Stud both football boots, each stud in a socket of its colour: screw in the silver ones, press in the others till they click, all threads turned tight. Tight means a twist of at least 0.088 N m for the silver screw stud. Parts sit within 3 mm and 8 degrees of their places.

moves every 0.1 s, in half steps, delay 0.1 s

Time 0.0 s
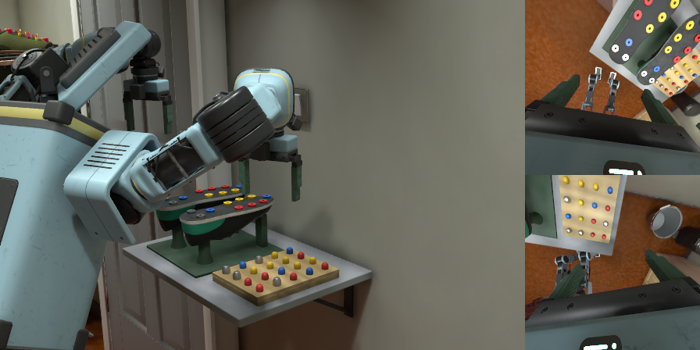C515 R502601587499600500587501450110e489547511 L427579667500600500586500450110e353540685

hold
R500494500 L500494500e506512509
R500478500e508496496 L498478499e517524518
R500460500501500498500e512490494 L498460499501500498500e524522518
R501450498e511478496 L500448497e526512509
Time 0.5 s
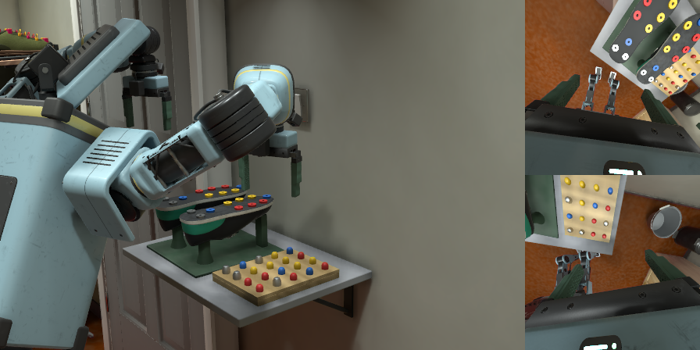C515 R502597587499600501587501450110e490547511 L427575667500600500586500450110e355543687

R500450497e510472497 L500450497e523500502
R498460499e511472498 L500460500e517494500
R499464502e513470500 L500466503e517494498
R500474503e514472501 L500478503499500502500e510492497
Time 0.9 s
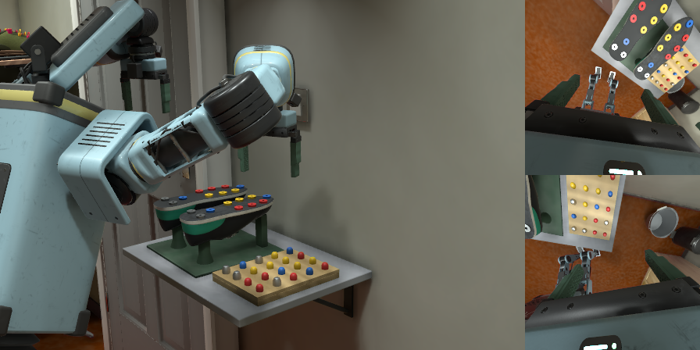C515 R502588587500600501587501450110e492541510 L427565667501600501586500450110e359543688

R503490502499500502500e513486502 L502494504
R502504501e508500503 L502506501499500502500
Re502506501
hold
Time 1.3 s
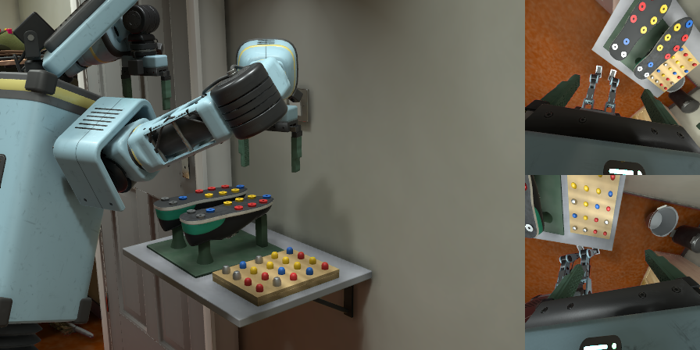C515 R502586587499600500587501450110e494538511 L427564667500600499586500450110e361542688

hold
hold
B501502500
B502507500
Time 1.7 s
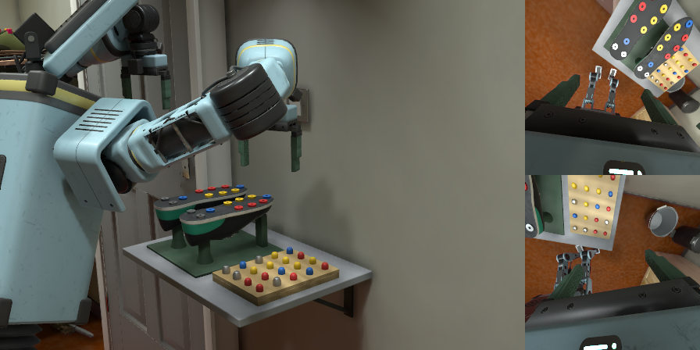C515 R502585587499600500587501450110e494538511 L427563667500600500586500450110e361542688

B504512500
B506517500
B508522500
B509526500
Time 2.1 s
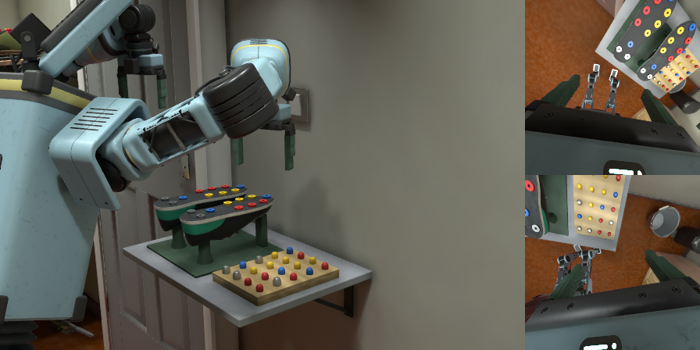C515 R499585591499600500587501450110e491538514 L424563671500600500586500450110e357542691

B510529500
B511532500
B512535501
B513536501
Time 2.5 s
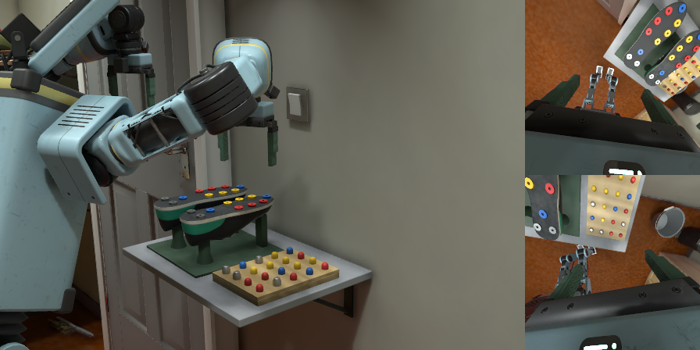C515 R491585601499600500587501450110e482538524 L415563681500600500586500450110e349542701

B513536500
B513536500
B513536500
B512535500
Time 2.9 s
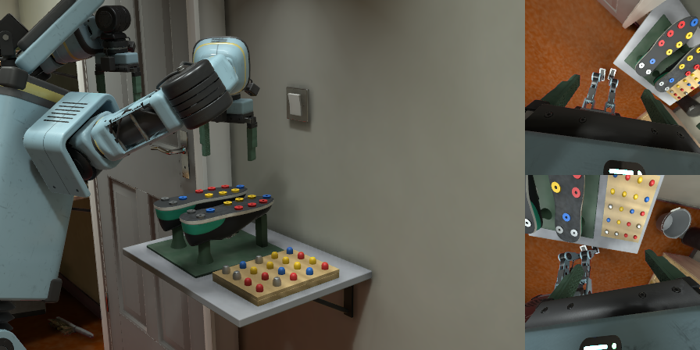C515 R478585616499600500587501451110e472538537 L403563695500600500587500450110e338542714

B511532500
B510529500
B509526500
B508522500
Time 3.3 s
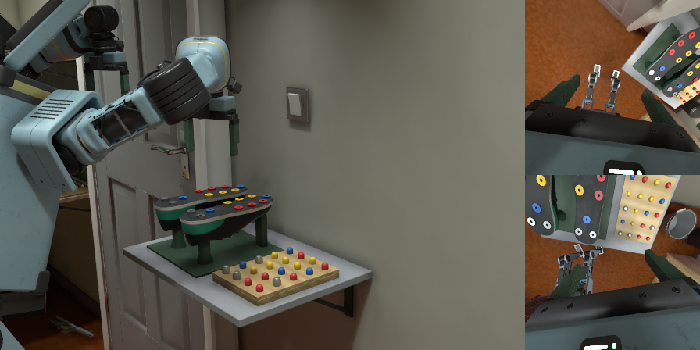C515 R469585627499600500587501451110e462538549 L393563706500600500586500450110e328542726

B506517501
B504512501
B503507500
hold
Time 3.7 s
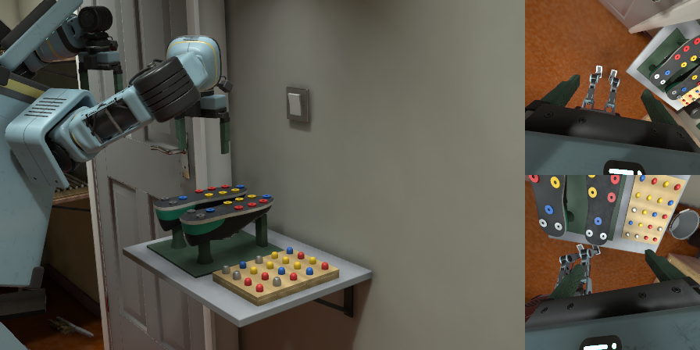C515 R464585632499600500587501451110e456538555 L388563712500600500587500450110e322542732

hold
hold
hold
hold
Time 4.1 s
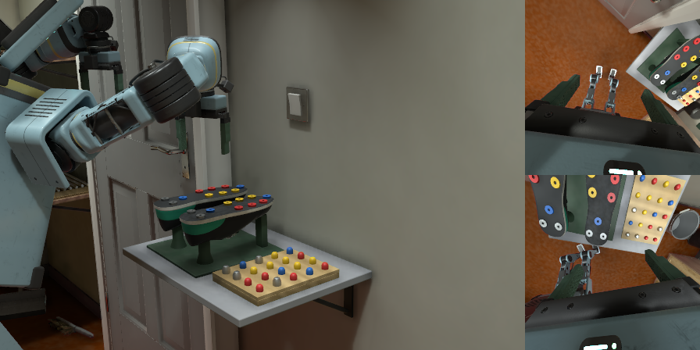C515 R464585632499600500587501451110e456538556 L388563712500600500587500450110e322542732

hold
hold
R504520495500504500460 L496500502
R507544490500508500460 L492500504e488492503
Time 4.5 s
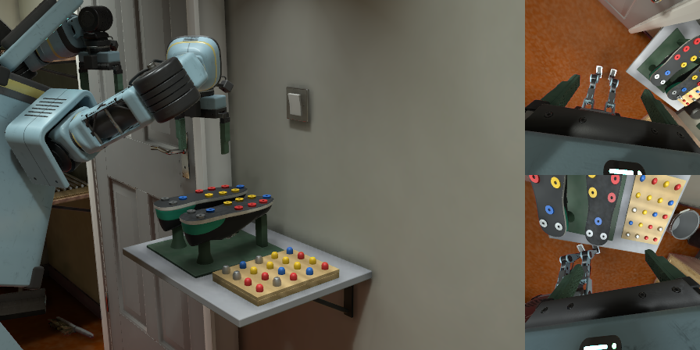C515 R464586632499600500587501450110e456538556 L388563712500600500587500450110e322542732

R512572484500512500460 L488500506e479486504
R517592480500516500460 L486498509e476484505
R518602479500518500460 L482500511e475486506
R518606479500520500467 L479500512e472486507
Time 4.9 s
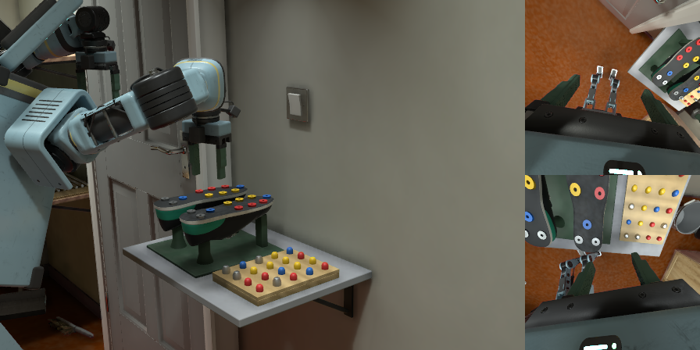C515 R466600629499600500582501443066e455542553 L386563713500600500587500450110e318540733

R517606478501520498500 L476502515e470488507
R518602476500518497500 L476498515e466482505
R520602477498518499500 L475498514e468480503
R518602479500518500500 L476498512e469486505
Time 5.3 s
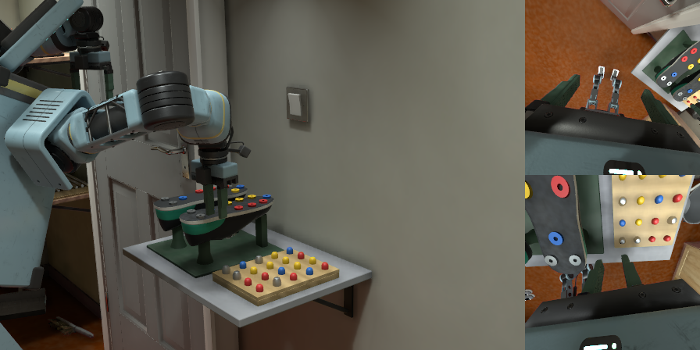C515 R471625624500600500572500431033e455543552 L380563717500600500587500450110e312537735

R517600480500518500500 L482502511e475490504
R515590484501516498500 L486500509e479490502
R511566488501512498500 L487498508e483488500
R506542492500508500500 L489500504e484488498
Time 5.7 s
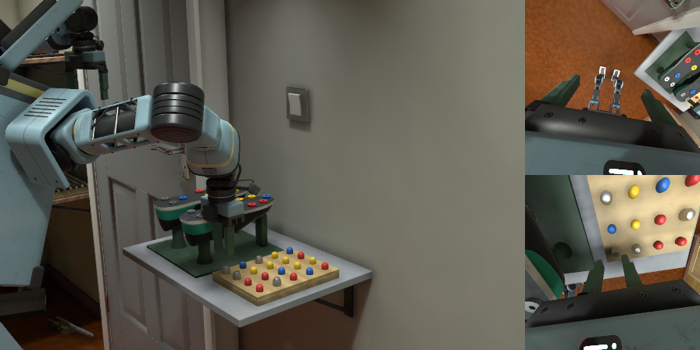C515 R474646619499600500563501422033e460549555 L376563719500600500587500450110e306534735

R504520495 L493500502
L499500502
hold
hold
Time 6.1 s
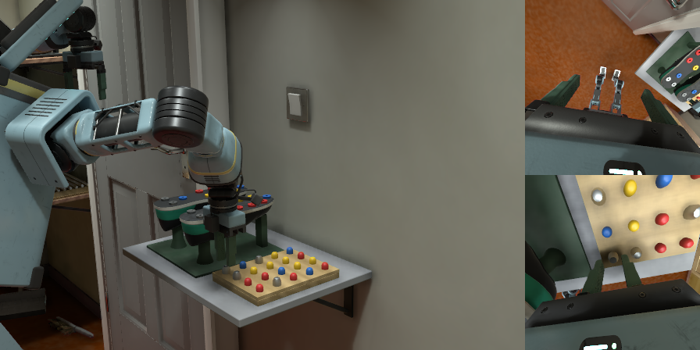C515 R475650619499600500561501421033e461551556 L375563720500600500587500450110e304532735

R498512499
R500524497
R500528497
R500522497
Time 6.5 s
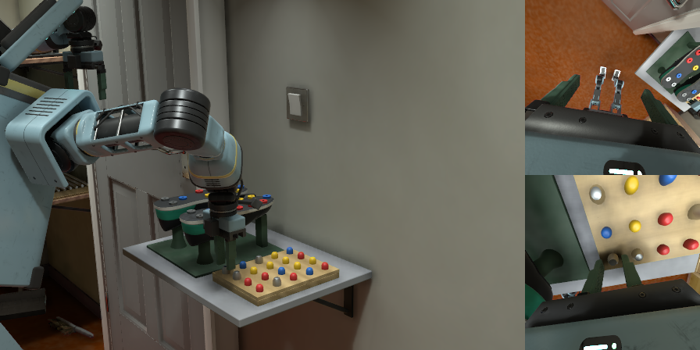C515 R475653618499600500561501421033e462552557 L375563720500600500587500450110e304532735

R500512500
hold
hold
hold
R500500500500500497468
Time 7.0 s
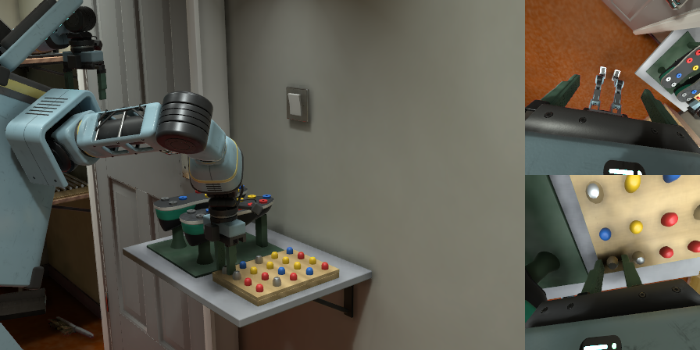C515 R475656618499600500561500421033e463554557 L375563720500600500587500450110e304532735

hold
R498500499500500500500
R500500500
hold
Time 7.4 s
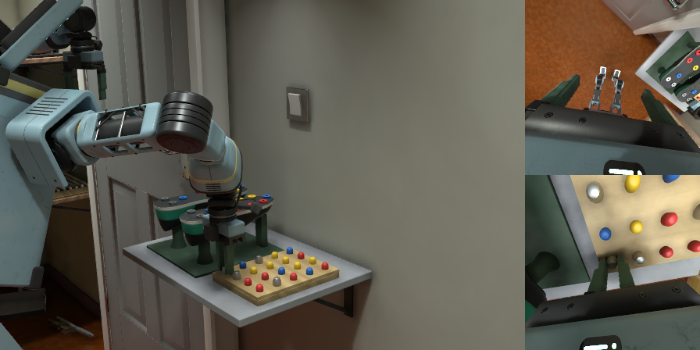C515 R474656618500600500561500421018e463554557 L375563720500600500587500450110e304532735

hold
R500488500
R500468500
R495440504500486500500
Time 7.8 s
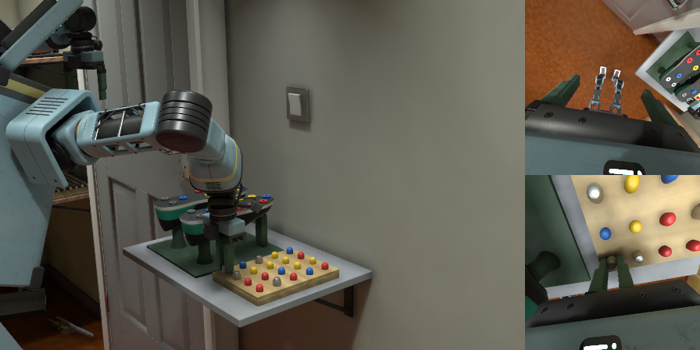C515 R475654618500600500561500421017e463553557 L375563720500600500587500450110e304533735

R491416508500458500500
R486402519499440502500
R478400529499434502500
R471408538500432500500
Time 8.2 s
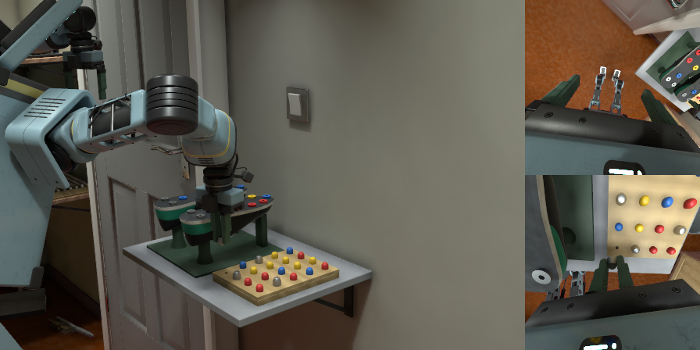C515 R472635621500600500583500444017e458545554 L375563720500600500587500450110e304532735

R463418550500432500500
R455432561497434500500
R451446569497436500500
R455462567500442500500
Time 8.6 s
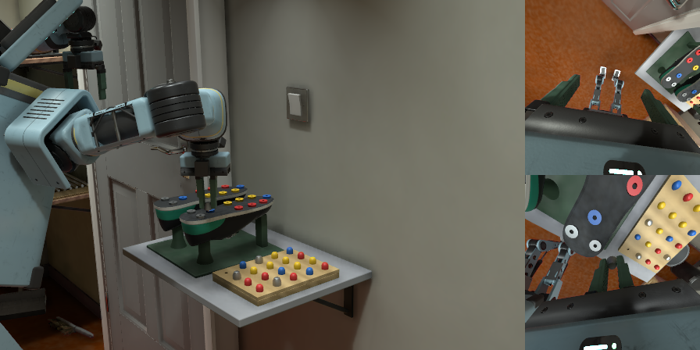C515 R464618633500600500600500492017e460547556 L375563720500600500587500450110e304532735

R463478553502456501500
R471488543502466501500e539652571
R473492540500470500500e528638586
R471494543498468499500e520596590
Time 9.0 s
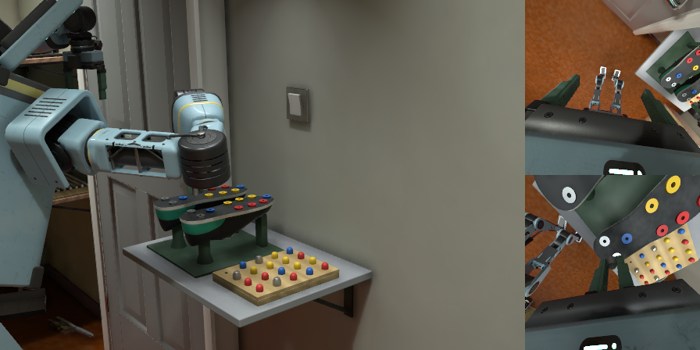C515 R456613644500600501597500525017e470574568 L375563719500600500587500450110e304532735

R459496559498456499500e518562606
R445498577500442500500e516538619
R440502587500434500500e511518623
R440508587500434500500e502508614
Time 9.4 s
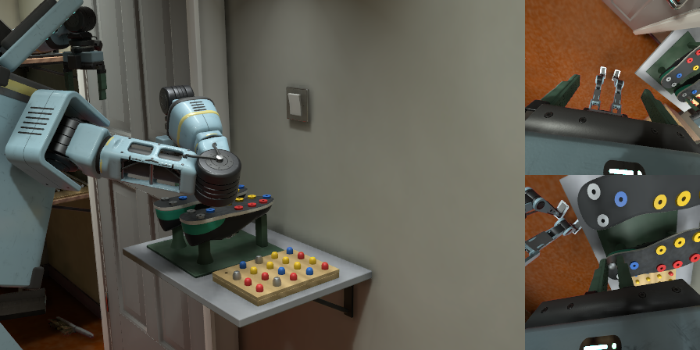C515 R446612658500600500581500558017e474590591 L375563720500600500587500450110e304533735

R442518581500438500500e498498600
R448522573500442500500e496484582
R461520556502456501500e497480555
R475516536502472501500e497482530
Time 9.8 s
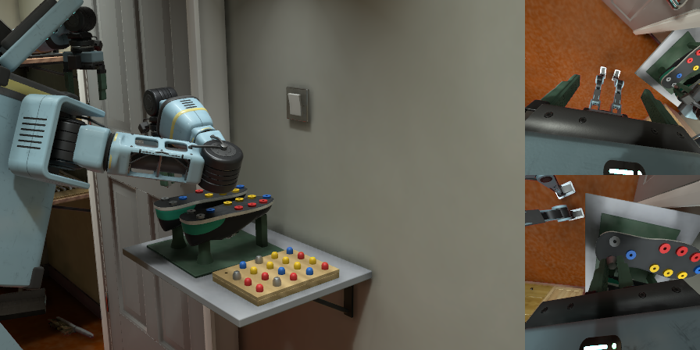C515 R434616674500600499547500588017e474589614 L375563720500600500587500450110e304533735

R488510516502486501500e499490512
hold
hold
R500500500500500500500
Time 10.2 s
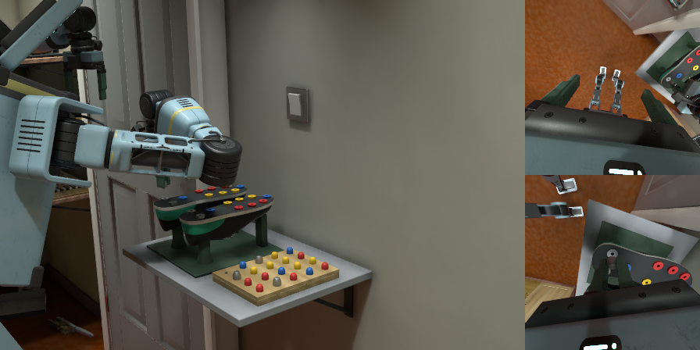C515 R431618678500600500539500592017e474587618 L375563720500600500587500450110e304532735

R500502500
R500512500e503494492
R503524500e505488486
R502526501e506490489
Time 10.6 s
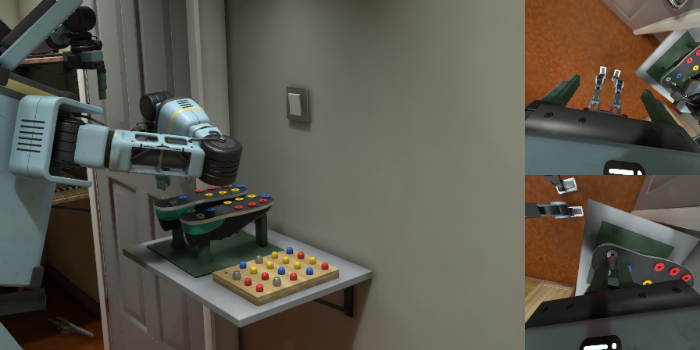C515 R431620678500600500539500592017e474586617 L375563720500600500587500450110e304532735

R500526500e503496492
R500520500e502496494
R500512500500502500500e502492494
R500506500500516500500e501494498
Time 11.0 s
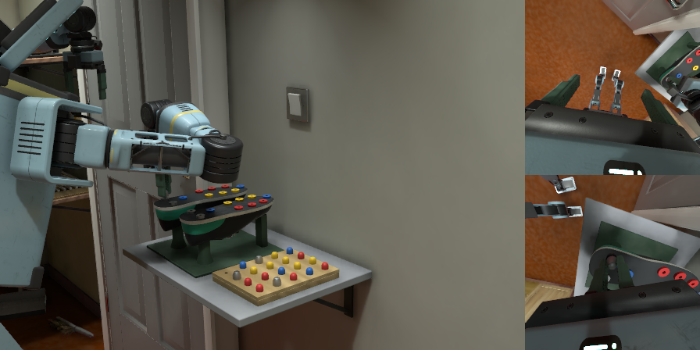C515 R432625678500600500539500592017e475585616 L375563720500600500587500450110e304533735

R500502500500536500500
R500502500502564501500
R500502500502588501500
R500502500502598501500
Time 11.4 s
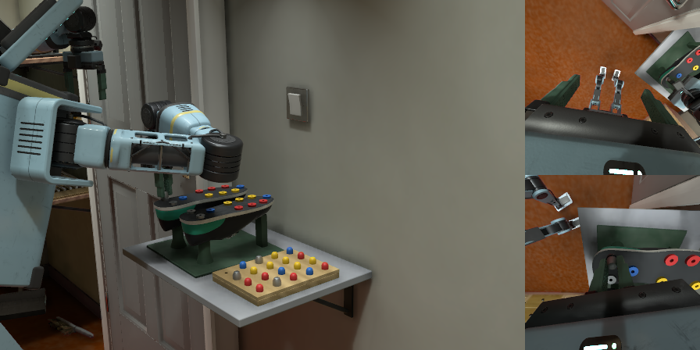C515 R432625678500600500562500579017e475584615 L375563720500600500587500450110e304533735

R500502500503602500500
R500502500503604500500e499498502
R499502502503602500500
R499502502503604500500
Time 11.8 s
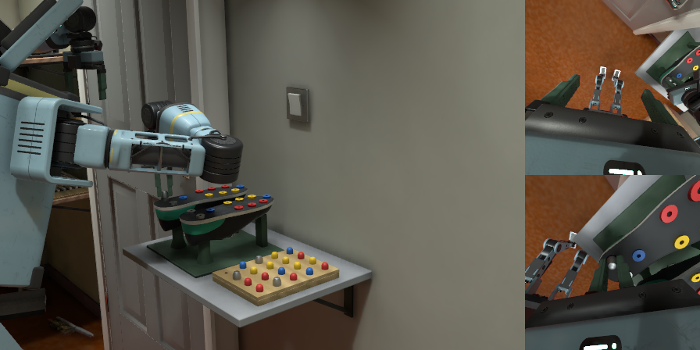C515 R432625678500600500600500506017e475585615 L375563720500600500587500450110e304533735

R499502502503604500500
R499502502503602500500
R499502502503602500500
R499502502503604500500e500500500
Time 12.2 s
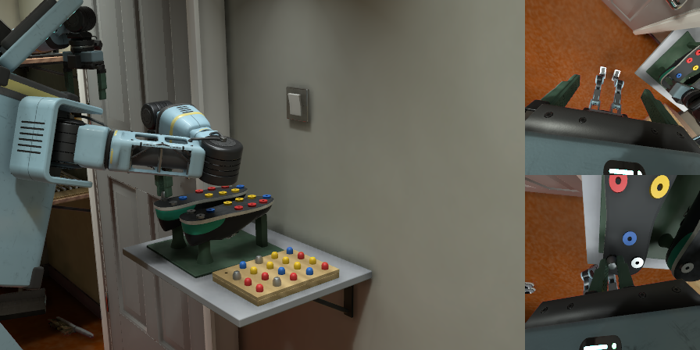C515 R432625677500600500582500443017e475586615 L375563720500600500587500450110e304533735

R499502502502604501500
R500502503502604501500
R500502503503602500500
R500502503503602500500
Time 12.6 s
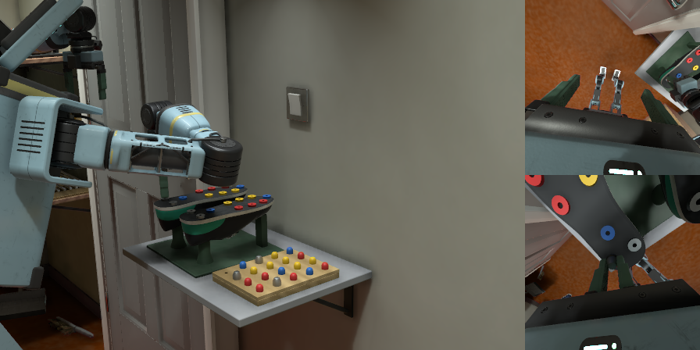C515 R432625677500600500510500401017e474587616 L375563719500600500587500450110e304533735

R502502501503600500500
R502498501503578500500
R502496501503550500500e501494498
R502496501503526500500
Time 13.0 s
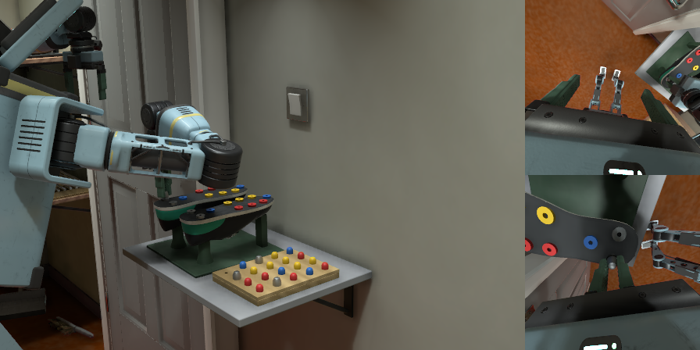C515 R431625677500600499449499414017e474588616 L375563720500600500587500450110e304533735

hold
hold
R500500500500500500500
hold
hold
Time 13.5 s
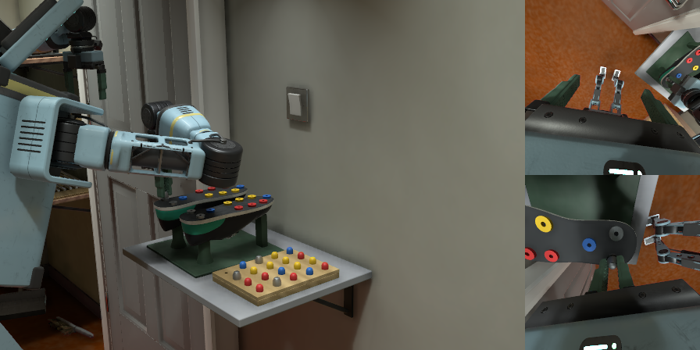C515 R432625678500600499443499418017e474587616 L375563720500600500587500450110e304533735

hold
R500498500501482498511
R500496500501458498500
R500496500500430500500
R500500500500406500500
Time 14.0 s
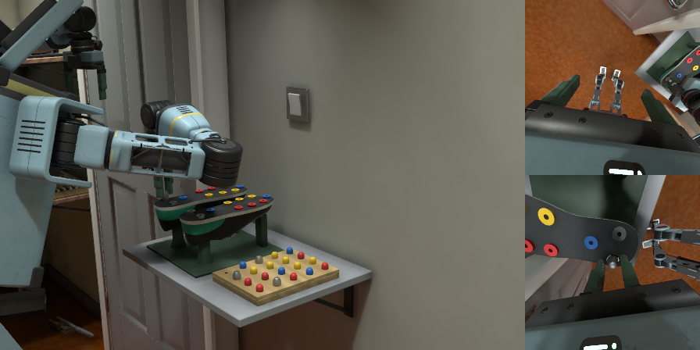C515 R432625678500600500456500410028e474587616 L375563720500600500587500450110e304533735

R500500500500396500500
R500500500498394499500
R500500500498392499500e502490501
R500502500497392500500
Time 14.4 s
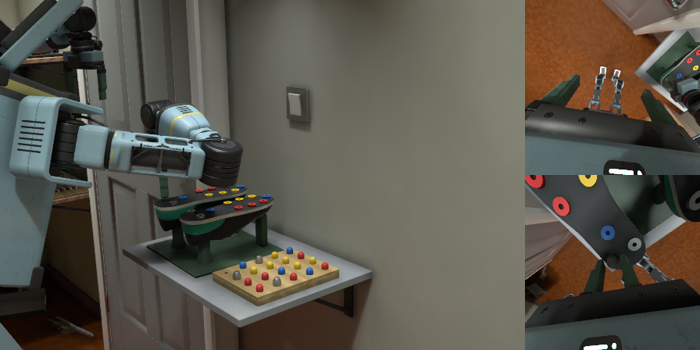C515 R432625678500600501528500404028e474587616 L375563720500600500587500450110e304533735

R501500498497394500500
R500500500498394499500
R500500500498394499500
R500500500498392499500
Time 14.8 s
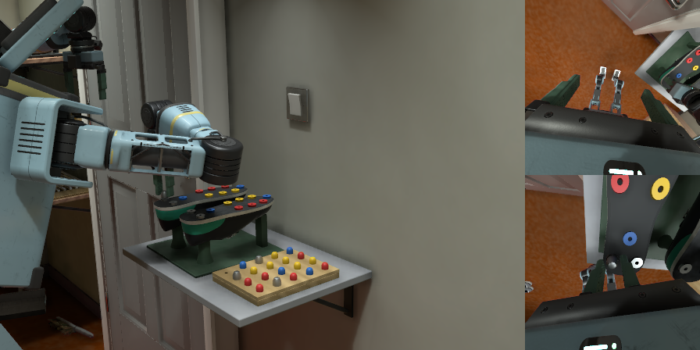C515 R432625678500600500588500453028e475586616 L375563720500600500587500450110e304533735

R500500500500392500500e500490500
R500502500500394500500
R500502500498392499500
R500500500497392500500
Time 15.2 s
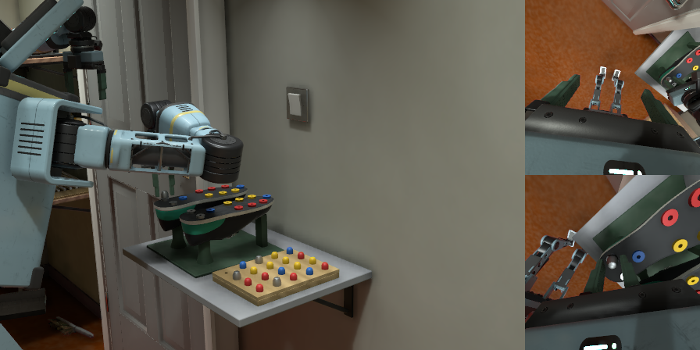C515 R432625678500600500598500521028e475585615 L375563720500600500587500450110e304533735

R500500500497394500500
R500500500500394500500
R499500502500394500500e501492498
R500500500498394499500
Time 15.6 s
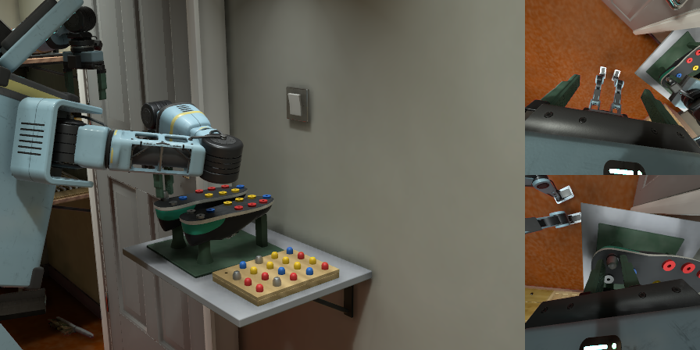C515 R432625678500600500544500590028e475585615 L375563720500600500587500450110e304533735

R500500500498394499500
R500502500498392499500
R500500500500392500500
R500500500500394500500
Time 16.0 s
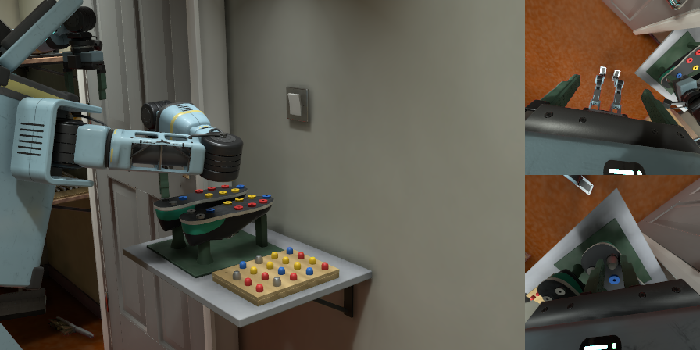C515 R432625678500600500466500594028e475584615 L375563720500600500587500450110e304533735

R500500500498394499500e502492501
R500500500498392499500
R500500500498394499500
R500500500500392500500
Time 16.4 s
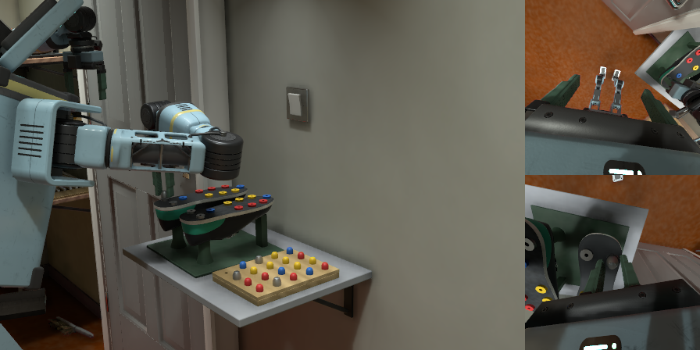C515 R432625678500600500409500541028e475583615 L375563720500600500587500450110e304533735

R500502500499394502500
R500500500497400500500
R500500500498438499500
R500500500500478500500
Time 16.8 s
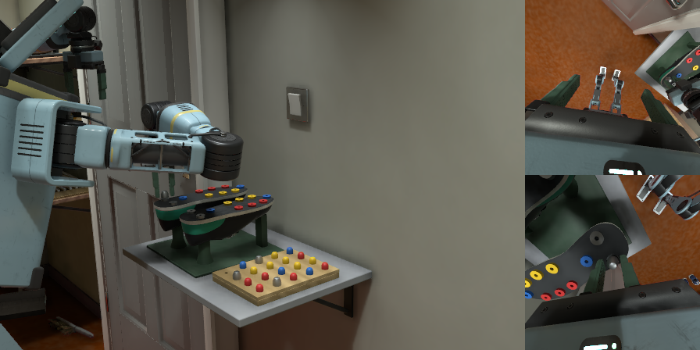C515 R432625678500600500406500465028e475583615 L375563720500600500587500450110e304533735

hold
hold
R500500500500520500487e501494498
R500500500500542500500
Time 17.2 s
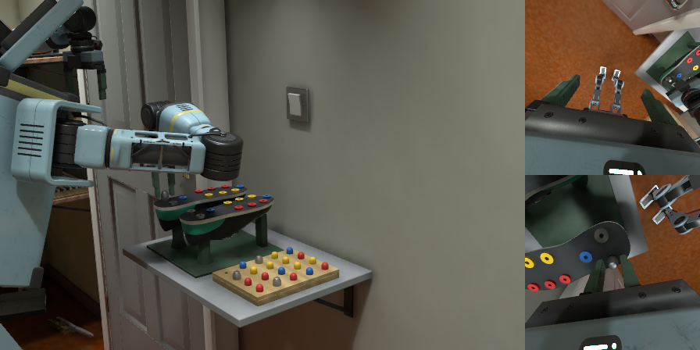C515 R432625678500600500410500456028e475583615 L375563720500600500587500450110e304533735

R500500500501570498500
R502500501503594500500
R502500501502604501500
R500500500502608501500
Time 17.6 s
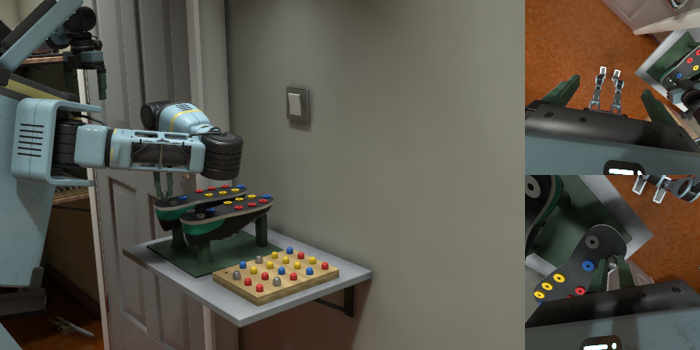C515 R432625678500600500400500503019e475583615 L375563720500600500587500450110e304533735

R500500500503608500500e500498500
R500500500502606501500
R500500500502608501500
R500500500502608501500
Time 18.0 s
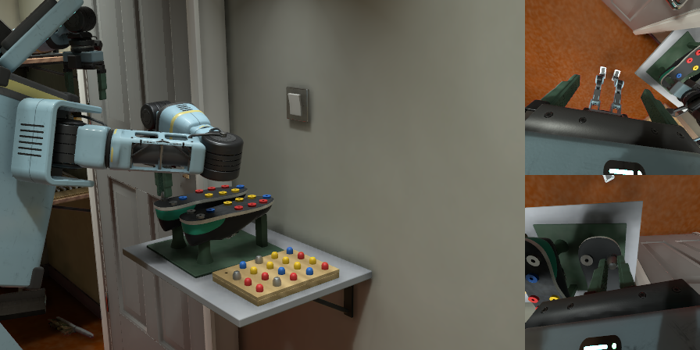C515 R432625678500600500433500574019e475584615 L375563720500600500587500450110e304533735

R500500500502606501500
R500500500502606501500e499496502
R500500500503608500500
R500500500503608500500
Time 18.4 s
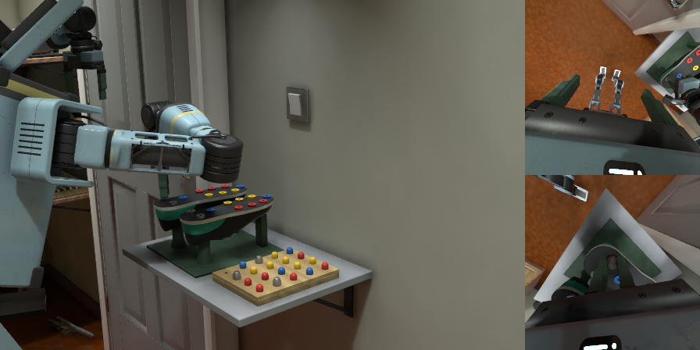C515 R432625678500600500507500600019e475584615 L375563720500600500587500450110e304533735

R500500500502608501500
R500500500502608501500
R500500500503608500500
R500500500503606500500e500498500
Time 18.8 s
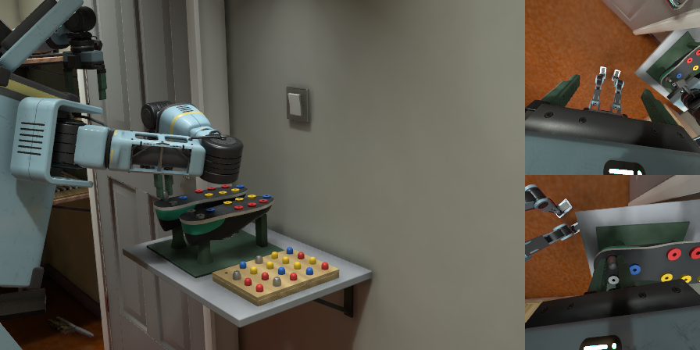C515 R432625678500600500577500564019e475585615 L375563720500600500587500450110e304533735

R500500500500606500500
R500500500500608500500
R500500500503608500500
R500500500503602500500
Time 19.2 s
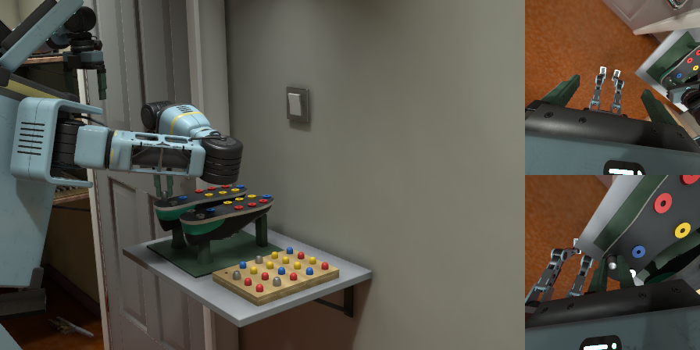C515 R432625678500600500600500499019e475586616 L375563720500600500587500450110e304533735

R502500501502578501500
R502500501500550500500
R502500501500538500500e501494498
R500500500502536501500
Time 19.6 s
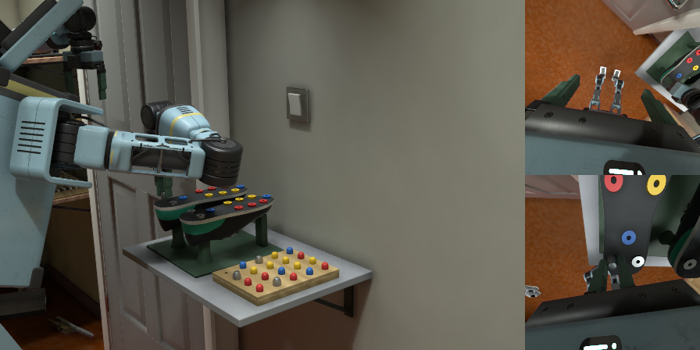C515 R432625678500600500577500436019e474587616 L375563720500600500587500450110e304533735

R500500500500534500500
R500500500500540500500
R500500500503564500500
R500500500503590500500
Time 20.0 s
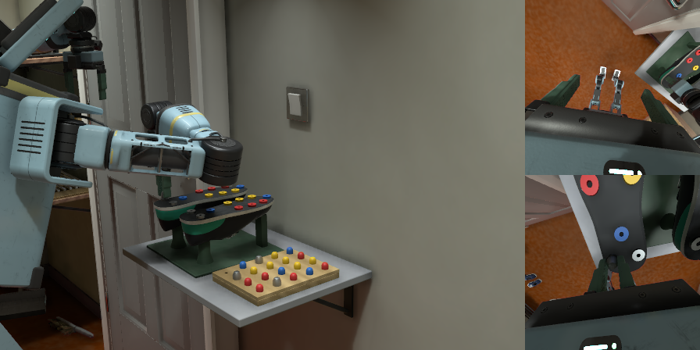C515 R432625678500600500555500417019e474586616 L375563720500600500587500450110e304533735

R500500500502604501500
R500500500502608501500
R500500500503608500500e501500498
R500500500503600500500
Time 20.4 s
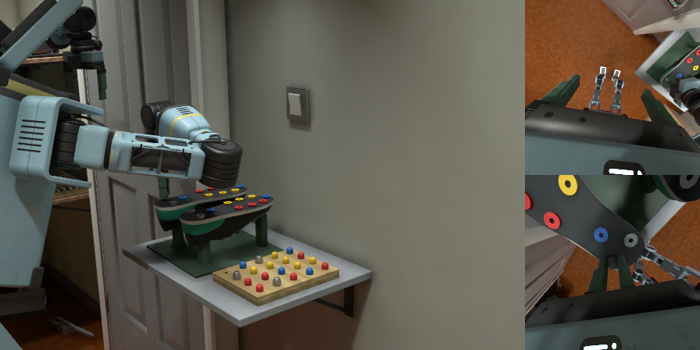C515 R432625678500600500486500401019e474588616 L375563720500600500587500450110e304533735

R500500500503562500500
hold
R500500500500504500500
hold
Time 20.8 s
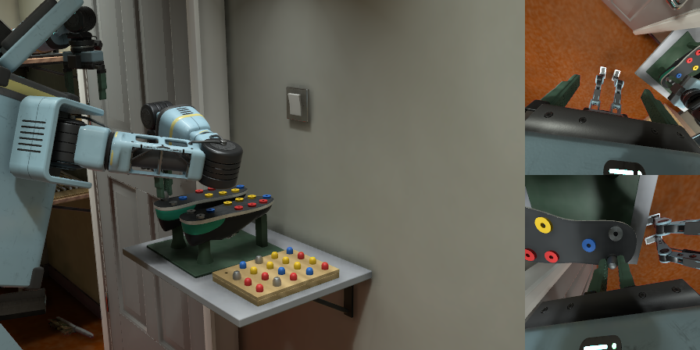C515 R432625678500600500442500419019e474588616 L375563720500600500587500450110e304533735

hold
R500500500500480500510
R500500500500458500509
R500500500500430500500
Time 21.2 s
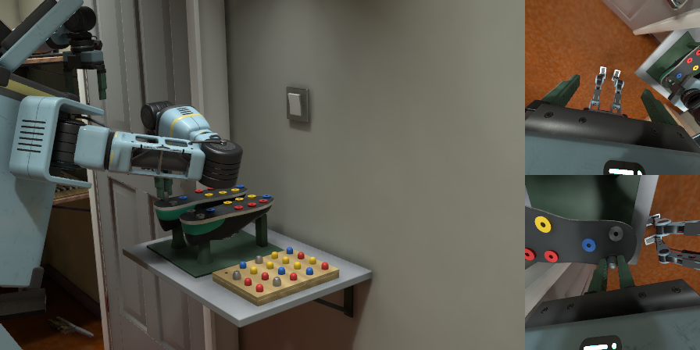C515 R432625678500600500443500418019e474588616 L375563720500600500587500450110e304533735

R500500500500406500500
R500500500498396499500e501492498
R500500500498394499500
R502500501498392499500
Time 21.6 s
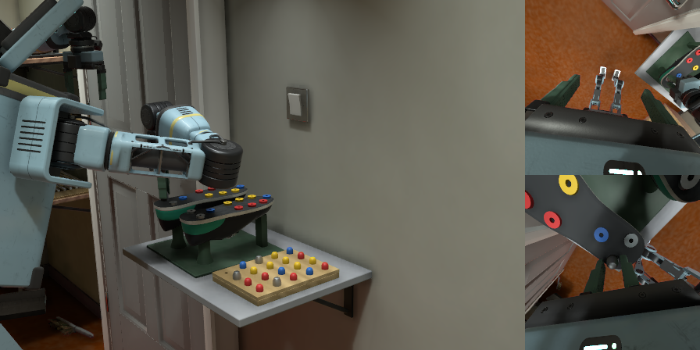C515 R431625678500600500507500400028e474587616 L375563720500600500587500450110e304533735

R500502500497392500500
R500500500497394500500
R500500500500394500500e502492497
R500500500500392500500
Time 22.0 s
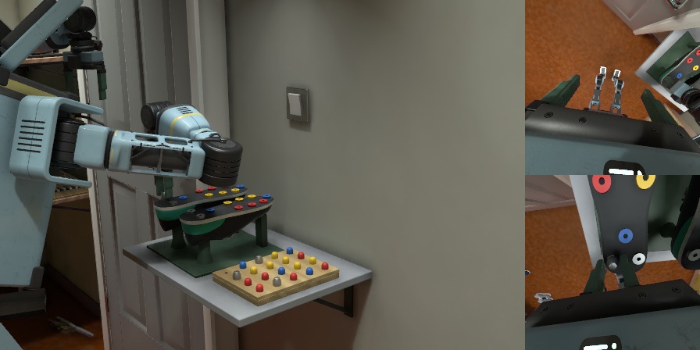C515 R432625678500600500576500436028e474587616 L375563720500600500587500450110e304533735

R500500500498392499500
R500500500498392499500
R500500500498392499500
R500500500498392499500
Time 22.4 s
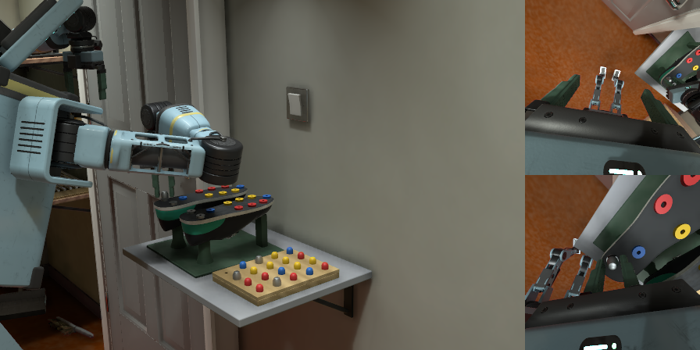C515 R432626678500600500599500510028e475586615 L375563720500600500587500450110e304533735

R500500500497392500500e503490500
R500500500499394502500
R500498500500394500500
R500500500498392499500
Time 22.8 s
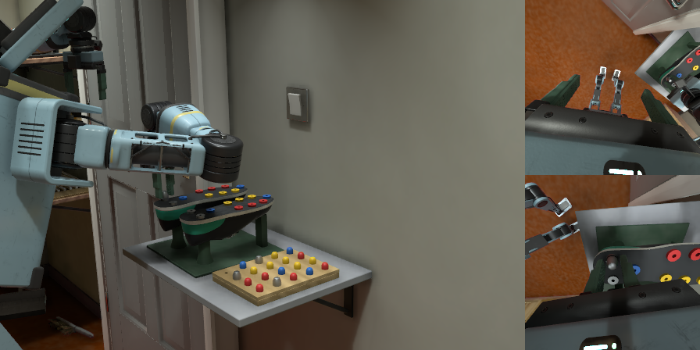C515 R432626678500600500569500572028e475585615 L375563720500600500587500450110e304533735

R500500500498392499500
R500500500498394499500
R500500500500394500500e501492498
R500500500500392500500
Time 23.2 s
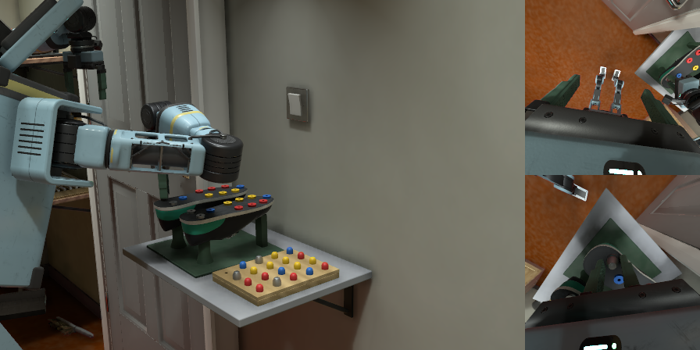C515 R432625678500600500486500599028e475585615 L375563720500600500587500450110e304533735

R500500500498392499500
R500500500498392499500
R500500500497392500500
R500500500499392502500
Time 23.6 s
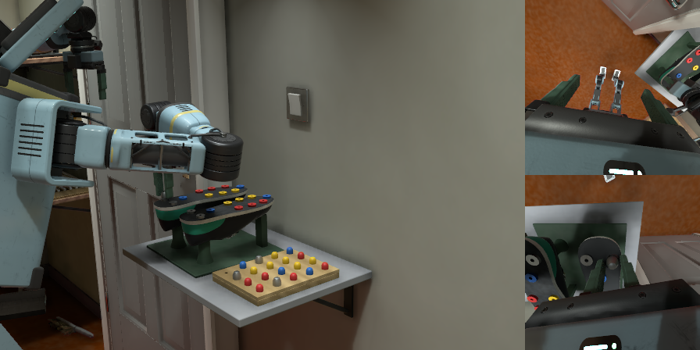C515 R432625678500600500425500566028e475584615 L375563720500600500587500450110e304533735

R500500500500394500500e500490500
R500500500500394500500
R500500500498400499500
R500500500498436499500
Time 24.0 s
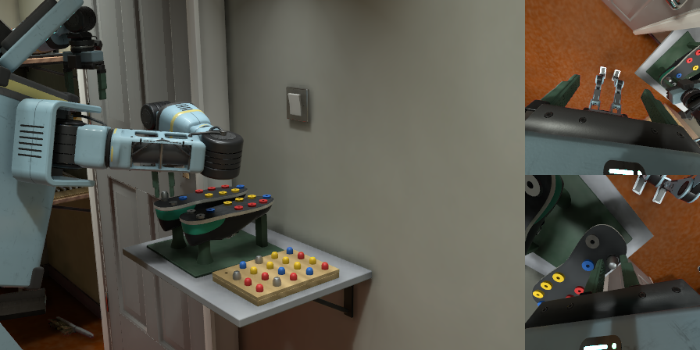C515 R432625678500600500402500482028e475583615 L375563720500600500587500450110e304533735

R500500500500478500500
hold
hold
R500500500500520500488
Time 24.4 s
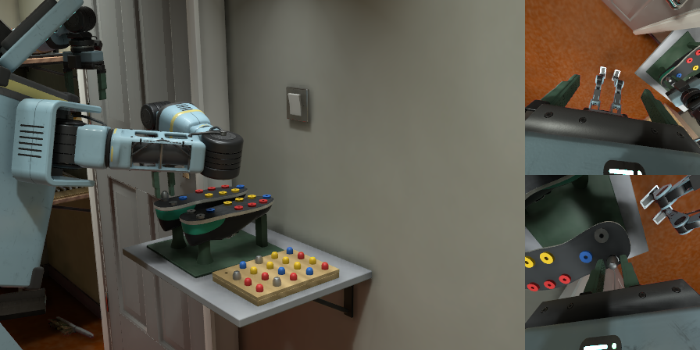C515 R432625678500600500411500455028e475583615 L375563720500600500587500450110e304533735

R500500500500542500500
R500500500500570500500
R500500500502594501500
R500500500503604500496
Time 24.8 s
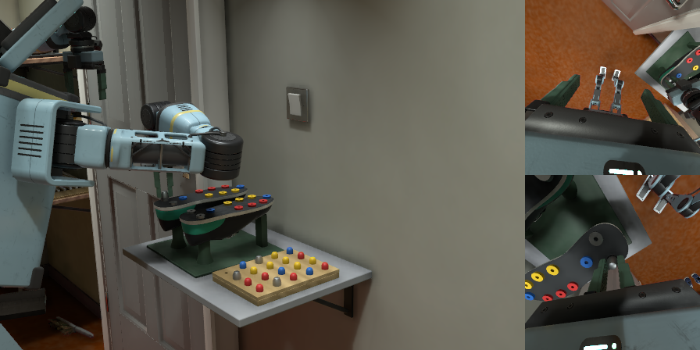C515 R432625678500600500403500476019e475583615 L375563720500600500587500450110e304533735

R500500500503606500500e500496500
R500500500502608501500
R500500500502608501500
R500500500502608501500
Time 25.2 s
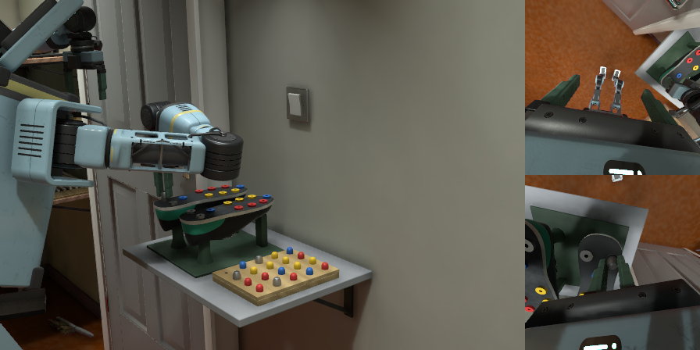C515 R432626678500600500419500559019e475583615 L375563720500600500587500450110e304533735

R500500500502608501500
R500500500502606501500
R500500500502606501500e500498497
R500500500503608500500
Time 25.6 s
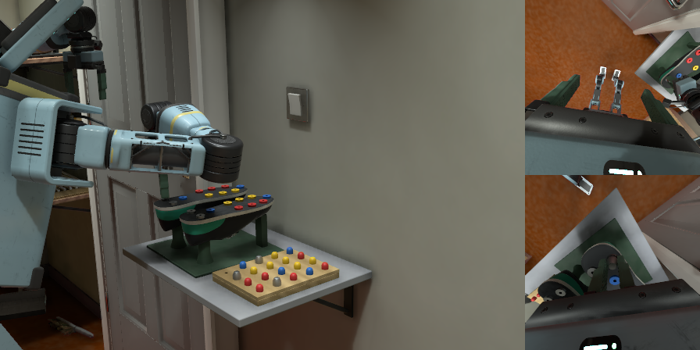C515 R432626678500600500477500597019e475585615 L375563720500600500587500450110e304533735

R500500500503608500500
R500500500503606500500
R500500500502606501500
R500500500502608501500e501498498
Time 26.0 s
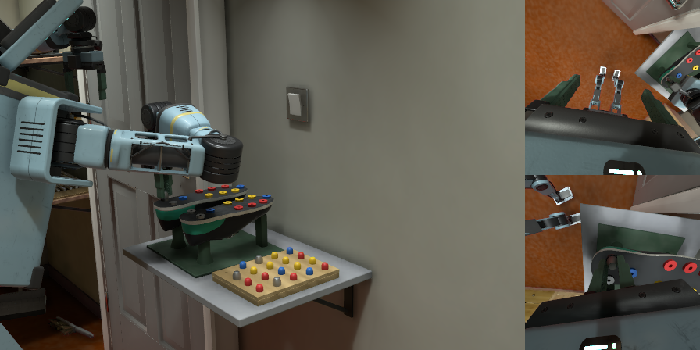C515 R432626678500600500562500578019e475585615 L375563720500600500587500450110e304533735

R500500500503608500500
R500500500503606500500
R500500500500606500500
R500500500500608500500
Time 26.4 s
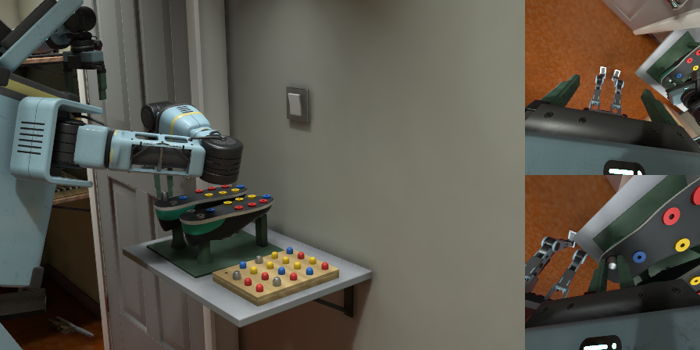C515 R432626678500600500600500510019e475586615 L375563720500600500587500450110e304533735

R500500500503608500500
R500500500503608500500e501498498
R500500500502608501500
R500500500502608501500
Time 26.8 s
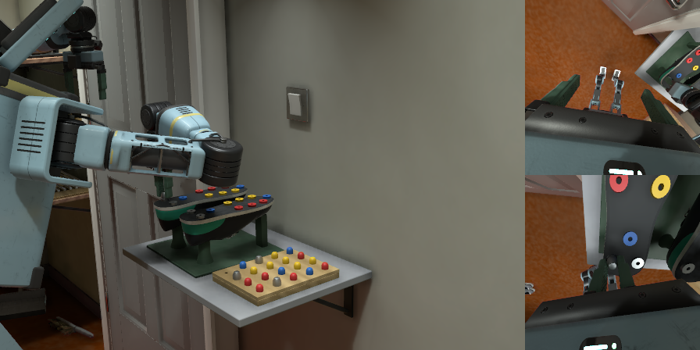C515 R432626678500600500576500435019e474586616 L375563720500600500587500450110e304533735

R500500500502608501500
R500500500502608501500
R500500500503606500500
R500500500503606500500e500498497
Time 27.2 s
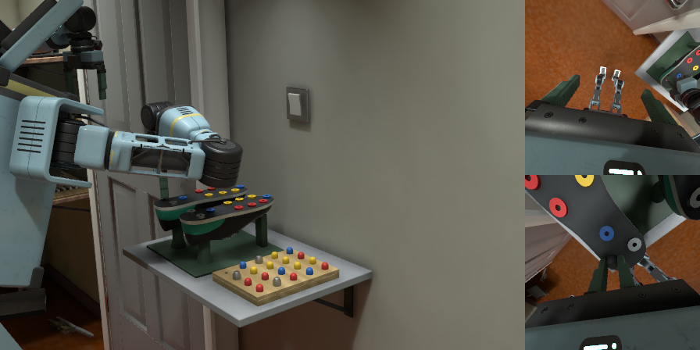C515 R432626678500600499516499401019e474588616 L375563720500600500587500450110e304533735

R500500500503600500500
R500500500503562500500
R500500500503522500500
hold
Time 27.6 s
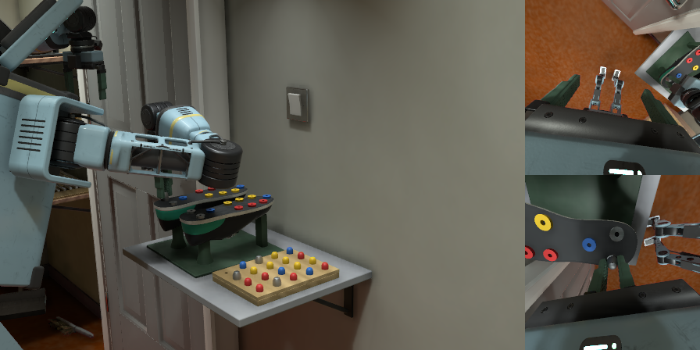C515 R432626678500600499445499416019e474588616 L375563720500600500587500450110e304532735

hold
R500500500500482500510
R500500500500458500509
R500500500500430500500
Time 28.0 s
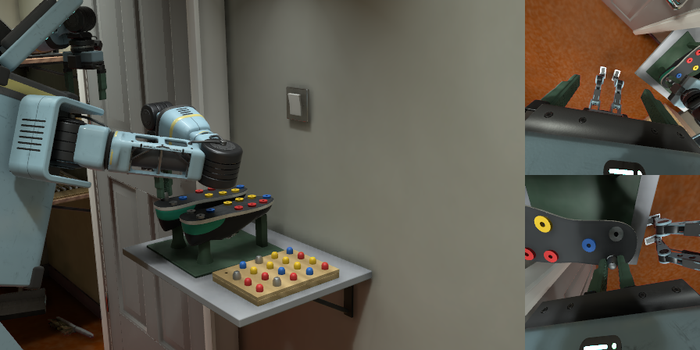C515 R432626678500600500446500416025e474588616 L375563720500600500587500450110e304532735

R500500500500406500500
R500500500498396499500
R500500500498392499500e503490500
R502500501500394500500
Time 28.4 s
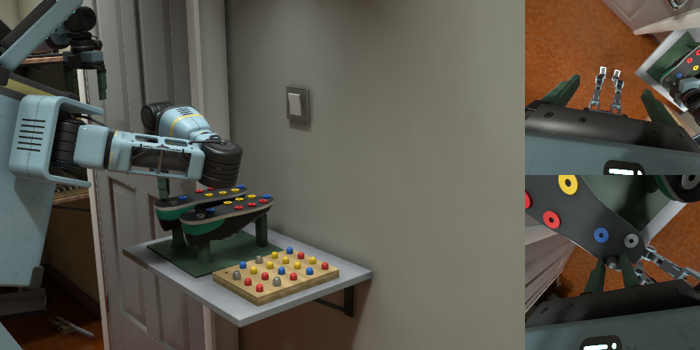C515 R432626677500600500507500400028e474588616 L375563720500600500587500450110e304532735

R500500500500394500500
R500500500498392499500
R500500500498392499500
R500500500498392499500
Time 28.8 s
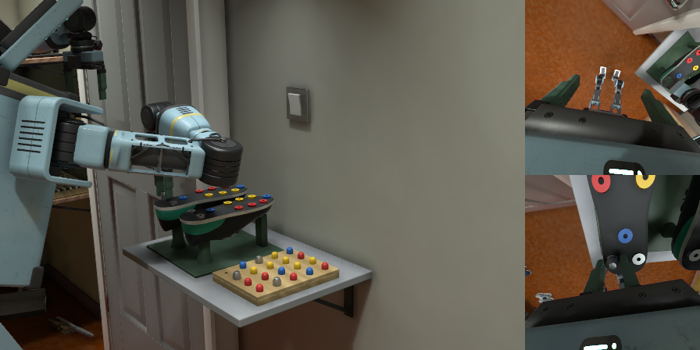C515 R432626678500600500576500436028e474587615 L375563720500600500587500450110e304532735

R500500500498394499500
R500500500498394499500e502490501
R500500500497392500500
R500500500497392500500
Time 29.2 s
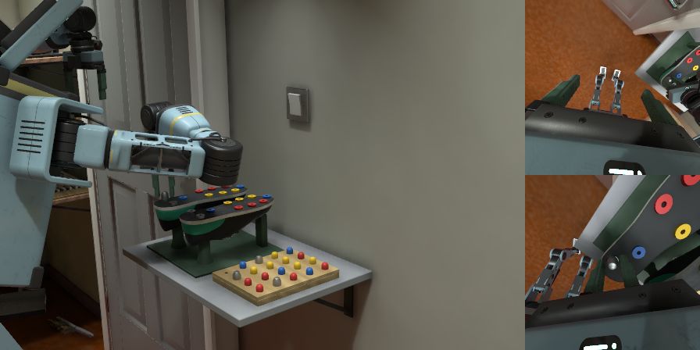C515 R432626678500600500600500500028e475586615 L375563720500600500587500450110e304533735

R500498500500394500500
R500500500500394500500
R500500500498392499500
R500500500498392499500e502492501
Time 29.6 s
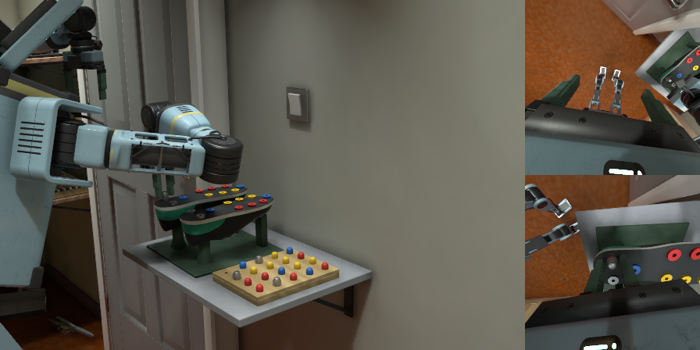C515 R432626678500600500570500572028e475585615 L375563720500600500587500450110e304533735

R500500500498392499500
R500500500498394499500
R500500500500394500500
R500500500500394500500
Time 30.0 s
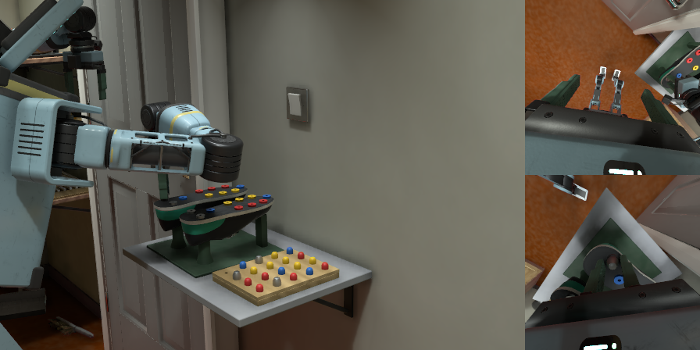C515 R432626678500600500486500599028e475584615 L375563720500600500587500450110e304533735

R500500500498392499500
R500500500498392499500e501492498
R502500501497394500500
R502500501497394500500
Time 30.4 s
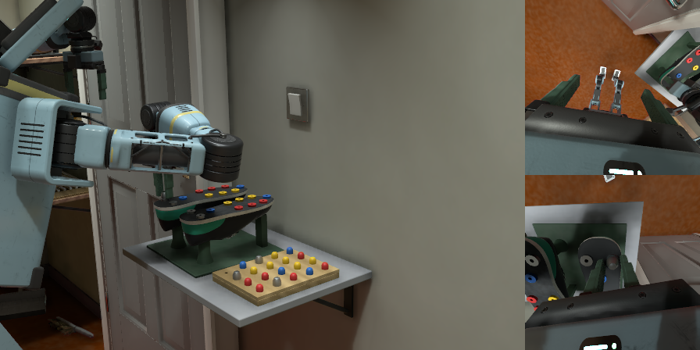C515 R432626677500600500419500559028e475584615 L375563720500600500587500450110e304533735

R498502499500392500500
R498500499500392500500
R500500500498400499500
R502500501498438499500
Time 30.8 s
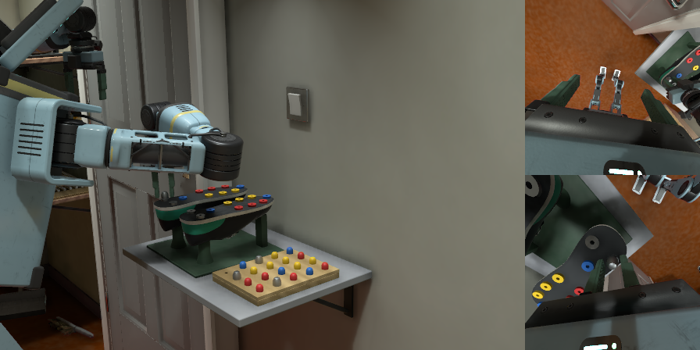C515 R432626677500600500402500482028e475583615 L375563720500600500587500450110e304533735

R500500500500478500500
hold
hold
R500500500500520500488e503492500
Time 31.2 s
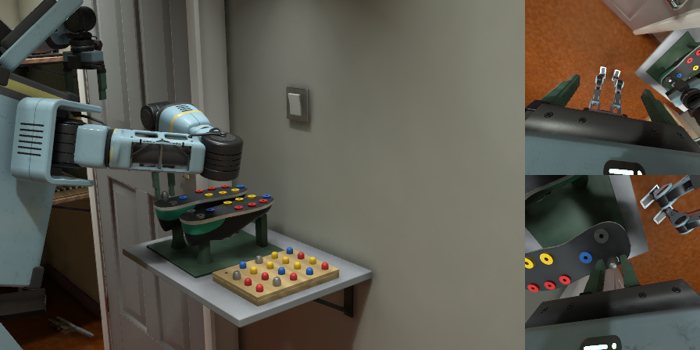C515 R432626678500600500410500456028e475583615 L375563720500600500587500450110e304533735

R500500500500542500500
R500500500502570501500
R500498500502594501500
R500500500502606501500
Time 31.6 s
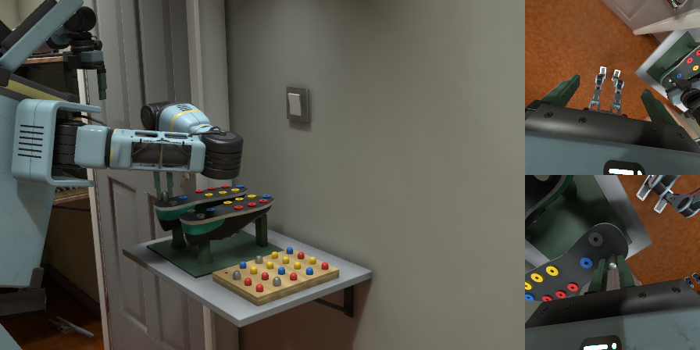C515 R432626678500600500401500485019e475583615 L375563720500600500587500450110e304533735

R500500500500608500496
R500500500500608500500
R500498500502606501500e501498496
R500498500503606500500
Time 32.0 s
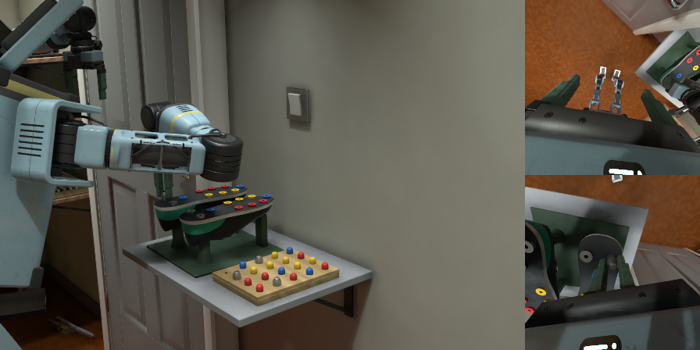C515 R432626678500600500420500560019e475584615 L375563720500600500587500450110e304533735

R500500500503608500500
R500500500502608501500
R500500500502608501500
R500500500502606501500e501498498
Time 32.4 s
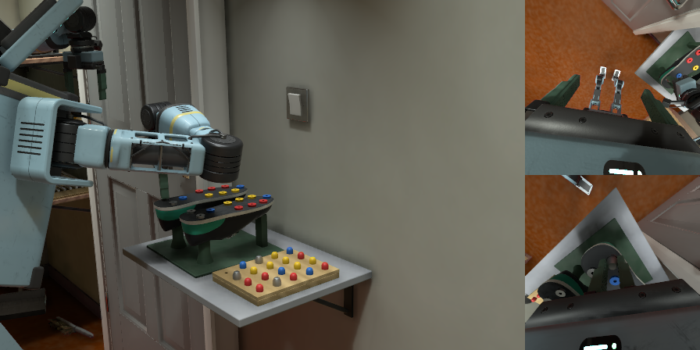C515 R432626678500600500488500599019e475585615 L375563720500600500587500450110e304533735

R500500500503606500500
R500500500503608500500
R500500500503608500500
R500500500502606501500
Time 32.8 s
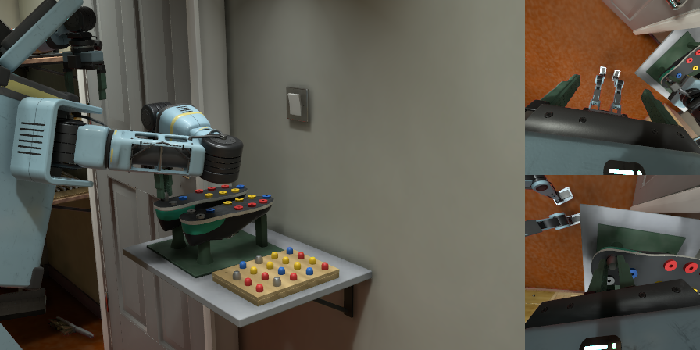C515 R432626678500600500563500578019e475585615 L375563720500600500587500450110e304533735

R500500500502602501500e500498500
R500500500500466500500
hold
hold
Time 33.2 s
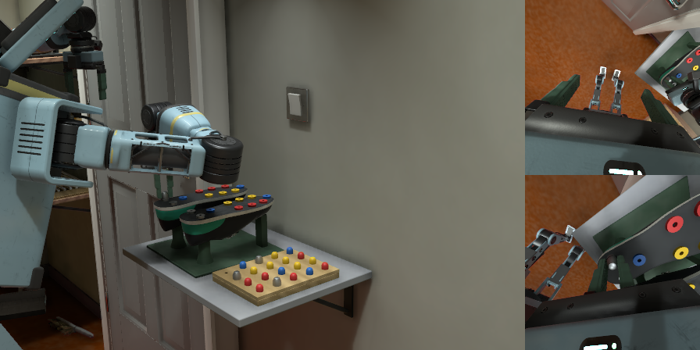C515 R432626678499600500591500541019e475585615 L375563720500600500587500450110e304533735

hold
hold
R500500500498514499500
R500500500500532500500
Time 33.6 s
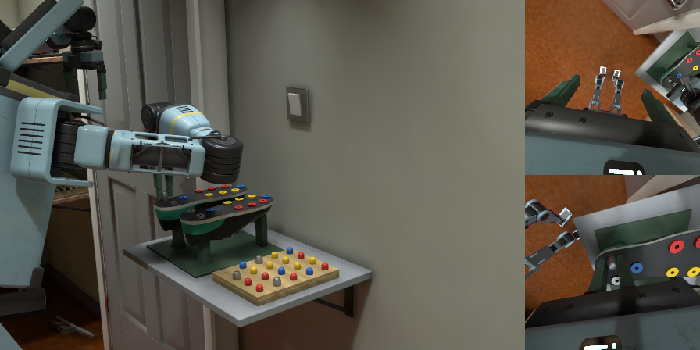C515 R432626678499600500580500561019e475585615 L375563720500600500587500450110e304533735

R500500500500554500500
R500500500500570500500
R500500500500578500500
R500498500500576500500
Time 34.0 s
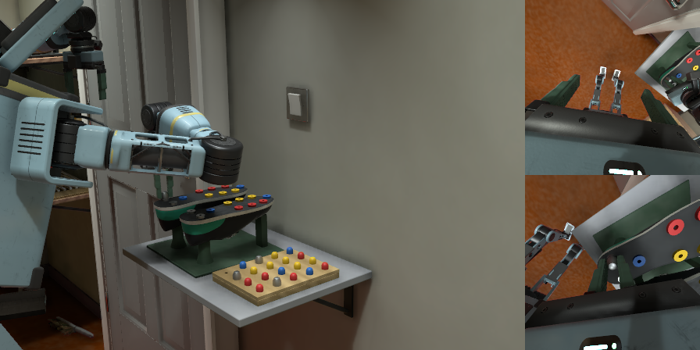C515 R432626678500600500596500528019e475586616 L375563720500600500587500450110e304533735

R500498500500548500500
hold
R500500500500504500500
hold
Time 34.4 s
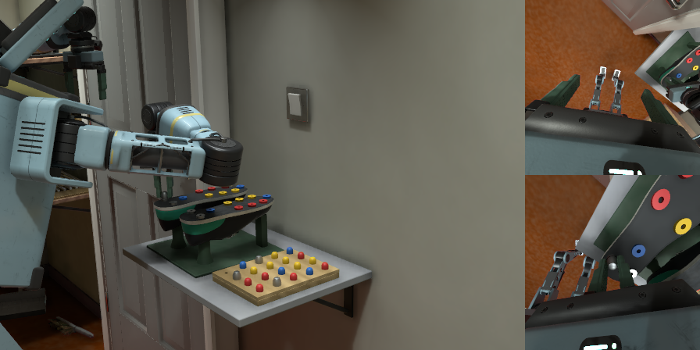C515 R432626678499600499600501493019e474587616 L375563720500600500587500450110e304533735

hold
R500500500501500498514
hold
hold
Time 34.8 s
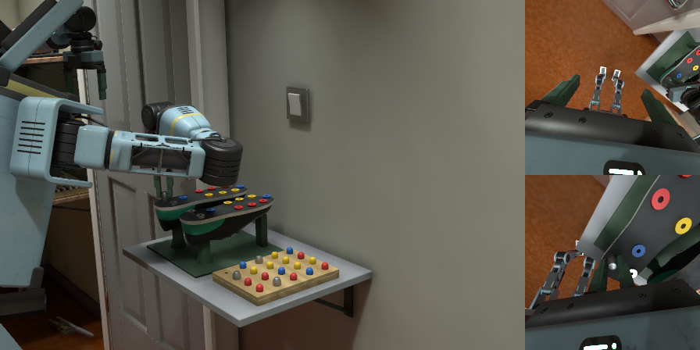C515 R432626678499600499600501492019e475587616 L375563720500600500587500450110e304533735

hold
R500496500
R500478497
R504458495500502500500e506466499
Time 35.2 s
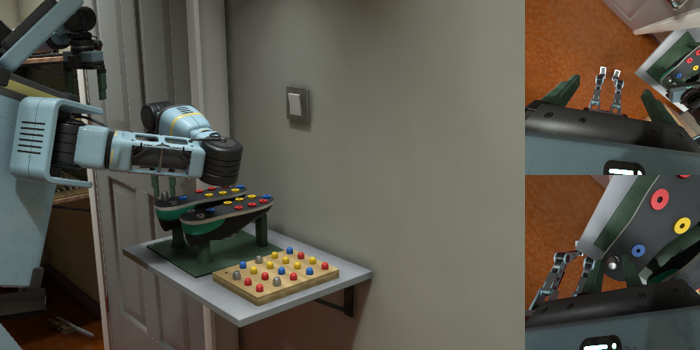C515 R432625678500600500600500492033e475586616 L375563720500600500587500450110e304533735

R523438482500510500500e511446476
R545426466500520500500e513438450
R563436452500524500500e511446426
R575454443499524502500
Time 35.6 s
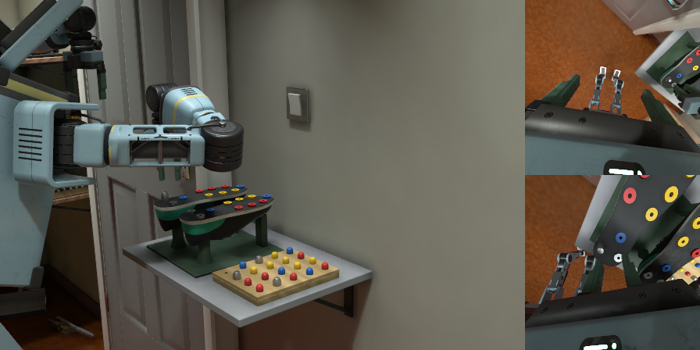C515 R438611673500600500598500482033e476577611 L375563720500600500587500450110e304532735

R580472440499524502500
R584486438500524500500
R585500439500524500500
R585512439500524500500
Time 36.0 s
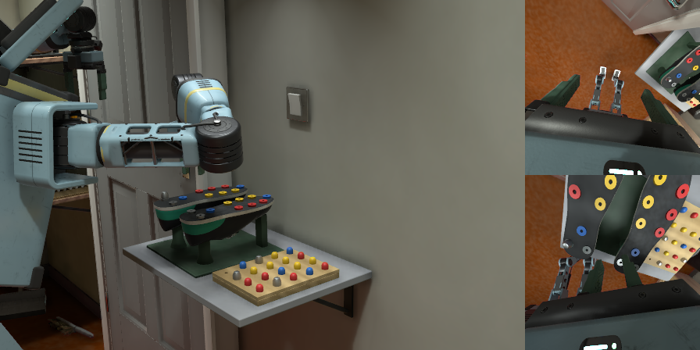C515 R456606660499600500594501465033e477572591 L375563720500600500587500450110e304533735

R583524439498524499500
R580534440498524499500
R576544445500524500500
R571554448500524500500
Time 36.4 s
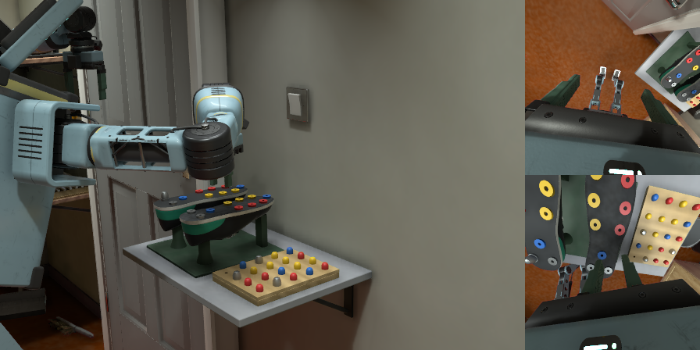C515 R474612647499600499586500448033e472571573 L375563720500600500587500450110e304533735

R567564453500524500500
R561574458500524500500
R551582465500524497500
R540590473500524497500
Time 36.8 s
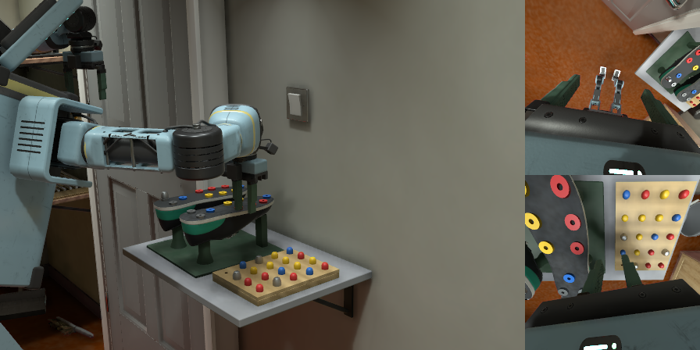C515 R488627637499600499575500434033e468570563 L375563720500600500587500450110e304533735

R528592479500522500500
R520586487500520500500
R509566494501516498500
R504544498501510498500
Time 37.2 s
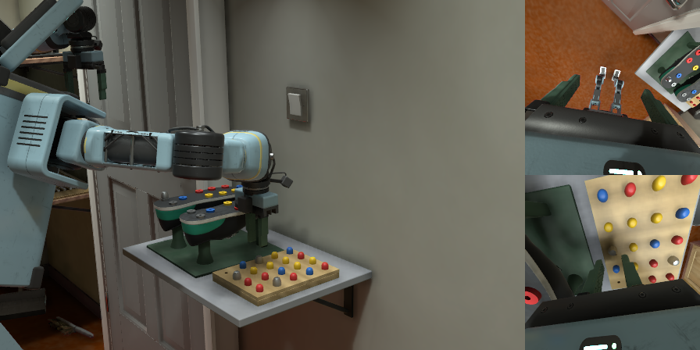C515 R494646633499600499563500422033e468571563 L375563720500600500587500450110e304533735

R500520500
R499506502
R499500502500500500500
hold
R500502500
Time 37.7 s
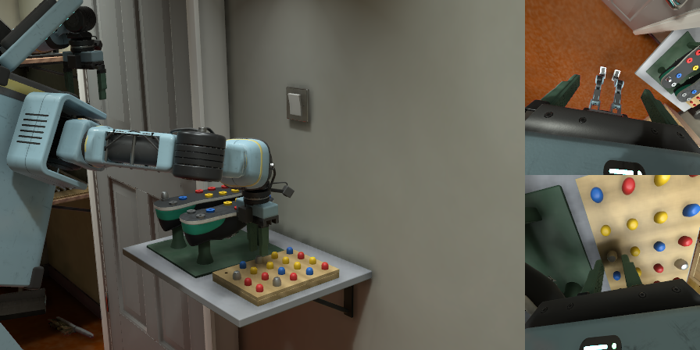C515 R494650632500600499561500421033e468572564 L375563720500600500587500450110e304532735

R500512500
R500524500
R502528501
R502522501
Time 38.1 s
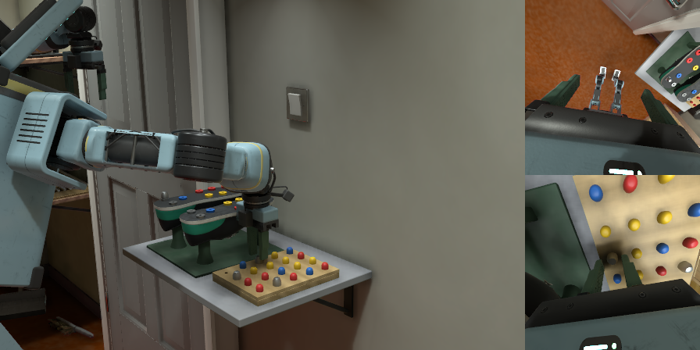C515 R494654632500600499561500421033e469572564 L375563720500600500587500450110e304532735

R500512500
hold
hold
hold
R500500500500500500467
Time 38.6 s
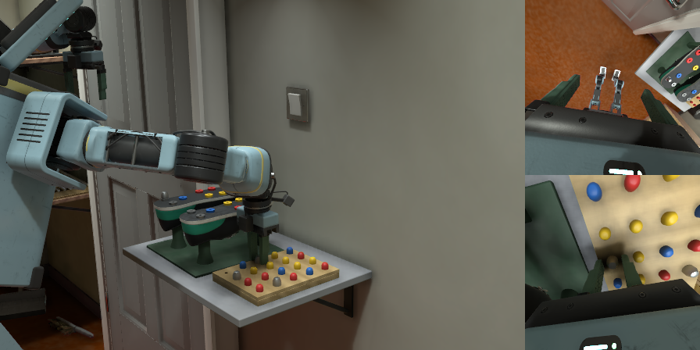C515 R494656632500600499561500421033e469573565 L375563720500600500587500450110e304532735

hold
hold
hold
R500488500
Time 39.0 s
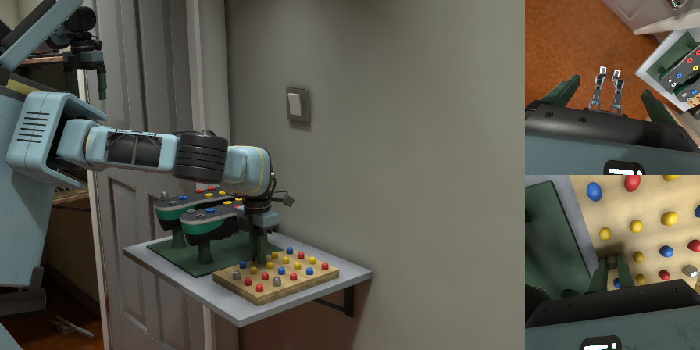C515 R494656633500600499561500421018e469573565 L375563720500600500587500450110e304533735

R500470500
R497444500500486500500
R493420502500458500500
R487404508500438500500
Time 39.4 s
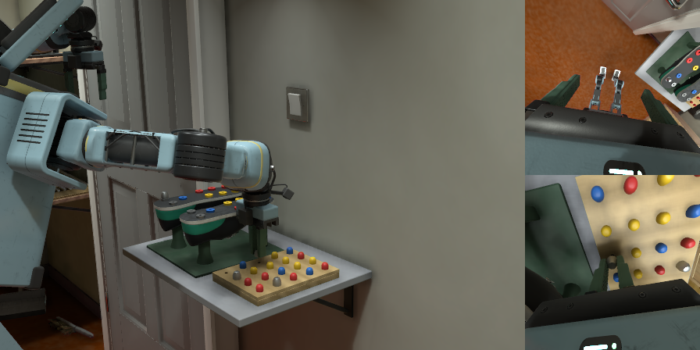C515 R494651633500600499562500421017e468572564 L375563720500600500587500450110e304533735

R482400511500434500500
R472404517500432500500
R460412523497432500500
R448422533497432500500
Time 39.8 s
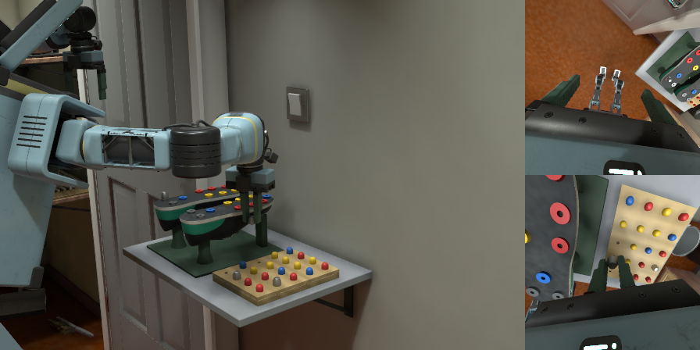C515 R491631635500600500590500456020e467569561 L375563720500600500587500450110e304532735

R436434542500432500500
R427454548500432500500
R422472551500432500500
R417488555499432502500e525512561
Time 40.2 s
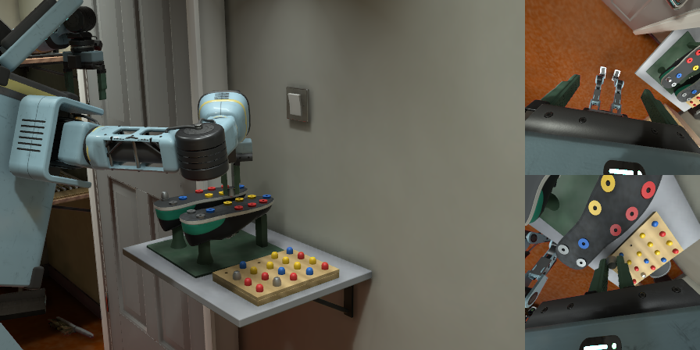C515 R476614644501600500599499512017e470570568 L375563720500600500587500450110e304532735

R415500557499434502500e523508567
R415510557500434500500
R415518554500434500500
R419520552500434500500
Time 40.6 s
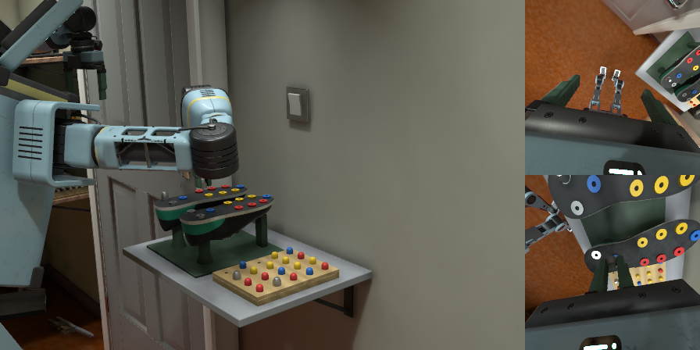C515 R458613656500600500580500559017e475573582 L375563720500600500587500450110e304533735

R423520550500438500500
R437516541500452500500
R457510528500466500500
R476506515500480500500
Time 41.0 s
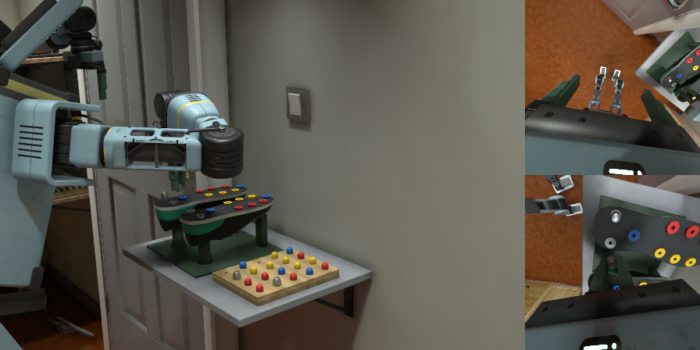C515 R442617666501600500547500588017e477577599 L375563720500600500587500450110e304533735

R491502506
R499500502
hold
hold
R500514500
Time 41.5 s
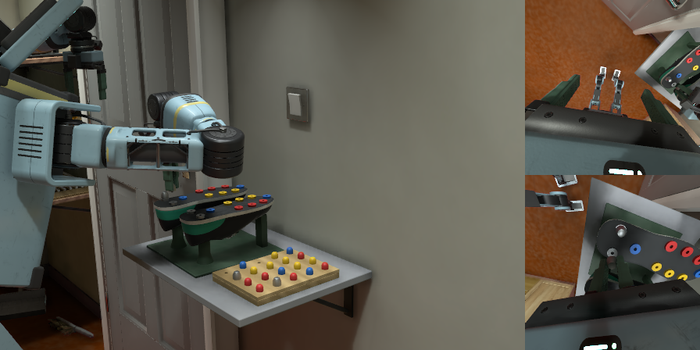C515 R438618668501600500539500592017e477578603 L375563720500600500587500450110e304533735

R500528500e500502493
R500530500
R502524501
R500520500
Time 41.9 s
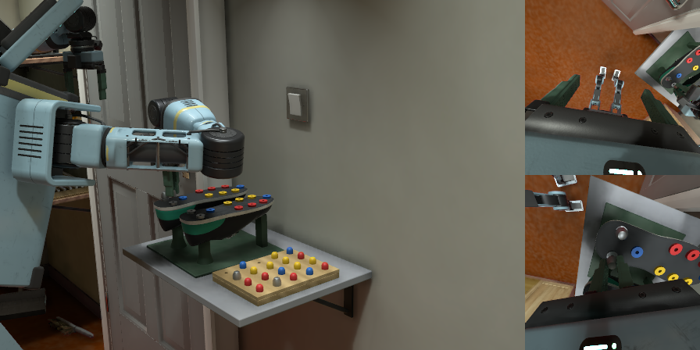C515 R438622668501600500539500592017e477579602 L375563720500600500587500450110e304533735

R500514500500502500500
R500506500500518500500
R500502500502540501500
R500502500502568501500
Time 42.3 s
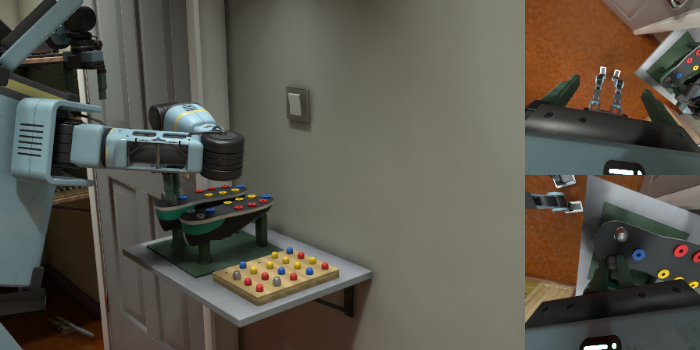C515 R438625668501600500543500590017e477580602 L375563720500600500587500450110e304533735

R500502500502592501500
R500502500503602500500
R500502500503606500500e501498498
R499502502503606500500
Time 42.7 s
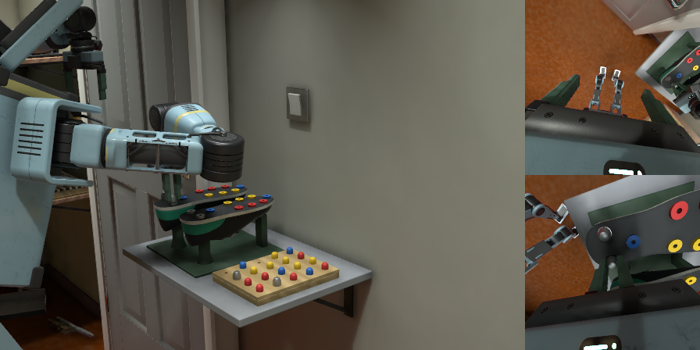C515 R438625668500600499587500548017e477581602 L375563720500600500587500450110e304533735

R499502502503606500500
R499502502504606498500
R500502503504606498500
R502502501503606500500e498498499
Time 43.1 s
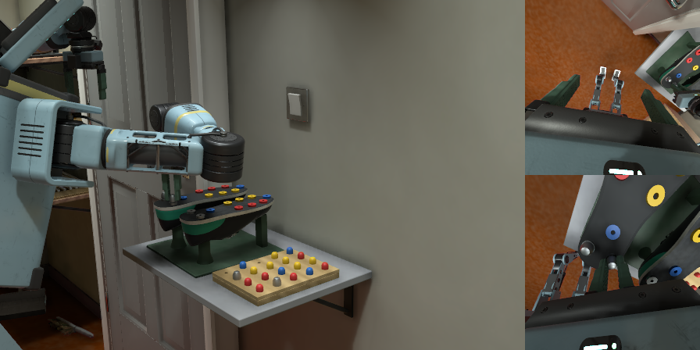C515 R438625668500600499596500472017e477581602 L375563719500600500587500450110e304533735

R502502501501606498500
R502502501501606498500
R502502501503606500500
R502502501503606500500
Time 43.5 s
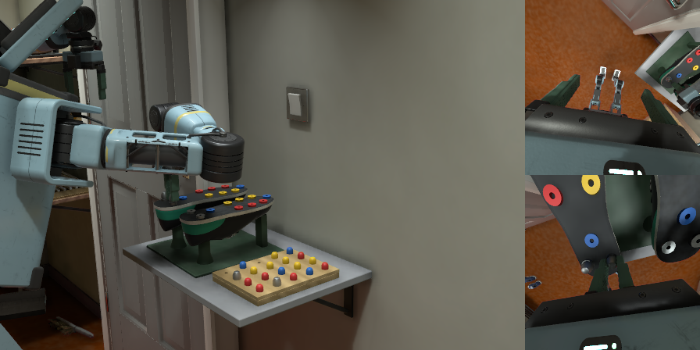C515 R438625668499600499548500413017e477581602 L375563720500600500587500450110e304533735

R502502501501606498500e500496500
R502502501501604498500
R502502501503600500500
R502498501501576498500
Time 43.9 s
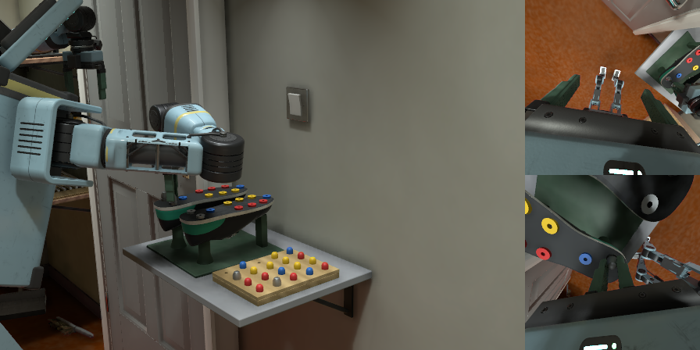C515 R438625668499600499473499404017e477581602 L375563720500600500587500450110e304532735

R503496500501548498500
R503496500501524498500
hold
hold
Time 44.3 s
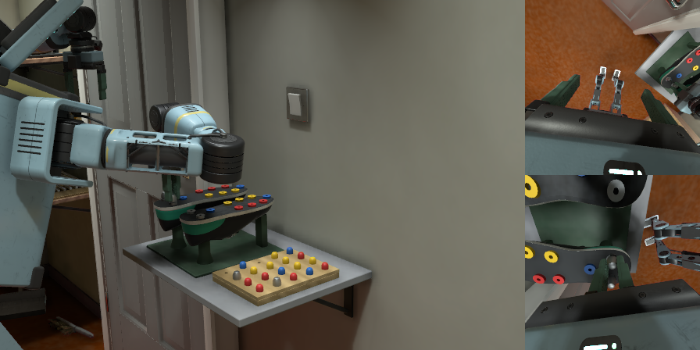C515 R438625668499600500437499423017e476582602 L375563720500600500587500450110e304533735

hold
R500500500500500500500
hold
hold
hold
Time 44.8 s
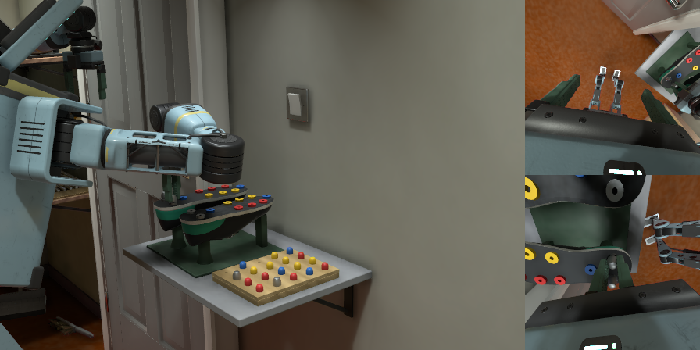C515 R438625668499600499436499423017e476582602 L375563720500600500587500450110e304532735

R501498498501480498511
R501496498501456498500
R501496498500430500500
R500500500498408499500
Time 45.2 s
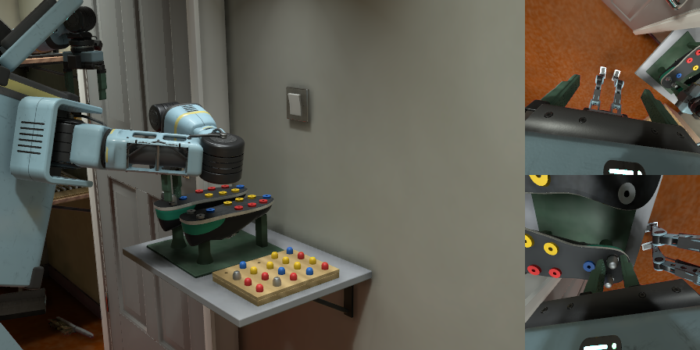C515 R438625668500600500449500414028e476582602 L375563720500600500587500450110e304533735

R500502500498398499500
R500500500497394500500
R500500500497394500500e500492503
R500500500498394499500
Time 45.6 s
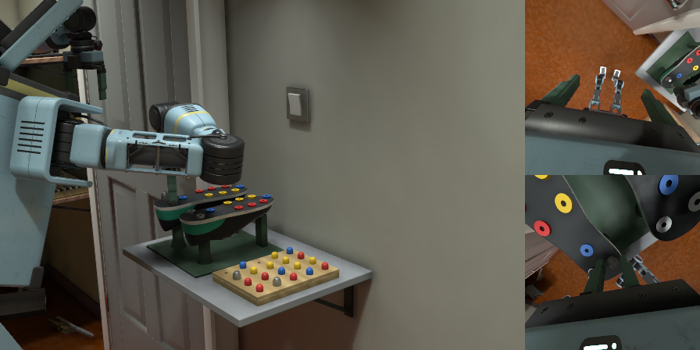C515 R438625668500600500519500402028e476582602 L375563720500600500587500450110e304533735

R500500500500394500500
R500500500499396502500
R500500500497396500500
R500500500498394499500
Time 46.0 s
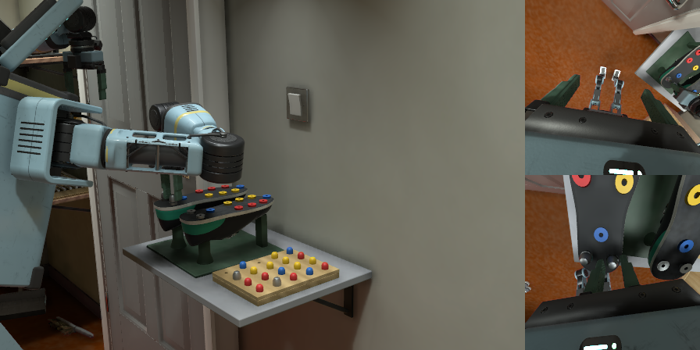C515 R438625668500600500588500452028e477581602 L375563720500600500587500450110e304533735

R500502500498394499500e501494498
R500502500498394499500
R502500501498394499500
R500500500499394502500
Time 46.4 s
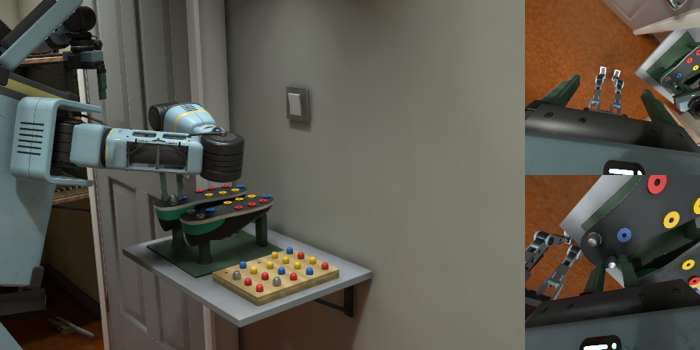C515 R438625668501600500596499529028e477581602 L375563720500600500587500450110e304532735

R500500500499394502500
R500500500498394499500
R500500500498394499500e502494501
R500500500498394499500
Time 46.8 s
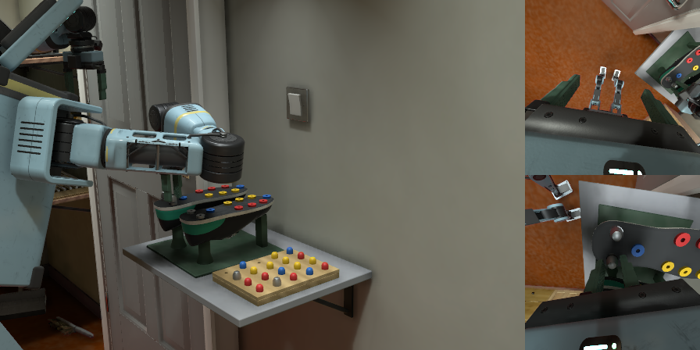C515 R438625668500600500546500589028e476581602 L375563720500600500587500450110e304532735

R500500500500394500500
R500500500500394500500
R500502500498396499500
R500500500498396499500
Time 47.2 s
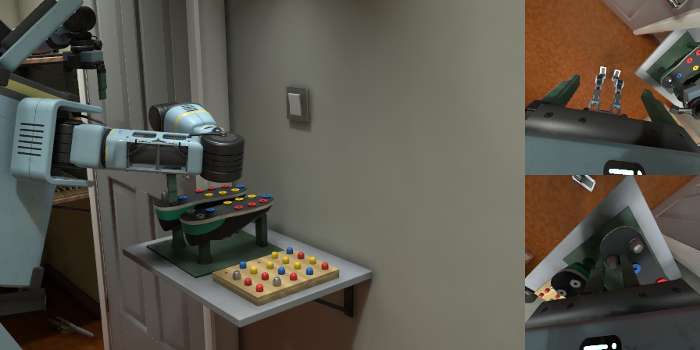C515 R438625668500600501469500595028e477581602 L375563720500600500587500450110e304533735

R502500501497396500500e500494500
R500500500497394500500
R500500500500394500500
R500502500500402500500
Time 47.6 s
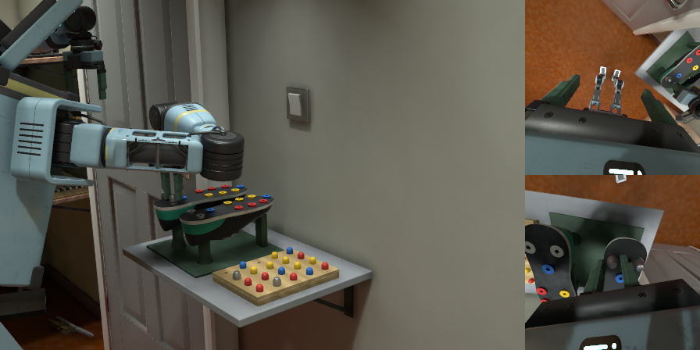C515 R438625668500600500411500545028e477580602 L375563720500600500587500450110e304532735

R500500500500438500500
R500500500500478500500
hold
hold
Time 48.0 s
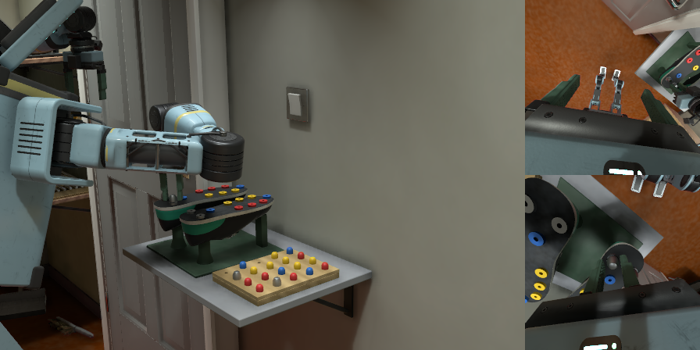C515 R438625668500600500400500509028e477581602 L375563720500600500587500450110e304532735

R500500500500520500488
R500500500500542500500
R500500500500572500500e502496501
R502500501500596500500
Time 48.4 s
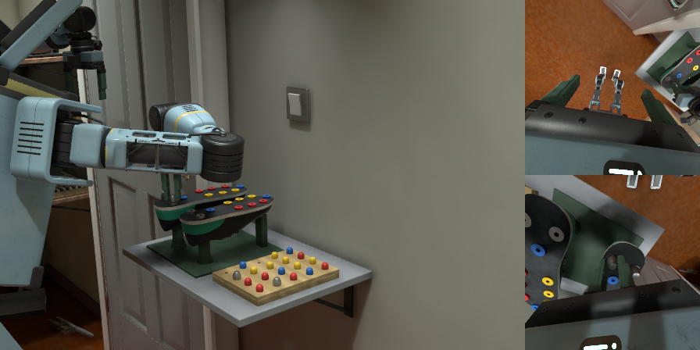C515 R438625668500600500405500531019e477581602 L375563720500600500587500450110e304532735

R502500501503608500500
R502500501503610500497
R502500501502610501500
R502500501502610501497e500496500
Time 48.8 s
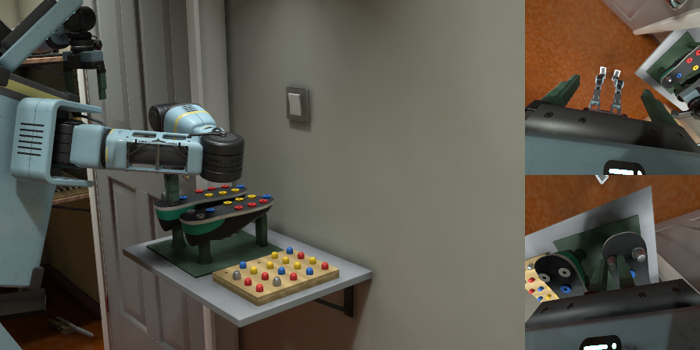C515 R438625668500600500447500585019e477581602 L375563720500600500587500450110e304533735

R502500501501610498500
R502500501501610498500
R502500501503610500500
R502500501503610500500
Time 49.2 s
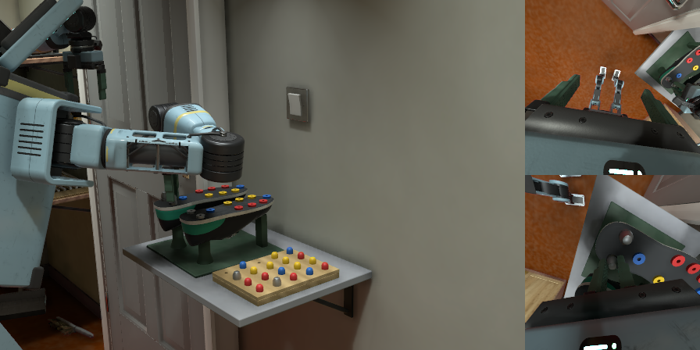C515 R438625668500600499536500593019e477581602 L375563720500600500587500450110e304533735

R502500501503610500500e501496496
R502500501503610500500
R502500501503610500500
R502500501503610500500
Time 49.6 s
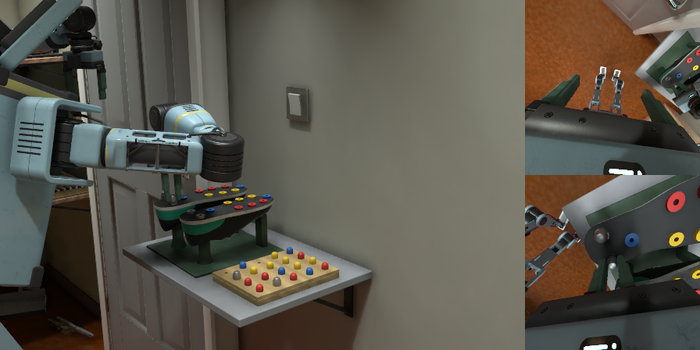C515 R438625668500600499593500538019e477581602 L375563720500600500587500450110e304532735

R502500501501610498500
R502500501501610498500
R502500501501610498500e500496503
R502500501501610498500
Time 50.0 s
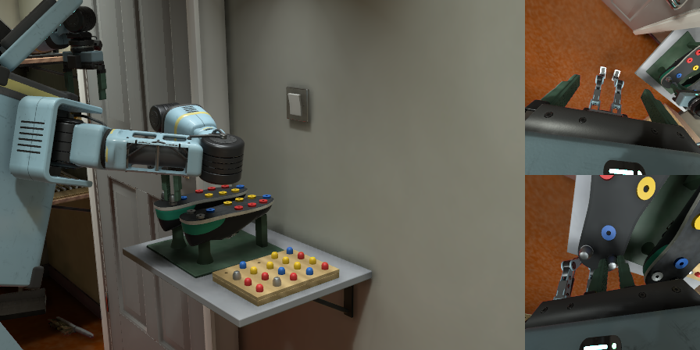C515 R438625668500600499590500457019e476582602 L375563720500600500587500450110e304532735

R502500501501610498500
R502500501501610498500
R502500501501610498500
R502500501503610500500
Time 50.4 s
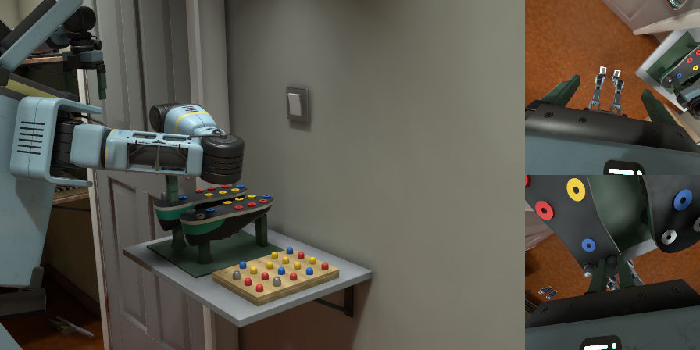C515 R438625668499600499530499405019e476582602 L375563720500600500587500450110e304533735

R502500501503610500500e500496497
R502500501501602498500
R502500501501562498500
R502500501501522498500
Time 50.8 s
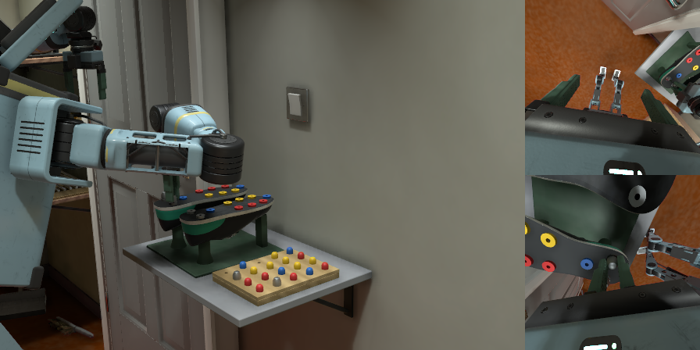C515 R438625668499600499456499410019e476582602 L375563720500600500587500450110e304532735

hold
hold
R503500500501480498509
R503500500501456498500
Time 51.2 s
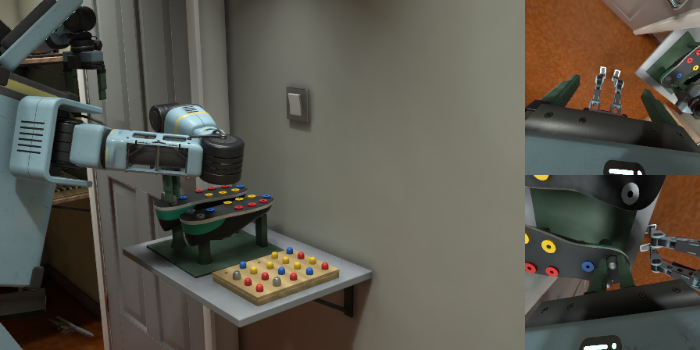C515 R438625668500600500454499411019e476582602 L375563720500600500587500450110e304533735

R500500500500426500500
R498500499498404499500
R498500499498392499500e500494503
R500500500497392500500
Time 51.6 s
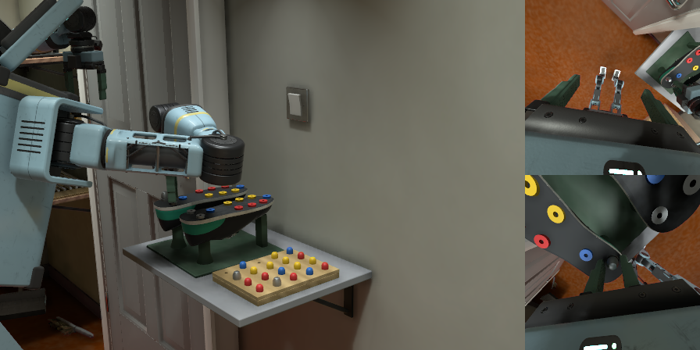C515 R438625668500600500512500401028e476582602 L375563720500600500587500450110e304532735

R500500500497392500500
R500500500498390499500
R500500500500390500500
R500500500499390502500e501494496
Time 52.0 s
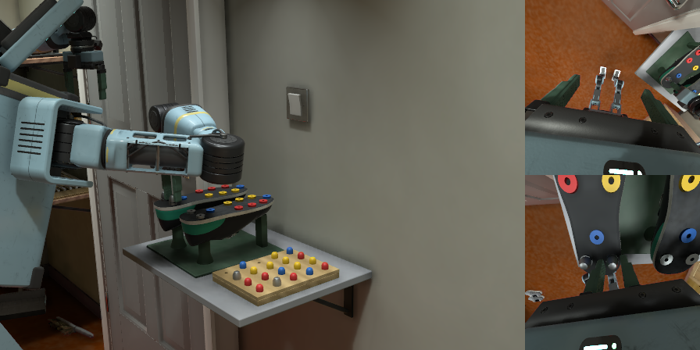C515 R438625668500600500581499441028e476582602 L375563720500600500587500450110e304533735

R500500500498390499500
R502500501498392499500
R500502500497392500500
R500500500498390499500
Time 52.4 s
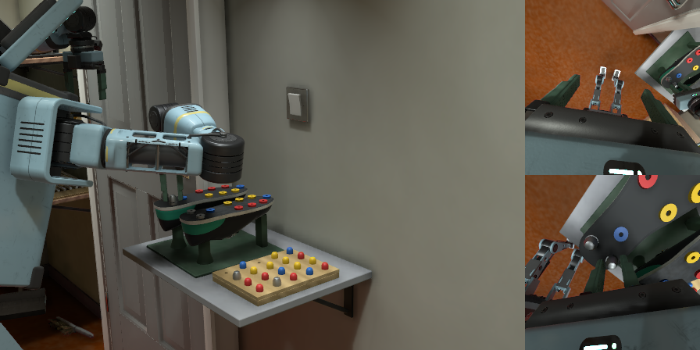C515 R438625668500600500600500508028e477581602 L375563720500600500587500450110e304532735

R500500500498390499500e501494498
R500500500498390499500
R500500500497390500500
R500500500499390502500
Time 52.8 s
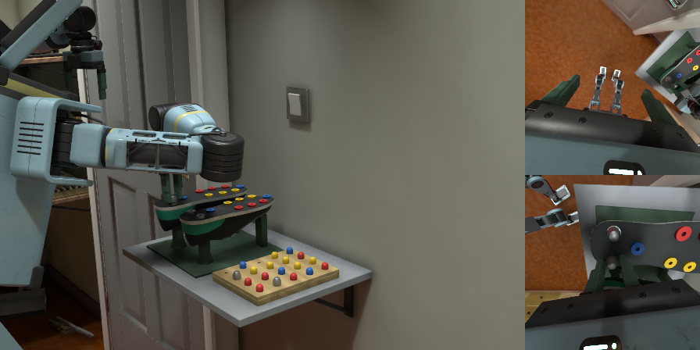C515 R438625668501600500553500585028e477581602 L375563720500600500587500450110e304532735

R500498500500392500500
R500500500498390499500
R500500500498390499500e500494503
R500500500498390499500
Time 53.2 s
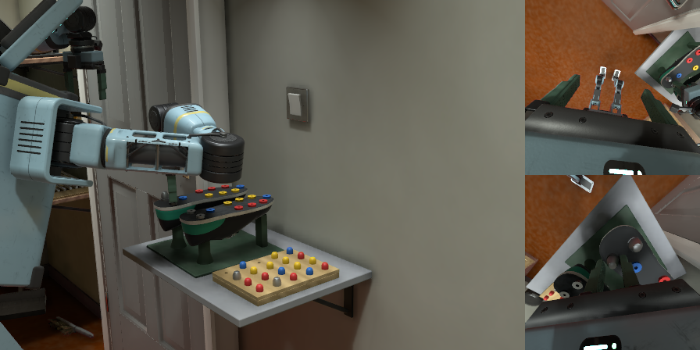C515 R438625668500600500485500599028e476581602 L375563720500600500587500450110e304532735

R500500500500390500500
R500500500497390500500
R500500500497390500500
R500500500500398500500e500494497
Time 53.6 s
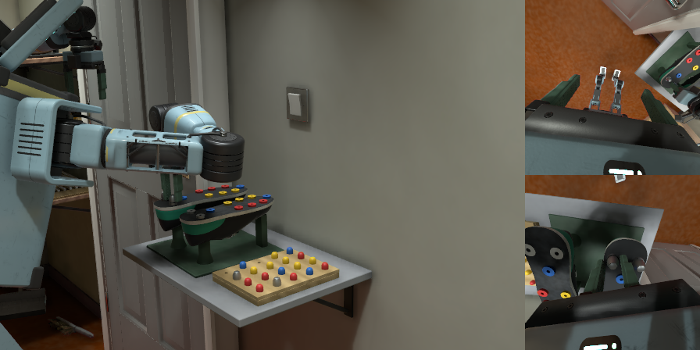C515 R438625668500600500412500547028e477581602 L375563720500600500587500450110e304533735

R500500500500436500500
R500500500500478500500
R500500500500496500500
hold
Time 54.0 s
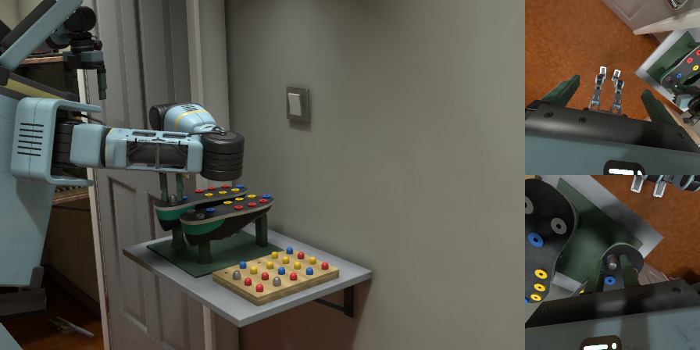C515 R438625668500600500401500510028e477580602 L375563720500600500587500450110e304532735

R500500500500504500488
R500500500500520500500
R500500500500542500500
R500500500500572500500
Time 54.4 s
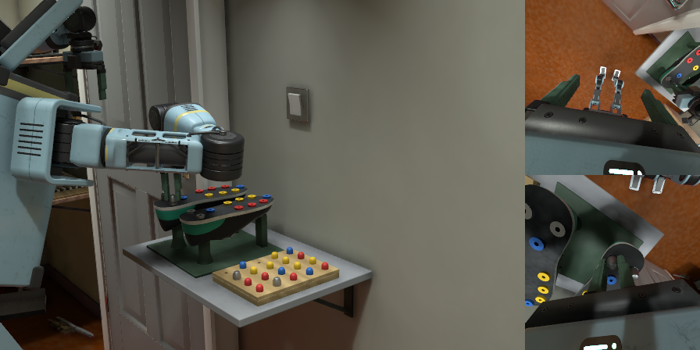C515 R438625668500600500402500520019e477580602 L375563720500600500587500450110e304532735

R500500500500596500500
R500500500503606500500
R500500500503608500500e501496498
R500500500502610501500
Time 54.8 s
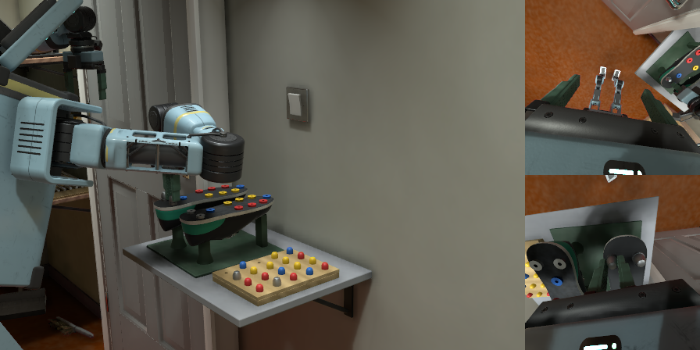C515 R438625668501600500438500579019e477581602 L375563720500600500587500450110e304532735

R500500500502612501500
R500500500503610500500
R500500500503610500500
R500500500503610500500e500498500
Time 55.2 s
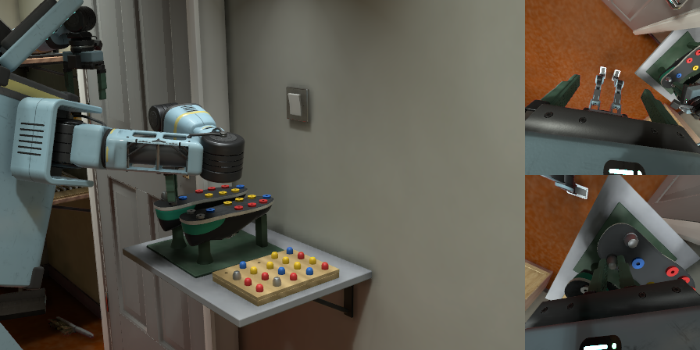C515 R438625668501600500516500599019e477581602 L375563720500600500587500450110e304533735

R500502500503610500500
R500500500503610500500
R502500501503610500500
R502500501503610500500e501500496
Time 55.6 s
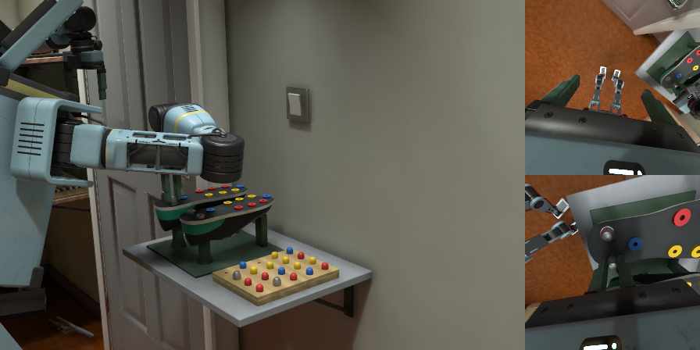C515 R438625668500600499583500555019e477581602 L375563720500600500587500450110e304533735

R502500501503610500500
R502500501503610500500
R502500501503610500500
R502500501503610500500e501496498
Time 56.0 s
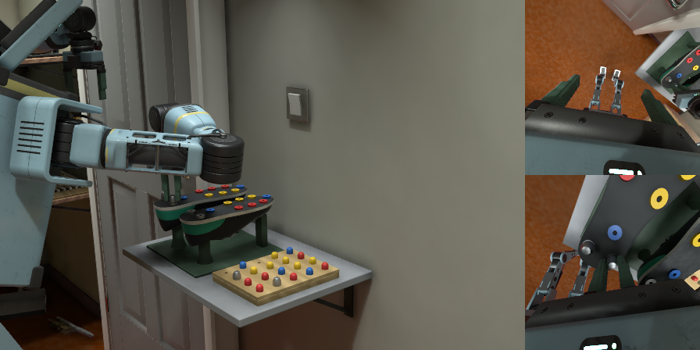C515 R438625668500600500597500477019e476582602 L375563720500600500587500450110e304532735

R502500501503610500500
R502500501503610500500
R502500501503610500500
R502500501502610501500
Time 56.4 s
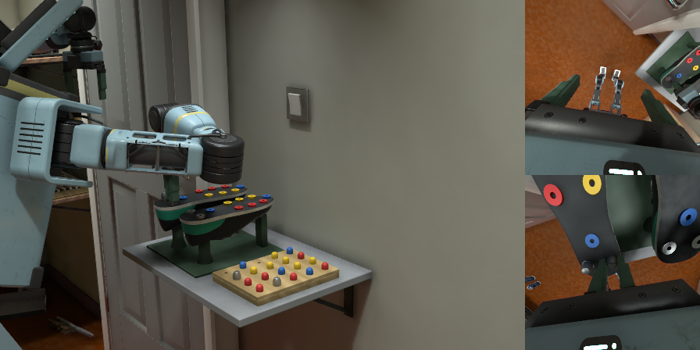C515 R438625668500600500549500413019e477582602 L375563720500600500587500450110e304533735

R502500501502610501500e500498497
R502500501503608500500
R502500501503602500500
R503500500501564498500
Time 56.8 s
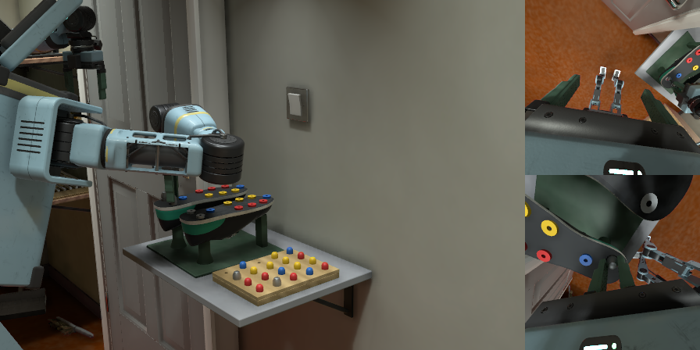C515 R438625668499600499470499405019e476582602 L375563720500600500587500450110e304532735

R503500500501522498500
R503500500501504498500
hold
hold
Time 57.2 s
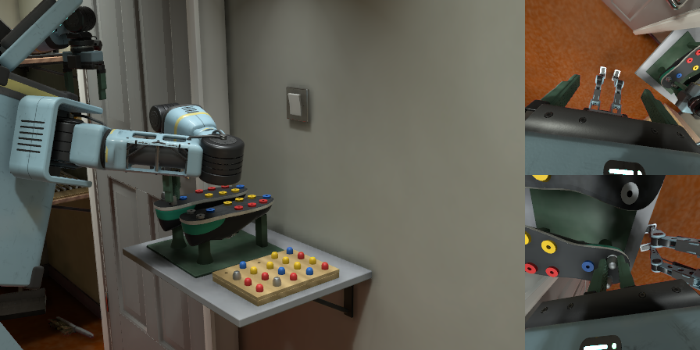C515 R438625668499600499452499412019e476582602 L375563720500600500587500450110e304532735

R502500501501480498510
R503500500501456498509
R501500498500426500500
R498502499498402499500e502494501
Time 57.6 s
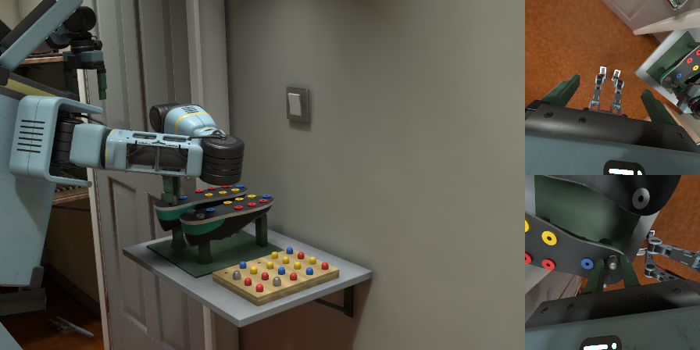C515 R439625668500600500472500404028e476582602 L375563720500600500587500450110e304532735

R499500502498392499500
R500500500498392499500
R500500500498390499500
R500500500497390500500
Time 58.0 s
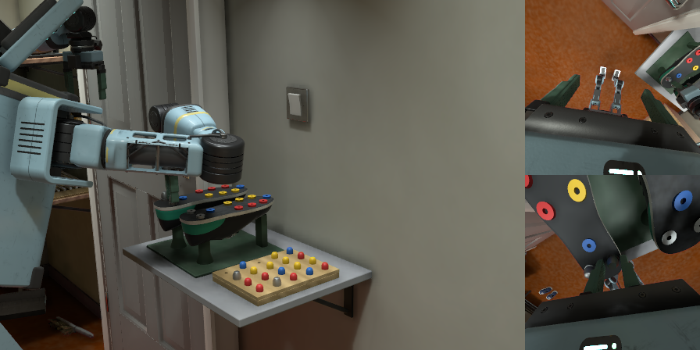C515 R438626668500600500549500413028e477582602 L375563720500600500587500450110e304533735

R500500500497390500500e501494498
R500500500500390500500
R500500500500390500500
R500500500497390500500
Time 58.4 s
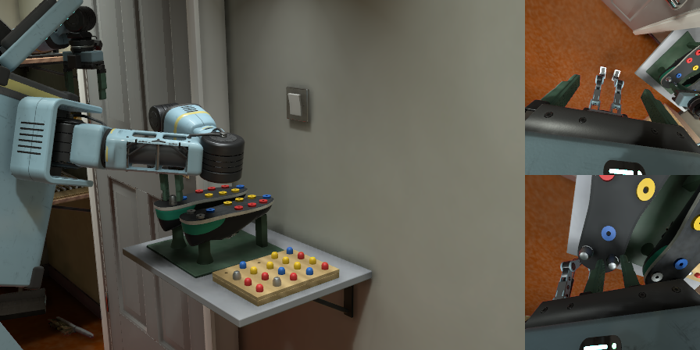C515 R438625668500600500597500477028e477581602 L375563720500600500587500450110e304532735

R500500500498390499500
R500500500498390499500
R500500500498390499500e501496498
R500500500498390499500
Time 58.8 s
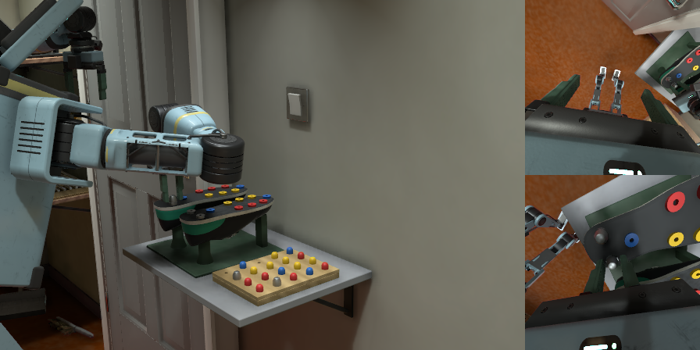C515 R438626668500600500583500556028e476582602 L375563720500600500587500450110e304533735

R500500500498390499500
R500500500497390500500
R500500500497390500500e501494498
R500500500498392499500
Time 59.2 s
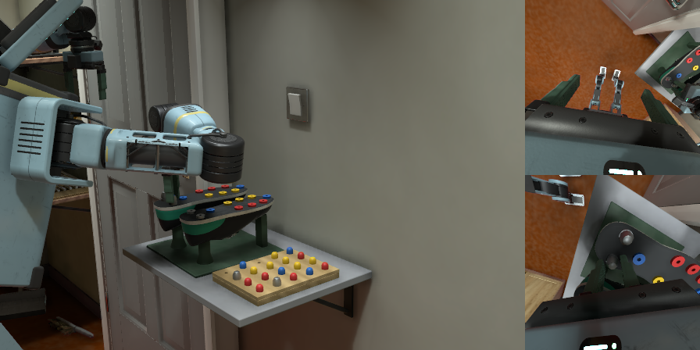C515 R438626668500600500515500599028e476581602 L375563720500600500587500450110e304532735

R500500500500392500500
R500500500499390502500
R502500501498390499500
R500500500498390499500e502494501
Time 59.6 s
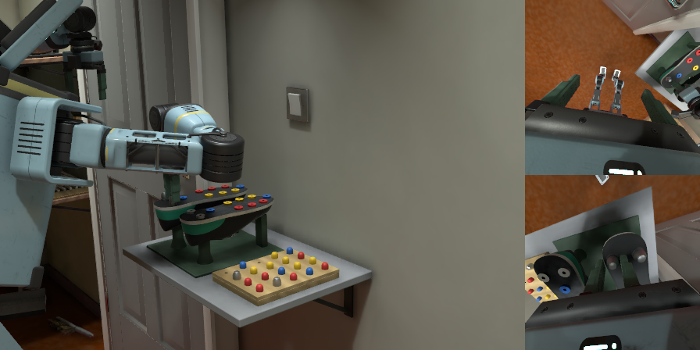C515 R438626668500600500438500578028e477581602 L375563720500600500587500450110e304532735

R500500500498390499500
R500498500500398500500
R500500500500436500500
R500502500500476500500
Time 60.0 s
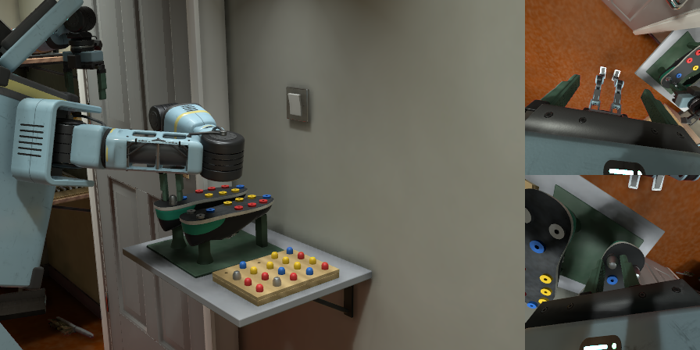C515 R438625668500600501401500514028e477580602 L375563720500600500587500450110e304533735

R500500500
hold
R500500500500504500488
R500500500500520500500
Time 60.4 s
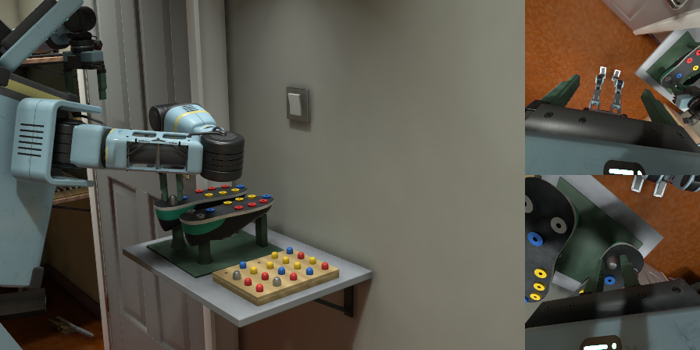C515 R438625668500600501400500510028e477580602 L375563720500600500587500450110e304533735

R500500500500542500500
R500500500500572500500
R500500500500596500500
R500500500502606501497e501496496
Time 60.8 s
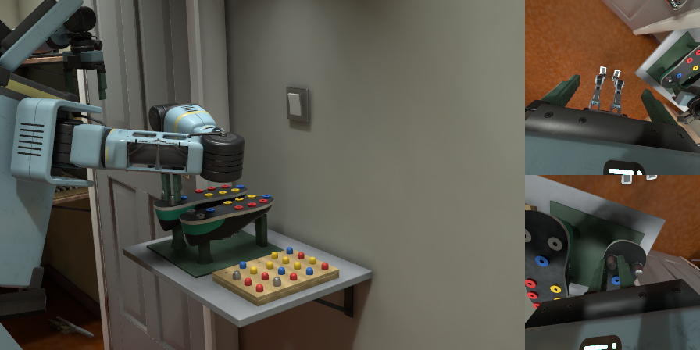C515 R438626668500600500408500540019e477581602 L375563720500600500587500450110e304533735

R500500500503610500497
R500500500503610500497
R500500500502610501497
R500500500502608501497
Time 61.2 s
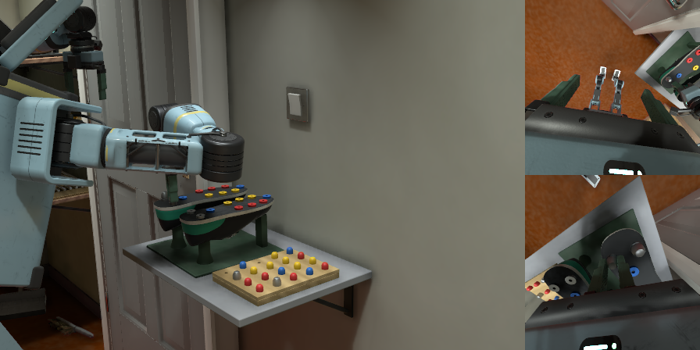C515 R438626668501600500476500597019e477581602 L375563720500600500587500450110e304532735

R500500500502608501500e500496500
R500500500502610501500
R500500500503610500500
R500500500503610500497
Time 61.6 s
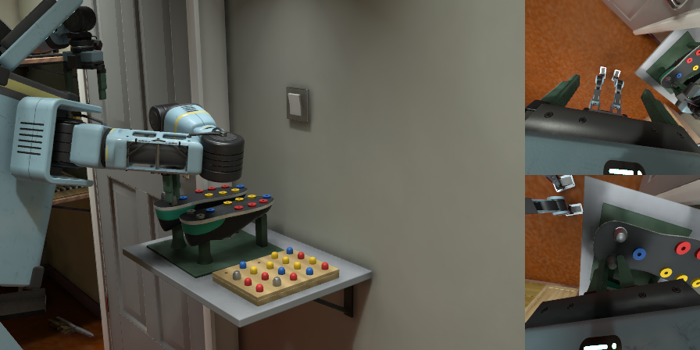C515 R438626668500600500554500584019e477581602 L375563720500600500587500450110e304532735

R500500500503610500500
R502500501503610500500e500498500
R502500501503610500500
R502500501503610500500
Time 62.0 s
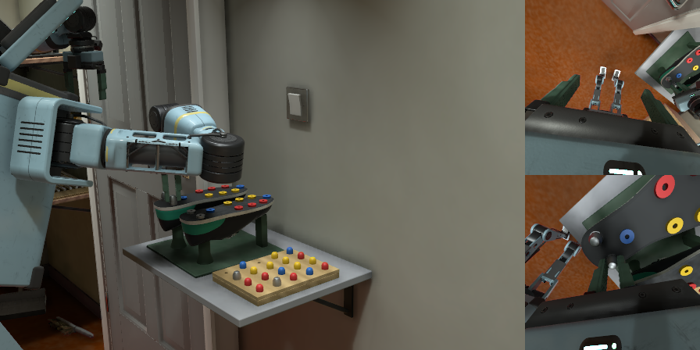C515 R438626668500600500598500518019e476581602 L375563720500600500587500450110e304532735

R502500501501610498500
R502500501501610498500
R502500501503612500500e500494500
R502500501503610500500
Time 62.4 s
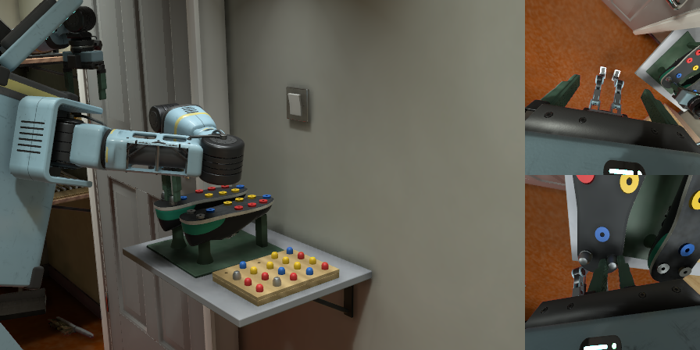C515 R438626668500600499580500440019e476582602 L375563720500600500587500450110e304532735

R502500501503610500500
R502500501501610498500
R502500501501610498500
R500500500502610501505
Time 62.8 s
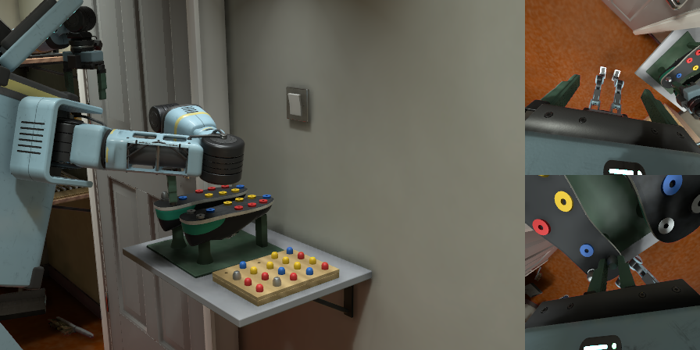C515 R438626668500600499510499401020e476582602 L375563720500600500587500450110e304533735

R500500500502604501500e501498496
R500500500502568501500
hold
hold
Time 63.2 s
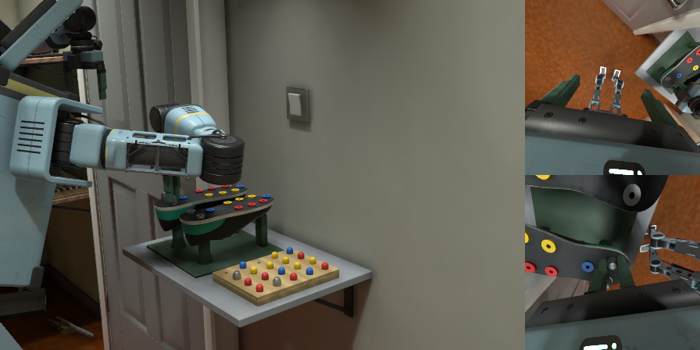C515 R438626668500600500454499411019e476582602 L375563720500600500587500450110e304532735

hold
hold
hold
R499500502500502500514
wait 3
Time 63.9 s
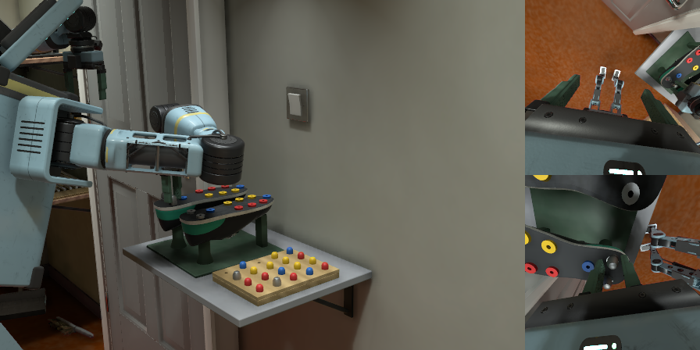C515 R438626668499600500452499412033e476582602 L375563720500600500587500450110e304532735

R501492498
R501474498
R512458484500492500500
R532450454500476500500
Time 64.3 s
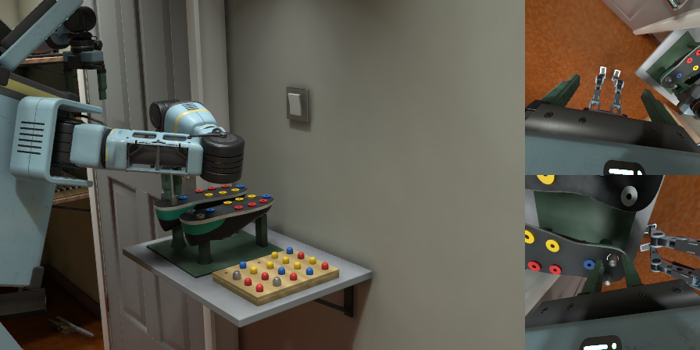C515 R439623668500600500452500412033e476581602 L375563720500600500587500450110e304532735

R550456430500466500500
R555474419500464500500
R557496417498462499500
R558508419498462499500
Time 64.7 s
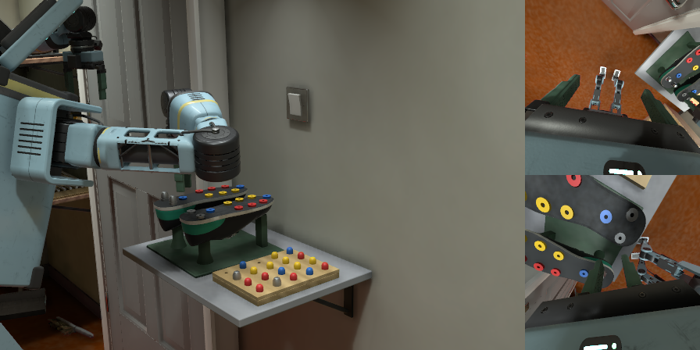C515 R448614655500600501472500404033e475575584 L375563719500600500587500450110e304532735

R557518420497462500500
R557524420499462502500
R556532422500462500500
R553538425500462500500e449470425
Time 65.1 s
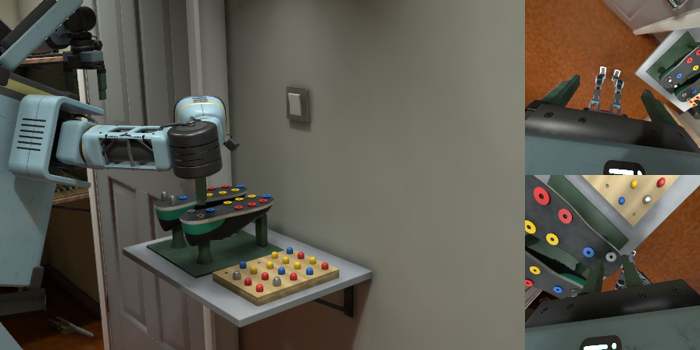C515 R462619635500600500504500400033e467568561 L375563720500600500587500450110e304533735

R551544428498462499500e454480441
R551550431498464499500
R549560434500462500500
R544568441500462500500
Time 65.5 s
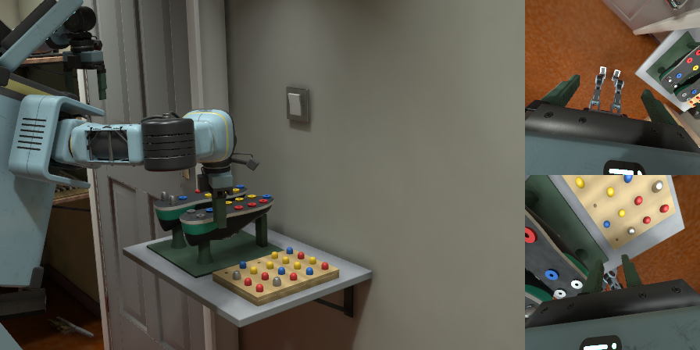C515 R474629620500600500531500405033e456562547 L375563720500600500587500450110e304533735

R536572452500464500500
R526574465498466499500
R517566478498472499500
R507548490500480500500
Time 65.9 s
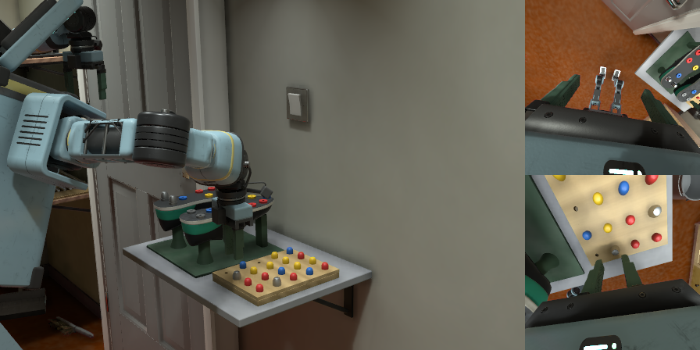C515 R480645610500600500555500416033e454559544 L375563720500600500587500450110e304533735

R502526497500490500500e506510505
R500510500500496500500e501510498
Re500504500
R500500500
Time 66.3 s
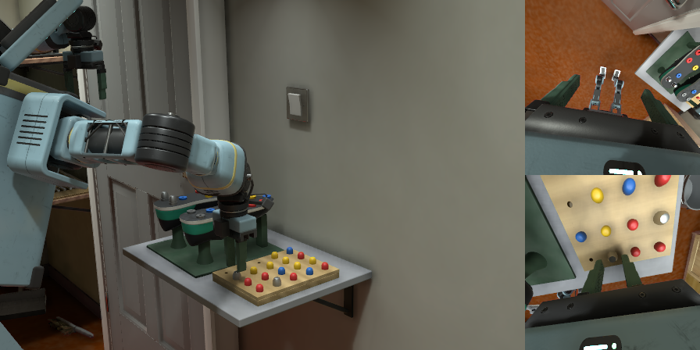C515 R481650609500600500561500421033e455561545 L375563720500600500587500450110e304532735

hold
R500506500
R500520500
R500526500
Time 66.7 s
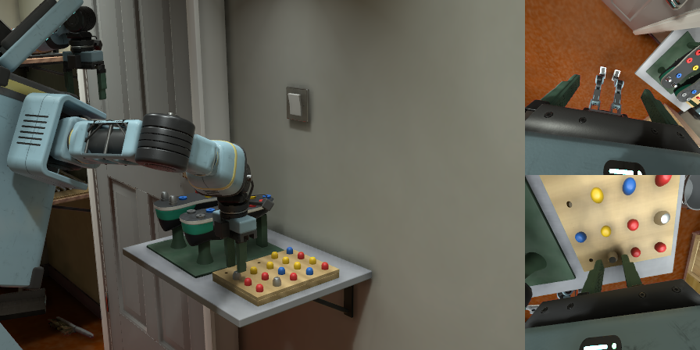C515 R481651609500600500561500421033e455561545 L375563720500600500587500450110e304533735

R500524500
R500516500
R500508500
R500502500
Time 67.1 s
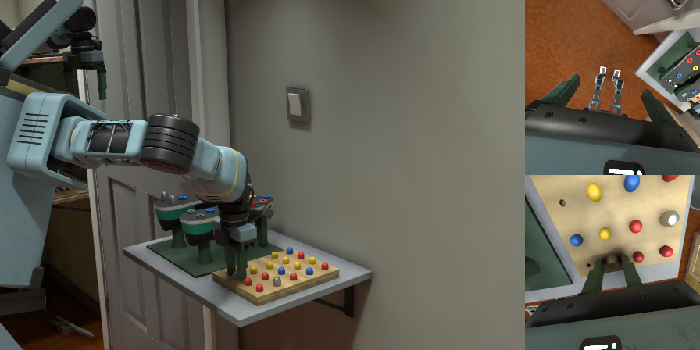C515 R481655609500600500561500421033e457562547 L375563720500600500587500450110e304533735

hold
hold
R500500500500500500467
hold
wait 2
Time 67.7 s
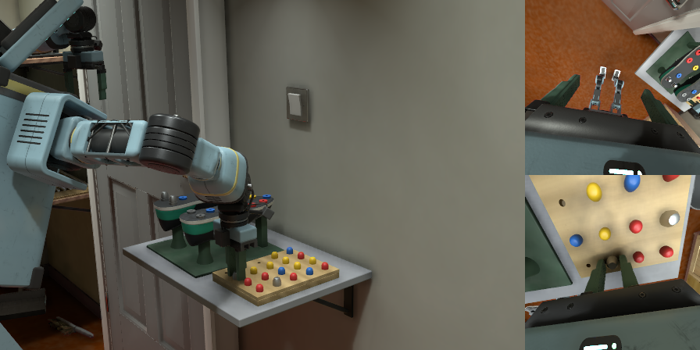C515 R481656609500600500561500421020e457562547 L375563720500600500587500450110e304533735

hold
hold
R500490500
R500474500
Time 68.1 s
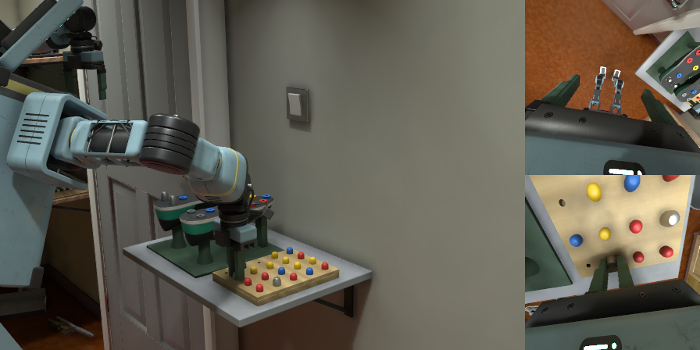C515 R481655609500600500561500421017e457562547 L375563720500600500587500450110e304533735

R496450505500480500500
R489426512500444500500
R482414521500420500500e487494488
R475412534498410499500e497502498
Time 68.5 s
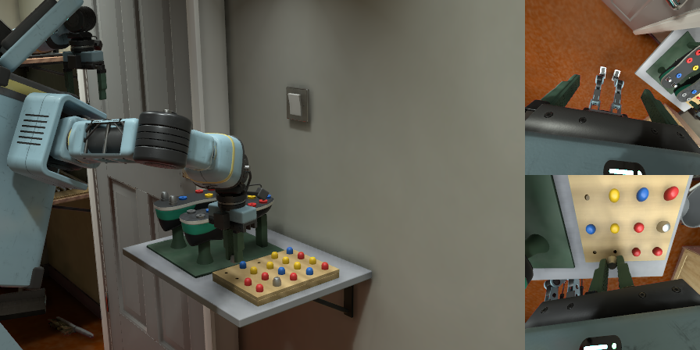C515 R480643611500600500580500440017e454559544 L375563720500600500587500450110e304533735

R468420543498408499500e508510509
R461430553499408502500
R455440561499410502500
R450452567499408502500
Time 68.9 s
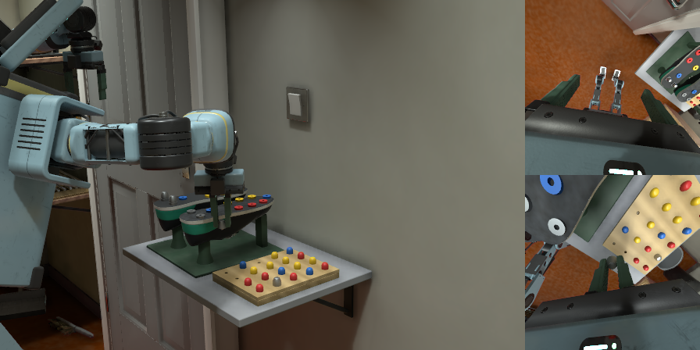C515 R472626621500600500600500504017e455561545 L375563720500600500587500450110e304533735

R448462573500408500500
R445470577500410500500
R448482573500414500500
R450490570500420500500
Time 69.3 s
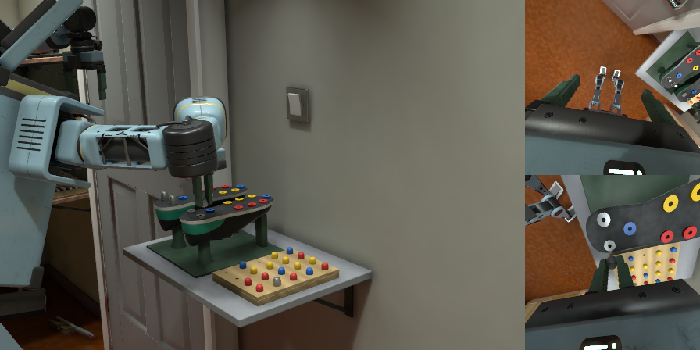C515 R462619635500600500580500560017e465566558 L375563720500600500587500450110e304533735

R460498557500436500500
R471502538500456500500
R483502522500474500500
hold
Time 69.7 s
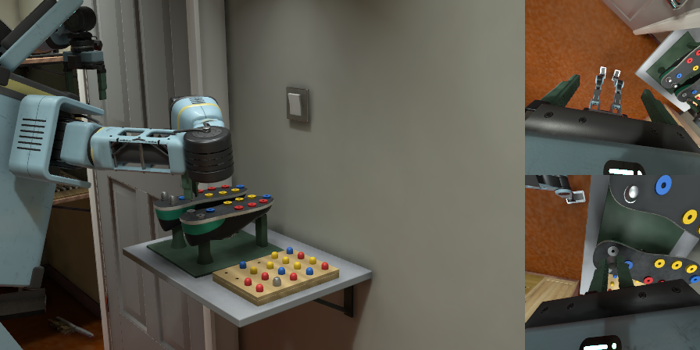C515 R453618648500600500541500591017e472573573 L375563720500600500587500450110e304533735

hold
hold
hold
R500514500
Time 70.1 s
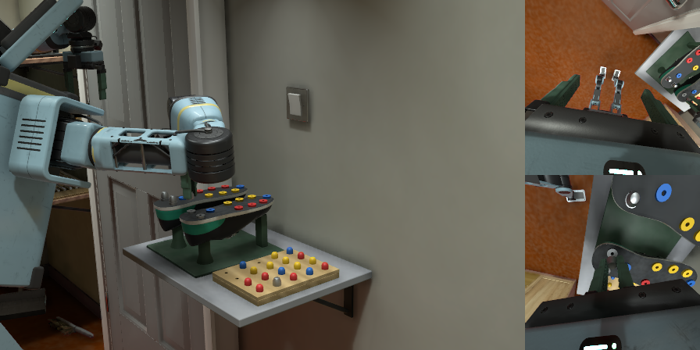C515 R452618648500600500539500592017e473573574 L375563720500600500587500450110e304533735

R500526500
R501530498
R501526498
R500518500
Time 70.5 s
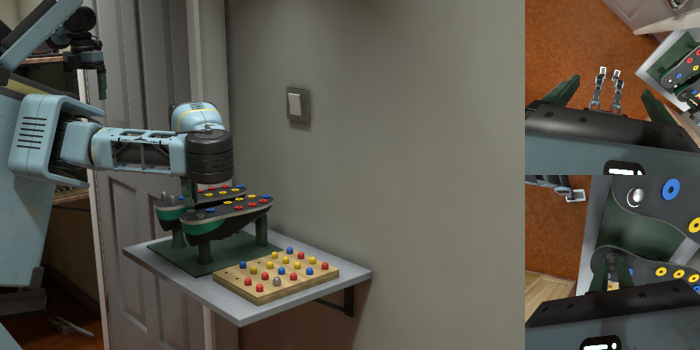C515 R452623648500600500539500592017e473574574 L375563720500600500587500450110e304533735

R500512500500502500500
R500508500500518500500
R500502500500538500500
R500502500500566500500
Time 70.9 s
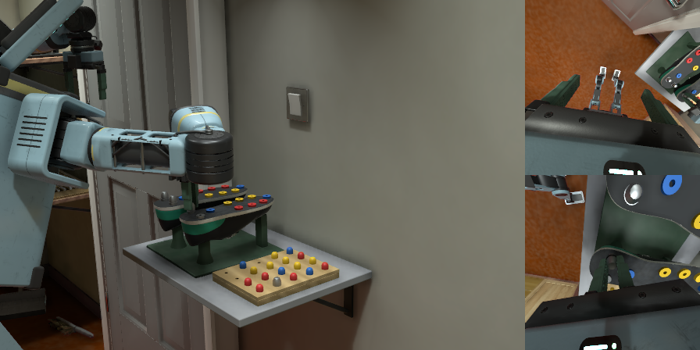C515 R453625648500600500547500588017e473574574 L375563720500600500587500450110e304532735

R500502500501588498500
R500502500503600500500
R500502500503602500500
R500502500503602500500e499494502
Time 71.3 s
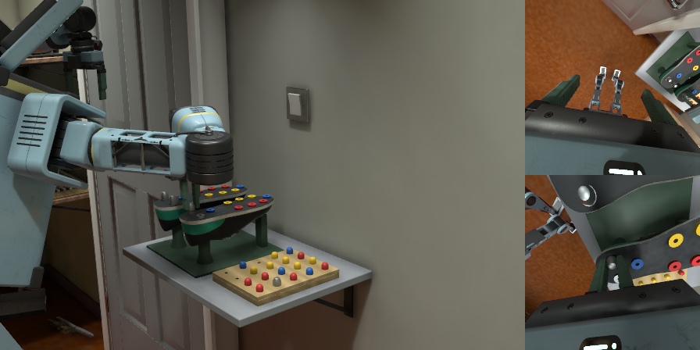C515 R452625648500600500591500542017e473575574 L375563720500600500587500450110e304533735

R499502502501602498500
R499502502501602498500
R499502502503600500500
R502502501501600498500
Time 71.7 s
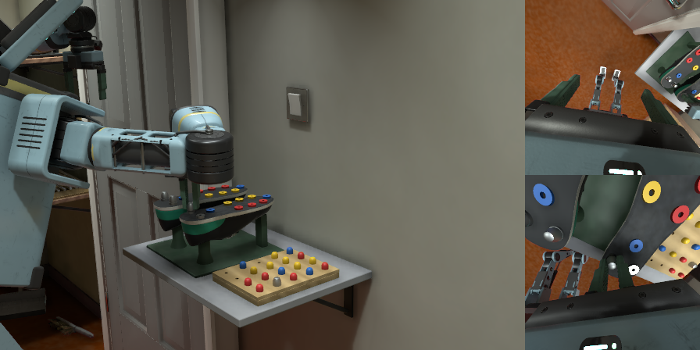C515 R452625648499600499595500468017e473574574 L375563719500600500587500450110e304532735

R502502501501602498500
R502502501501602498500
R502502501501602498500
R502502501501602498500
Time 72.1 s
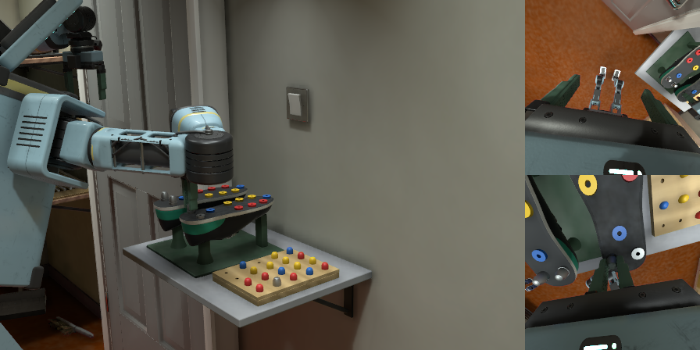C515 R452625648499600499546500411017e473574574 L375563720500600500587500450110e304532735

R502502501501602498500
R502502501501602498500
R502502501501602498500
R502502501502602497500e501492498
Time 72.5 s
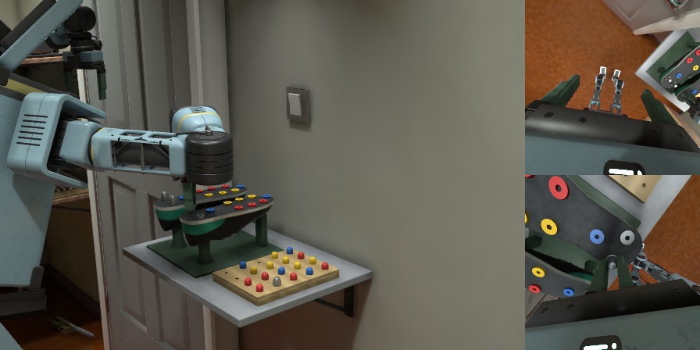C515 R452625648499600499473499404017e473575574 L375563720500600500587500450110e304532735

R502500501501596498500
R502498501501574498500
R503496500501546498500
R503494500501522498500
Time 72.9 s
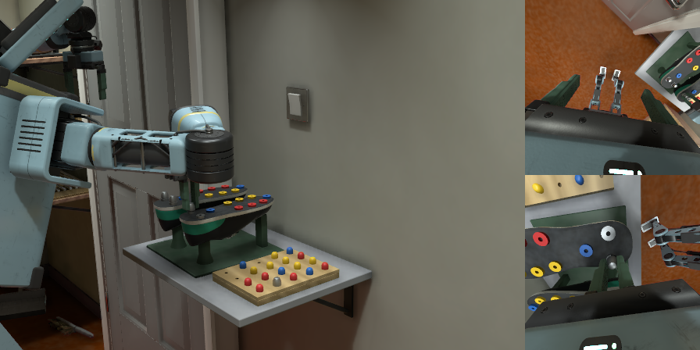C515 R452625648499600499422499437017e473574574 L375563720500600500587500450110e304533735

R501494498501508498500
hold
hold
R498500499500500500500
hold
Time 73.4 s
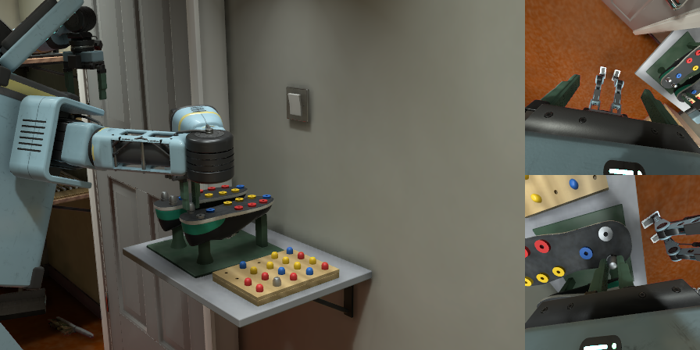C515 R452625648499600500418499443017e473574574 L375563720500600500587500450110e304533735

hold
hold
R500500500500500500500
hold
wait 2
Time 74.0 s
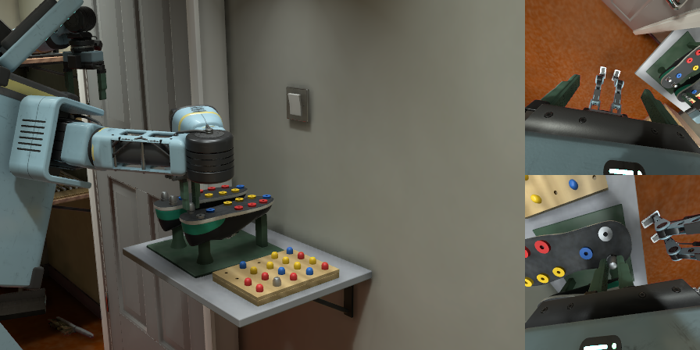C515 R452625648499600500418499443017e473574574 L375563720500600500587500450110e304533735

R500498500501480498511
R501496498501456498500
R501496498500430500500
R500498500498410499500
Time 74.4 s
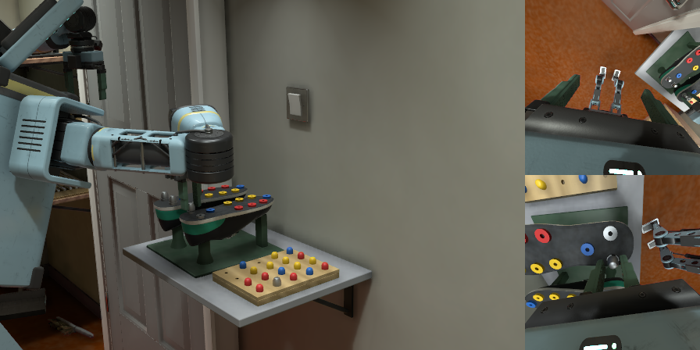C515 R452625648500600500432500426028e473574574 L375563720500600500587500450110e304533735

R500500500498400499500
R499502502499396502500
R500502500499396502500
R500500500498396499500
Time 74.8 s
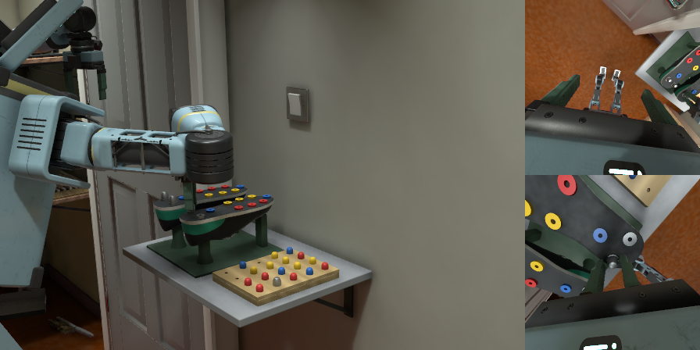C515 R452625648500600500500500400028e473574574 L375563720500600500587500450110e304533735

R500500500498396499500
R500500500498396499500
R500500500500396500500
R500500500499396502500
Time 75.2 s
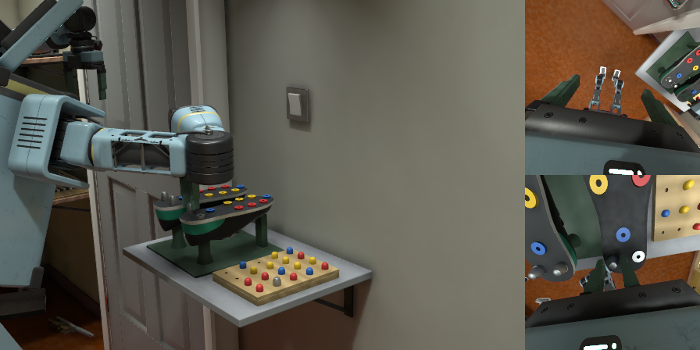C515 R452625648500600500571500429028e473575574 L375563720500600500587500450110e304533735

R500500500497396500500
R500500500498396499500
R500502500498396499500e501494498
R500502500498396499500
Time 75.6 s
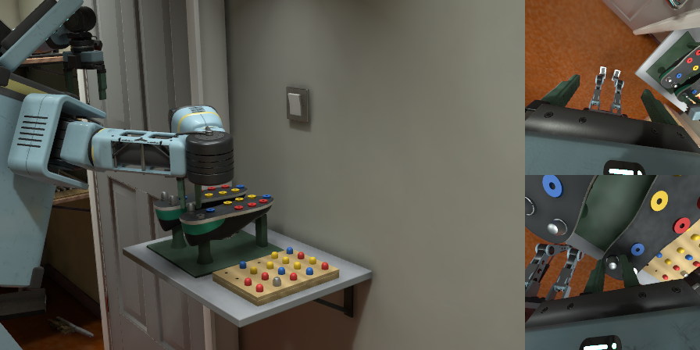C515 R452625648500600500600500499028e473575574 L375563720500600500587500450110e304533735

R502500501500396500500
R500500500499396502500
R500500500498396499500
R500500500498396499500
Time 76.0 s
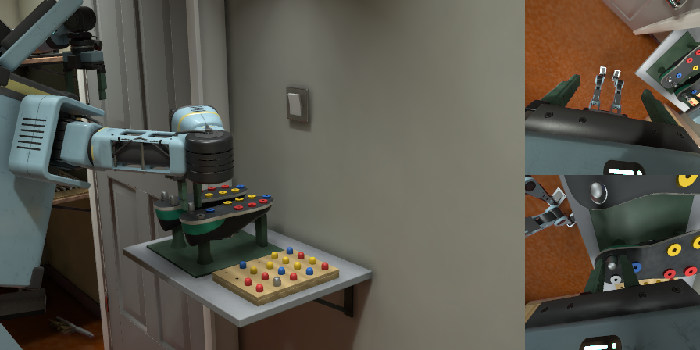C515 R452625648500600500572500570028e473574574 L375563720500600500587500450110e304533735

R500500500498396499500
R500500500499396502500
R500500500499396502500
R500500500500398500500
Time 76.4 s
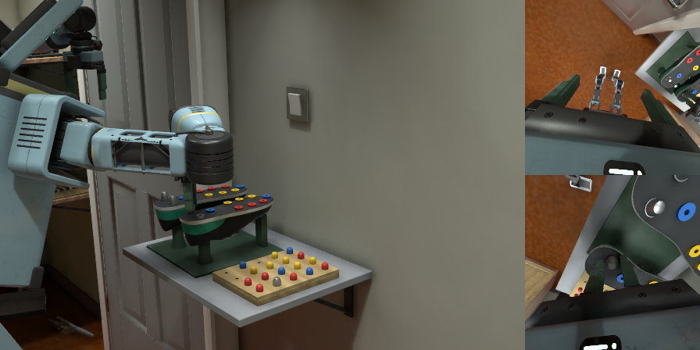C515 R452625648500600500502500600028e473574574 L375563720500600500587500450110e304533735

R500502500498396499500
R500502500498396499500
R500500500500396500500
R500500500500404500500
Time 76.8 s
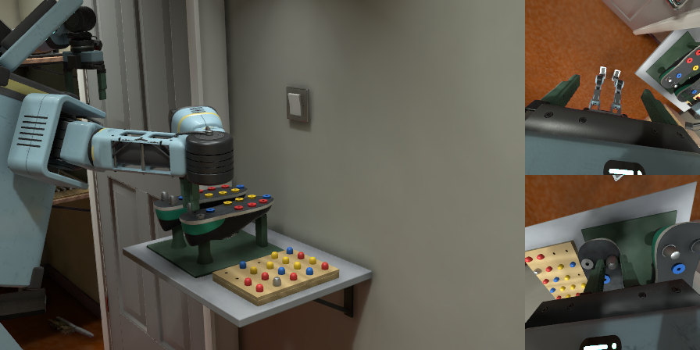C515 R452625648500600500439500579028e473575574 L375563720500600500587500450110e304533735

R500500500500440500500e500492500
R500500500500478500500
hold
hold
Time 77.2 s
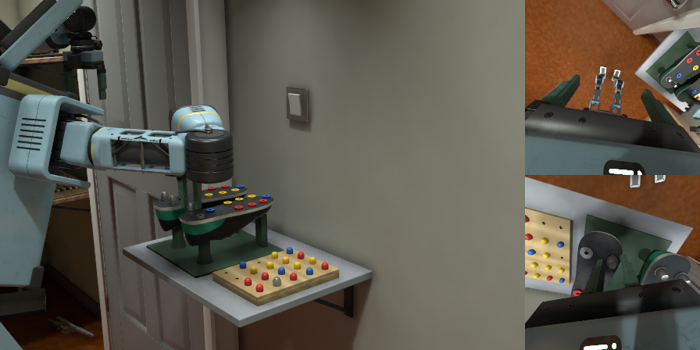C515 R452625648500600501410500543028e473574574 L375563720500600500587500450110e304532735

R500500500500520500488
R500500500500542500500
R500500500500570500500
R500500500500594500500
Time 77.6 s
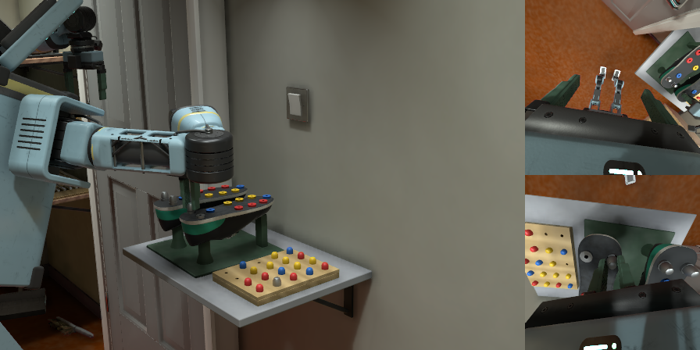C515 R452625648500600500421500561019e473574574 L375563720500600500587500450110e304532735

R500500500502606501497
R500500500503608500500
R500500500501608498500
R500500500500608500500
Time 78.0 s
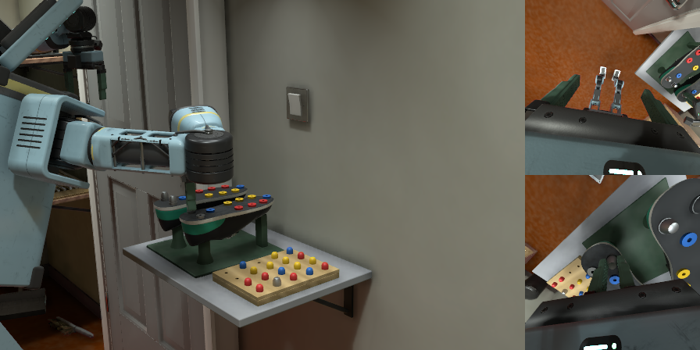C515 R453625648500600500487500599019e472574573 L375563720500600500587500450110e304532735

R499500502502608501500
R499500502503608500500
R499500502503608500500
R499500502503608500500
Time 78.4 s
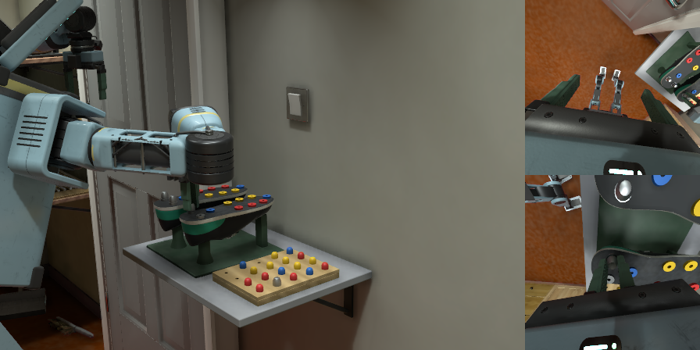C515 R452625648500600500563500578019e473575574 L375563719500600500587500450110e304532735

R499500502503608500500
R500500503503608500500
R500500503503608500500e501494498
R500500503503608500500
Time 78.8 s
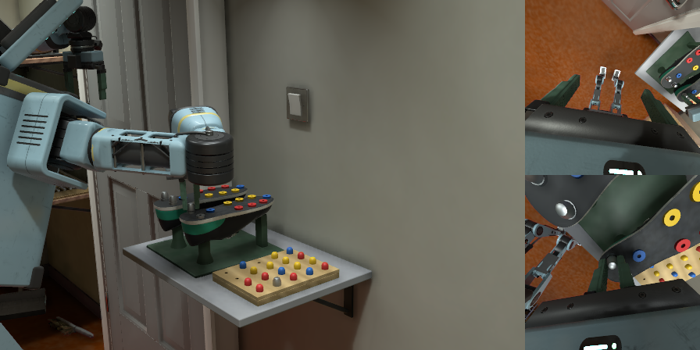C515 R452625648500600499600500508019e473575574 L375563719500600500587500450110e304532735

R500500503503608500500
R500500503503608500500
R500500503503608500500
R502500501503608500500
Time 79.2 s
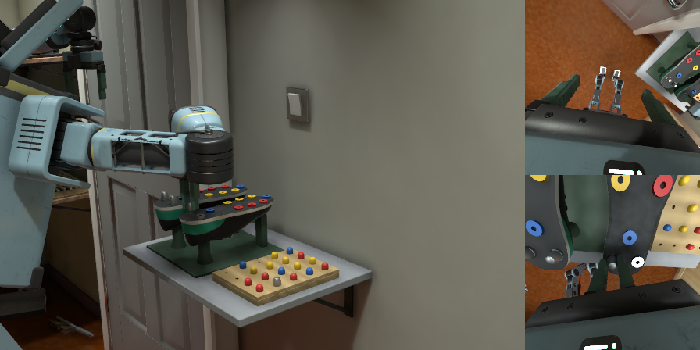C515 R452625648500600500575500434019e473574574 L375563720500600500587500450110e304533735

R502500501501608498500
R502500501501608498500
R502500501503608500500
R502500501503608500500
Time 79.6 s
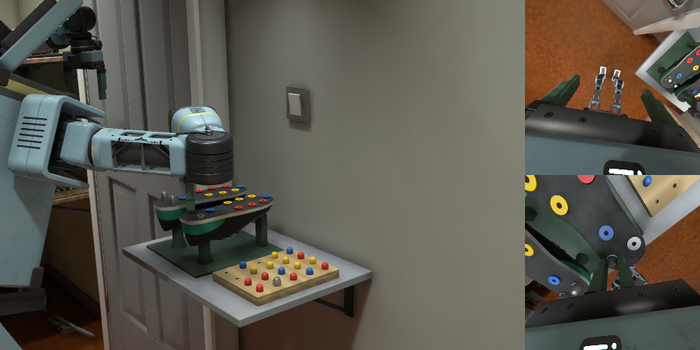C515 R452625648500600500504500400019e473575574 L375563720500600500587500450110e304533735

R502500501503608500500
R502500501503602500500
R503500500500564500500
hold
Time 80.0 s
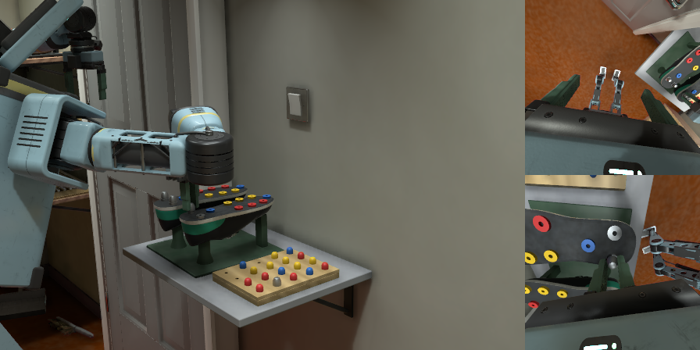C515 R452625648500600500435500424019e473575574 L375563720500600500587500450110e304533735

hold
R503500500501500498500
hold
hold
R501500498501480498509e500492497
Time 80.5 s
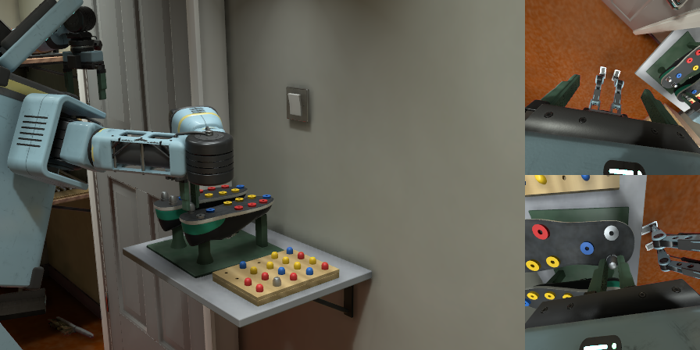C515 R452625648499600500431499427019e473575574 L375563720500600500587500450110e304533735

R501500498500456500500
R500500500500428500500
R500500500498404499500
R500500500498394499500
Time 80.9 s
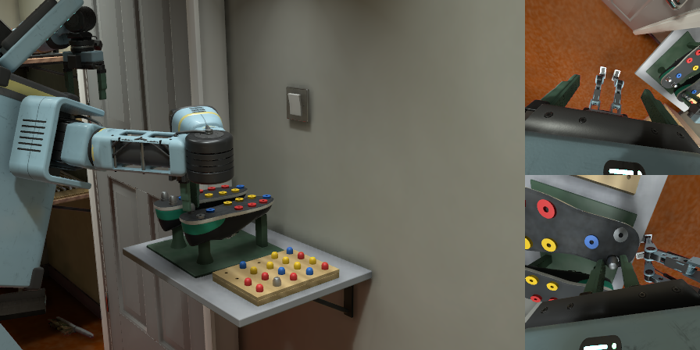C515 R452625648499600500456500410028e473574574 L375563720500600500587500450110e304533735

R500500500500392500500
R500500500500392500500
R500500500498392499500
R500500500498392499500
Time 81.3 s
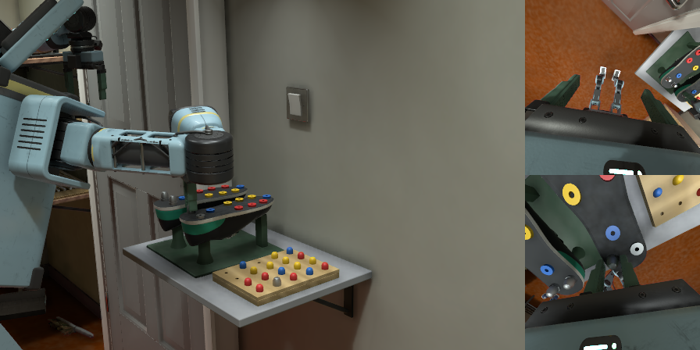C515 R452625648500600500543500410028e472574573 L375563720500600500587500450110e304533735

R500500500497392500500
R500500500497392500500
R500502500498392499500
R500502500500392500500e500492497
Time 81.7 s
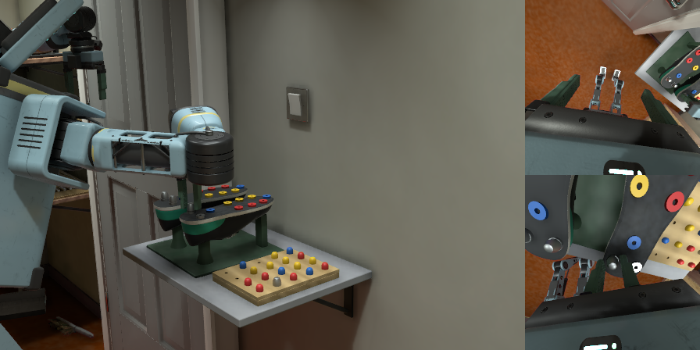C515 R452625648500600500592500460028e473575574 L375563720500600500587500450110e304533735

R500500500499392502500
R502498501498394499500
R500500500498392499500
R500500500500392500500
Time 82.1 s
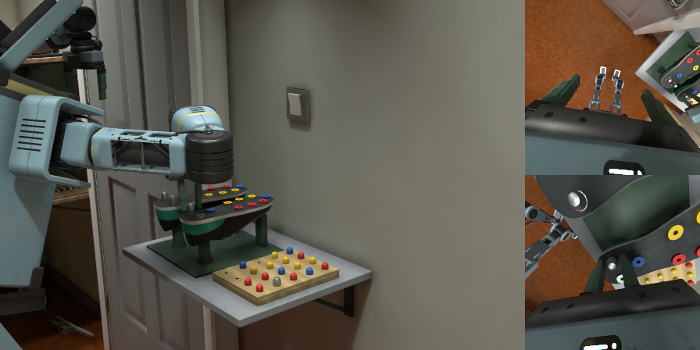C515 R452625648500600500592500538028e473574574 L375563720500600500587500450110e304533735

R500500500500392500500
R500500500498392499500
R500500500498392499500
R500500500497392500500
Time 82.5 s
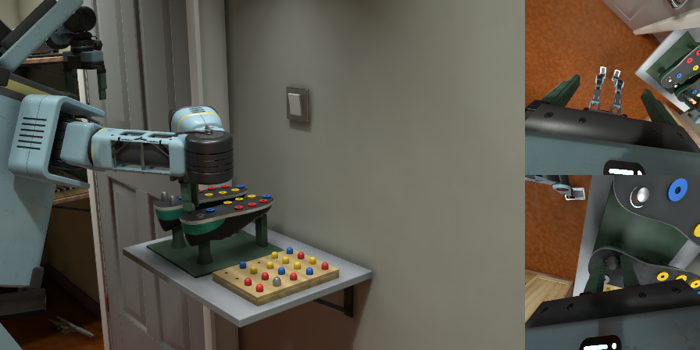C515 R452625648500600500526500597028e473574574 L375563720500600500587500450110e304533735

R500500500497394500500
R500500500500392500500
R500500500500392500500
R500500500498392499500
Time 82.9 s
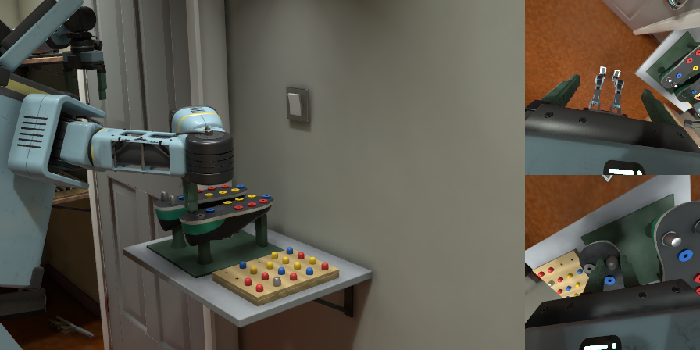C515 R452625648500600500448500586028e473575574 L375563720500600500587500450110e304533735

R500500500498398499500
R500500500500436500500
hold
hold
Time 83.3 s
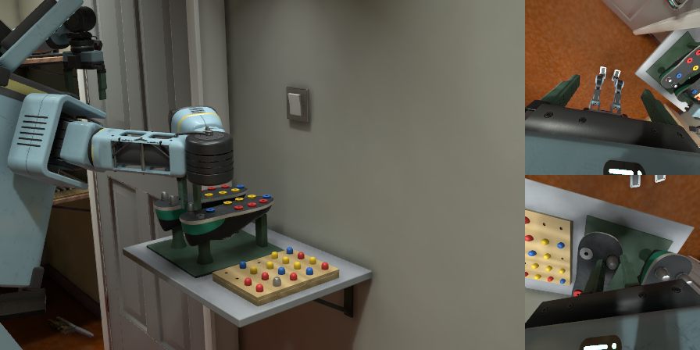C515 R452625648500600500410500544028e473575574 L375563720500600500587500450110e304533735

hold
R500500500500518500488e501492498
R500500500500542500500
R500500500500572500500
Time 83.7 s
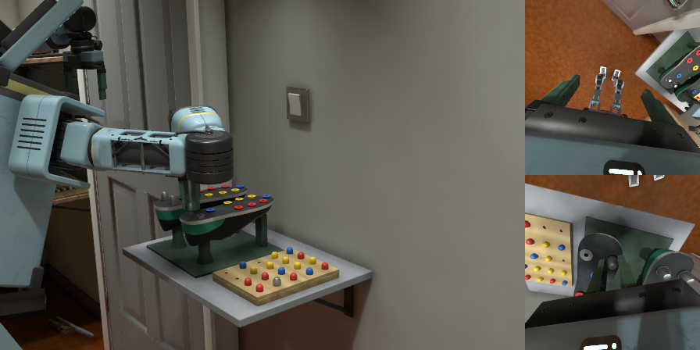C515 R452625648500600500414500551020e473574574 L375563720500600500587500450110e304533735

R500500500502594501500
R500500500503606500500
R500500500501608498500
R500500500500608500500
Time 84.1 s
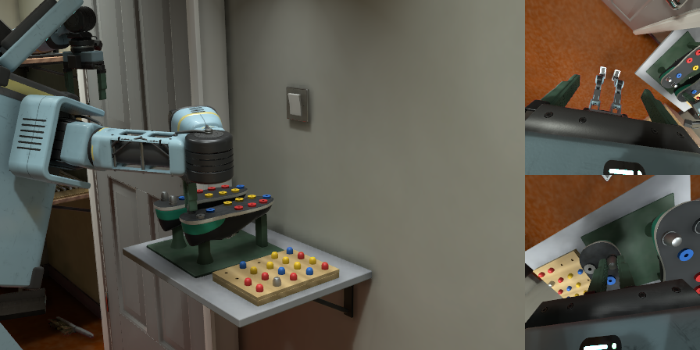C515 R452625648500600500458500591019e472574573 L375563720500600500587500450110e304533735

R500500500502606501500
R500500500502608501500
R500500500502608501500
R500500500503608500500
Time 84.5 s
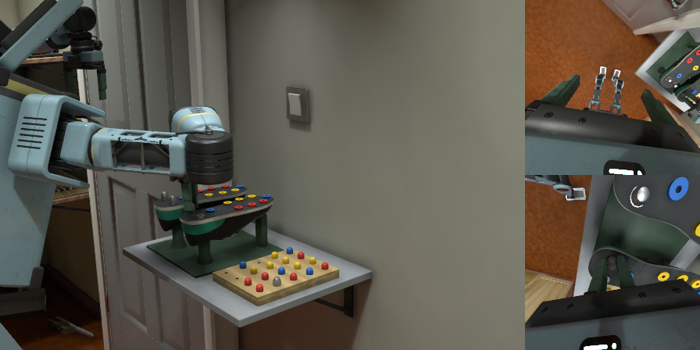C515 R452626648500600500546500589019e473574574 L375563720500600500587500450110e304533735

R500500500503608500500
R500500500501608498500
R500500500501608498500
R502500501503608500500e500494500
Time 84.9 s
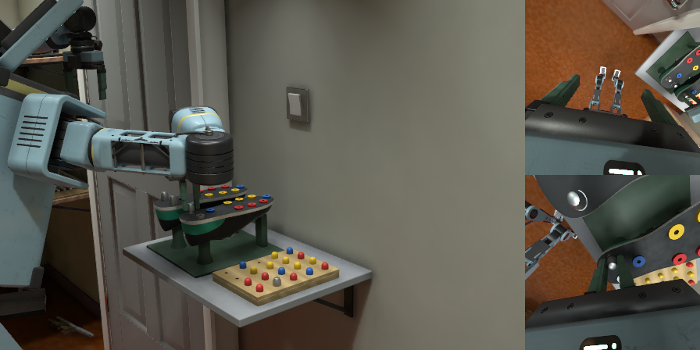C515 R452626648500600500593500538019e473575574 L375563720500600500587500450110e304533735

R502500501503608500500
R502500501501608498500
R502500501501608498500
R502500501501608498500
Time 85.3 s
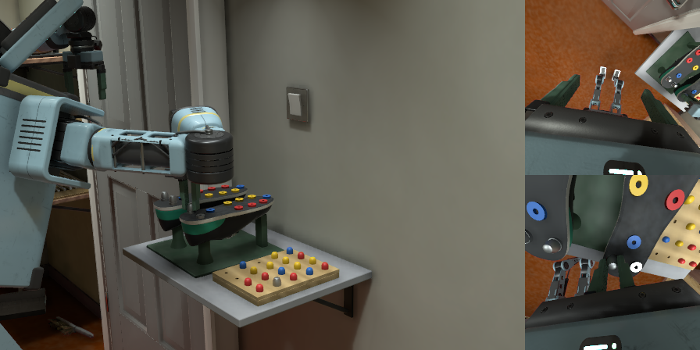C515 R452626648500600500587500450019e473574574 L375563720500600500587500450110e304533735

R502500501501608498500
R502500501503608500500
R502500501503608500500
R502500501501608498500
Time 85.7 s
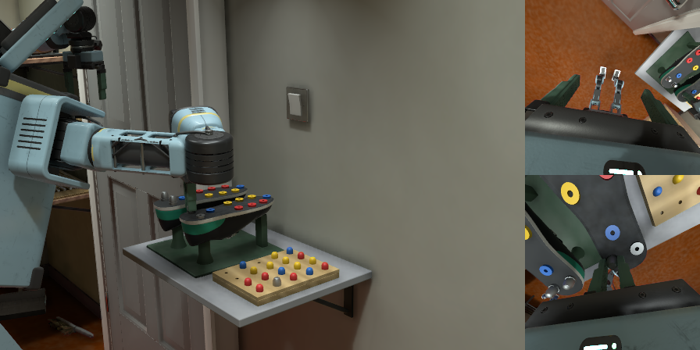C515 R452626648500600500524500403019e473575574 L375563720500600500587500450110e304533735

R502500501501608498500
R502500501503608500500
R502500501503602500500e500492497
R502500501501564498500
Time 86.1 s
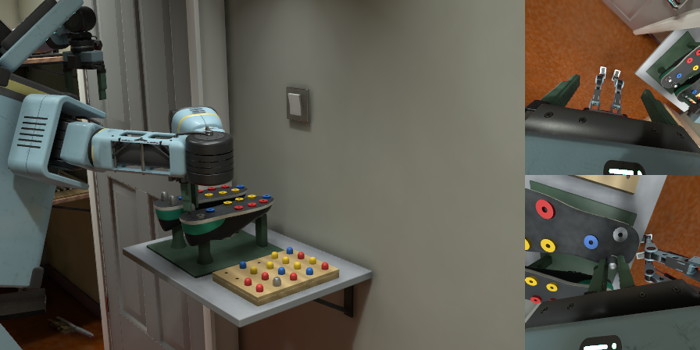C515 R452626648500600500447500415019e473575574 L375563720500600500587500450110e304533735

hold
hold
R500500500500500500500
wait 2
R500500500500482500510
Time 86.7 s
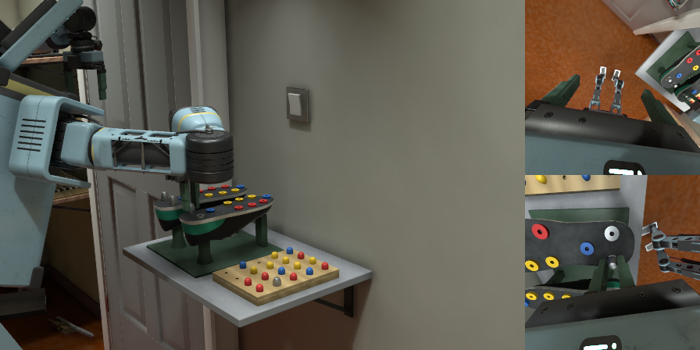C515 R452626648500600499432499427019e473574574 L375563720500600500587500450110e304533735

R500500500500458500509
R500500500500430500500
R500500500500406500500
R500500500500394500500
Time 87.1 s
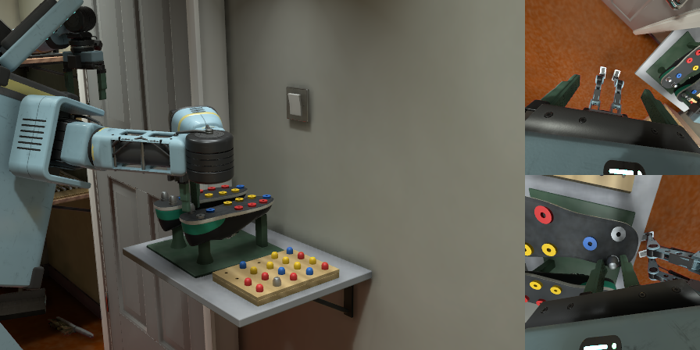C515 R452626648500600500449500414028e473574574 L375563720500600500587500450110e304533735

R500500500498392499500
R500500500498392499500
R500500500497392500500
R500500500497392500500
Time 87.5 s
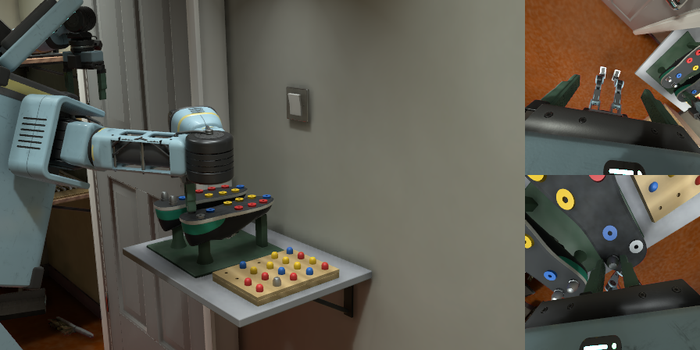C515 R452626648500600500534500406028e473574574 L375563720500600500587500450110e304533735

R500500500499394502500
R500500500500392500500
R500500500500392500500
R500500500498392499500
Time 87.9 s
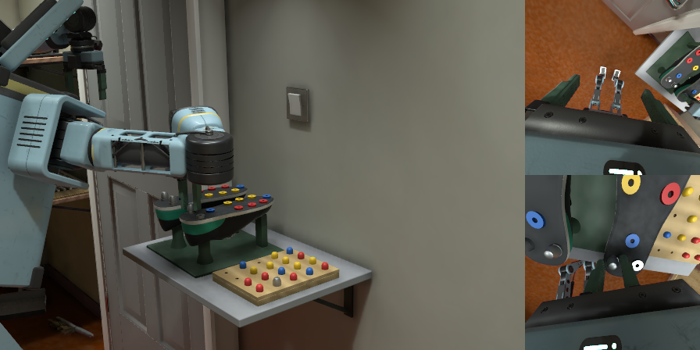C515 R452626648500600500592500460028e473575574 L375563720500600500587500450110e304533735

R500500500498392499500
R500500500498392499500e501494498
R500500500498394499500
R500500500499394502500
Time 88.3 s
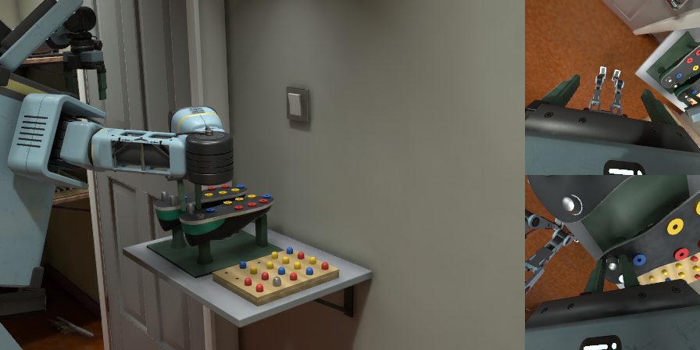C515 R452626648500600500592500539028e473574574 L375563720500600500587500450110e304533735

R500500500497392500500
R503500500498392499500
R500500500500392500500
R500500500500392500500
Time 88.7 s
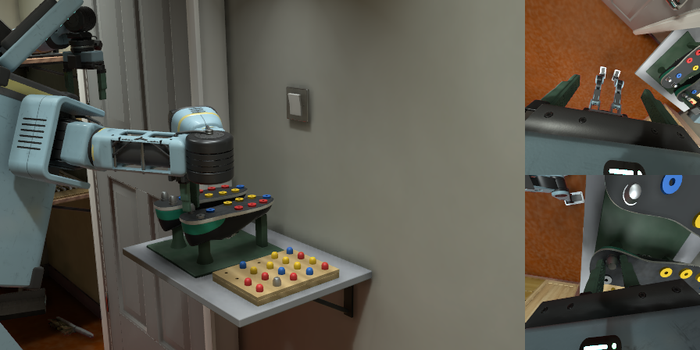C515 R452626648500600500536500593028e473574574 L375563720500600500587500450110e304533735

R500500500498394499500
R500500500498392499500
R500500500497392500500
R500500500499392502500
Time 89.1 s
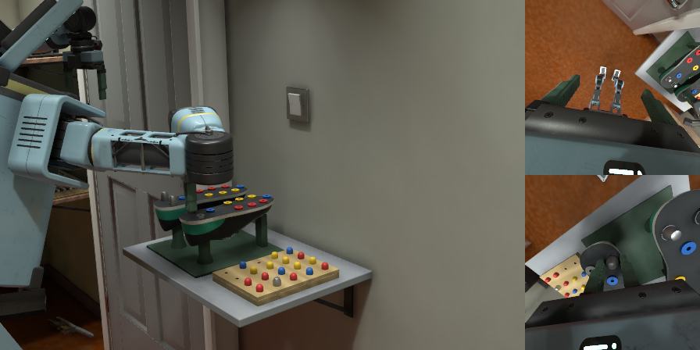C515 R452626648500600500458500591028e473575574 L375563720500600500587500450110e304533735

R500500500500400500500
R500500500500438500500
R500500500500478500500
hold
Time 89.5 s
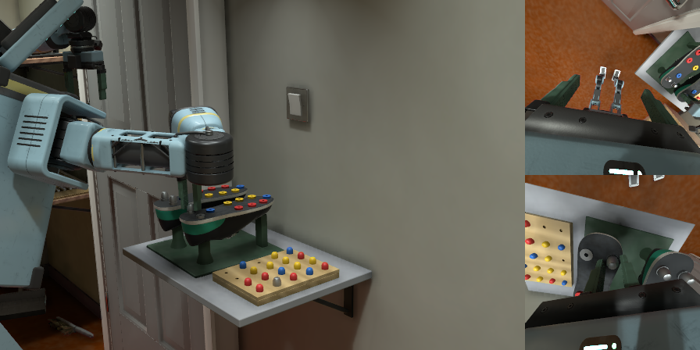C515 R452626648500600500412500547028e473575574 L375563720500600500587500450110e304533735

hold
R500500500500520500488
R500500500500542500500
R500500500500570500500e502492501
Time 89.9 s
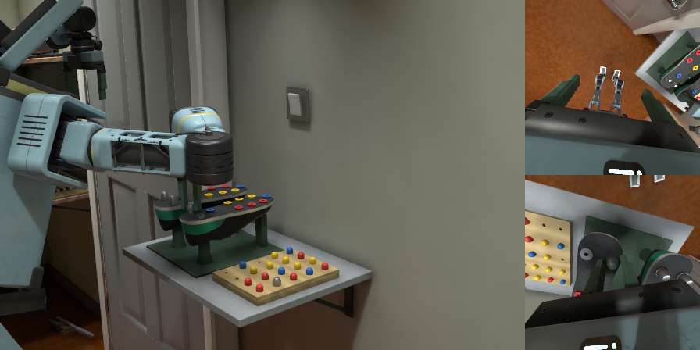C515 R452626648500600500412500548022e472575574 L375563720500600500587500450110e304533735

R500500500500594500500
R500500500503606500500
R500500500503608500500
R500500500500608500500
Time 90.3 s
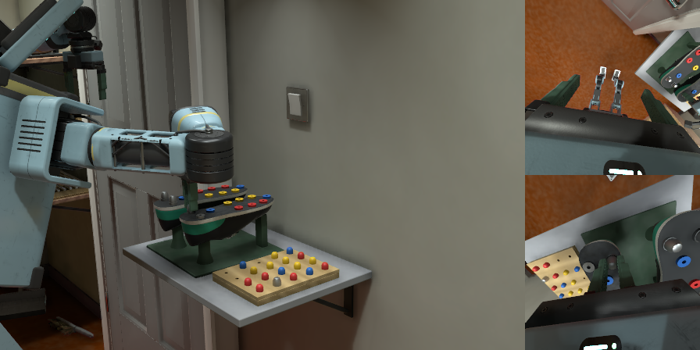C515 R452626648500600500458500591019e473574573 L375563720500600500587500450110e304533735

R500500500500608500500
R500500500503608500500
R500500500503608500500
R500500500502608501500
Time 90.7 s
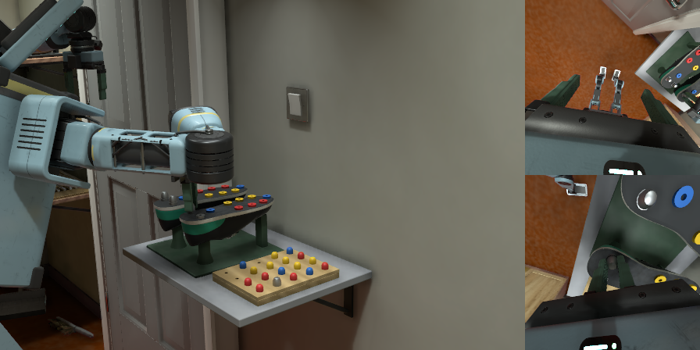C515 R452626648500600500528500596019e473574574 L375563720500600500587500450110e304533735

R500500500502608501500
R499500502503608500500
R499500502501608498500
R502500501501608498500
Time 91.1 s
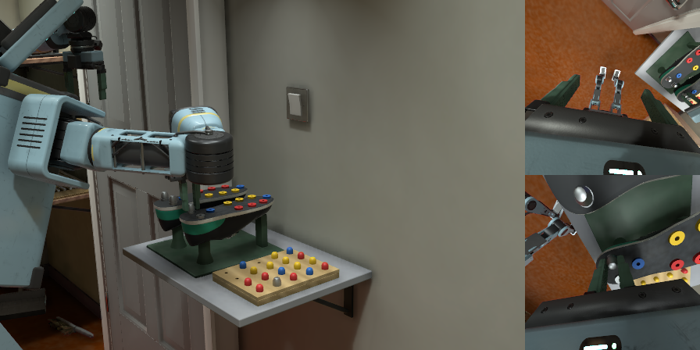C515 R452626648500600500593500537019e472575574 L375563720500600500587500450110e304533735

R502500501503608500500
R502500501503608500500
R502500501501608498500e502494501
R502500501500608500500
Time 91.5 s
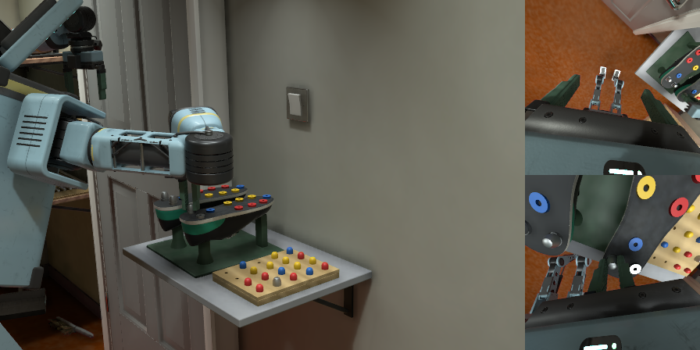C515 R452626648500600500595500468019e472575574 L375563720500600500587500450110e304533735

R502500501503608500500
R502500501503608500500
R502500501503608500500
R502500501503608500500
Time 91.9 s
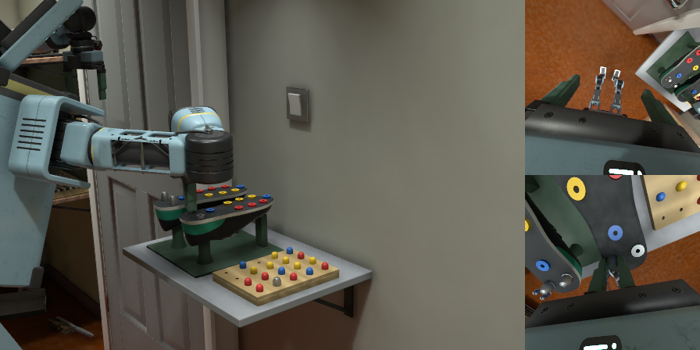C515 R452626648500600500533500405019e473574574 L375563720500600500587500450110e304533735

R502500501503608500500
R500500500502608501500
R499500502502602501500
R499500502500564500500
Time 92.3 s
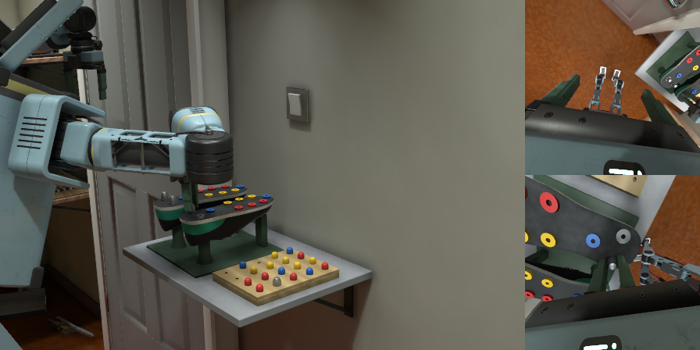C515 R452626648500600500455500411020e473574574 L375563719500600500587500450110e304533735

R500500500500524500500
hold
hold
R502500501500502500514
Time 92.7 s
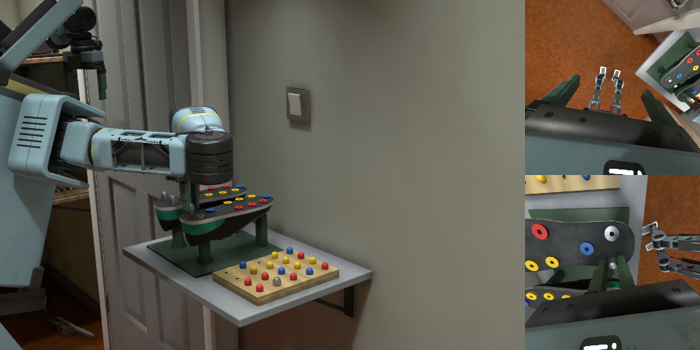C515 R452626648500600500432500427019e473575574 L375563720500600500587500450110e304533735

hold
R500500500
hold
R500490500
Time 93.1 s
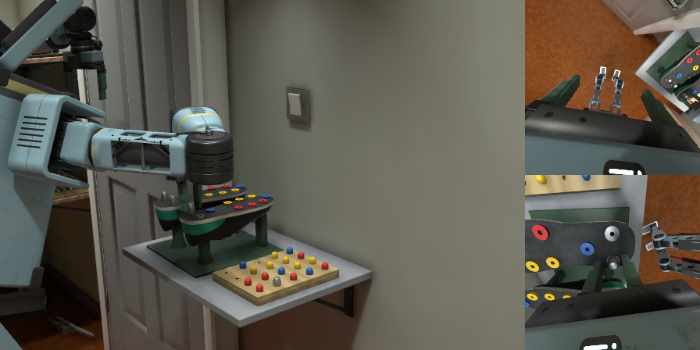C515 R452626648500600500431500427033e473575574 L375563720500600500587500450110e304533735

R500474500
R516466482500488500500
R549472451500468500500
R570486430500454500500
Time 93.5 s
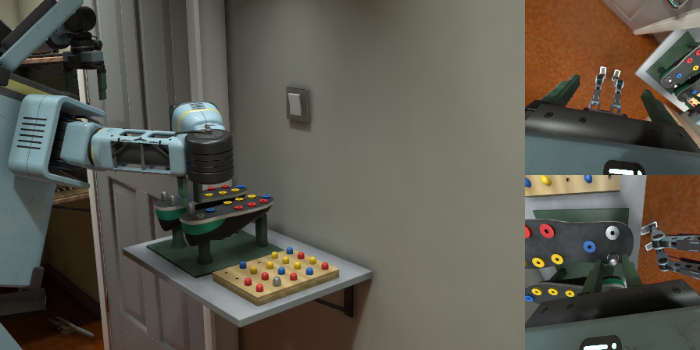C515 R454621647500600500434500425033e472573572 L375563720500600500587500450110e304533735

R572506427500448500500e457466421
R571522431498446499500e459478435
R571530435498446499500e462478447
R569538434499446502500e465478454
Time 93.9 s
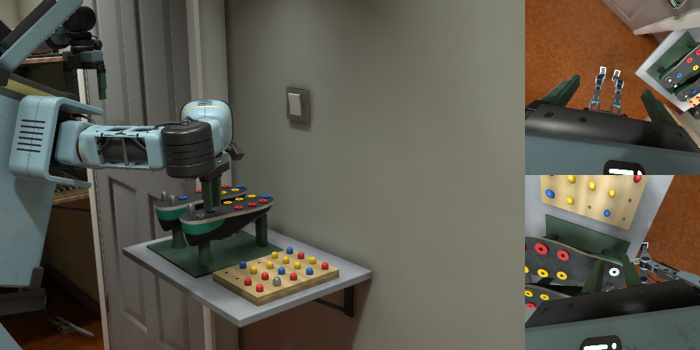C515 R469622632500600500465500406033e463566555 L375563719500600500587500450110e304533735

R566542435499448502500
R565544436500448500500
R565548439500446500500
R564552441498446499500
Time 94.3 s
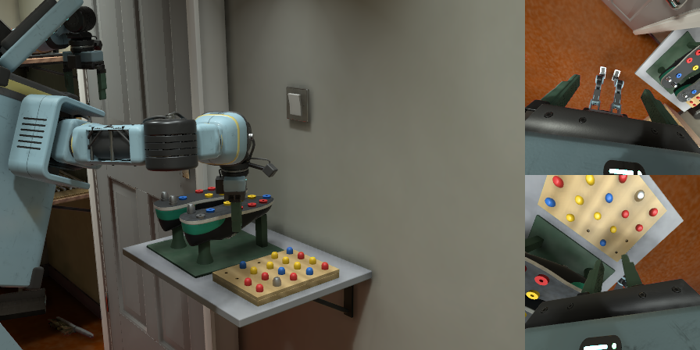C515 R482629620499600500499500400033e457562547 L375563720500600500587500450110e304533735

R561556441500446497500
R556554445501450498500
R551554451500454500500e505508504
R541546461500462500500e508514506
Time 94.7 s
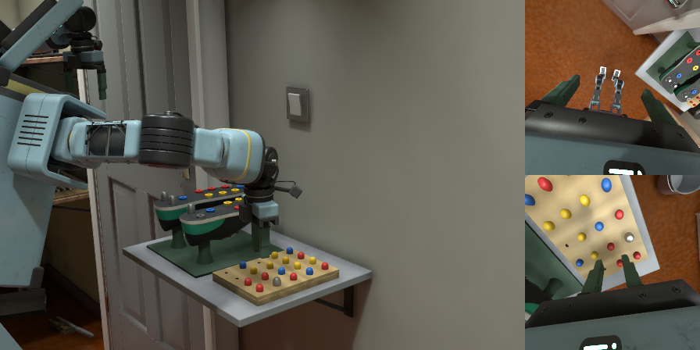C515 R498642605500600500541500409033e455561546 L375563720500600500587500450110e304533735

R529534474500472500500
R515518486498484499500
R505508494498494499500
hold
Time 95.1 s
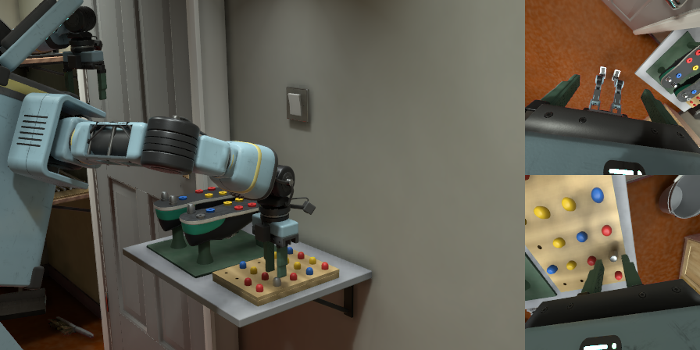C515 R504650598500600500560500420033e457563547 L375563720500600500587500450110e304533735

hold
R502512501
R502524501
R502526501
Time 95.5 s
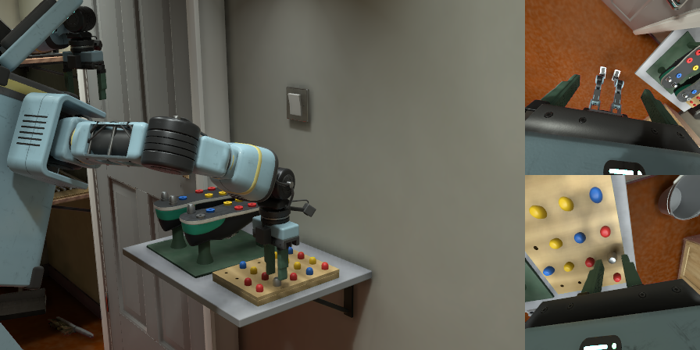C515 R505651598500600500560500420033e457563547 L375563720500600500587500450110e304532735

R500522500
hold
R500504500
R500500500
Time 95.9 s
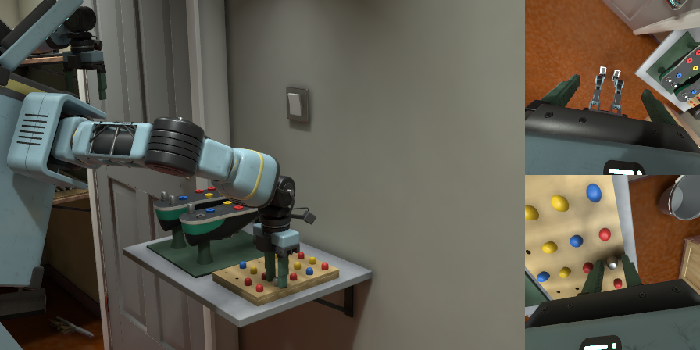C515 R505656598500600500560500420033e459564549 L375563720500600500587500450110e304532735

hold
R500500500500498500467
hold
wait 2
R500496500
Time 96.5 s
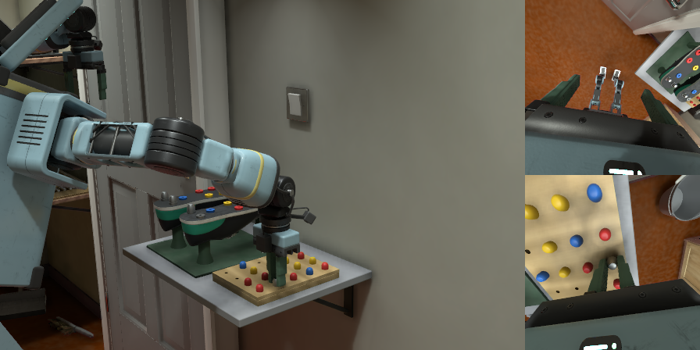C515 R505656598500600500561500421019e459564549 L375563720500600500587500450110e304532735

R500480500
R496456502500494500500
R481432516500464500500
R466416529500430500500
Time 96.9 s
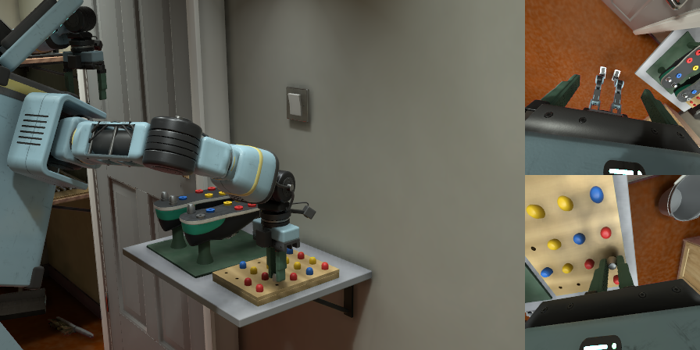C515 R504651599500600500562500422017e457563547 L375563720500600500587500450110e304532735

R452414541500414500500e482494481
R444424548500412500500
R438436556499410502500
R433442560499410502500
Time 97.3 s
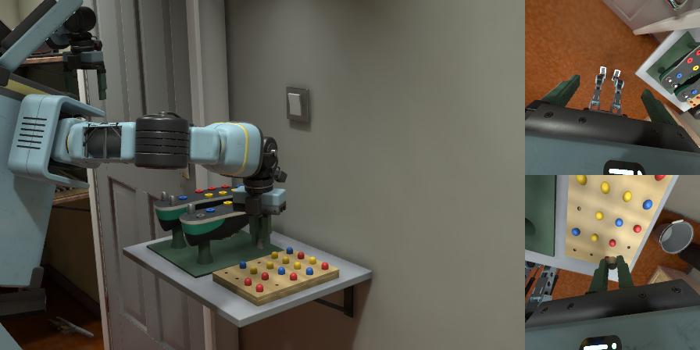C515 R495633607501600500595499469017e454560544 L375563720500600500587500450110e304533735

R429452562499412502500
R427458565500412500500e522516521
R424466568500410500500e531524533
R424474568500412500500
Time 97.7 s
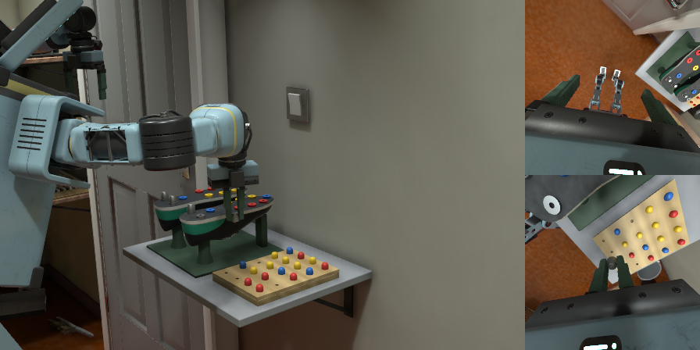C515 R479622621500600500593500536017e457562547 L375563720500600500587500450110e304533735

R428482566499416502500
R435488561499424502500
R449496545500444500500
R466502529500464500500
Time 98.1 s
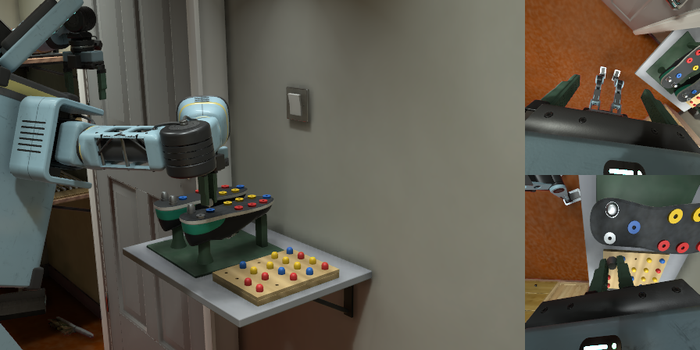C515 R465618633500600500559500581017e465567558 L375563720500600500587500450110e304533735

R484502515502482501500
hold
hold
R500514500
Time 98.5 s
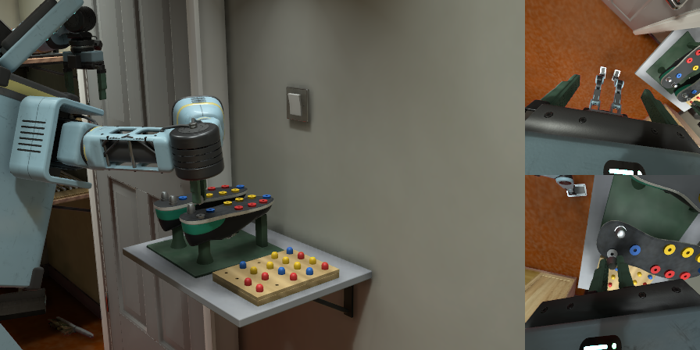C515 R459618639500600500538500592017e467569562 L375563720500600500587500450110e304533735

R500526500
R500528500
R500524500
R500520500
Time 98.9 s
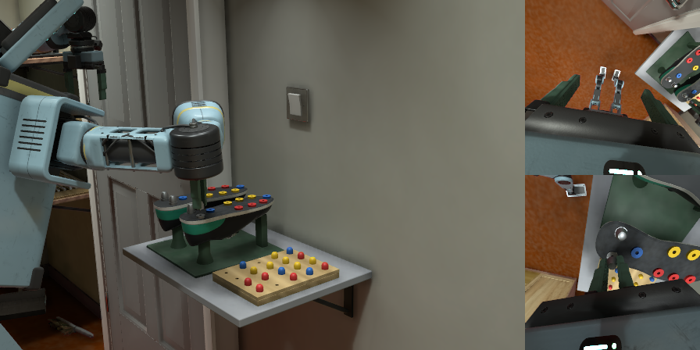C515 R459622639500600500539500592017e467569562 L375563720500600500587500450110e304533735

R502514501500502500500
R502506501500518500500
R500502500500540500500
R500502500500568500500
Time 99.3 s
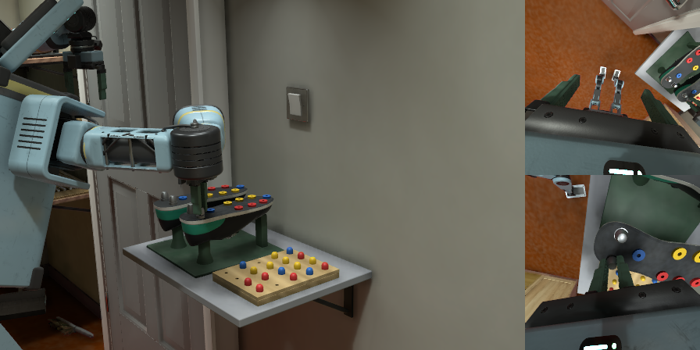C515 R459625639500600500541500591017e467569562 L375563720500600500587500450110e304533735

R500502500500592500500
R500502500500604500500
R500502500501608498500
R500502500503608500500
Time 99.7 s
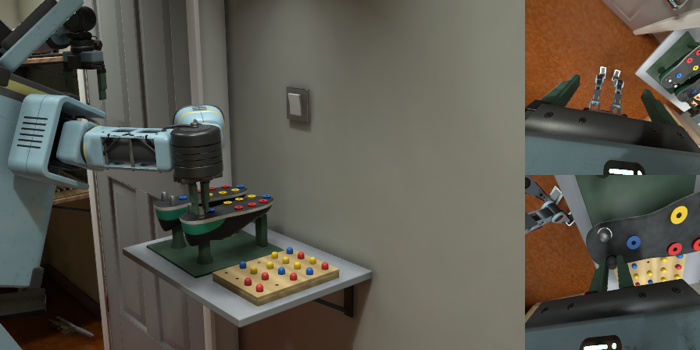C515 R459625639500600500588500548017e468569562 L375563720500600500587500450110e304533735

R499502502503606500500
R499502502501606498500
R499502502501606498500
R499502502501606498500
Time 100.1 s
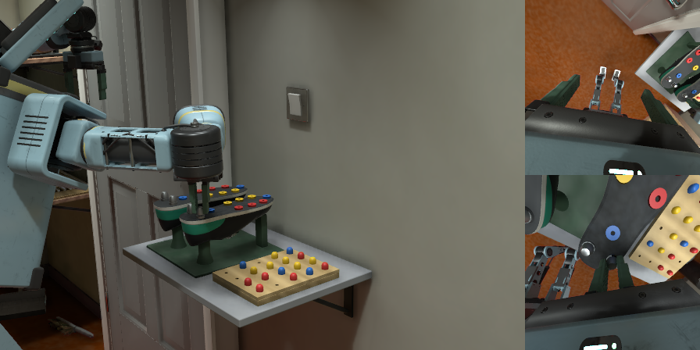C515 R459625639500600500596500471017e468569562 L375563719500600500587500450110e304533735

R499502502501608498500
R499502502501608498500
R499502502501606498500
R499502502501606498500
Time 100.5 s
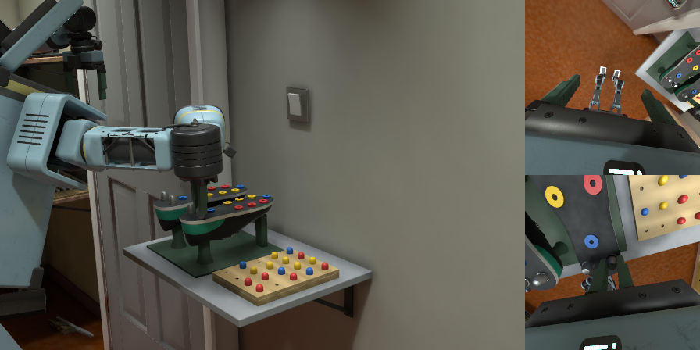C515 R459625638500600500555500416017e467568562 L375563719500600500587500450110e304533735

R499502502501608498500
R500502503503608500500
R500502503503606500500
R500502503503606500500
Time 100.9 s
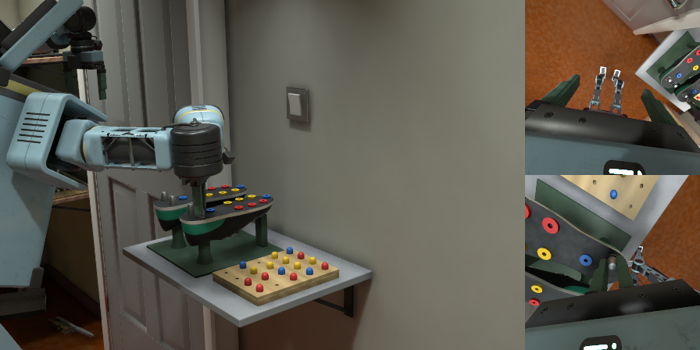C515 R459625638500600500470500405017e467568562 L375563720500600500587500450110e304533735

R500500503503602500500e503506500
R500498503503578500500
R500496503501550498500
R499496502501524498500
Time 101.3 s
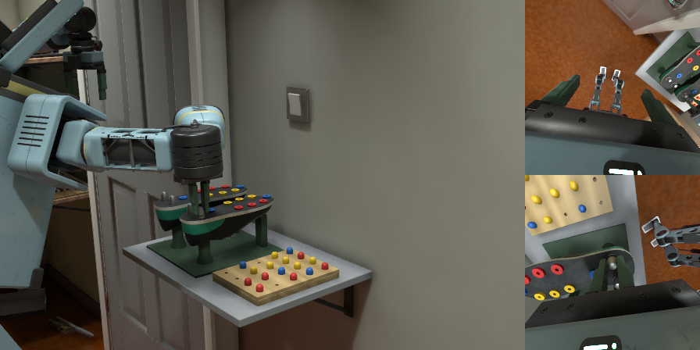C515 R459625639499600500415499447017e467569562 L375563720500600500587500450110e304533735

hold
hold
R500500500500500500500
hold
hold
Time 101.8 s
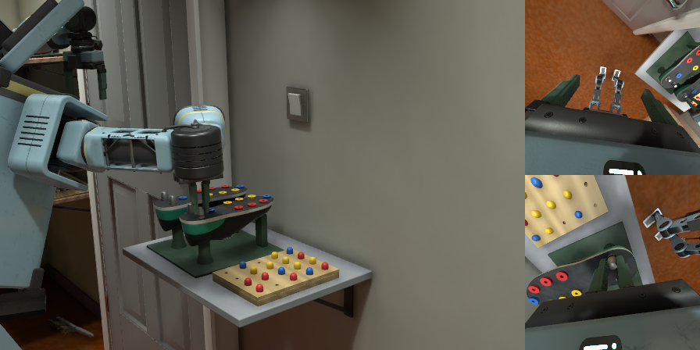C515 R459625639499600499410499456017e468569562 L375563720500600500587500450110e304533735

hold
R499498502501482498511
R499496502501460498500
R499496502500432500500
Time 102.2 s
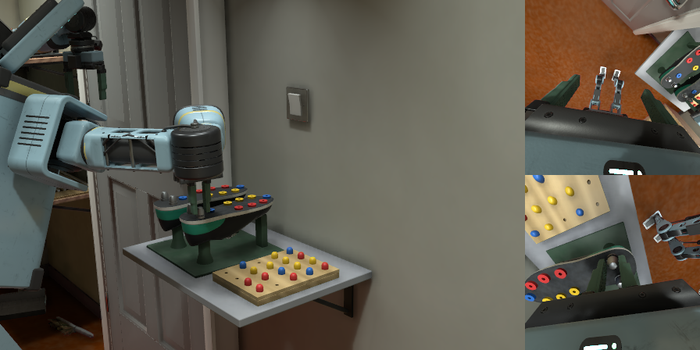C515 R459625639500600500415500448028e468569562 L375563720500600500587500450110e304533735

R500498500500410500500
R500500500500400500500
R500502500500398500500
R500502500497398500500
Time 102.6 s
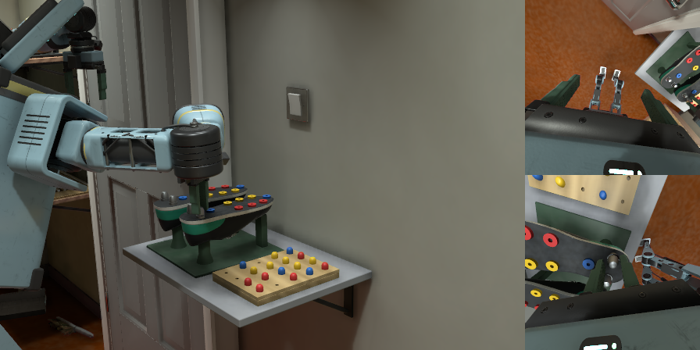C515 R459624639500600500457500410028e467569562 L375563720500600500587500450110e304533735

R500500500498398499500
R500500500500398500500
R500500500500396500500
R501500498497396500500
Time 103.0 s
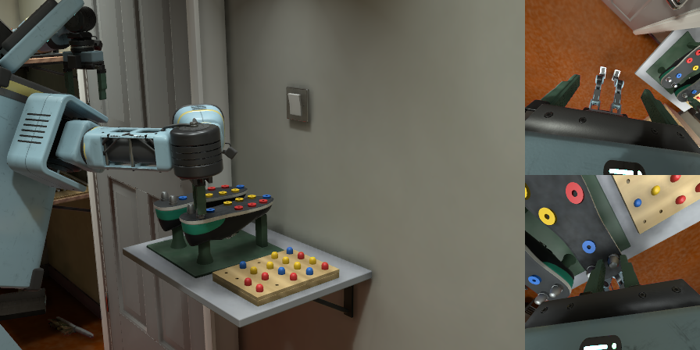C515 R459625639500600501540501408028e467568562 L375563720500600500587500450110e304533735

R500500500498398499500
R500500500498398499500
R500500500498398499500
R500502500499398502500
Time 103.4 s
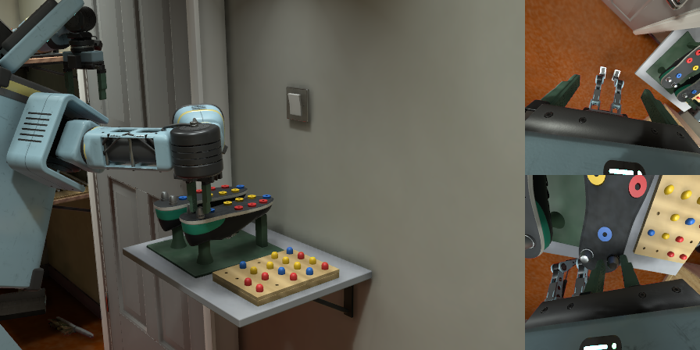C515 R459625639500600500593500462028e467568562 L375563720500600500587500450110e304533735

R500502500499398502500
R500500500498396499500
R500500500498396499500
R500500500500398500500
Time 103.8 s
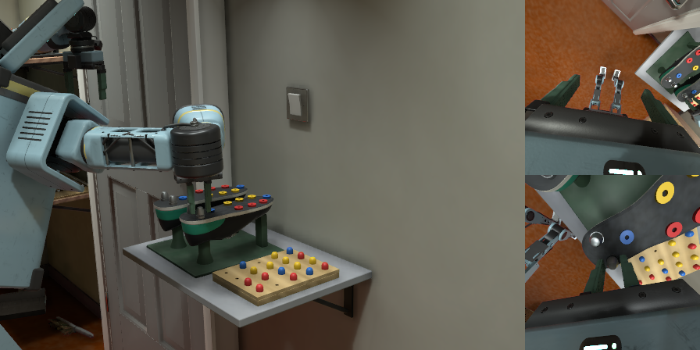C515 R459625639500600500596500528028e467568562 L375563720500600500587500450110e304533735

R500500500500398500500
R500500500498398499500e502506501
R500500500498396499500
R500500500499398502500
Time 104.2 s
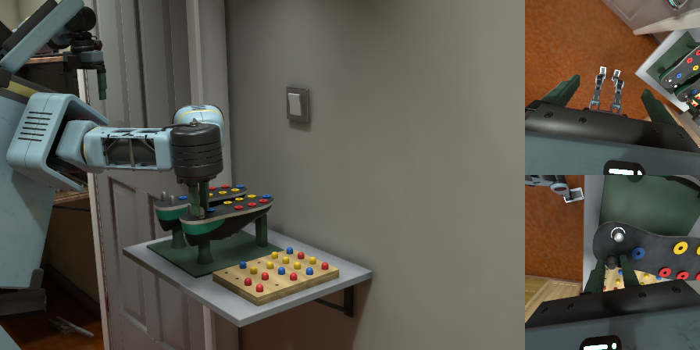C515 R459625639500600500540500592028e467568562 L375563720500600500587500450110e304533735

R500500500500398500500
R500502500498398499500
R500500500498398499500
R500500500500398500500
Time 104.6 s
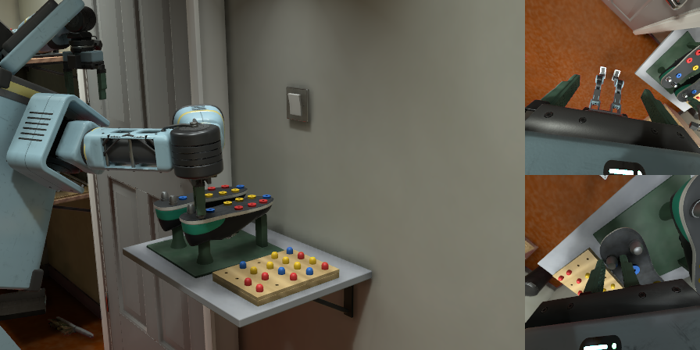C515 R459625639500600500466500594028e467569562 L375563720500600500587500450110e304533735

R500500500500404500500
R500500500498440499500
hold
R500502500500496500500
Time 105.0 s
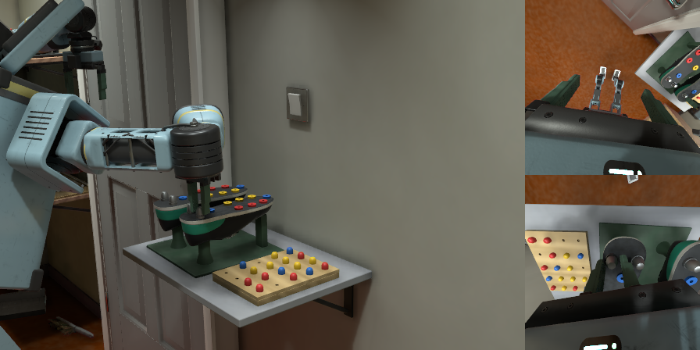C515 R459625639501600500421500562028e467568562 L375563720500600500587500450110e304533735

hold
hold
R500500500500520500488
R500500500500542500500
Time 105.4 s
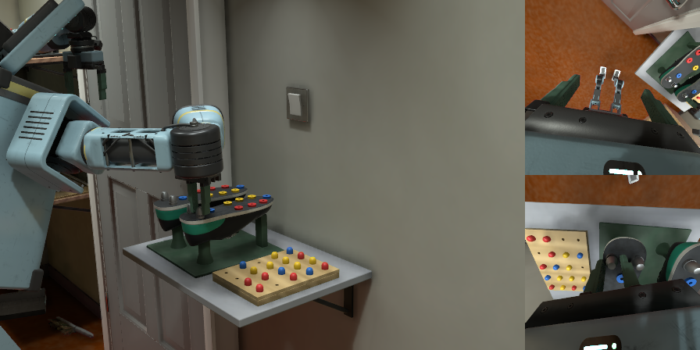C515 R459625639500600500422500562028e467568562 L375563720500600500587500450110e304534735

R500500500502570501500
R499500502502594501500
R499500502502604501500
R499500502502606501496
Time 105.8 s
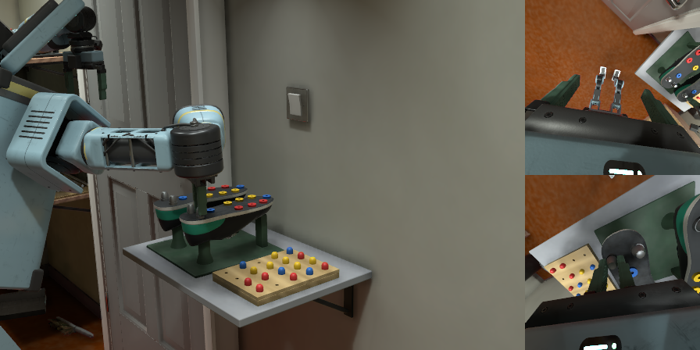C515 R459625639500600500468500595019e467568562 L375563720500600500587500450110e304533735

R499500502502608501500
R499500502503608500500
R499500502503606500500
R498500503503606500500
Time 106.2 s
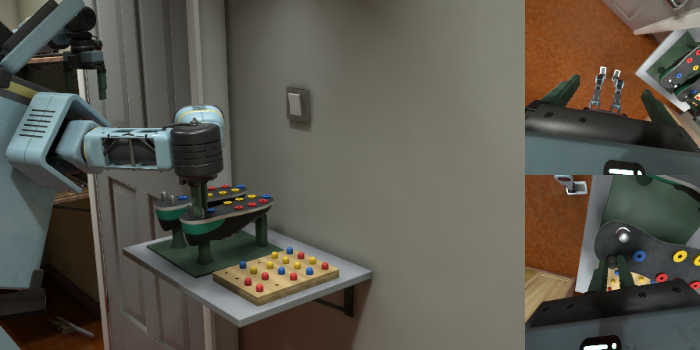C515 R459625638500600499546500589019e467568562 L375563720500600500587500450110e304533735

R498500503503608500500
R499500504503608500500
R499500504503606500500
R499500504503606500500
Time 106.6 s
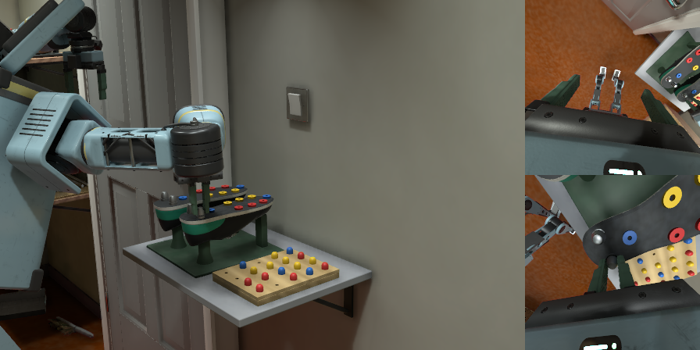C515 R459625638500600499596501528019e468568562 L375563719500600500587500450110e304533735

R499500504503606500500
R500500503504606498500
R500500503504606498500
R500500503501608498500e503508500
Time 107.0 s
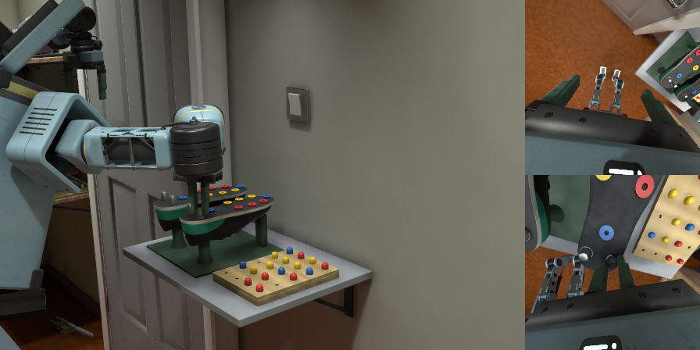C515 R459625638500600499592500461019e467567562 L375563719500600500587500450110e304533735

R500500503501608498500
R502500504503608500500
R502500504503606500500
R500500503501606498500
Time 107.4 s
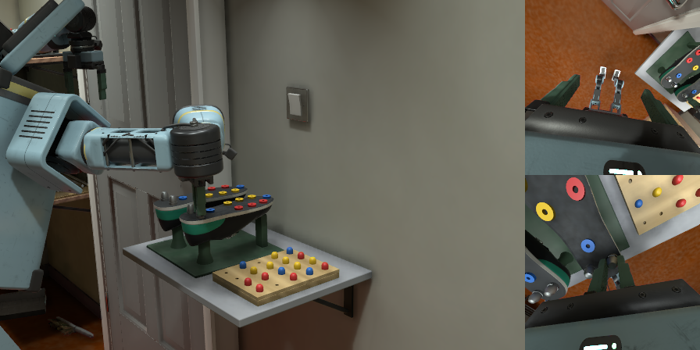C515 R459625638500600500536500407019e467568562 L375563719500600500587500450110e304534735

R502500501503606500500
R502500501503608500500
R502500501501608498500
R502500501501600498500
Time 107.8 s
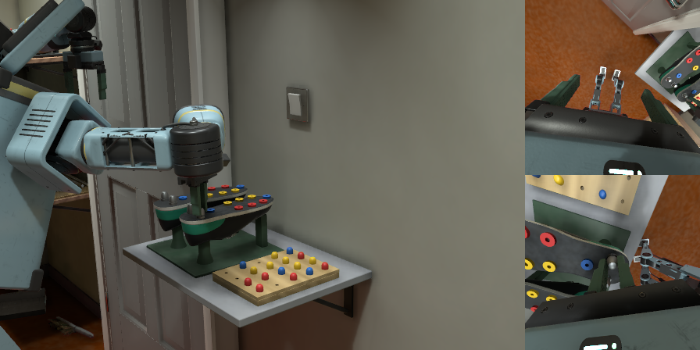C515 R459625639499600500449499414019e467568562 L375563720500600500587500450110e304534735

R502500501501562498500
hold
hold
R502500501501500498500
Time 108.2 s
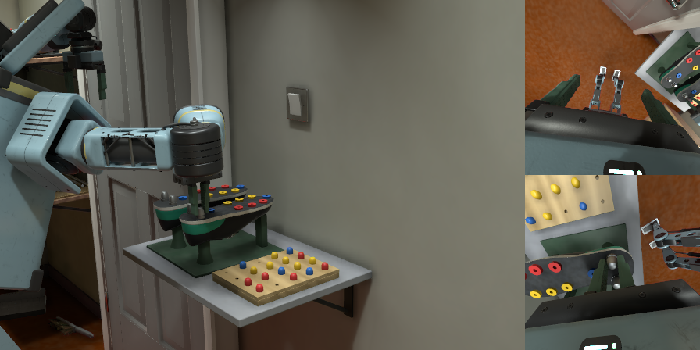C515 R459625639499600500421499439019e468568562 L375563720500600500587500450110e304534735

R502500501501498498510
R502500501501482498509
R500500500500460500500
R498500499500430500500
R500500500500406500500
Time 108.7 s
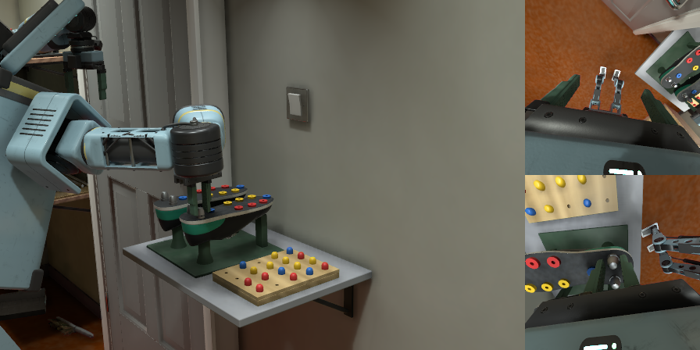C515 R459625639500600500431500428028e467568562 L375563720500600500587500450110e304534735

R500500500498396499500
R500500500498394499500
R500500500499392502500
R500500500499394502500
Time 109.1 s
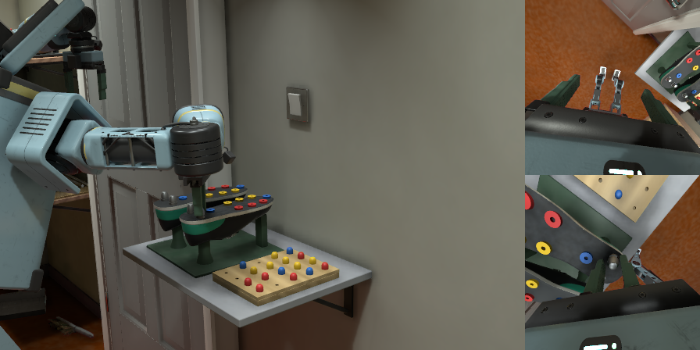C515 R459625639500600500498500400028e467568562 L375563720500600500587500450110e304534735

R500500500498394499500
R500500500498394499500e503506500
R500500500500394500500
R500500500500394500500
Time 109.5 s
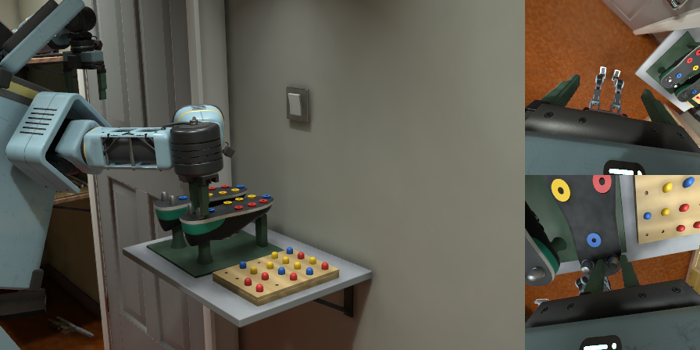C515 R459625639500600500562500422028e467568562 L375563720500600500587500450110e304533735

R498500499497394500500
R500500500497392500500
R500500500500392500500
R500500500500394500500
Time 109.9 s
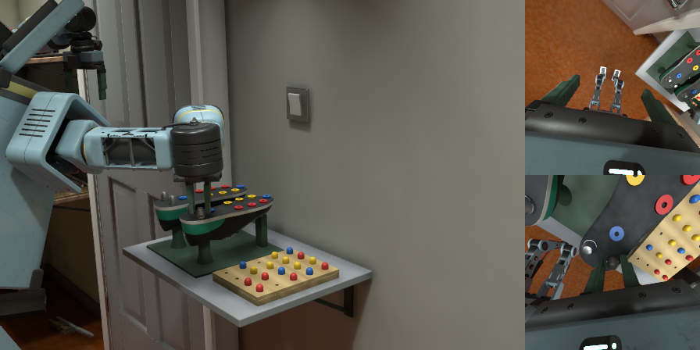C515 R459625639500600500600500501028e468568562 L375563720500600500587500450110e304533735

R500500500498394499500
R500500500498394499500
R500500500498394499500
R500500500500394500500
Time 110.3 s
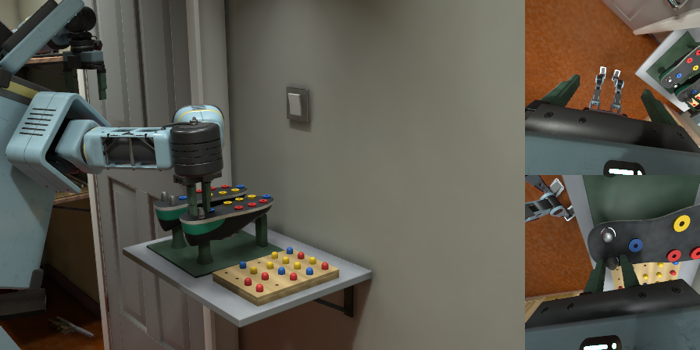C515 R459625639500600500576500565028e467568562 L375563720500600500587500450110e304533735

R500500500499394502500
R500500500497394500500e503506500
R500500500498394499500
R500500500500392500500
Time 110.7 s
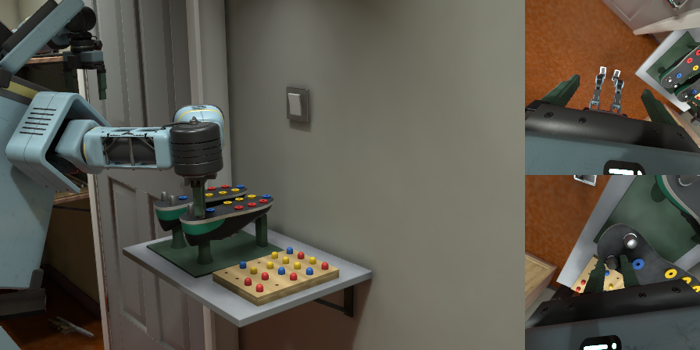C515 R459625639500600500507500600028e467568562 L375563720500600500587500450110e304533735

R500500500500392500500
R500500500500402500500
R500500500498438499500
hold
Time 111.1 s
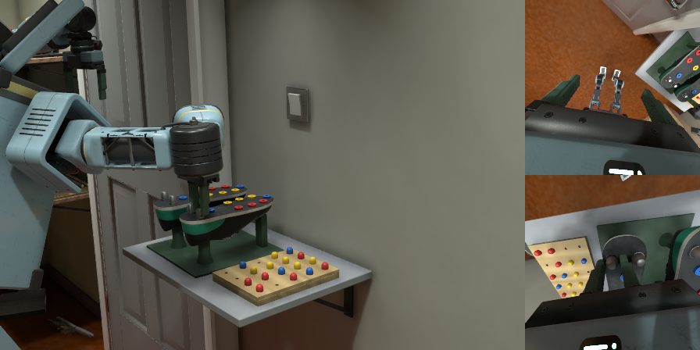C515 R459625639500600500428500569028e467567562 L375563720500600500587500450110e304533735

hold
hold
R500500500502518501488
R500500500502542501500
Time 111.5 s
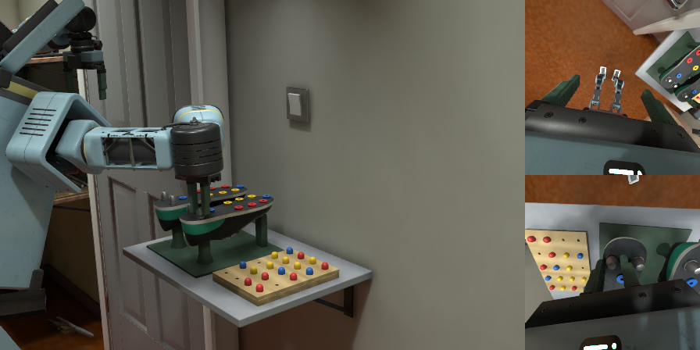C515 R459625639500600500421500561028e468568562 L375563720500600500587500450110e304533735

R500500500500570500500
R499500502500594500500
R499500502502604501500
R499500502503606500496e501506498
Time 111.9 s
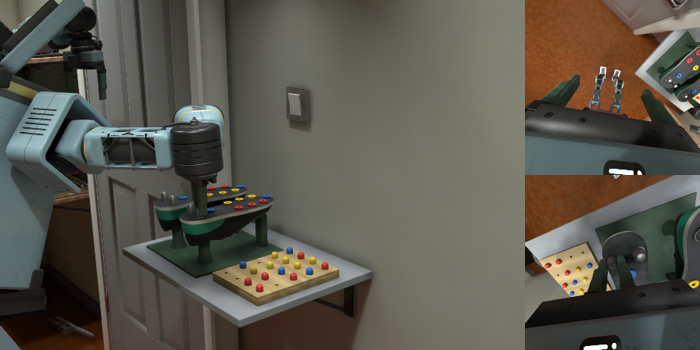C515 R459625639500600500459500591019e467568562 L375563720500600500587500450110e304533735

R499500502503606500500
R499500502503606500500
R499500502502606501500
R499500502502608501500
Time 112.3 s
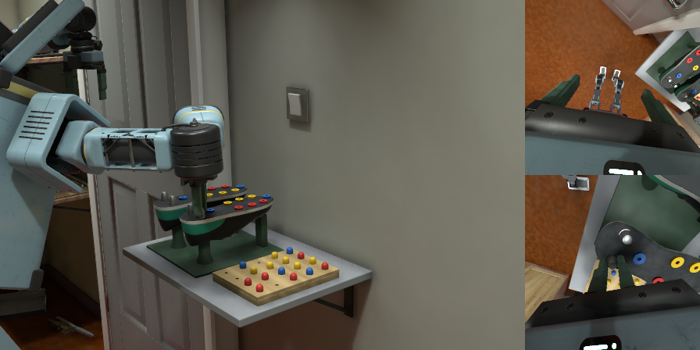C515 R459625638500600500537500593019e467568562 L375563719500600500587500450110e304534735

R499500502503606500500
R499500502503606500500
R499500502503608500500
R500500503503608500500
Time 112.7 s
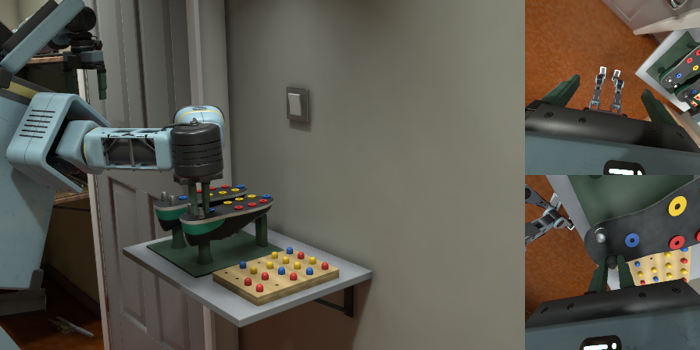C515 R459625638500600499592501539019e467568562 L375563720500600500587500450110e304534735

R500500503501608498500
R500500503501606498500
R500500503501606498500
R500500503501606498500
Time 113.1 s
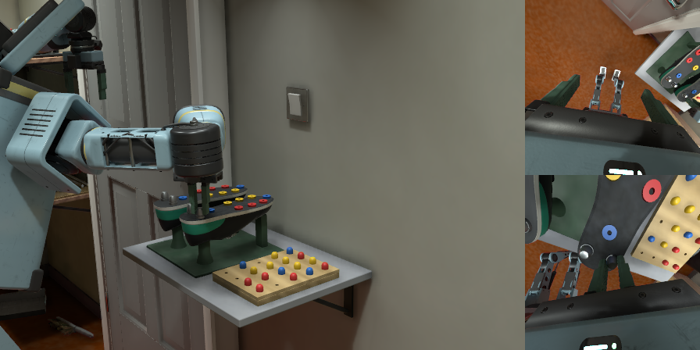C515 R459625638499600499592500461019e467568562 L375563719500600500587500450110e304534735

R500500503502608497500
R500500503502608497500
R500500503501606498500
R500500503503606500500
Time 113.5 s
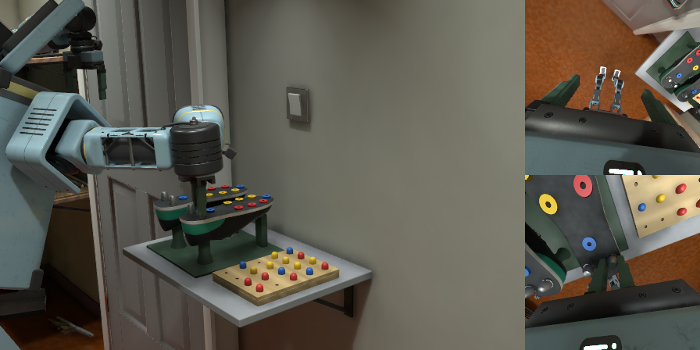C515 R459626638500600500536500407019e467567562 L375563719500600500587500450110e304534735

R500500503503608500500e501506498
R502500501503608500500
R502500501503606500500
R502500501501600498500
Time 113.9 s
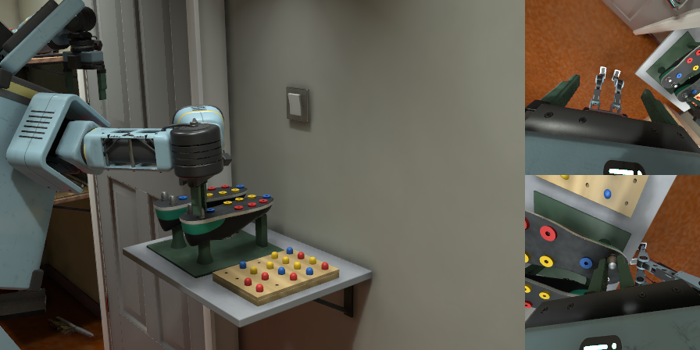C515 R459626639500600500458500409019e467568562 L375563720500600500587500450110e304534735

R502500501501562498500
R502500501503522500500
hold
hold
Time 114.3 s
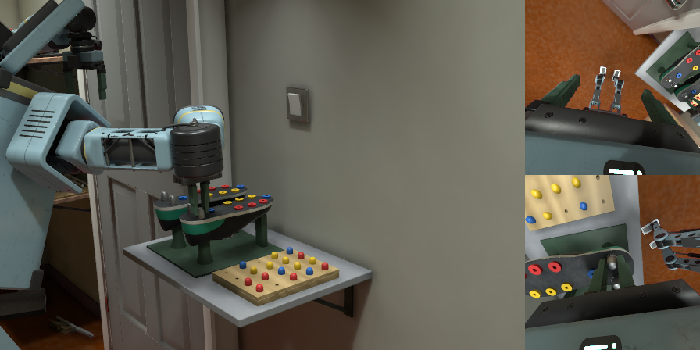C515 R459626639500600500421500439019e467568562 L375563720500600500587500450110e304534735

R500500500500482500510
R500500500498458499500
R500500500500430497500
R500500500500406500500
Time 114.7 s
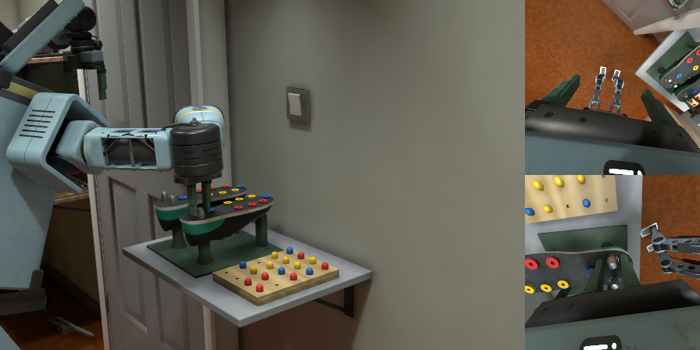C515 R459626639500600500431499428029e468568562 L375563720500600500587500450110e304534735

R500500500500396500500
R500500500500394500500
R500500500498394499500
R500500500497392500500
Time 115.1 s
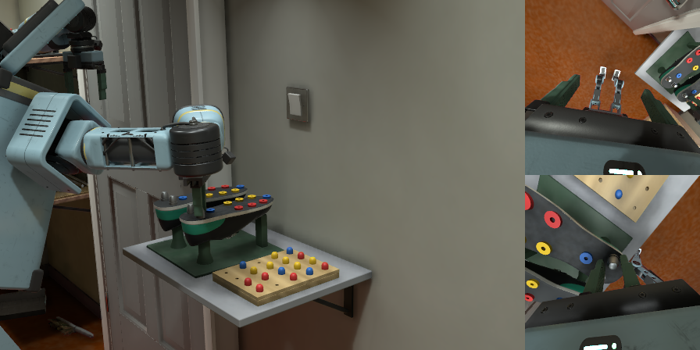C515 R459625639500600501497501400029e467568562 L375563720500600500587500450110e304534735

R500500500497392500500
R500500500500394500500
R500500500500394500500
R500500500498394499500
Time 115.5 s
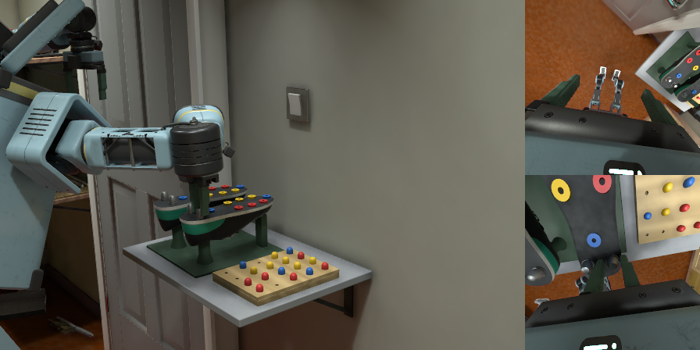C515 R459625639500600500570500429029e467567562 L375563720500600500587500450110e304534735

R500500500497394500500
R500500500497394500500
R500500500500394500500
R500500500500394500500e502506501
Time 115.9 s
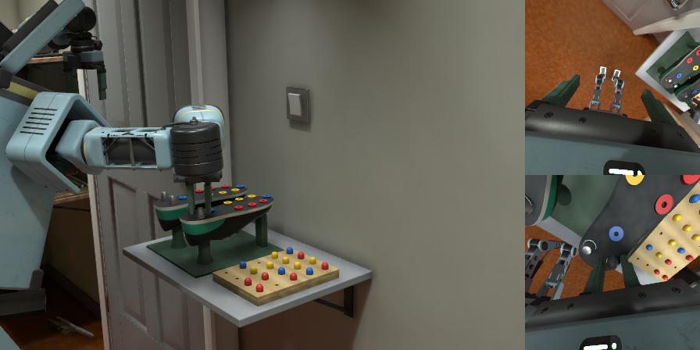C515 R459625639500600500600500500029e467568562 L375563720500600500587500450110e304534735

R500500500498392499500
R500500500498392499500
R498502499497394500500
R500500500499394502500
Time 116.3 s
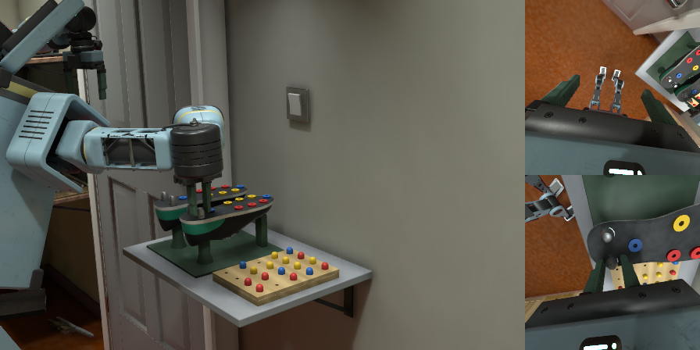C515 R459626639500600500569500572029e467568562 L375563720500600500587500450110e304533735

R500500500500394500500
R500500500500394500500
R500500500498394499500
R500500500498394499500
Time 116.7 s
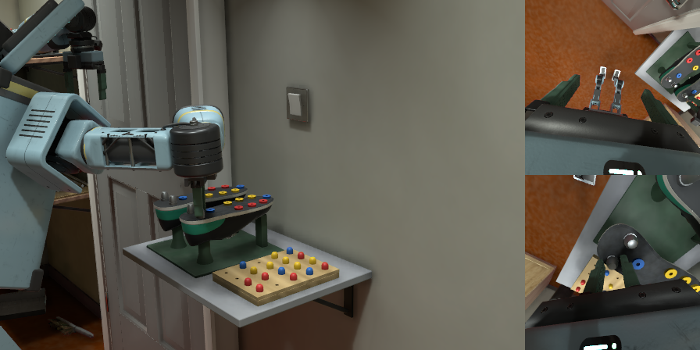C515 R459626639500600500497500600029e467568562 L375563720500600500587500450110e304533735

R500500500500392500500
R500500500499400502500
R500500500500438500500
R500500500500478500500
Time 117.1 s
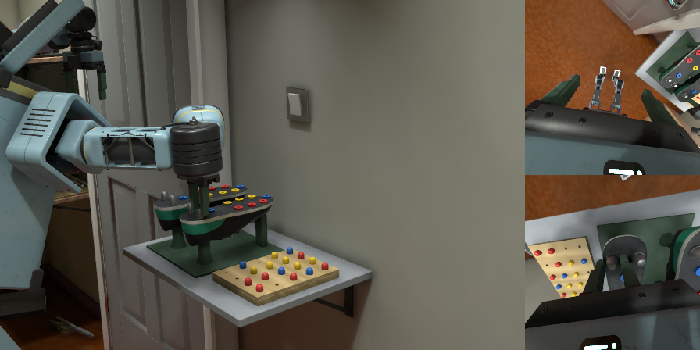C515 R459626639500600500427500569029e467568562 L375563720500600500587500450110e304533735

hold
hold
R500500500500520500487
R500500500500542500500
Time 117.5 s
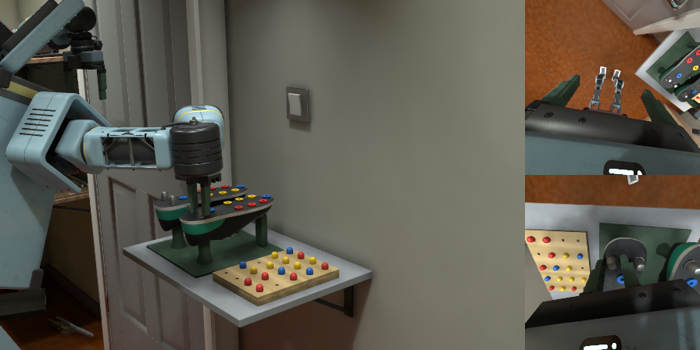C515 R459626639500600500421500561029e467568562 L375563720500600500587500450110e304533735

R500500500500570500500
R499500502500594500500
R499500502503604500500
R499500502503606500500
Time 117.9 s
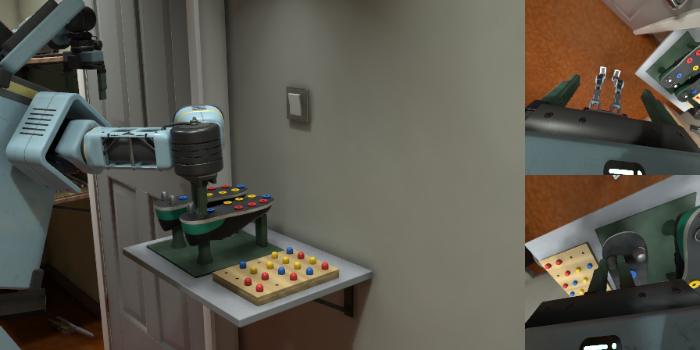C515 R459626639500600500459500591019e467568562 L375563720500600500587500450110e304533735

R499500502500606500500
R499500502502606501500e502506501
R499500502503606500500
R499500502503606500500
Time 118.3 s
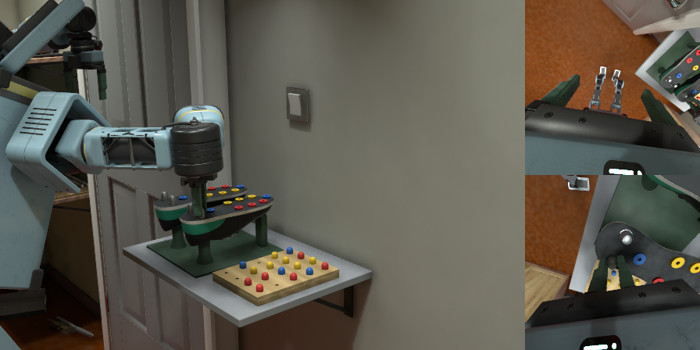C515 R459626639500600500537500593019e467568562 L375563720500600500587500450110e304533735

R499500502503608500500
R499500502503608500500
R500500503503608500500
R500500503503606500500
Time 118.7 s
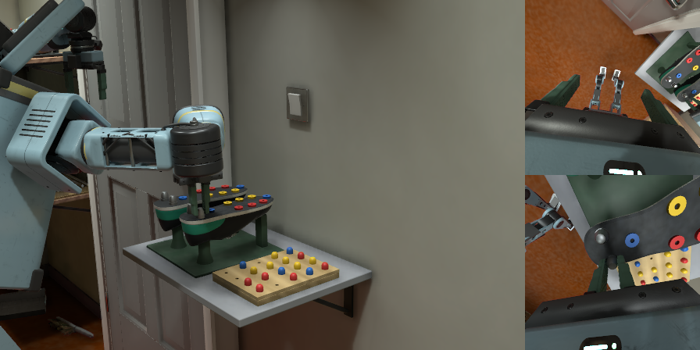C515 R459626638500600500592500538019e467568562 L375563720500600500587500450110e304533735

R500500503503606500500
R500500503503606500500
R500500503503606500500
R500500503503608500500
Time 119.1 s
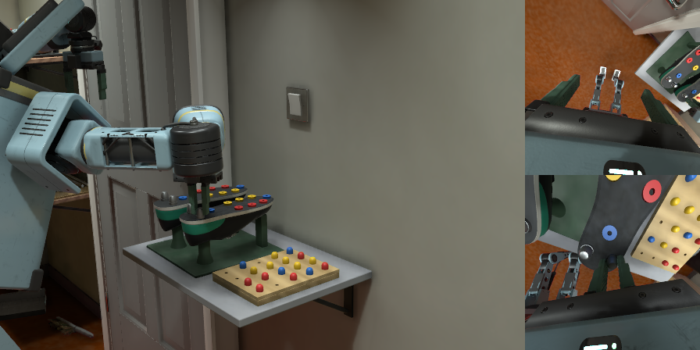C515 R459626638500600500592500461019e467568562 L375563719500600500587500450110e304533735

R500500503503608500500
R500500503503608500500
R500500503503606500500e501506498
R500500503503606500500
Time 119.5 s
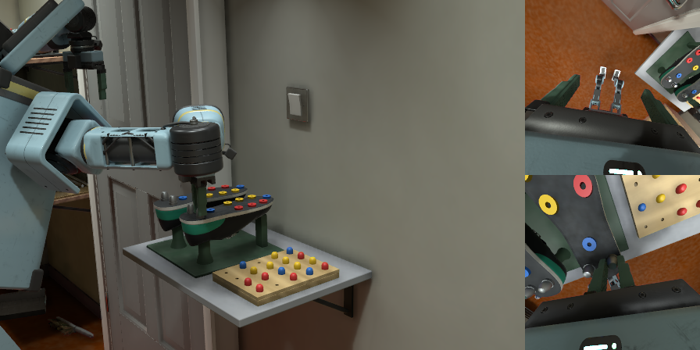C515 R459626639500600500545500411019e467567562 L375563720500600500587500450110e304533735

R500500503503606500500
R500500503503608500500
R500500503503608500500
R500500503502600501500
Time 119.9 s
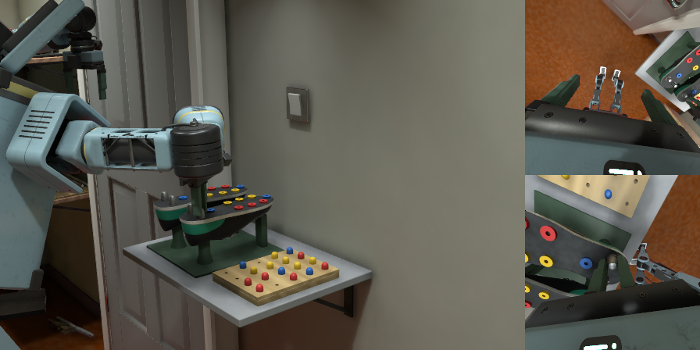C515 R459626639500600500458500409020e467568562 L375563719500600500587500450110e304534735

R502500501500566500500
hold
hold
hold
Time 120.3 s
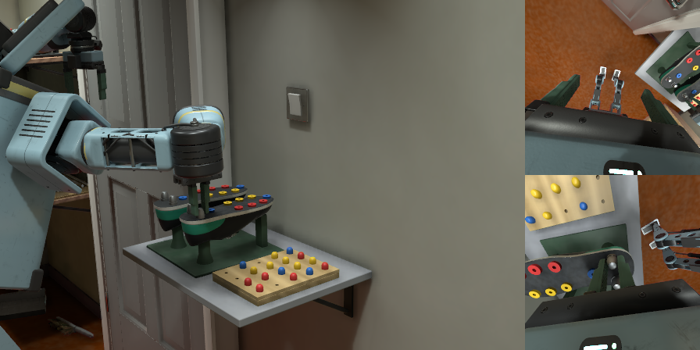C515 R459626639500600499421499438019e468568562 L375563720500600500587500450110e304534735

R502500501501502498511
hold
R500500500
hold
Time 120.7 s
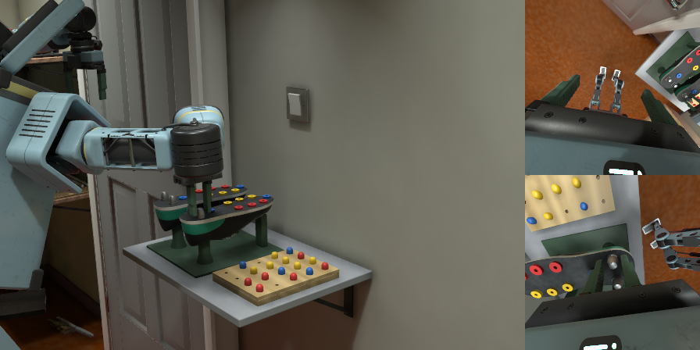C515 R459626639500600500421500439030e468568562 L375563720500600500587500450110e304534735

R498490499
R500472500
R526466499500484500500
R568474499499458502500
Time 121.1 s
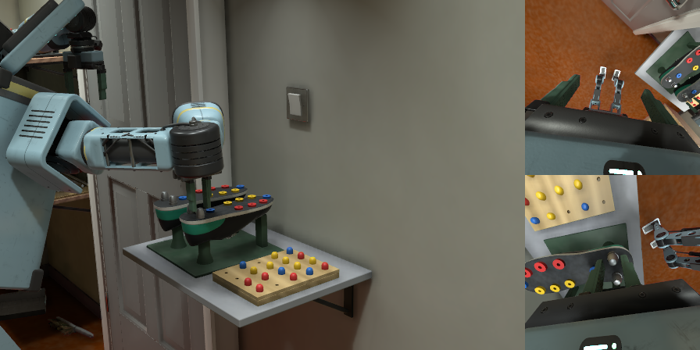C515 R460622639500600500422500438030e467568562 L375563720500600500587500450110e304534735

R600492497499440502500
R606514499499434502500
R600532500500432500500
R596544499500432500500
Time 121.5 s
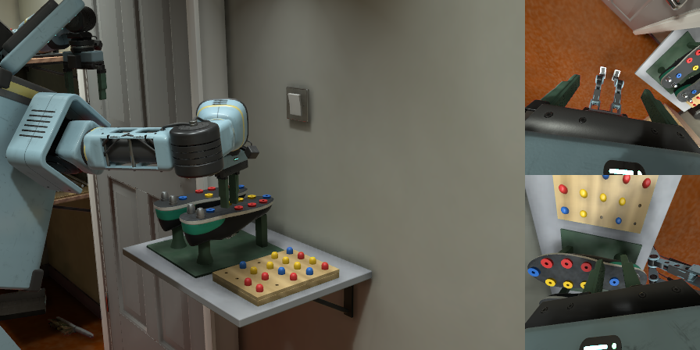C515 R480622639499600500455500411030e467568562 L375563720500600500587500450110e304534735

R593550499500432500500
R590554500501432498500
R587560500500430497500
R584564501500432497500
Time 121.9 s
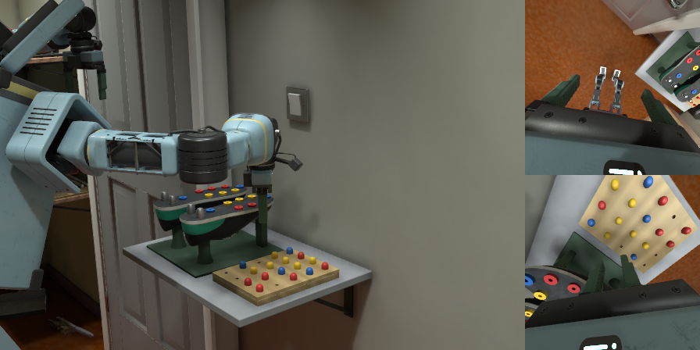C515 R500633638499600500505500400030e470573566 L375563720500600500587500450110e304534735

R580566500500434500500
R573564499500438500500e511532538
R556554502500450497500e509526534
R539538501500464497500
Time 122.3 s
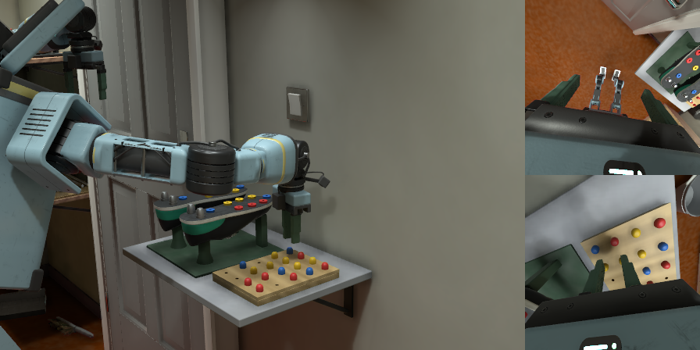C515 R517646638499600500550501413030e473581574 L375563720500600500587500450110e304534735

R520526500498480499500
R509510502501492498500
hold
R500500500
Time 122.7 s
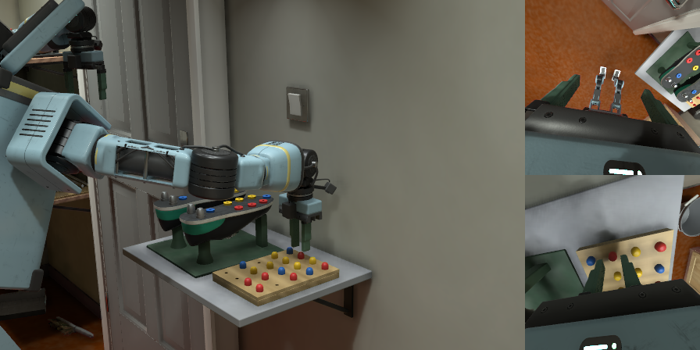C515 R521650638500600500561500421030e473584578 L375563720500600500587500450110e304534735

hold
R500508500
R500518500
R500526500
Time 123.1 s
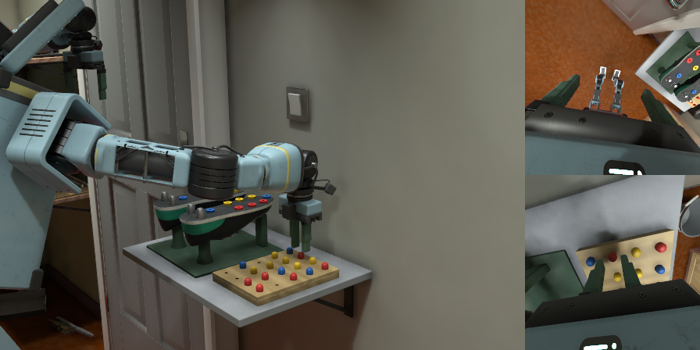C515 R520652638500600500561500420030e473584578 L375563720500600500587500450110e304534735

R500524500
R500518500
hold
hold
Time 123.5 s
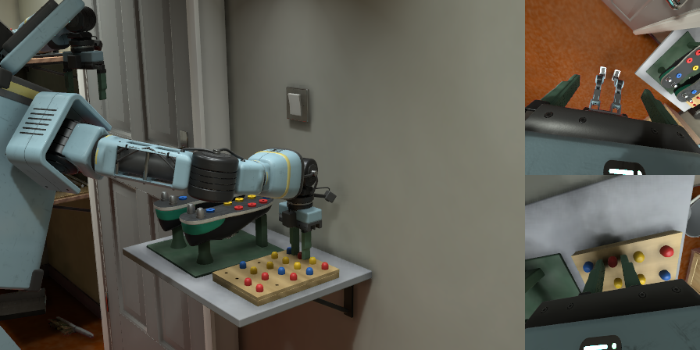C515 R520656638500600500561500420030e473586579 L375563720500600500587500450110e304534735

hold
R500500500500500500470
hold
hold
hold
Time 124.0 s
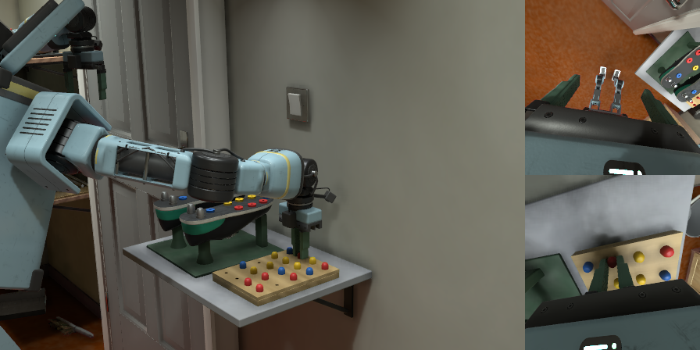C515 R520656638500600500561500420016e473586579 L375563720500600500587500450110e304534735

hold
hold
R500488500
R500470500
R496444505
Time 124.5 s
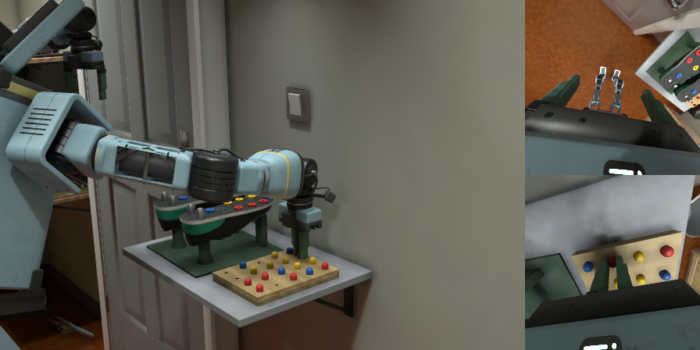C515 R520655638500600500561500420014e473586579 L375563720500600500587500450110e304534735

R488422513
R476410525
R464410535
R457418545
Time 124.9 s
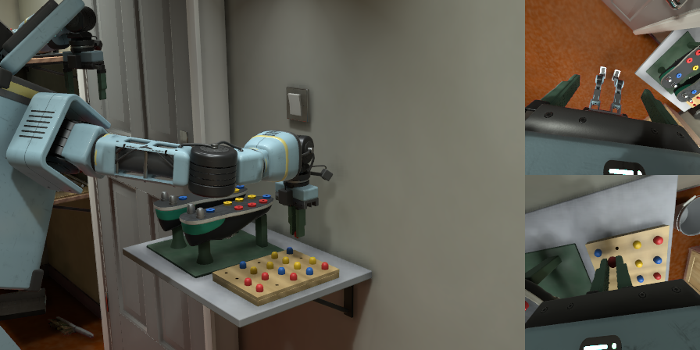C515 R518640641500600501561500420014e473582578 L375563720500600500587500450110e304534735

R448430553
R443442560
R439450565
R437458568e509506554
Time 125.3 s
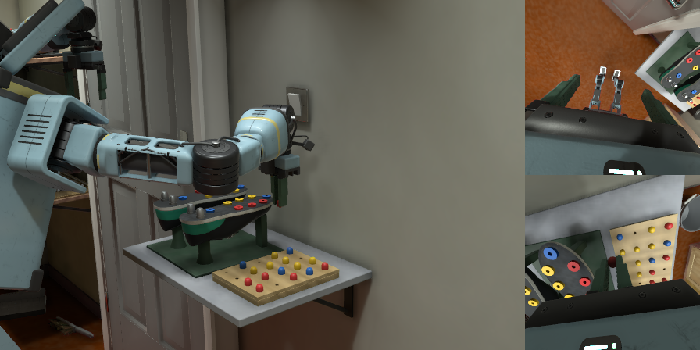C515 R507624652500600501561500420014e475582583 L375563720500600500587500450110e304534735

R435466571e509504559
R432474571e506506562
R431480573e505496564
R431484576500500500500e503480562
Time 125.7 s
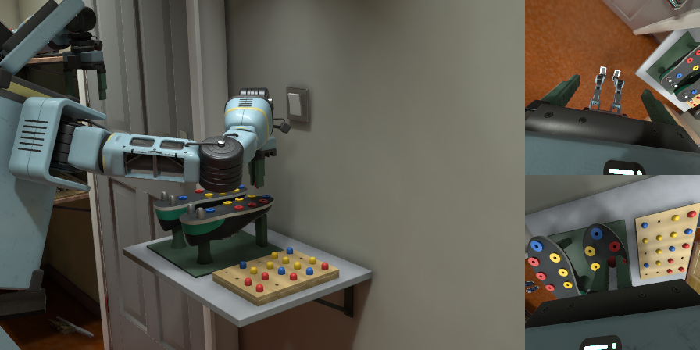C515 R494617666500600500561500420014e477584595 L375563720500600500587500450110e304534735

R428490576e501474568
R428496576e497484570
R429500575e494488568
R433506573e490490570
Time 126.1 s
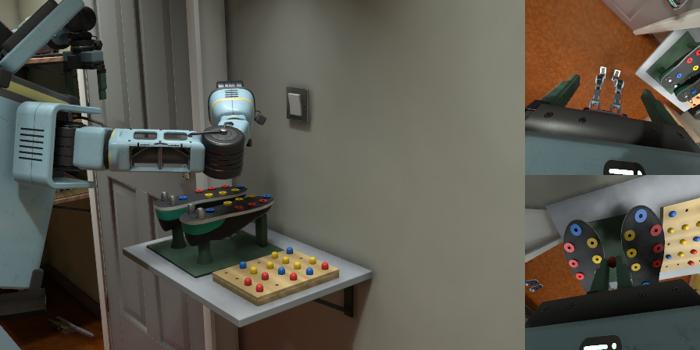C515 R479614682500600500561500420014e477580610 L375563720500600500587500450110e304533735

R438512566e487498568
R451518553
R469520535
R484516518
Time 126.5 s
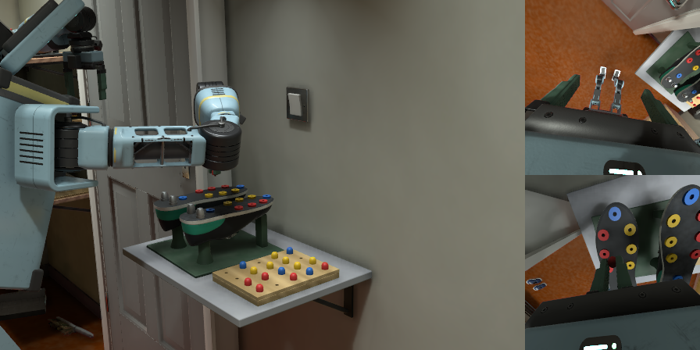C515 R464616698500600500561500420014e474579624 L375563720500600500587500450110e304534735

hold
R499502502
hold
hold
R501516498
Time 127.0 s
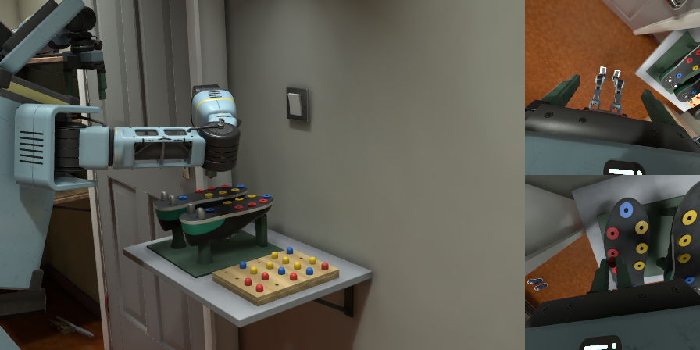C515 R461618700500600500561500420014e473580626 L375563720500600500587500450110e304534735

R501532498
R500534500
R500528500
R500528500
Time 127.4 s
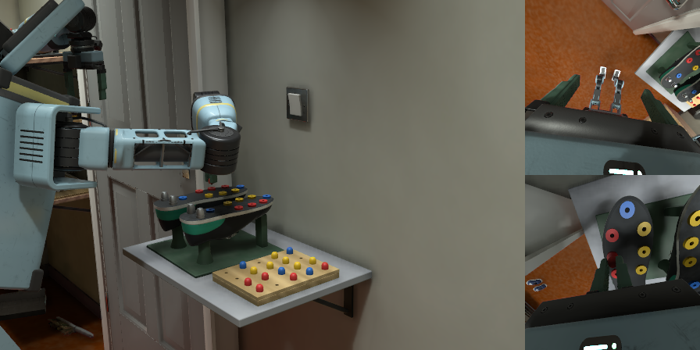C515 R462623700500600500561500420014e473582625 L375563720500600500587500450110e304534735

R500528500
R500532500
R500540500
R502542501497500500500
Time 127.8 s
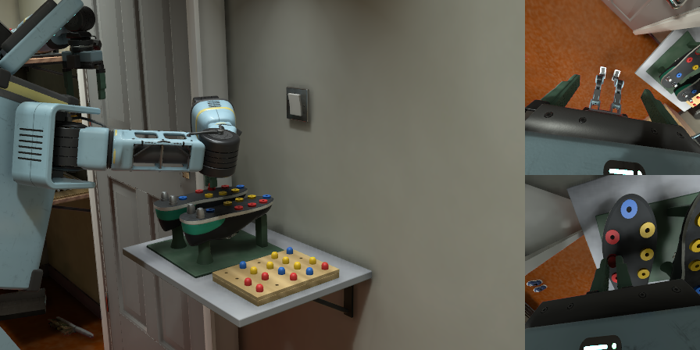C515 R461626700500600501561501420014e473584625 L375563719500600500587500450110e304533735

R502538501
R500520500
R500502500
R500498500
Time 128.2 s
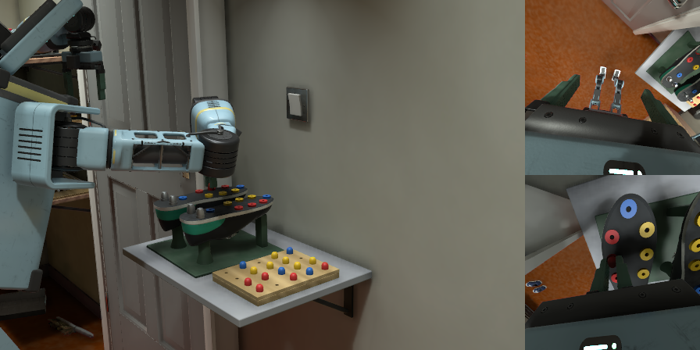C515 R461626700501600500560500420014e473584625 L375563719500600500587500450110e304534735

hold
hold
hold
R499498502500500500516
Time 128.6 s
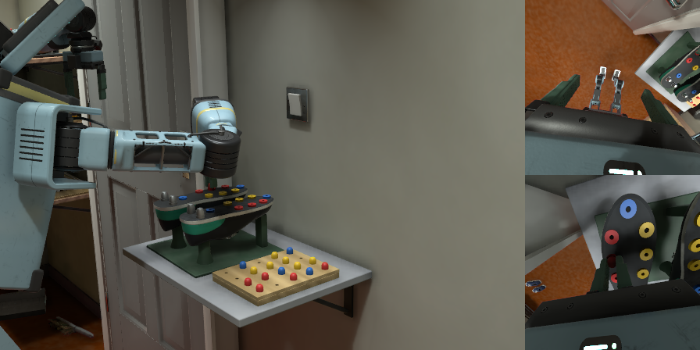C515 R461626700500600500560500420014e473584625 L375563720500600500587500450110e304534735

hold
hold
hold
R501498498
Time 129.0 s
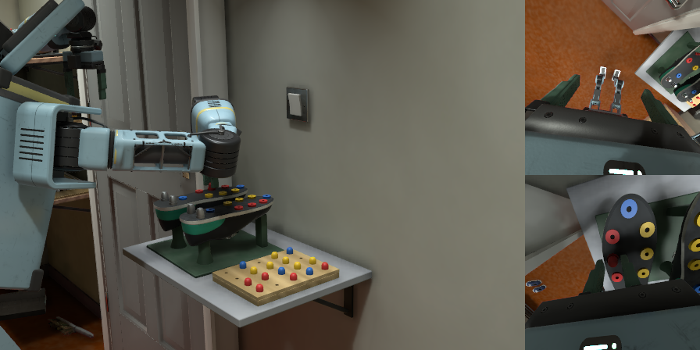C515 R461626700500600500561500420030e473584625 L375563720500600500587500450110e304533735

R501480498
R504458495
R510440473e509466482
R521434446e517450450
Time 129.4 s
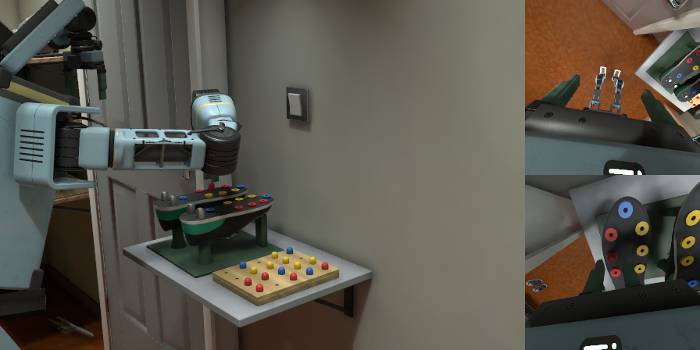C515 R462620699500600500561500420030e473582625 L375563720500600500587500450110e304534735

R529450422e519460422
R534474408e514482411
R537494403e509494404
R537510403e503500402
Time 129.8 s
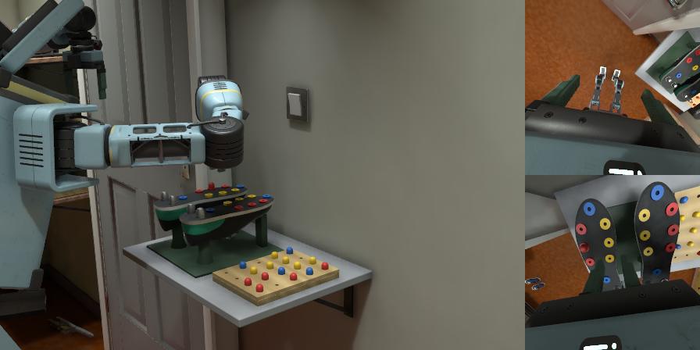C515 R468610685501600501560500420030e477575610 L375563719500600500587500450110e304533735

R536518407e496500398
R536524407
R535530406
R535534409
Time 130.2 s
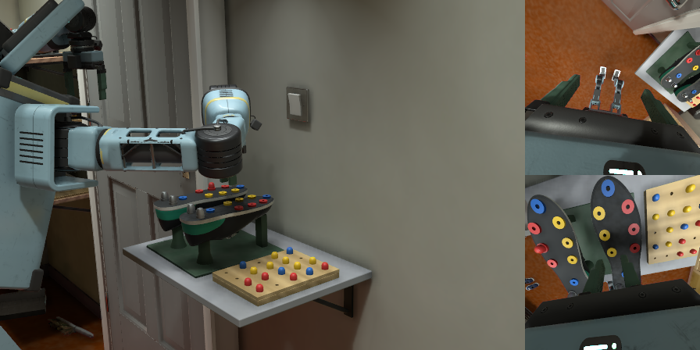C515 R477615661500600500560500420030e476574588 L375563720500600500587500450110e304534735

R535538409
R534542411
R535544413
R535546413
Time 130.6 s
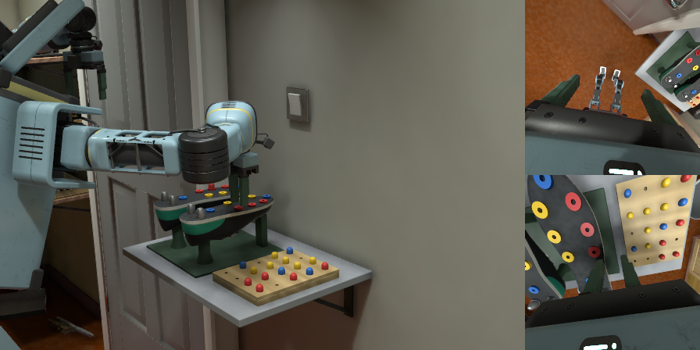C515 R484623642500600500560500420030e470572568 L375563720500600500587500450110e304533735

R533548415
R532552417
R533556419
R531558421499500502500
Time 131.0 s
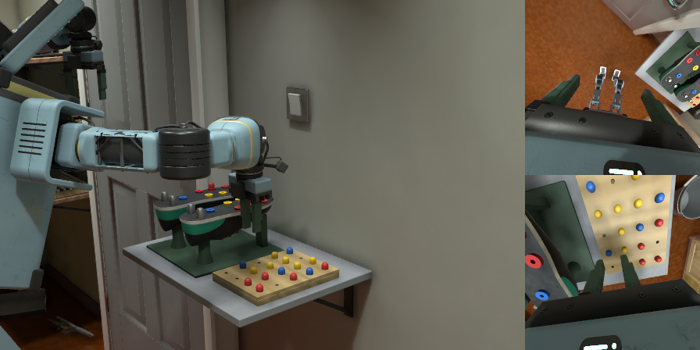C515 R491633625500600500560500420030e463568554 L375563720500600500587500450110e304533735

R527560430
R523558442
R516548462
R507536480e498508496
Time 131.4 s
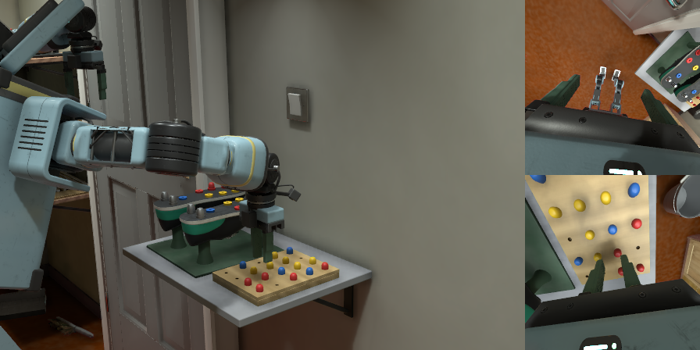C515 R497647609500600500560500420030e458565549 L375563720500600500587500450110e304533735

R503520492
hold
hold
hold
R499512502
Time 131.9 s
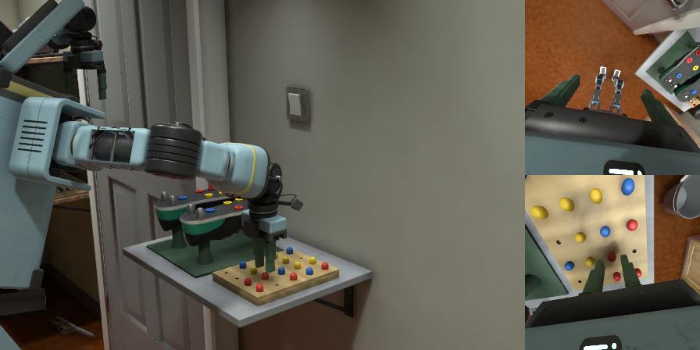C515 R498650607500600500560500420030e458566548 L375563720500600500587500450110e304533735

R499524502
R500528500
R500522500
R500512500
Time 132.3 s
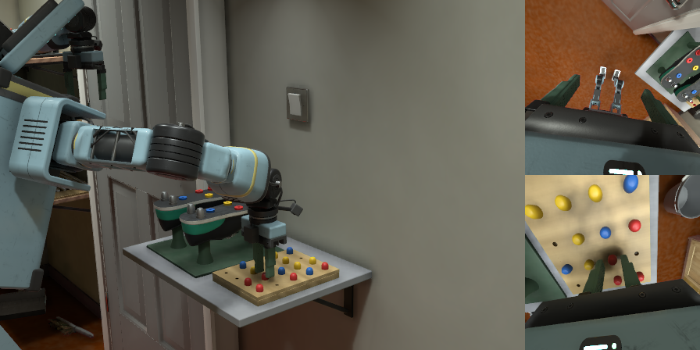C515 R498654607500600500560500420030e459566549 L375563720500600500587500450110e304533735

hold
hold
R500500500500500500470
hold
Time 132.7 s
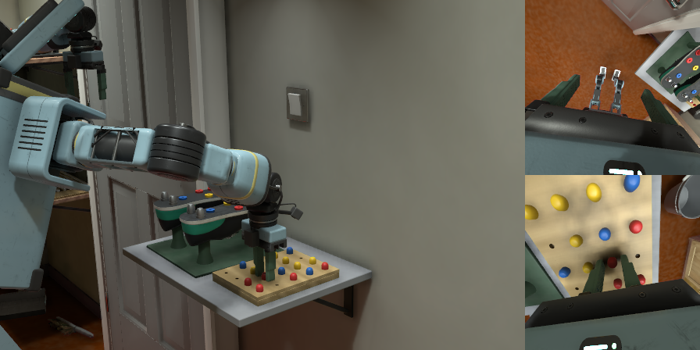C515 R498656607500600500560500420030e459567550 L375563720500600500587500450110e304533735

hold
hold
R500496500
R500480500
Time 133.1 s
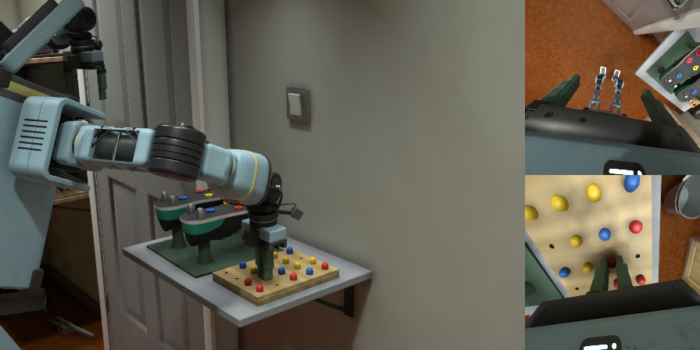C515 R498656607500600500560500420014e459567550 L375563720500600500587500450110e304533735

R498458503
R494432515
R491414528
R487412548
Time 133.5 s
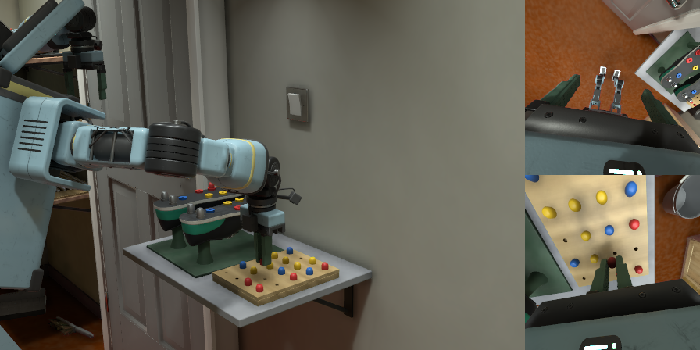C515 R497647609500600500560500420014e458565548 L375563720500600500587500450110e304533735

R485422561
R481432573
R477442580
R475452586
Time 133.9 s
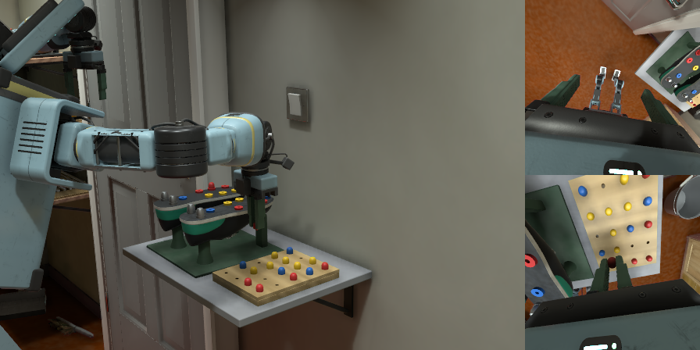C515 R493628624500600500560500420014e461566552 L375563720500600500587500450110e304533735

R475460594
R476468596
R474474595
R474478598501500498500
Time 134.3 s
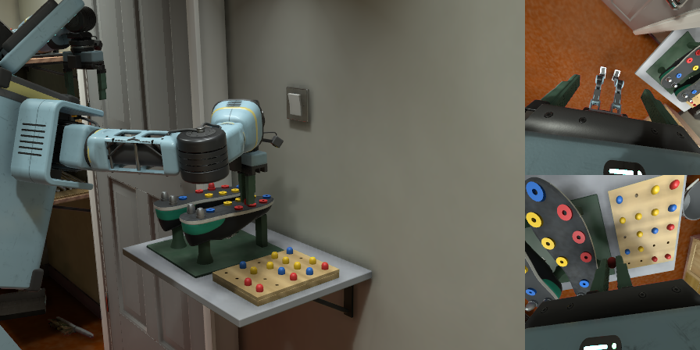C515 R488621641500600500560500420014e470572567 L375563720500600500587500450110e304533735

R474484598e528516593
R474488598
R473490600
R472494601
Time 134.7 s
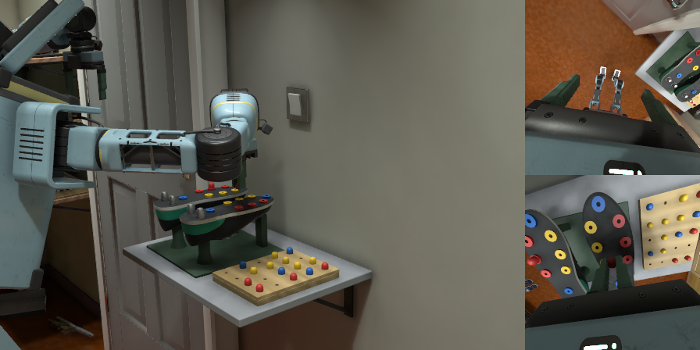C515 R482616665500600500560500420014e476576587 L375563720500600500587500450110e304533735

R473498600
R473500600
R473504600
R475506594e485498594
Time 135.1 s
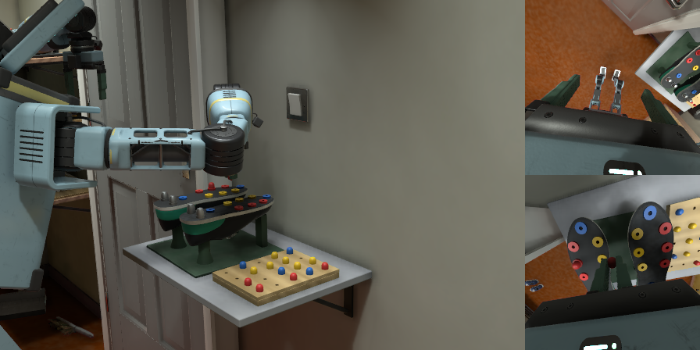C515 R477616685500600500560500420014e477579610 L375563720500600500587500450110e304533735

R478508583
R483508562
R489510539
R496506519
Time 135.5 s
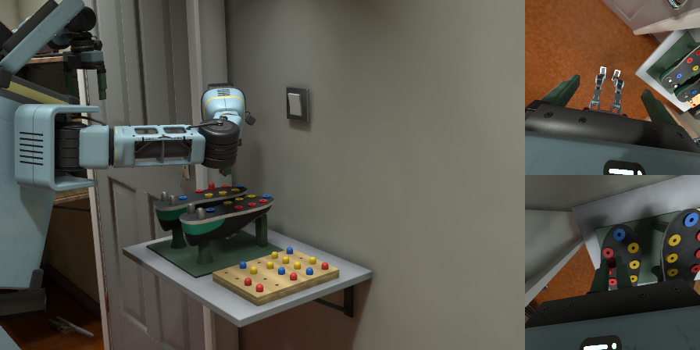C515 R471618703500600500560500420014e473579627 L375563720500600500587500450110e304533735

hold
hold
hold
R501516498
R501530498
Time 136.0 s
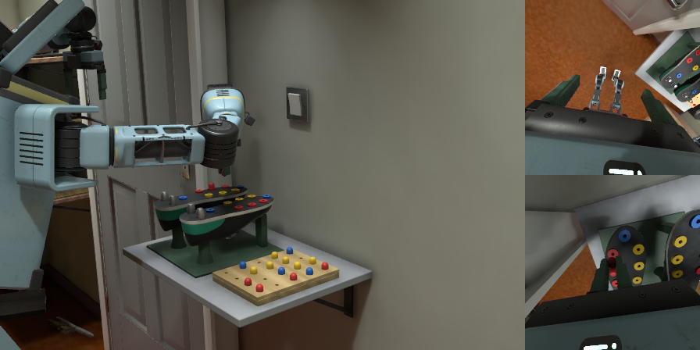C515 R471619705500600500560500420014e472579629 L375563720500600500587500450110e304533735

R500532500
R500528500
R500528500
R500530500
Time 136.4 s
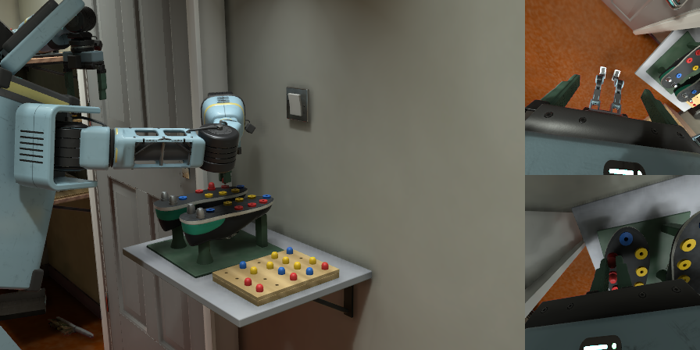C515 R471625705500600500561500420014e472582629 L375563720500600500587500450110e304534735

R500534500
R502538501
R502540501
R500536500
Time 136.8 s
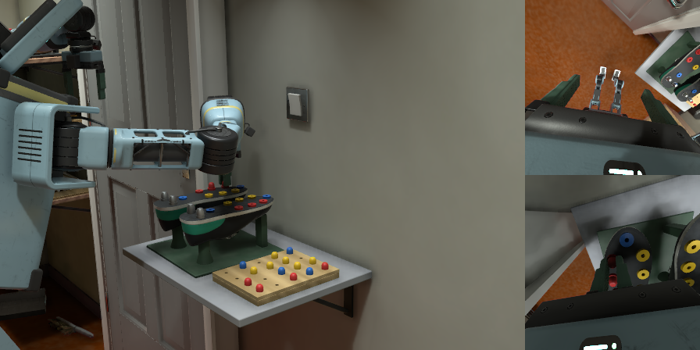C515 R471626705501600501560500420014e472583628 L375563719500600500587500450110e304533735

R500518500
R501500498
R500496500
hold
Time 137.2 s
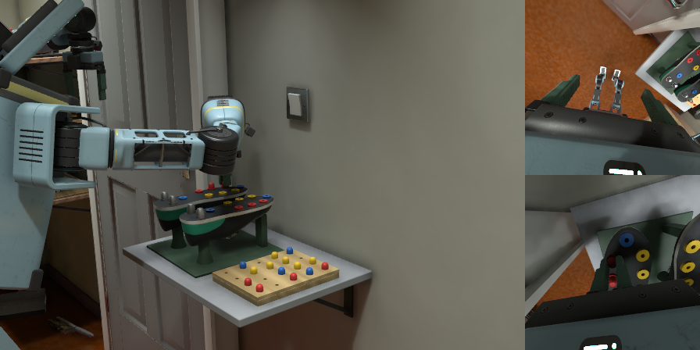C515 R471626704500600500561500420014e472583628 L375563720500600500587500450110e304534735

hold
hold
R500500500
hold
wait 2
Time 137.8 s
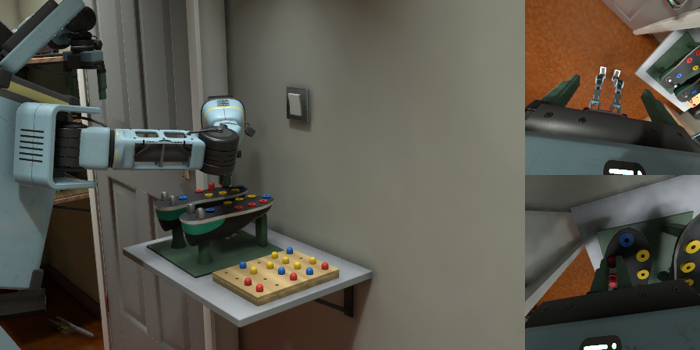C515 R471626705500600500561500420014e472583628 L375563720500600500587500450110e304533735

R500500500500500500516
hold
hold
hold
R500500500
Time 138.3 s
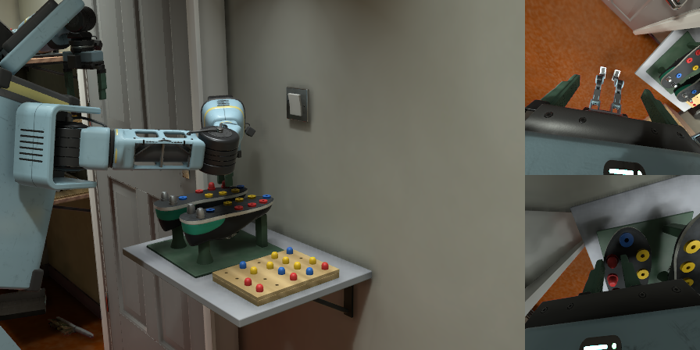C515 R471626704500600501561500420030e472583628 L375563720500600500587500450110e304533735

R500482500
R500458497
R504444468
R511444428
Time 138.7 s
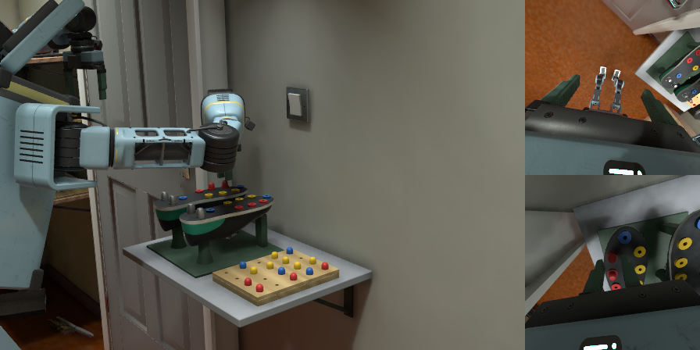C515 R471622704500600501561500420030e472581628 L375563720500600500587500450110e304533735

R517456403
R518474396499500502500
R515492396
R515502396
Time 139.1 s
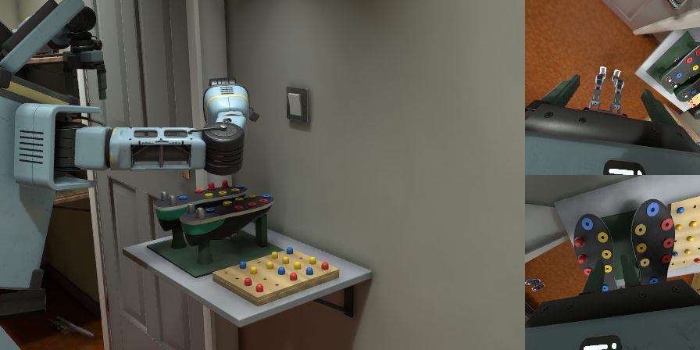C515 R475612683500600501561500420030e477578612 L375563719500600500587500450110e304533735

R516510395
R518516396
R516522398
R515528399
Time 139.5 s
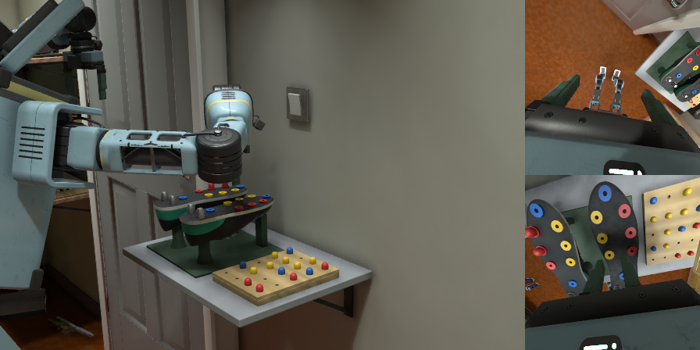C515 R478614661500600501561500420030e476577588 L375563720500600500587500450110e304534735

R516532402
R516536402
R514542404
R515546406e452472417
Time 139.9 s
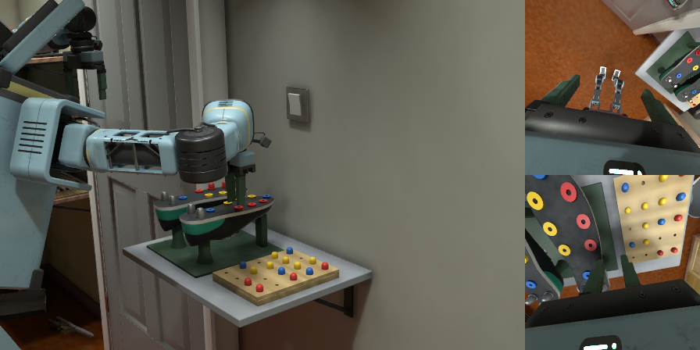C515 R482622639500600500561500420030e469571565 L375563720500600500587500450110e304534735

R514550408
R514552411
R515558414
R514564418
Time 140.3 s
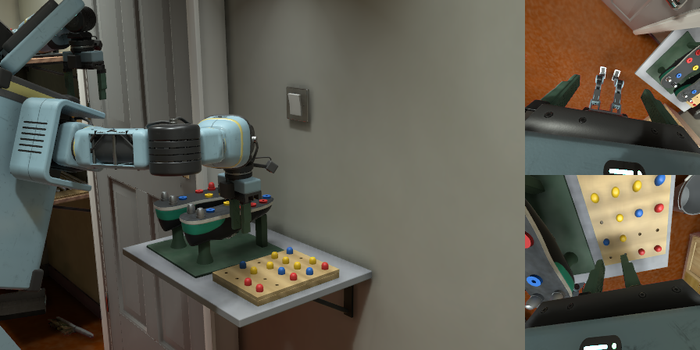C515 R485633619500600500561500420030e459565549 L375563720500600500587500450110e304534735

R513566425
R512562434
R507550450
R505536466e492502491
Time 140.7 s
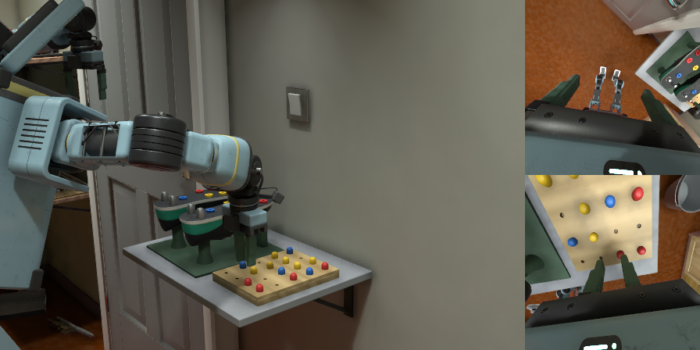C515 R487646603500600500560500420030e452560543 L375563720500600500587500450110e304534735

R504520485
R501506496
hold
hold
R500512500
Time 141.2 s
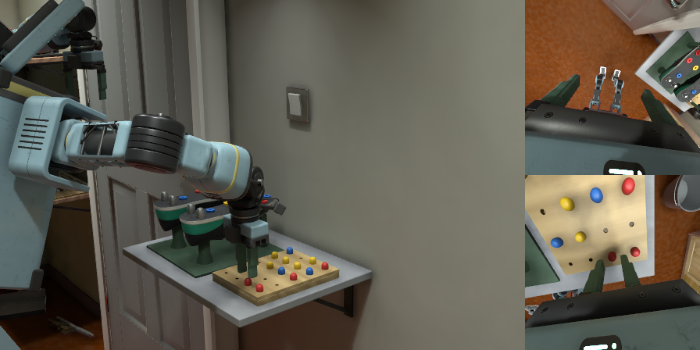C515 R488650600500600500561500420030e451560541 L375563720500600500587500450110e304534735

R500524500
R500526503
R500522500
R500512500
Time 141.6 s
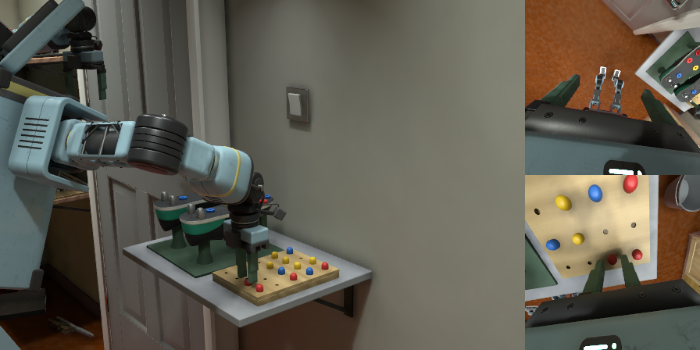C515 R488653600500600500561500420030e452561543 L375563720500600500587500450110e304534735

R500504500
hold
hold
R500500500500500500470
hold
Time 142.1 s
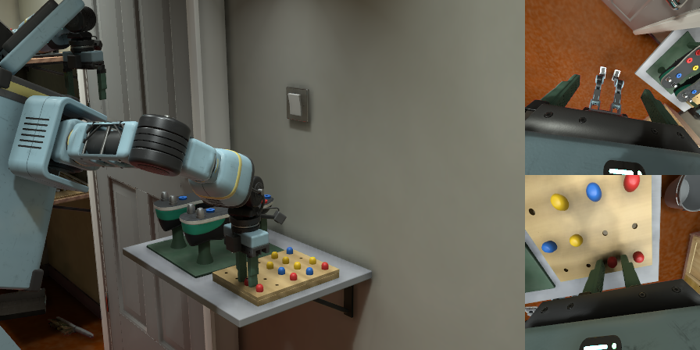C515 R488656600500600500560500420030e453561543 L375563720500600500587500450110e304534735

hold
hold
R500490500
R500470500
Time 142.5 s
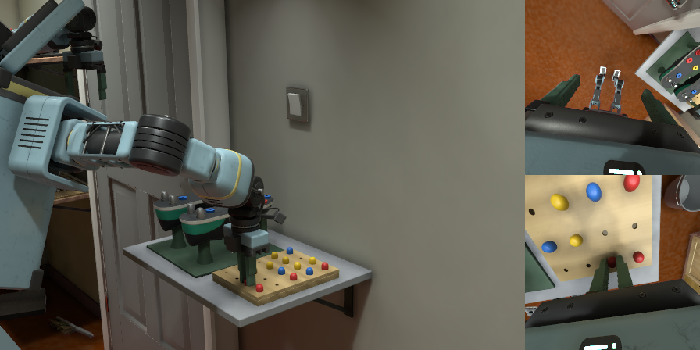C515 R488656600500600500560500420016e453561543 L375563720500600500587500450110e304534735

R497444508
R492422521e487494490
R484412538e495502496
R481416553
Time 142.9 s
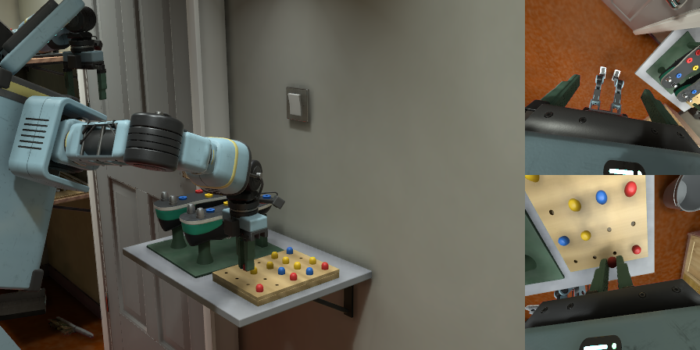C515 R487644602500600500561500420016e450560541 L375563720500600500587500450110e304534735

R477426565
R472438574
R471448583
R468458586
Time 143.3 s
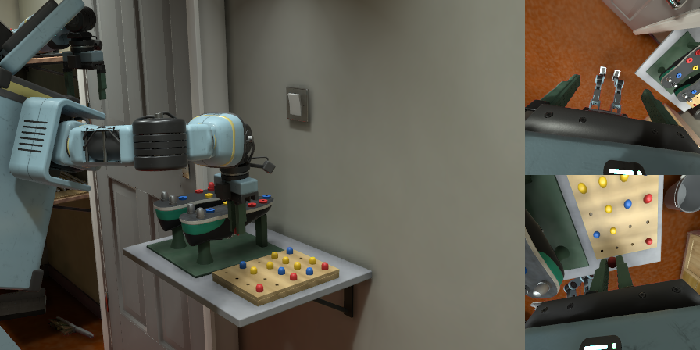C515 R482628616500600500561500420016e454561545 L375563720500600500587500450110e304534735

R468464591
R468470593
R467476595
R466480597
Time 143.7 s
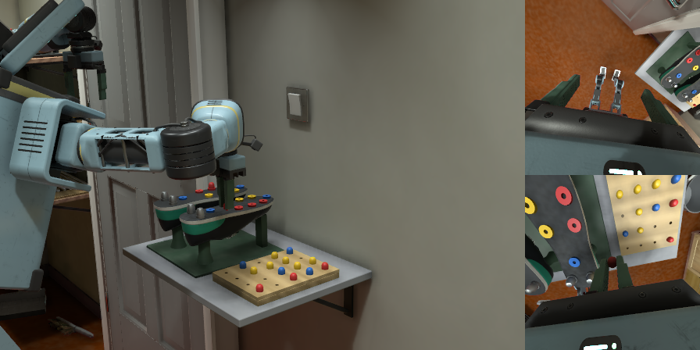C515 R475620635500600500561500420016e466568559 L375563720500600500587500450110e304534735

R467486595
R466490597e534530605
R464494598
R466494599
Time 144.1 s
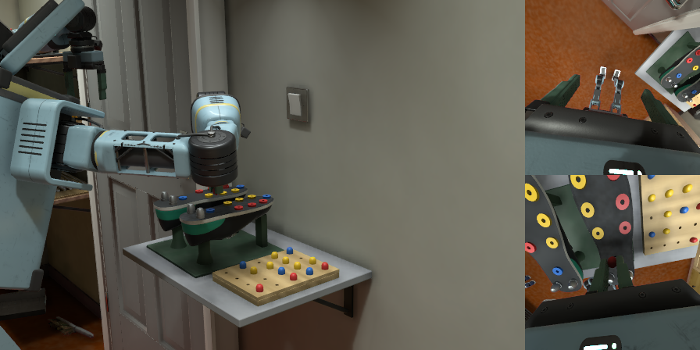C515 R467616656499600500561500420016e475576581 L375563720500600500587500450110e304534735

R466498597
R466502597
R465506594e495500601
R467508588e490490590
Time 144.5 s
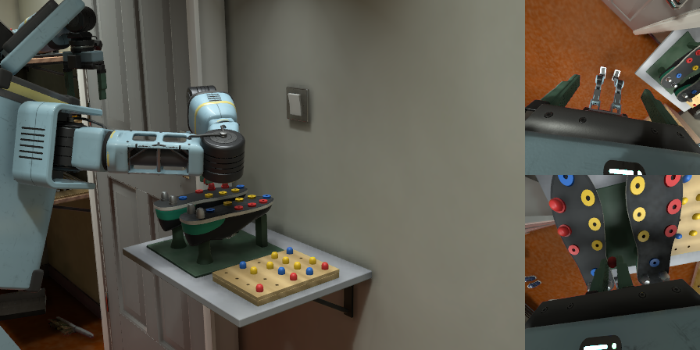C515 R461616675499600500561500420016e477581605 L375563720500600500587500450110e304534735

R475508571e489494569
R483510550
R491506528
R496504509
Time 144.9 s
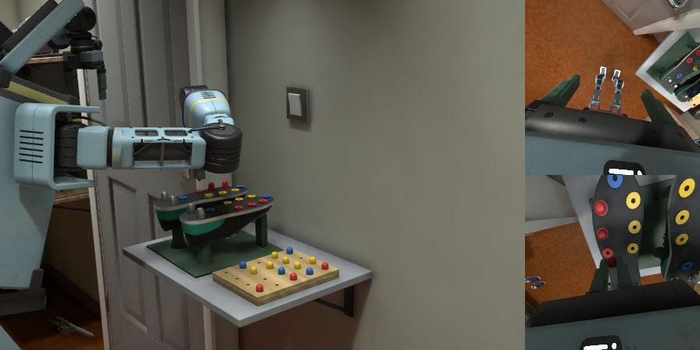C515 R454618692500600499561500420016e475580621 L375563720500600500587500450110e304533735

hold
hold
hold
R500514500
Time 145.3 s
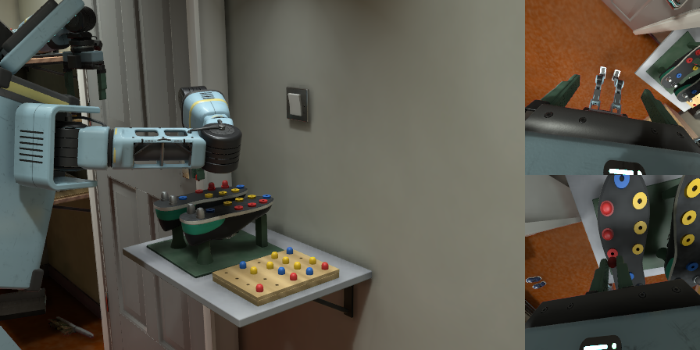C515 R453618694500600500561500420016e474580622 L375563720500600500587500450110e304533735

R500530500
R501534498
R500528500
R500526500
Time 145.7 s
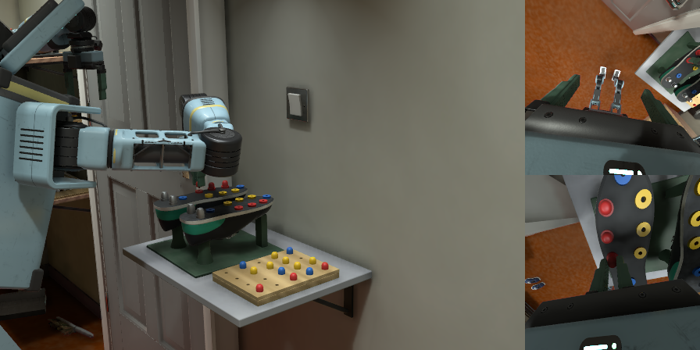C515 R453624694500600500561500420016e474582621 L375563720500600500587500450110e304533735

R500528500
R500528500
R502536501
R502538501
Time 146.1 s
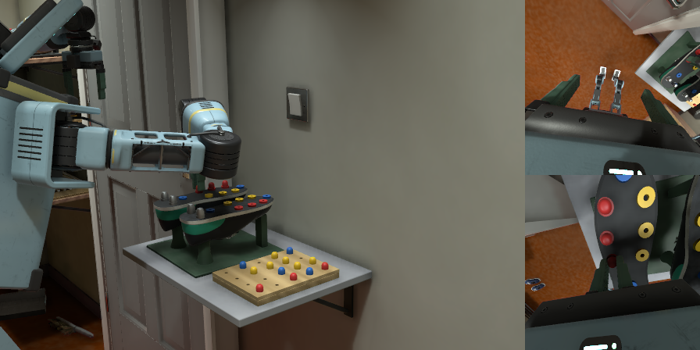C515 R453626694500600501561500420016e474584621 L375563719500600500587500450110e304533735

R502534501
R500516500
R500500500
R500496500
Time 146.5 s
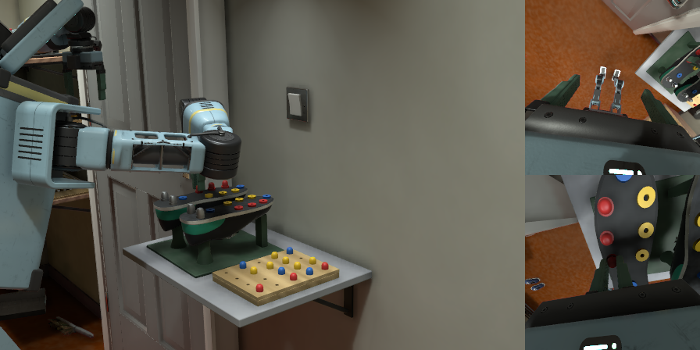C515 R453626694500600500561500421016e474584621 L375563720500600500587500450110e304534735

hold
R500494500501500498500
hold
R500500500500500500500
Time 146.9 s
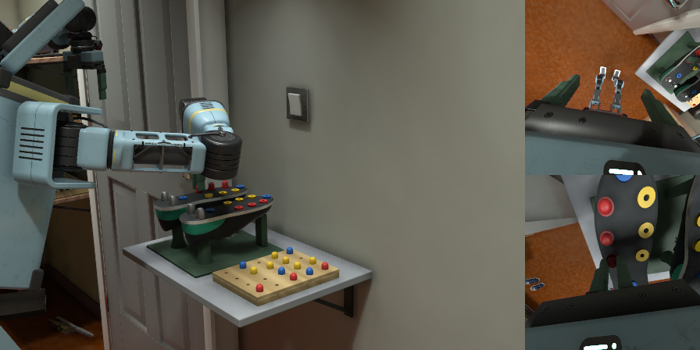C515 R453626694500600500561500421016e474584621 L375563720500600500587500450110e304533735

hold
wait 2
R500500500500500500515
hold
hold
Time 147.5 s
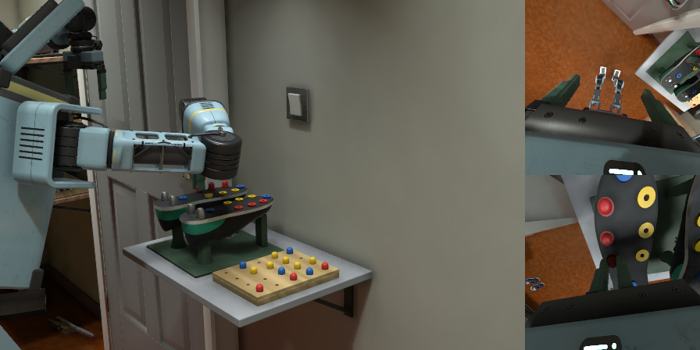C515 R453626694500600500561500421016e474584621 L375563720500600500587500450110e304533735

hold
R500500500
R500482500
R501458498
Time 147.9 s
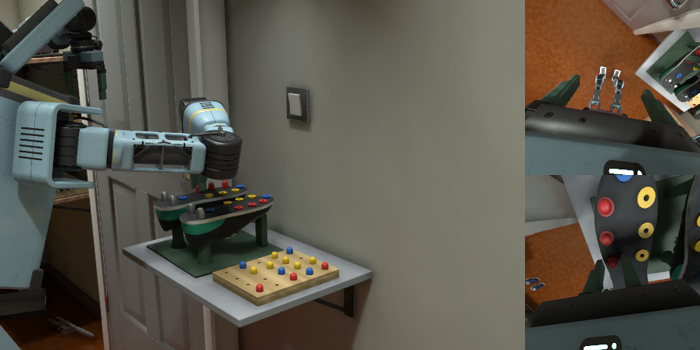C515 R453626694500600500561500421031e474584621 L375563720500600500587500450110e304533735

R519436484e507468488
R539426467e512450467
R560434453e513454450
R571450441
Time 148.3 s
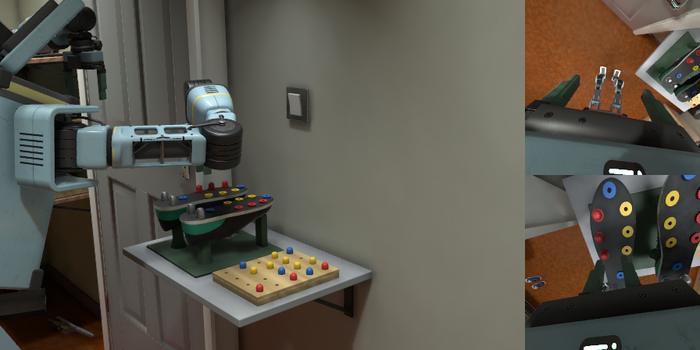C515 R457614691500600500561500421031e476577618 L375563720500600500587500450110e304534735

R579470437
R581486435
R581500435
R582512437
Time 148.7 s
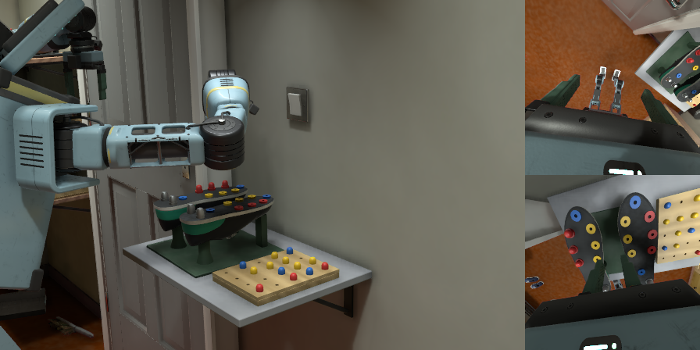C515 R474606678500600500561500421031e477574604 L375563720500600500587500450110e304534735

R582524437
R579534437
R574544441
R571554445
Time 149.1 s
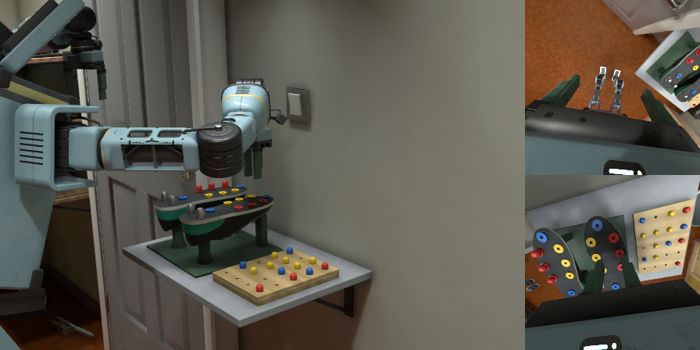C515 R492611664500600500561500421031e477574591 L375563720500600500587500450110e304534735

R564564451
R559574454
R551582461500500500500
R543590469
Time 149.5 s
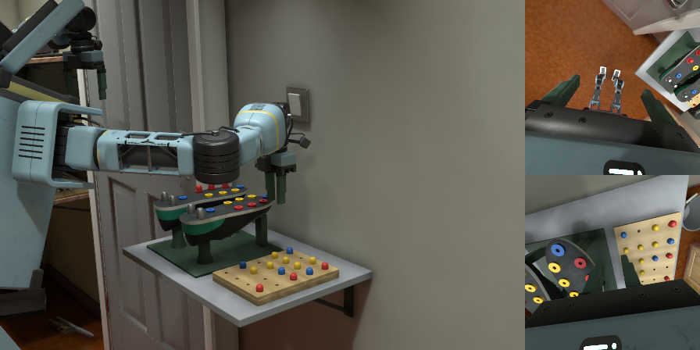C515 R506624653500600500561500421031e475576583 L375563720500600500587500450110e304533735

R530592480
R518588486
R510570493
R505548496
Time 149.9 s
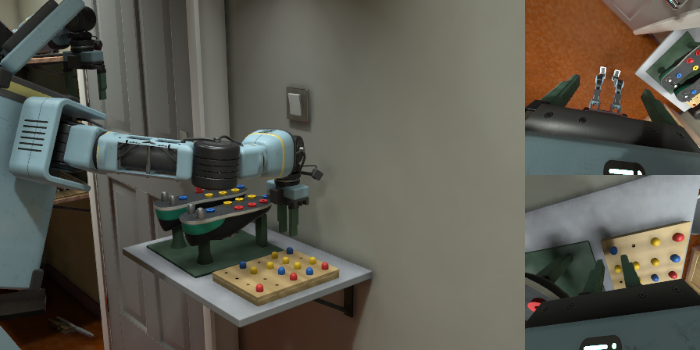C515 R513644648500600500561500421031e475580581 L375563720500600500587500450110e304534735

R500524500
R500508500
hold
hold
R499512502
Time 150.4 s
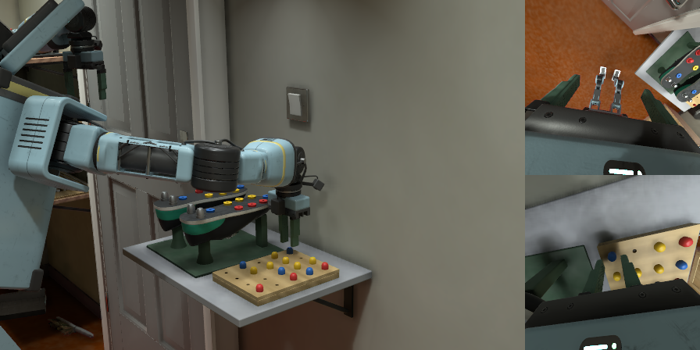C515 R514651647500600500561500421031e475582582 L375563720500600500587500450110e304533735

R500524500
R500526500
R502520501e502496507
R500512500e502496504
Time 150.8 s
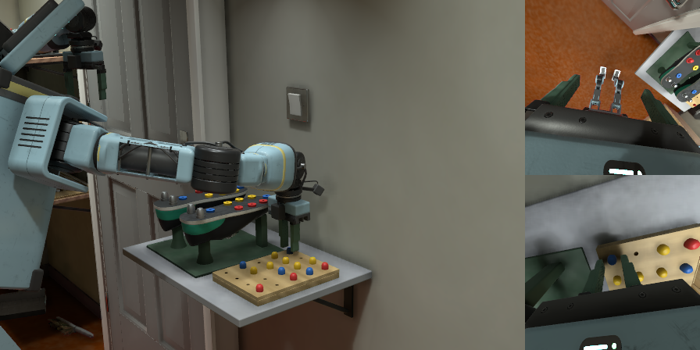C515 R514654647500600500561500421031e475583583 L375563720500600500587500450110e304534735

hold
hold
R500500500
R500500500500500500470
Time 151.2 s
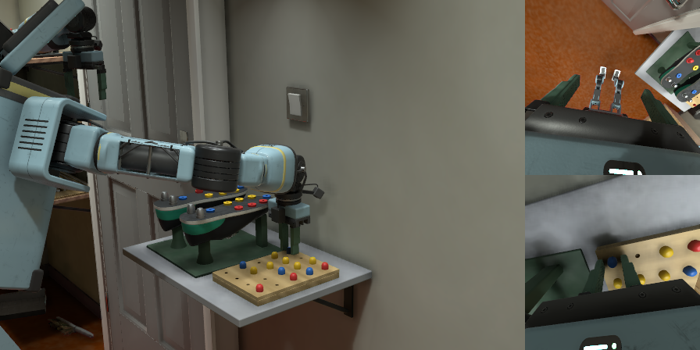C515 R514656647500600500561500421031e475583583 L375563720500600500587500450110e304534735

hold
R500500500
hold
R500498500
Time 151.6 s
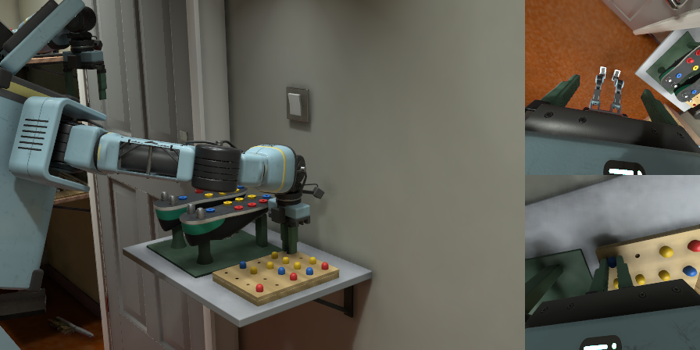C515 R514656647500600500561500421016e475583583 L375563720500600500587500450110e304534735

R500480500
R499454502
R495424506
R491404516
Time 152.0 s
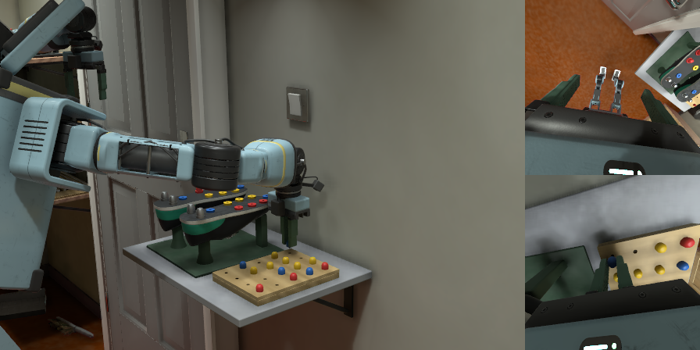C515 R514649647500600500561500421016e475581582 L375563720500600500587500450110e304534735

R482398527
R477402538
R470412550
R465422564
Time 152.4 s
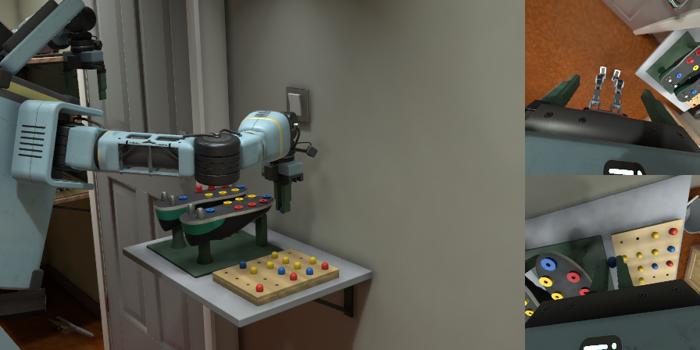C515 R510628654500600500561500421016e475578584 L375563720500600500587500450110e304534735

R458440576e509490564
R452454584e508490573
R448470591e504494578
R447482595
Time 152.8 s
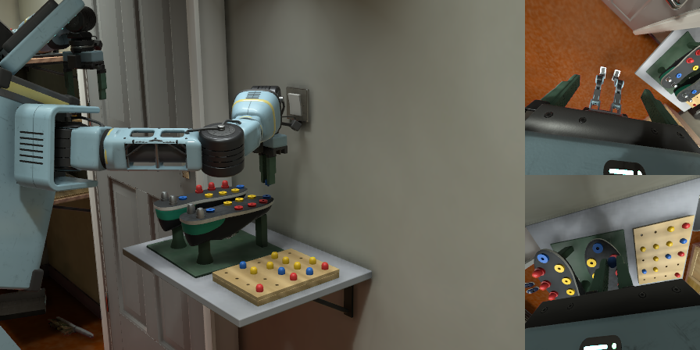C515 R500615671500600500561500421016e477576597 L375563720500600500587500450110e304533735

R447494595
R447506595
R450516590
R456520579
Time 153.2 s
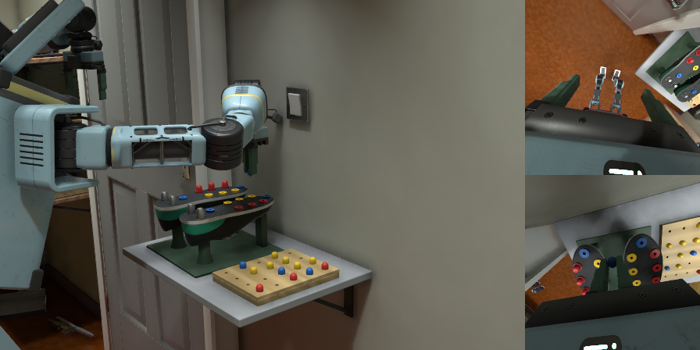C515 R490614689500600500561500421016e476577615 L375563720500600500587500450110e304534735

R466518559
R479514539
R490508517
hold
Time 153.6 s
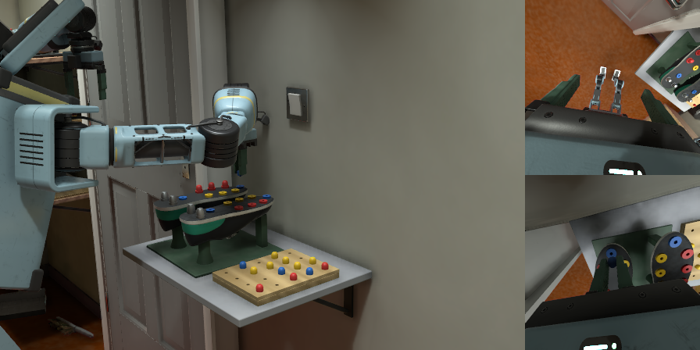C515 R482618703500600500561500421016e473578628 L375563720500600500587500450110e304534735

hold
hold
R500516500
R500530500
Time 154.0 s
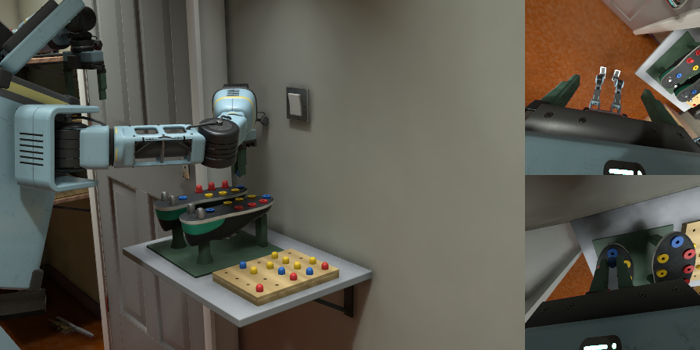C515 R482619703500600500561500421016e473579628 L375563720500600500587500450110e304534735

R503532500e501506496
R503526500
R500526500
R498530499
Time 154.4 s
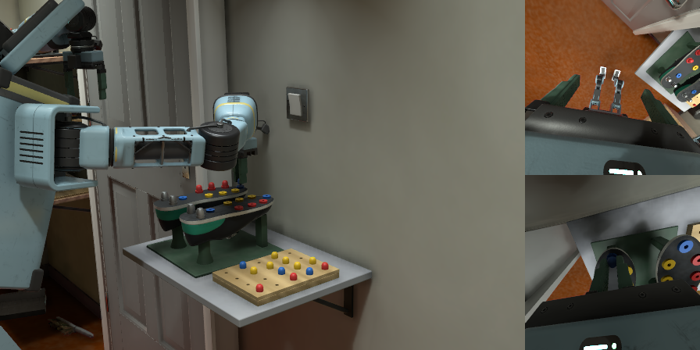C515 R482624703500600500561500421016e473580627 L375563720500600500587500450110e304533735

R500530500
R502538501
R502542501
R502538501
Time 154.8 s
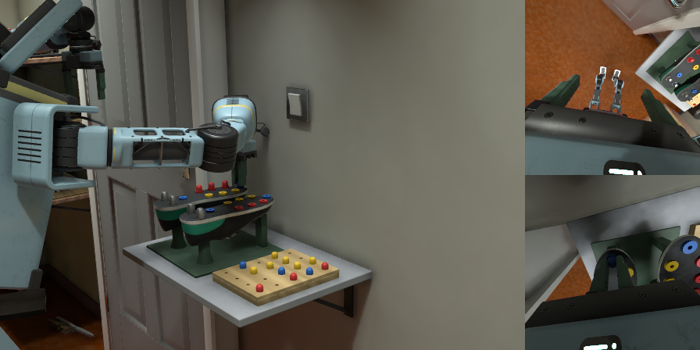C515 R482626703501600501561501421016e473581627 L375563719500600500587500450110e304533735

R501520498
R501500498
R500496500
hold
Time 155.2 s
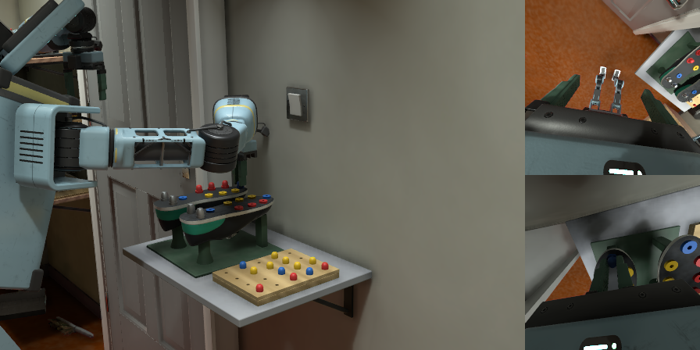C515 R482626703500600500561500421016e473581627 L375563720500600500587500450110e304534735

hold
hold
R500500500
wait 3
R500500500500500500515
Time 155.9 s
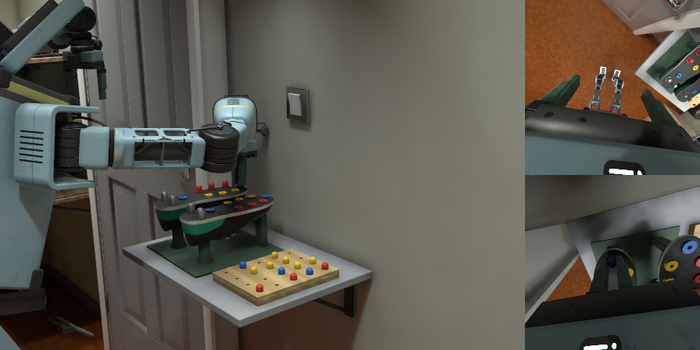C515 R482626703500600500561500421016e473581627 L375563720500600500587500450110e304533735

hold
hold
hold
R500500500
R500484500
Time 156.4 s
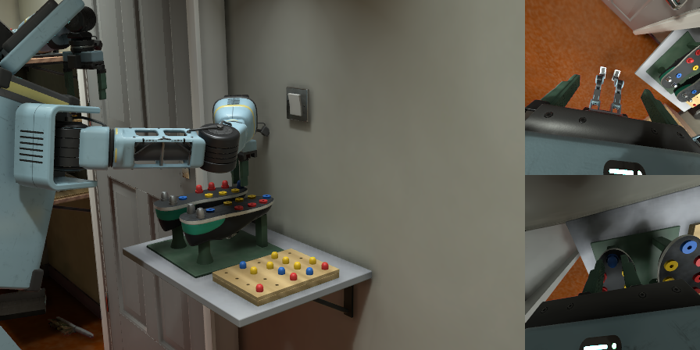C515 R482626703500600500561500421031e473581627 L375563720500600500587500450110e304533735

R500460497
R501440476
R502432447
R503440422
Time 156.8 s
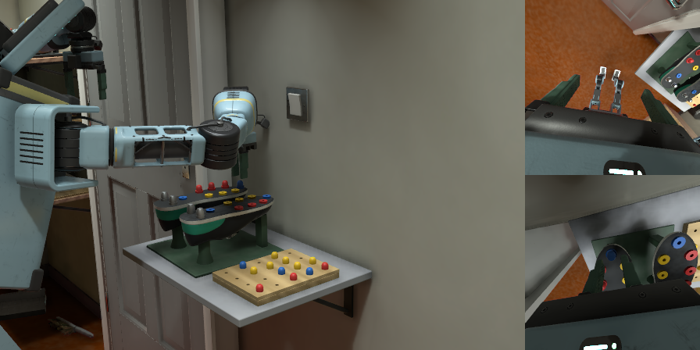C515 R482620703500600500561500421031e474579626 L375563720500600500587500450110e304533735

R504460408
R504482401
R502496397
R502508397
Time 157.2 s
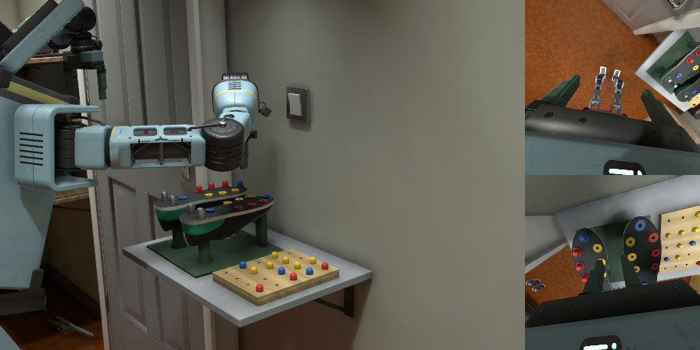C515 R483609682500600501561500421031e477576608 L375563720500600500587500450110e304533735

R502518400
R503528402
R503534405
R502542407
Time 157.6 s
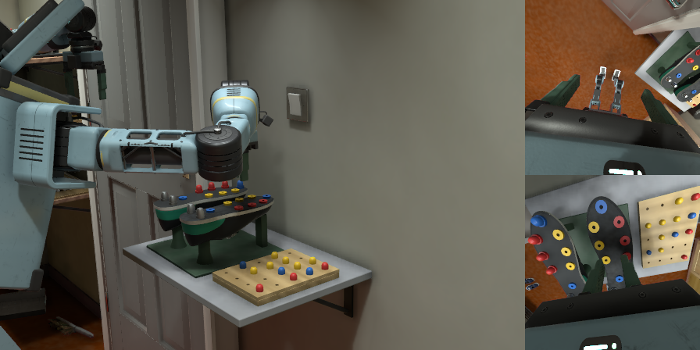C515 R483611663500600501561500421031e476576586 L375563720500600500587500450110e304534735

R502550410
R503558415
R503564422
R501572431e469484442
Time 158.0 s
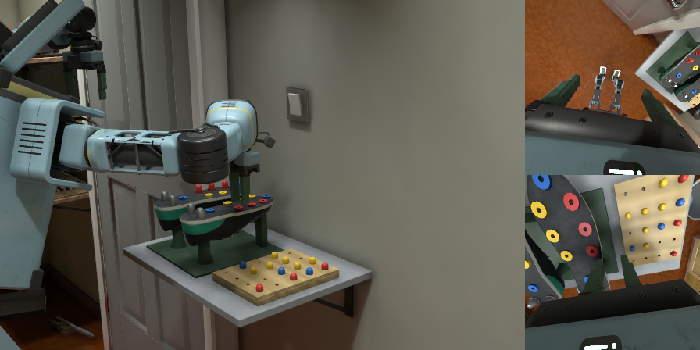C515 R484623641500600500561500421031e469571565 L375563720500600500587500450110e304533735

R501580441498500499500
R502584457
R503582470
R502564484
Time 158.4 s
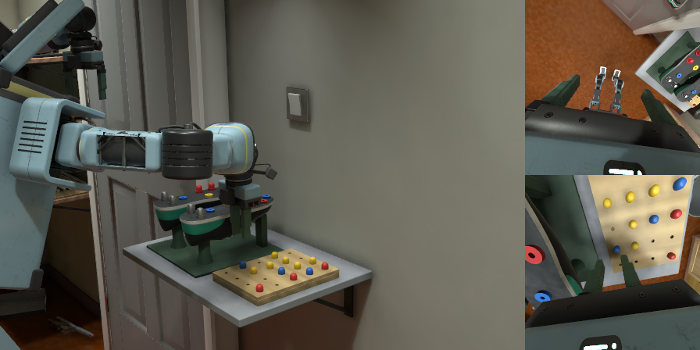C515 R484640628500600500561500421031e463568555 L375563720500600500587500450110e304534735

R500544493
R501524498
R500508500
hold
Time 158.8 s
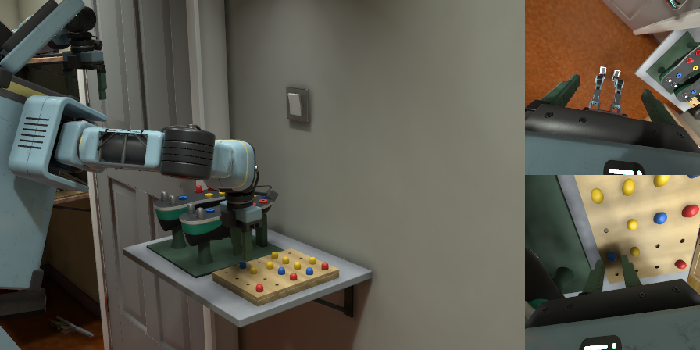C515 R484650625500600500561500421031e464569556 L375563720500600500587500450110e304534735

hold
R500512500
R500524500
R499528502
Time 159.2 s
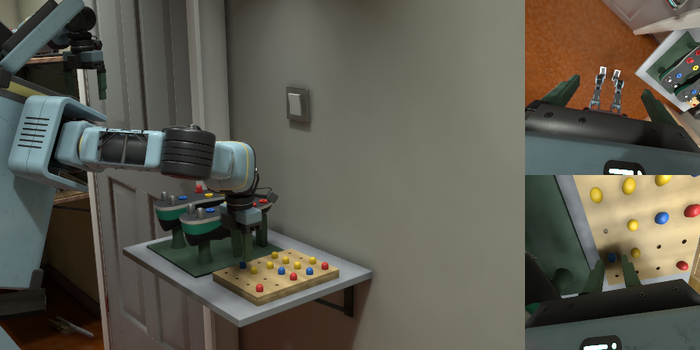C515 R484652625500600500561500421031e464569556 L375563720500600500587500450110e304533735

R500522500
R500512500
hold
hold
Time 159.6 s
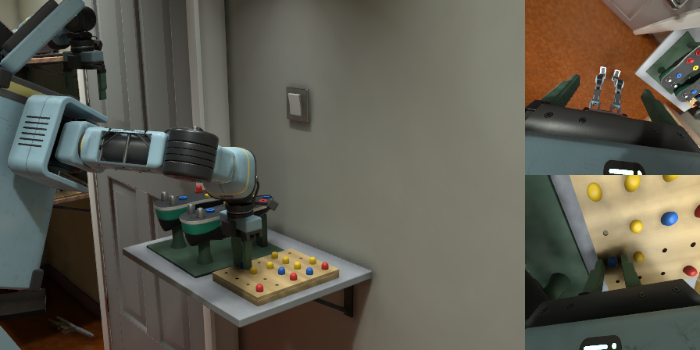C515 R484656625500600500561500421031e465570557 L375563720500600500587500450110e304534735

R500500500500500500470
hold
hold
hold
R500496500
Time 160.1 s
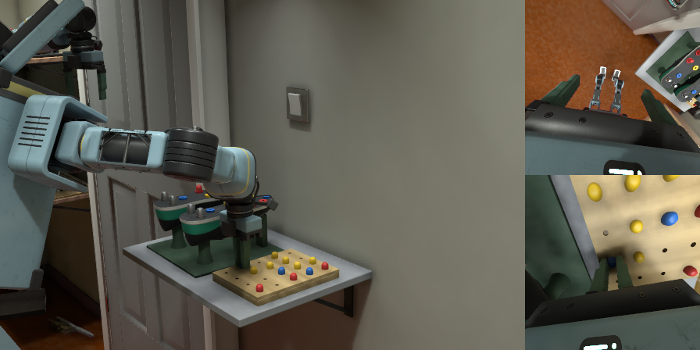C515 R484656625500600500561500421015e465570557 L375563720500600500587500450110e304534735

R500478500
R499456502
R494426508
R486404515
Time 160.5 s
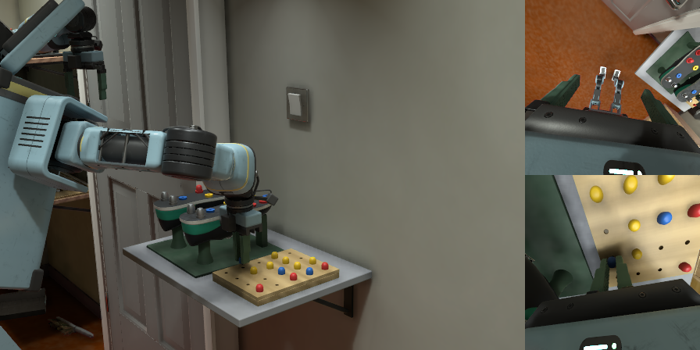C515 R484651626500600500561500421014e464569556 L375563720500600500587500450110e304534735

R478398526
R470404537
R462416551
R452430564
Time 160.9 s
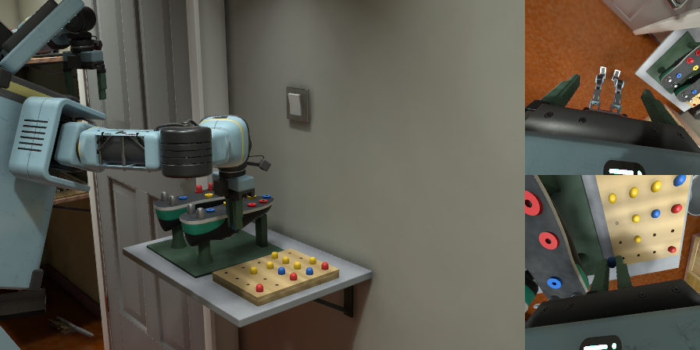C515 R480630631501600500561500421014e464567556 L375563720500600500587500450110e304533735

R444446575
R440462580
R437476585e538524596
R435488587
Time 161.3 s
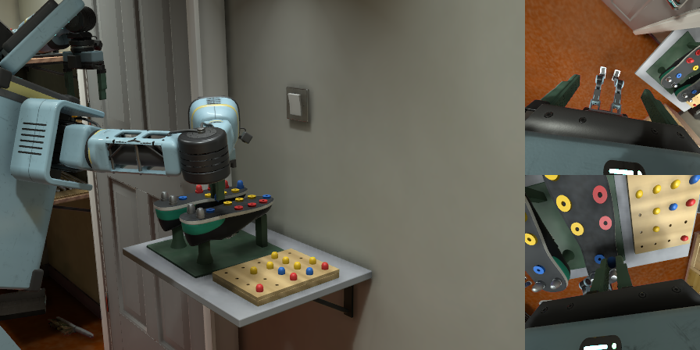C515 R468617647500600500561499421014e471573570 L375563720500600500587500450110e304534735

R434496588
R434504588
R437508585
R443512577
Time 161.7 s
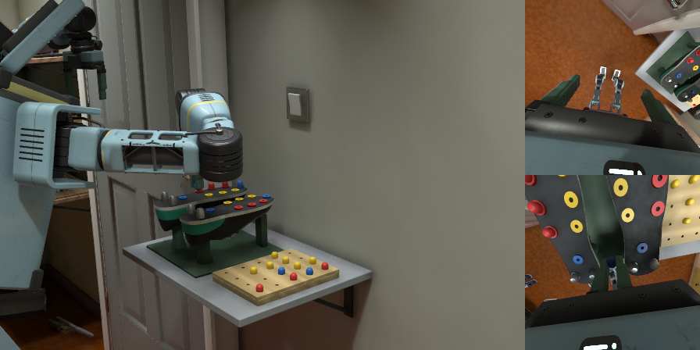C515 R454616665500600499561499421014e477578594 L375563720500600500587500450110e304534735

R457510558
R473506537e497500540
R487502518e498496519
hold
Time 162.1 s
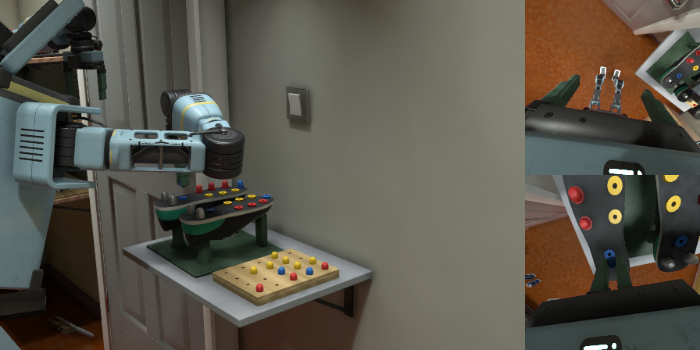C515 R444618678500600499561499421014e476580611 L375563720500600500587500450110e304533735

hold
hold
R501516498
R501530498
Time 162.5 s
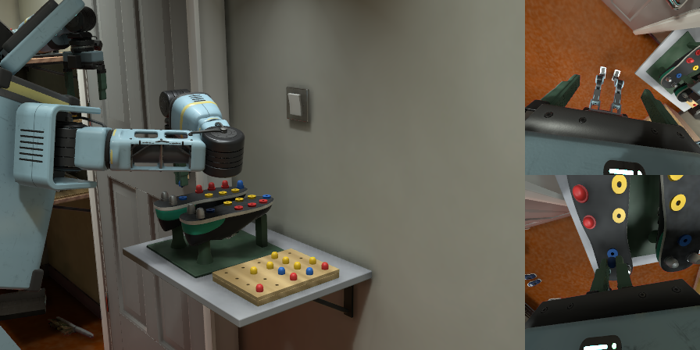C515 R443618679500600499561500421014e476580612 L375563720500600500587500450110e304534735

R500532500
R500528500
R500528500
R500528500
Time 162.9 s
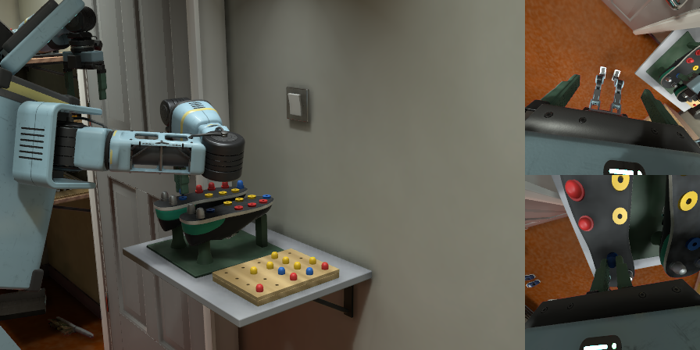C515 R444624679500600499561500421014e476583611 L375563720500600500587500450110e304534735

R500528500
R502534501500500500500
R502536501
R502534501
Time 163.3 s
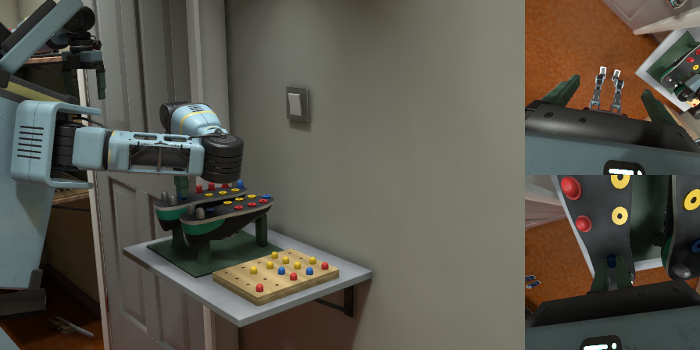C515 R443626679500600500561500421014e476583610 L375563719500600500587500450110e304533735

R502516501
R500500500
R500496500
hold
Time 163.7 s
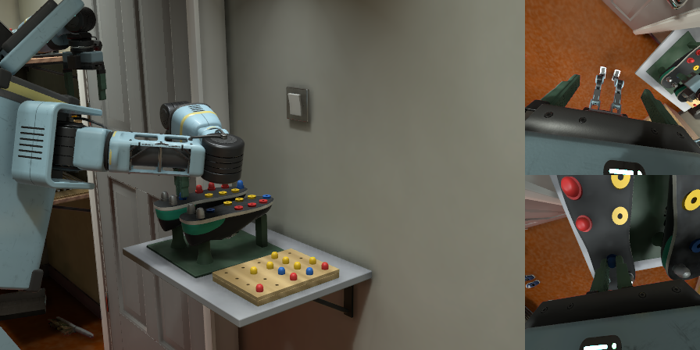C515 R443626679500600500561500421014e476584610 L375563720500600500587500450110e304534735

hold
hold
R500500500500500500500
hold
hold
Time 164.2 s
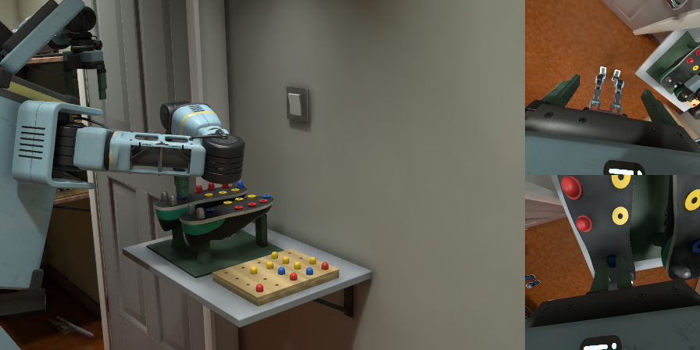C515 R443626679500600500561500421014e476584610 L375563720500600500587500450110e304533735

hold
R500500500500500500516
hold
hold
hold
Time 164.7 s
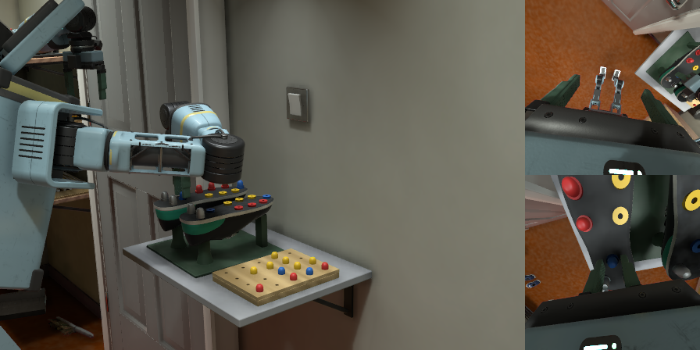C515 R443626679500600500561500421030e476584610 L375563720500600500587500450110e304533735

R500500500
R500482500
R501460498
R518440489
R539428474
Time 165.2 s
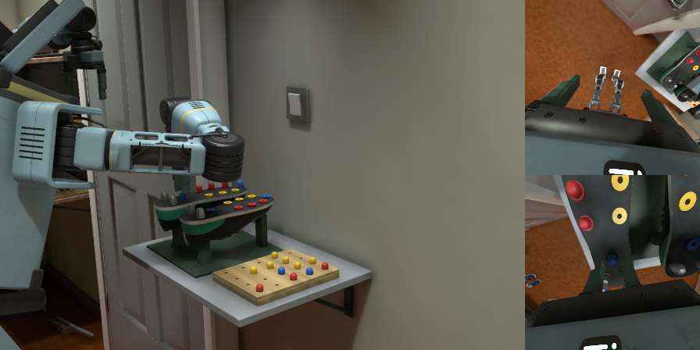C515 R444623679500600500561500421030e476582610 L375563720500600500587500450110e304534735

R560432460
R571448451
R578470449
R582484447
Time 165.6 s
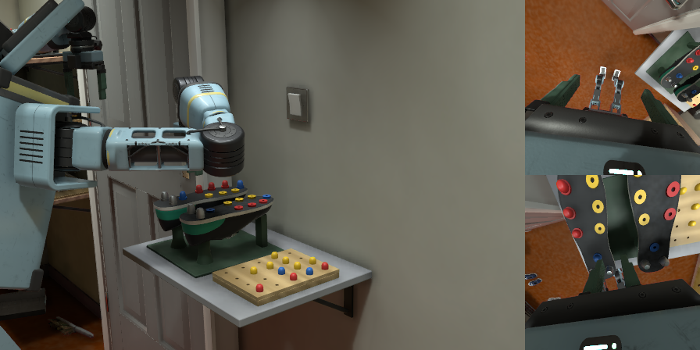C515 R453609673500600501561501421030e477576601 L375563720500600500587500450110e304534735

R583500445
R585512443
R583526445
R579534447
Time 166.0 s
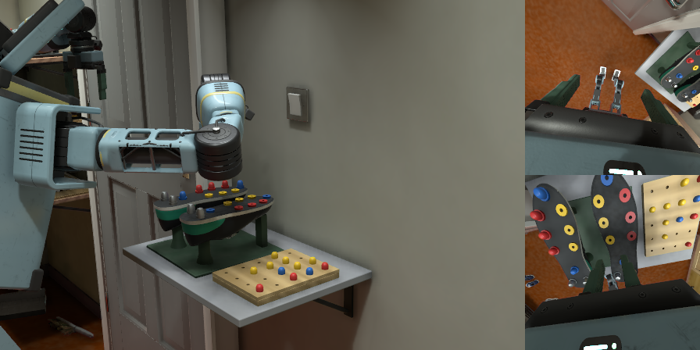C515 R474607659500600501561501421030e476575585 L375563720500600500587500450110e304534735

R576546452499502502500
R571556455
R564566461
R557574463
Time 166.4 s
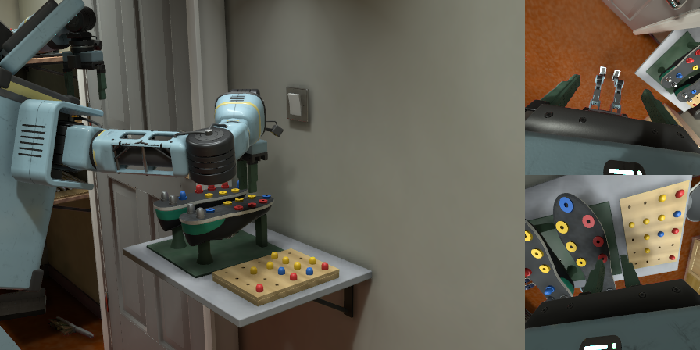C515 R489615650499600500560501420030e473574574 L375563720500600500587500450110e304534735

R548584469
R539590474
R528590483
R517584490
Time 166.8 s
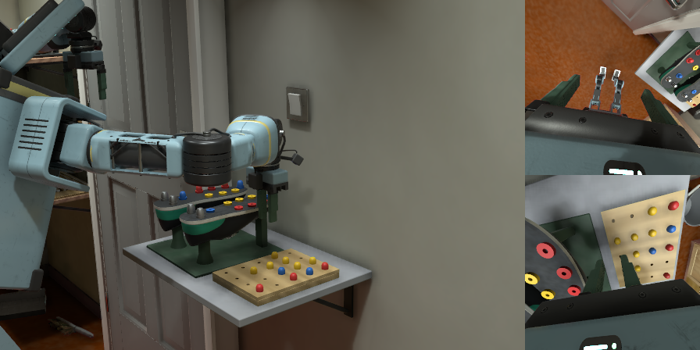C515 R501635641499600500560500420030e471575571 L375563720500600500587500450110e304534735

R510566497
R504546498
R500522500
R500508500
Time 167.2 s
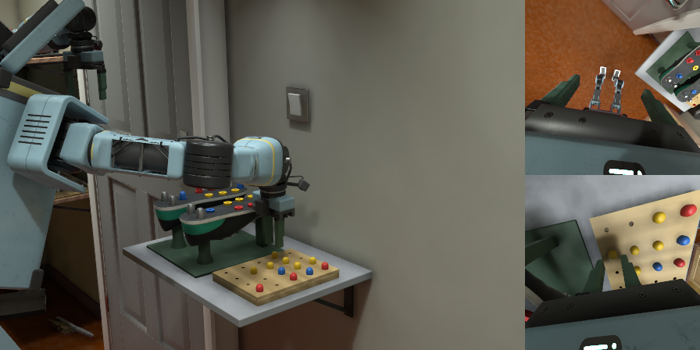C515 R504649640500600500560500420030e472578572 L375563720500600500587500450110e304534735

hold
hold
R500512500
R500524500
R500528500
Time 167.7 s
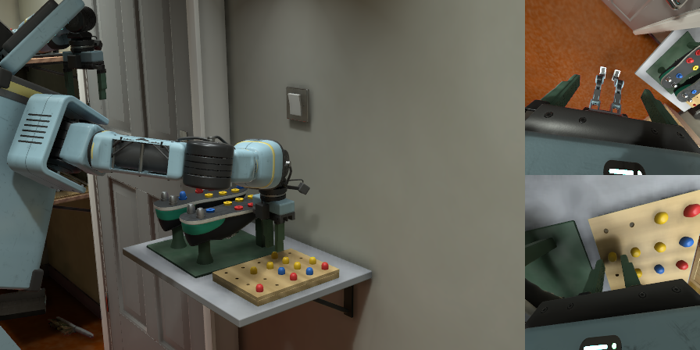C515 R504651640500600500560500420030e472578572 L375563720500600500587500450110e304533735

R500522500
R499512502
hold
hold
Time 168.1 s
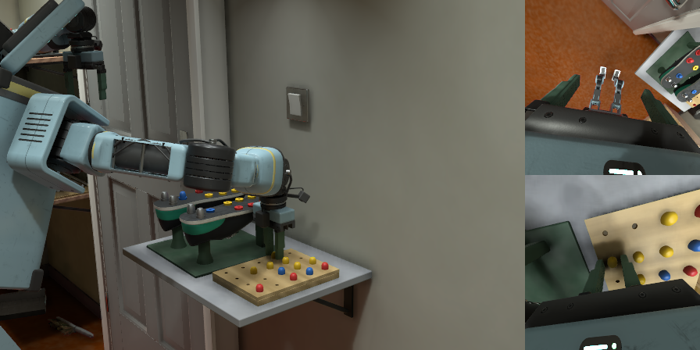C515 R504656640500600500560500420030e472579573 L375563720500600500587500450110e304534735

hold
R501500498500498500470
hold
hold
hold
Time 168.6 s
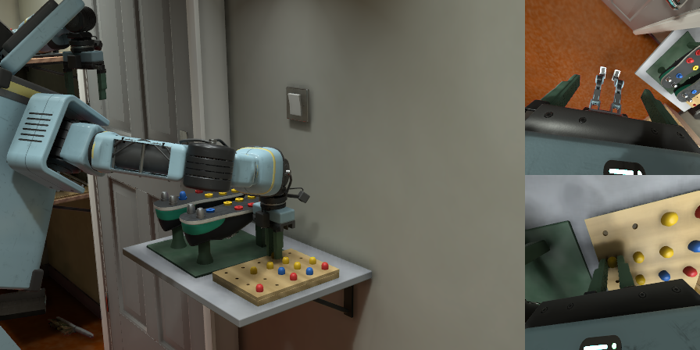C515 R504656640500600500561500421016e472579573 L375563720500600500587500450110e304534735

R500490500
R500470500
R498444503
R495420506
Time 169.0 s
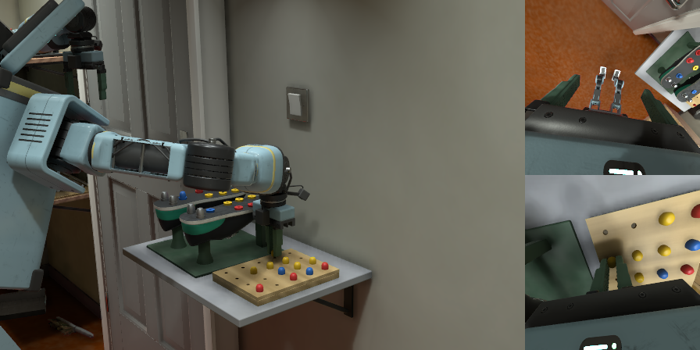C515 R504653640500600500561500421014e472579572 L375563720500600500587500450110e304534735

R493406510
R492400514
R489404524
R485408534e511494526
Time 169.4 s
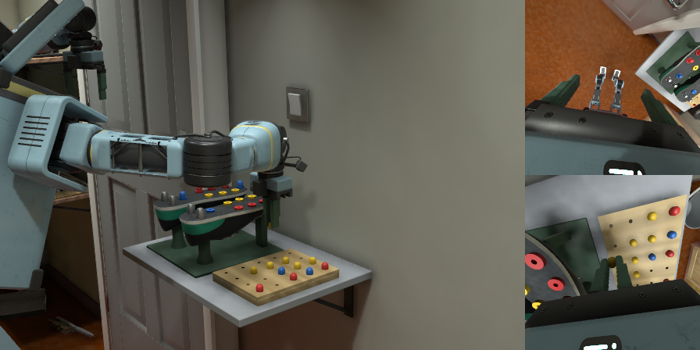C515 R503634642500600500561500421014e472576571 L375563720500600500587500450110e304534735

R481414543e515492541
R474420555
R468436566
R464454578
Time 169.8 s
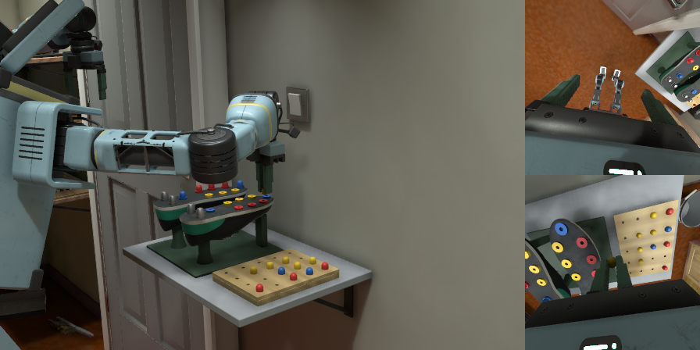C515 R499615651500600500561500421014e475575580 L375563720500600500587500450110e304534735

R461474586
R458490591
R458508591
R459522592e499510579
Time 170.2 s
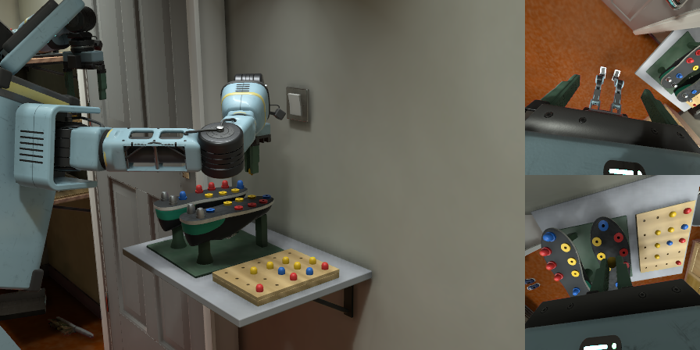C515 R490608670500600500561500421014e477576597 L375563720500600500587500450110e304534735

R461532586e496506572
R465538577e493510562
R474536558e492516551
R481526538501500498500
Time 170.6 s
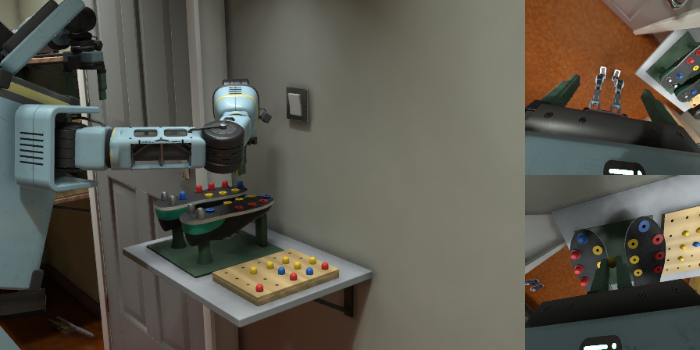C515 R481614688500600500561500421014e476578613 L375563720500600500587500450110e304534735

R489518522
R496508509
hold
hold
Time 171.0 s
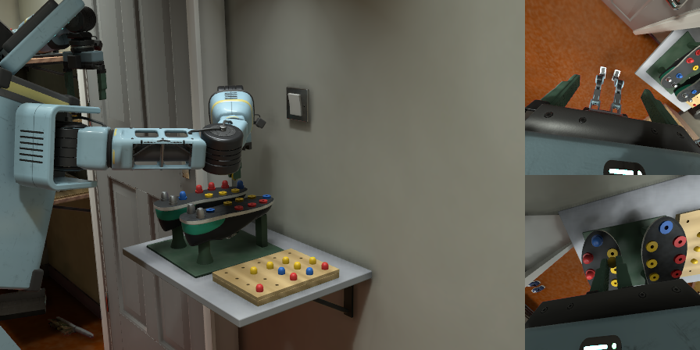C515 R479618694500600500561500421014e475580618 L375563720500600500587500450110e304534735

R500516500
R500532500
R500534500
R500526500
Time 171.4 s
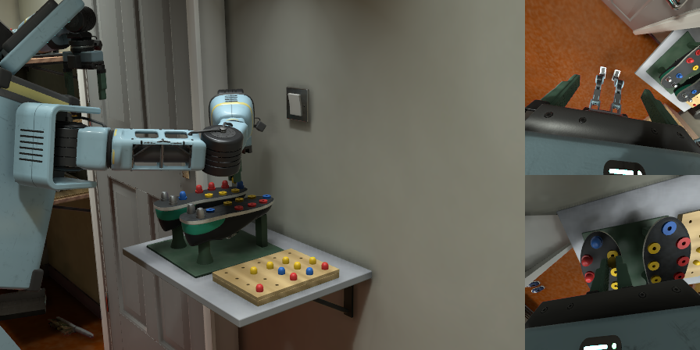C515 R479622694500600500561500421014e475582618 L375563720500600500587500450110e304534735

R500528500
R500530500
R500530500
R502538501
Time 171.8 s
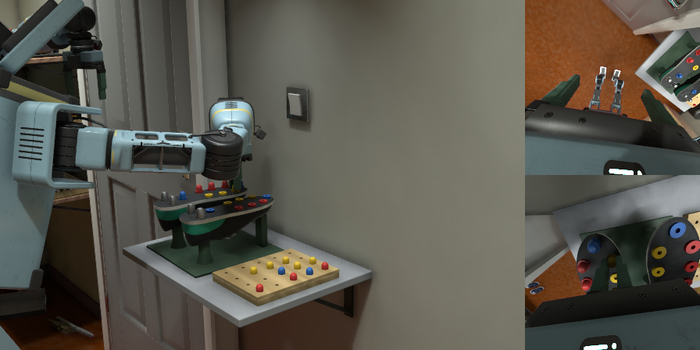C515 R479626694500600501561500421014e475583617 L375563719500600500587500450110e304533735

R503540500
R503538500
R501520498
R501502498
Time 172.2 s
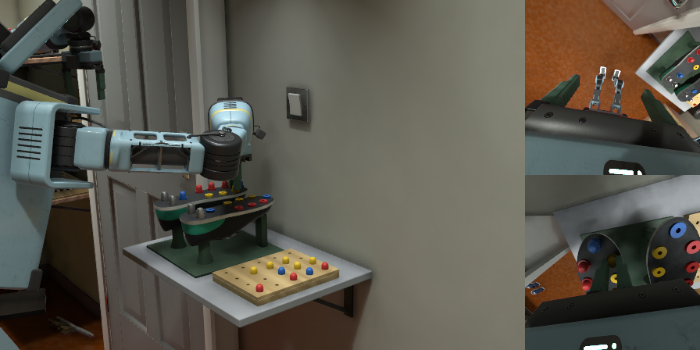C515 R478626694501600501561501421014e475584617 L375563719500600500587500450110e304534735

R501498498
R500496500
hold
hold
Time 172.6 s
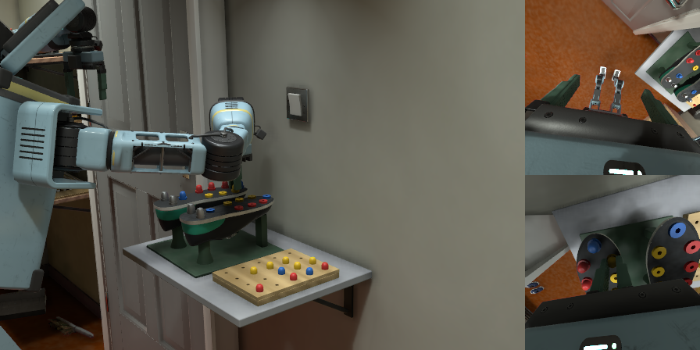C515 R479626694500600500561500421014e475584617 L375563720500600500587500450110e304534735

R500500500
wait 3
R500500500500500500516
hold
hold
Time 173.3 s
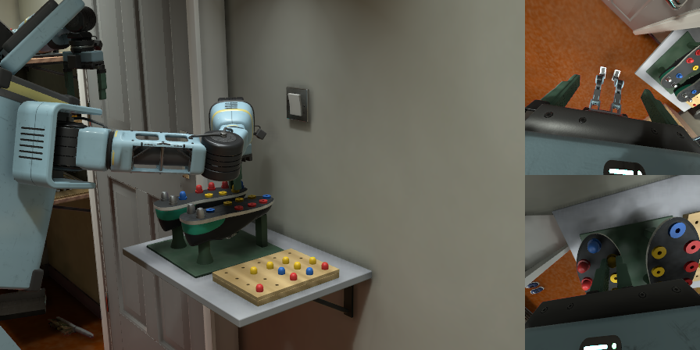C515 R479626694500600500561500421014e475584617 L375563720500600500587500450110e304533735

hold
R500500500
R500484500
R501464498
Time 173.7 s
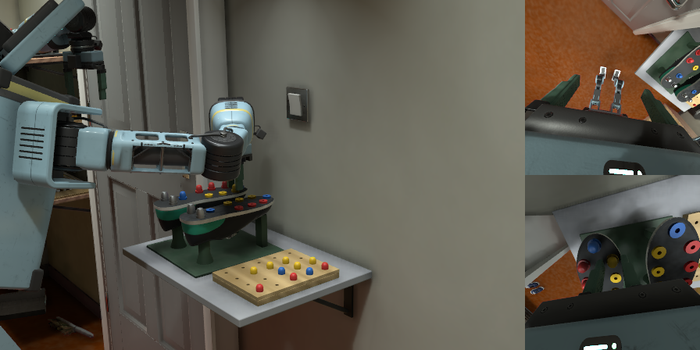C515 R479626694500600500561500421030e475584617 L375563720500600500587500450110e304533735

R510452470
R519450434
R528464409
R530482403
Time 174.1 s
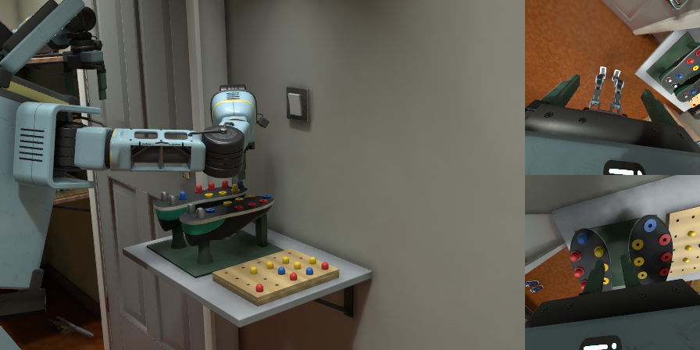C515 R482616685501600501561500421030e476580612 L375563720500600500587500450110e304534735

R530500403
R530512405
R529522407
R529528407499500502500
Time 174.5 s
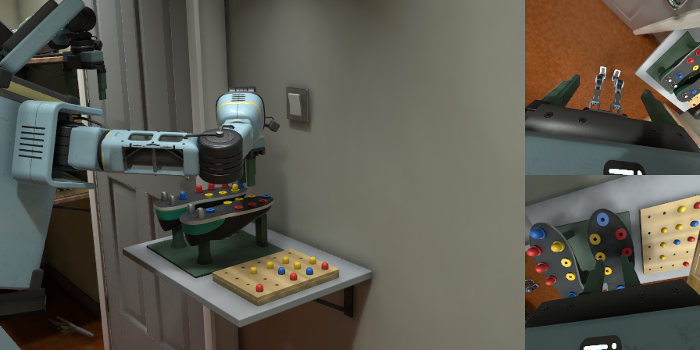C515 R488616666500600501561500421030e477578591 L375563720500600500587500450110e304534735

R528534409
R527540410
R526548415
R524554421
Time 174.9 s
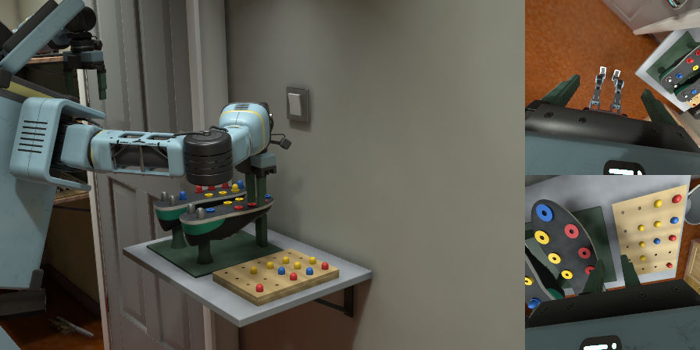C515 R495624644500600500561500421030e472574572 L375563720500600500587500450110e304534735

R525562426
R523570432
R518574446
R513574462
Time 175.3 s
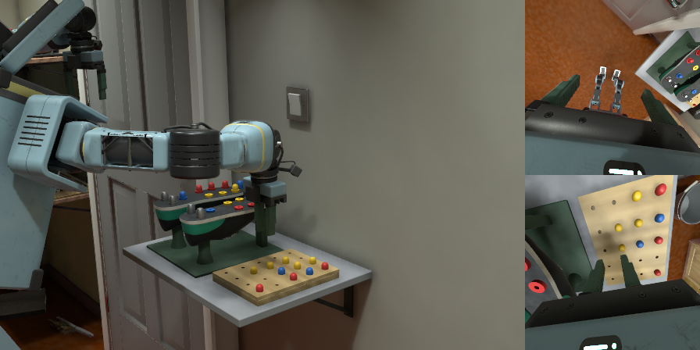C515 R499636629500600500561500421030e467569560 L375563720500600500587500450110e304534735

R508560479
R504542491
R500522497
hold
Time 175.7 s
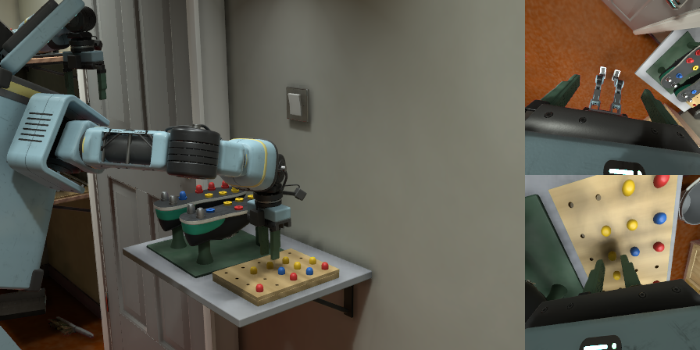C515 R501650624500600500561500421030e466569559 L375563720500600500587500450110e304534735

hold
R500500500
R500502500
R500512500
R500522500
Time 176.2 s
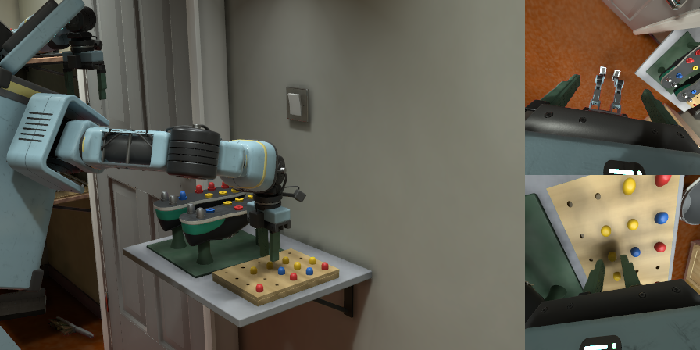C515 R501651624500600500561500421030e466569559 L375563720500600500587500450110e304533735

R502526501
R502522501
R500514500
hold
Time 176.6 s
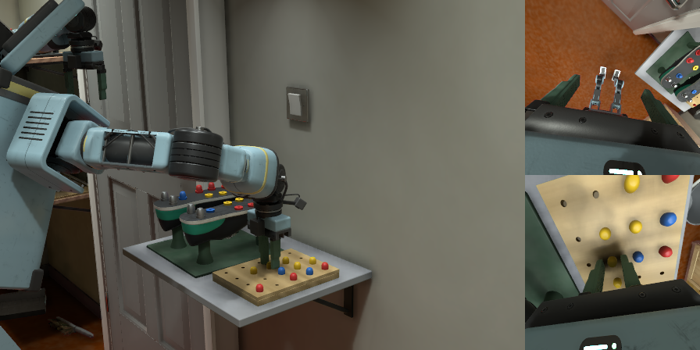C515 R501656624500600500561500421030e467571561 L375563720500600500587500450110e304534735

hold
R500500500500500500470
hold
hold
hold
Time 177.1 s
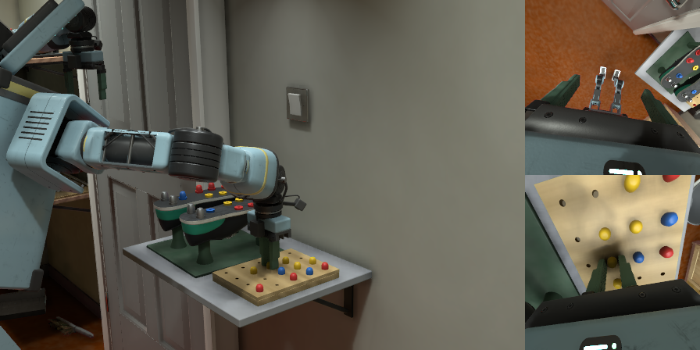C515 R501656623500600500561500421017e467571561 L375563720500600500587500450110e304534735

hold
R500484500
R499464502
R494438508e494496485
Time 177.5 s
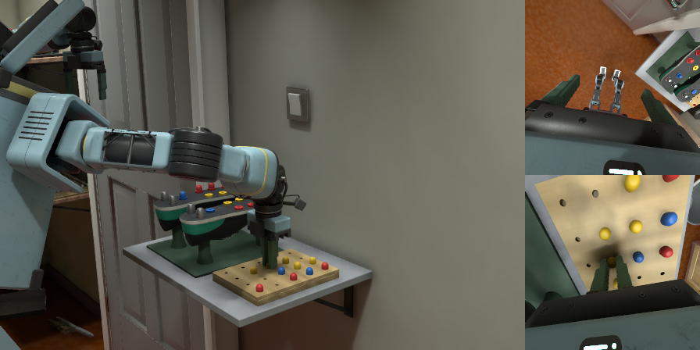C515 R501655624500600500561500421014e467570561 L375563720500600500587500450110e304534735

R488418516
R481410526
R473412537
R467420551
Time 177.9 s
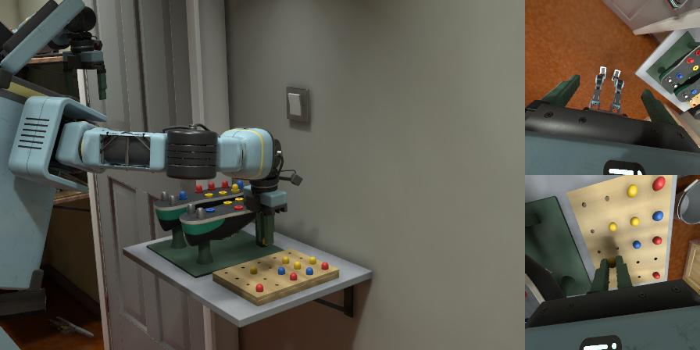C515 R499641626500600500561500421014e465569558 L375563720500600500587500450110e304534735

R463430560
R455444567
R451452573
R450462577
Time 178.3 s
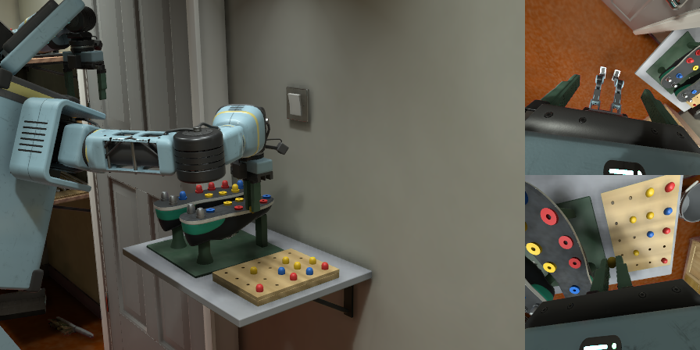C515 R490623640500600500561500421014e469572565 L375563720500600500587500450110e304534735

R449470582
R446480582
R445486584e520516587
R444494585e515512586
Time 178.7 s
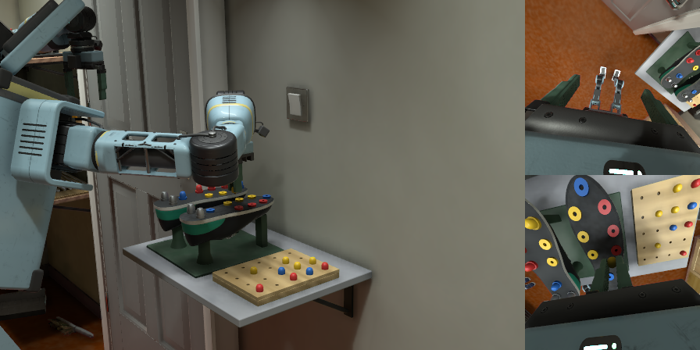C515 R479616657500600500561500421014e475577581 L375563720500600500587500450110e304534735

R445500584
R449508579
R453512573
R464514555
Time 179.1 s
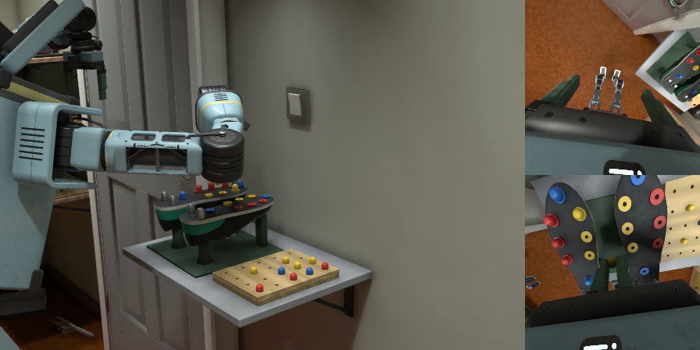C515 R467616675500600500561500421014e477580601 L375563720500600500587500450110e304534735

R477512535
R490508517
hold
R500500500
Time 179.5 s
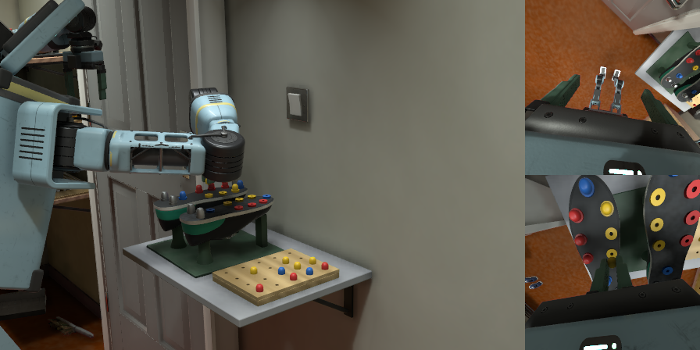C515 R461618683500600500561500421014e476582610 L375563720500600500587500450110e304534735

hold
hold
R500512500
R500528500
R498534499
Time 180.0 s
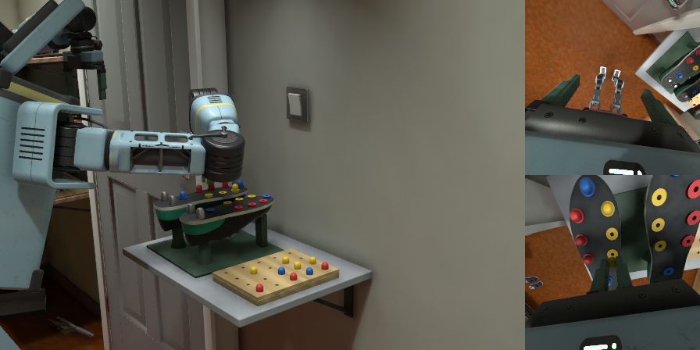C515 R461619684500600500561500421014e476583610 L375563720500600500587500450110e304534735

R500528500501502498500
R500526500
R500526500500500500500
R500528500
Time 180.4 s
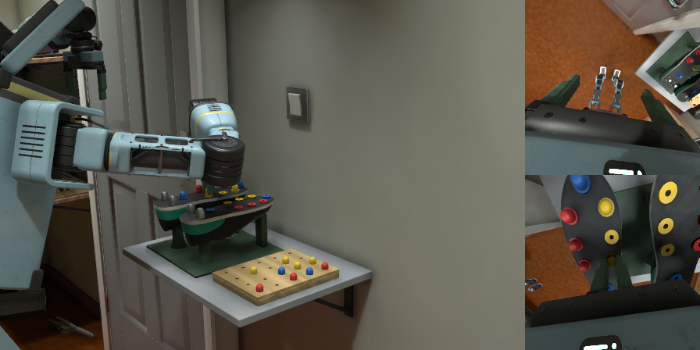C515 R461626684500600500560500420015e476585609 L375563720500600500587500450110e304534735

R500536500
R500538500
hold
R500522500
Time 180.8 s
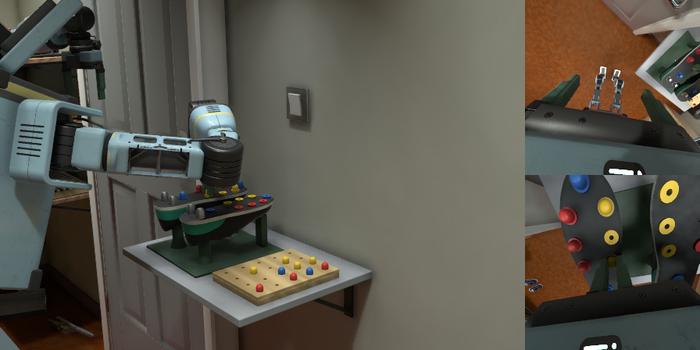C515 R461626683501600501560501420015e476585609 L375563719500600500587500450110e304534735

R500504500
R500498500
R500496500
hold
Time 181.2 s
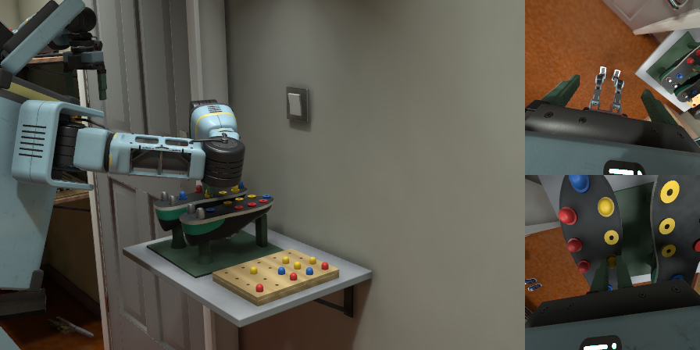C515 R461626683500600500561500420015e476585609 L375563720500600500587500450110e304534735

hold
R500500500
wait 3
R500500500500500500516
hold
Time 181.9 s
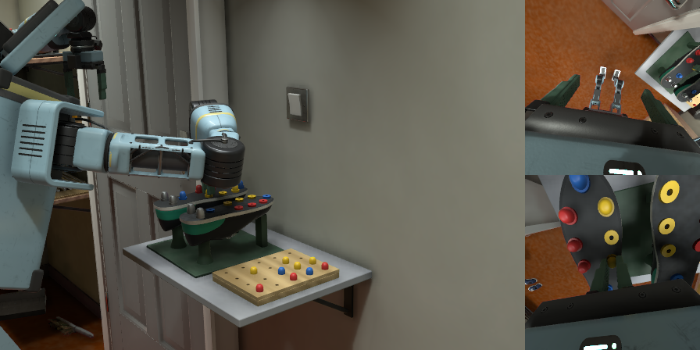C515 R461626683500600500561500420015e476585609 L375563720500600500587500450110e304534735

hold
hold
hold
R500488500
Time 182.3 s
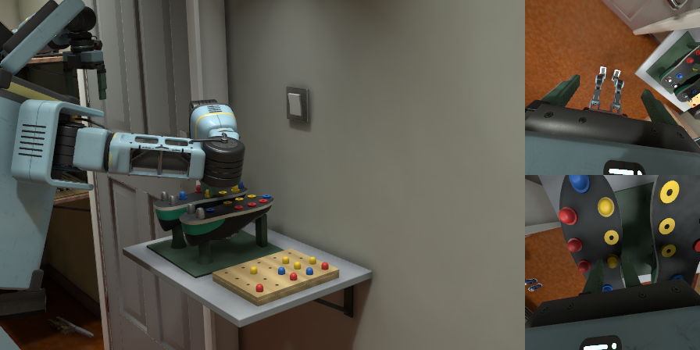C515 R461626683500600500560500420031e476585609 L375563720500600500587500450110e304534735

R500470500
R517456480
R545454449
R565464429
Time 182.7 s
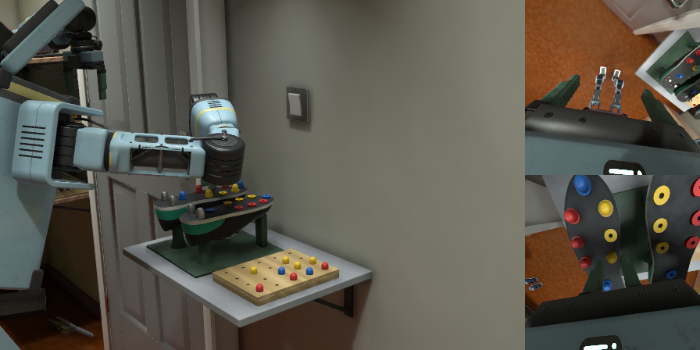C515 R462620682500600500561500420031e477583608 L375563720500600500587500450110e304534735

R569478424
R571492425
R569502427
R569510427
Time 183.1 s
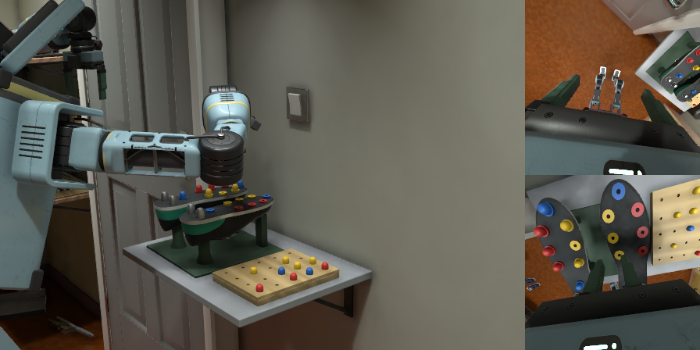C515 R477615666500600500561500420031e477579591 L375563719500600500587500450110e304534735

R568520426
R567528427
R563534432
R561544435
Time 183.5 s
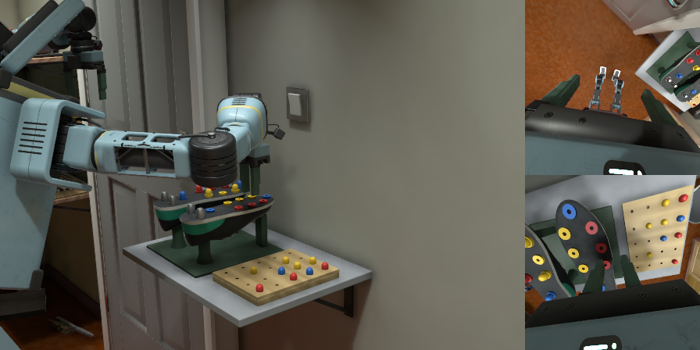C515 R492619650500600501560500420031e474576576 L375563720500600500587500450110e304534735

R558554439
R553566445
R547576453
R536580465
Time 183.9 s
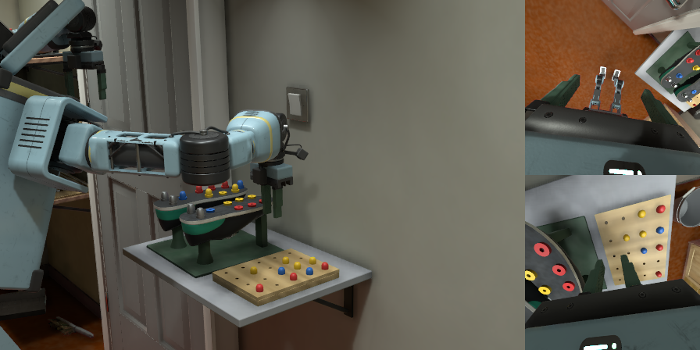C515 R505630637500600500560500420031e470574568 L375563720500600500587500450110e304534735

R524580475
R512568487500500500500
R505548496
R501526498
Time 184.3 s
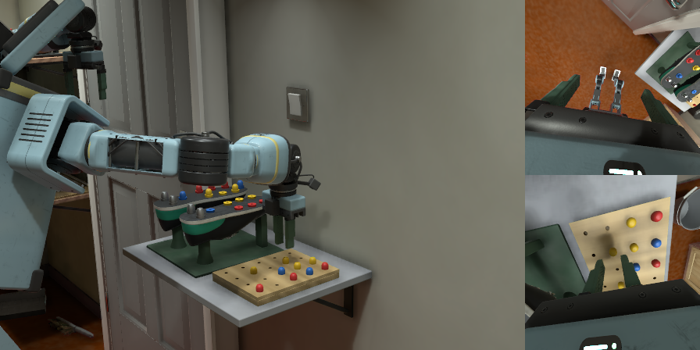C515 R511647631500600500561500420031e470575567 L375563720500600500587500450110e304534735

R500510500
hold
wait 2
R500502500
R500512500
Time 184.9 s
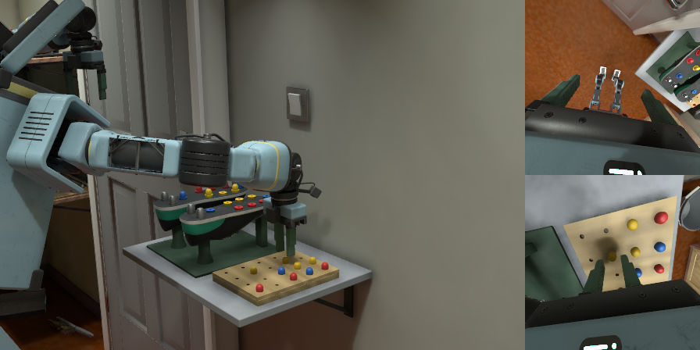C515 R511650631500600500561500420031e470576568 L375563720500600500587500450110e304534735

R500524500
R500526500
R500522500
R500512500
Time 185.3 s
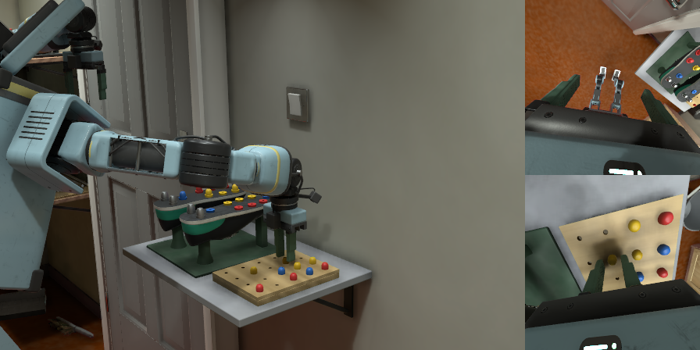C515 R511654631500600500561500420031e471577569 L375563720500600500587500450110e304534735

hold
hold
R498500499500500500470
hold
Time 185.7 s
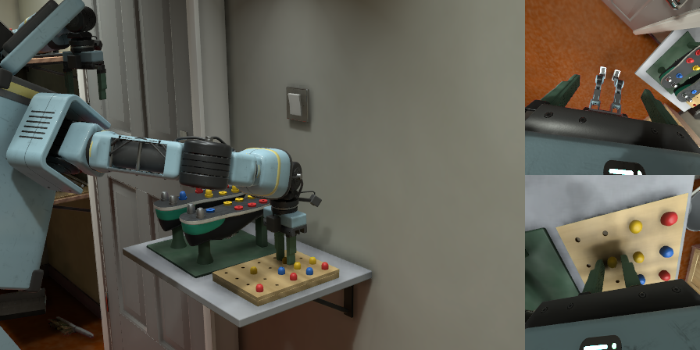C515 R511656631500600500561500420031e471577569 L375563720500600500587500450110e304534735

R500500500
hold
R500496500
R500478500
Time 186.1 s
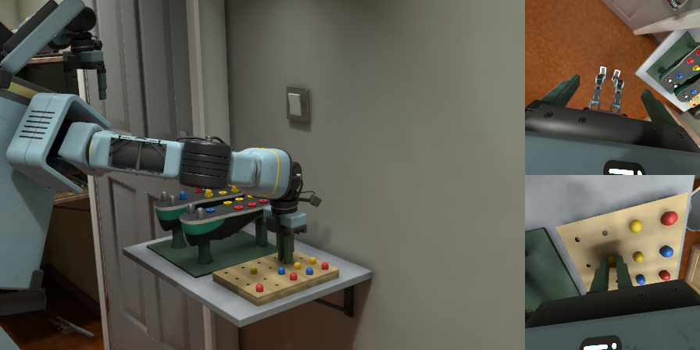C515 R511656631500600500561500420015e471577569 L375563720500600500587500450110e304534735

R498456503
R492428511
R483408522
R473404537
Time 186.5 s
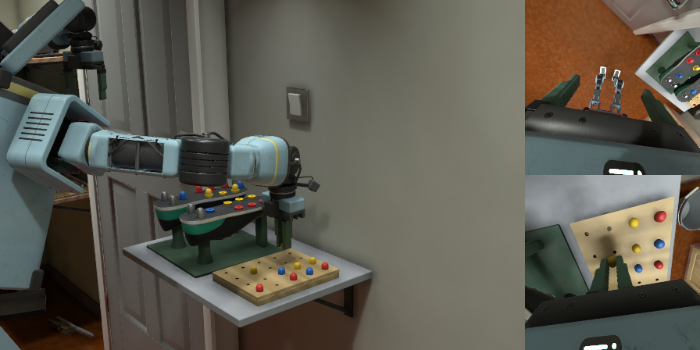C515 R509644632500600500560500420015e470575567 L375563720500600500587500450110e304534735

R466410549
R457424561
R450438570e520508550
R446452579
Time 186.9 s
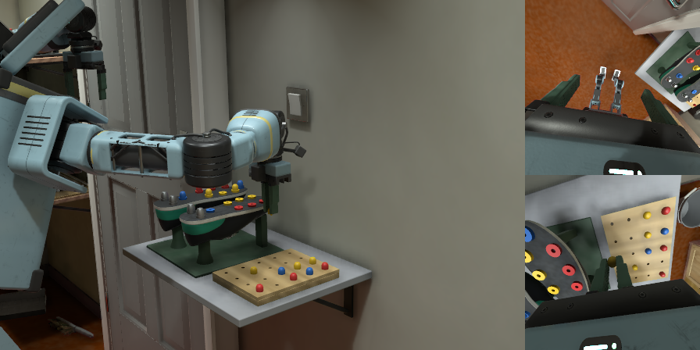C515 R501626644500600500560500420015e472575571 L375563720500600500587500450110e304534735

R442462584
R438476586
R439482589
R439488589500500500500
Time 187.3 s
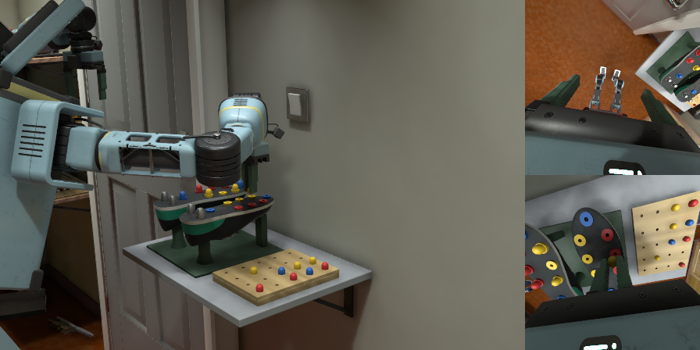C515 R488618662500600500561500420015e476578585 L375563720500600500587500450110e304534735

R439496589
R442502584
R447504578e497506578
R459504559
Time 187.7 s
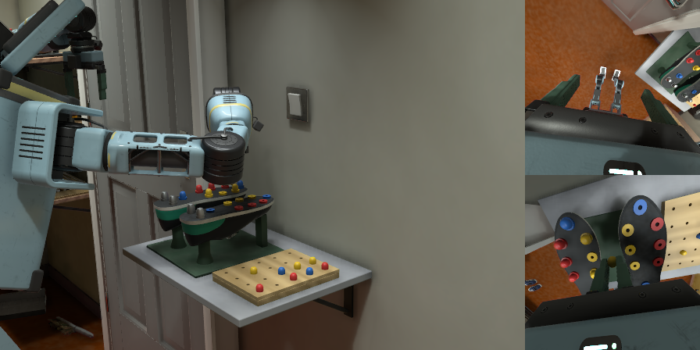C515 R475618681500600500561500420015e477582604 L375563720500600500587500450110e304534735

R474502538
R487502518
hold
hold
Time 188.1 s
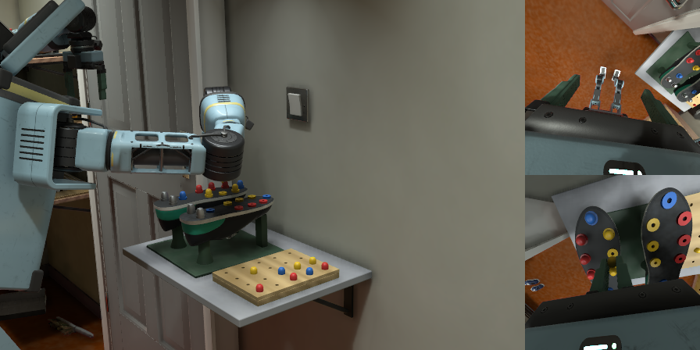C515 R470618688500600500560500420015e476583614 L375563720500600500587500450110e304534735

hold
R500516500
R501532498
R501534498
R500528500
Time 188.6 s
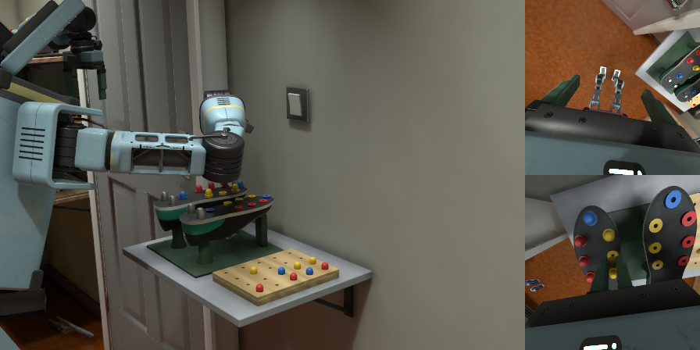C515 R470622688500600500561500420015e476584613 L375563720500600500587500450110e304534735

R500528500
R500528500
R502530501
R502536501
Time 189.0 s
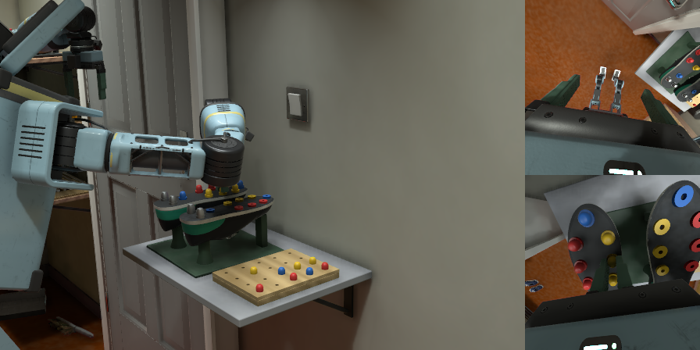C515 R470626688500600500561500421015e476586612 L375563719500600500587500450110e304534735

R503540500
R503536500
R503518500
R503500500497500500500
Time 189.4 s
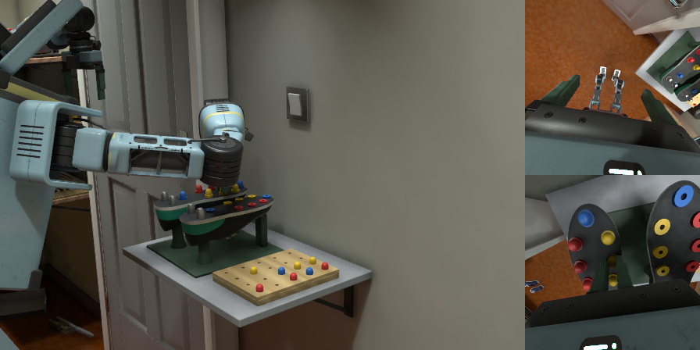C515 R470626688500600501561501420015e476586612 L375563719500600500587500450110e304534735

R503496500
hold
hold
hold
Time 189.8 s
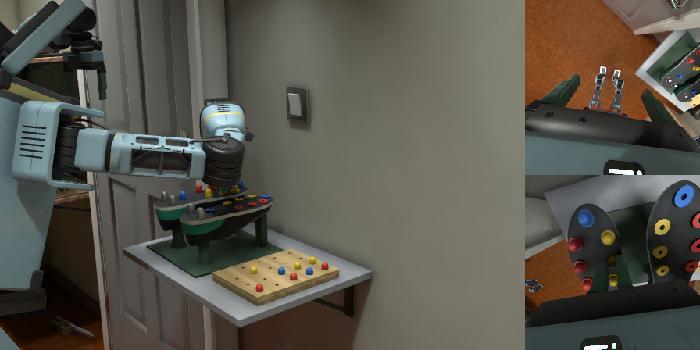C515 R470626688500600500561500421015e476586613 L375563720500600500587500450110e304534735

R500500500500500500500
hold
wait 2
R500500500500500500516
hold
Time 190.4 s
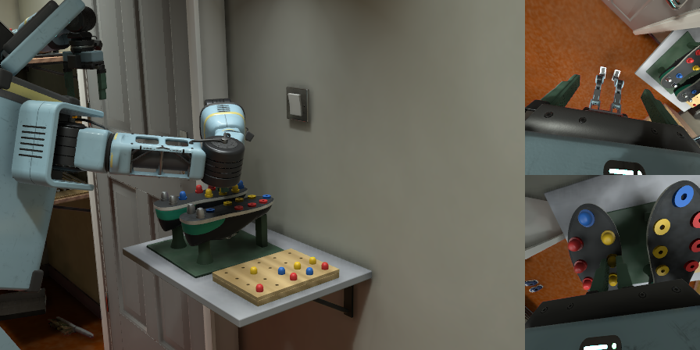C515 R470626688500600500561500421016e476586612 L375563720500600500587500450110e304534735

hold
hold
R500500500
R500482500
R504460498
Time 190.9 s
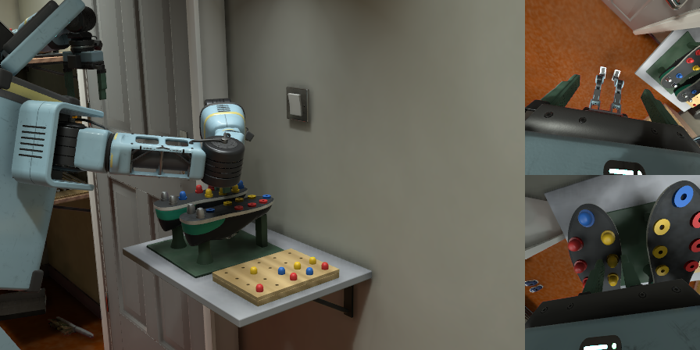C515 R470626688500600500561500421031e476586612 L375563720500600500587500450110e304534735

R524446478
R547446450
R564466431
R572490424
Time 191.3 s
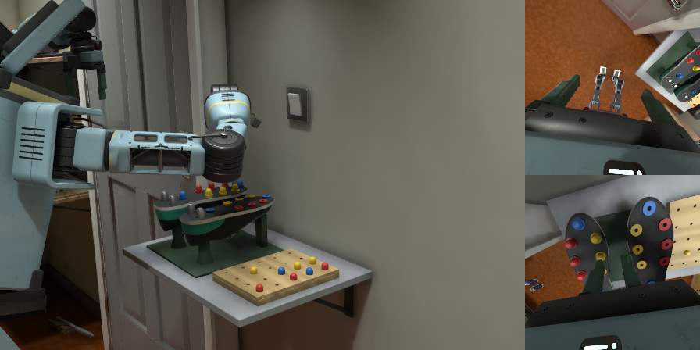C515 R475616683500600500561500421031e477582608 L375563720500600500587500450110e304534735

R573512422
R572522427
R570532430
R568536429
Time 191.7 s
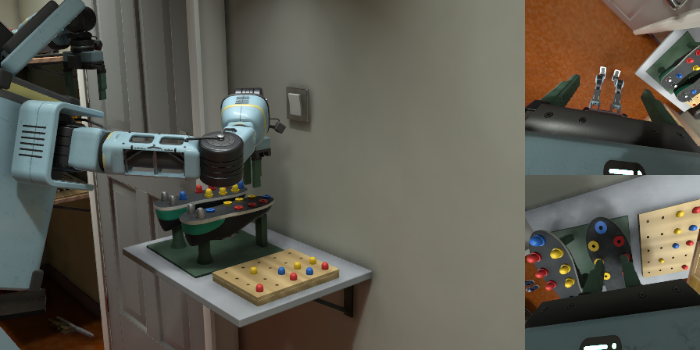C515 R493618665500600501561500421031e477580593 L375563720500600500587500450110e304534735

R568542429
R566546432
R566550432
R565552433
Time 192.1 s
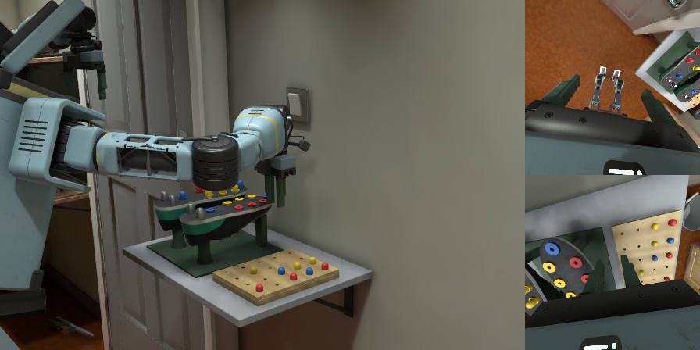C515 R508627649500600500561500421031e475579581 L375563720500600500587500450110e304534735

R562556437
R560560440
R555564443
R546564452500500500500
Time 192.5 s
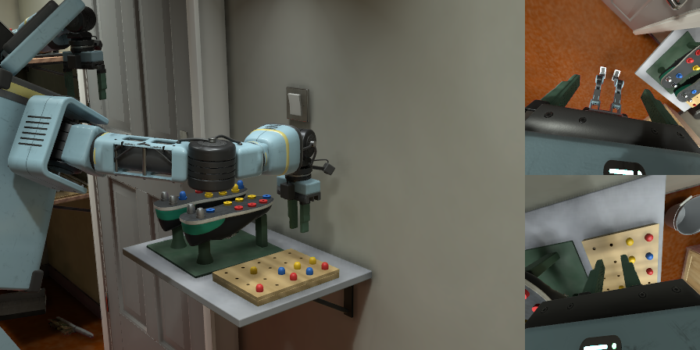C515 R521640635500600500561500421031e473579575 L375563720500600500587500450110e304534735

R532554467
R518540483
R506522495
R501508498
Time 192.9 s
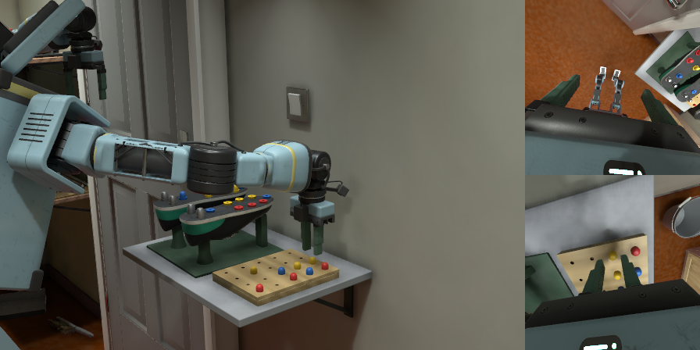C515 R527650629500600500561500421031e473581576 L375563720500600500587500450110e304534735

hold
hold
R500512500
R500524500
R499526502e502502507
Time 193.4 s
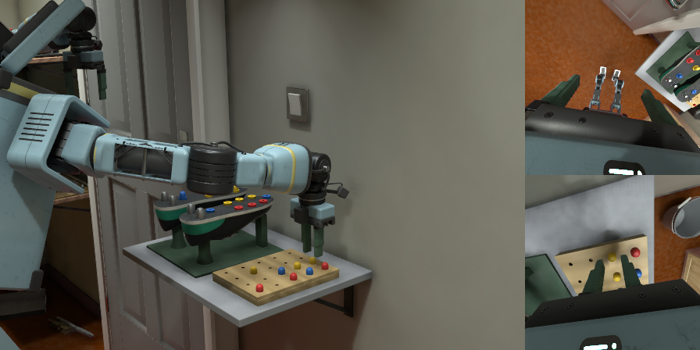C515 R527651629500600500561500421031e473582576 L375563720500600500587500450110e304534735

R499522502e504500508
R500512500
hold
hold
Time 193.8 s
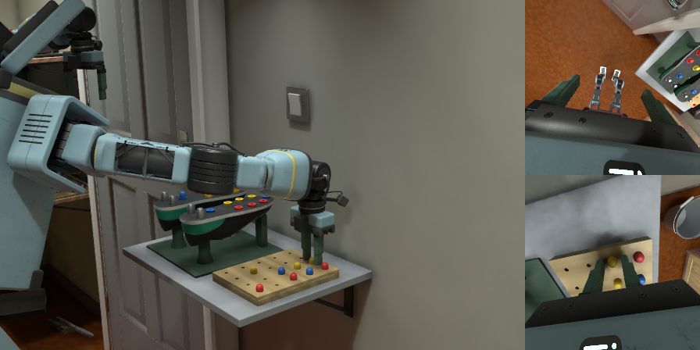C515 R527656629500600500561500421031e473582577 L375563720500600500587500450110e304534735

hold
R500500500500500500470
hold
hold
hold
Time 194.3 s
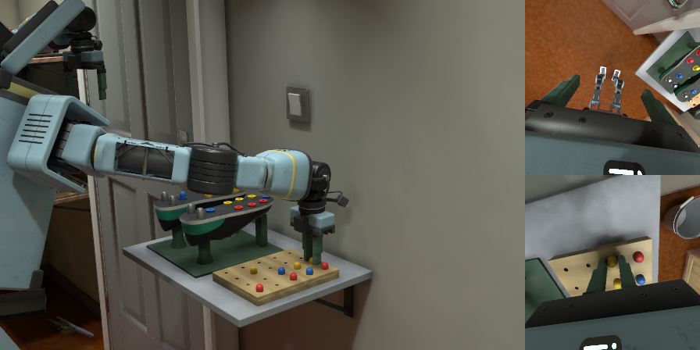C515 R527656629500600500561500421017e473582577 L375563720500600500587500450110e304534735

hold
hold
R500490500
R500472500
R489450514
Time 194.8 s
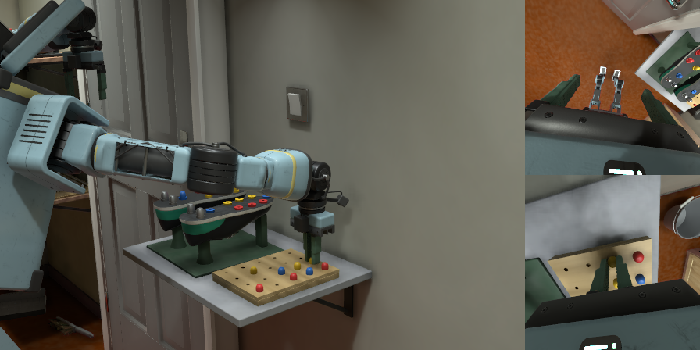C515 R527655629500600500561500421014e473582577 L375563720500600500587500450110e304534735

R470432540
R458422556
R452424561
R451430563
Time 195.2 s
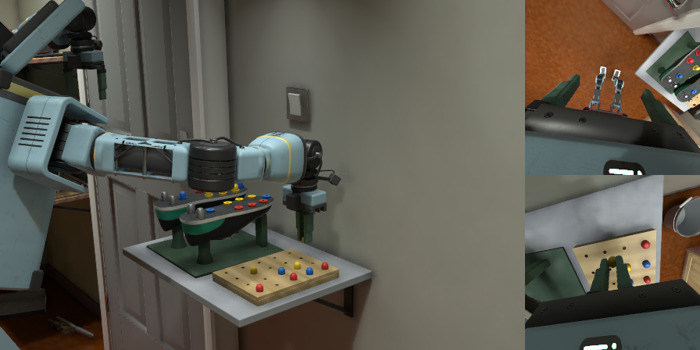C515 R523644635500600500561500421014e473579576 L375563720500600500587500450110e304534735

R449436565499500502500
R447442568
R445446571
R443450573500500500500
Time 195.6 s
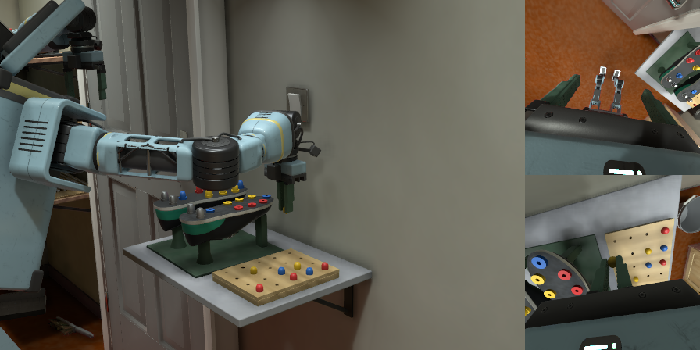C515 R512629649500600500561500421014e475580582 L375563720500600500587500450110e304534735

R444458575e510498557
R443470577
R444482575
R452494561
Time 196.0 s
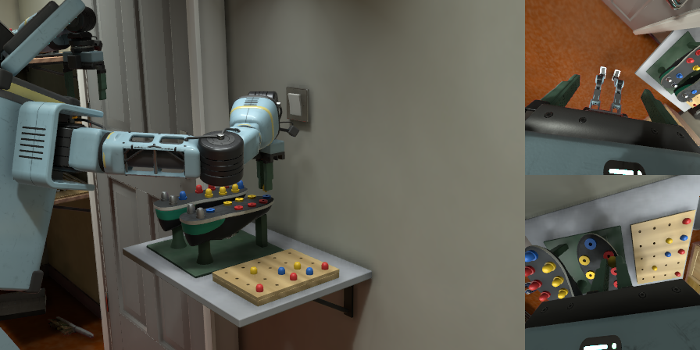C515 R500619665500600500561500421014e477580595 L375563720500600500587500450110e304534735

R468504543
R483506522
hold
R499502502
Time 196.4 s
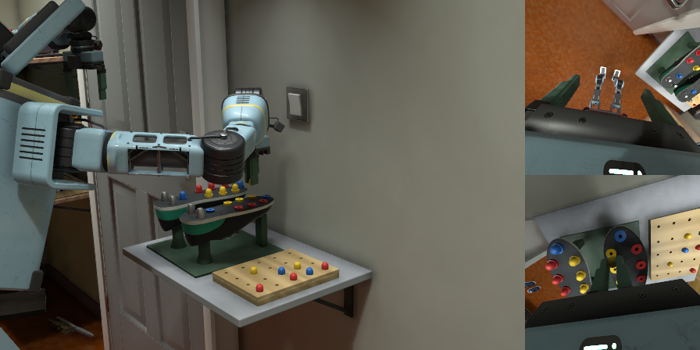C515 R490618677500600500561500421014e477582603 L375563720500600500587500450110e304534735

hold
hold
R500516500
R500530500
R500532500
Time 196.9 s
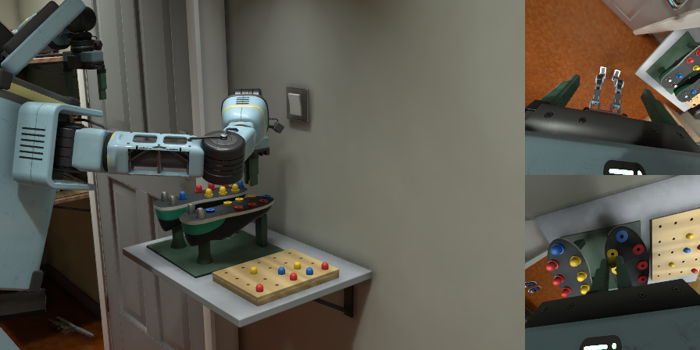C515 R490620677500600500561500421014e477582603 L375563720500600500587500450110e304534735

R500528500
R500528500
R500530500
R500530500
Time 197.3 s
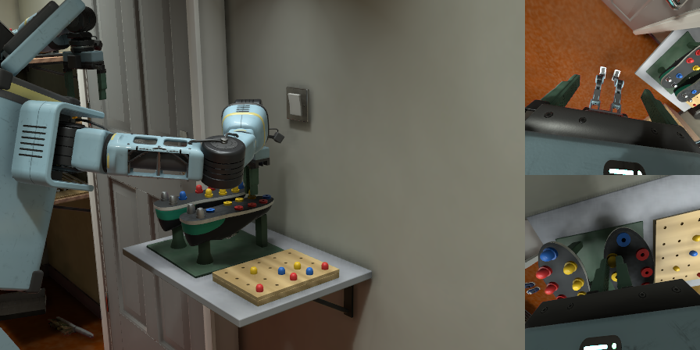C515 R490625677500600500561500421014e477584602 L375563720500600500587500450110e304534735

R500538500
R500540500
R500536500
R501518498
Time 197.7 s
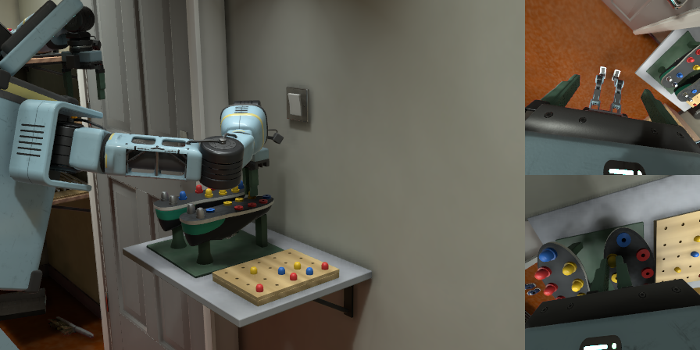C515 R490626677501600501561500420014e477584602 L375563719500600500587500450110e304534735

R501500498
R500496500
hold
hold
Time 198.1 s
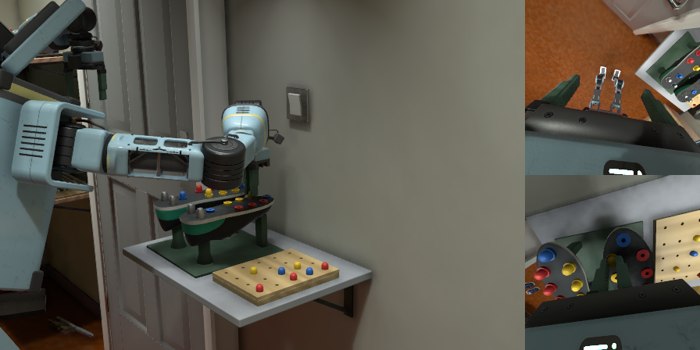C515 R490626677500600500561500421014e477585602 L375563720500600500587500450110e304534735

hold
R500500500
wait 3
R500500500500500500516
hold
hold
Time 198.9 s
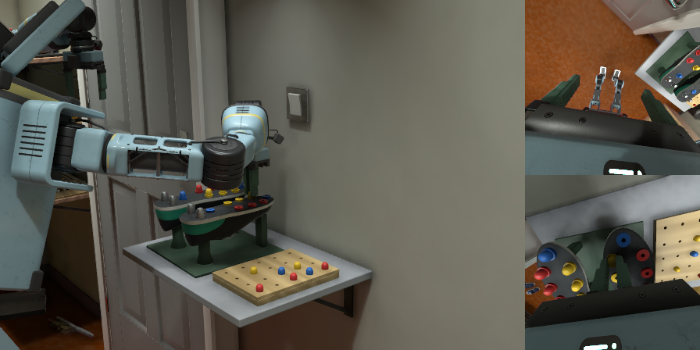C515 R490626677500600500561500421014e477584602 L375563720500600500587500450110e304534735

hold
hold
hold
R500500500
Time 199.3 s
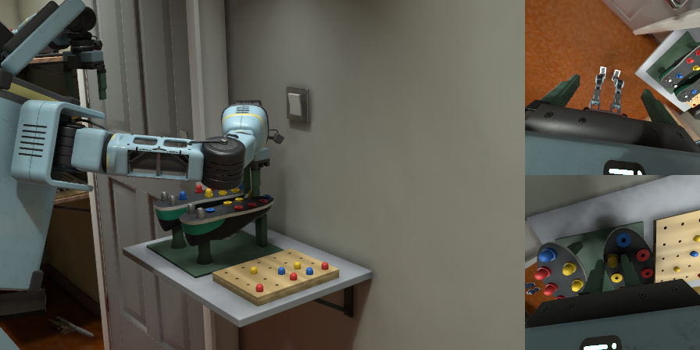C515 R490626677500600500561500421030e477584602 L375563720500600500587500450110e304534735

R500484500
R500464497
R508450473
R516448442
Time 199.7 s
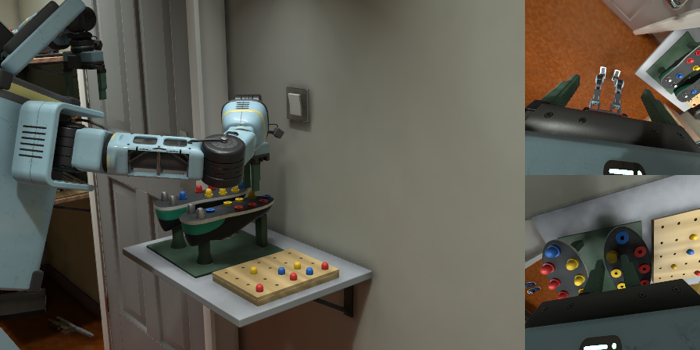C515 R490622677500600500561500421030e477583602 L375563720500600500587500450110e304534735

R522470417
R525502406
R526526408
R526538412
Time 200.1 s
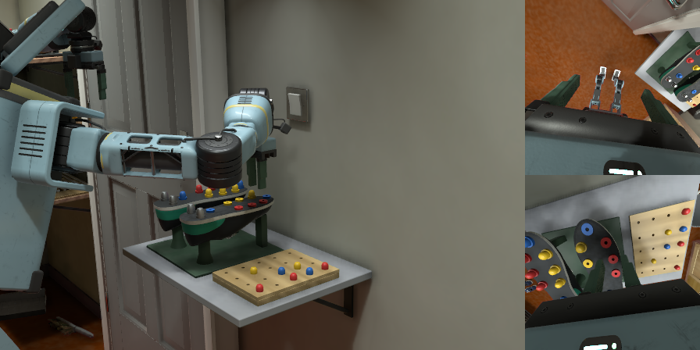C515 R495617658500600500561500421030e476579588 L375563719500600500587500450110e304534735

R525546414
R523550415
R522554417
R521558421
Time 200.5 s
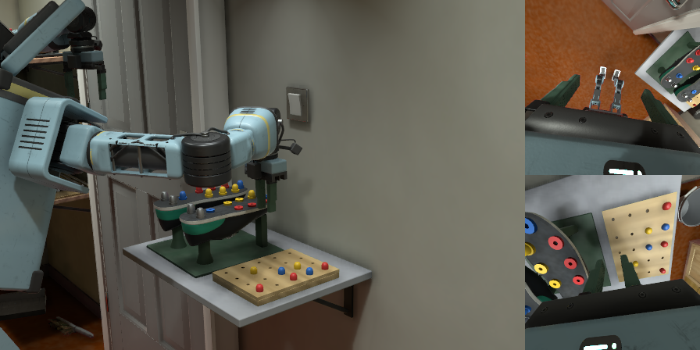C515 R501627639500600500561500421030e471575570 L375563720500600500587500450110e304534735

R522560424
R521562426
R520564430
R517560440
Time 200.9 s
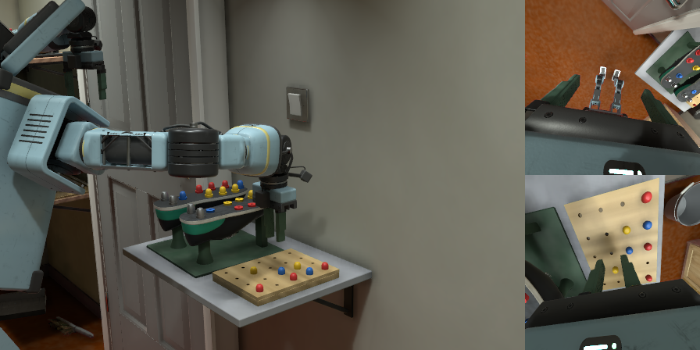C515 R505640623500600500561500421030e466569559 L375563720500600500587500450110e304534735

R514550458
R507536478e498506496
R503520490
hold
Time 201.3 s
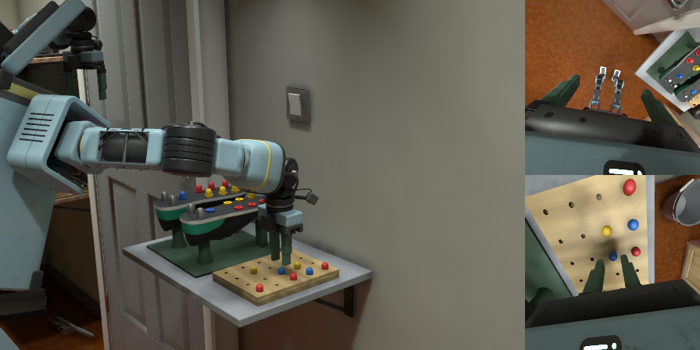C515 R508650615500600500561500421030e464567557 L375563720500600500587500450110e304534735

hold
hold
R499512502
R499524502
R500528500
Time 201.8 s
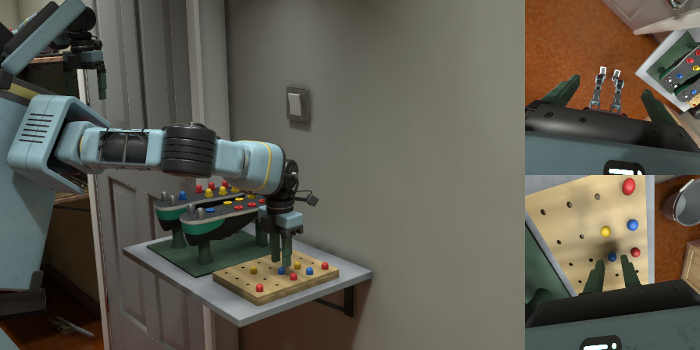C515 R508650615500600500561500420030e464568557 L375563720500600500587500450110e304534735

R500522500
R500512500
hold
hold
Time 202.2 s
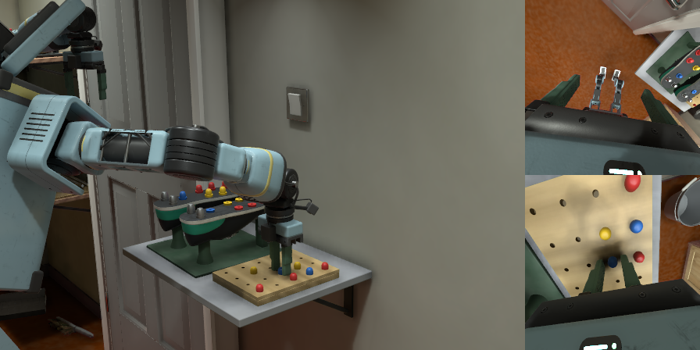C515 R508656615500600500561500421030e465569558 L375563720500600500587500450110e304534735

R500500500500500500470
hold
hold
hold
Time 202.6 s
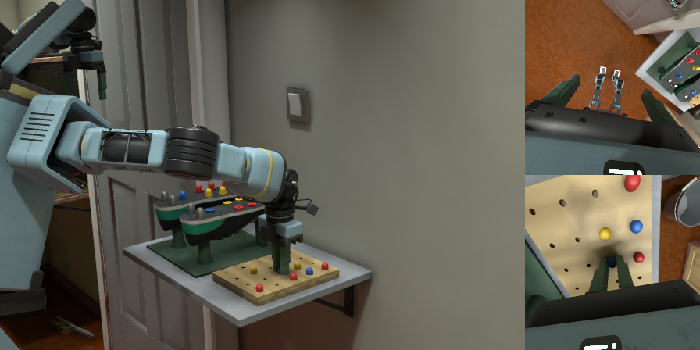C515 R508656615500600500561500421016e465569558 L375563720500600500587500450110e304534735

R500496500
R500480500
R499458504
R496436529
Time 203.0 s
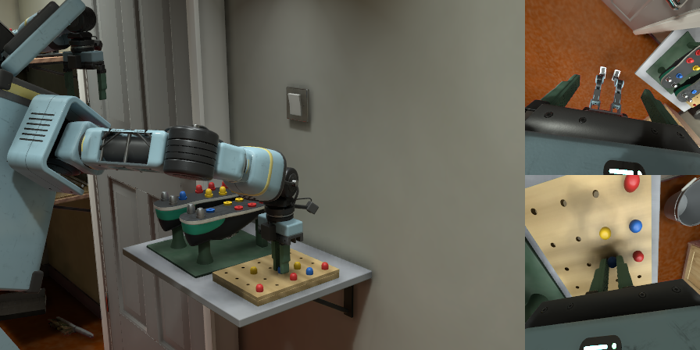C515 R508654615500600500561500421016e465569558 L375563720500600500587500450110e304534735

R493422557
R492422574
R492430581
R491438586
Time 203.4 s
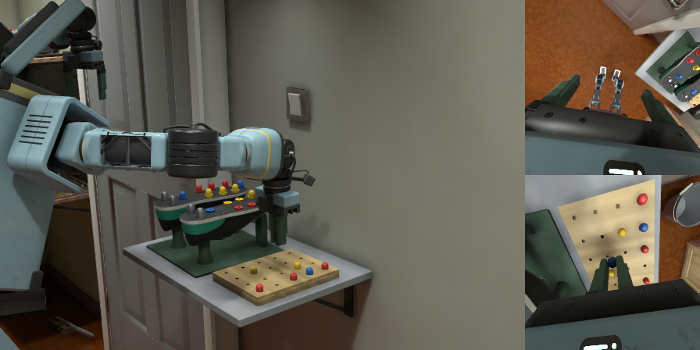C515 R506639625500600500561500421016e467570560 L375563720500600500587500450110e304534735

R490444590
R489450592
R488456596e528526586
R489462599
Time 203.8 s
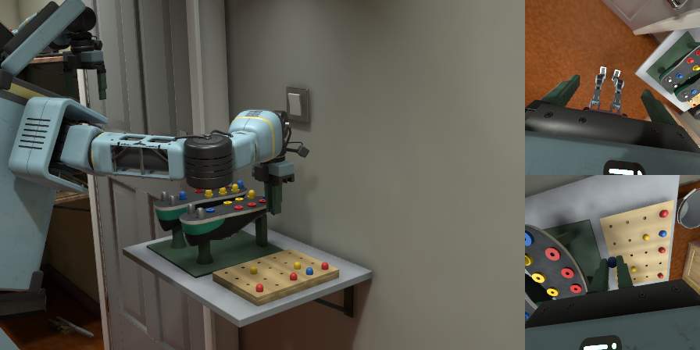C515 R504626645500600500561500421016e473577574 L375563720500600500587500450110e304534735

R489466602
R488476596
R490486587
R493494567
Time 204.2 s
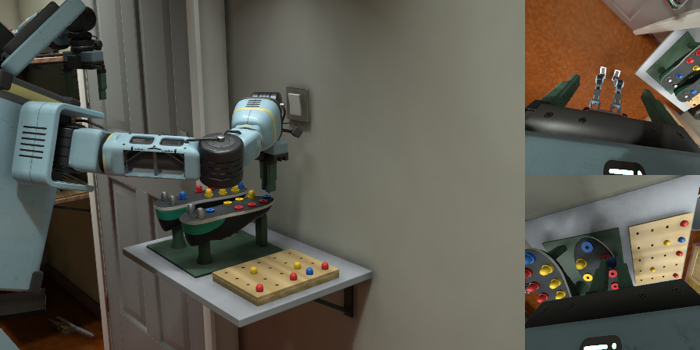C515 R502619664500600500561500421016e477581595 L375563720500600500587500450110e304534735

R495500544
R497502520
hold
hold
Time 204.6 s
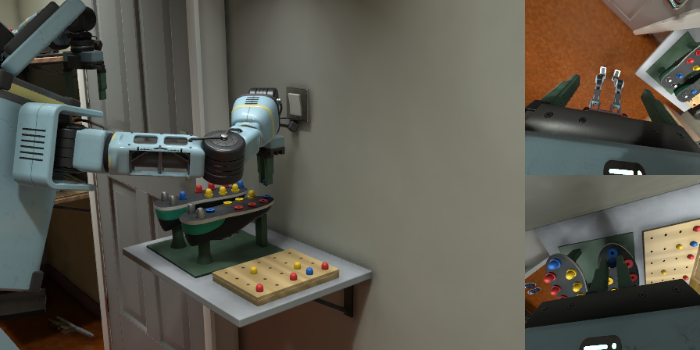C515 R500618677500600500561500421016e477582606 L375563720500600500587500450110e304534735

hold
R500516500
R500530500
R501532498
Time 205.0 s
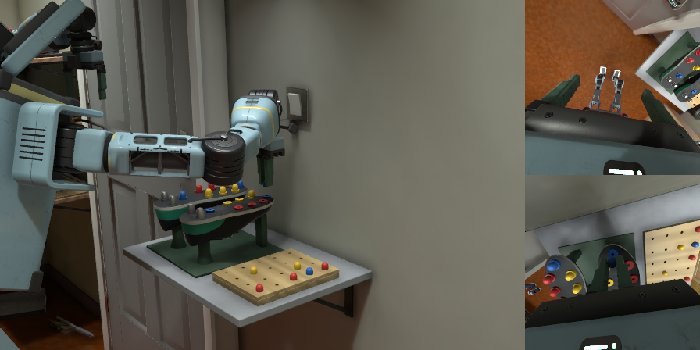C515 R500621677500600500561500421016e477583605 L375563720500600500587500450110e304534735

R500528500
R500528500
R500530500
R500532500
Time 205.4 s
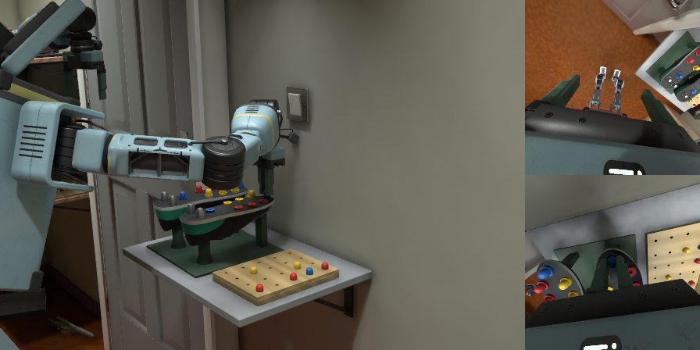C515 R500626677500600501561500421016e477585604 L375563720500600500587500450110e304534735

R500540500
R500542500496500502500
R500538500
R500520500
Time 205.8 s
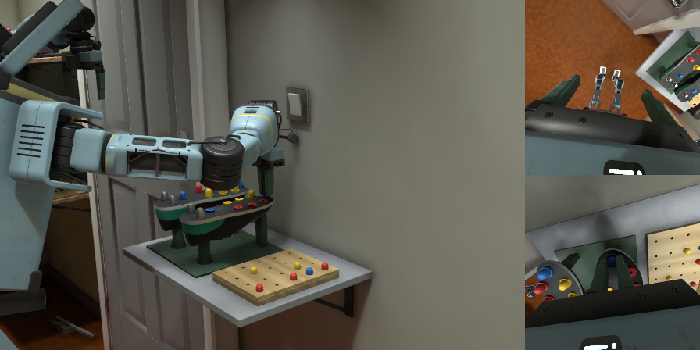C515 R500626677501600501560500420016e477585604 L375563719500600500587500450110e304534735

R500500500
R500496500e500492500
Re501490498
hold
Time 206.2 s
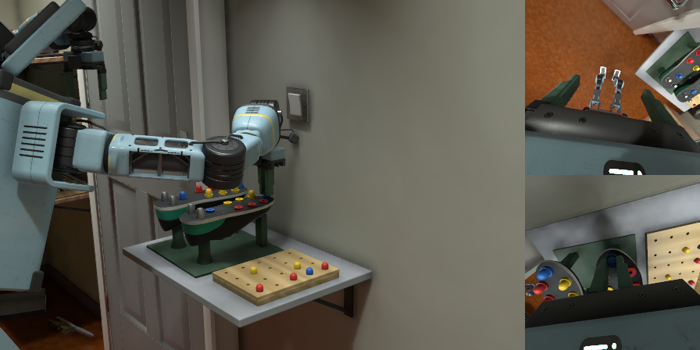C515 R500626677500600500561500420016e477585605 L375563720500600500587500450110e304534735

hold
R500496500500500500515
hold
hold
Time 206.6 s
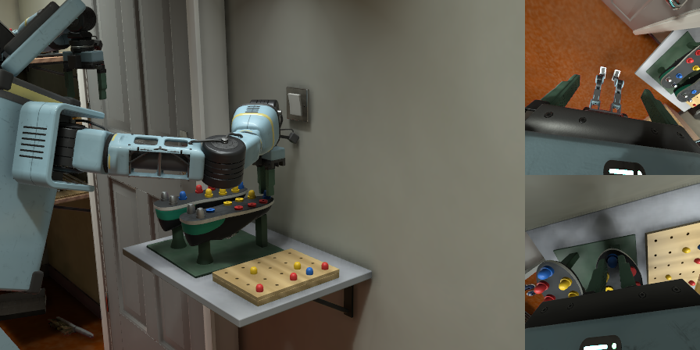C515 R500626677500600500561500420029e477584604 L375563720500600500587500450110e304534735

hold
R500498500
R500480500
R499462492
R492462454
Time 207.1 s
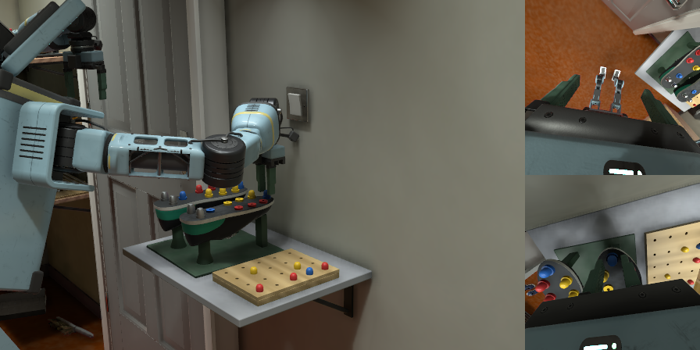C515 R500624677500600500561500420031e477584605 L375563720500600500587500450110e304534735

R486472412
R484496394
R484520394
R484536401
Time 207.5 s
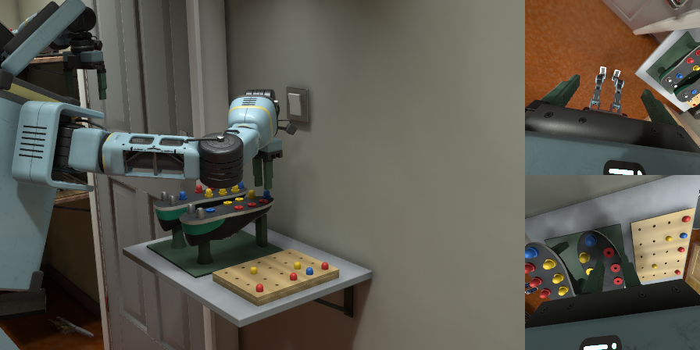C515 R498618664501600500561500420031e476580589 L375563720500600500587500450110e304534735

R483544405
R485552406
R485556409
R487562413
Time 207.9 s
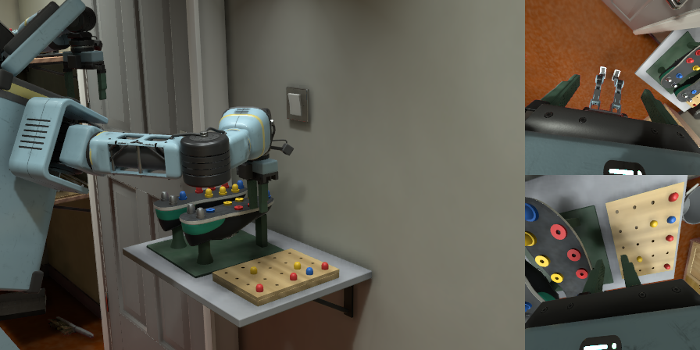C515 R495626642500600500561500420031e470573567 L375563720500600500587500450110e304534735

R488566419
R489568427e469474457
R491566441
R496556462
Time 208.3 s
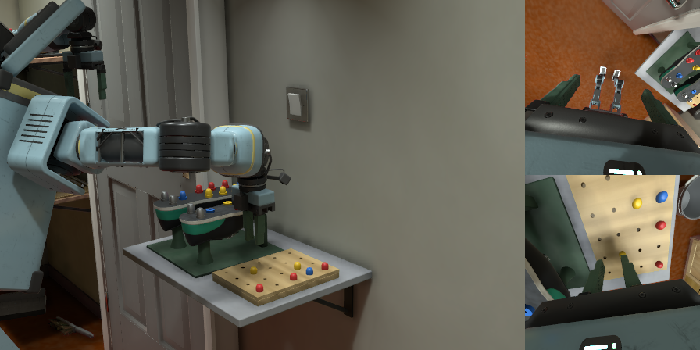C515 R492641622500600500561500420031e462565554 L375563720500600500587500450110e304534735

R497540480
R499520494
hold
hold
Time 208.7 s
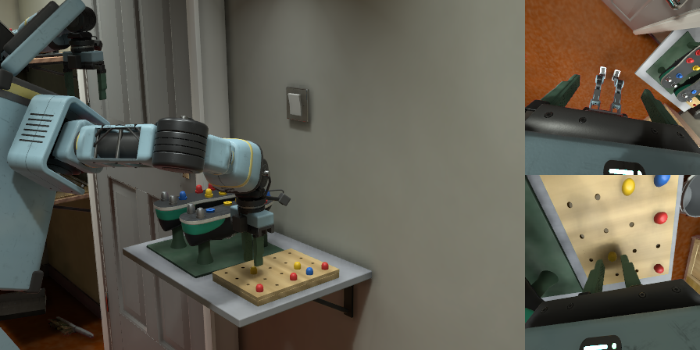C515 R491650616500600500560500420031e461564552 L375563720500600500587500450110e304534735

hold
R500512500
R500524500
R500526500
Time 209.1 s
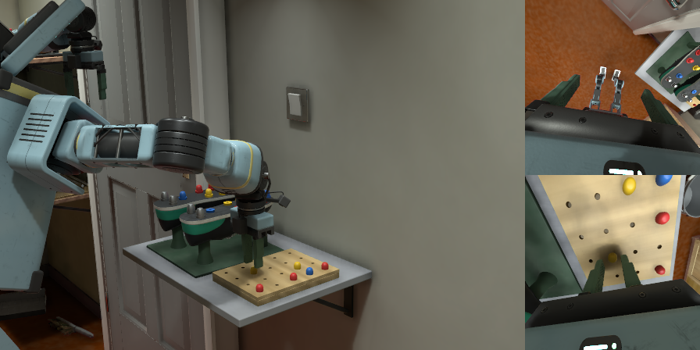C515 R491652616500600500560500420031e461564553 L375563720500600500587500450110e304534735

R500522500
hold
R500504500
hold
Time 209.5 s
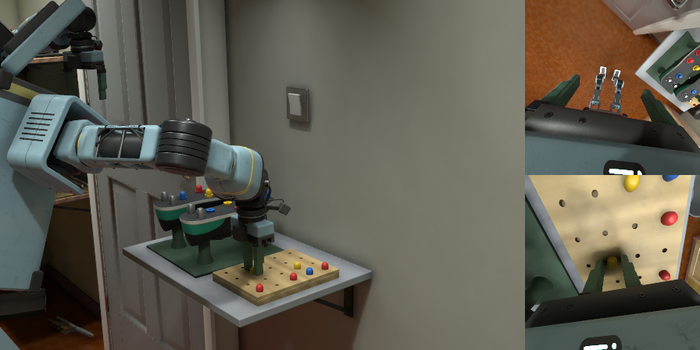C515 R491656616500600500560500420031e462565554 L375563720500600500587500450110e304534735

hold
R500500500500500500470
hold
hold
hold
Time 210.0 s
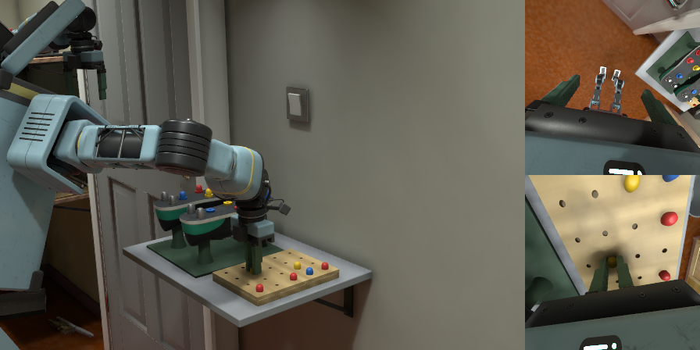C515 R491656616500600500560500420016e462565554 L375563720500600500587500450110e304534735

R500498500
R500482500
R498462506
R494438528
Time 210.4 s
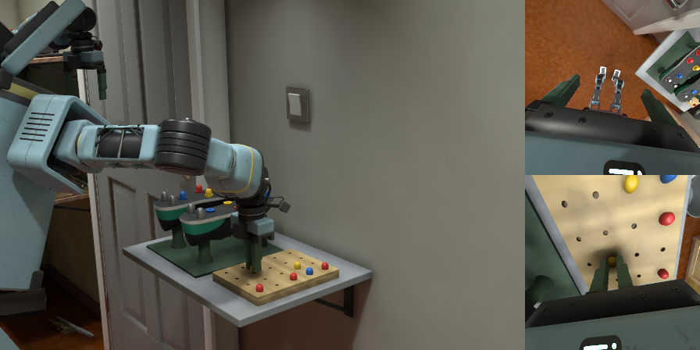C515 R491653616500600500560500420016e462565554 L375563720500600500587500450110e304534735

R491422553
R489414564
R488418566
R489424569
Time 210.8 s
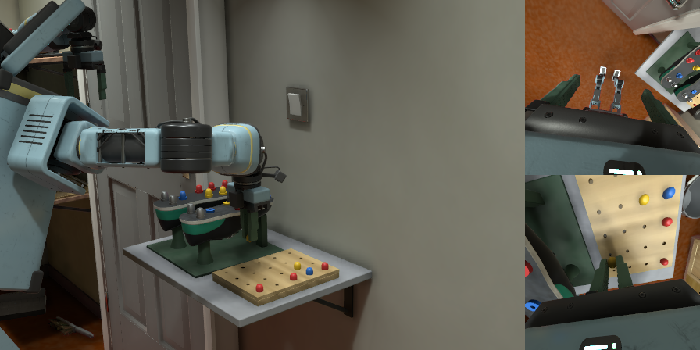C515 R489636628500600500560500420016e463566555 L375563720500600500587500450110e304534735

R489430574
R487440580
R485446586
R486454592
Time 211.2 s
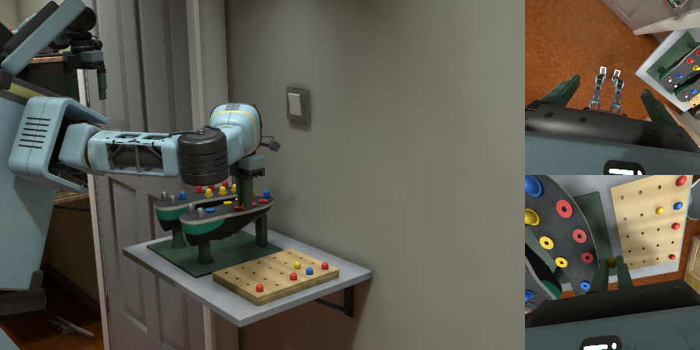C515 R487623642500600500560500420016e470573567 L375563720500600500587500450110e304534735

R485466594e529526599
R485482591e520522597
R487494585e513520590
R490512560
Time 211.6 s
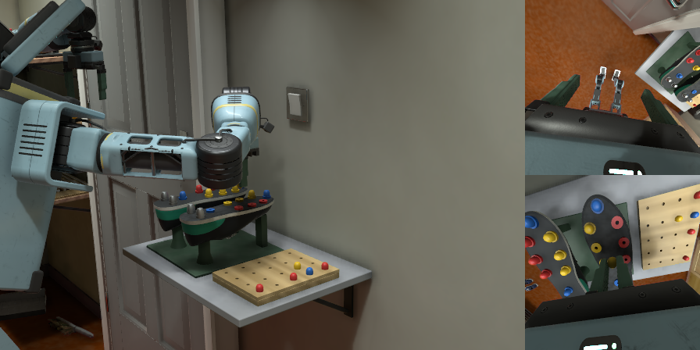C515 R483615665500600500561500420016e476580588 L375563720500600500587500450110e304534735

R495520534
R499512512
hold
R500500500
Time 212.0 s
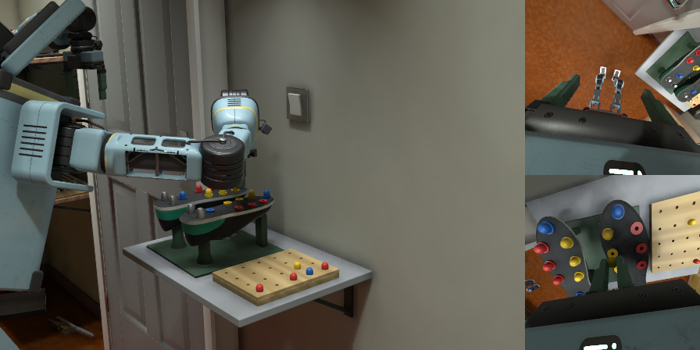C515 R482618671500600500561500420016e477583597 L375563720500600500587500450110e304534735

hold
hold
hold
R500516500
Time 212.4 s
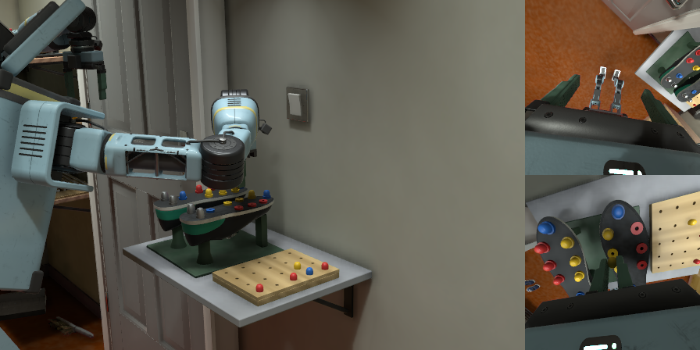C515 R482618671500600500561500420016e477583597 L375563720500600500587500450110e304534735

R500532500
R501534498
R500526500
R500526500
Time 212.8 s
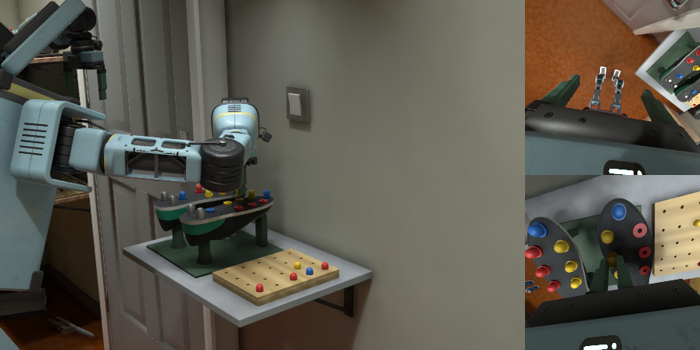C515 R482624671500600500561500420016e477584596 L375563720500600500587500450110e304534735

R502528501
R500528500
R500538500
R500538500
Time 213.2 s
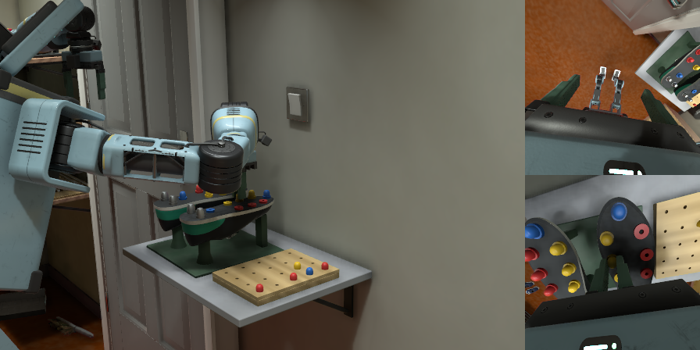C515 R482626671501600501560500420016e476585595 L375563719500600500587500450110e304534735

R500536500
R500518500
R500500500
R500496500
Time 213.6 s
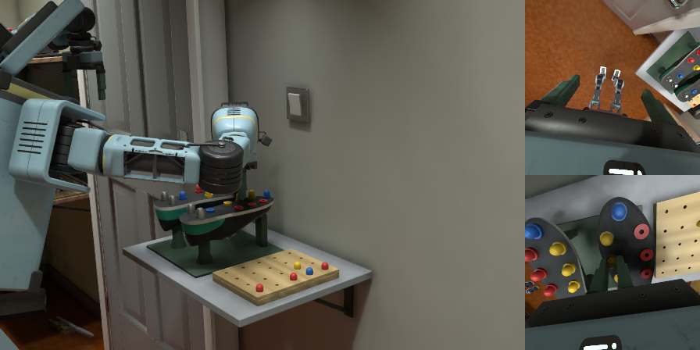C515 R482626671500600500560500420016e477585595 L375563720500600500587500450110e304534735

hold
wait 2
R500500500
hold
hold
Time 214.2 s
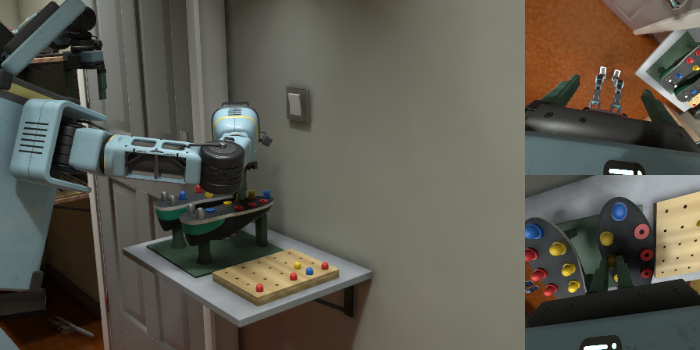C515 R482626671500600500560500420016e477585595 L375563720500600500587500450110e304534735

hold
R500500500500500500515
hold
hold
hold
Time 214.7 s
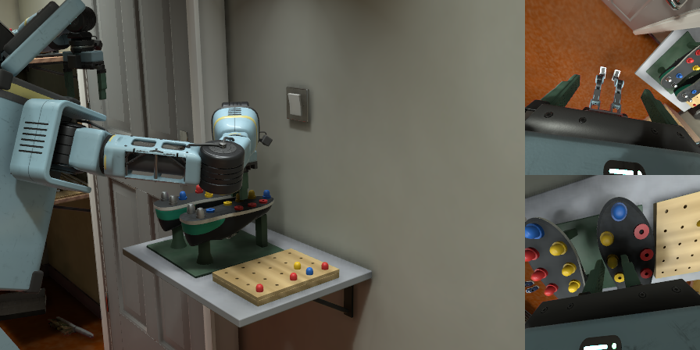C515 R482626671500600500560500420031e477585595 L375563720500600500587500450110e304534735

R500500500
R500482500
R502462497
R520456470
R545466433
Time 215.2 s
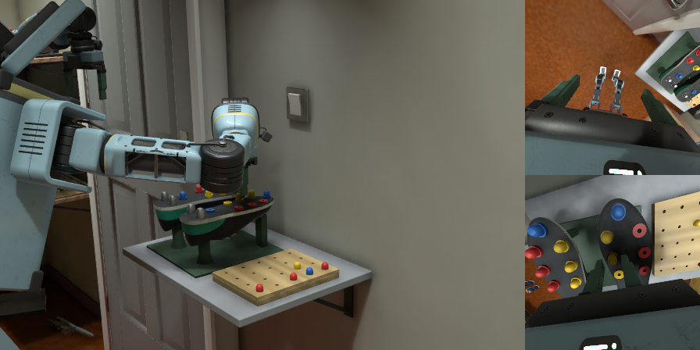C515 R482623671500600500560500420031e477584596 L375563720500600500587500450110e304534735

R559490414
R563516412
R561534418
R556544422
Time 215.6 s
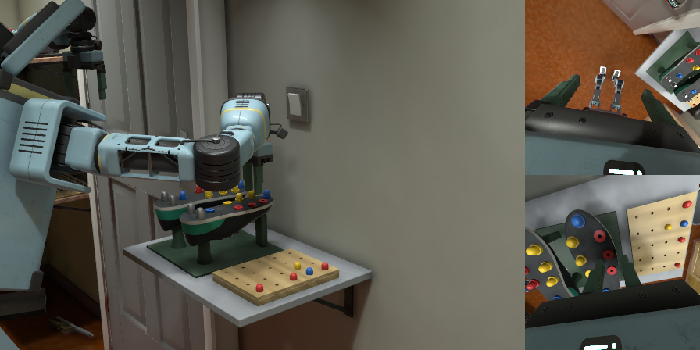C515 R494619655500600500560500420031e475579581 L375563719500600500587500450110e304534735

R555550423
R553554425
R552560427
R550564433
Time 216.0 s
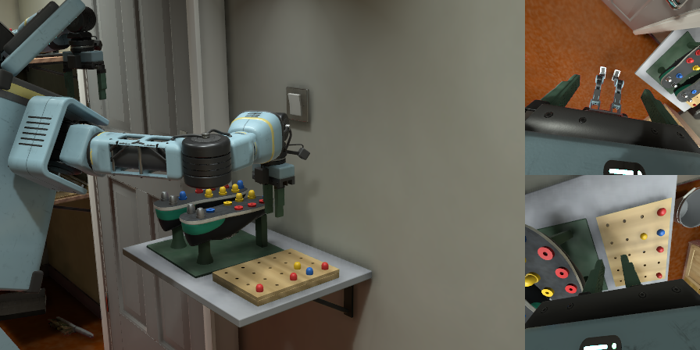C515 R505628640500600500560500420031e471575569 L375563720500600500587500450110e304534735

R544570441
R537570450
R525558466
R513542482
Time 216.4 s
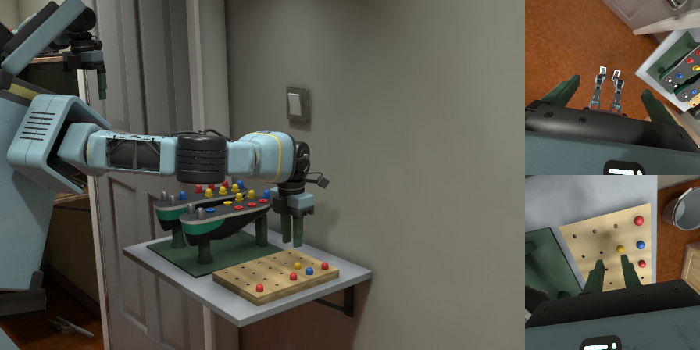C515 R516645624500600500560500420031e469573565 L375563720500600500587500450110e304534735

R505524494
hold
hold
hold
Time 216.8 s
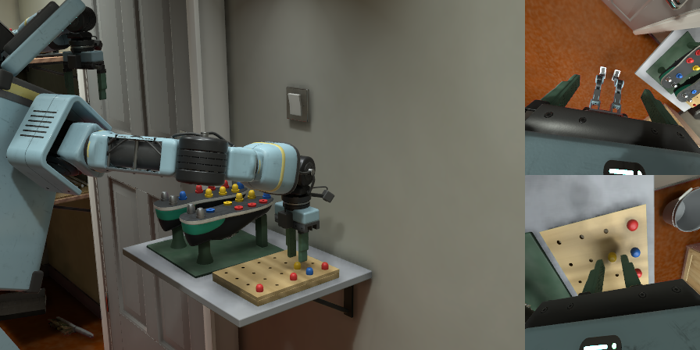C515 R518651622500600500560500420031e469574565 L375563720500600500587500450110e304534735

hold
R500512500
R500524500
R500526500
R498522499
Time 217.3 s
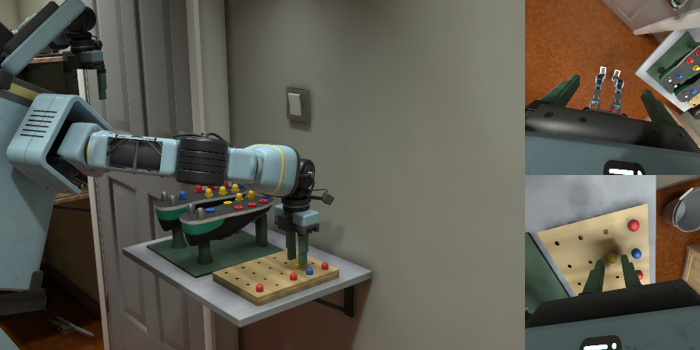C515 R518653622500600500560500420031e470575566 L375563720500600500587500450110e304534735

R498514499
hold
hold
hold
R500500500500498500470
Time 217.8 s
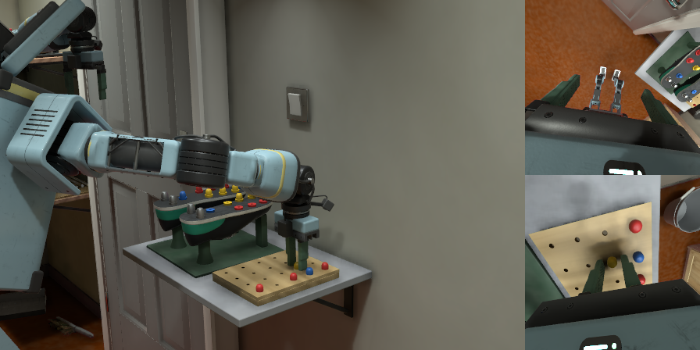C515 R517656622500600500560500420031e470576566 L375563720500600500587500450110e304534735

hold
hold
hold
R500490500
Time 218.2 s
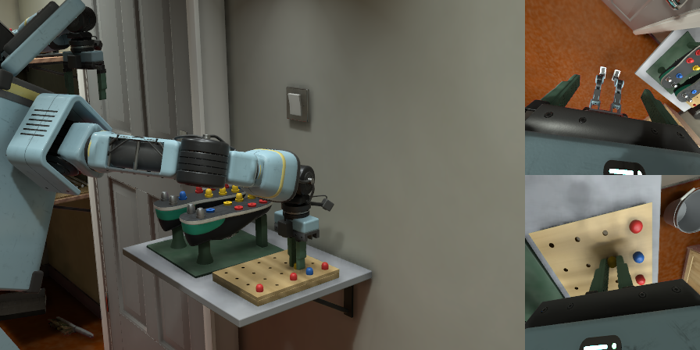C515 R517656622500600500561500421016e470576566 L375563720500600500587500450110e304534735

R500472500
R488448513
R465430534
R450424550
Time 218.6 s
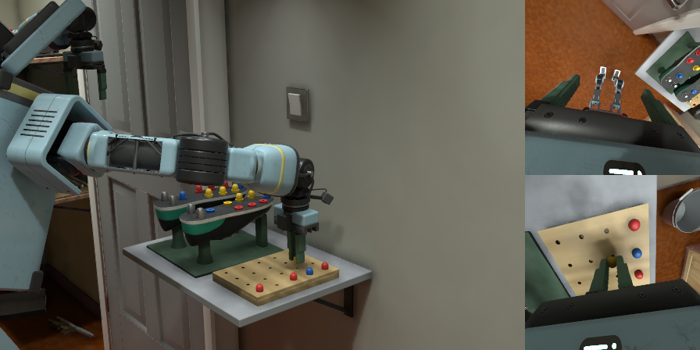C515 R516650623500600500561500421016e469574565 L375563720500600500587500450110e304534735

R445426554
R444430555
R441436556
R439440559
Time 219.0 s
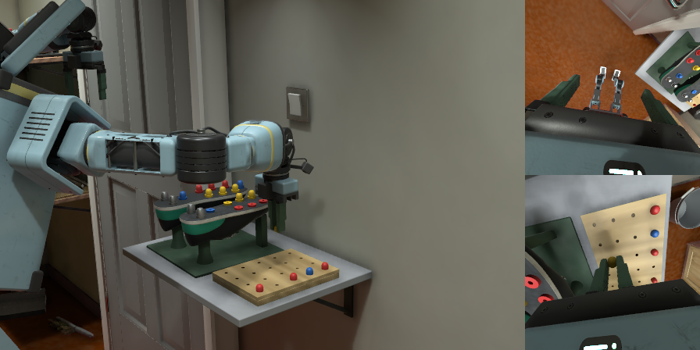C515 R505634634501600500561500421016e469573566 L375563720500600500587500450110e304534735

R438444563
R437452565e520516550
R433460567
R433470567500500500500
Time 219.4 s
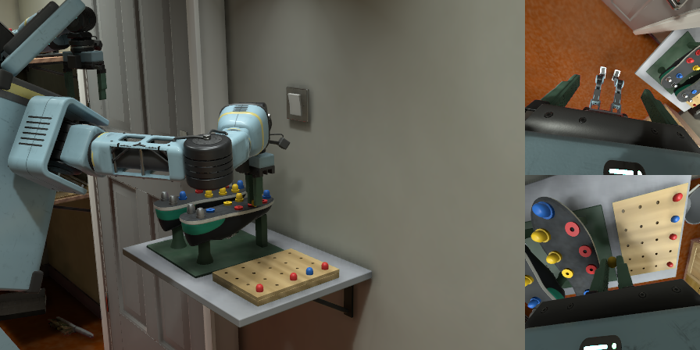C515 R491622648500600500561500421016e473577573 L375563720500600500587500450110e304534735

R435484564
R446494552
R463504537
R479506522
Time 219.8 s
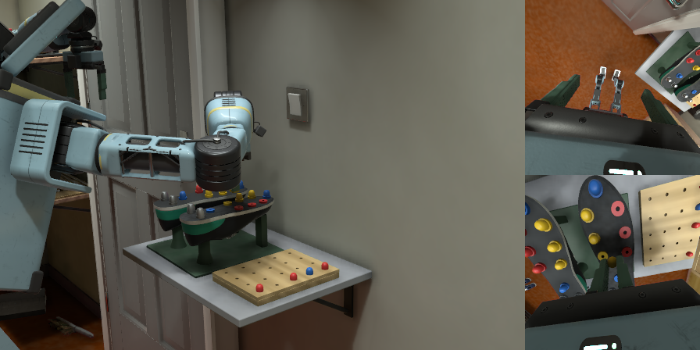C515 R477617661500600500561500421016e476581586 L375563720500600500587500450110e304534735

R491504508
hold
hold
R500516500
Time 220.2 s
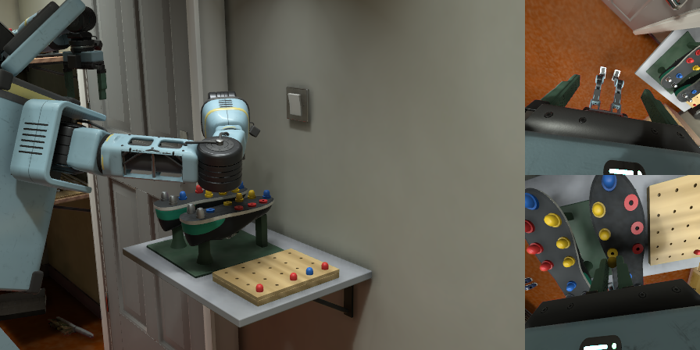C515 R475618664500600500561500421016e476582589 L375563720500600500587500450110e304534735

R500530500
R500534500
R500528500
R500526500
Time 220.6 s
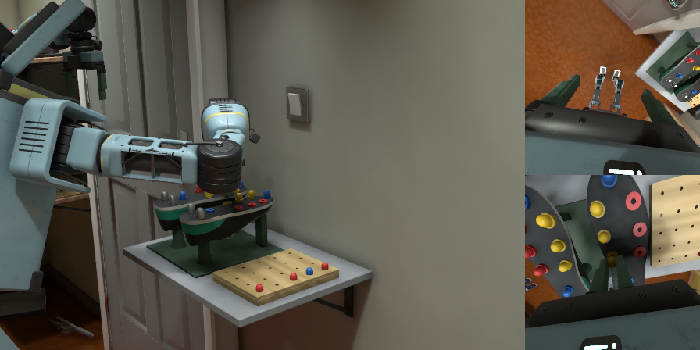C515 R474623664500600500561500421016e476583588 L375563720500600500587500450110e304534735

R500528500
R500528500
R500536500
R500538500
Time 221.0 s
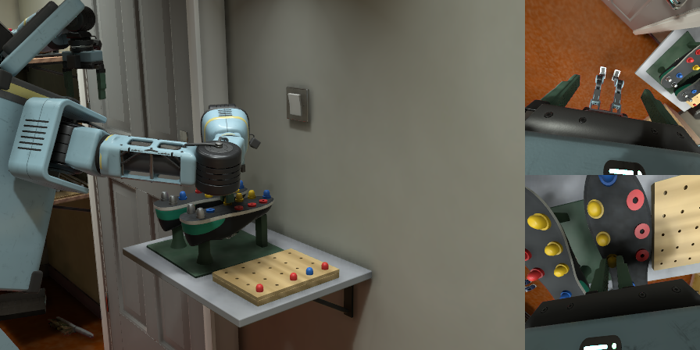C515 R475626664500600501561500421016e476584587 L375563719500600500587500450110e304534735

R500534500
R500518500
R500500500
R500496500
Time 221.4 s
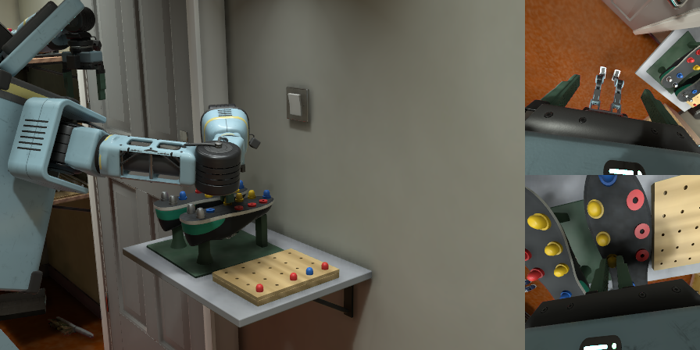C515 R475626664500600500561500421016e476584588 L375563720500600500587500450110e304534735

hold
hold
hold
R500500500
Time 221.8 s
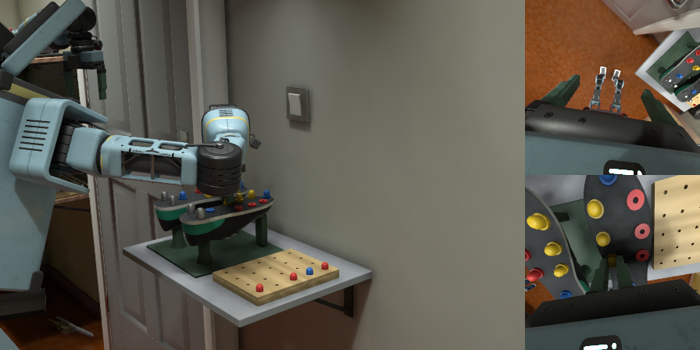C515 R475626664500600500561500421016e476584588 L375563720500600500587500450110e304534735

hold
hold
hold
R500500500500500500515
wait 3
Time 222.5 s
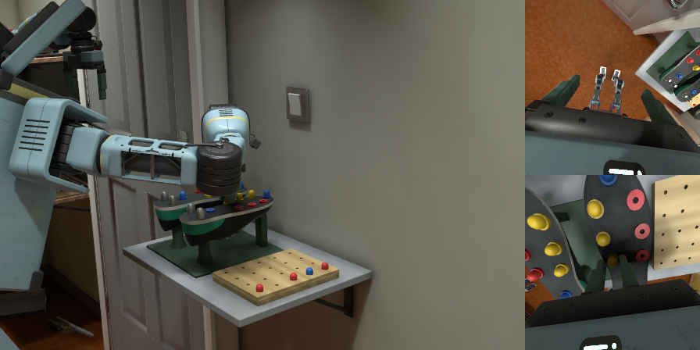C515 R475626664500600500561500421031e476584588 L375563720500600500587500450110e304534735

R500500500
R500484500
R502466497
R525464474
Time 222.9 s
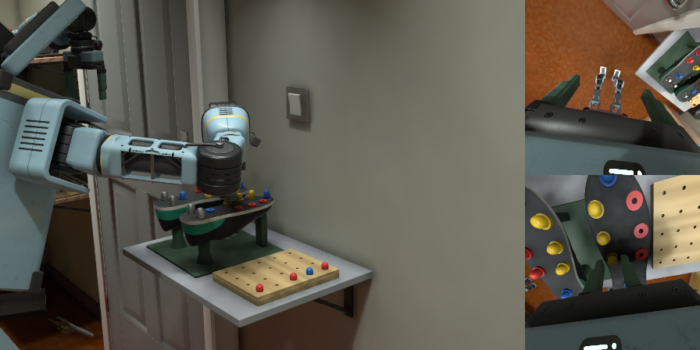C515 R475624664500600500561500421031e476583588 L375563720500600500587500450110e304534735

R553474442
R569494427
R571512425
R568526429
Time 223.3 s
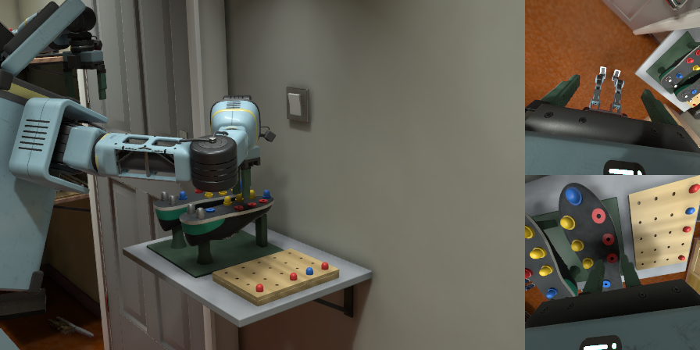C515 R486620652500600500561500421031e474579579 L375563719500600500587500450110e304534735

R565534433
R565540433
R563544435
R563548435
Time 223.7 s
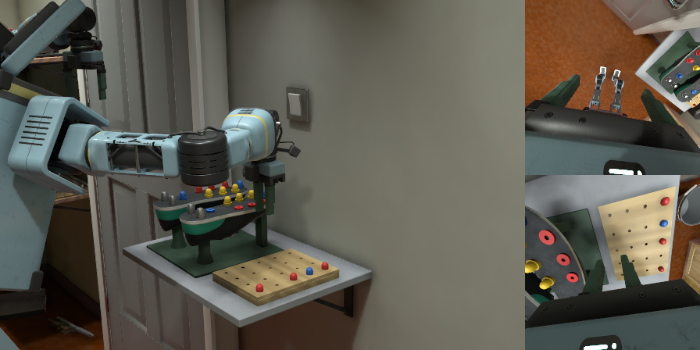C515 R501628637500600500561500421031e470573567 L375563720500600500587500450110e304534735

R561550438
R560552440
R559556441
R552556447
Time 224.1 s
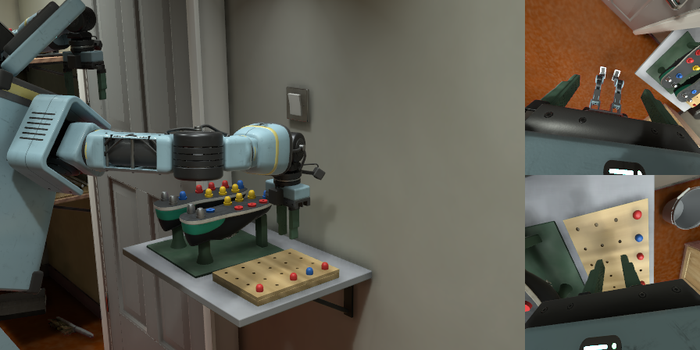C515 R514639623500600500561500421031e468571563 L375563720500600500587500450110e304534735

R546554452
R535542463
R524528478500500500500
R513516490
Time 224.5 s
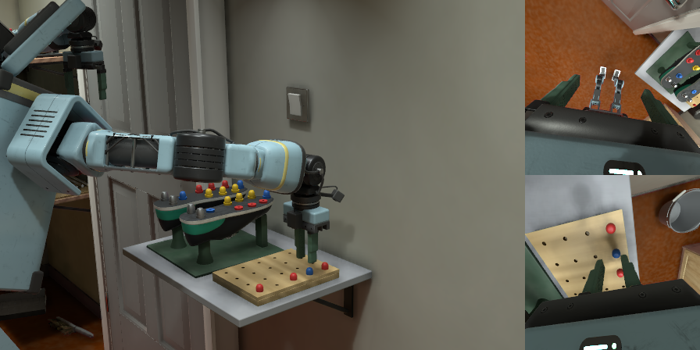C515 R523649614500600500561500421031e468572563 L375563720500600500587500450110e304534735

hold
hold
hold
R500512500
R500524500
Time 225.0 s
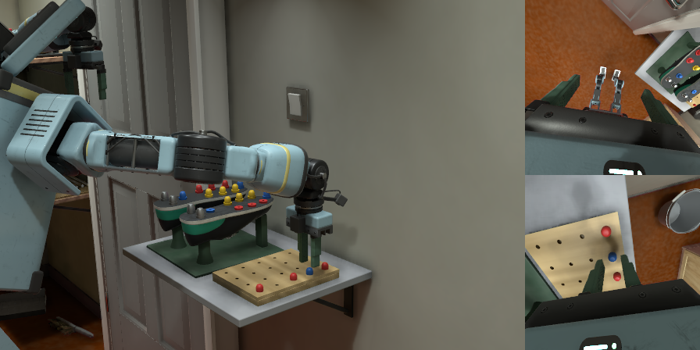C515 R524650613500600500561500421031e469573564 L375563720500600500587500450110e304534735

R499528502
R500522500
R498512499
hold
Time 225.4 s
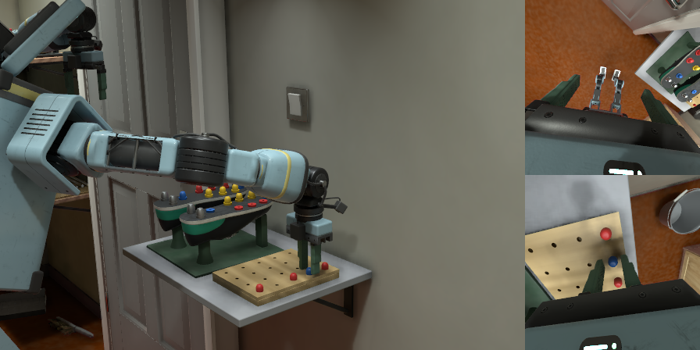C515 R524655613500600500561500421031e469575565 L375563720500600500587500450110e304534735

R500500500
hold
R500500500500500500470
R500500500
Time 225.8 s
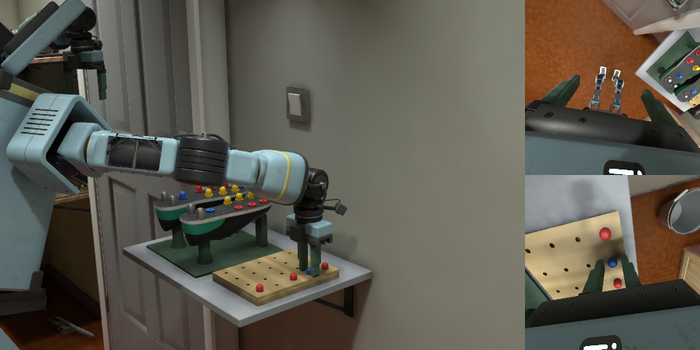C515 R524656613500600500561500421031e469575565 L375563720500600500587500450110e304534735

hold
hold
R500498500
R500482500
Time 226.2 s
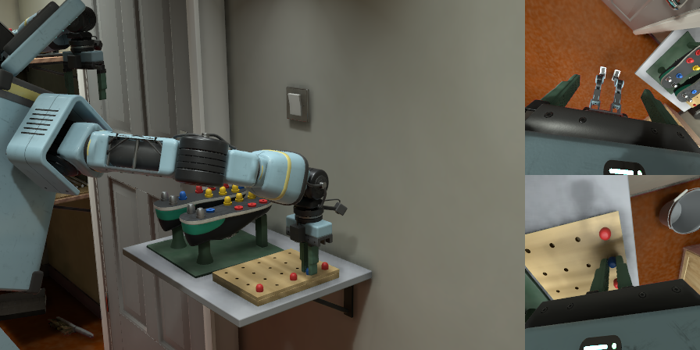C515 R524656613500600500561500421014e469575565 L375563720500600500587500450110e304534735

R495464504
R472446517
R446436532
R433434540e488478479
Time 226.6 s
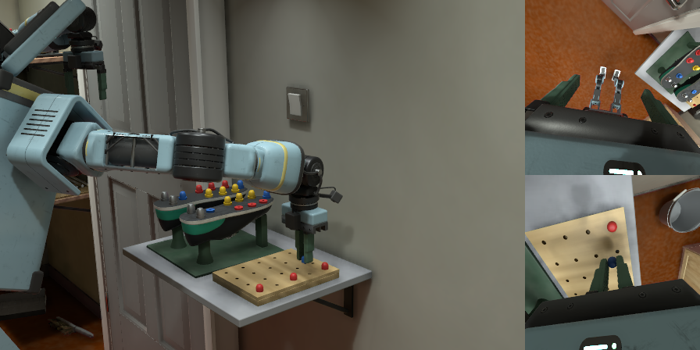C515 R520647615500600500561500421016e468572563 L375563720500600500587500450110e304534735

R428440543e489488482
R427448545
R425454544
R423456547500500500500
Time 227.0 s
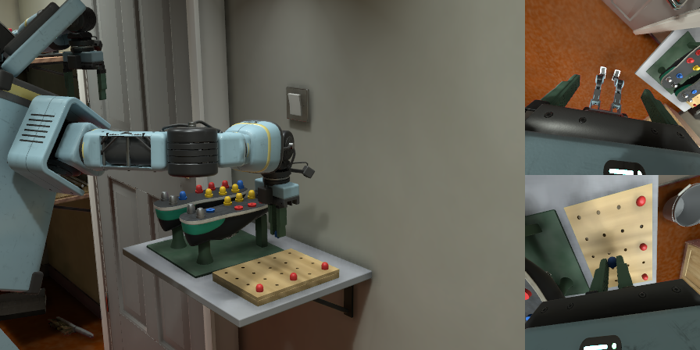C515 R504635625500600500561500421016e466568559 L375563720500600500587500450110e304534735

R421460549
R421462549
R421464549
R420466547
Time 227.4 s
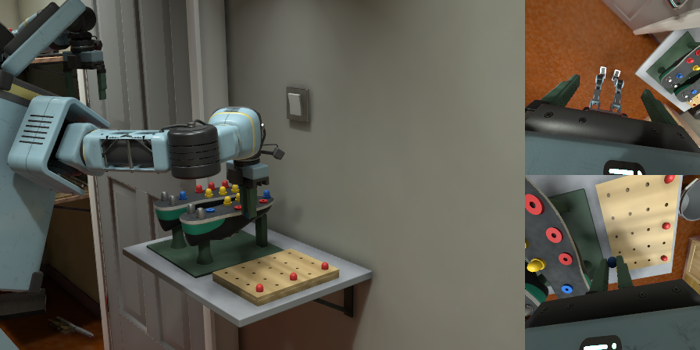C515 R487626635501600500561500421016e466569560 L375563720500600500587500450110e304534735

R419470549
R425474547
R433478543
R450488530
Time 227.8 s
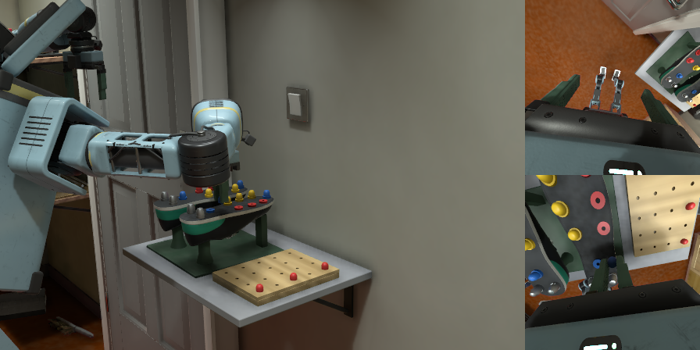C515 R470619646500600500561500421016e470574568 L375563720500600500587500450110e304534735

R467496521500500500500
R486498509
R495500504
hold
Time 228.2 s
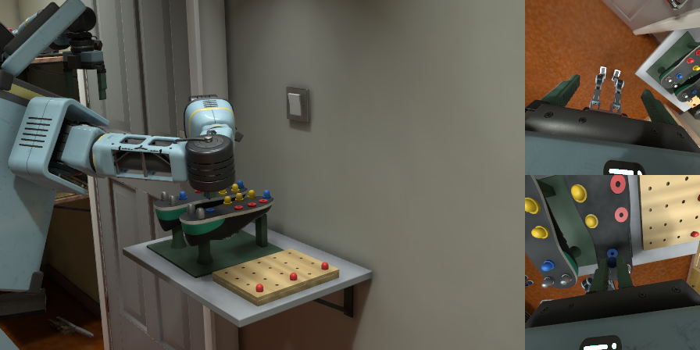C515 R464618649500600500561500421016e473577574 L375563720500600500587500450110e304534735

hold
R500516500
R500530500
R501532498
R501528498
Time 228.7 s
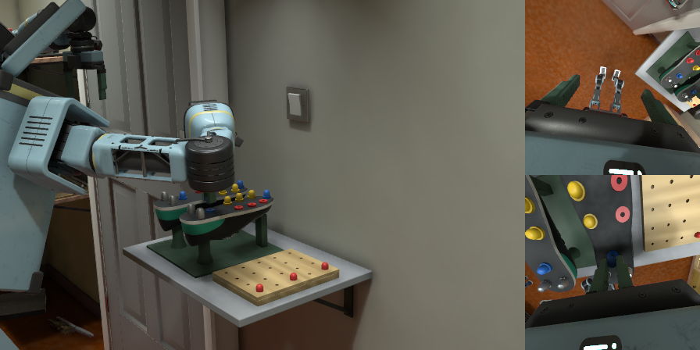C515 R464622649500600500561500421016e473578574 L375563720500600500587500450110e304534735

R500526500
R500526503
R500526500
R500534500
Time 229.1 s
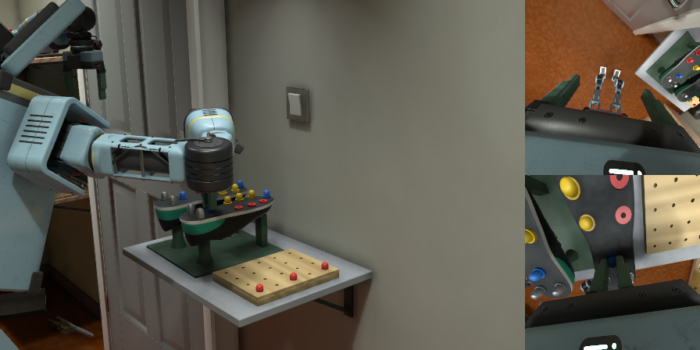C515 R464626649501600500561500421016e472578573 L375563719500600500587500450110e304534735

R500536500
R500532500
R500516500
R500500500
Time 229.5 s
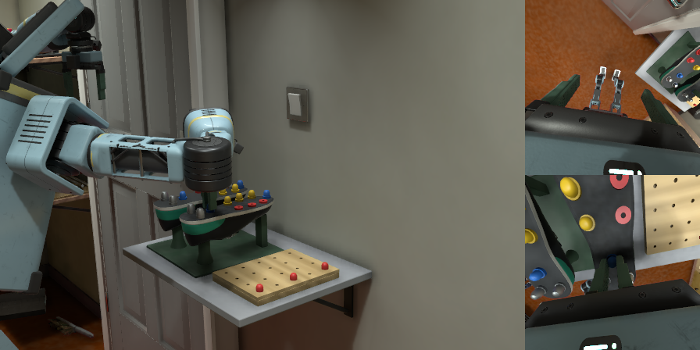C515 R464626649501600501561500421016e472578573 L375563719500600500587500450110e304534735

R500496500
hold
hold
hold
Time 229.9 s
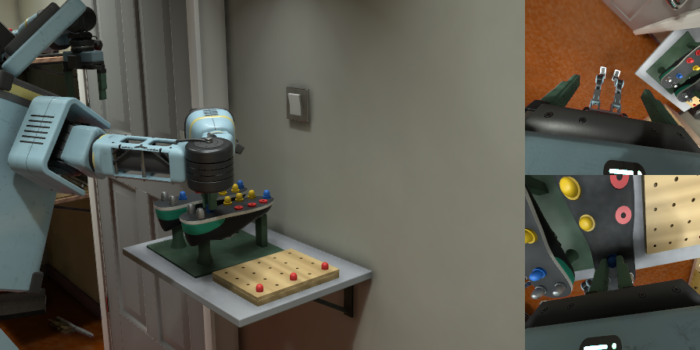C515 R464626649500600500561500421016e472578573 L375563720500600500587500450110e304534735

R500500500
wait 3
R500500500500500500515
hold
hold
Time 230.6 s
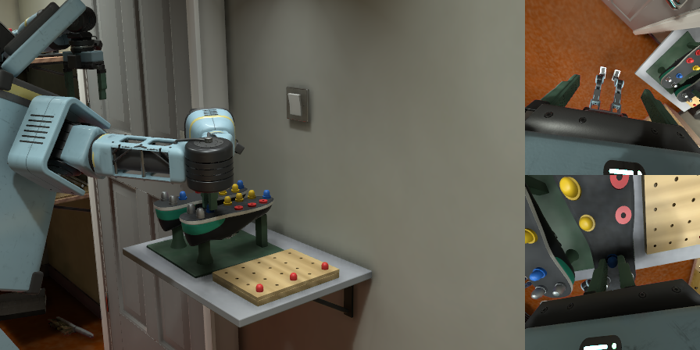C515 R464626649500600500561500421027e472578573 L375563720500600500587500450110e304534735

hold
R500500500
R500482500
R501462498
R534462485
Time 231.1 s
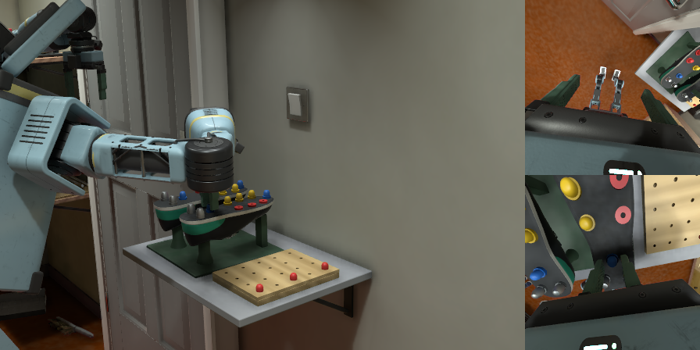C515 R464624649500600500561500421031e472578573 L375563720500600500587500450110e304534735

R571474468
R591500461
R594524460
R591540461
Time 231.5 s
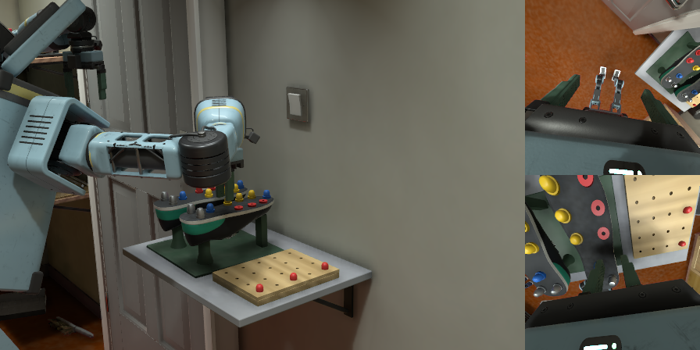C515 R477619644500600500561500421031e470573567 L375563720500600500587500450110e304534735

R587546463
R586550465
R585550466500500500500
R585552466
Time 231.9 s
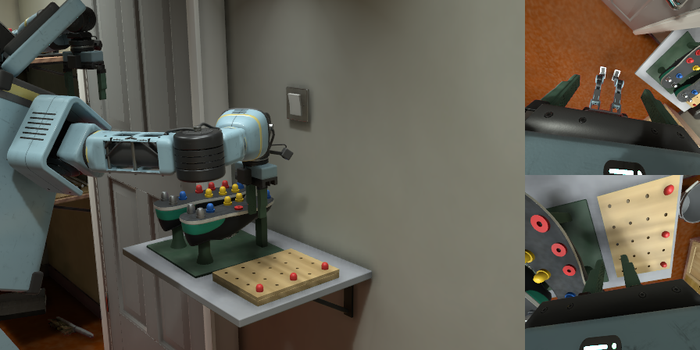C515 R497629636500600500561500421031e468571564 L375563720500600500587500450110e304534735

R583554465
R585554463
R585552466
R583548469
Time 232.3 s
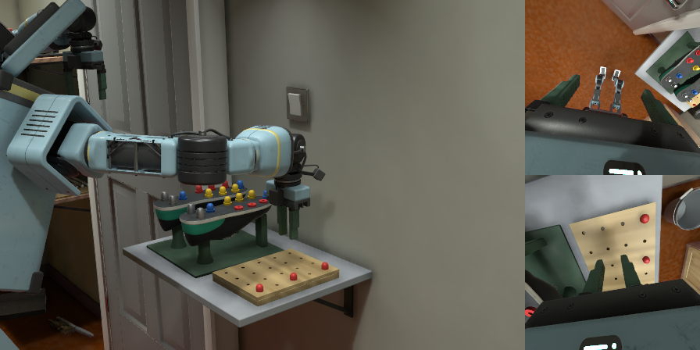C515 R515640628499600500561500421031e470574566 L375563720500600500587500450110e304534735

R574542471
R558530476
R542518484
R522510494500500500500
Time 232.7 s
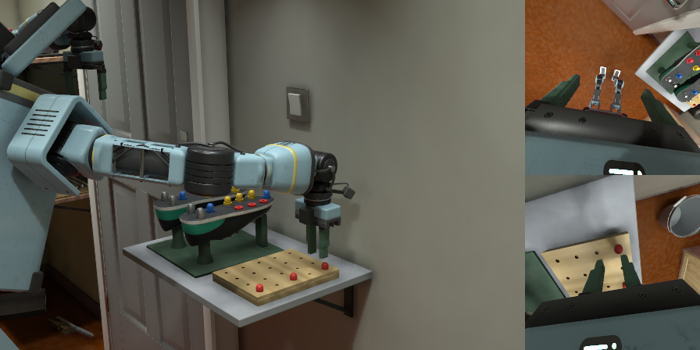C515 R530649622500600500561500421031e472582573 L375563720500600500587500450110e304534735

hold
hold
hold
R500512500
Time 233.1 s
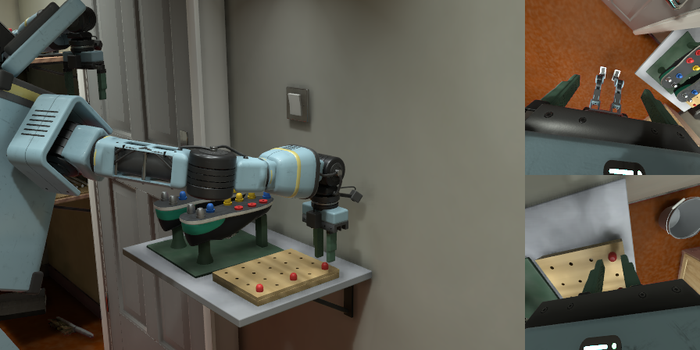C515 R534651620500600500561500421031e473583575 L375563720500600500587500450110e304534735

R500524500
R500526500
R502522501
hold
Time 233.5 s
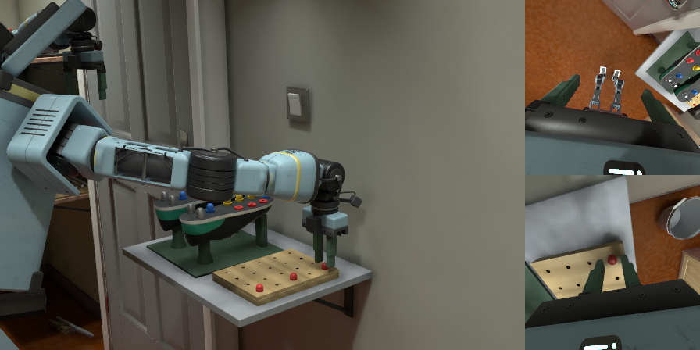C515 R534654620500600500561500421031e473585576 L375563720500600500587500450110e304534735

R500504500
hold
hold
R500500500500500500470
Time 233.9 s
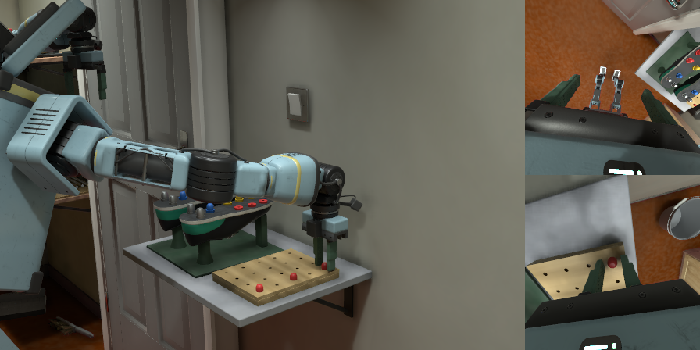C515 R534656620500600500561500421031e473585576 L375563720500600500587500450110e304534735

hold
hold
hold
R500498500
R500484500
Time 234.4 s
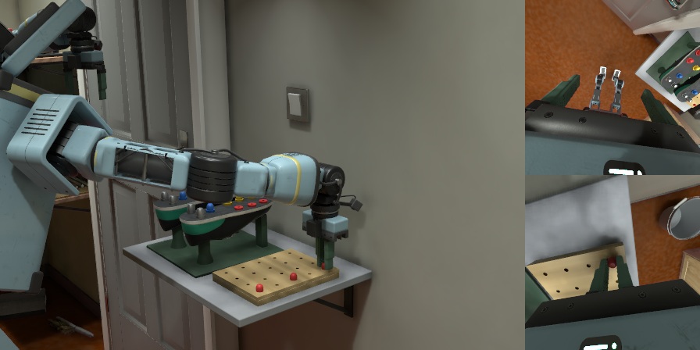C515 R534656620500600500561500421016e473585576 L375563720500600500587500450110e304534735

R496466505
R478448529
R458438553
R448436563
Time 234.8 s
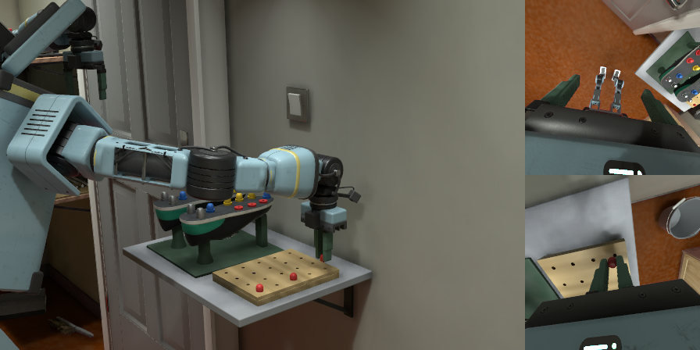C515 R533651621500600500561500421016e473583575 L375563720500600500587500450110e304534735

R448440566500500500500
R448446566e505494514
R448448566
R447450568
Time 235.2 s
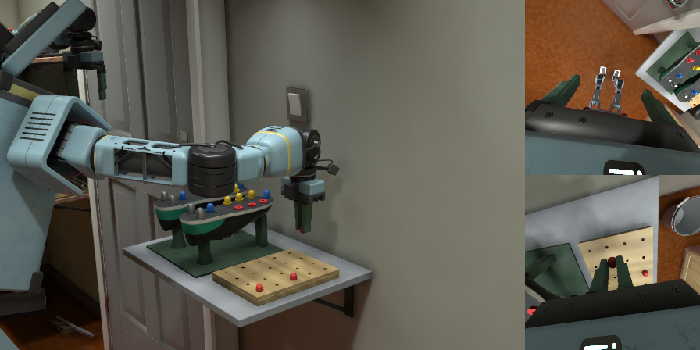C515 R521636637500600500561500421016e473581576 L375563720500600500587500450110e304534735

R446452569
R446454569
R447456568500500500500
R449462565
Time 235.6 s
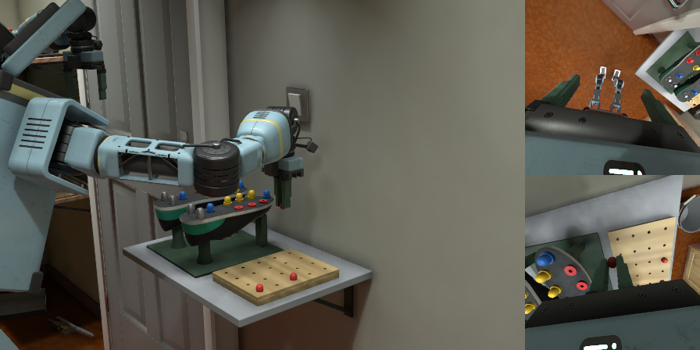C515 R509625652500600500561500421016e475583584 L375563720500600500587500450110e304534735

R454468558
R465480544
R478490529
R490498513
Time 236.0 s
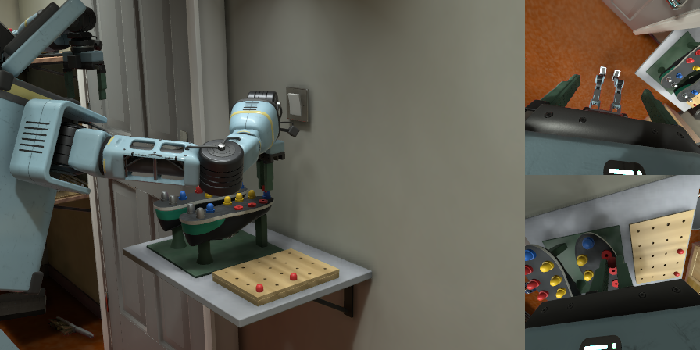C515 R499618664500600500561500421016e477585594 L375563720500600500587500450110e304534735

hold
hold
R500516500
R500532500
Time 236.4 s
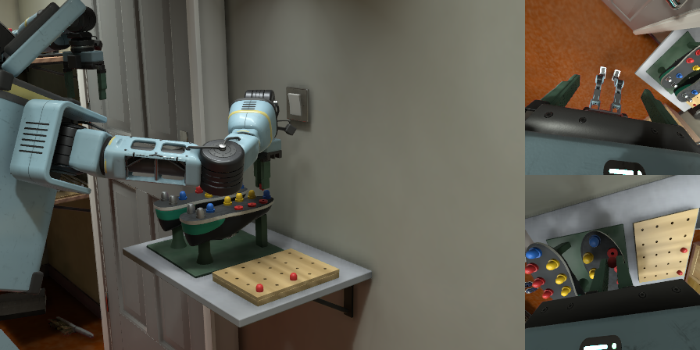C515 R498618666500600500561500421016e477585595 L375563720500600500587500450110e304534735

R502534501e499502492
R503528500
R500526500
R500530500
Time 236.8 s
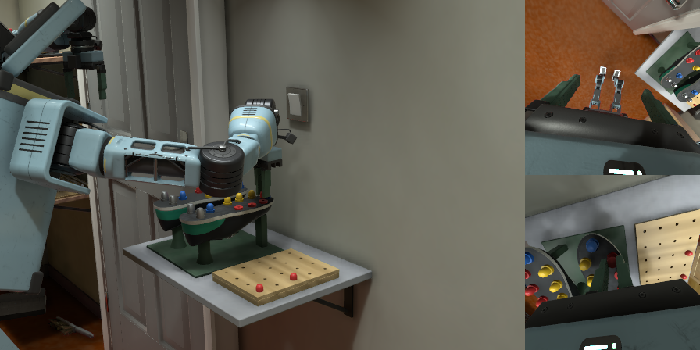C515 R498624666500600500561500421016e476586594 L375563720500600500587500450110e304534735

R500530500
R500540500
R500540500
R500536500
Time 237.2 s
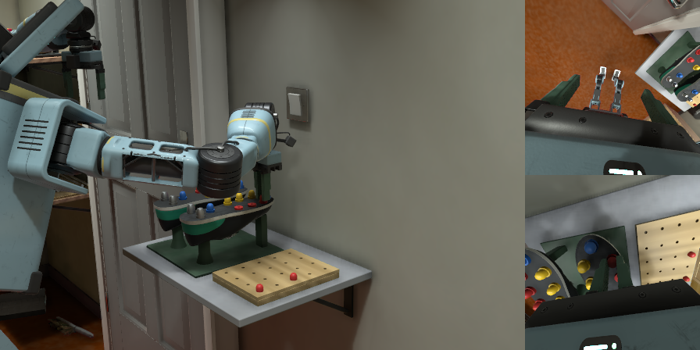C515 R498626666501600501561500420016e476587593 L374563719500600500587500450110e304534735

R500518500
R500502500
R500496500
hold
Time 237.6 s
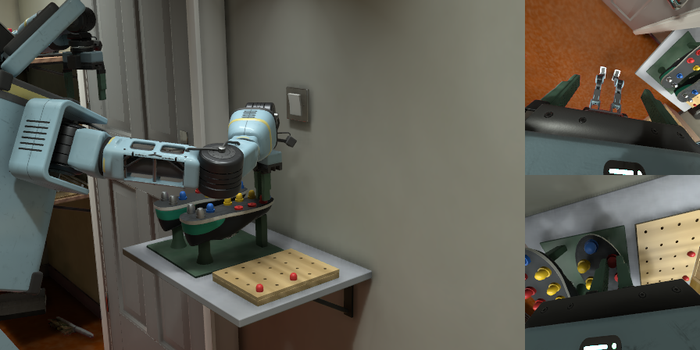C515 R498626666500600500561500421016e476587594 L375563720500600500587500450110e304535735

hold
hold
R500500500
hold
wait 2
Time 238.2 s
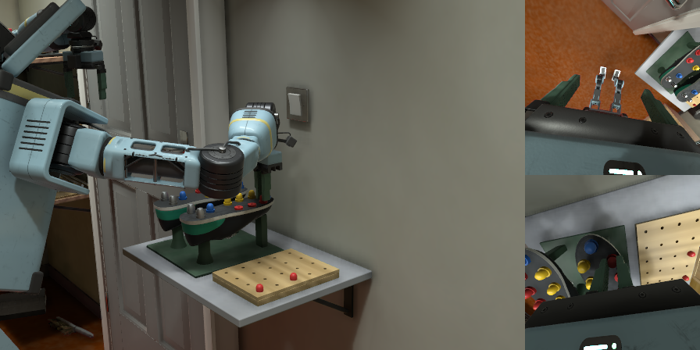C515 R498626666500600500561500421016e476587594 L375563720500600500587500450110e304534735

R500500500500500500515
hold
hold
hold
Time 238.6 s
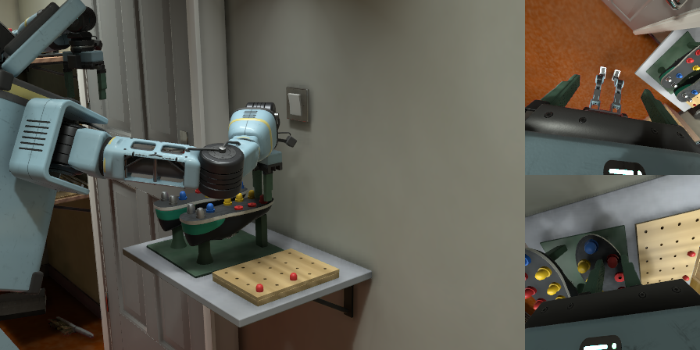C515 R498626666500600500561500420031e476587594 L375563720500600500587500450110e304534735

R500500500
R500484500
R501468496
R510476463
R520496420
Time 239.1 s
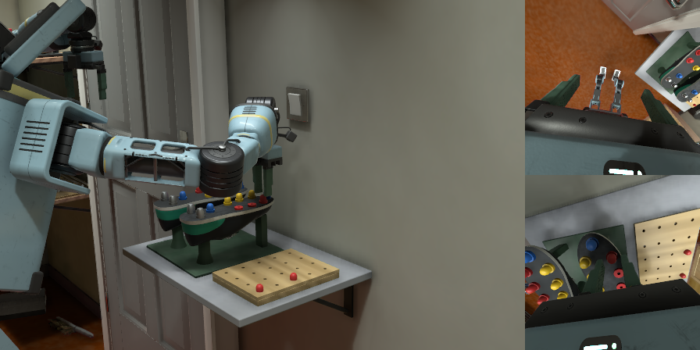C515 R498622665500600500561500421031e476586594 L375563720500600500587500450110e304534735

R526520402
R526536405500500500500
R523548412
R523550415
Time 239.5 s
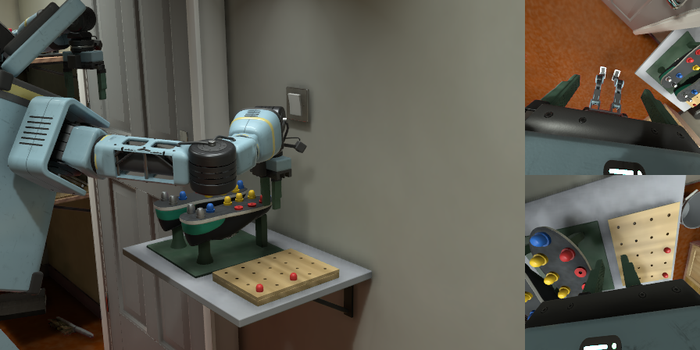C515 R503626647500600500561500420031e474580577 L375563719500600500587500450110e304534735

R522552417
R523554415
R522554417
R522552417
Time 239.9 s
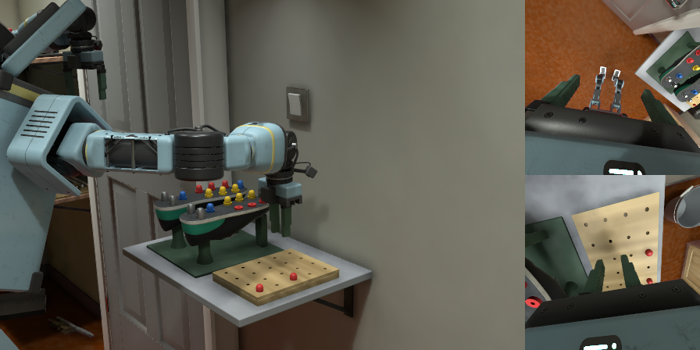C515 R508637629500600500561500420031e468571563 L375563720500600500587500450110e304534735

R523550420
R519542427
R515532444
R511520461e493498490
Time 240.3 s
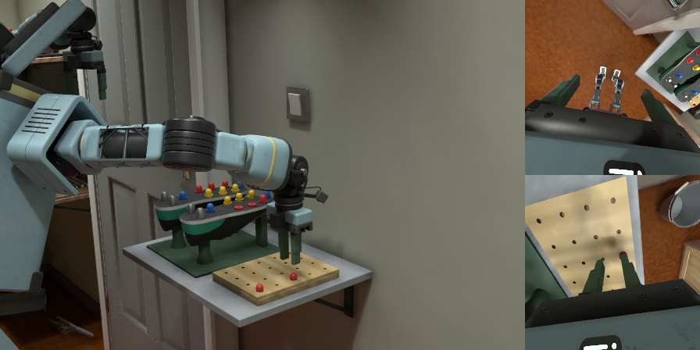C515 R513648609500600500560500420031e464565558 L375563720500600500587500450110e304534735

R507510480
R502502494
hold
hold
R500512500
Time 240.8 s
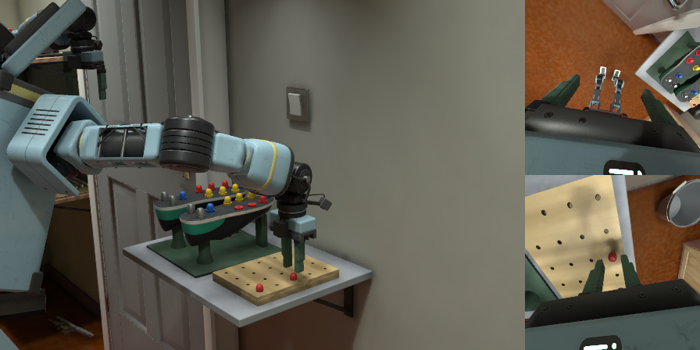C515 R514650606500600500561500420031e463564556 L375563720500600500587500450110e304534735

R498526499
R498528499
R500522500
R502512501
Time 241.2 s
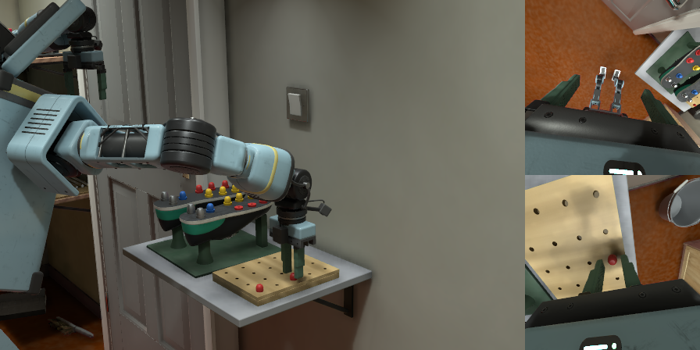C515 R514654605500600500561500420031e464565557 L375563720500600500587500450110e304534735

hold
hold
hold
R500500500500500500470
hold
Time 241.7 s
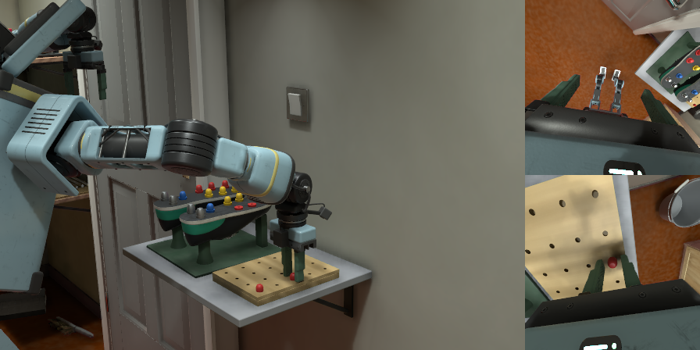C515 R514656606500600500561500420031e465566558 L375563720500600500587500450110e304534735

hold
hold
R500490500
R500476500
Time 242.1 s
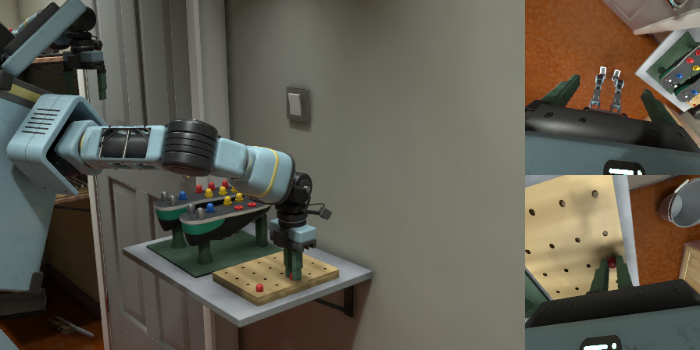C515 R514656606500600500561500420015e465566558 L375563720500600500587500450110e304534735

R491458518
R477442548
R469436569
R467438575
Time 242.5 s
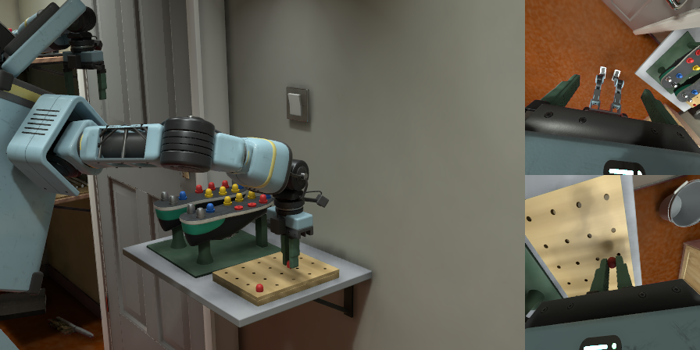C515 R512647610500600500560500420014e464564557 L375563719500600500587500450110e304534735

R467444575
R465448577
R466450579
R466450579
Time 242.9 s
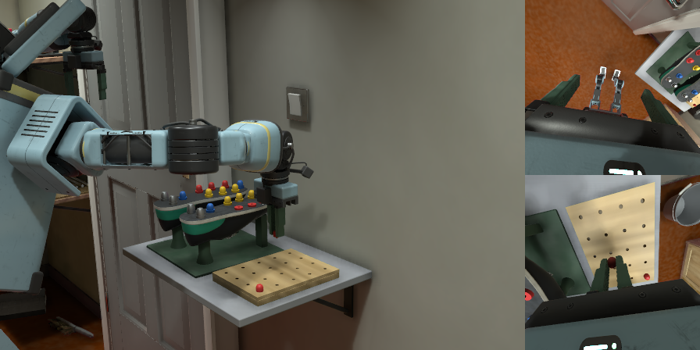C515 R505635627500600500561500420014e467568561 L375563720500600500587500450110e305534735

R465452581
R465454581
R466460579
R468466573e520532570
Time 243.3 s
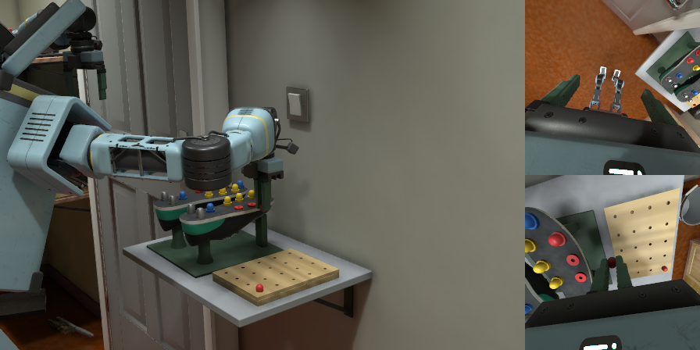C515 R498625642500600500561500420014e472578572 L375563720500600500587500450110e305534735

R473474560
R482484541
R489494524
hold
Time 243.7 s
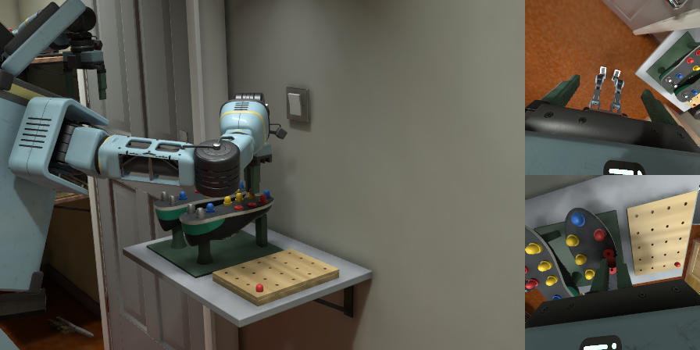C515 R491618658500600500561500421014e475583585 L375563720500600500587500450110e304534735

hold
hold
R500518500
R500532500
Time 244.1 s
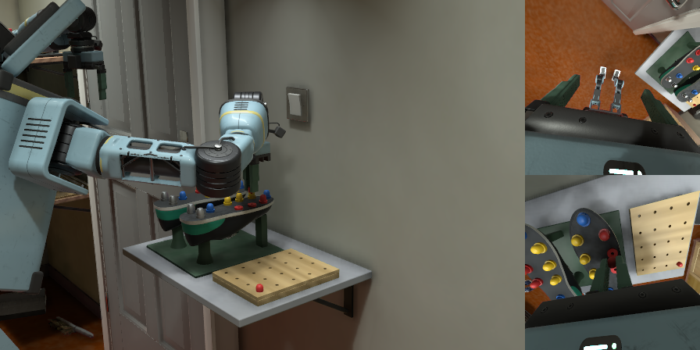C515 R491618659500600500561500420014e476584586 L375563720500600500587500450110e304534735

R500534500
R502528501
R500528500
R500528500
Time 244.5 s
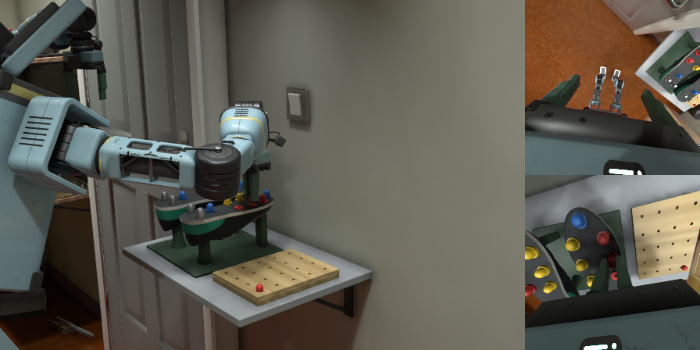C515 R491625659500600500561500421014e475585585 L375563720500600500587500450110e304534735

R500530500
R500540500
R500542500
R499536502
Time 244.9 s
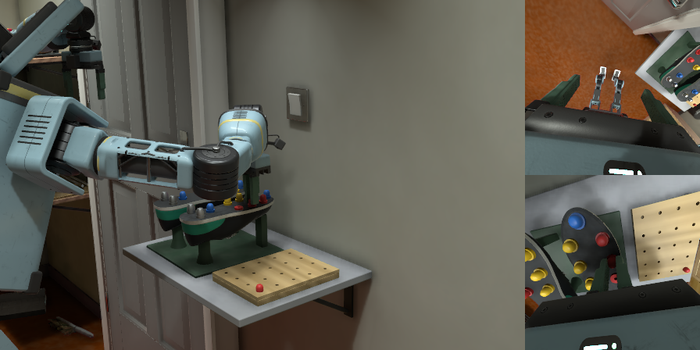C515 R491626659501600501560500420014e475585584 L375563719500600500587500450110e304534735

R499518502
R499502502
R499498502
hold
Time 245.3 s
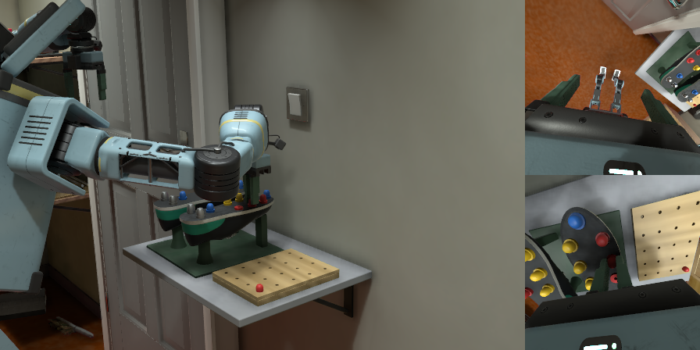C515 R491626659500600500561500420014e475585585 L375563720500600500587500450110e304535735

hold
hold
R499496502500500500516
hold
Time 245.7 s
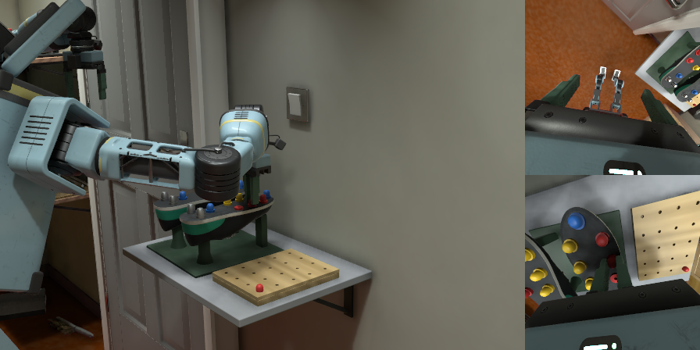C515 R491626659500600500561500420014e475585585 L375563719500600500587500450110e304534735

hold
hold
R501498498
R501484498
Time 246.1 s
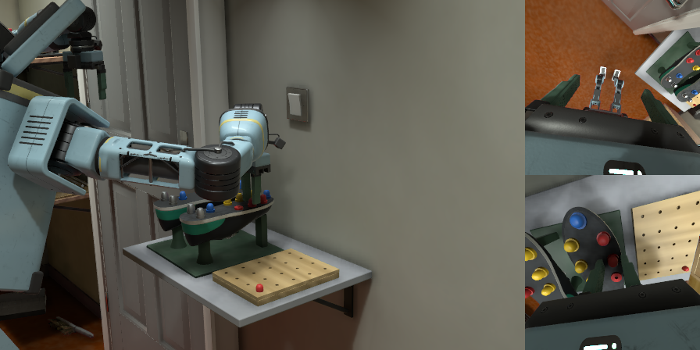C515 R491625659500600500561500420030e475585585 L375563720500600500587500450110e304534735

R500468493
R501464458
R504472421
R506494402
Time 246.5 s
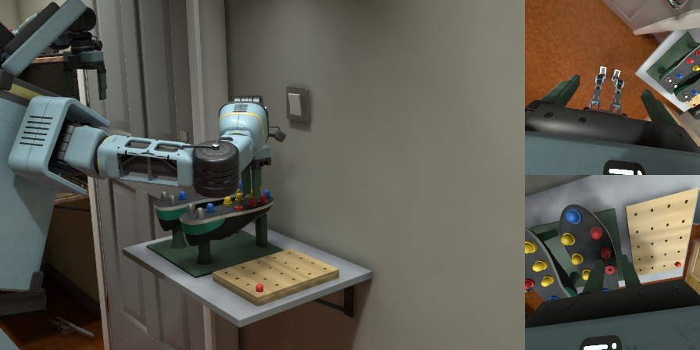C515 R491619653500600500561500420030e475583582 L375563720500600500587500450110e304534735

R506514402
R505528406e456430412
R504536408e452436424
R504542411
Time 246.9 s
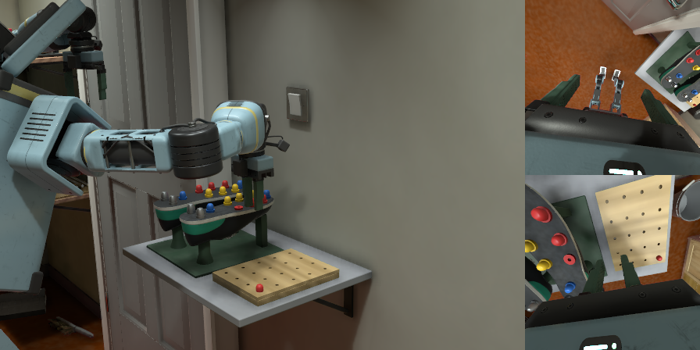C515 R492622634500600500560500420030e467568561 L375563719500600500587500450110e304534735

R506544412
R506550412
R505552414
R504554418
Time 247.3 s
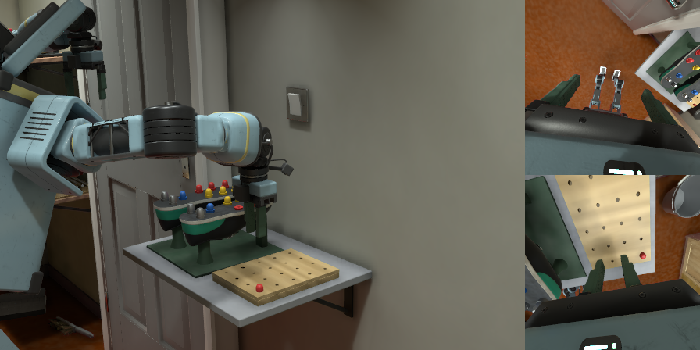C515 R493633612500600500560500420030e457557549 L375563720500600500587500450110e304534735

R504554421
R505554426
R504552438
R504544458
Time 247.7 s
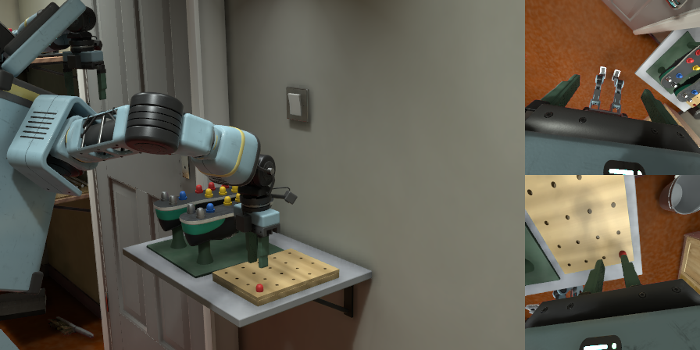C515 R494645596500600500560500420030e451552545 L375563720500600500587500450110e304534735

R501530478
R500516493
hold
R500500500
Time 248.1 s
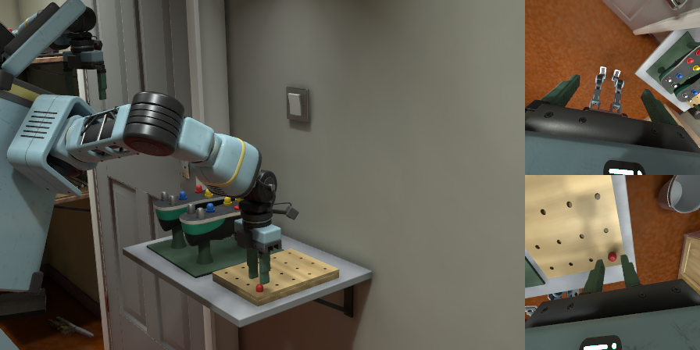C515 R495650591500600500560500420030e451552544 L375563720500600500587500450110e304534735

hold
R500502500
R500512500
R502522501
R502526501
R500522500
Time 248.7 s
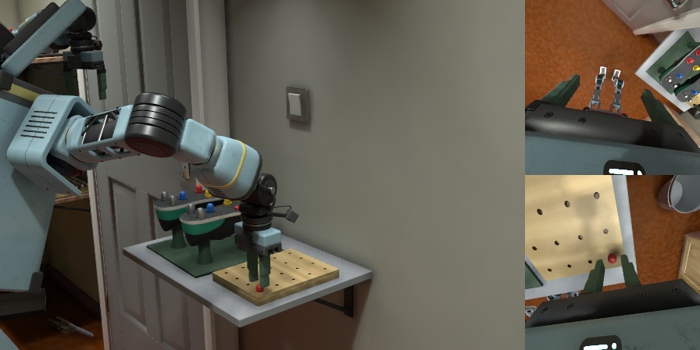C515 R495653591500600500560500420030e452553545 L375563720500600500587500450110e304534735

R498512499
hold
R500500500
hold
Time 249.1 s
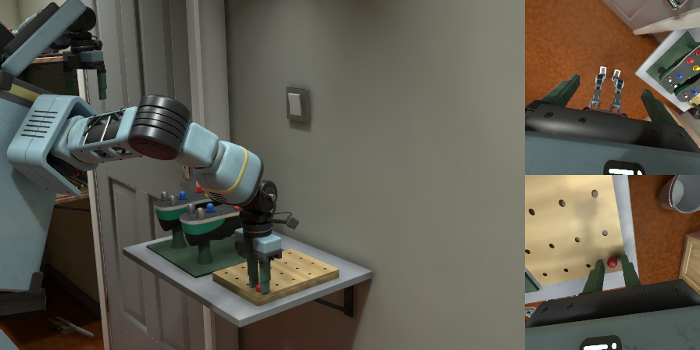C515 R495656591500600500560500420030e453554546 L375563720500600500587500450110e304534735

R500500500500498500470
hold
hold
hold
R500498500e498506496
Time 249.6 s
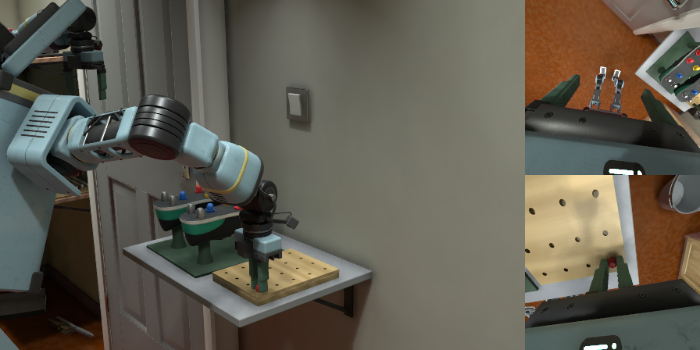C515 R495656591500600500561500421016e453554546 L375563720500600500587500450110e304534735

R500482500
R498460506
R492440534
R487430565
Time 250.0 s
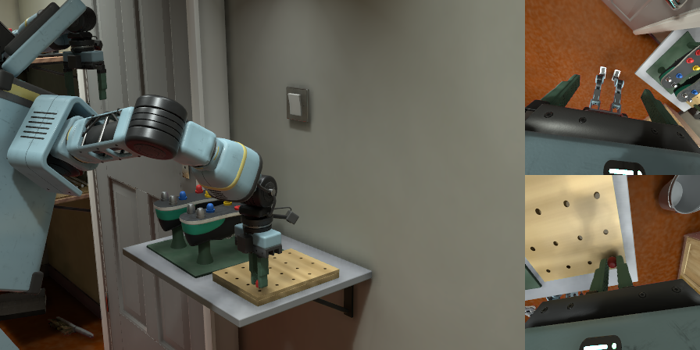C515 R495651591500600500561500421016e451553544 L375563720500600500587500450110e304534735

R483432582
R484438585
R483444587
R482450591
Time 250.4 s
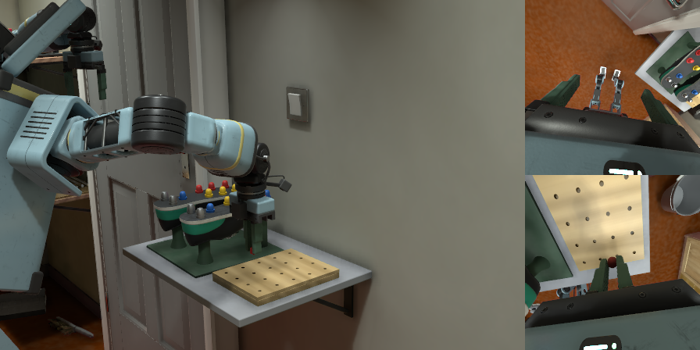C515 R491637608500600500561500421016e453553547 L375563720500600500587500450110e304534735

R481454593e545548541
R481456596e549558549
R481458596e550564560
R481462596500502500500
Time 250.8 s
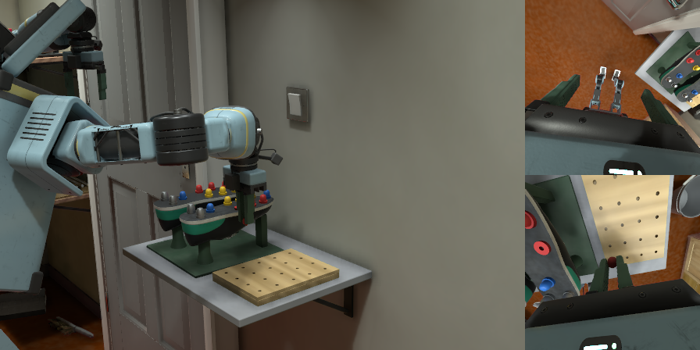C515 R487626628500600500561500421016e462563555 L375563720500600500587500450110e304534735

R483468590
R485472584
R488484563
R492494541
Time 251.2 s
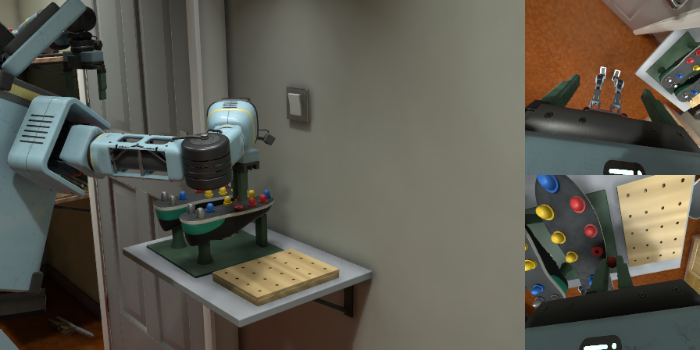C515 R483619648500600500561500420016e472577572 L375563720500600500587500450110e304534735

R496498519
R498500506
hold
hold
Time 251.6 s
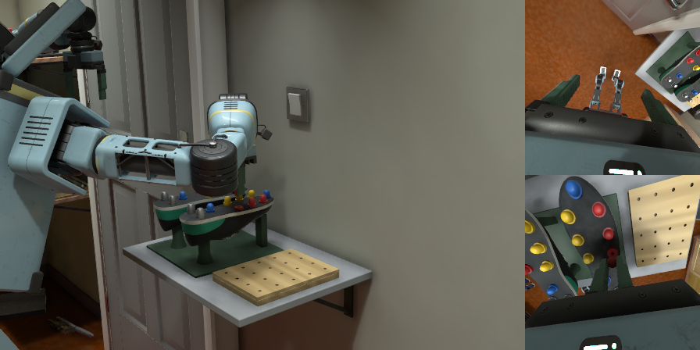C515 R482618653500600500560500420016e474581579 L375563720500600500587500450110e304534735

R500516500
R500530500
R501532498
R501528498
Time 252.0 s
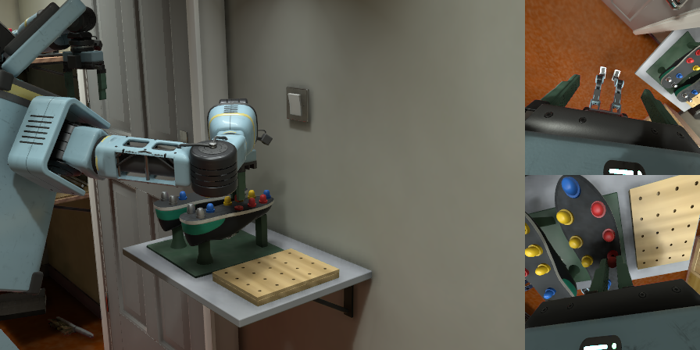C515 R482622653500600500561500420016e474581578 L375563720500600500587500450110e304534735

R500528500
R500528500
R500528500
R500538500
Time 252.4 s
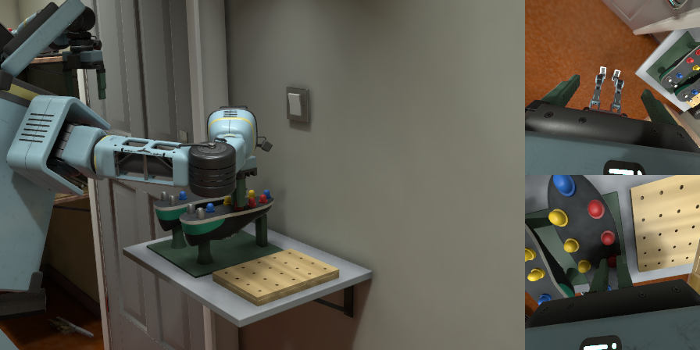C515 R482626653501600501560500420016e474582577 L375563719500600500587500450110e304534735

hold
R500534500
R500518500
R500500500
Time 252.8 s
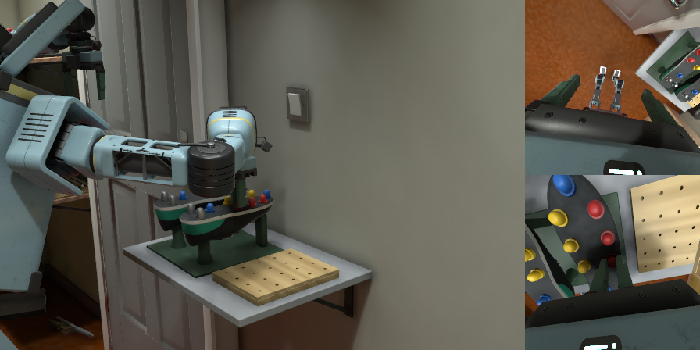C515 R482626653501600501561500420016e473582577 L375563719500600500587500450110e304535735

R500496500
hold
R500496500501500498500
hold
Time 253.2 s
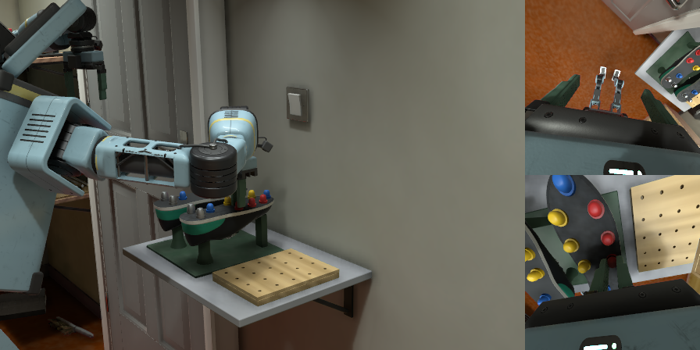C515 R482626653500600500561500421016e474582577 L375563720500600500587500450110e305535735

R500500500
hold
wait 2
R500500500500500500517
hold
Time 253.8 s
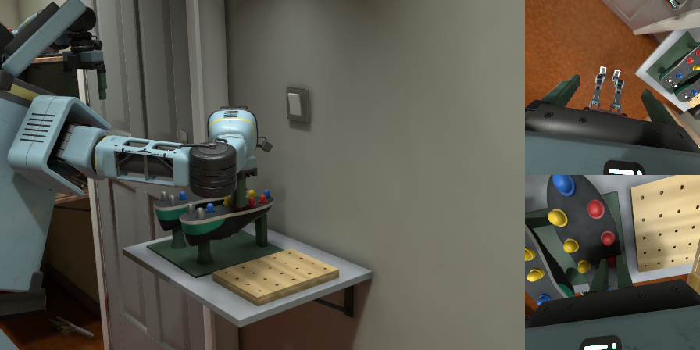C515 R482626653500600500561500421016e474582577 L375563720500600500587500450110e304534735

hold
hold
R500498500
R500480500
R498458499
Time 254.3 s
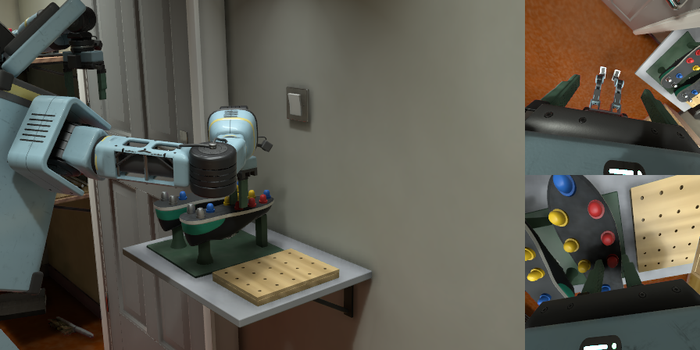C515 R482626653500600500561500421033e474582577 L375563720500600500587500450110e304534735

R496432479
R491414456
R484416431
R481432416
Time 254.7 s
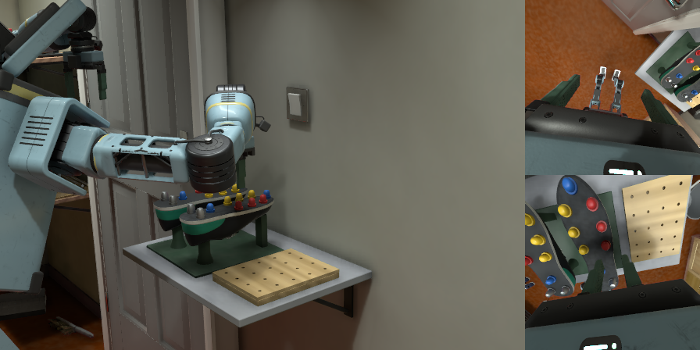C515 R481610647500600500561500421033e473578575 L375563720500600500587500450110e304534735

R479446407
R477456400e436432402
R477466400e423436405
R478476406e419448415
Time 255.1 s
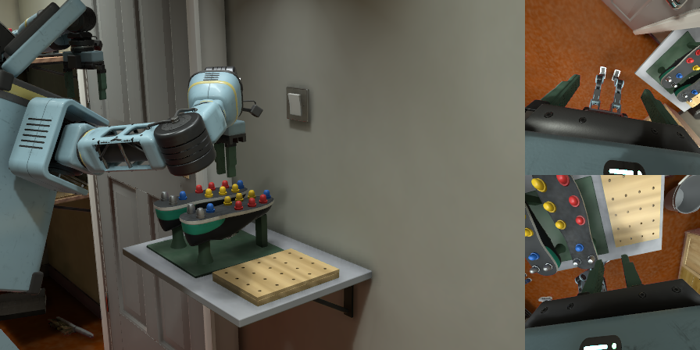C515 R476598626501600500561500421033e463564555 L375563720500600500587500450110e305534735

R482484427
R490492453
R496498475
hold
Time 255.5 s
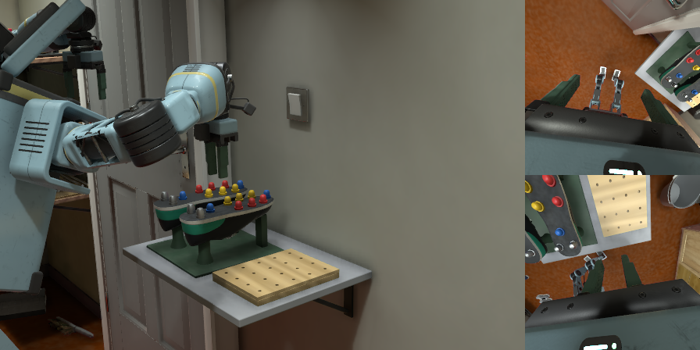C515 R473595612500600500561500421033e448555541 L375563720500600500587500450110e304534735

hold
hold
hold
hold
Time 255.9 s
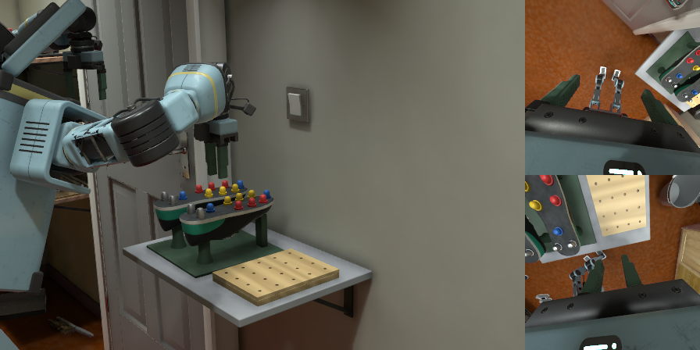C515 R473595612500600500561500421033e447555540 L375563720500600500587500450110e304534735

hold
hold
hold
hold
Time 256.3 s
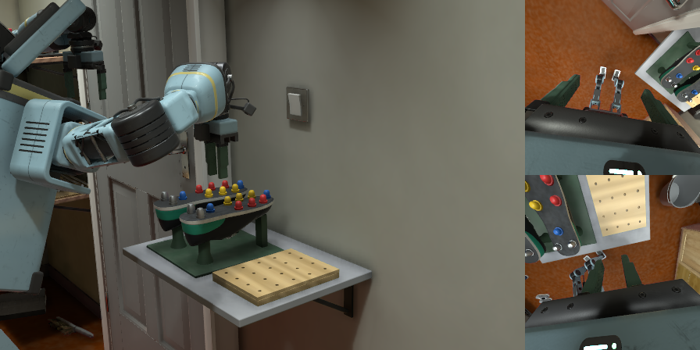C515 R473595612500600500561500421033e447555540 L375563720500600500587500450110e304534735

hold
hold
hold
hold
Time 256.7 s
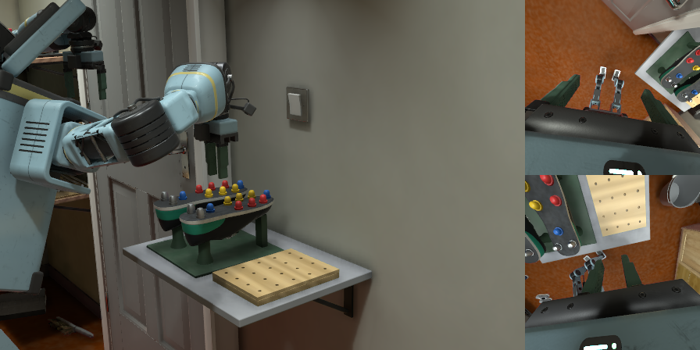C515 R473595612500600500561500421033e447555540 L375563720500600500587500450110e304534735

done
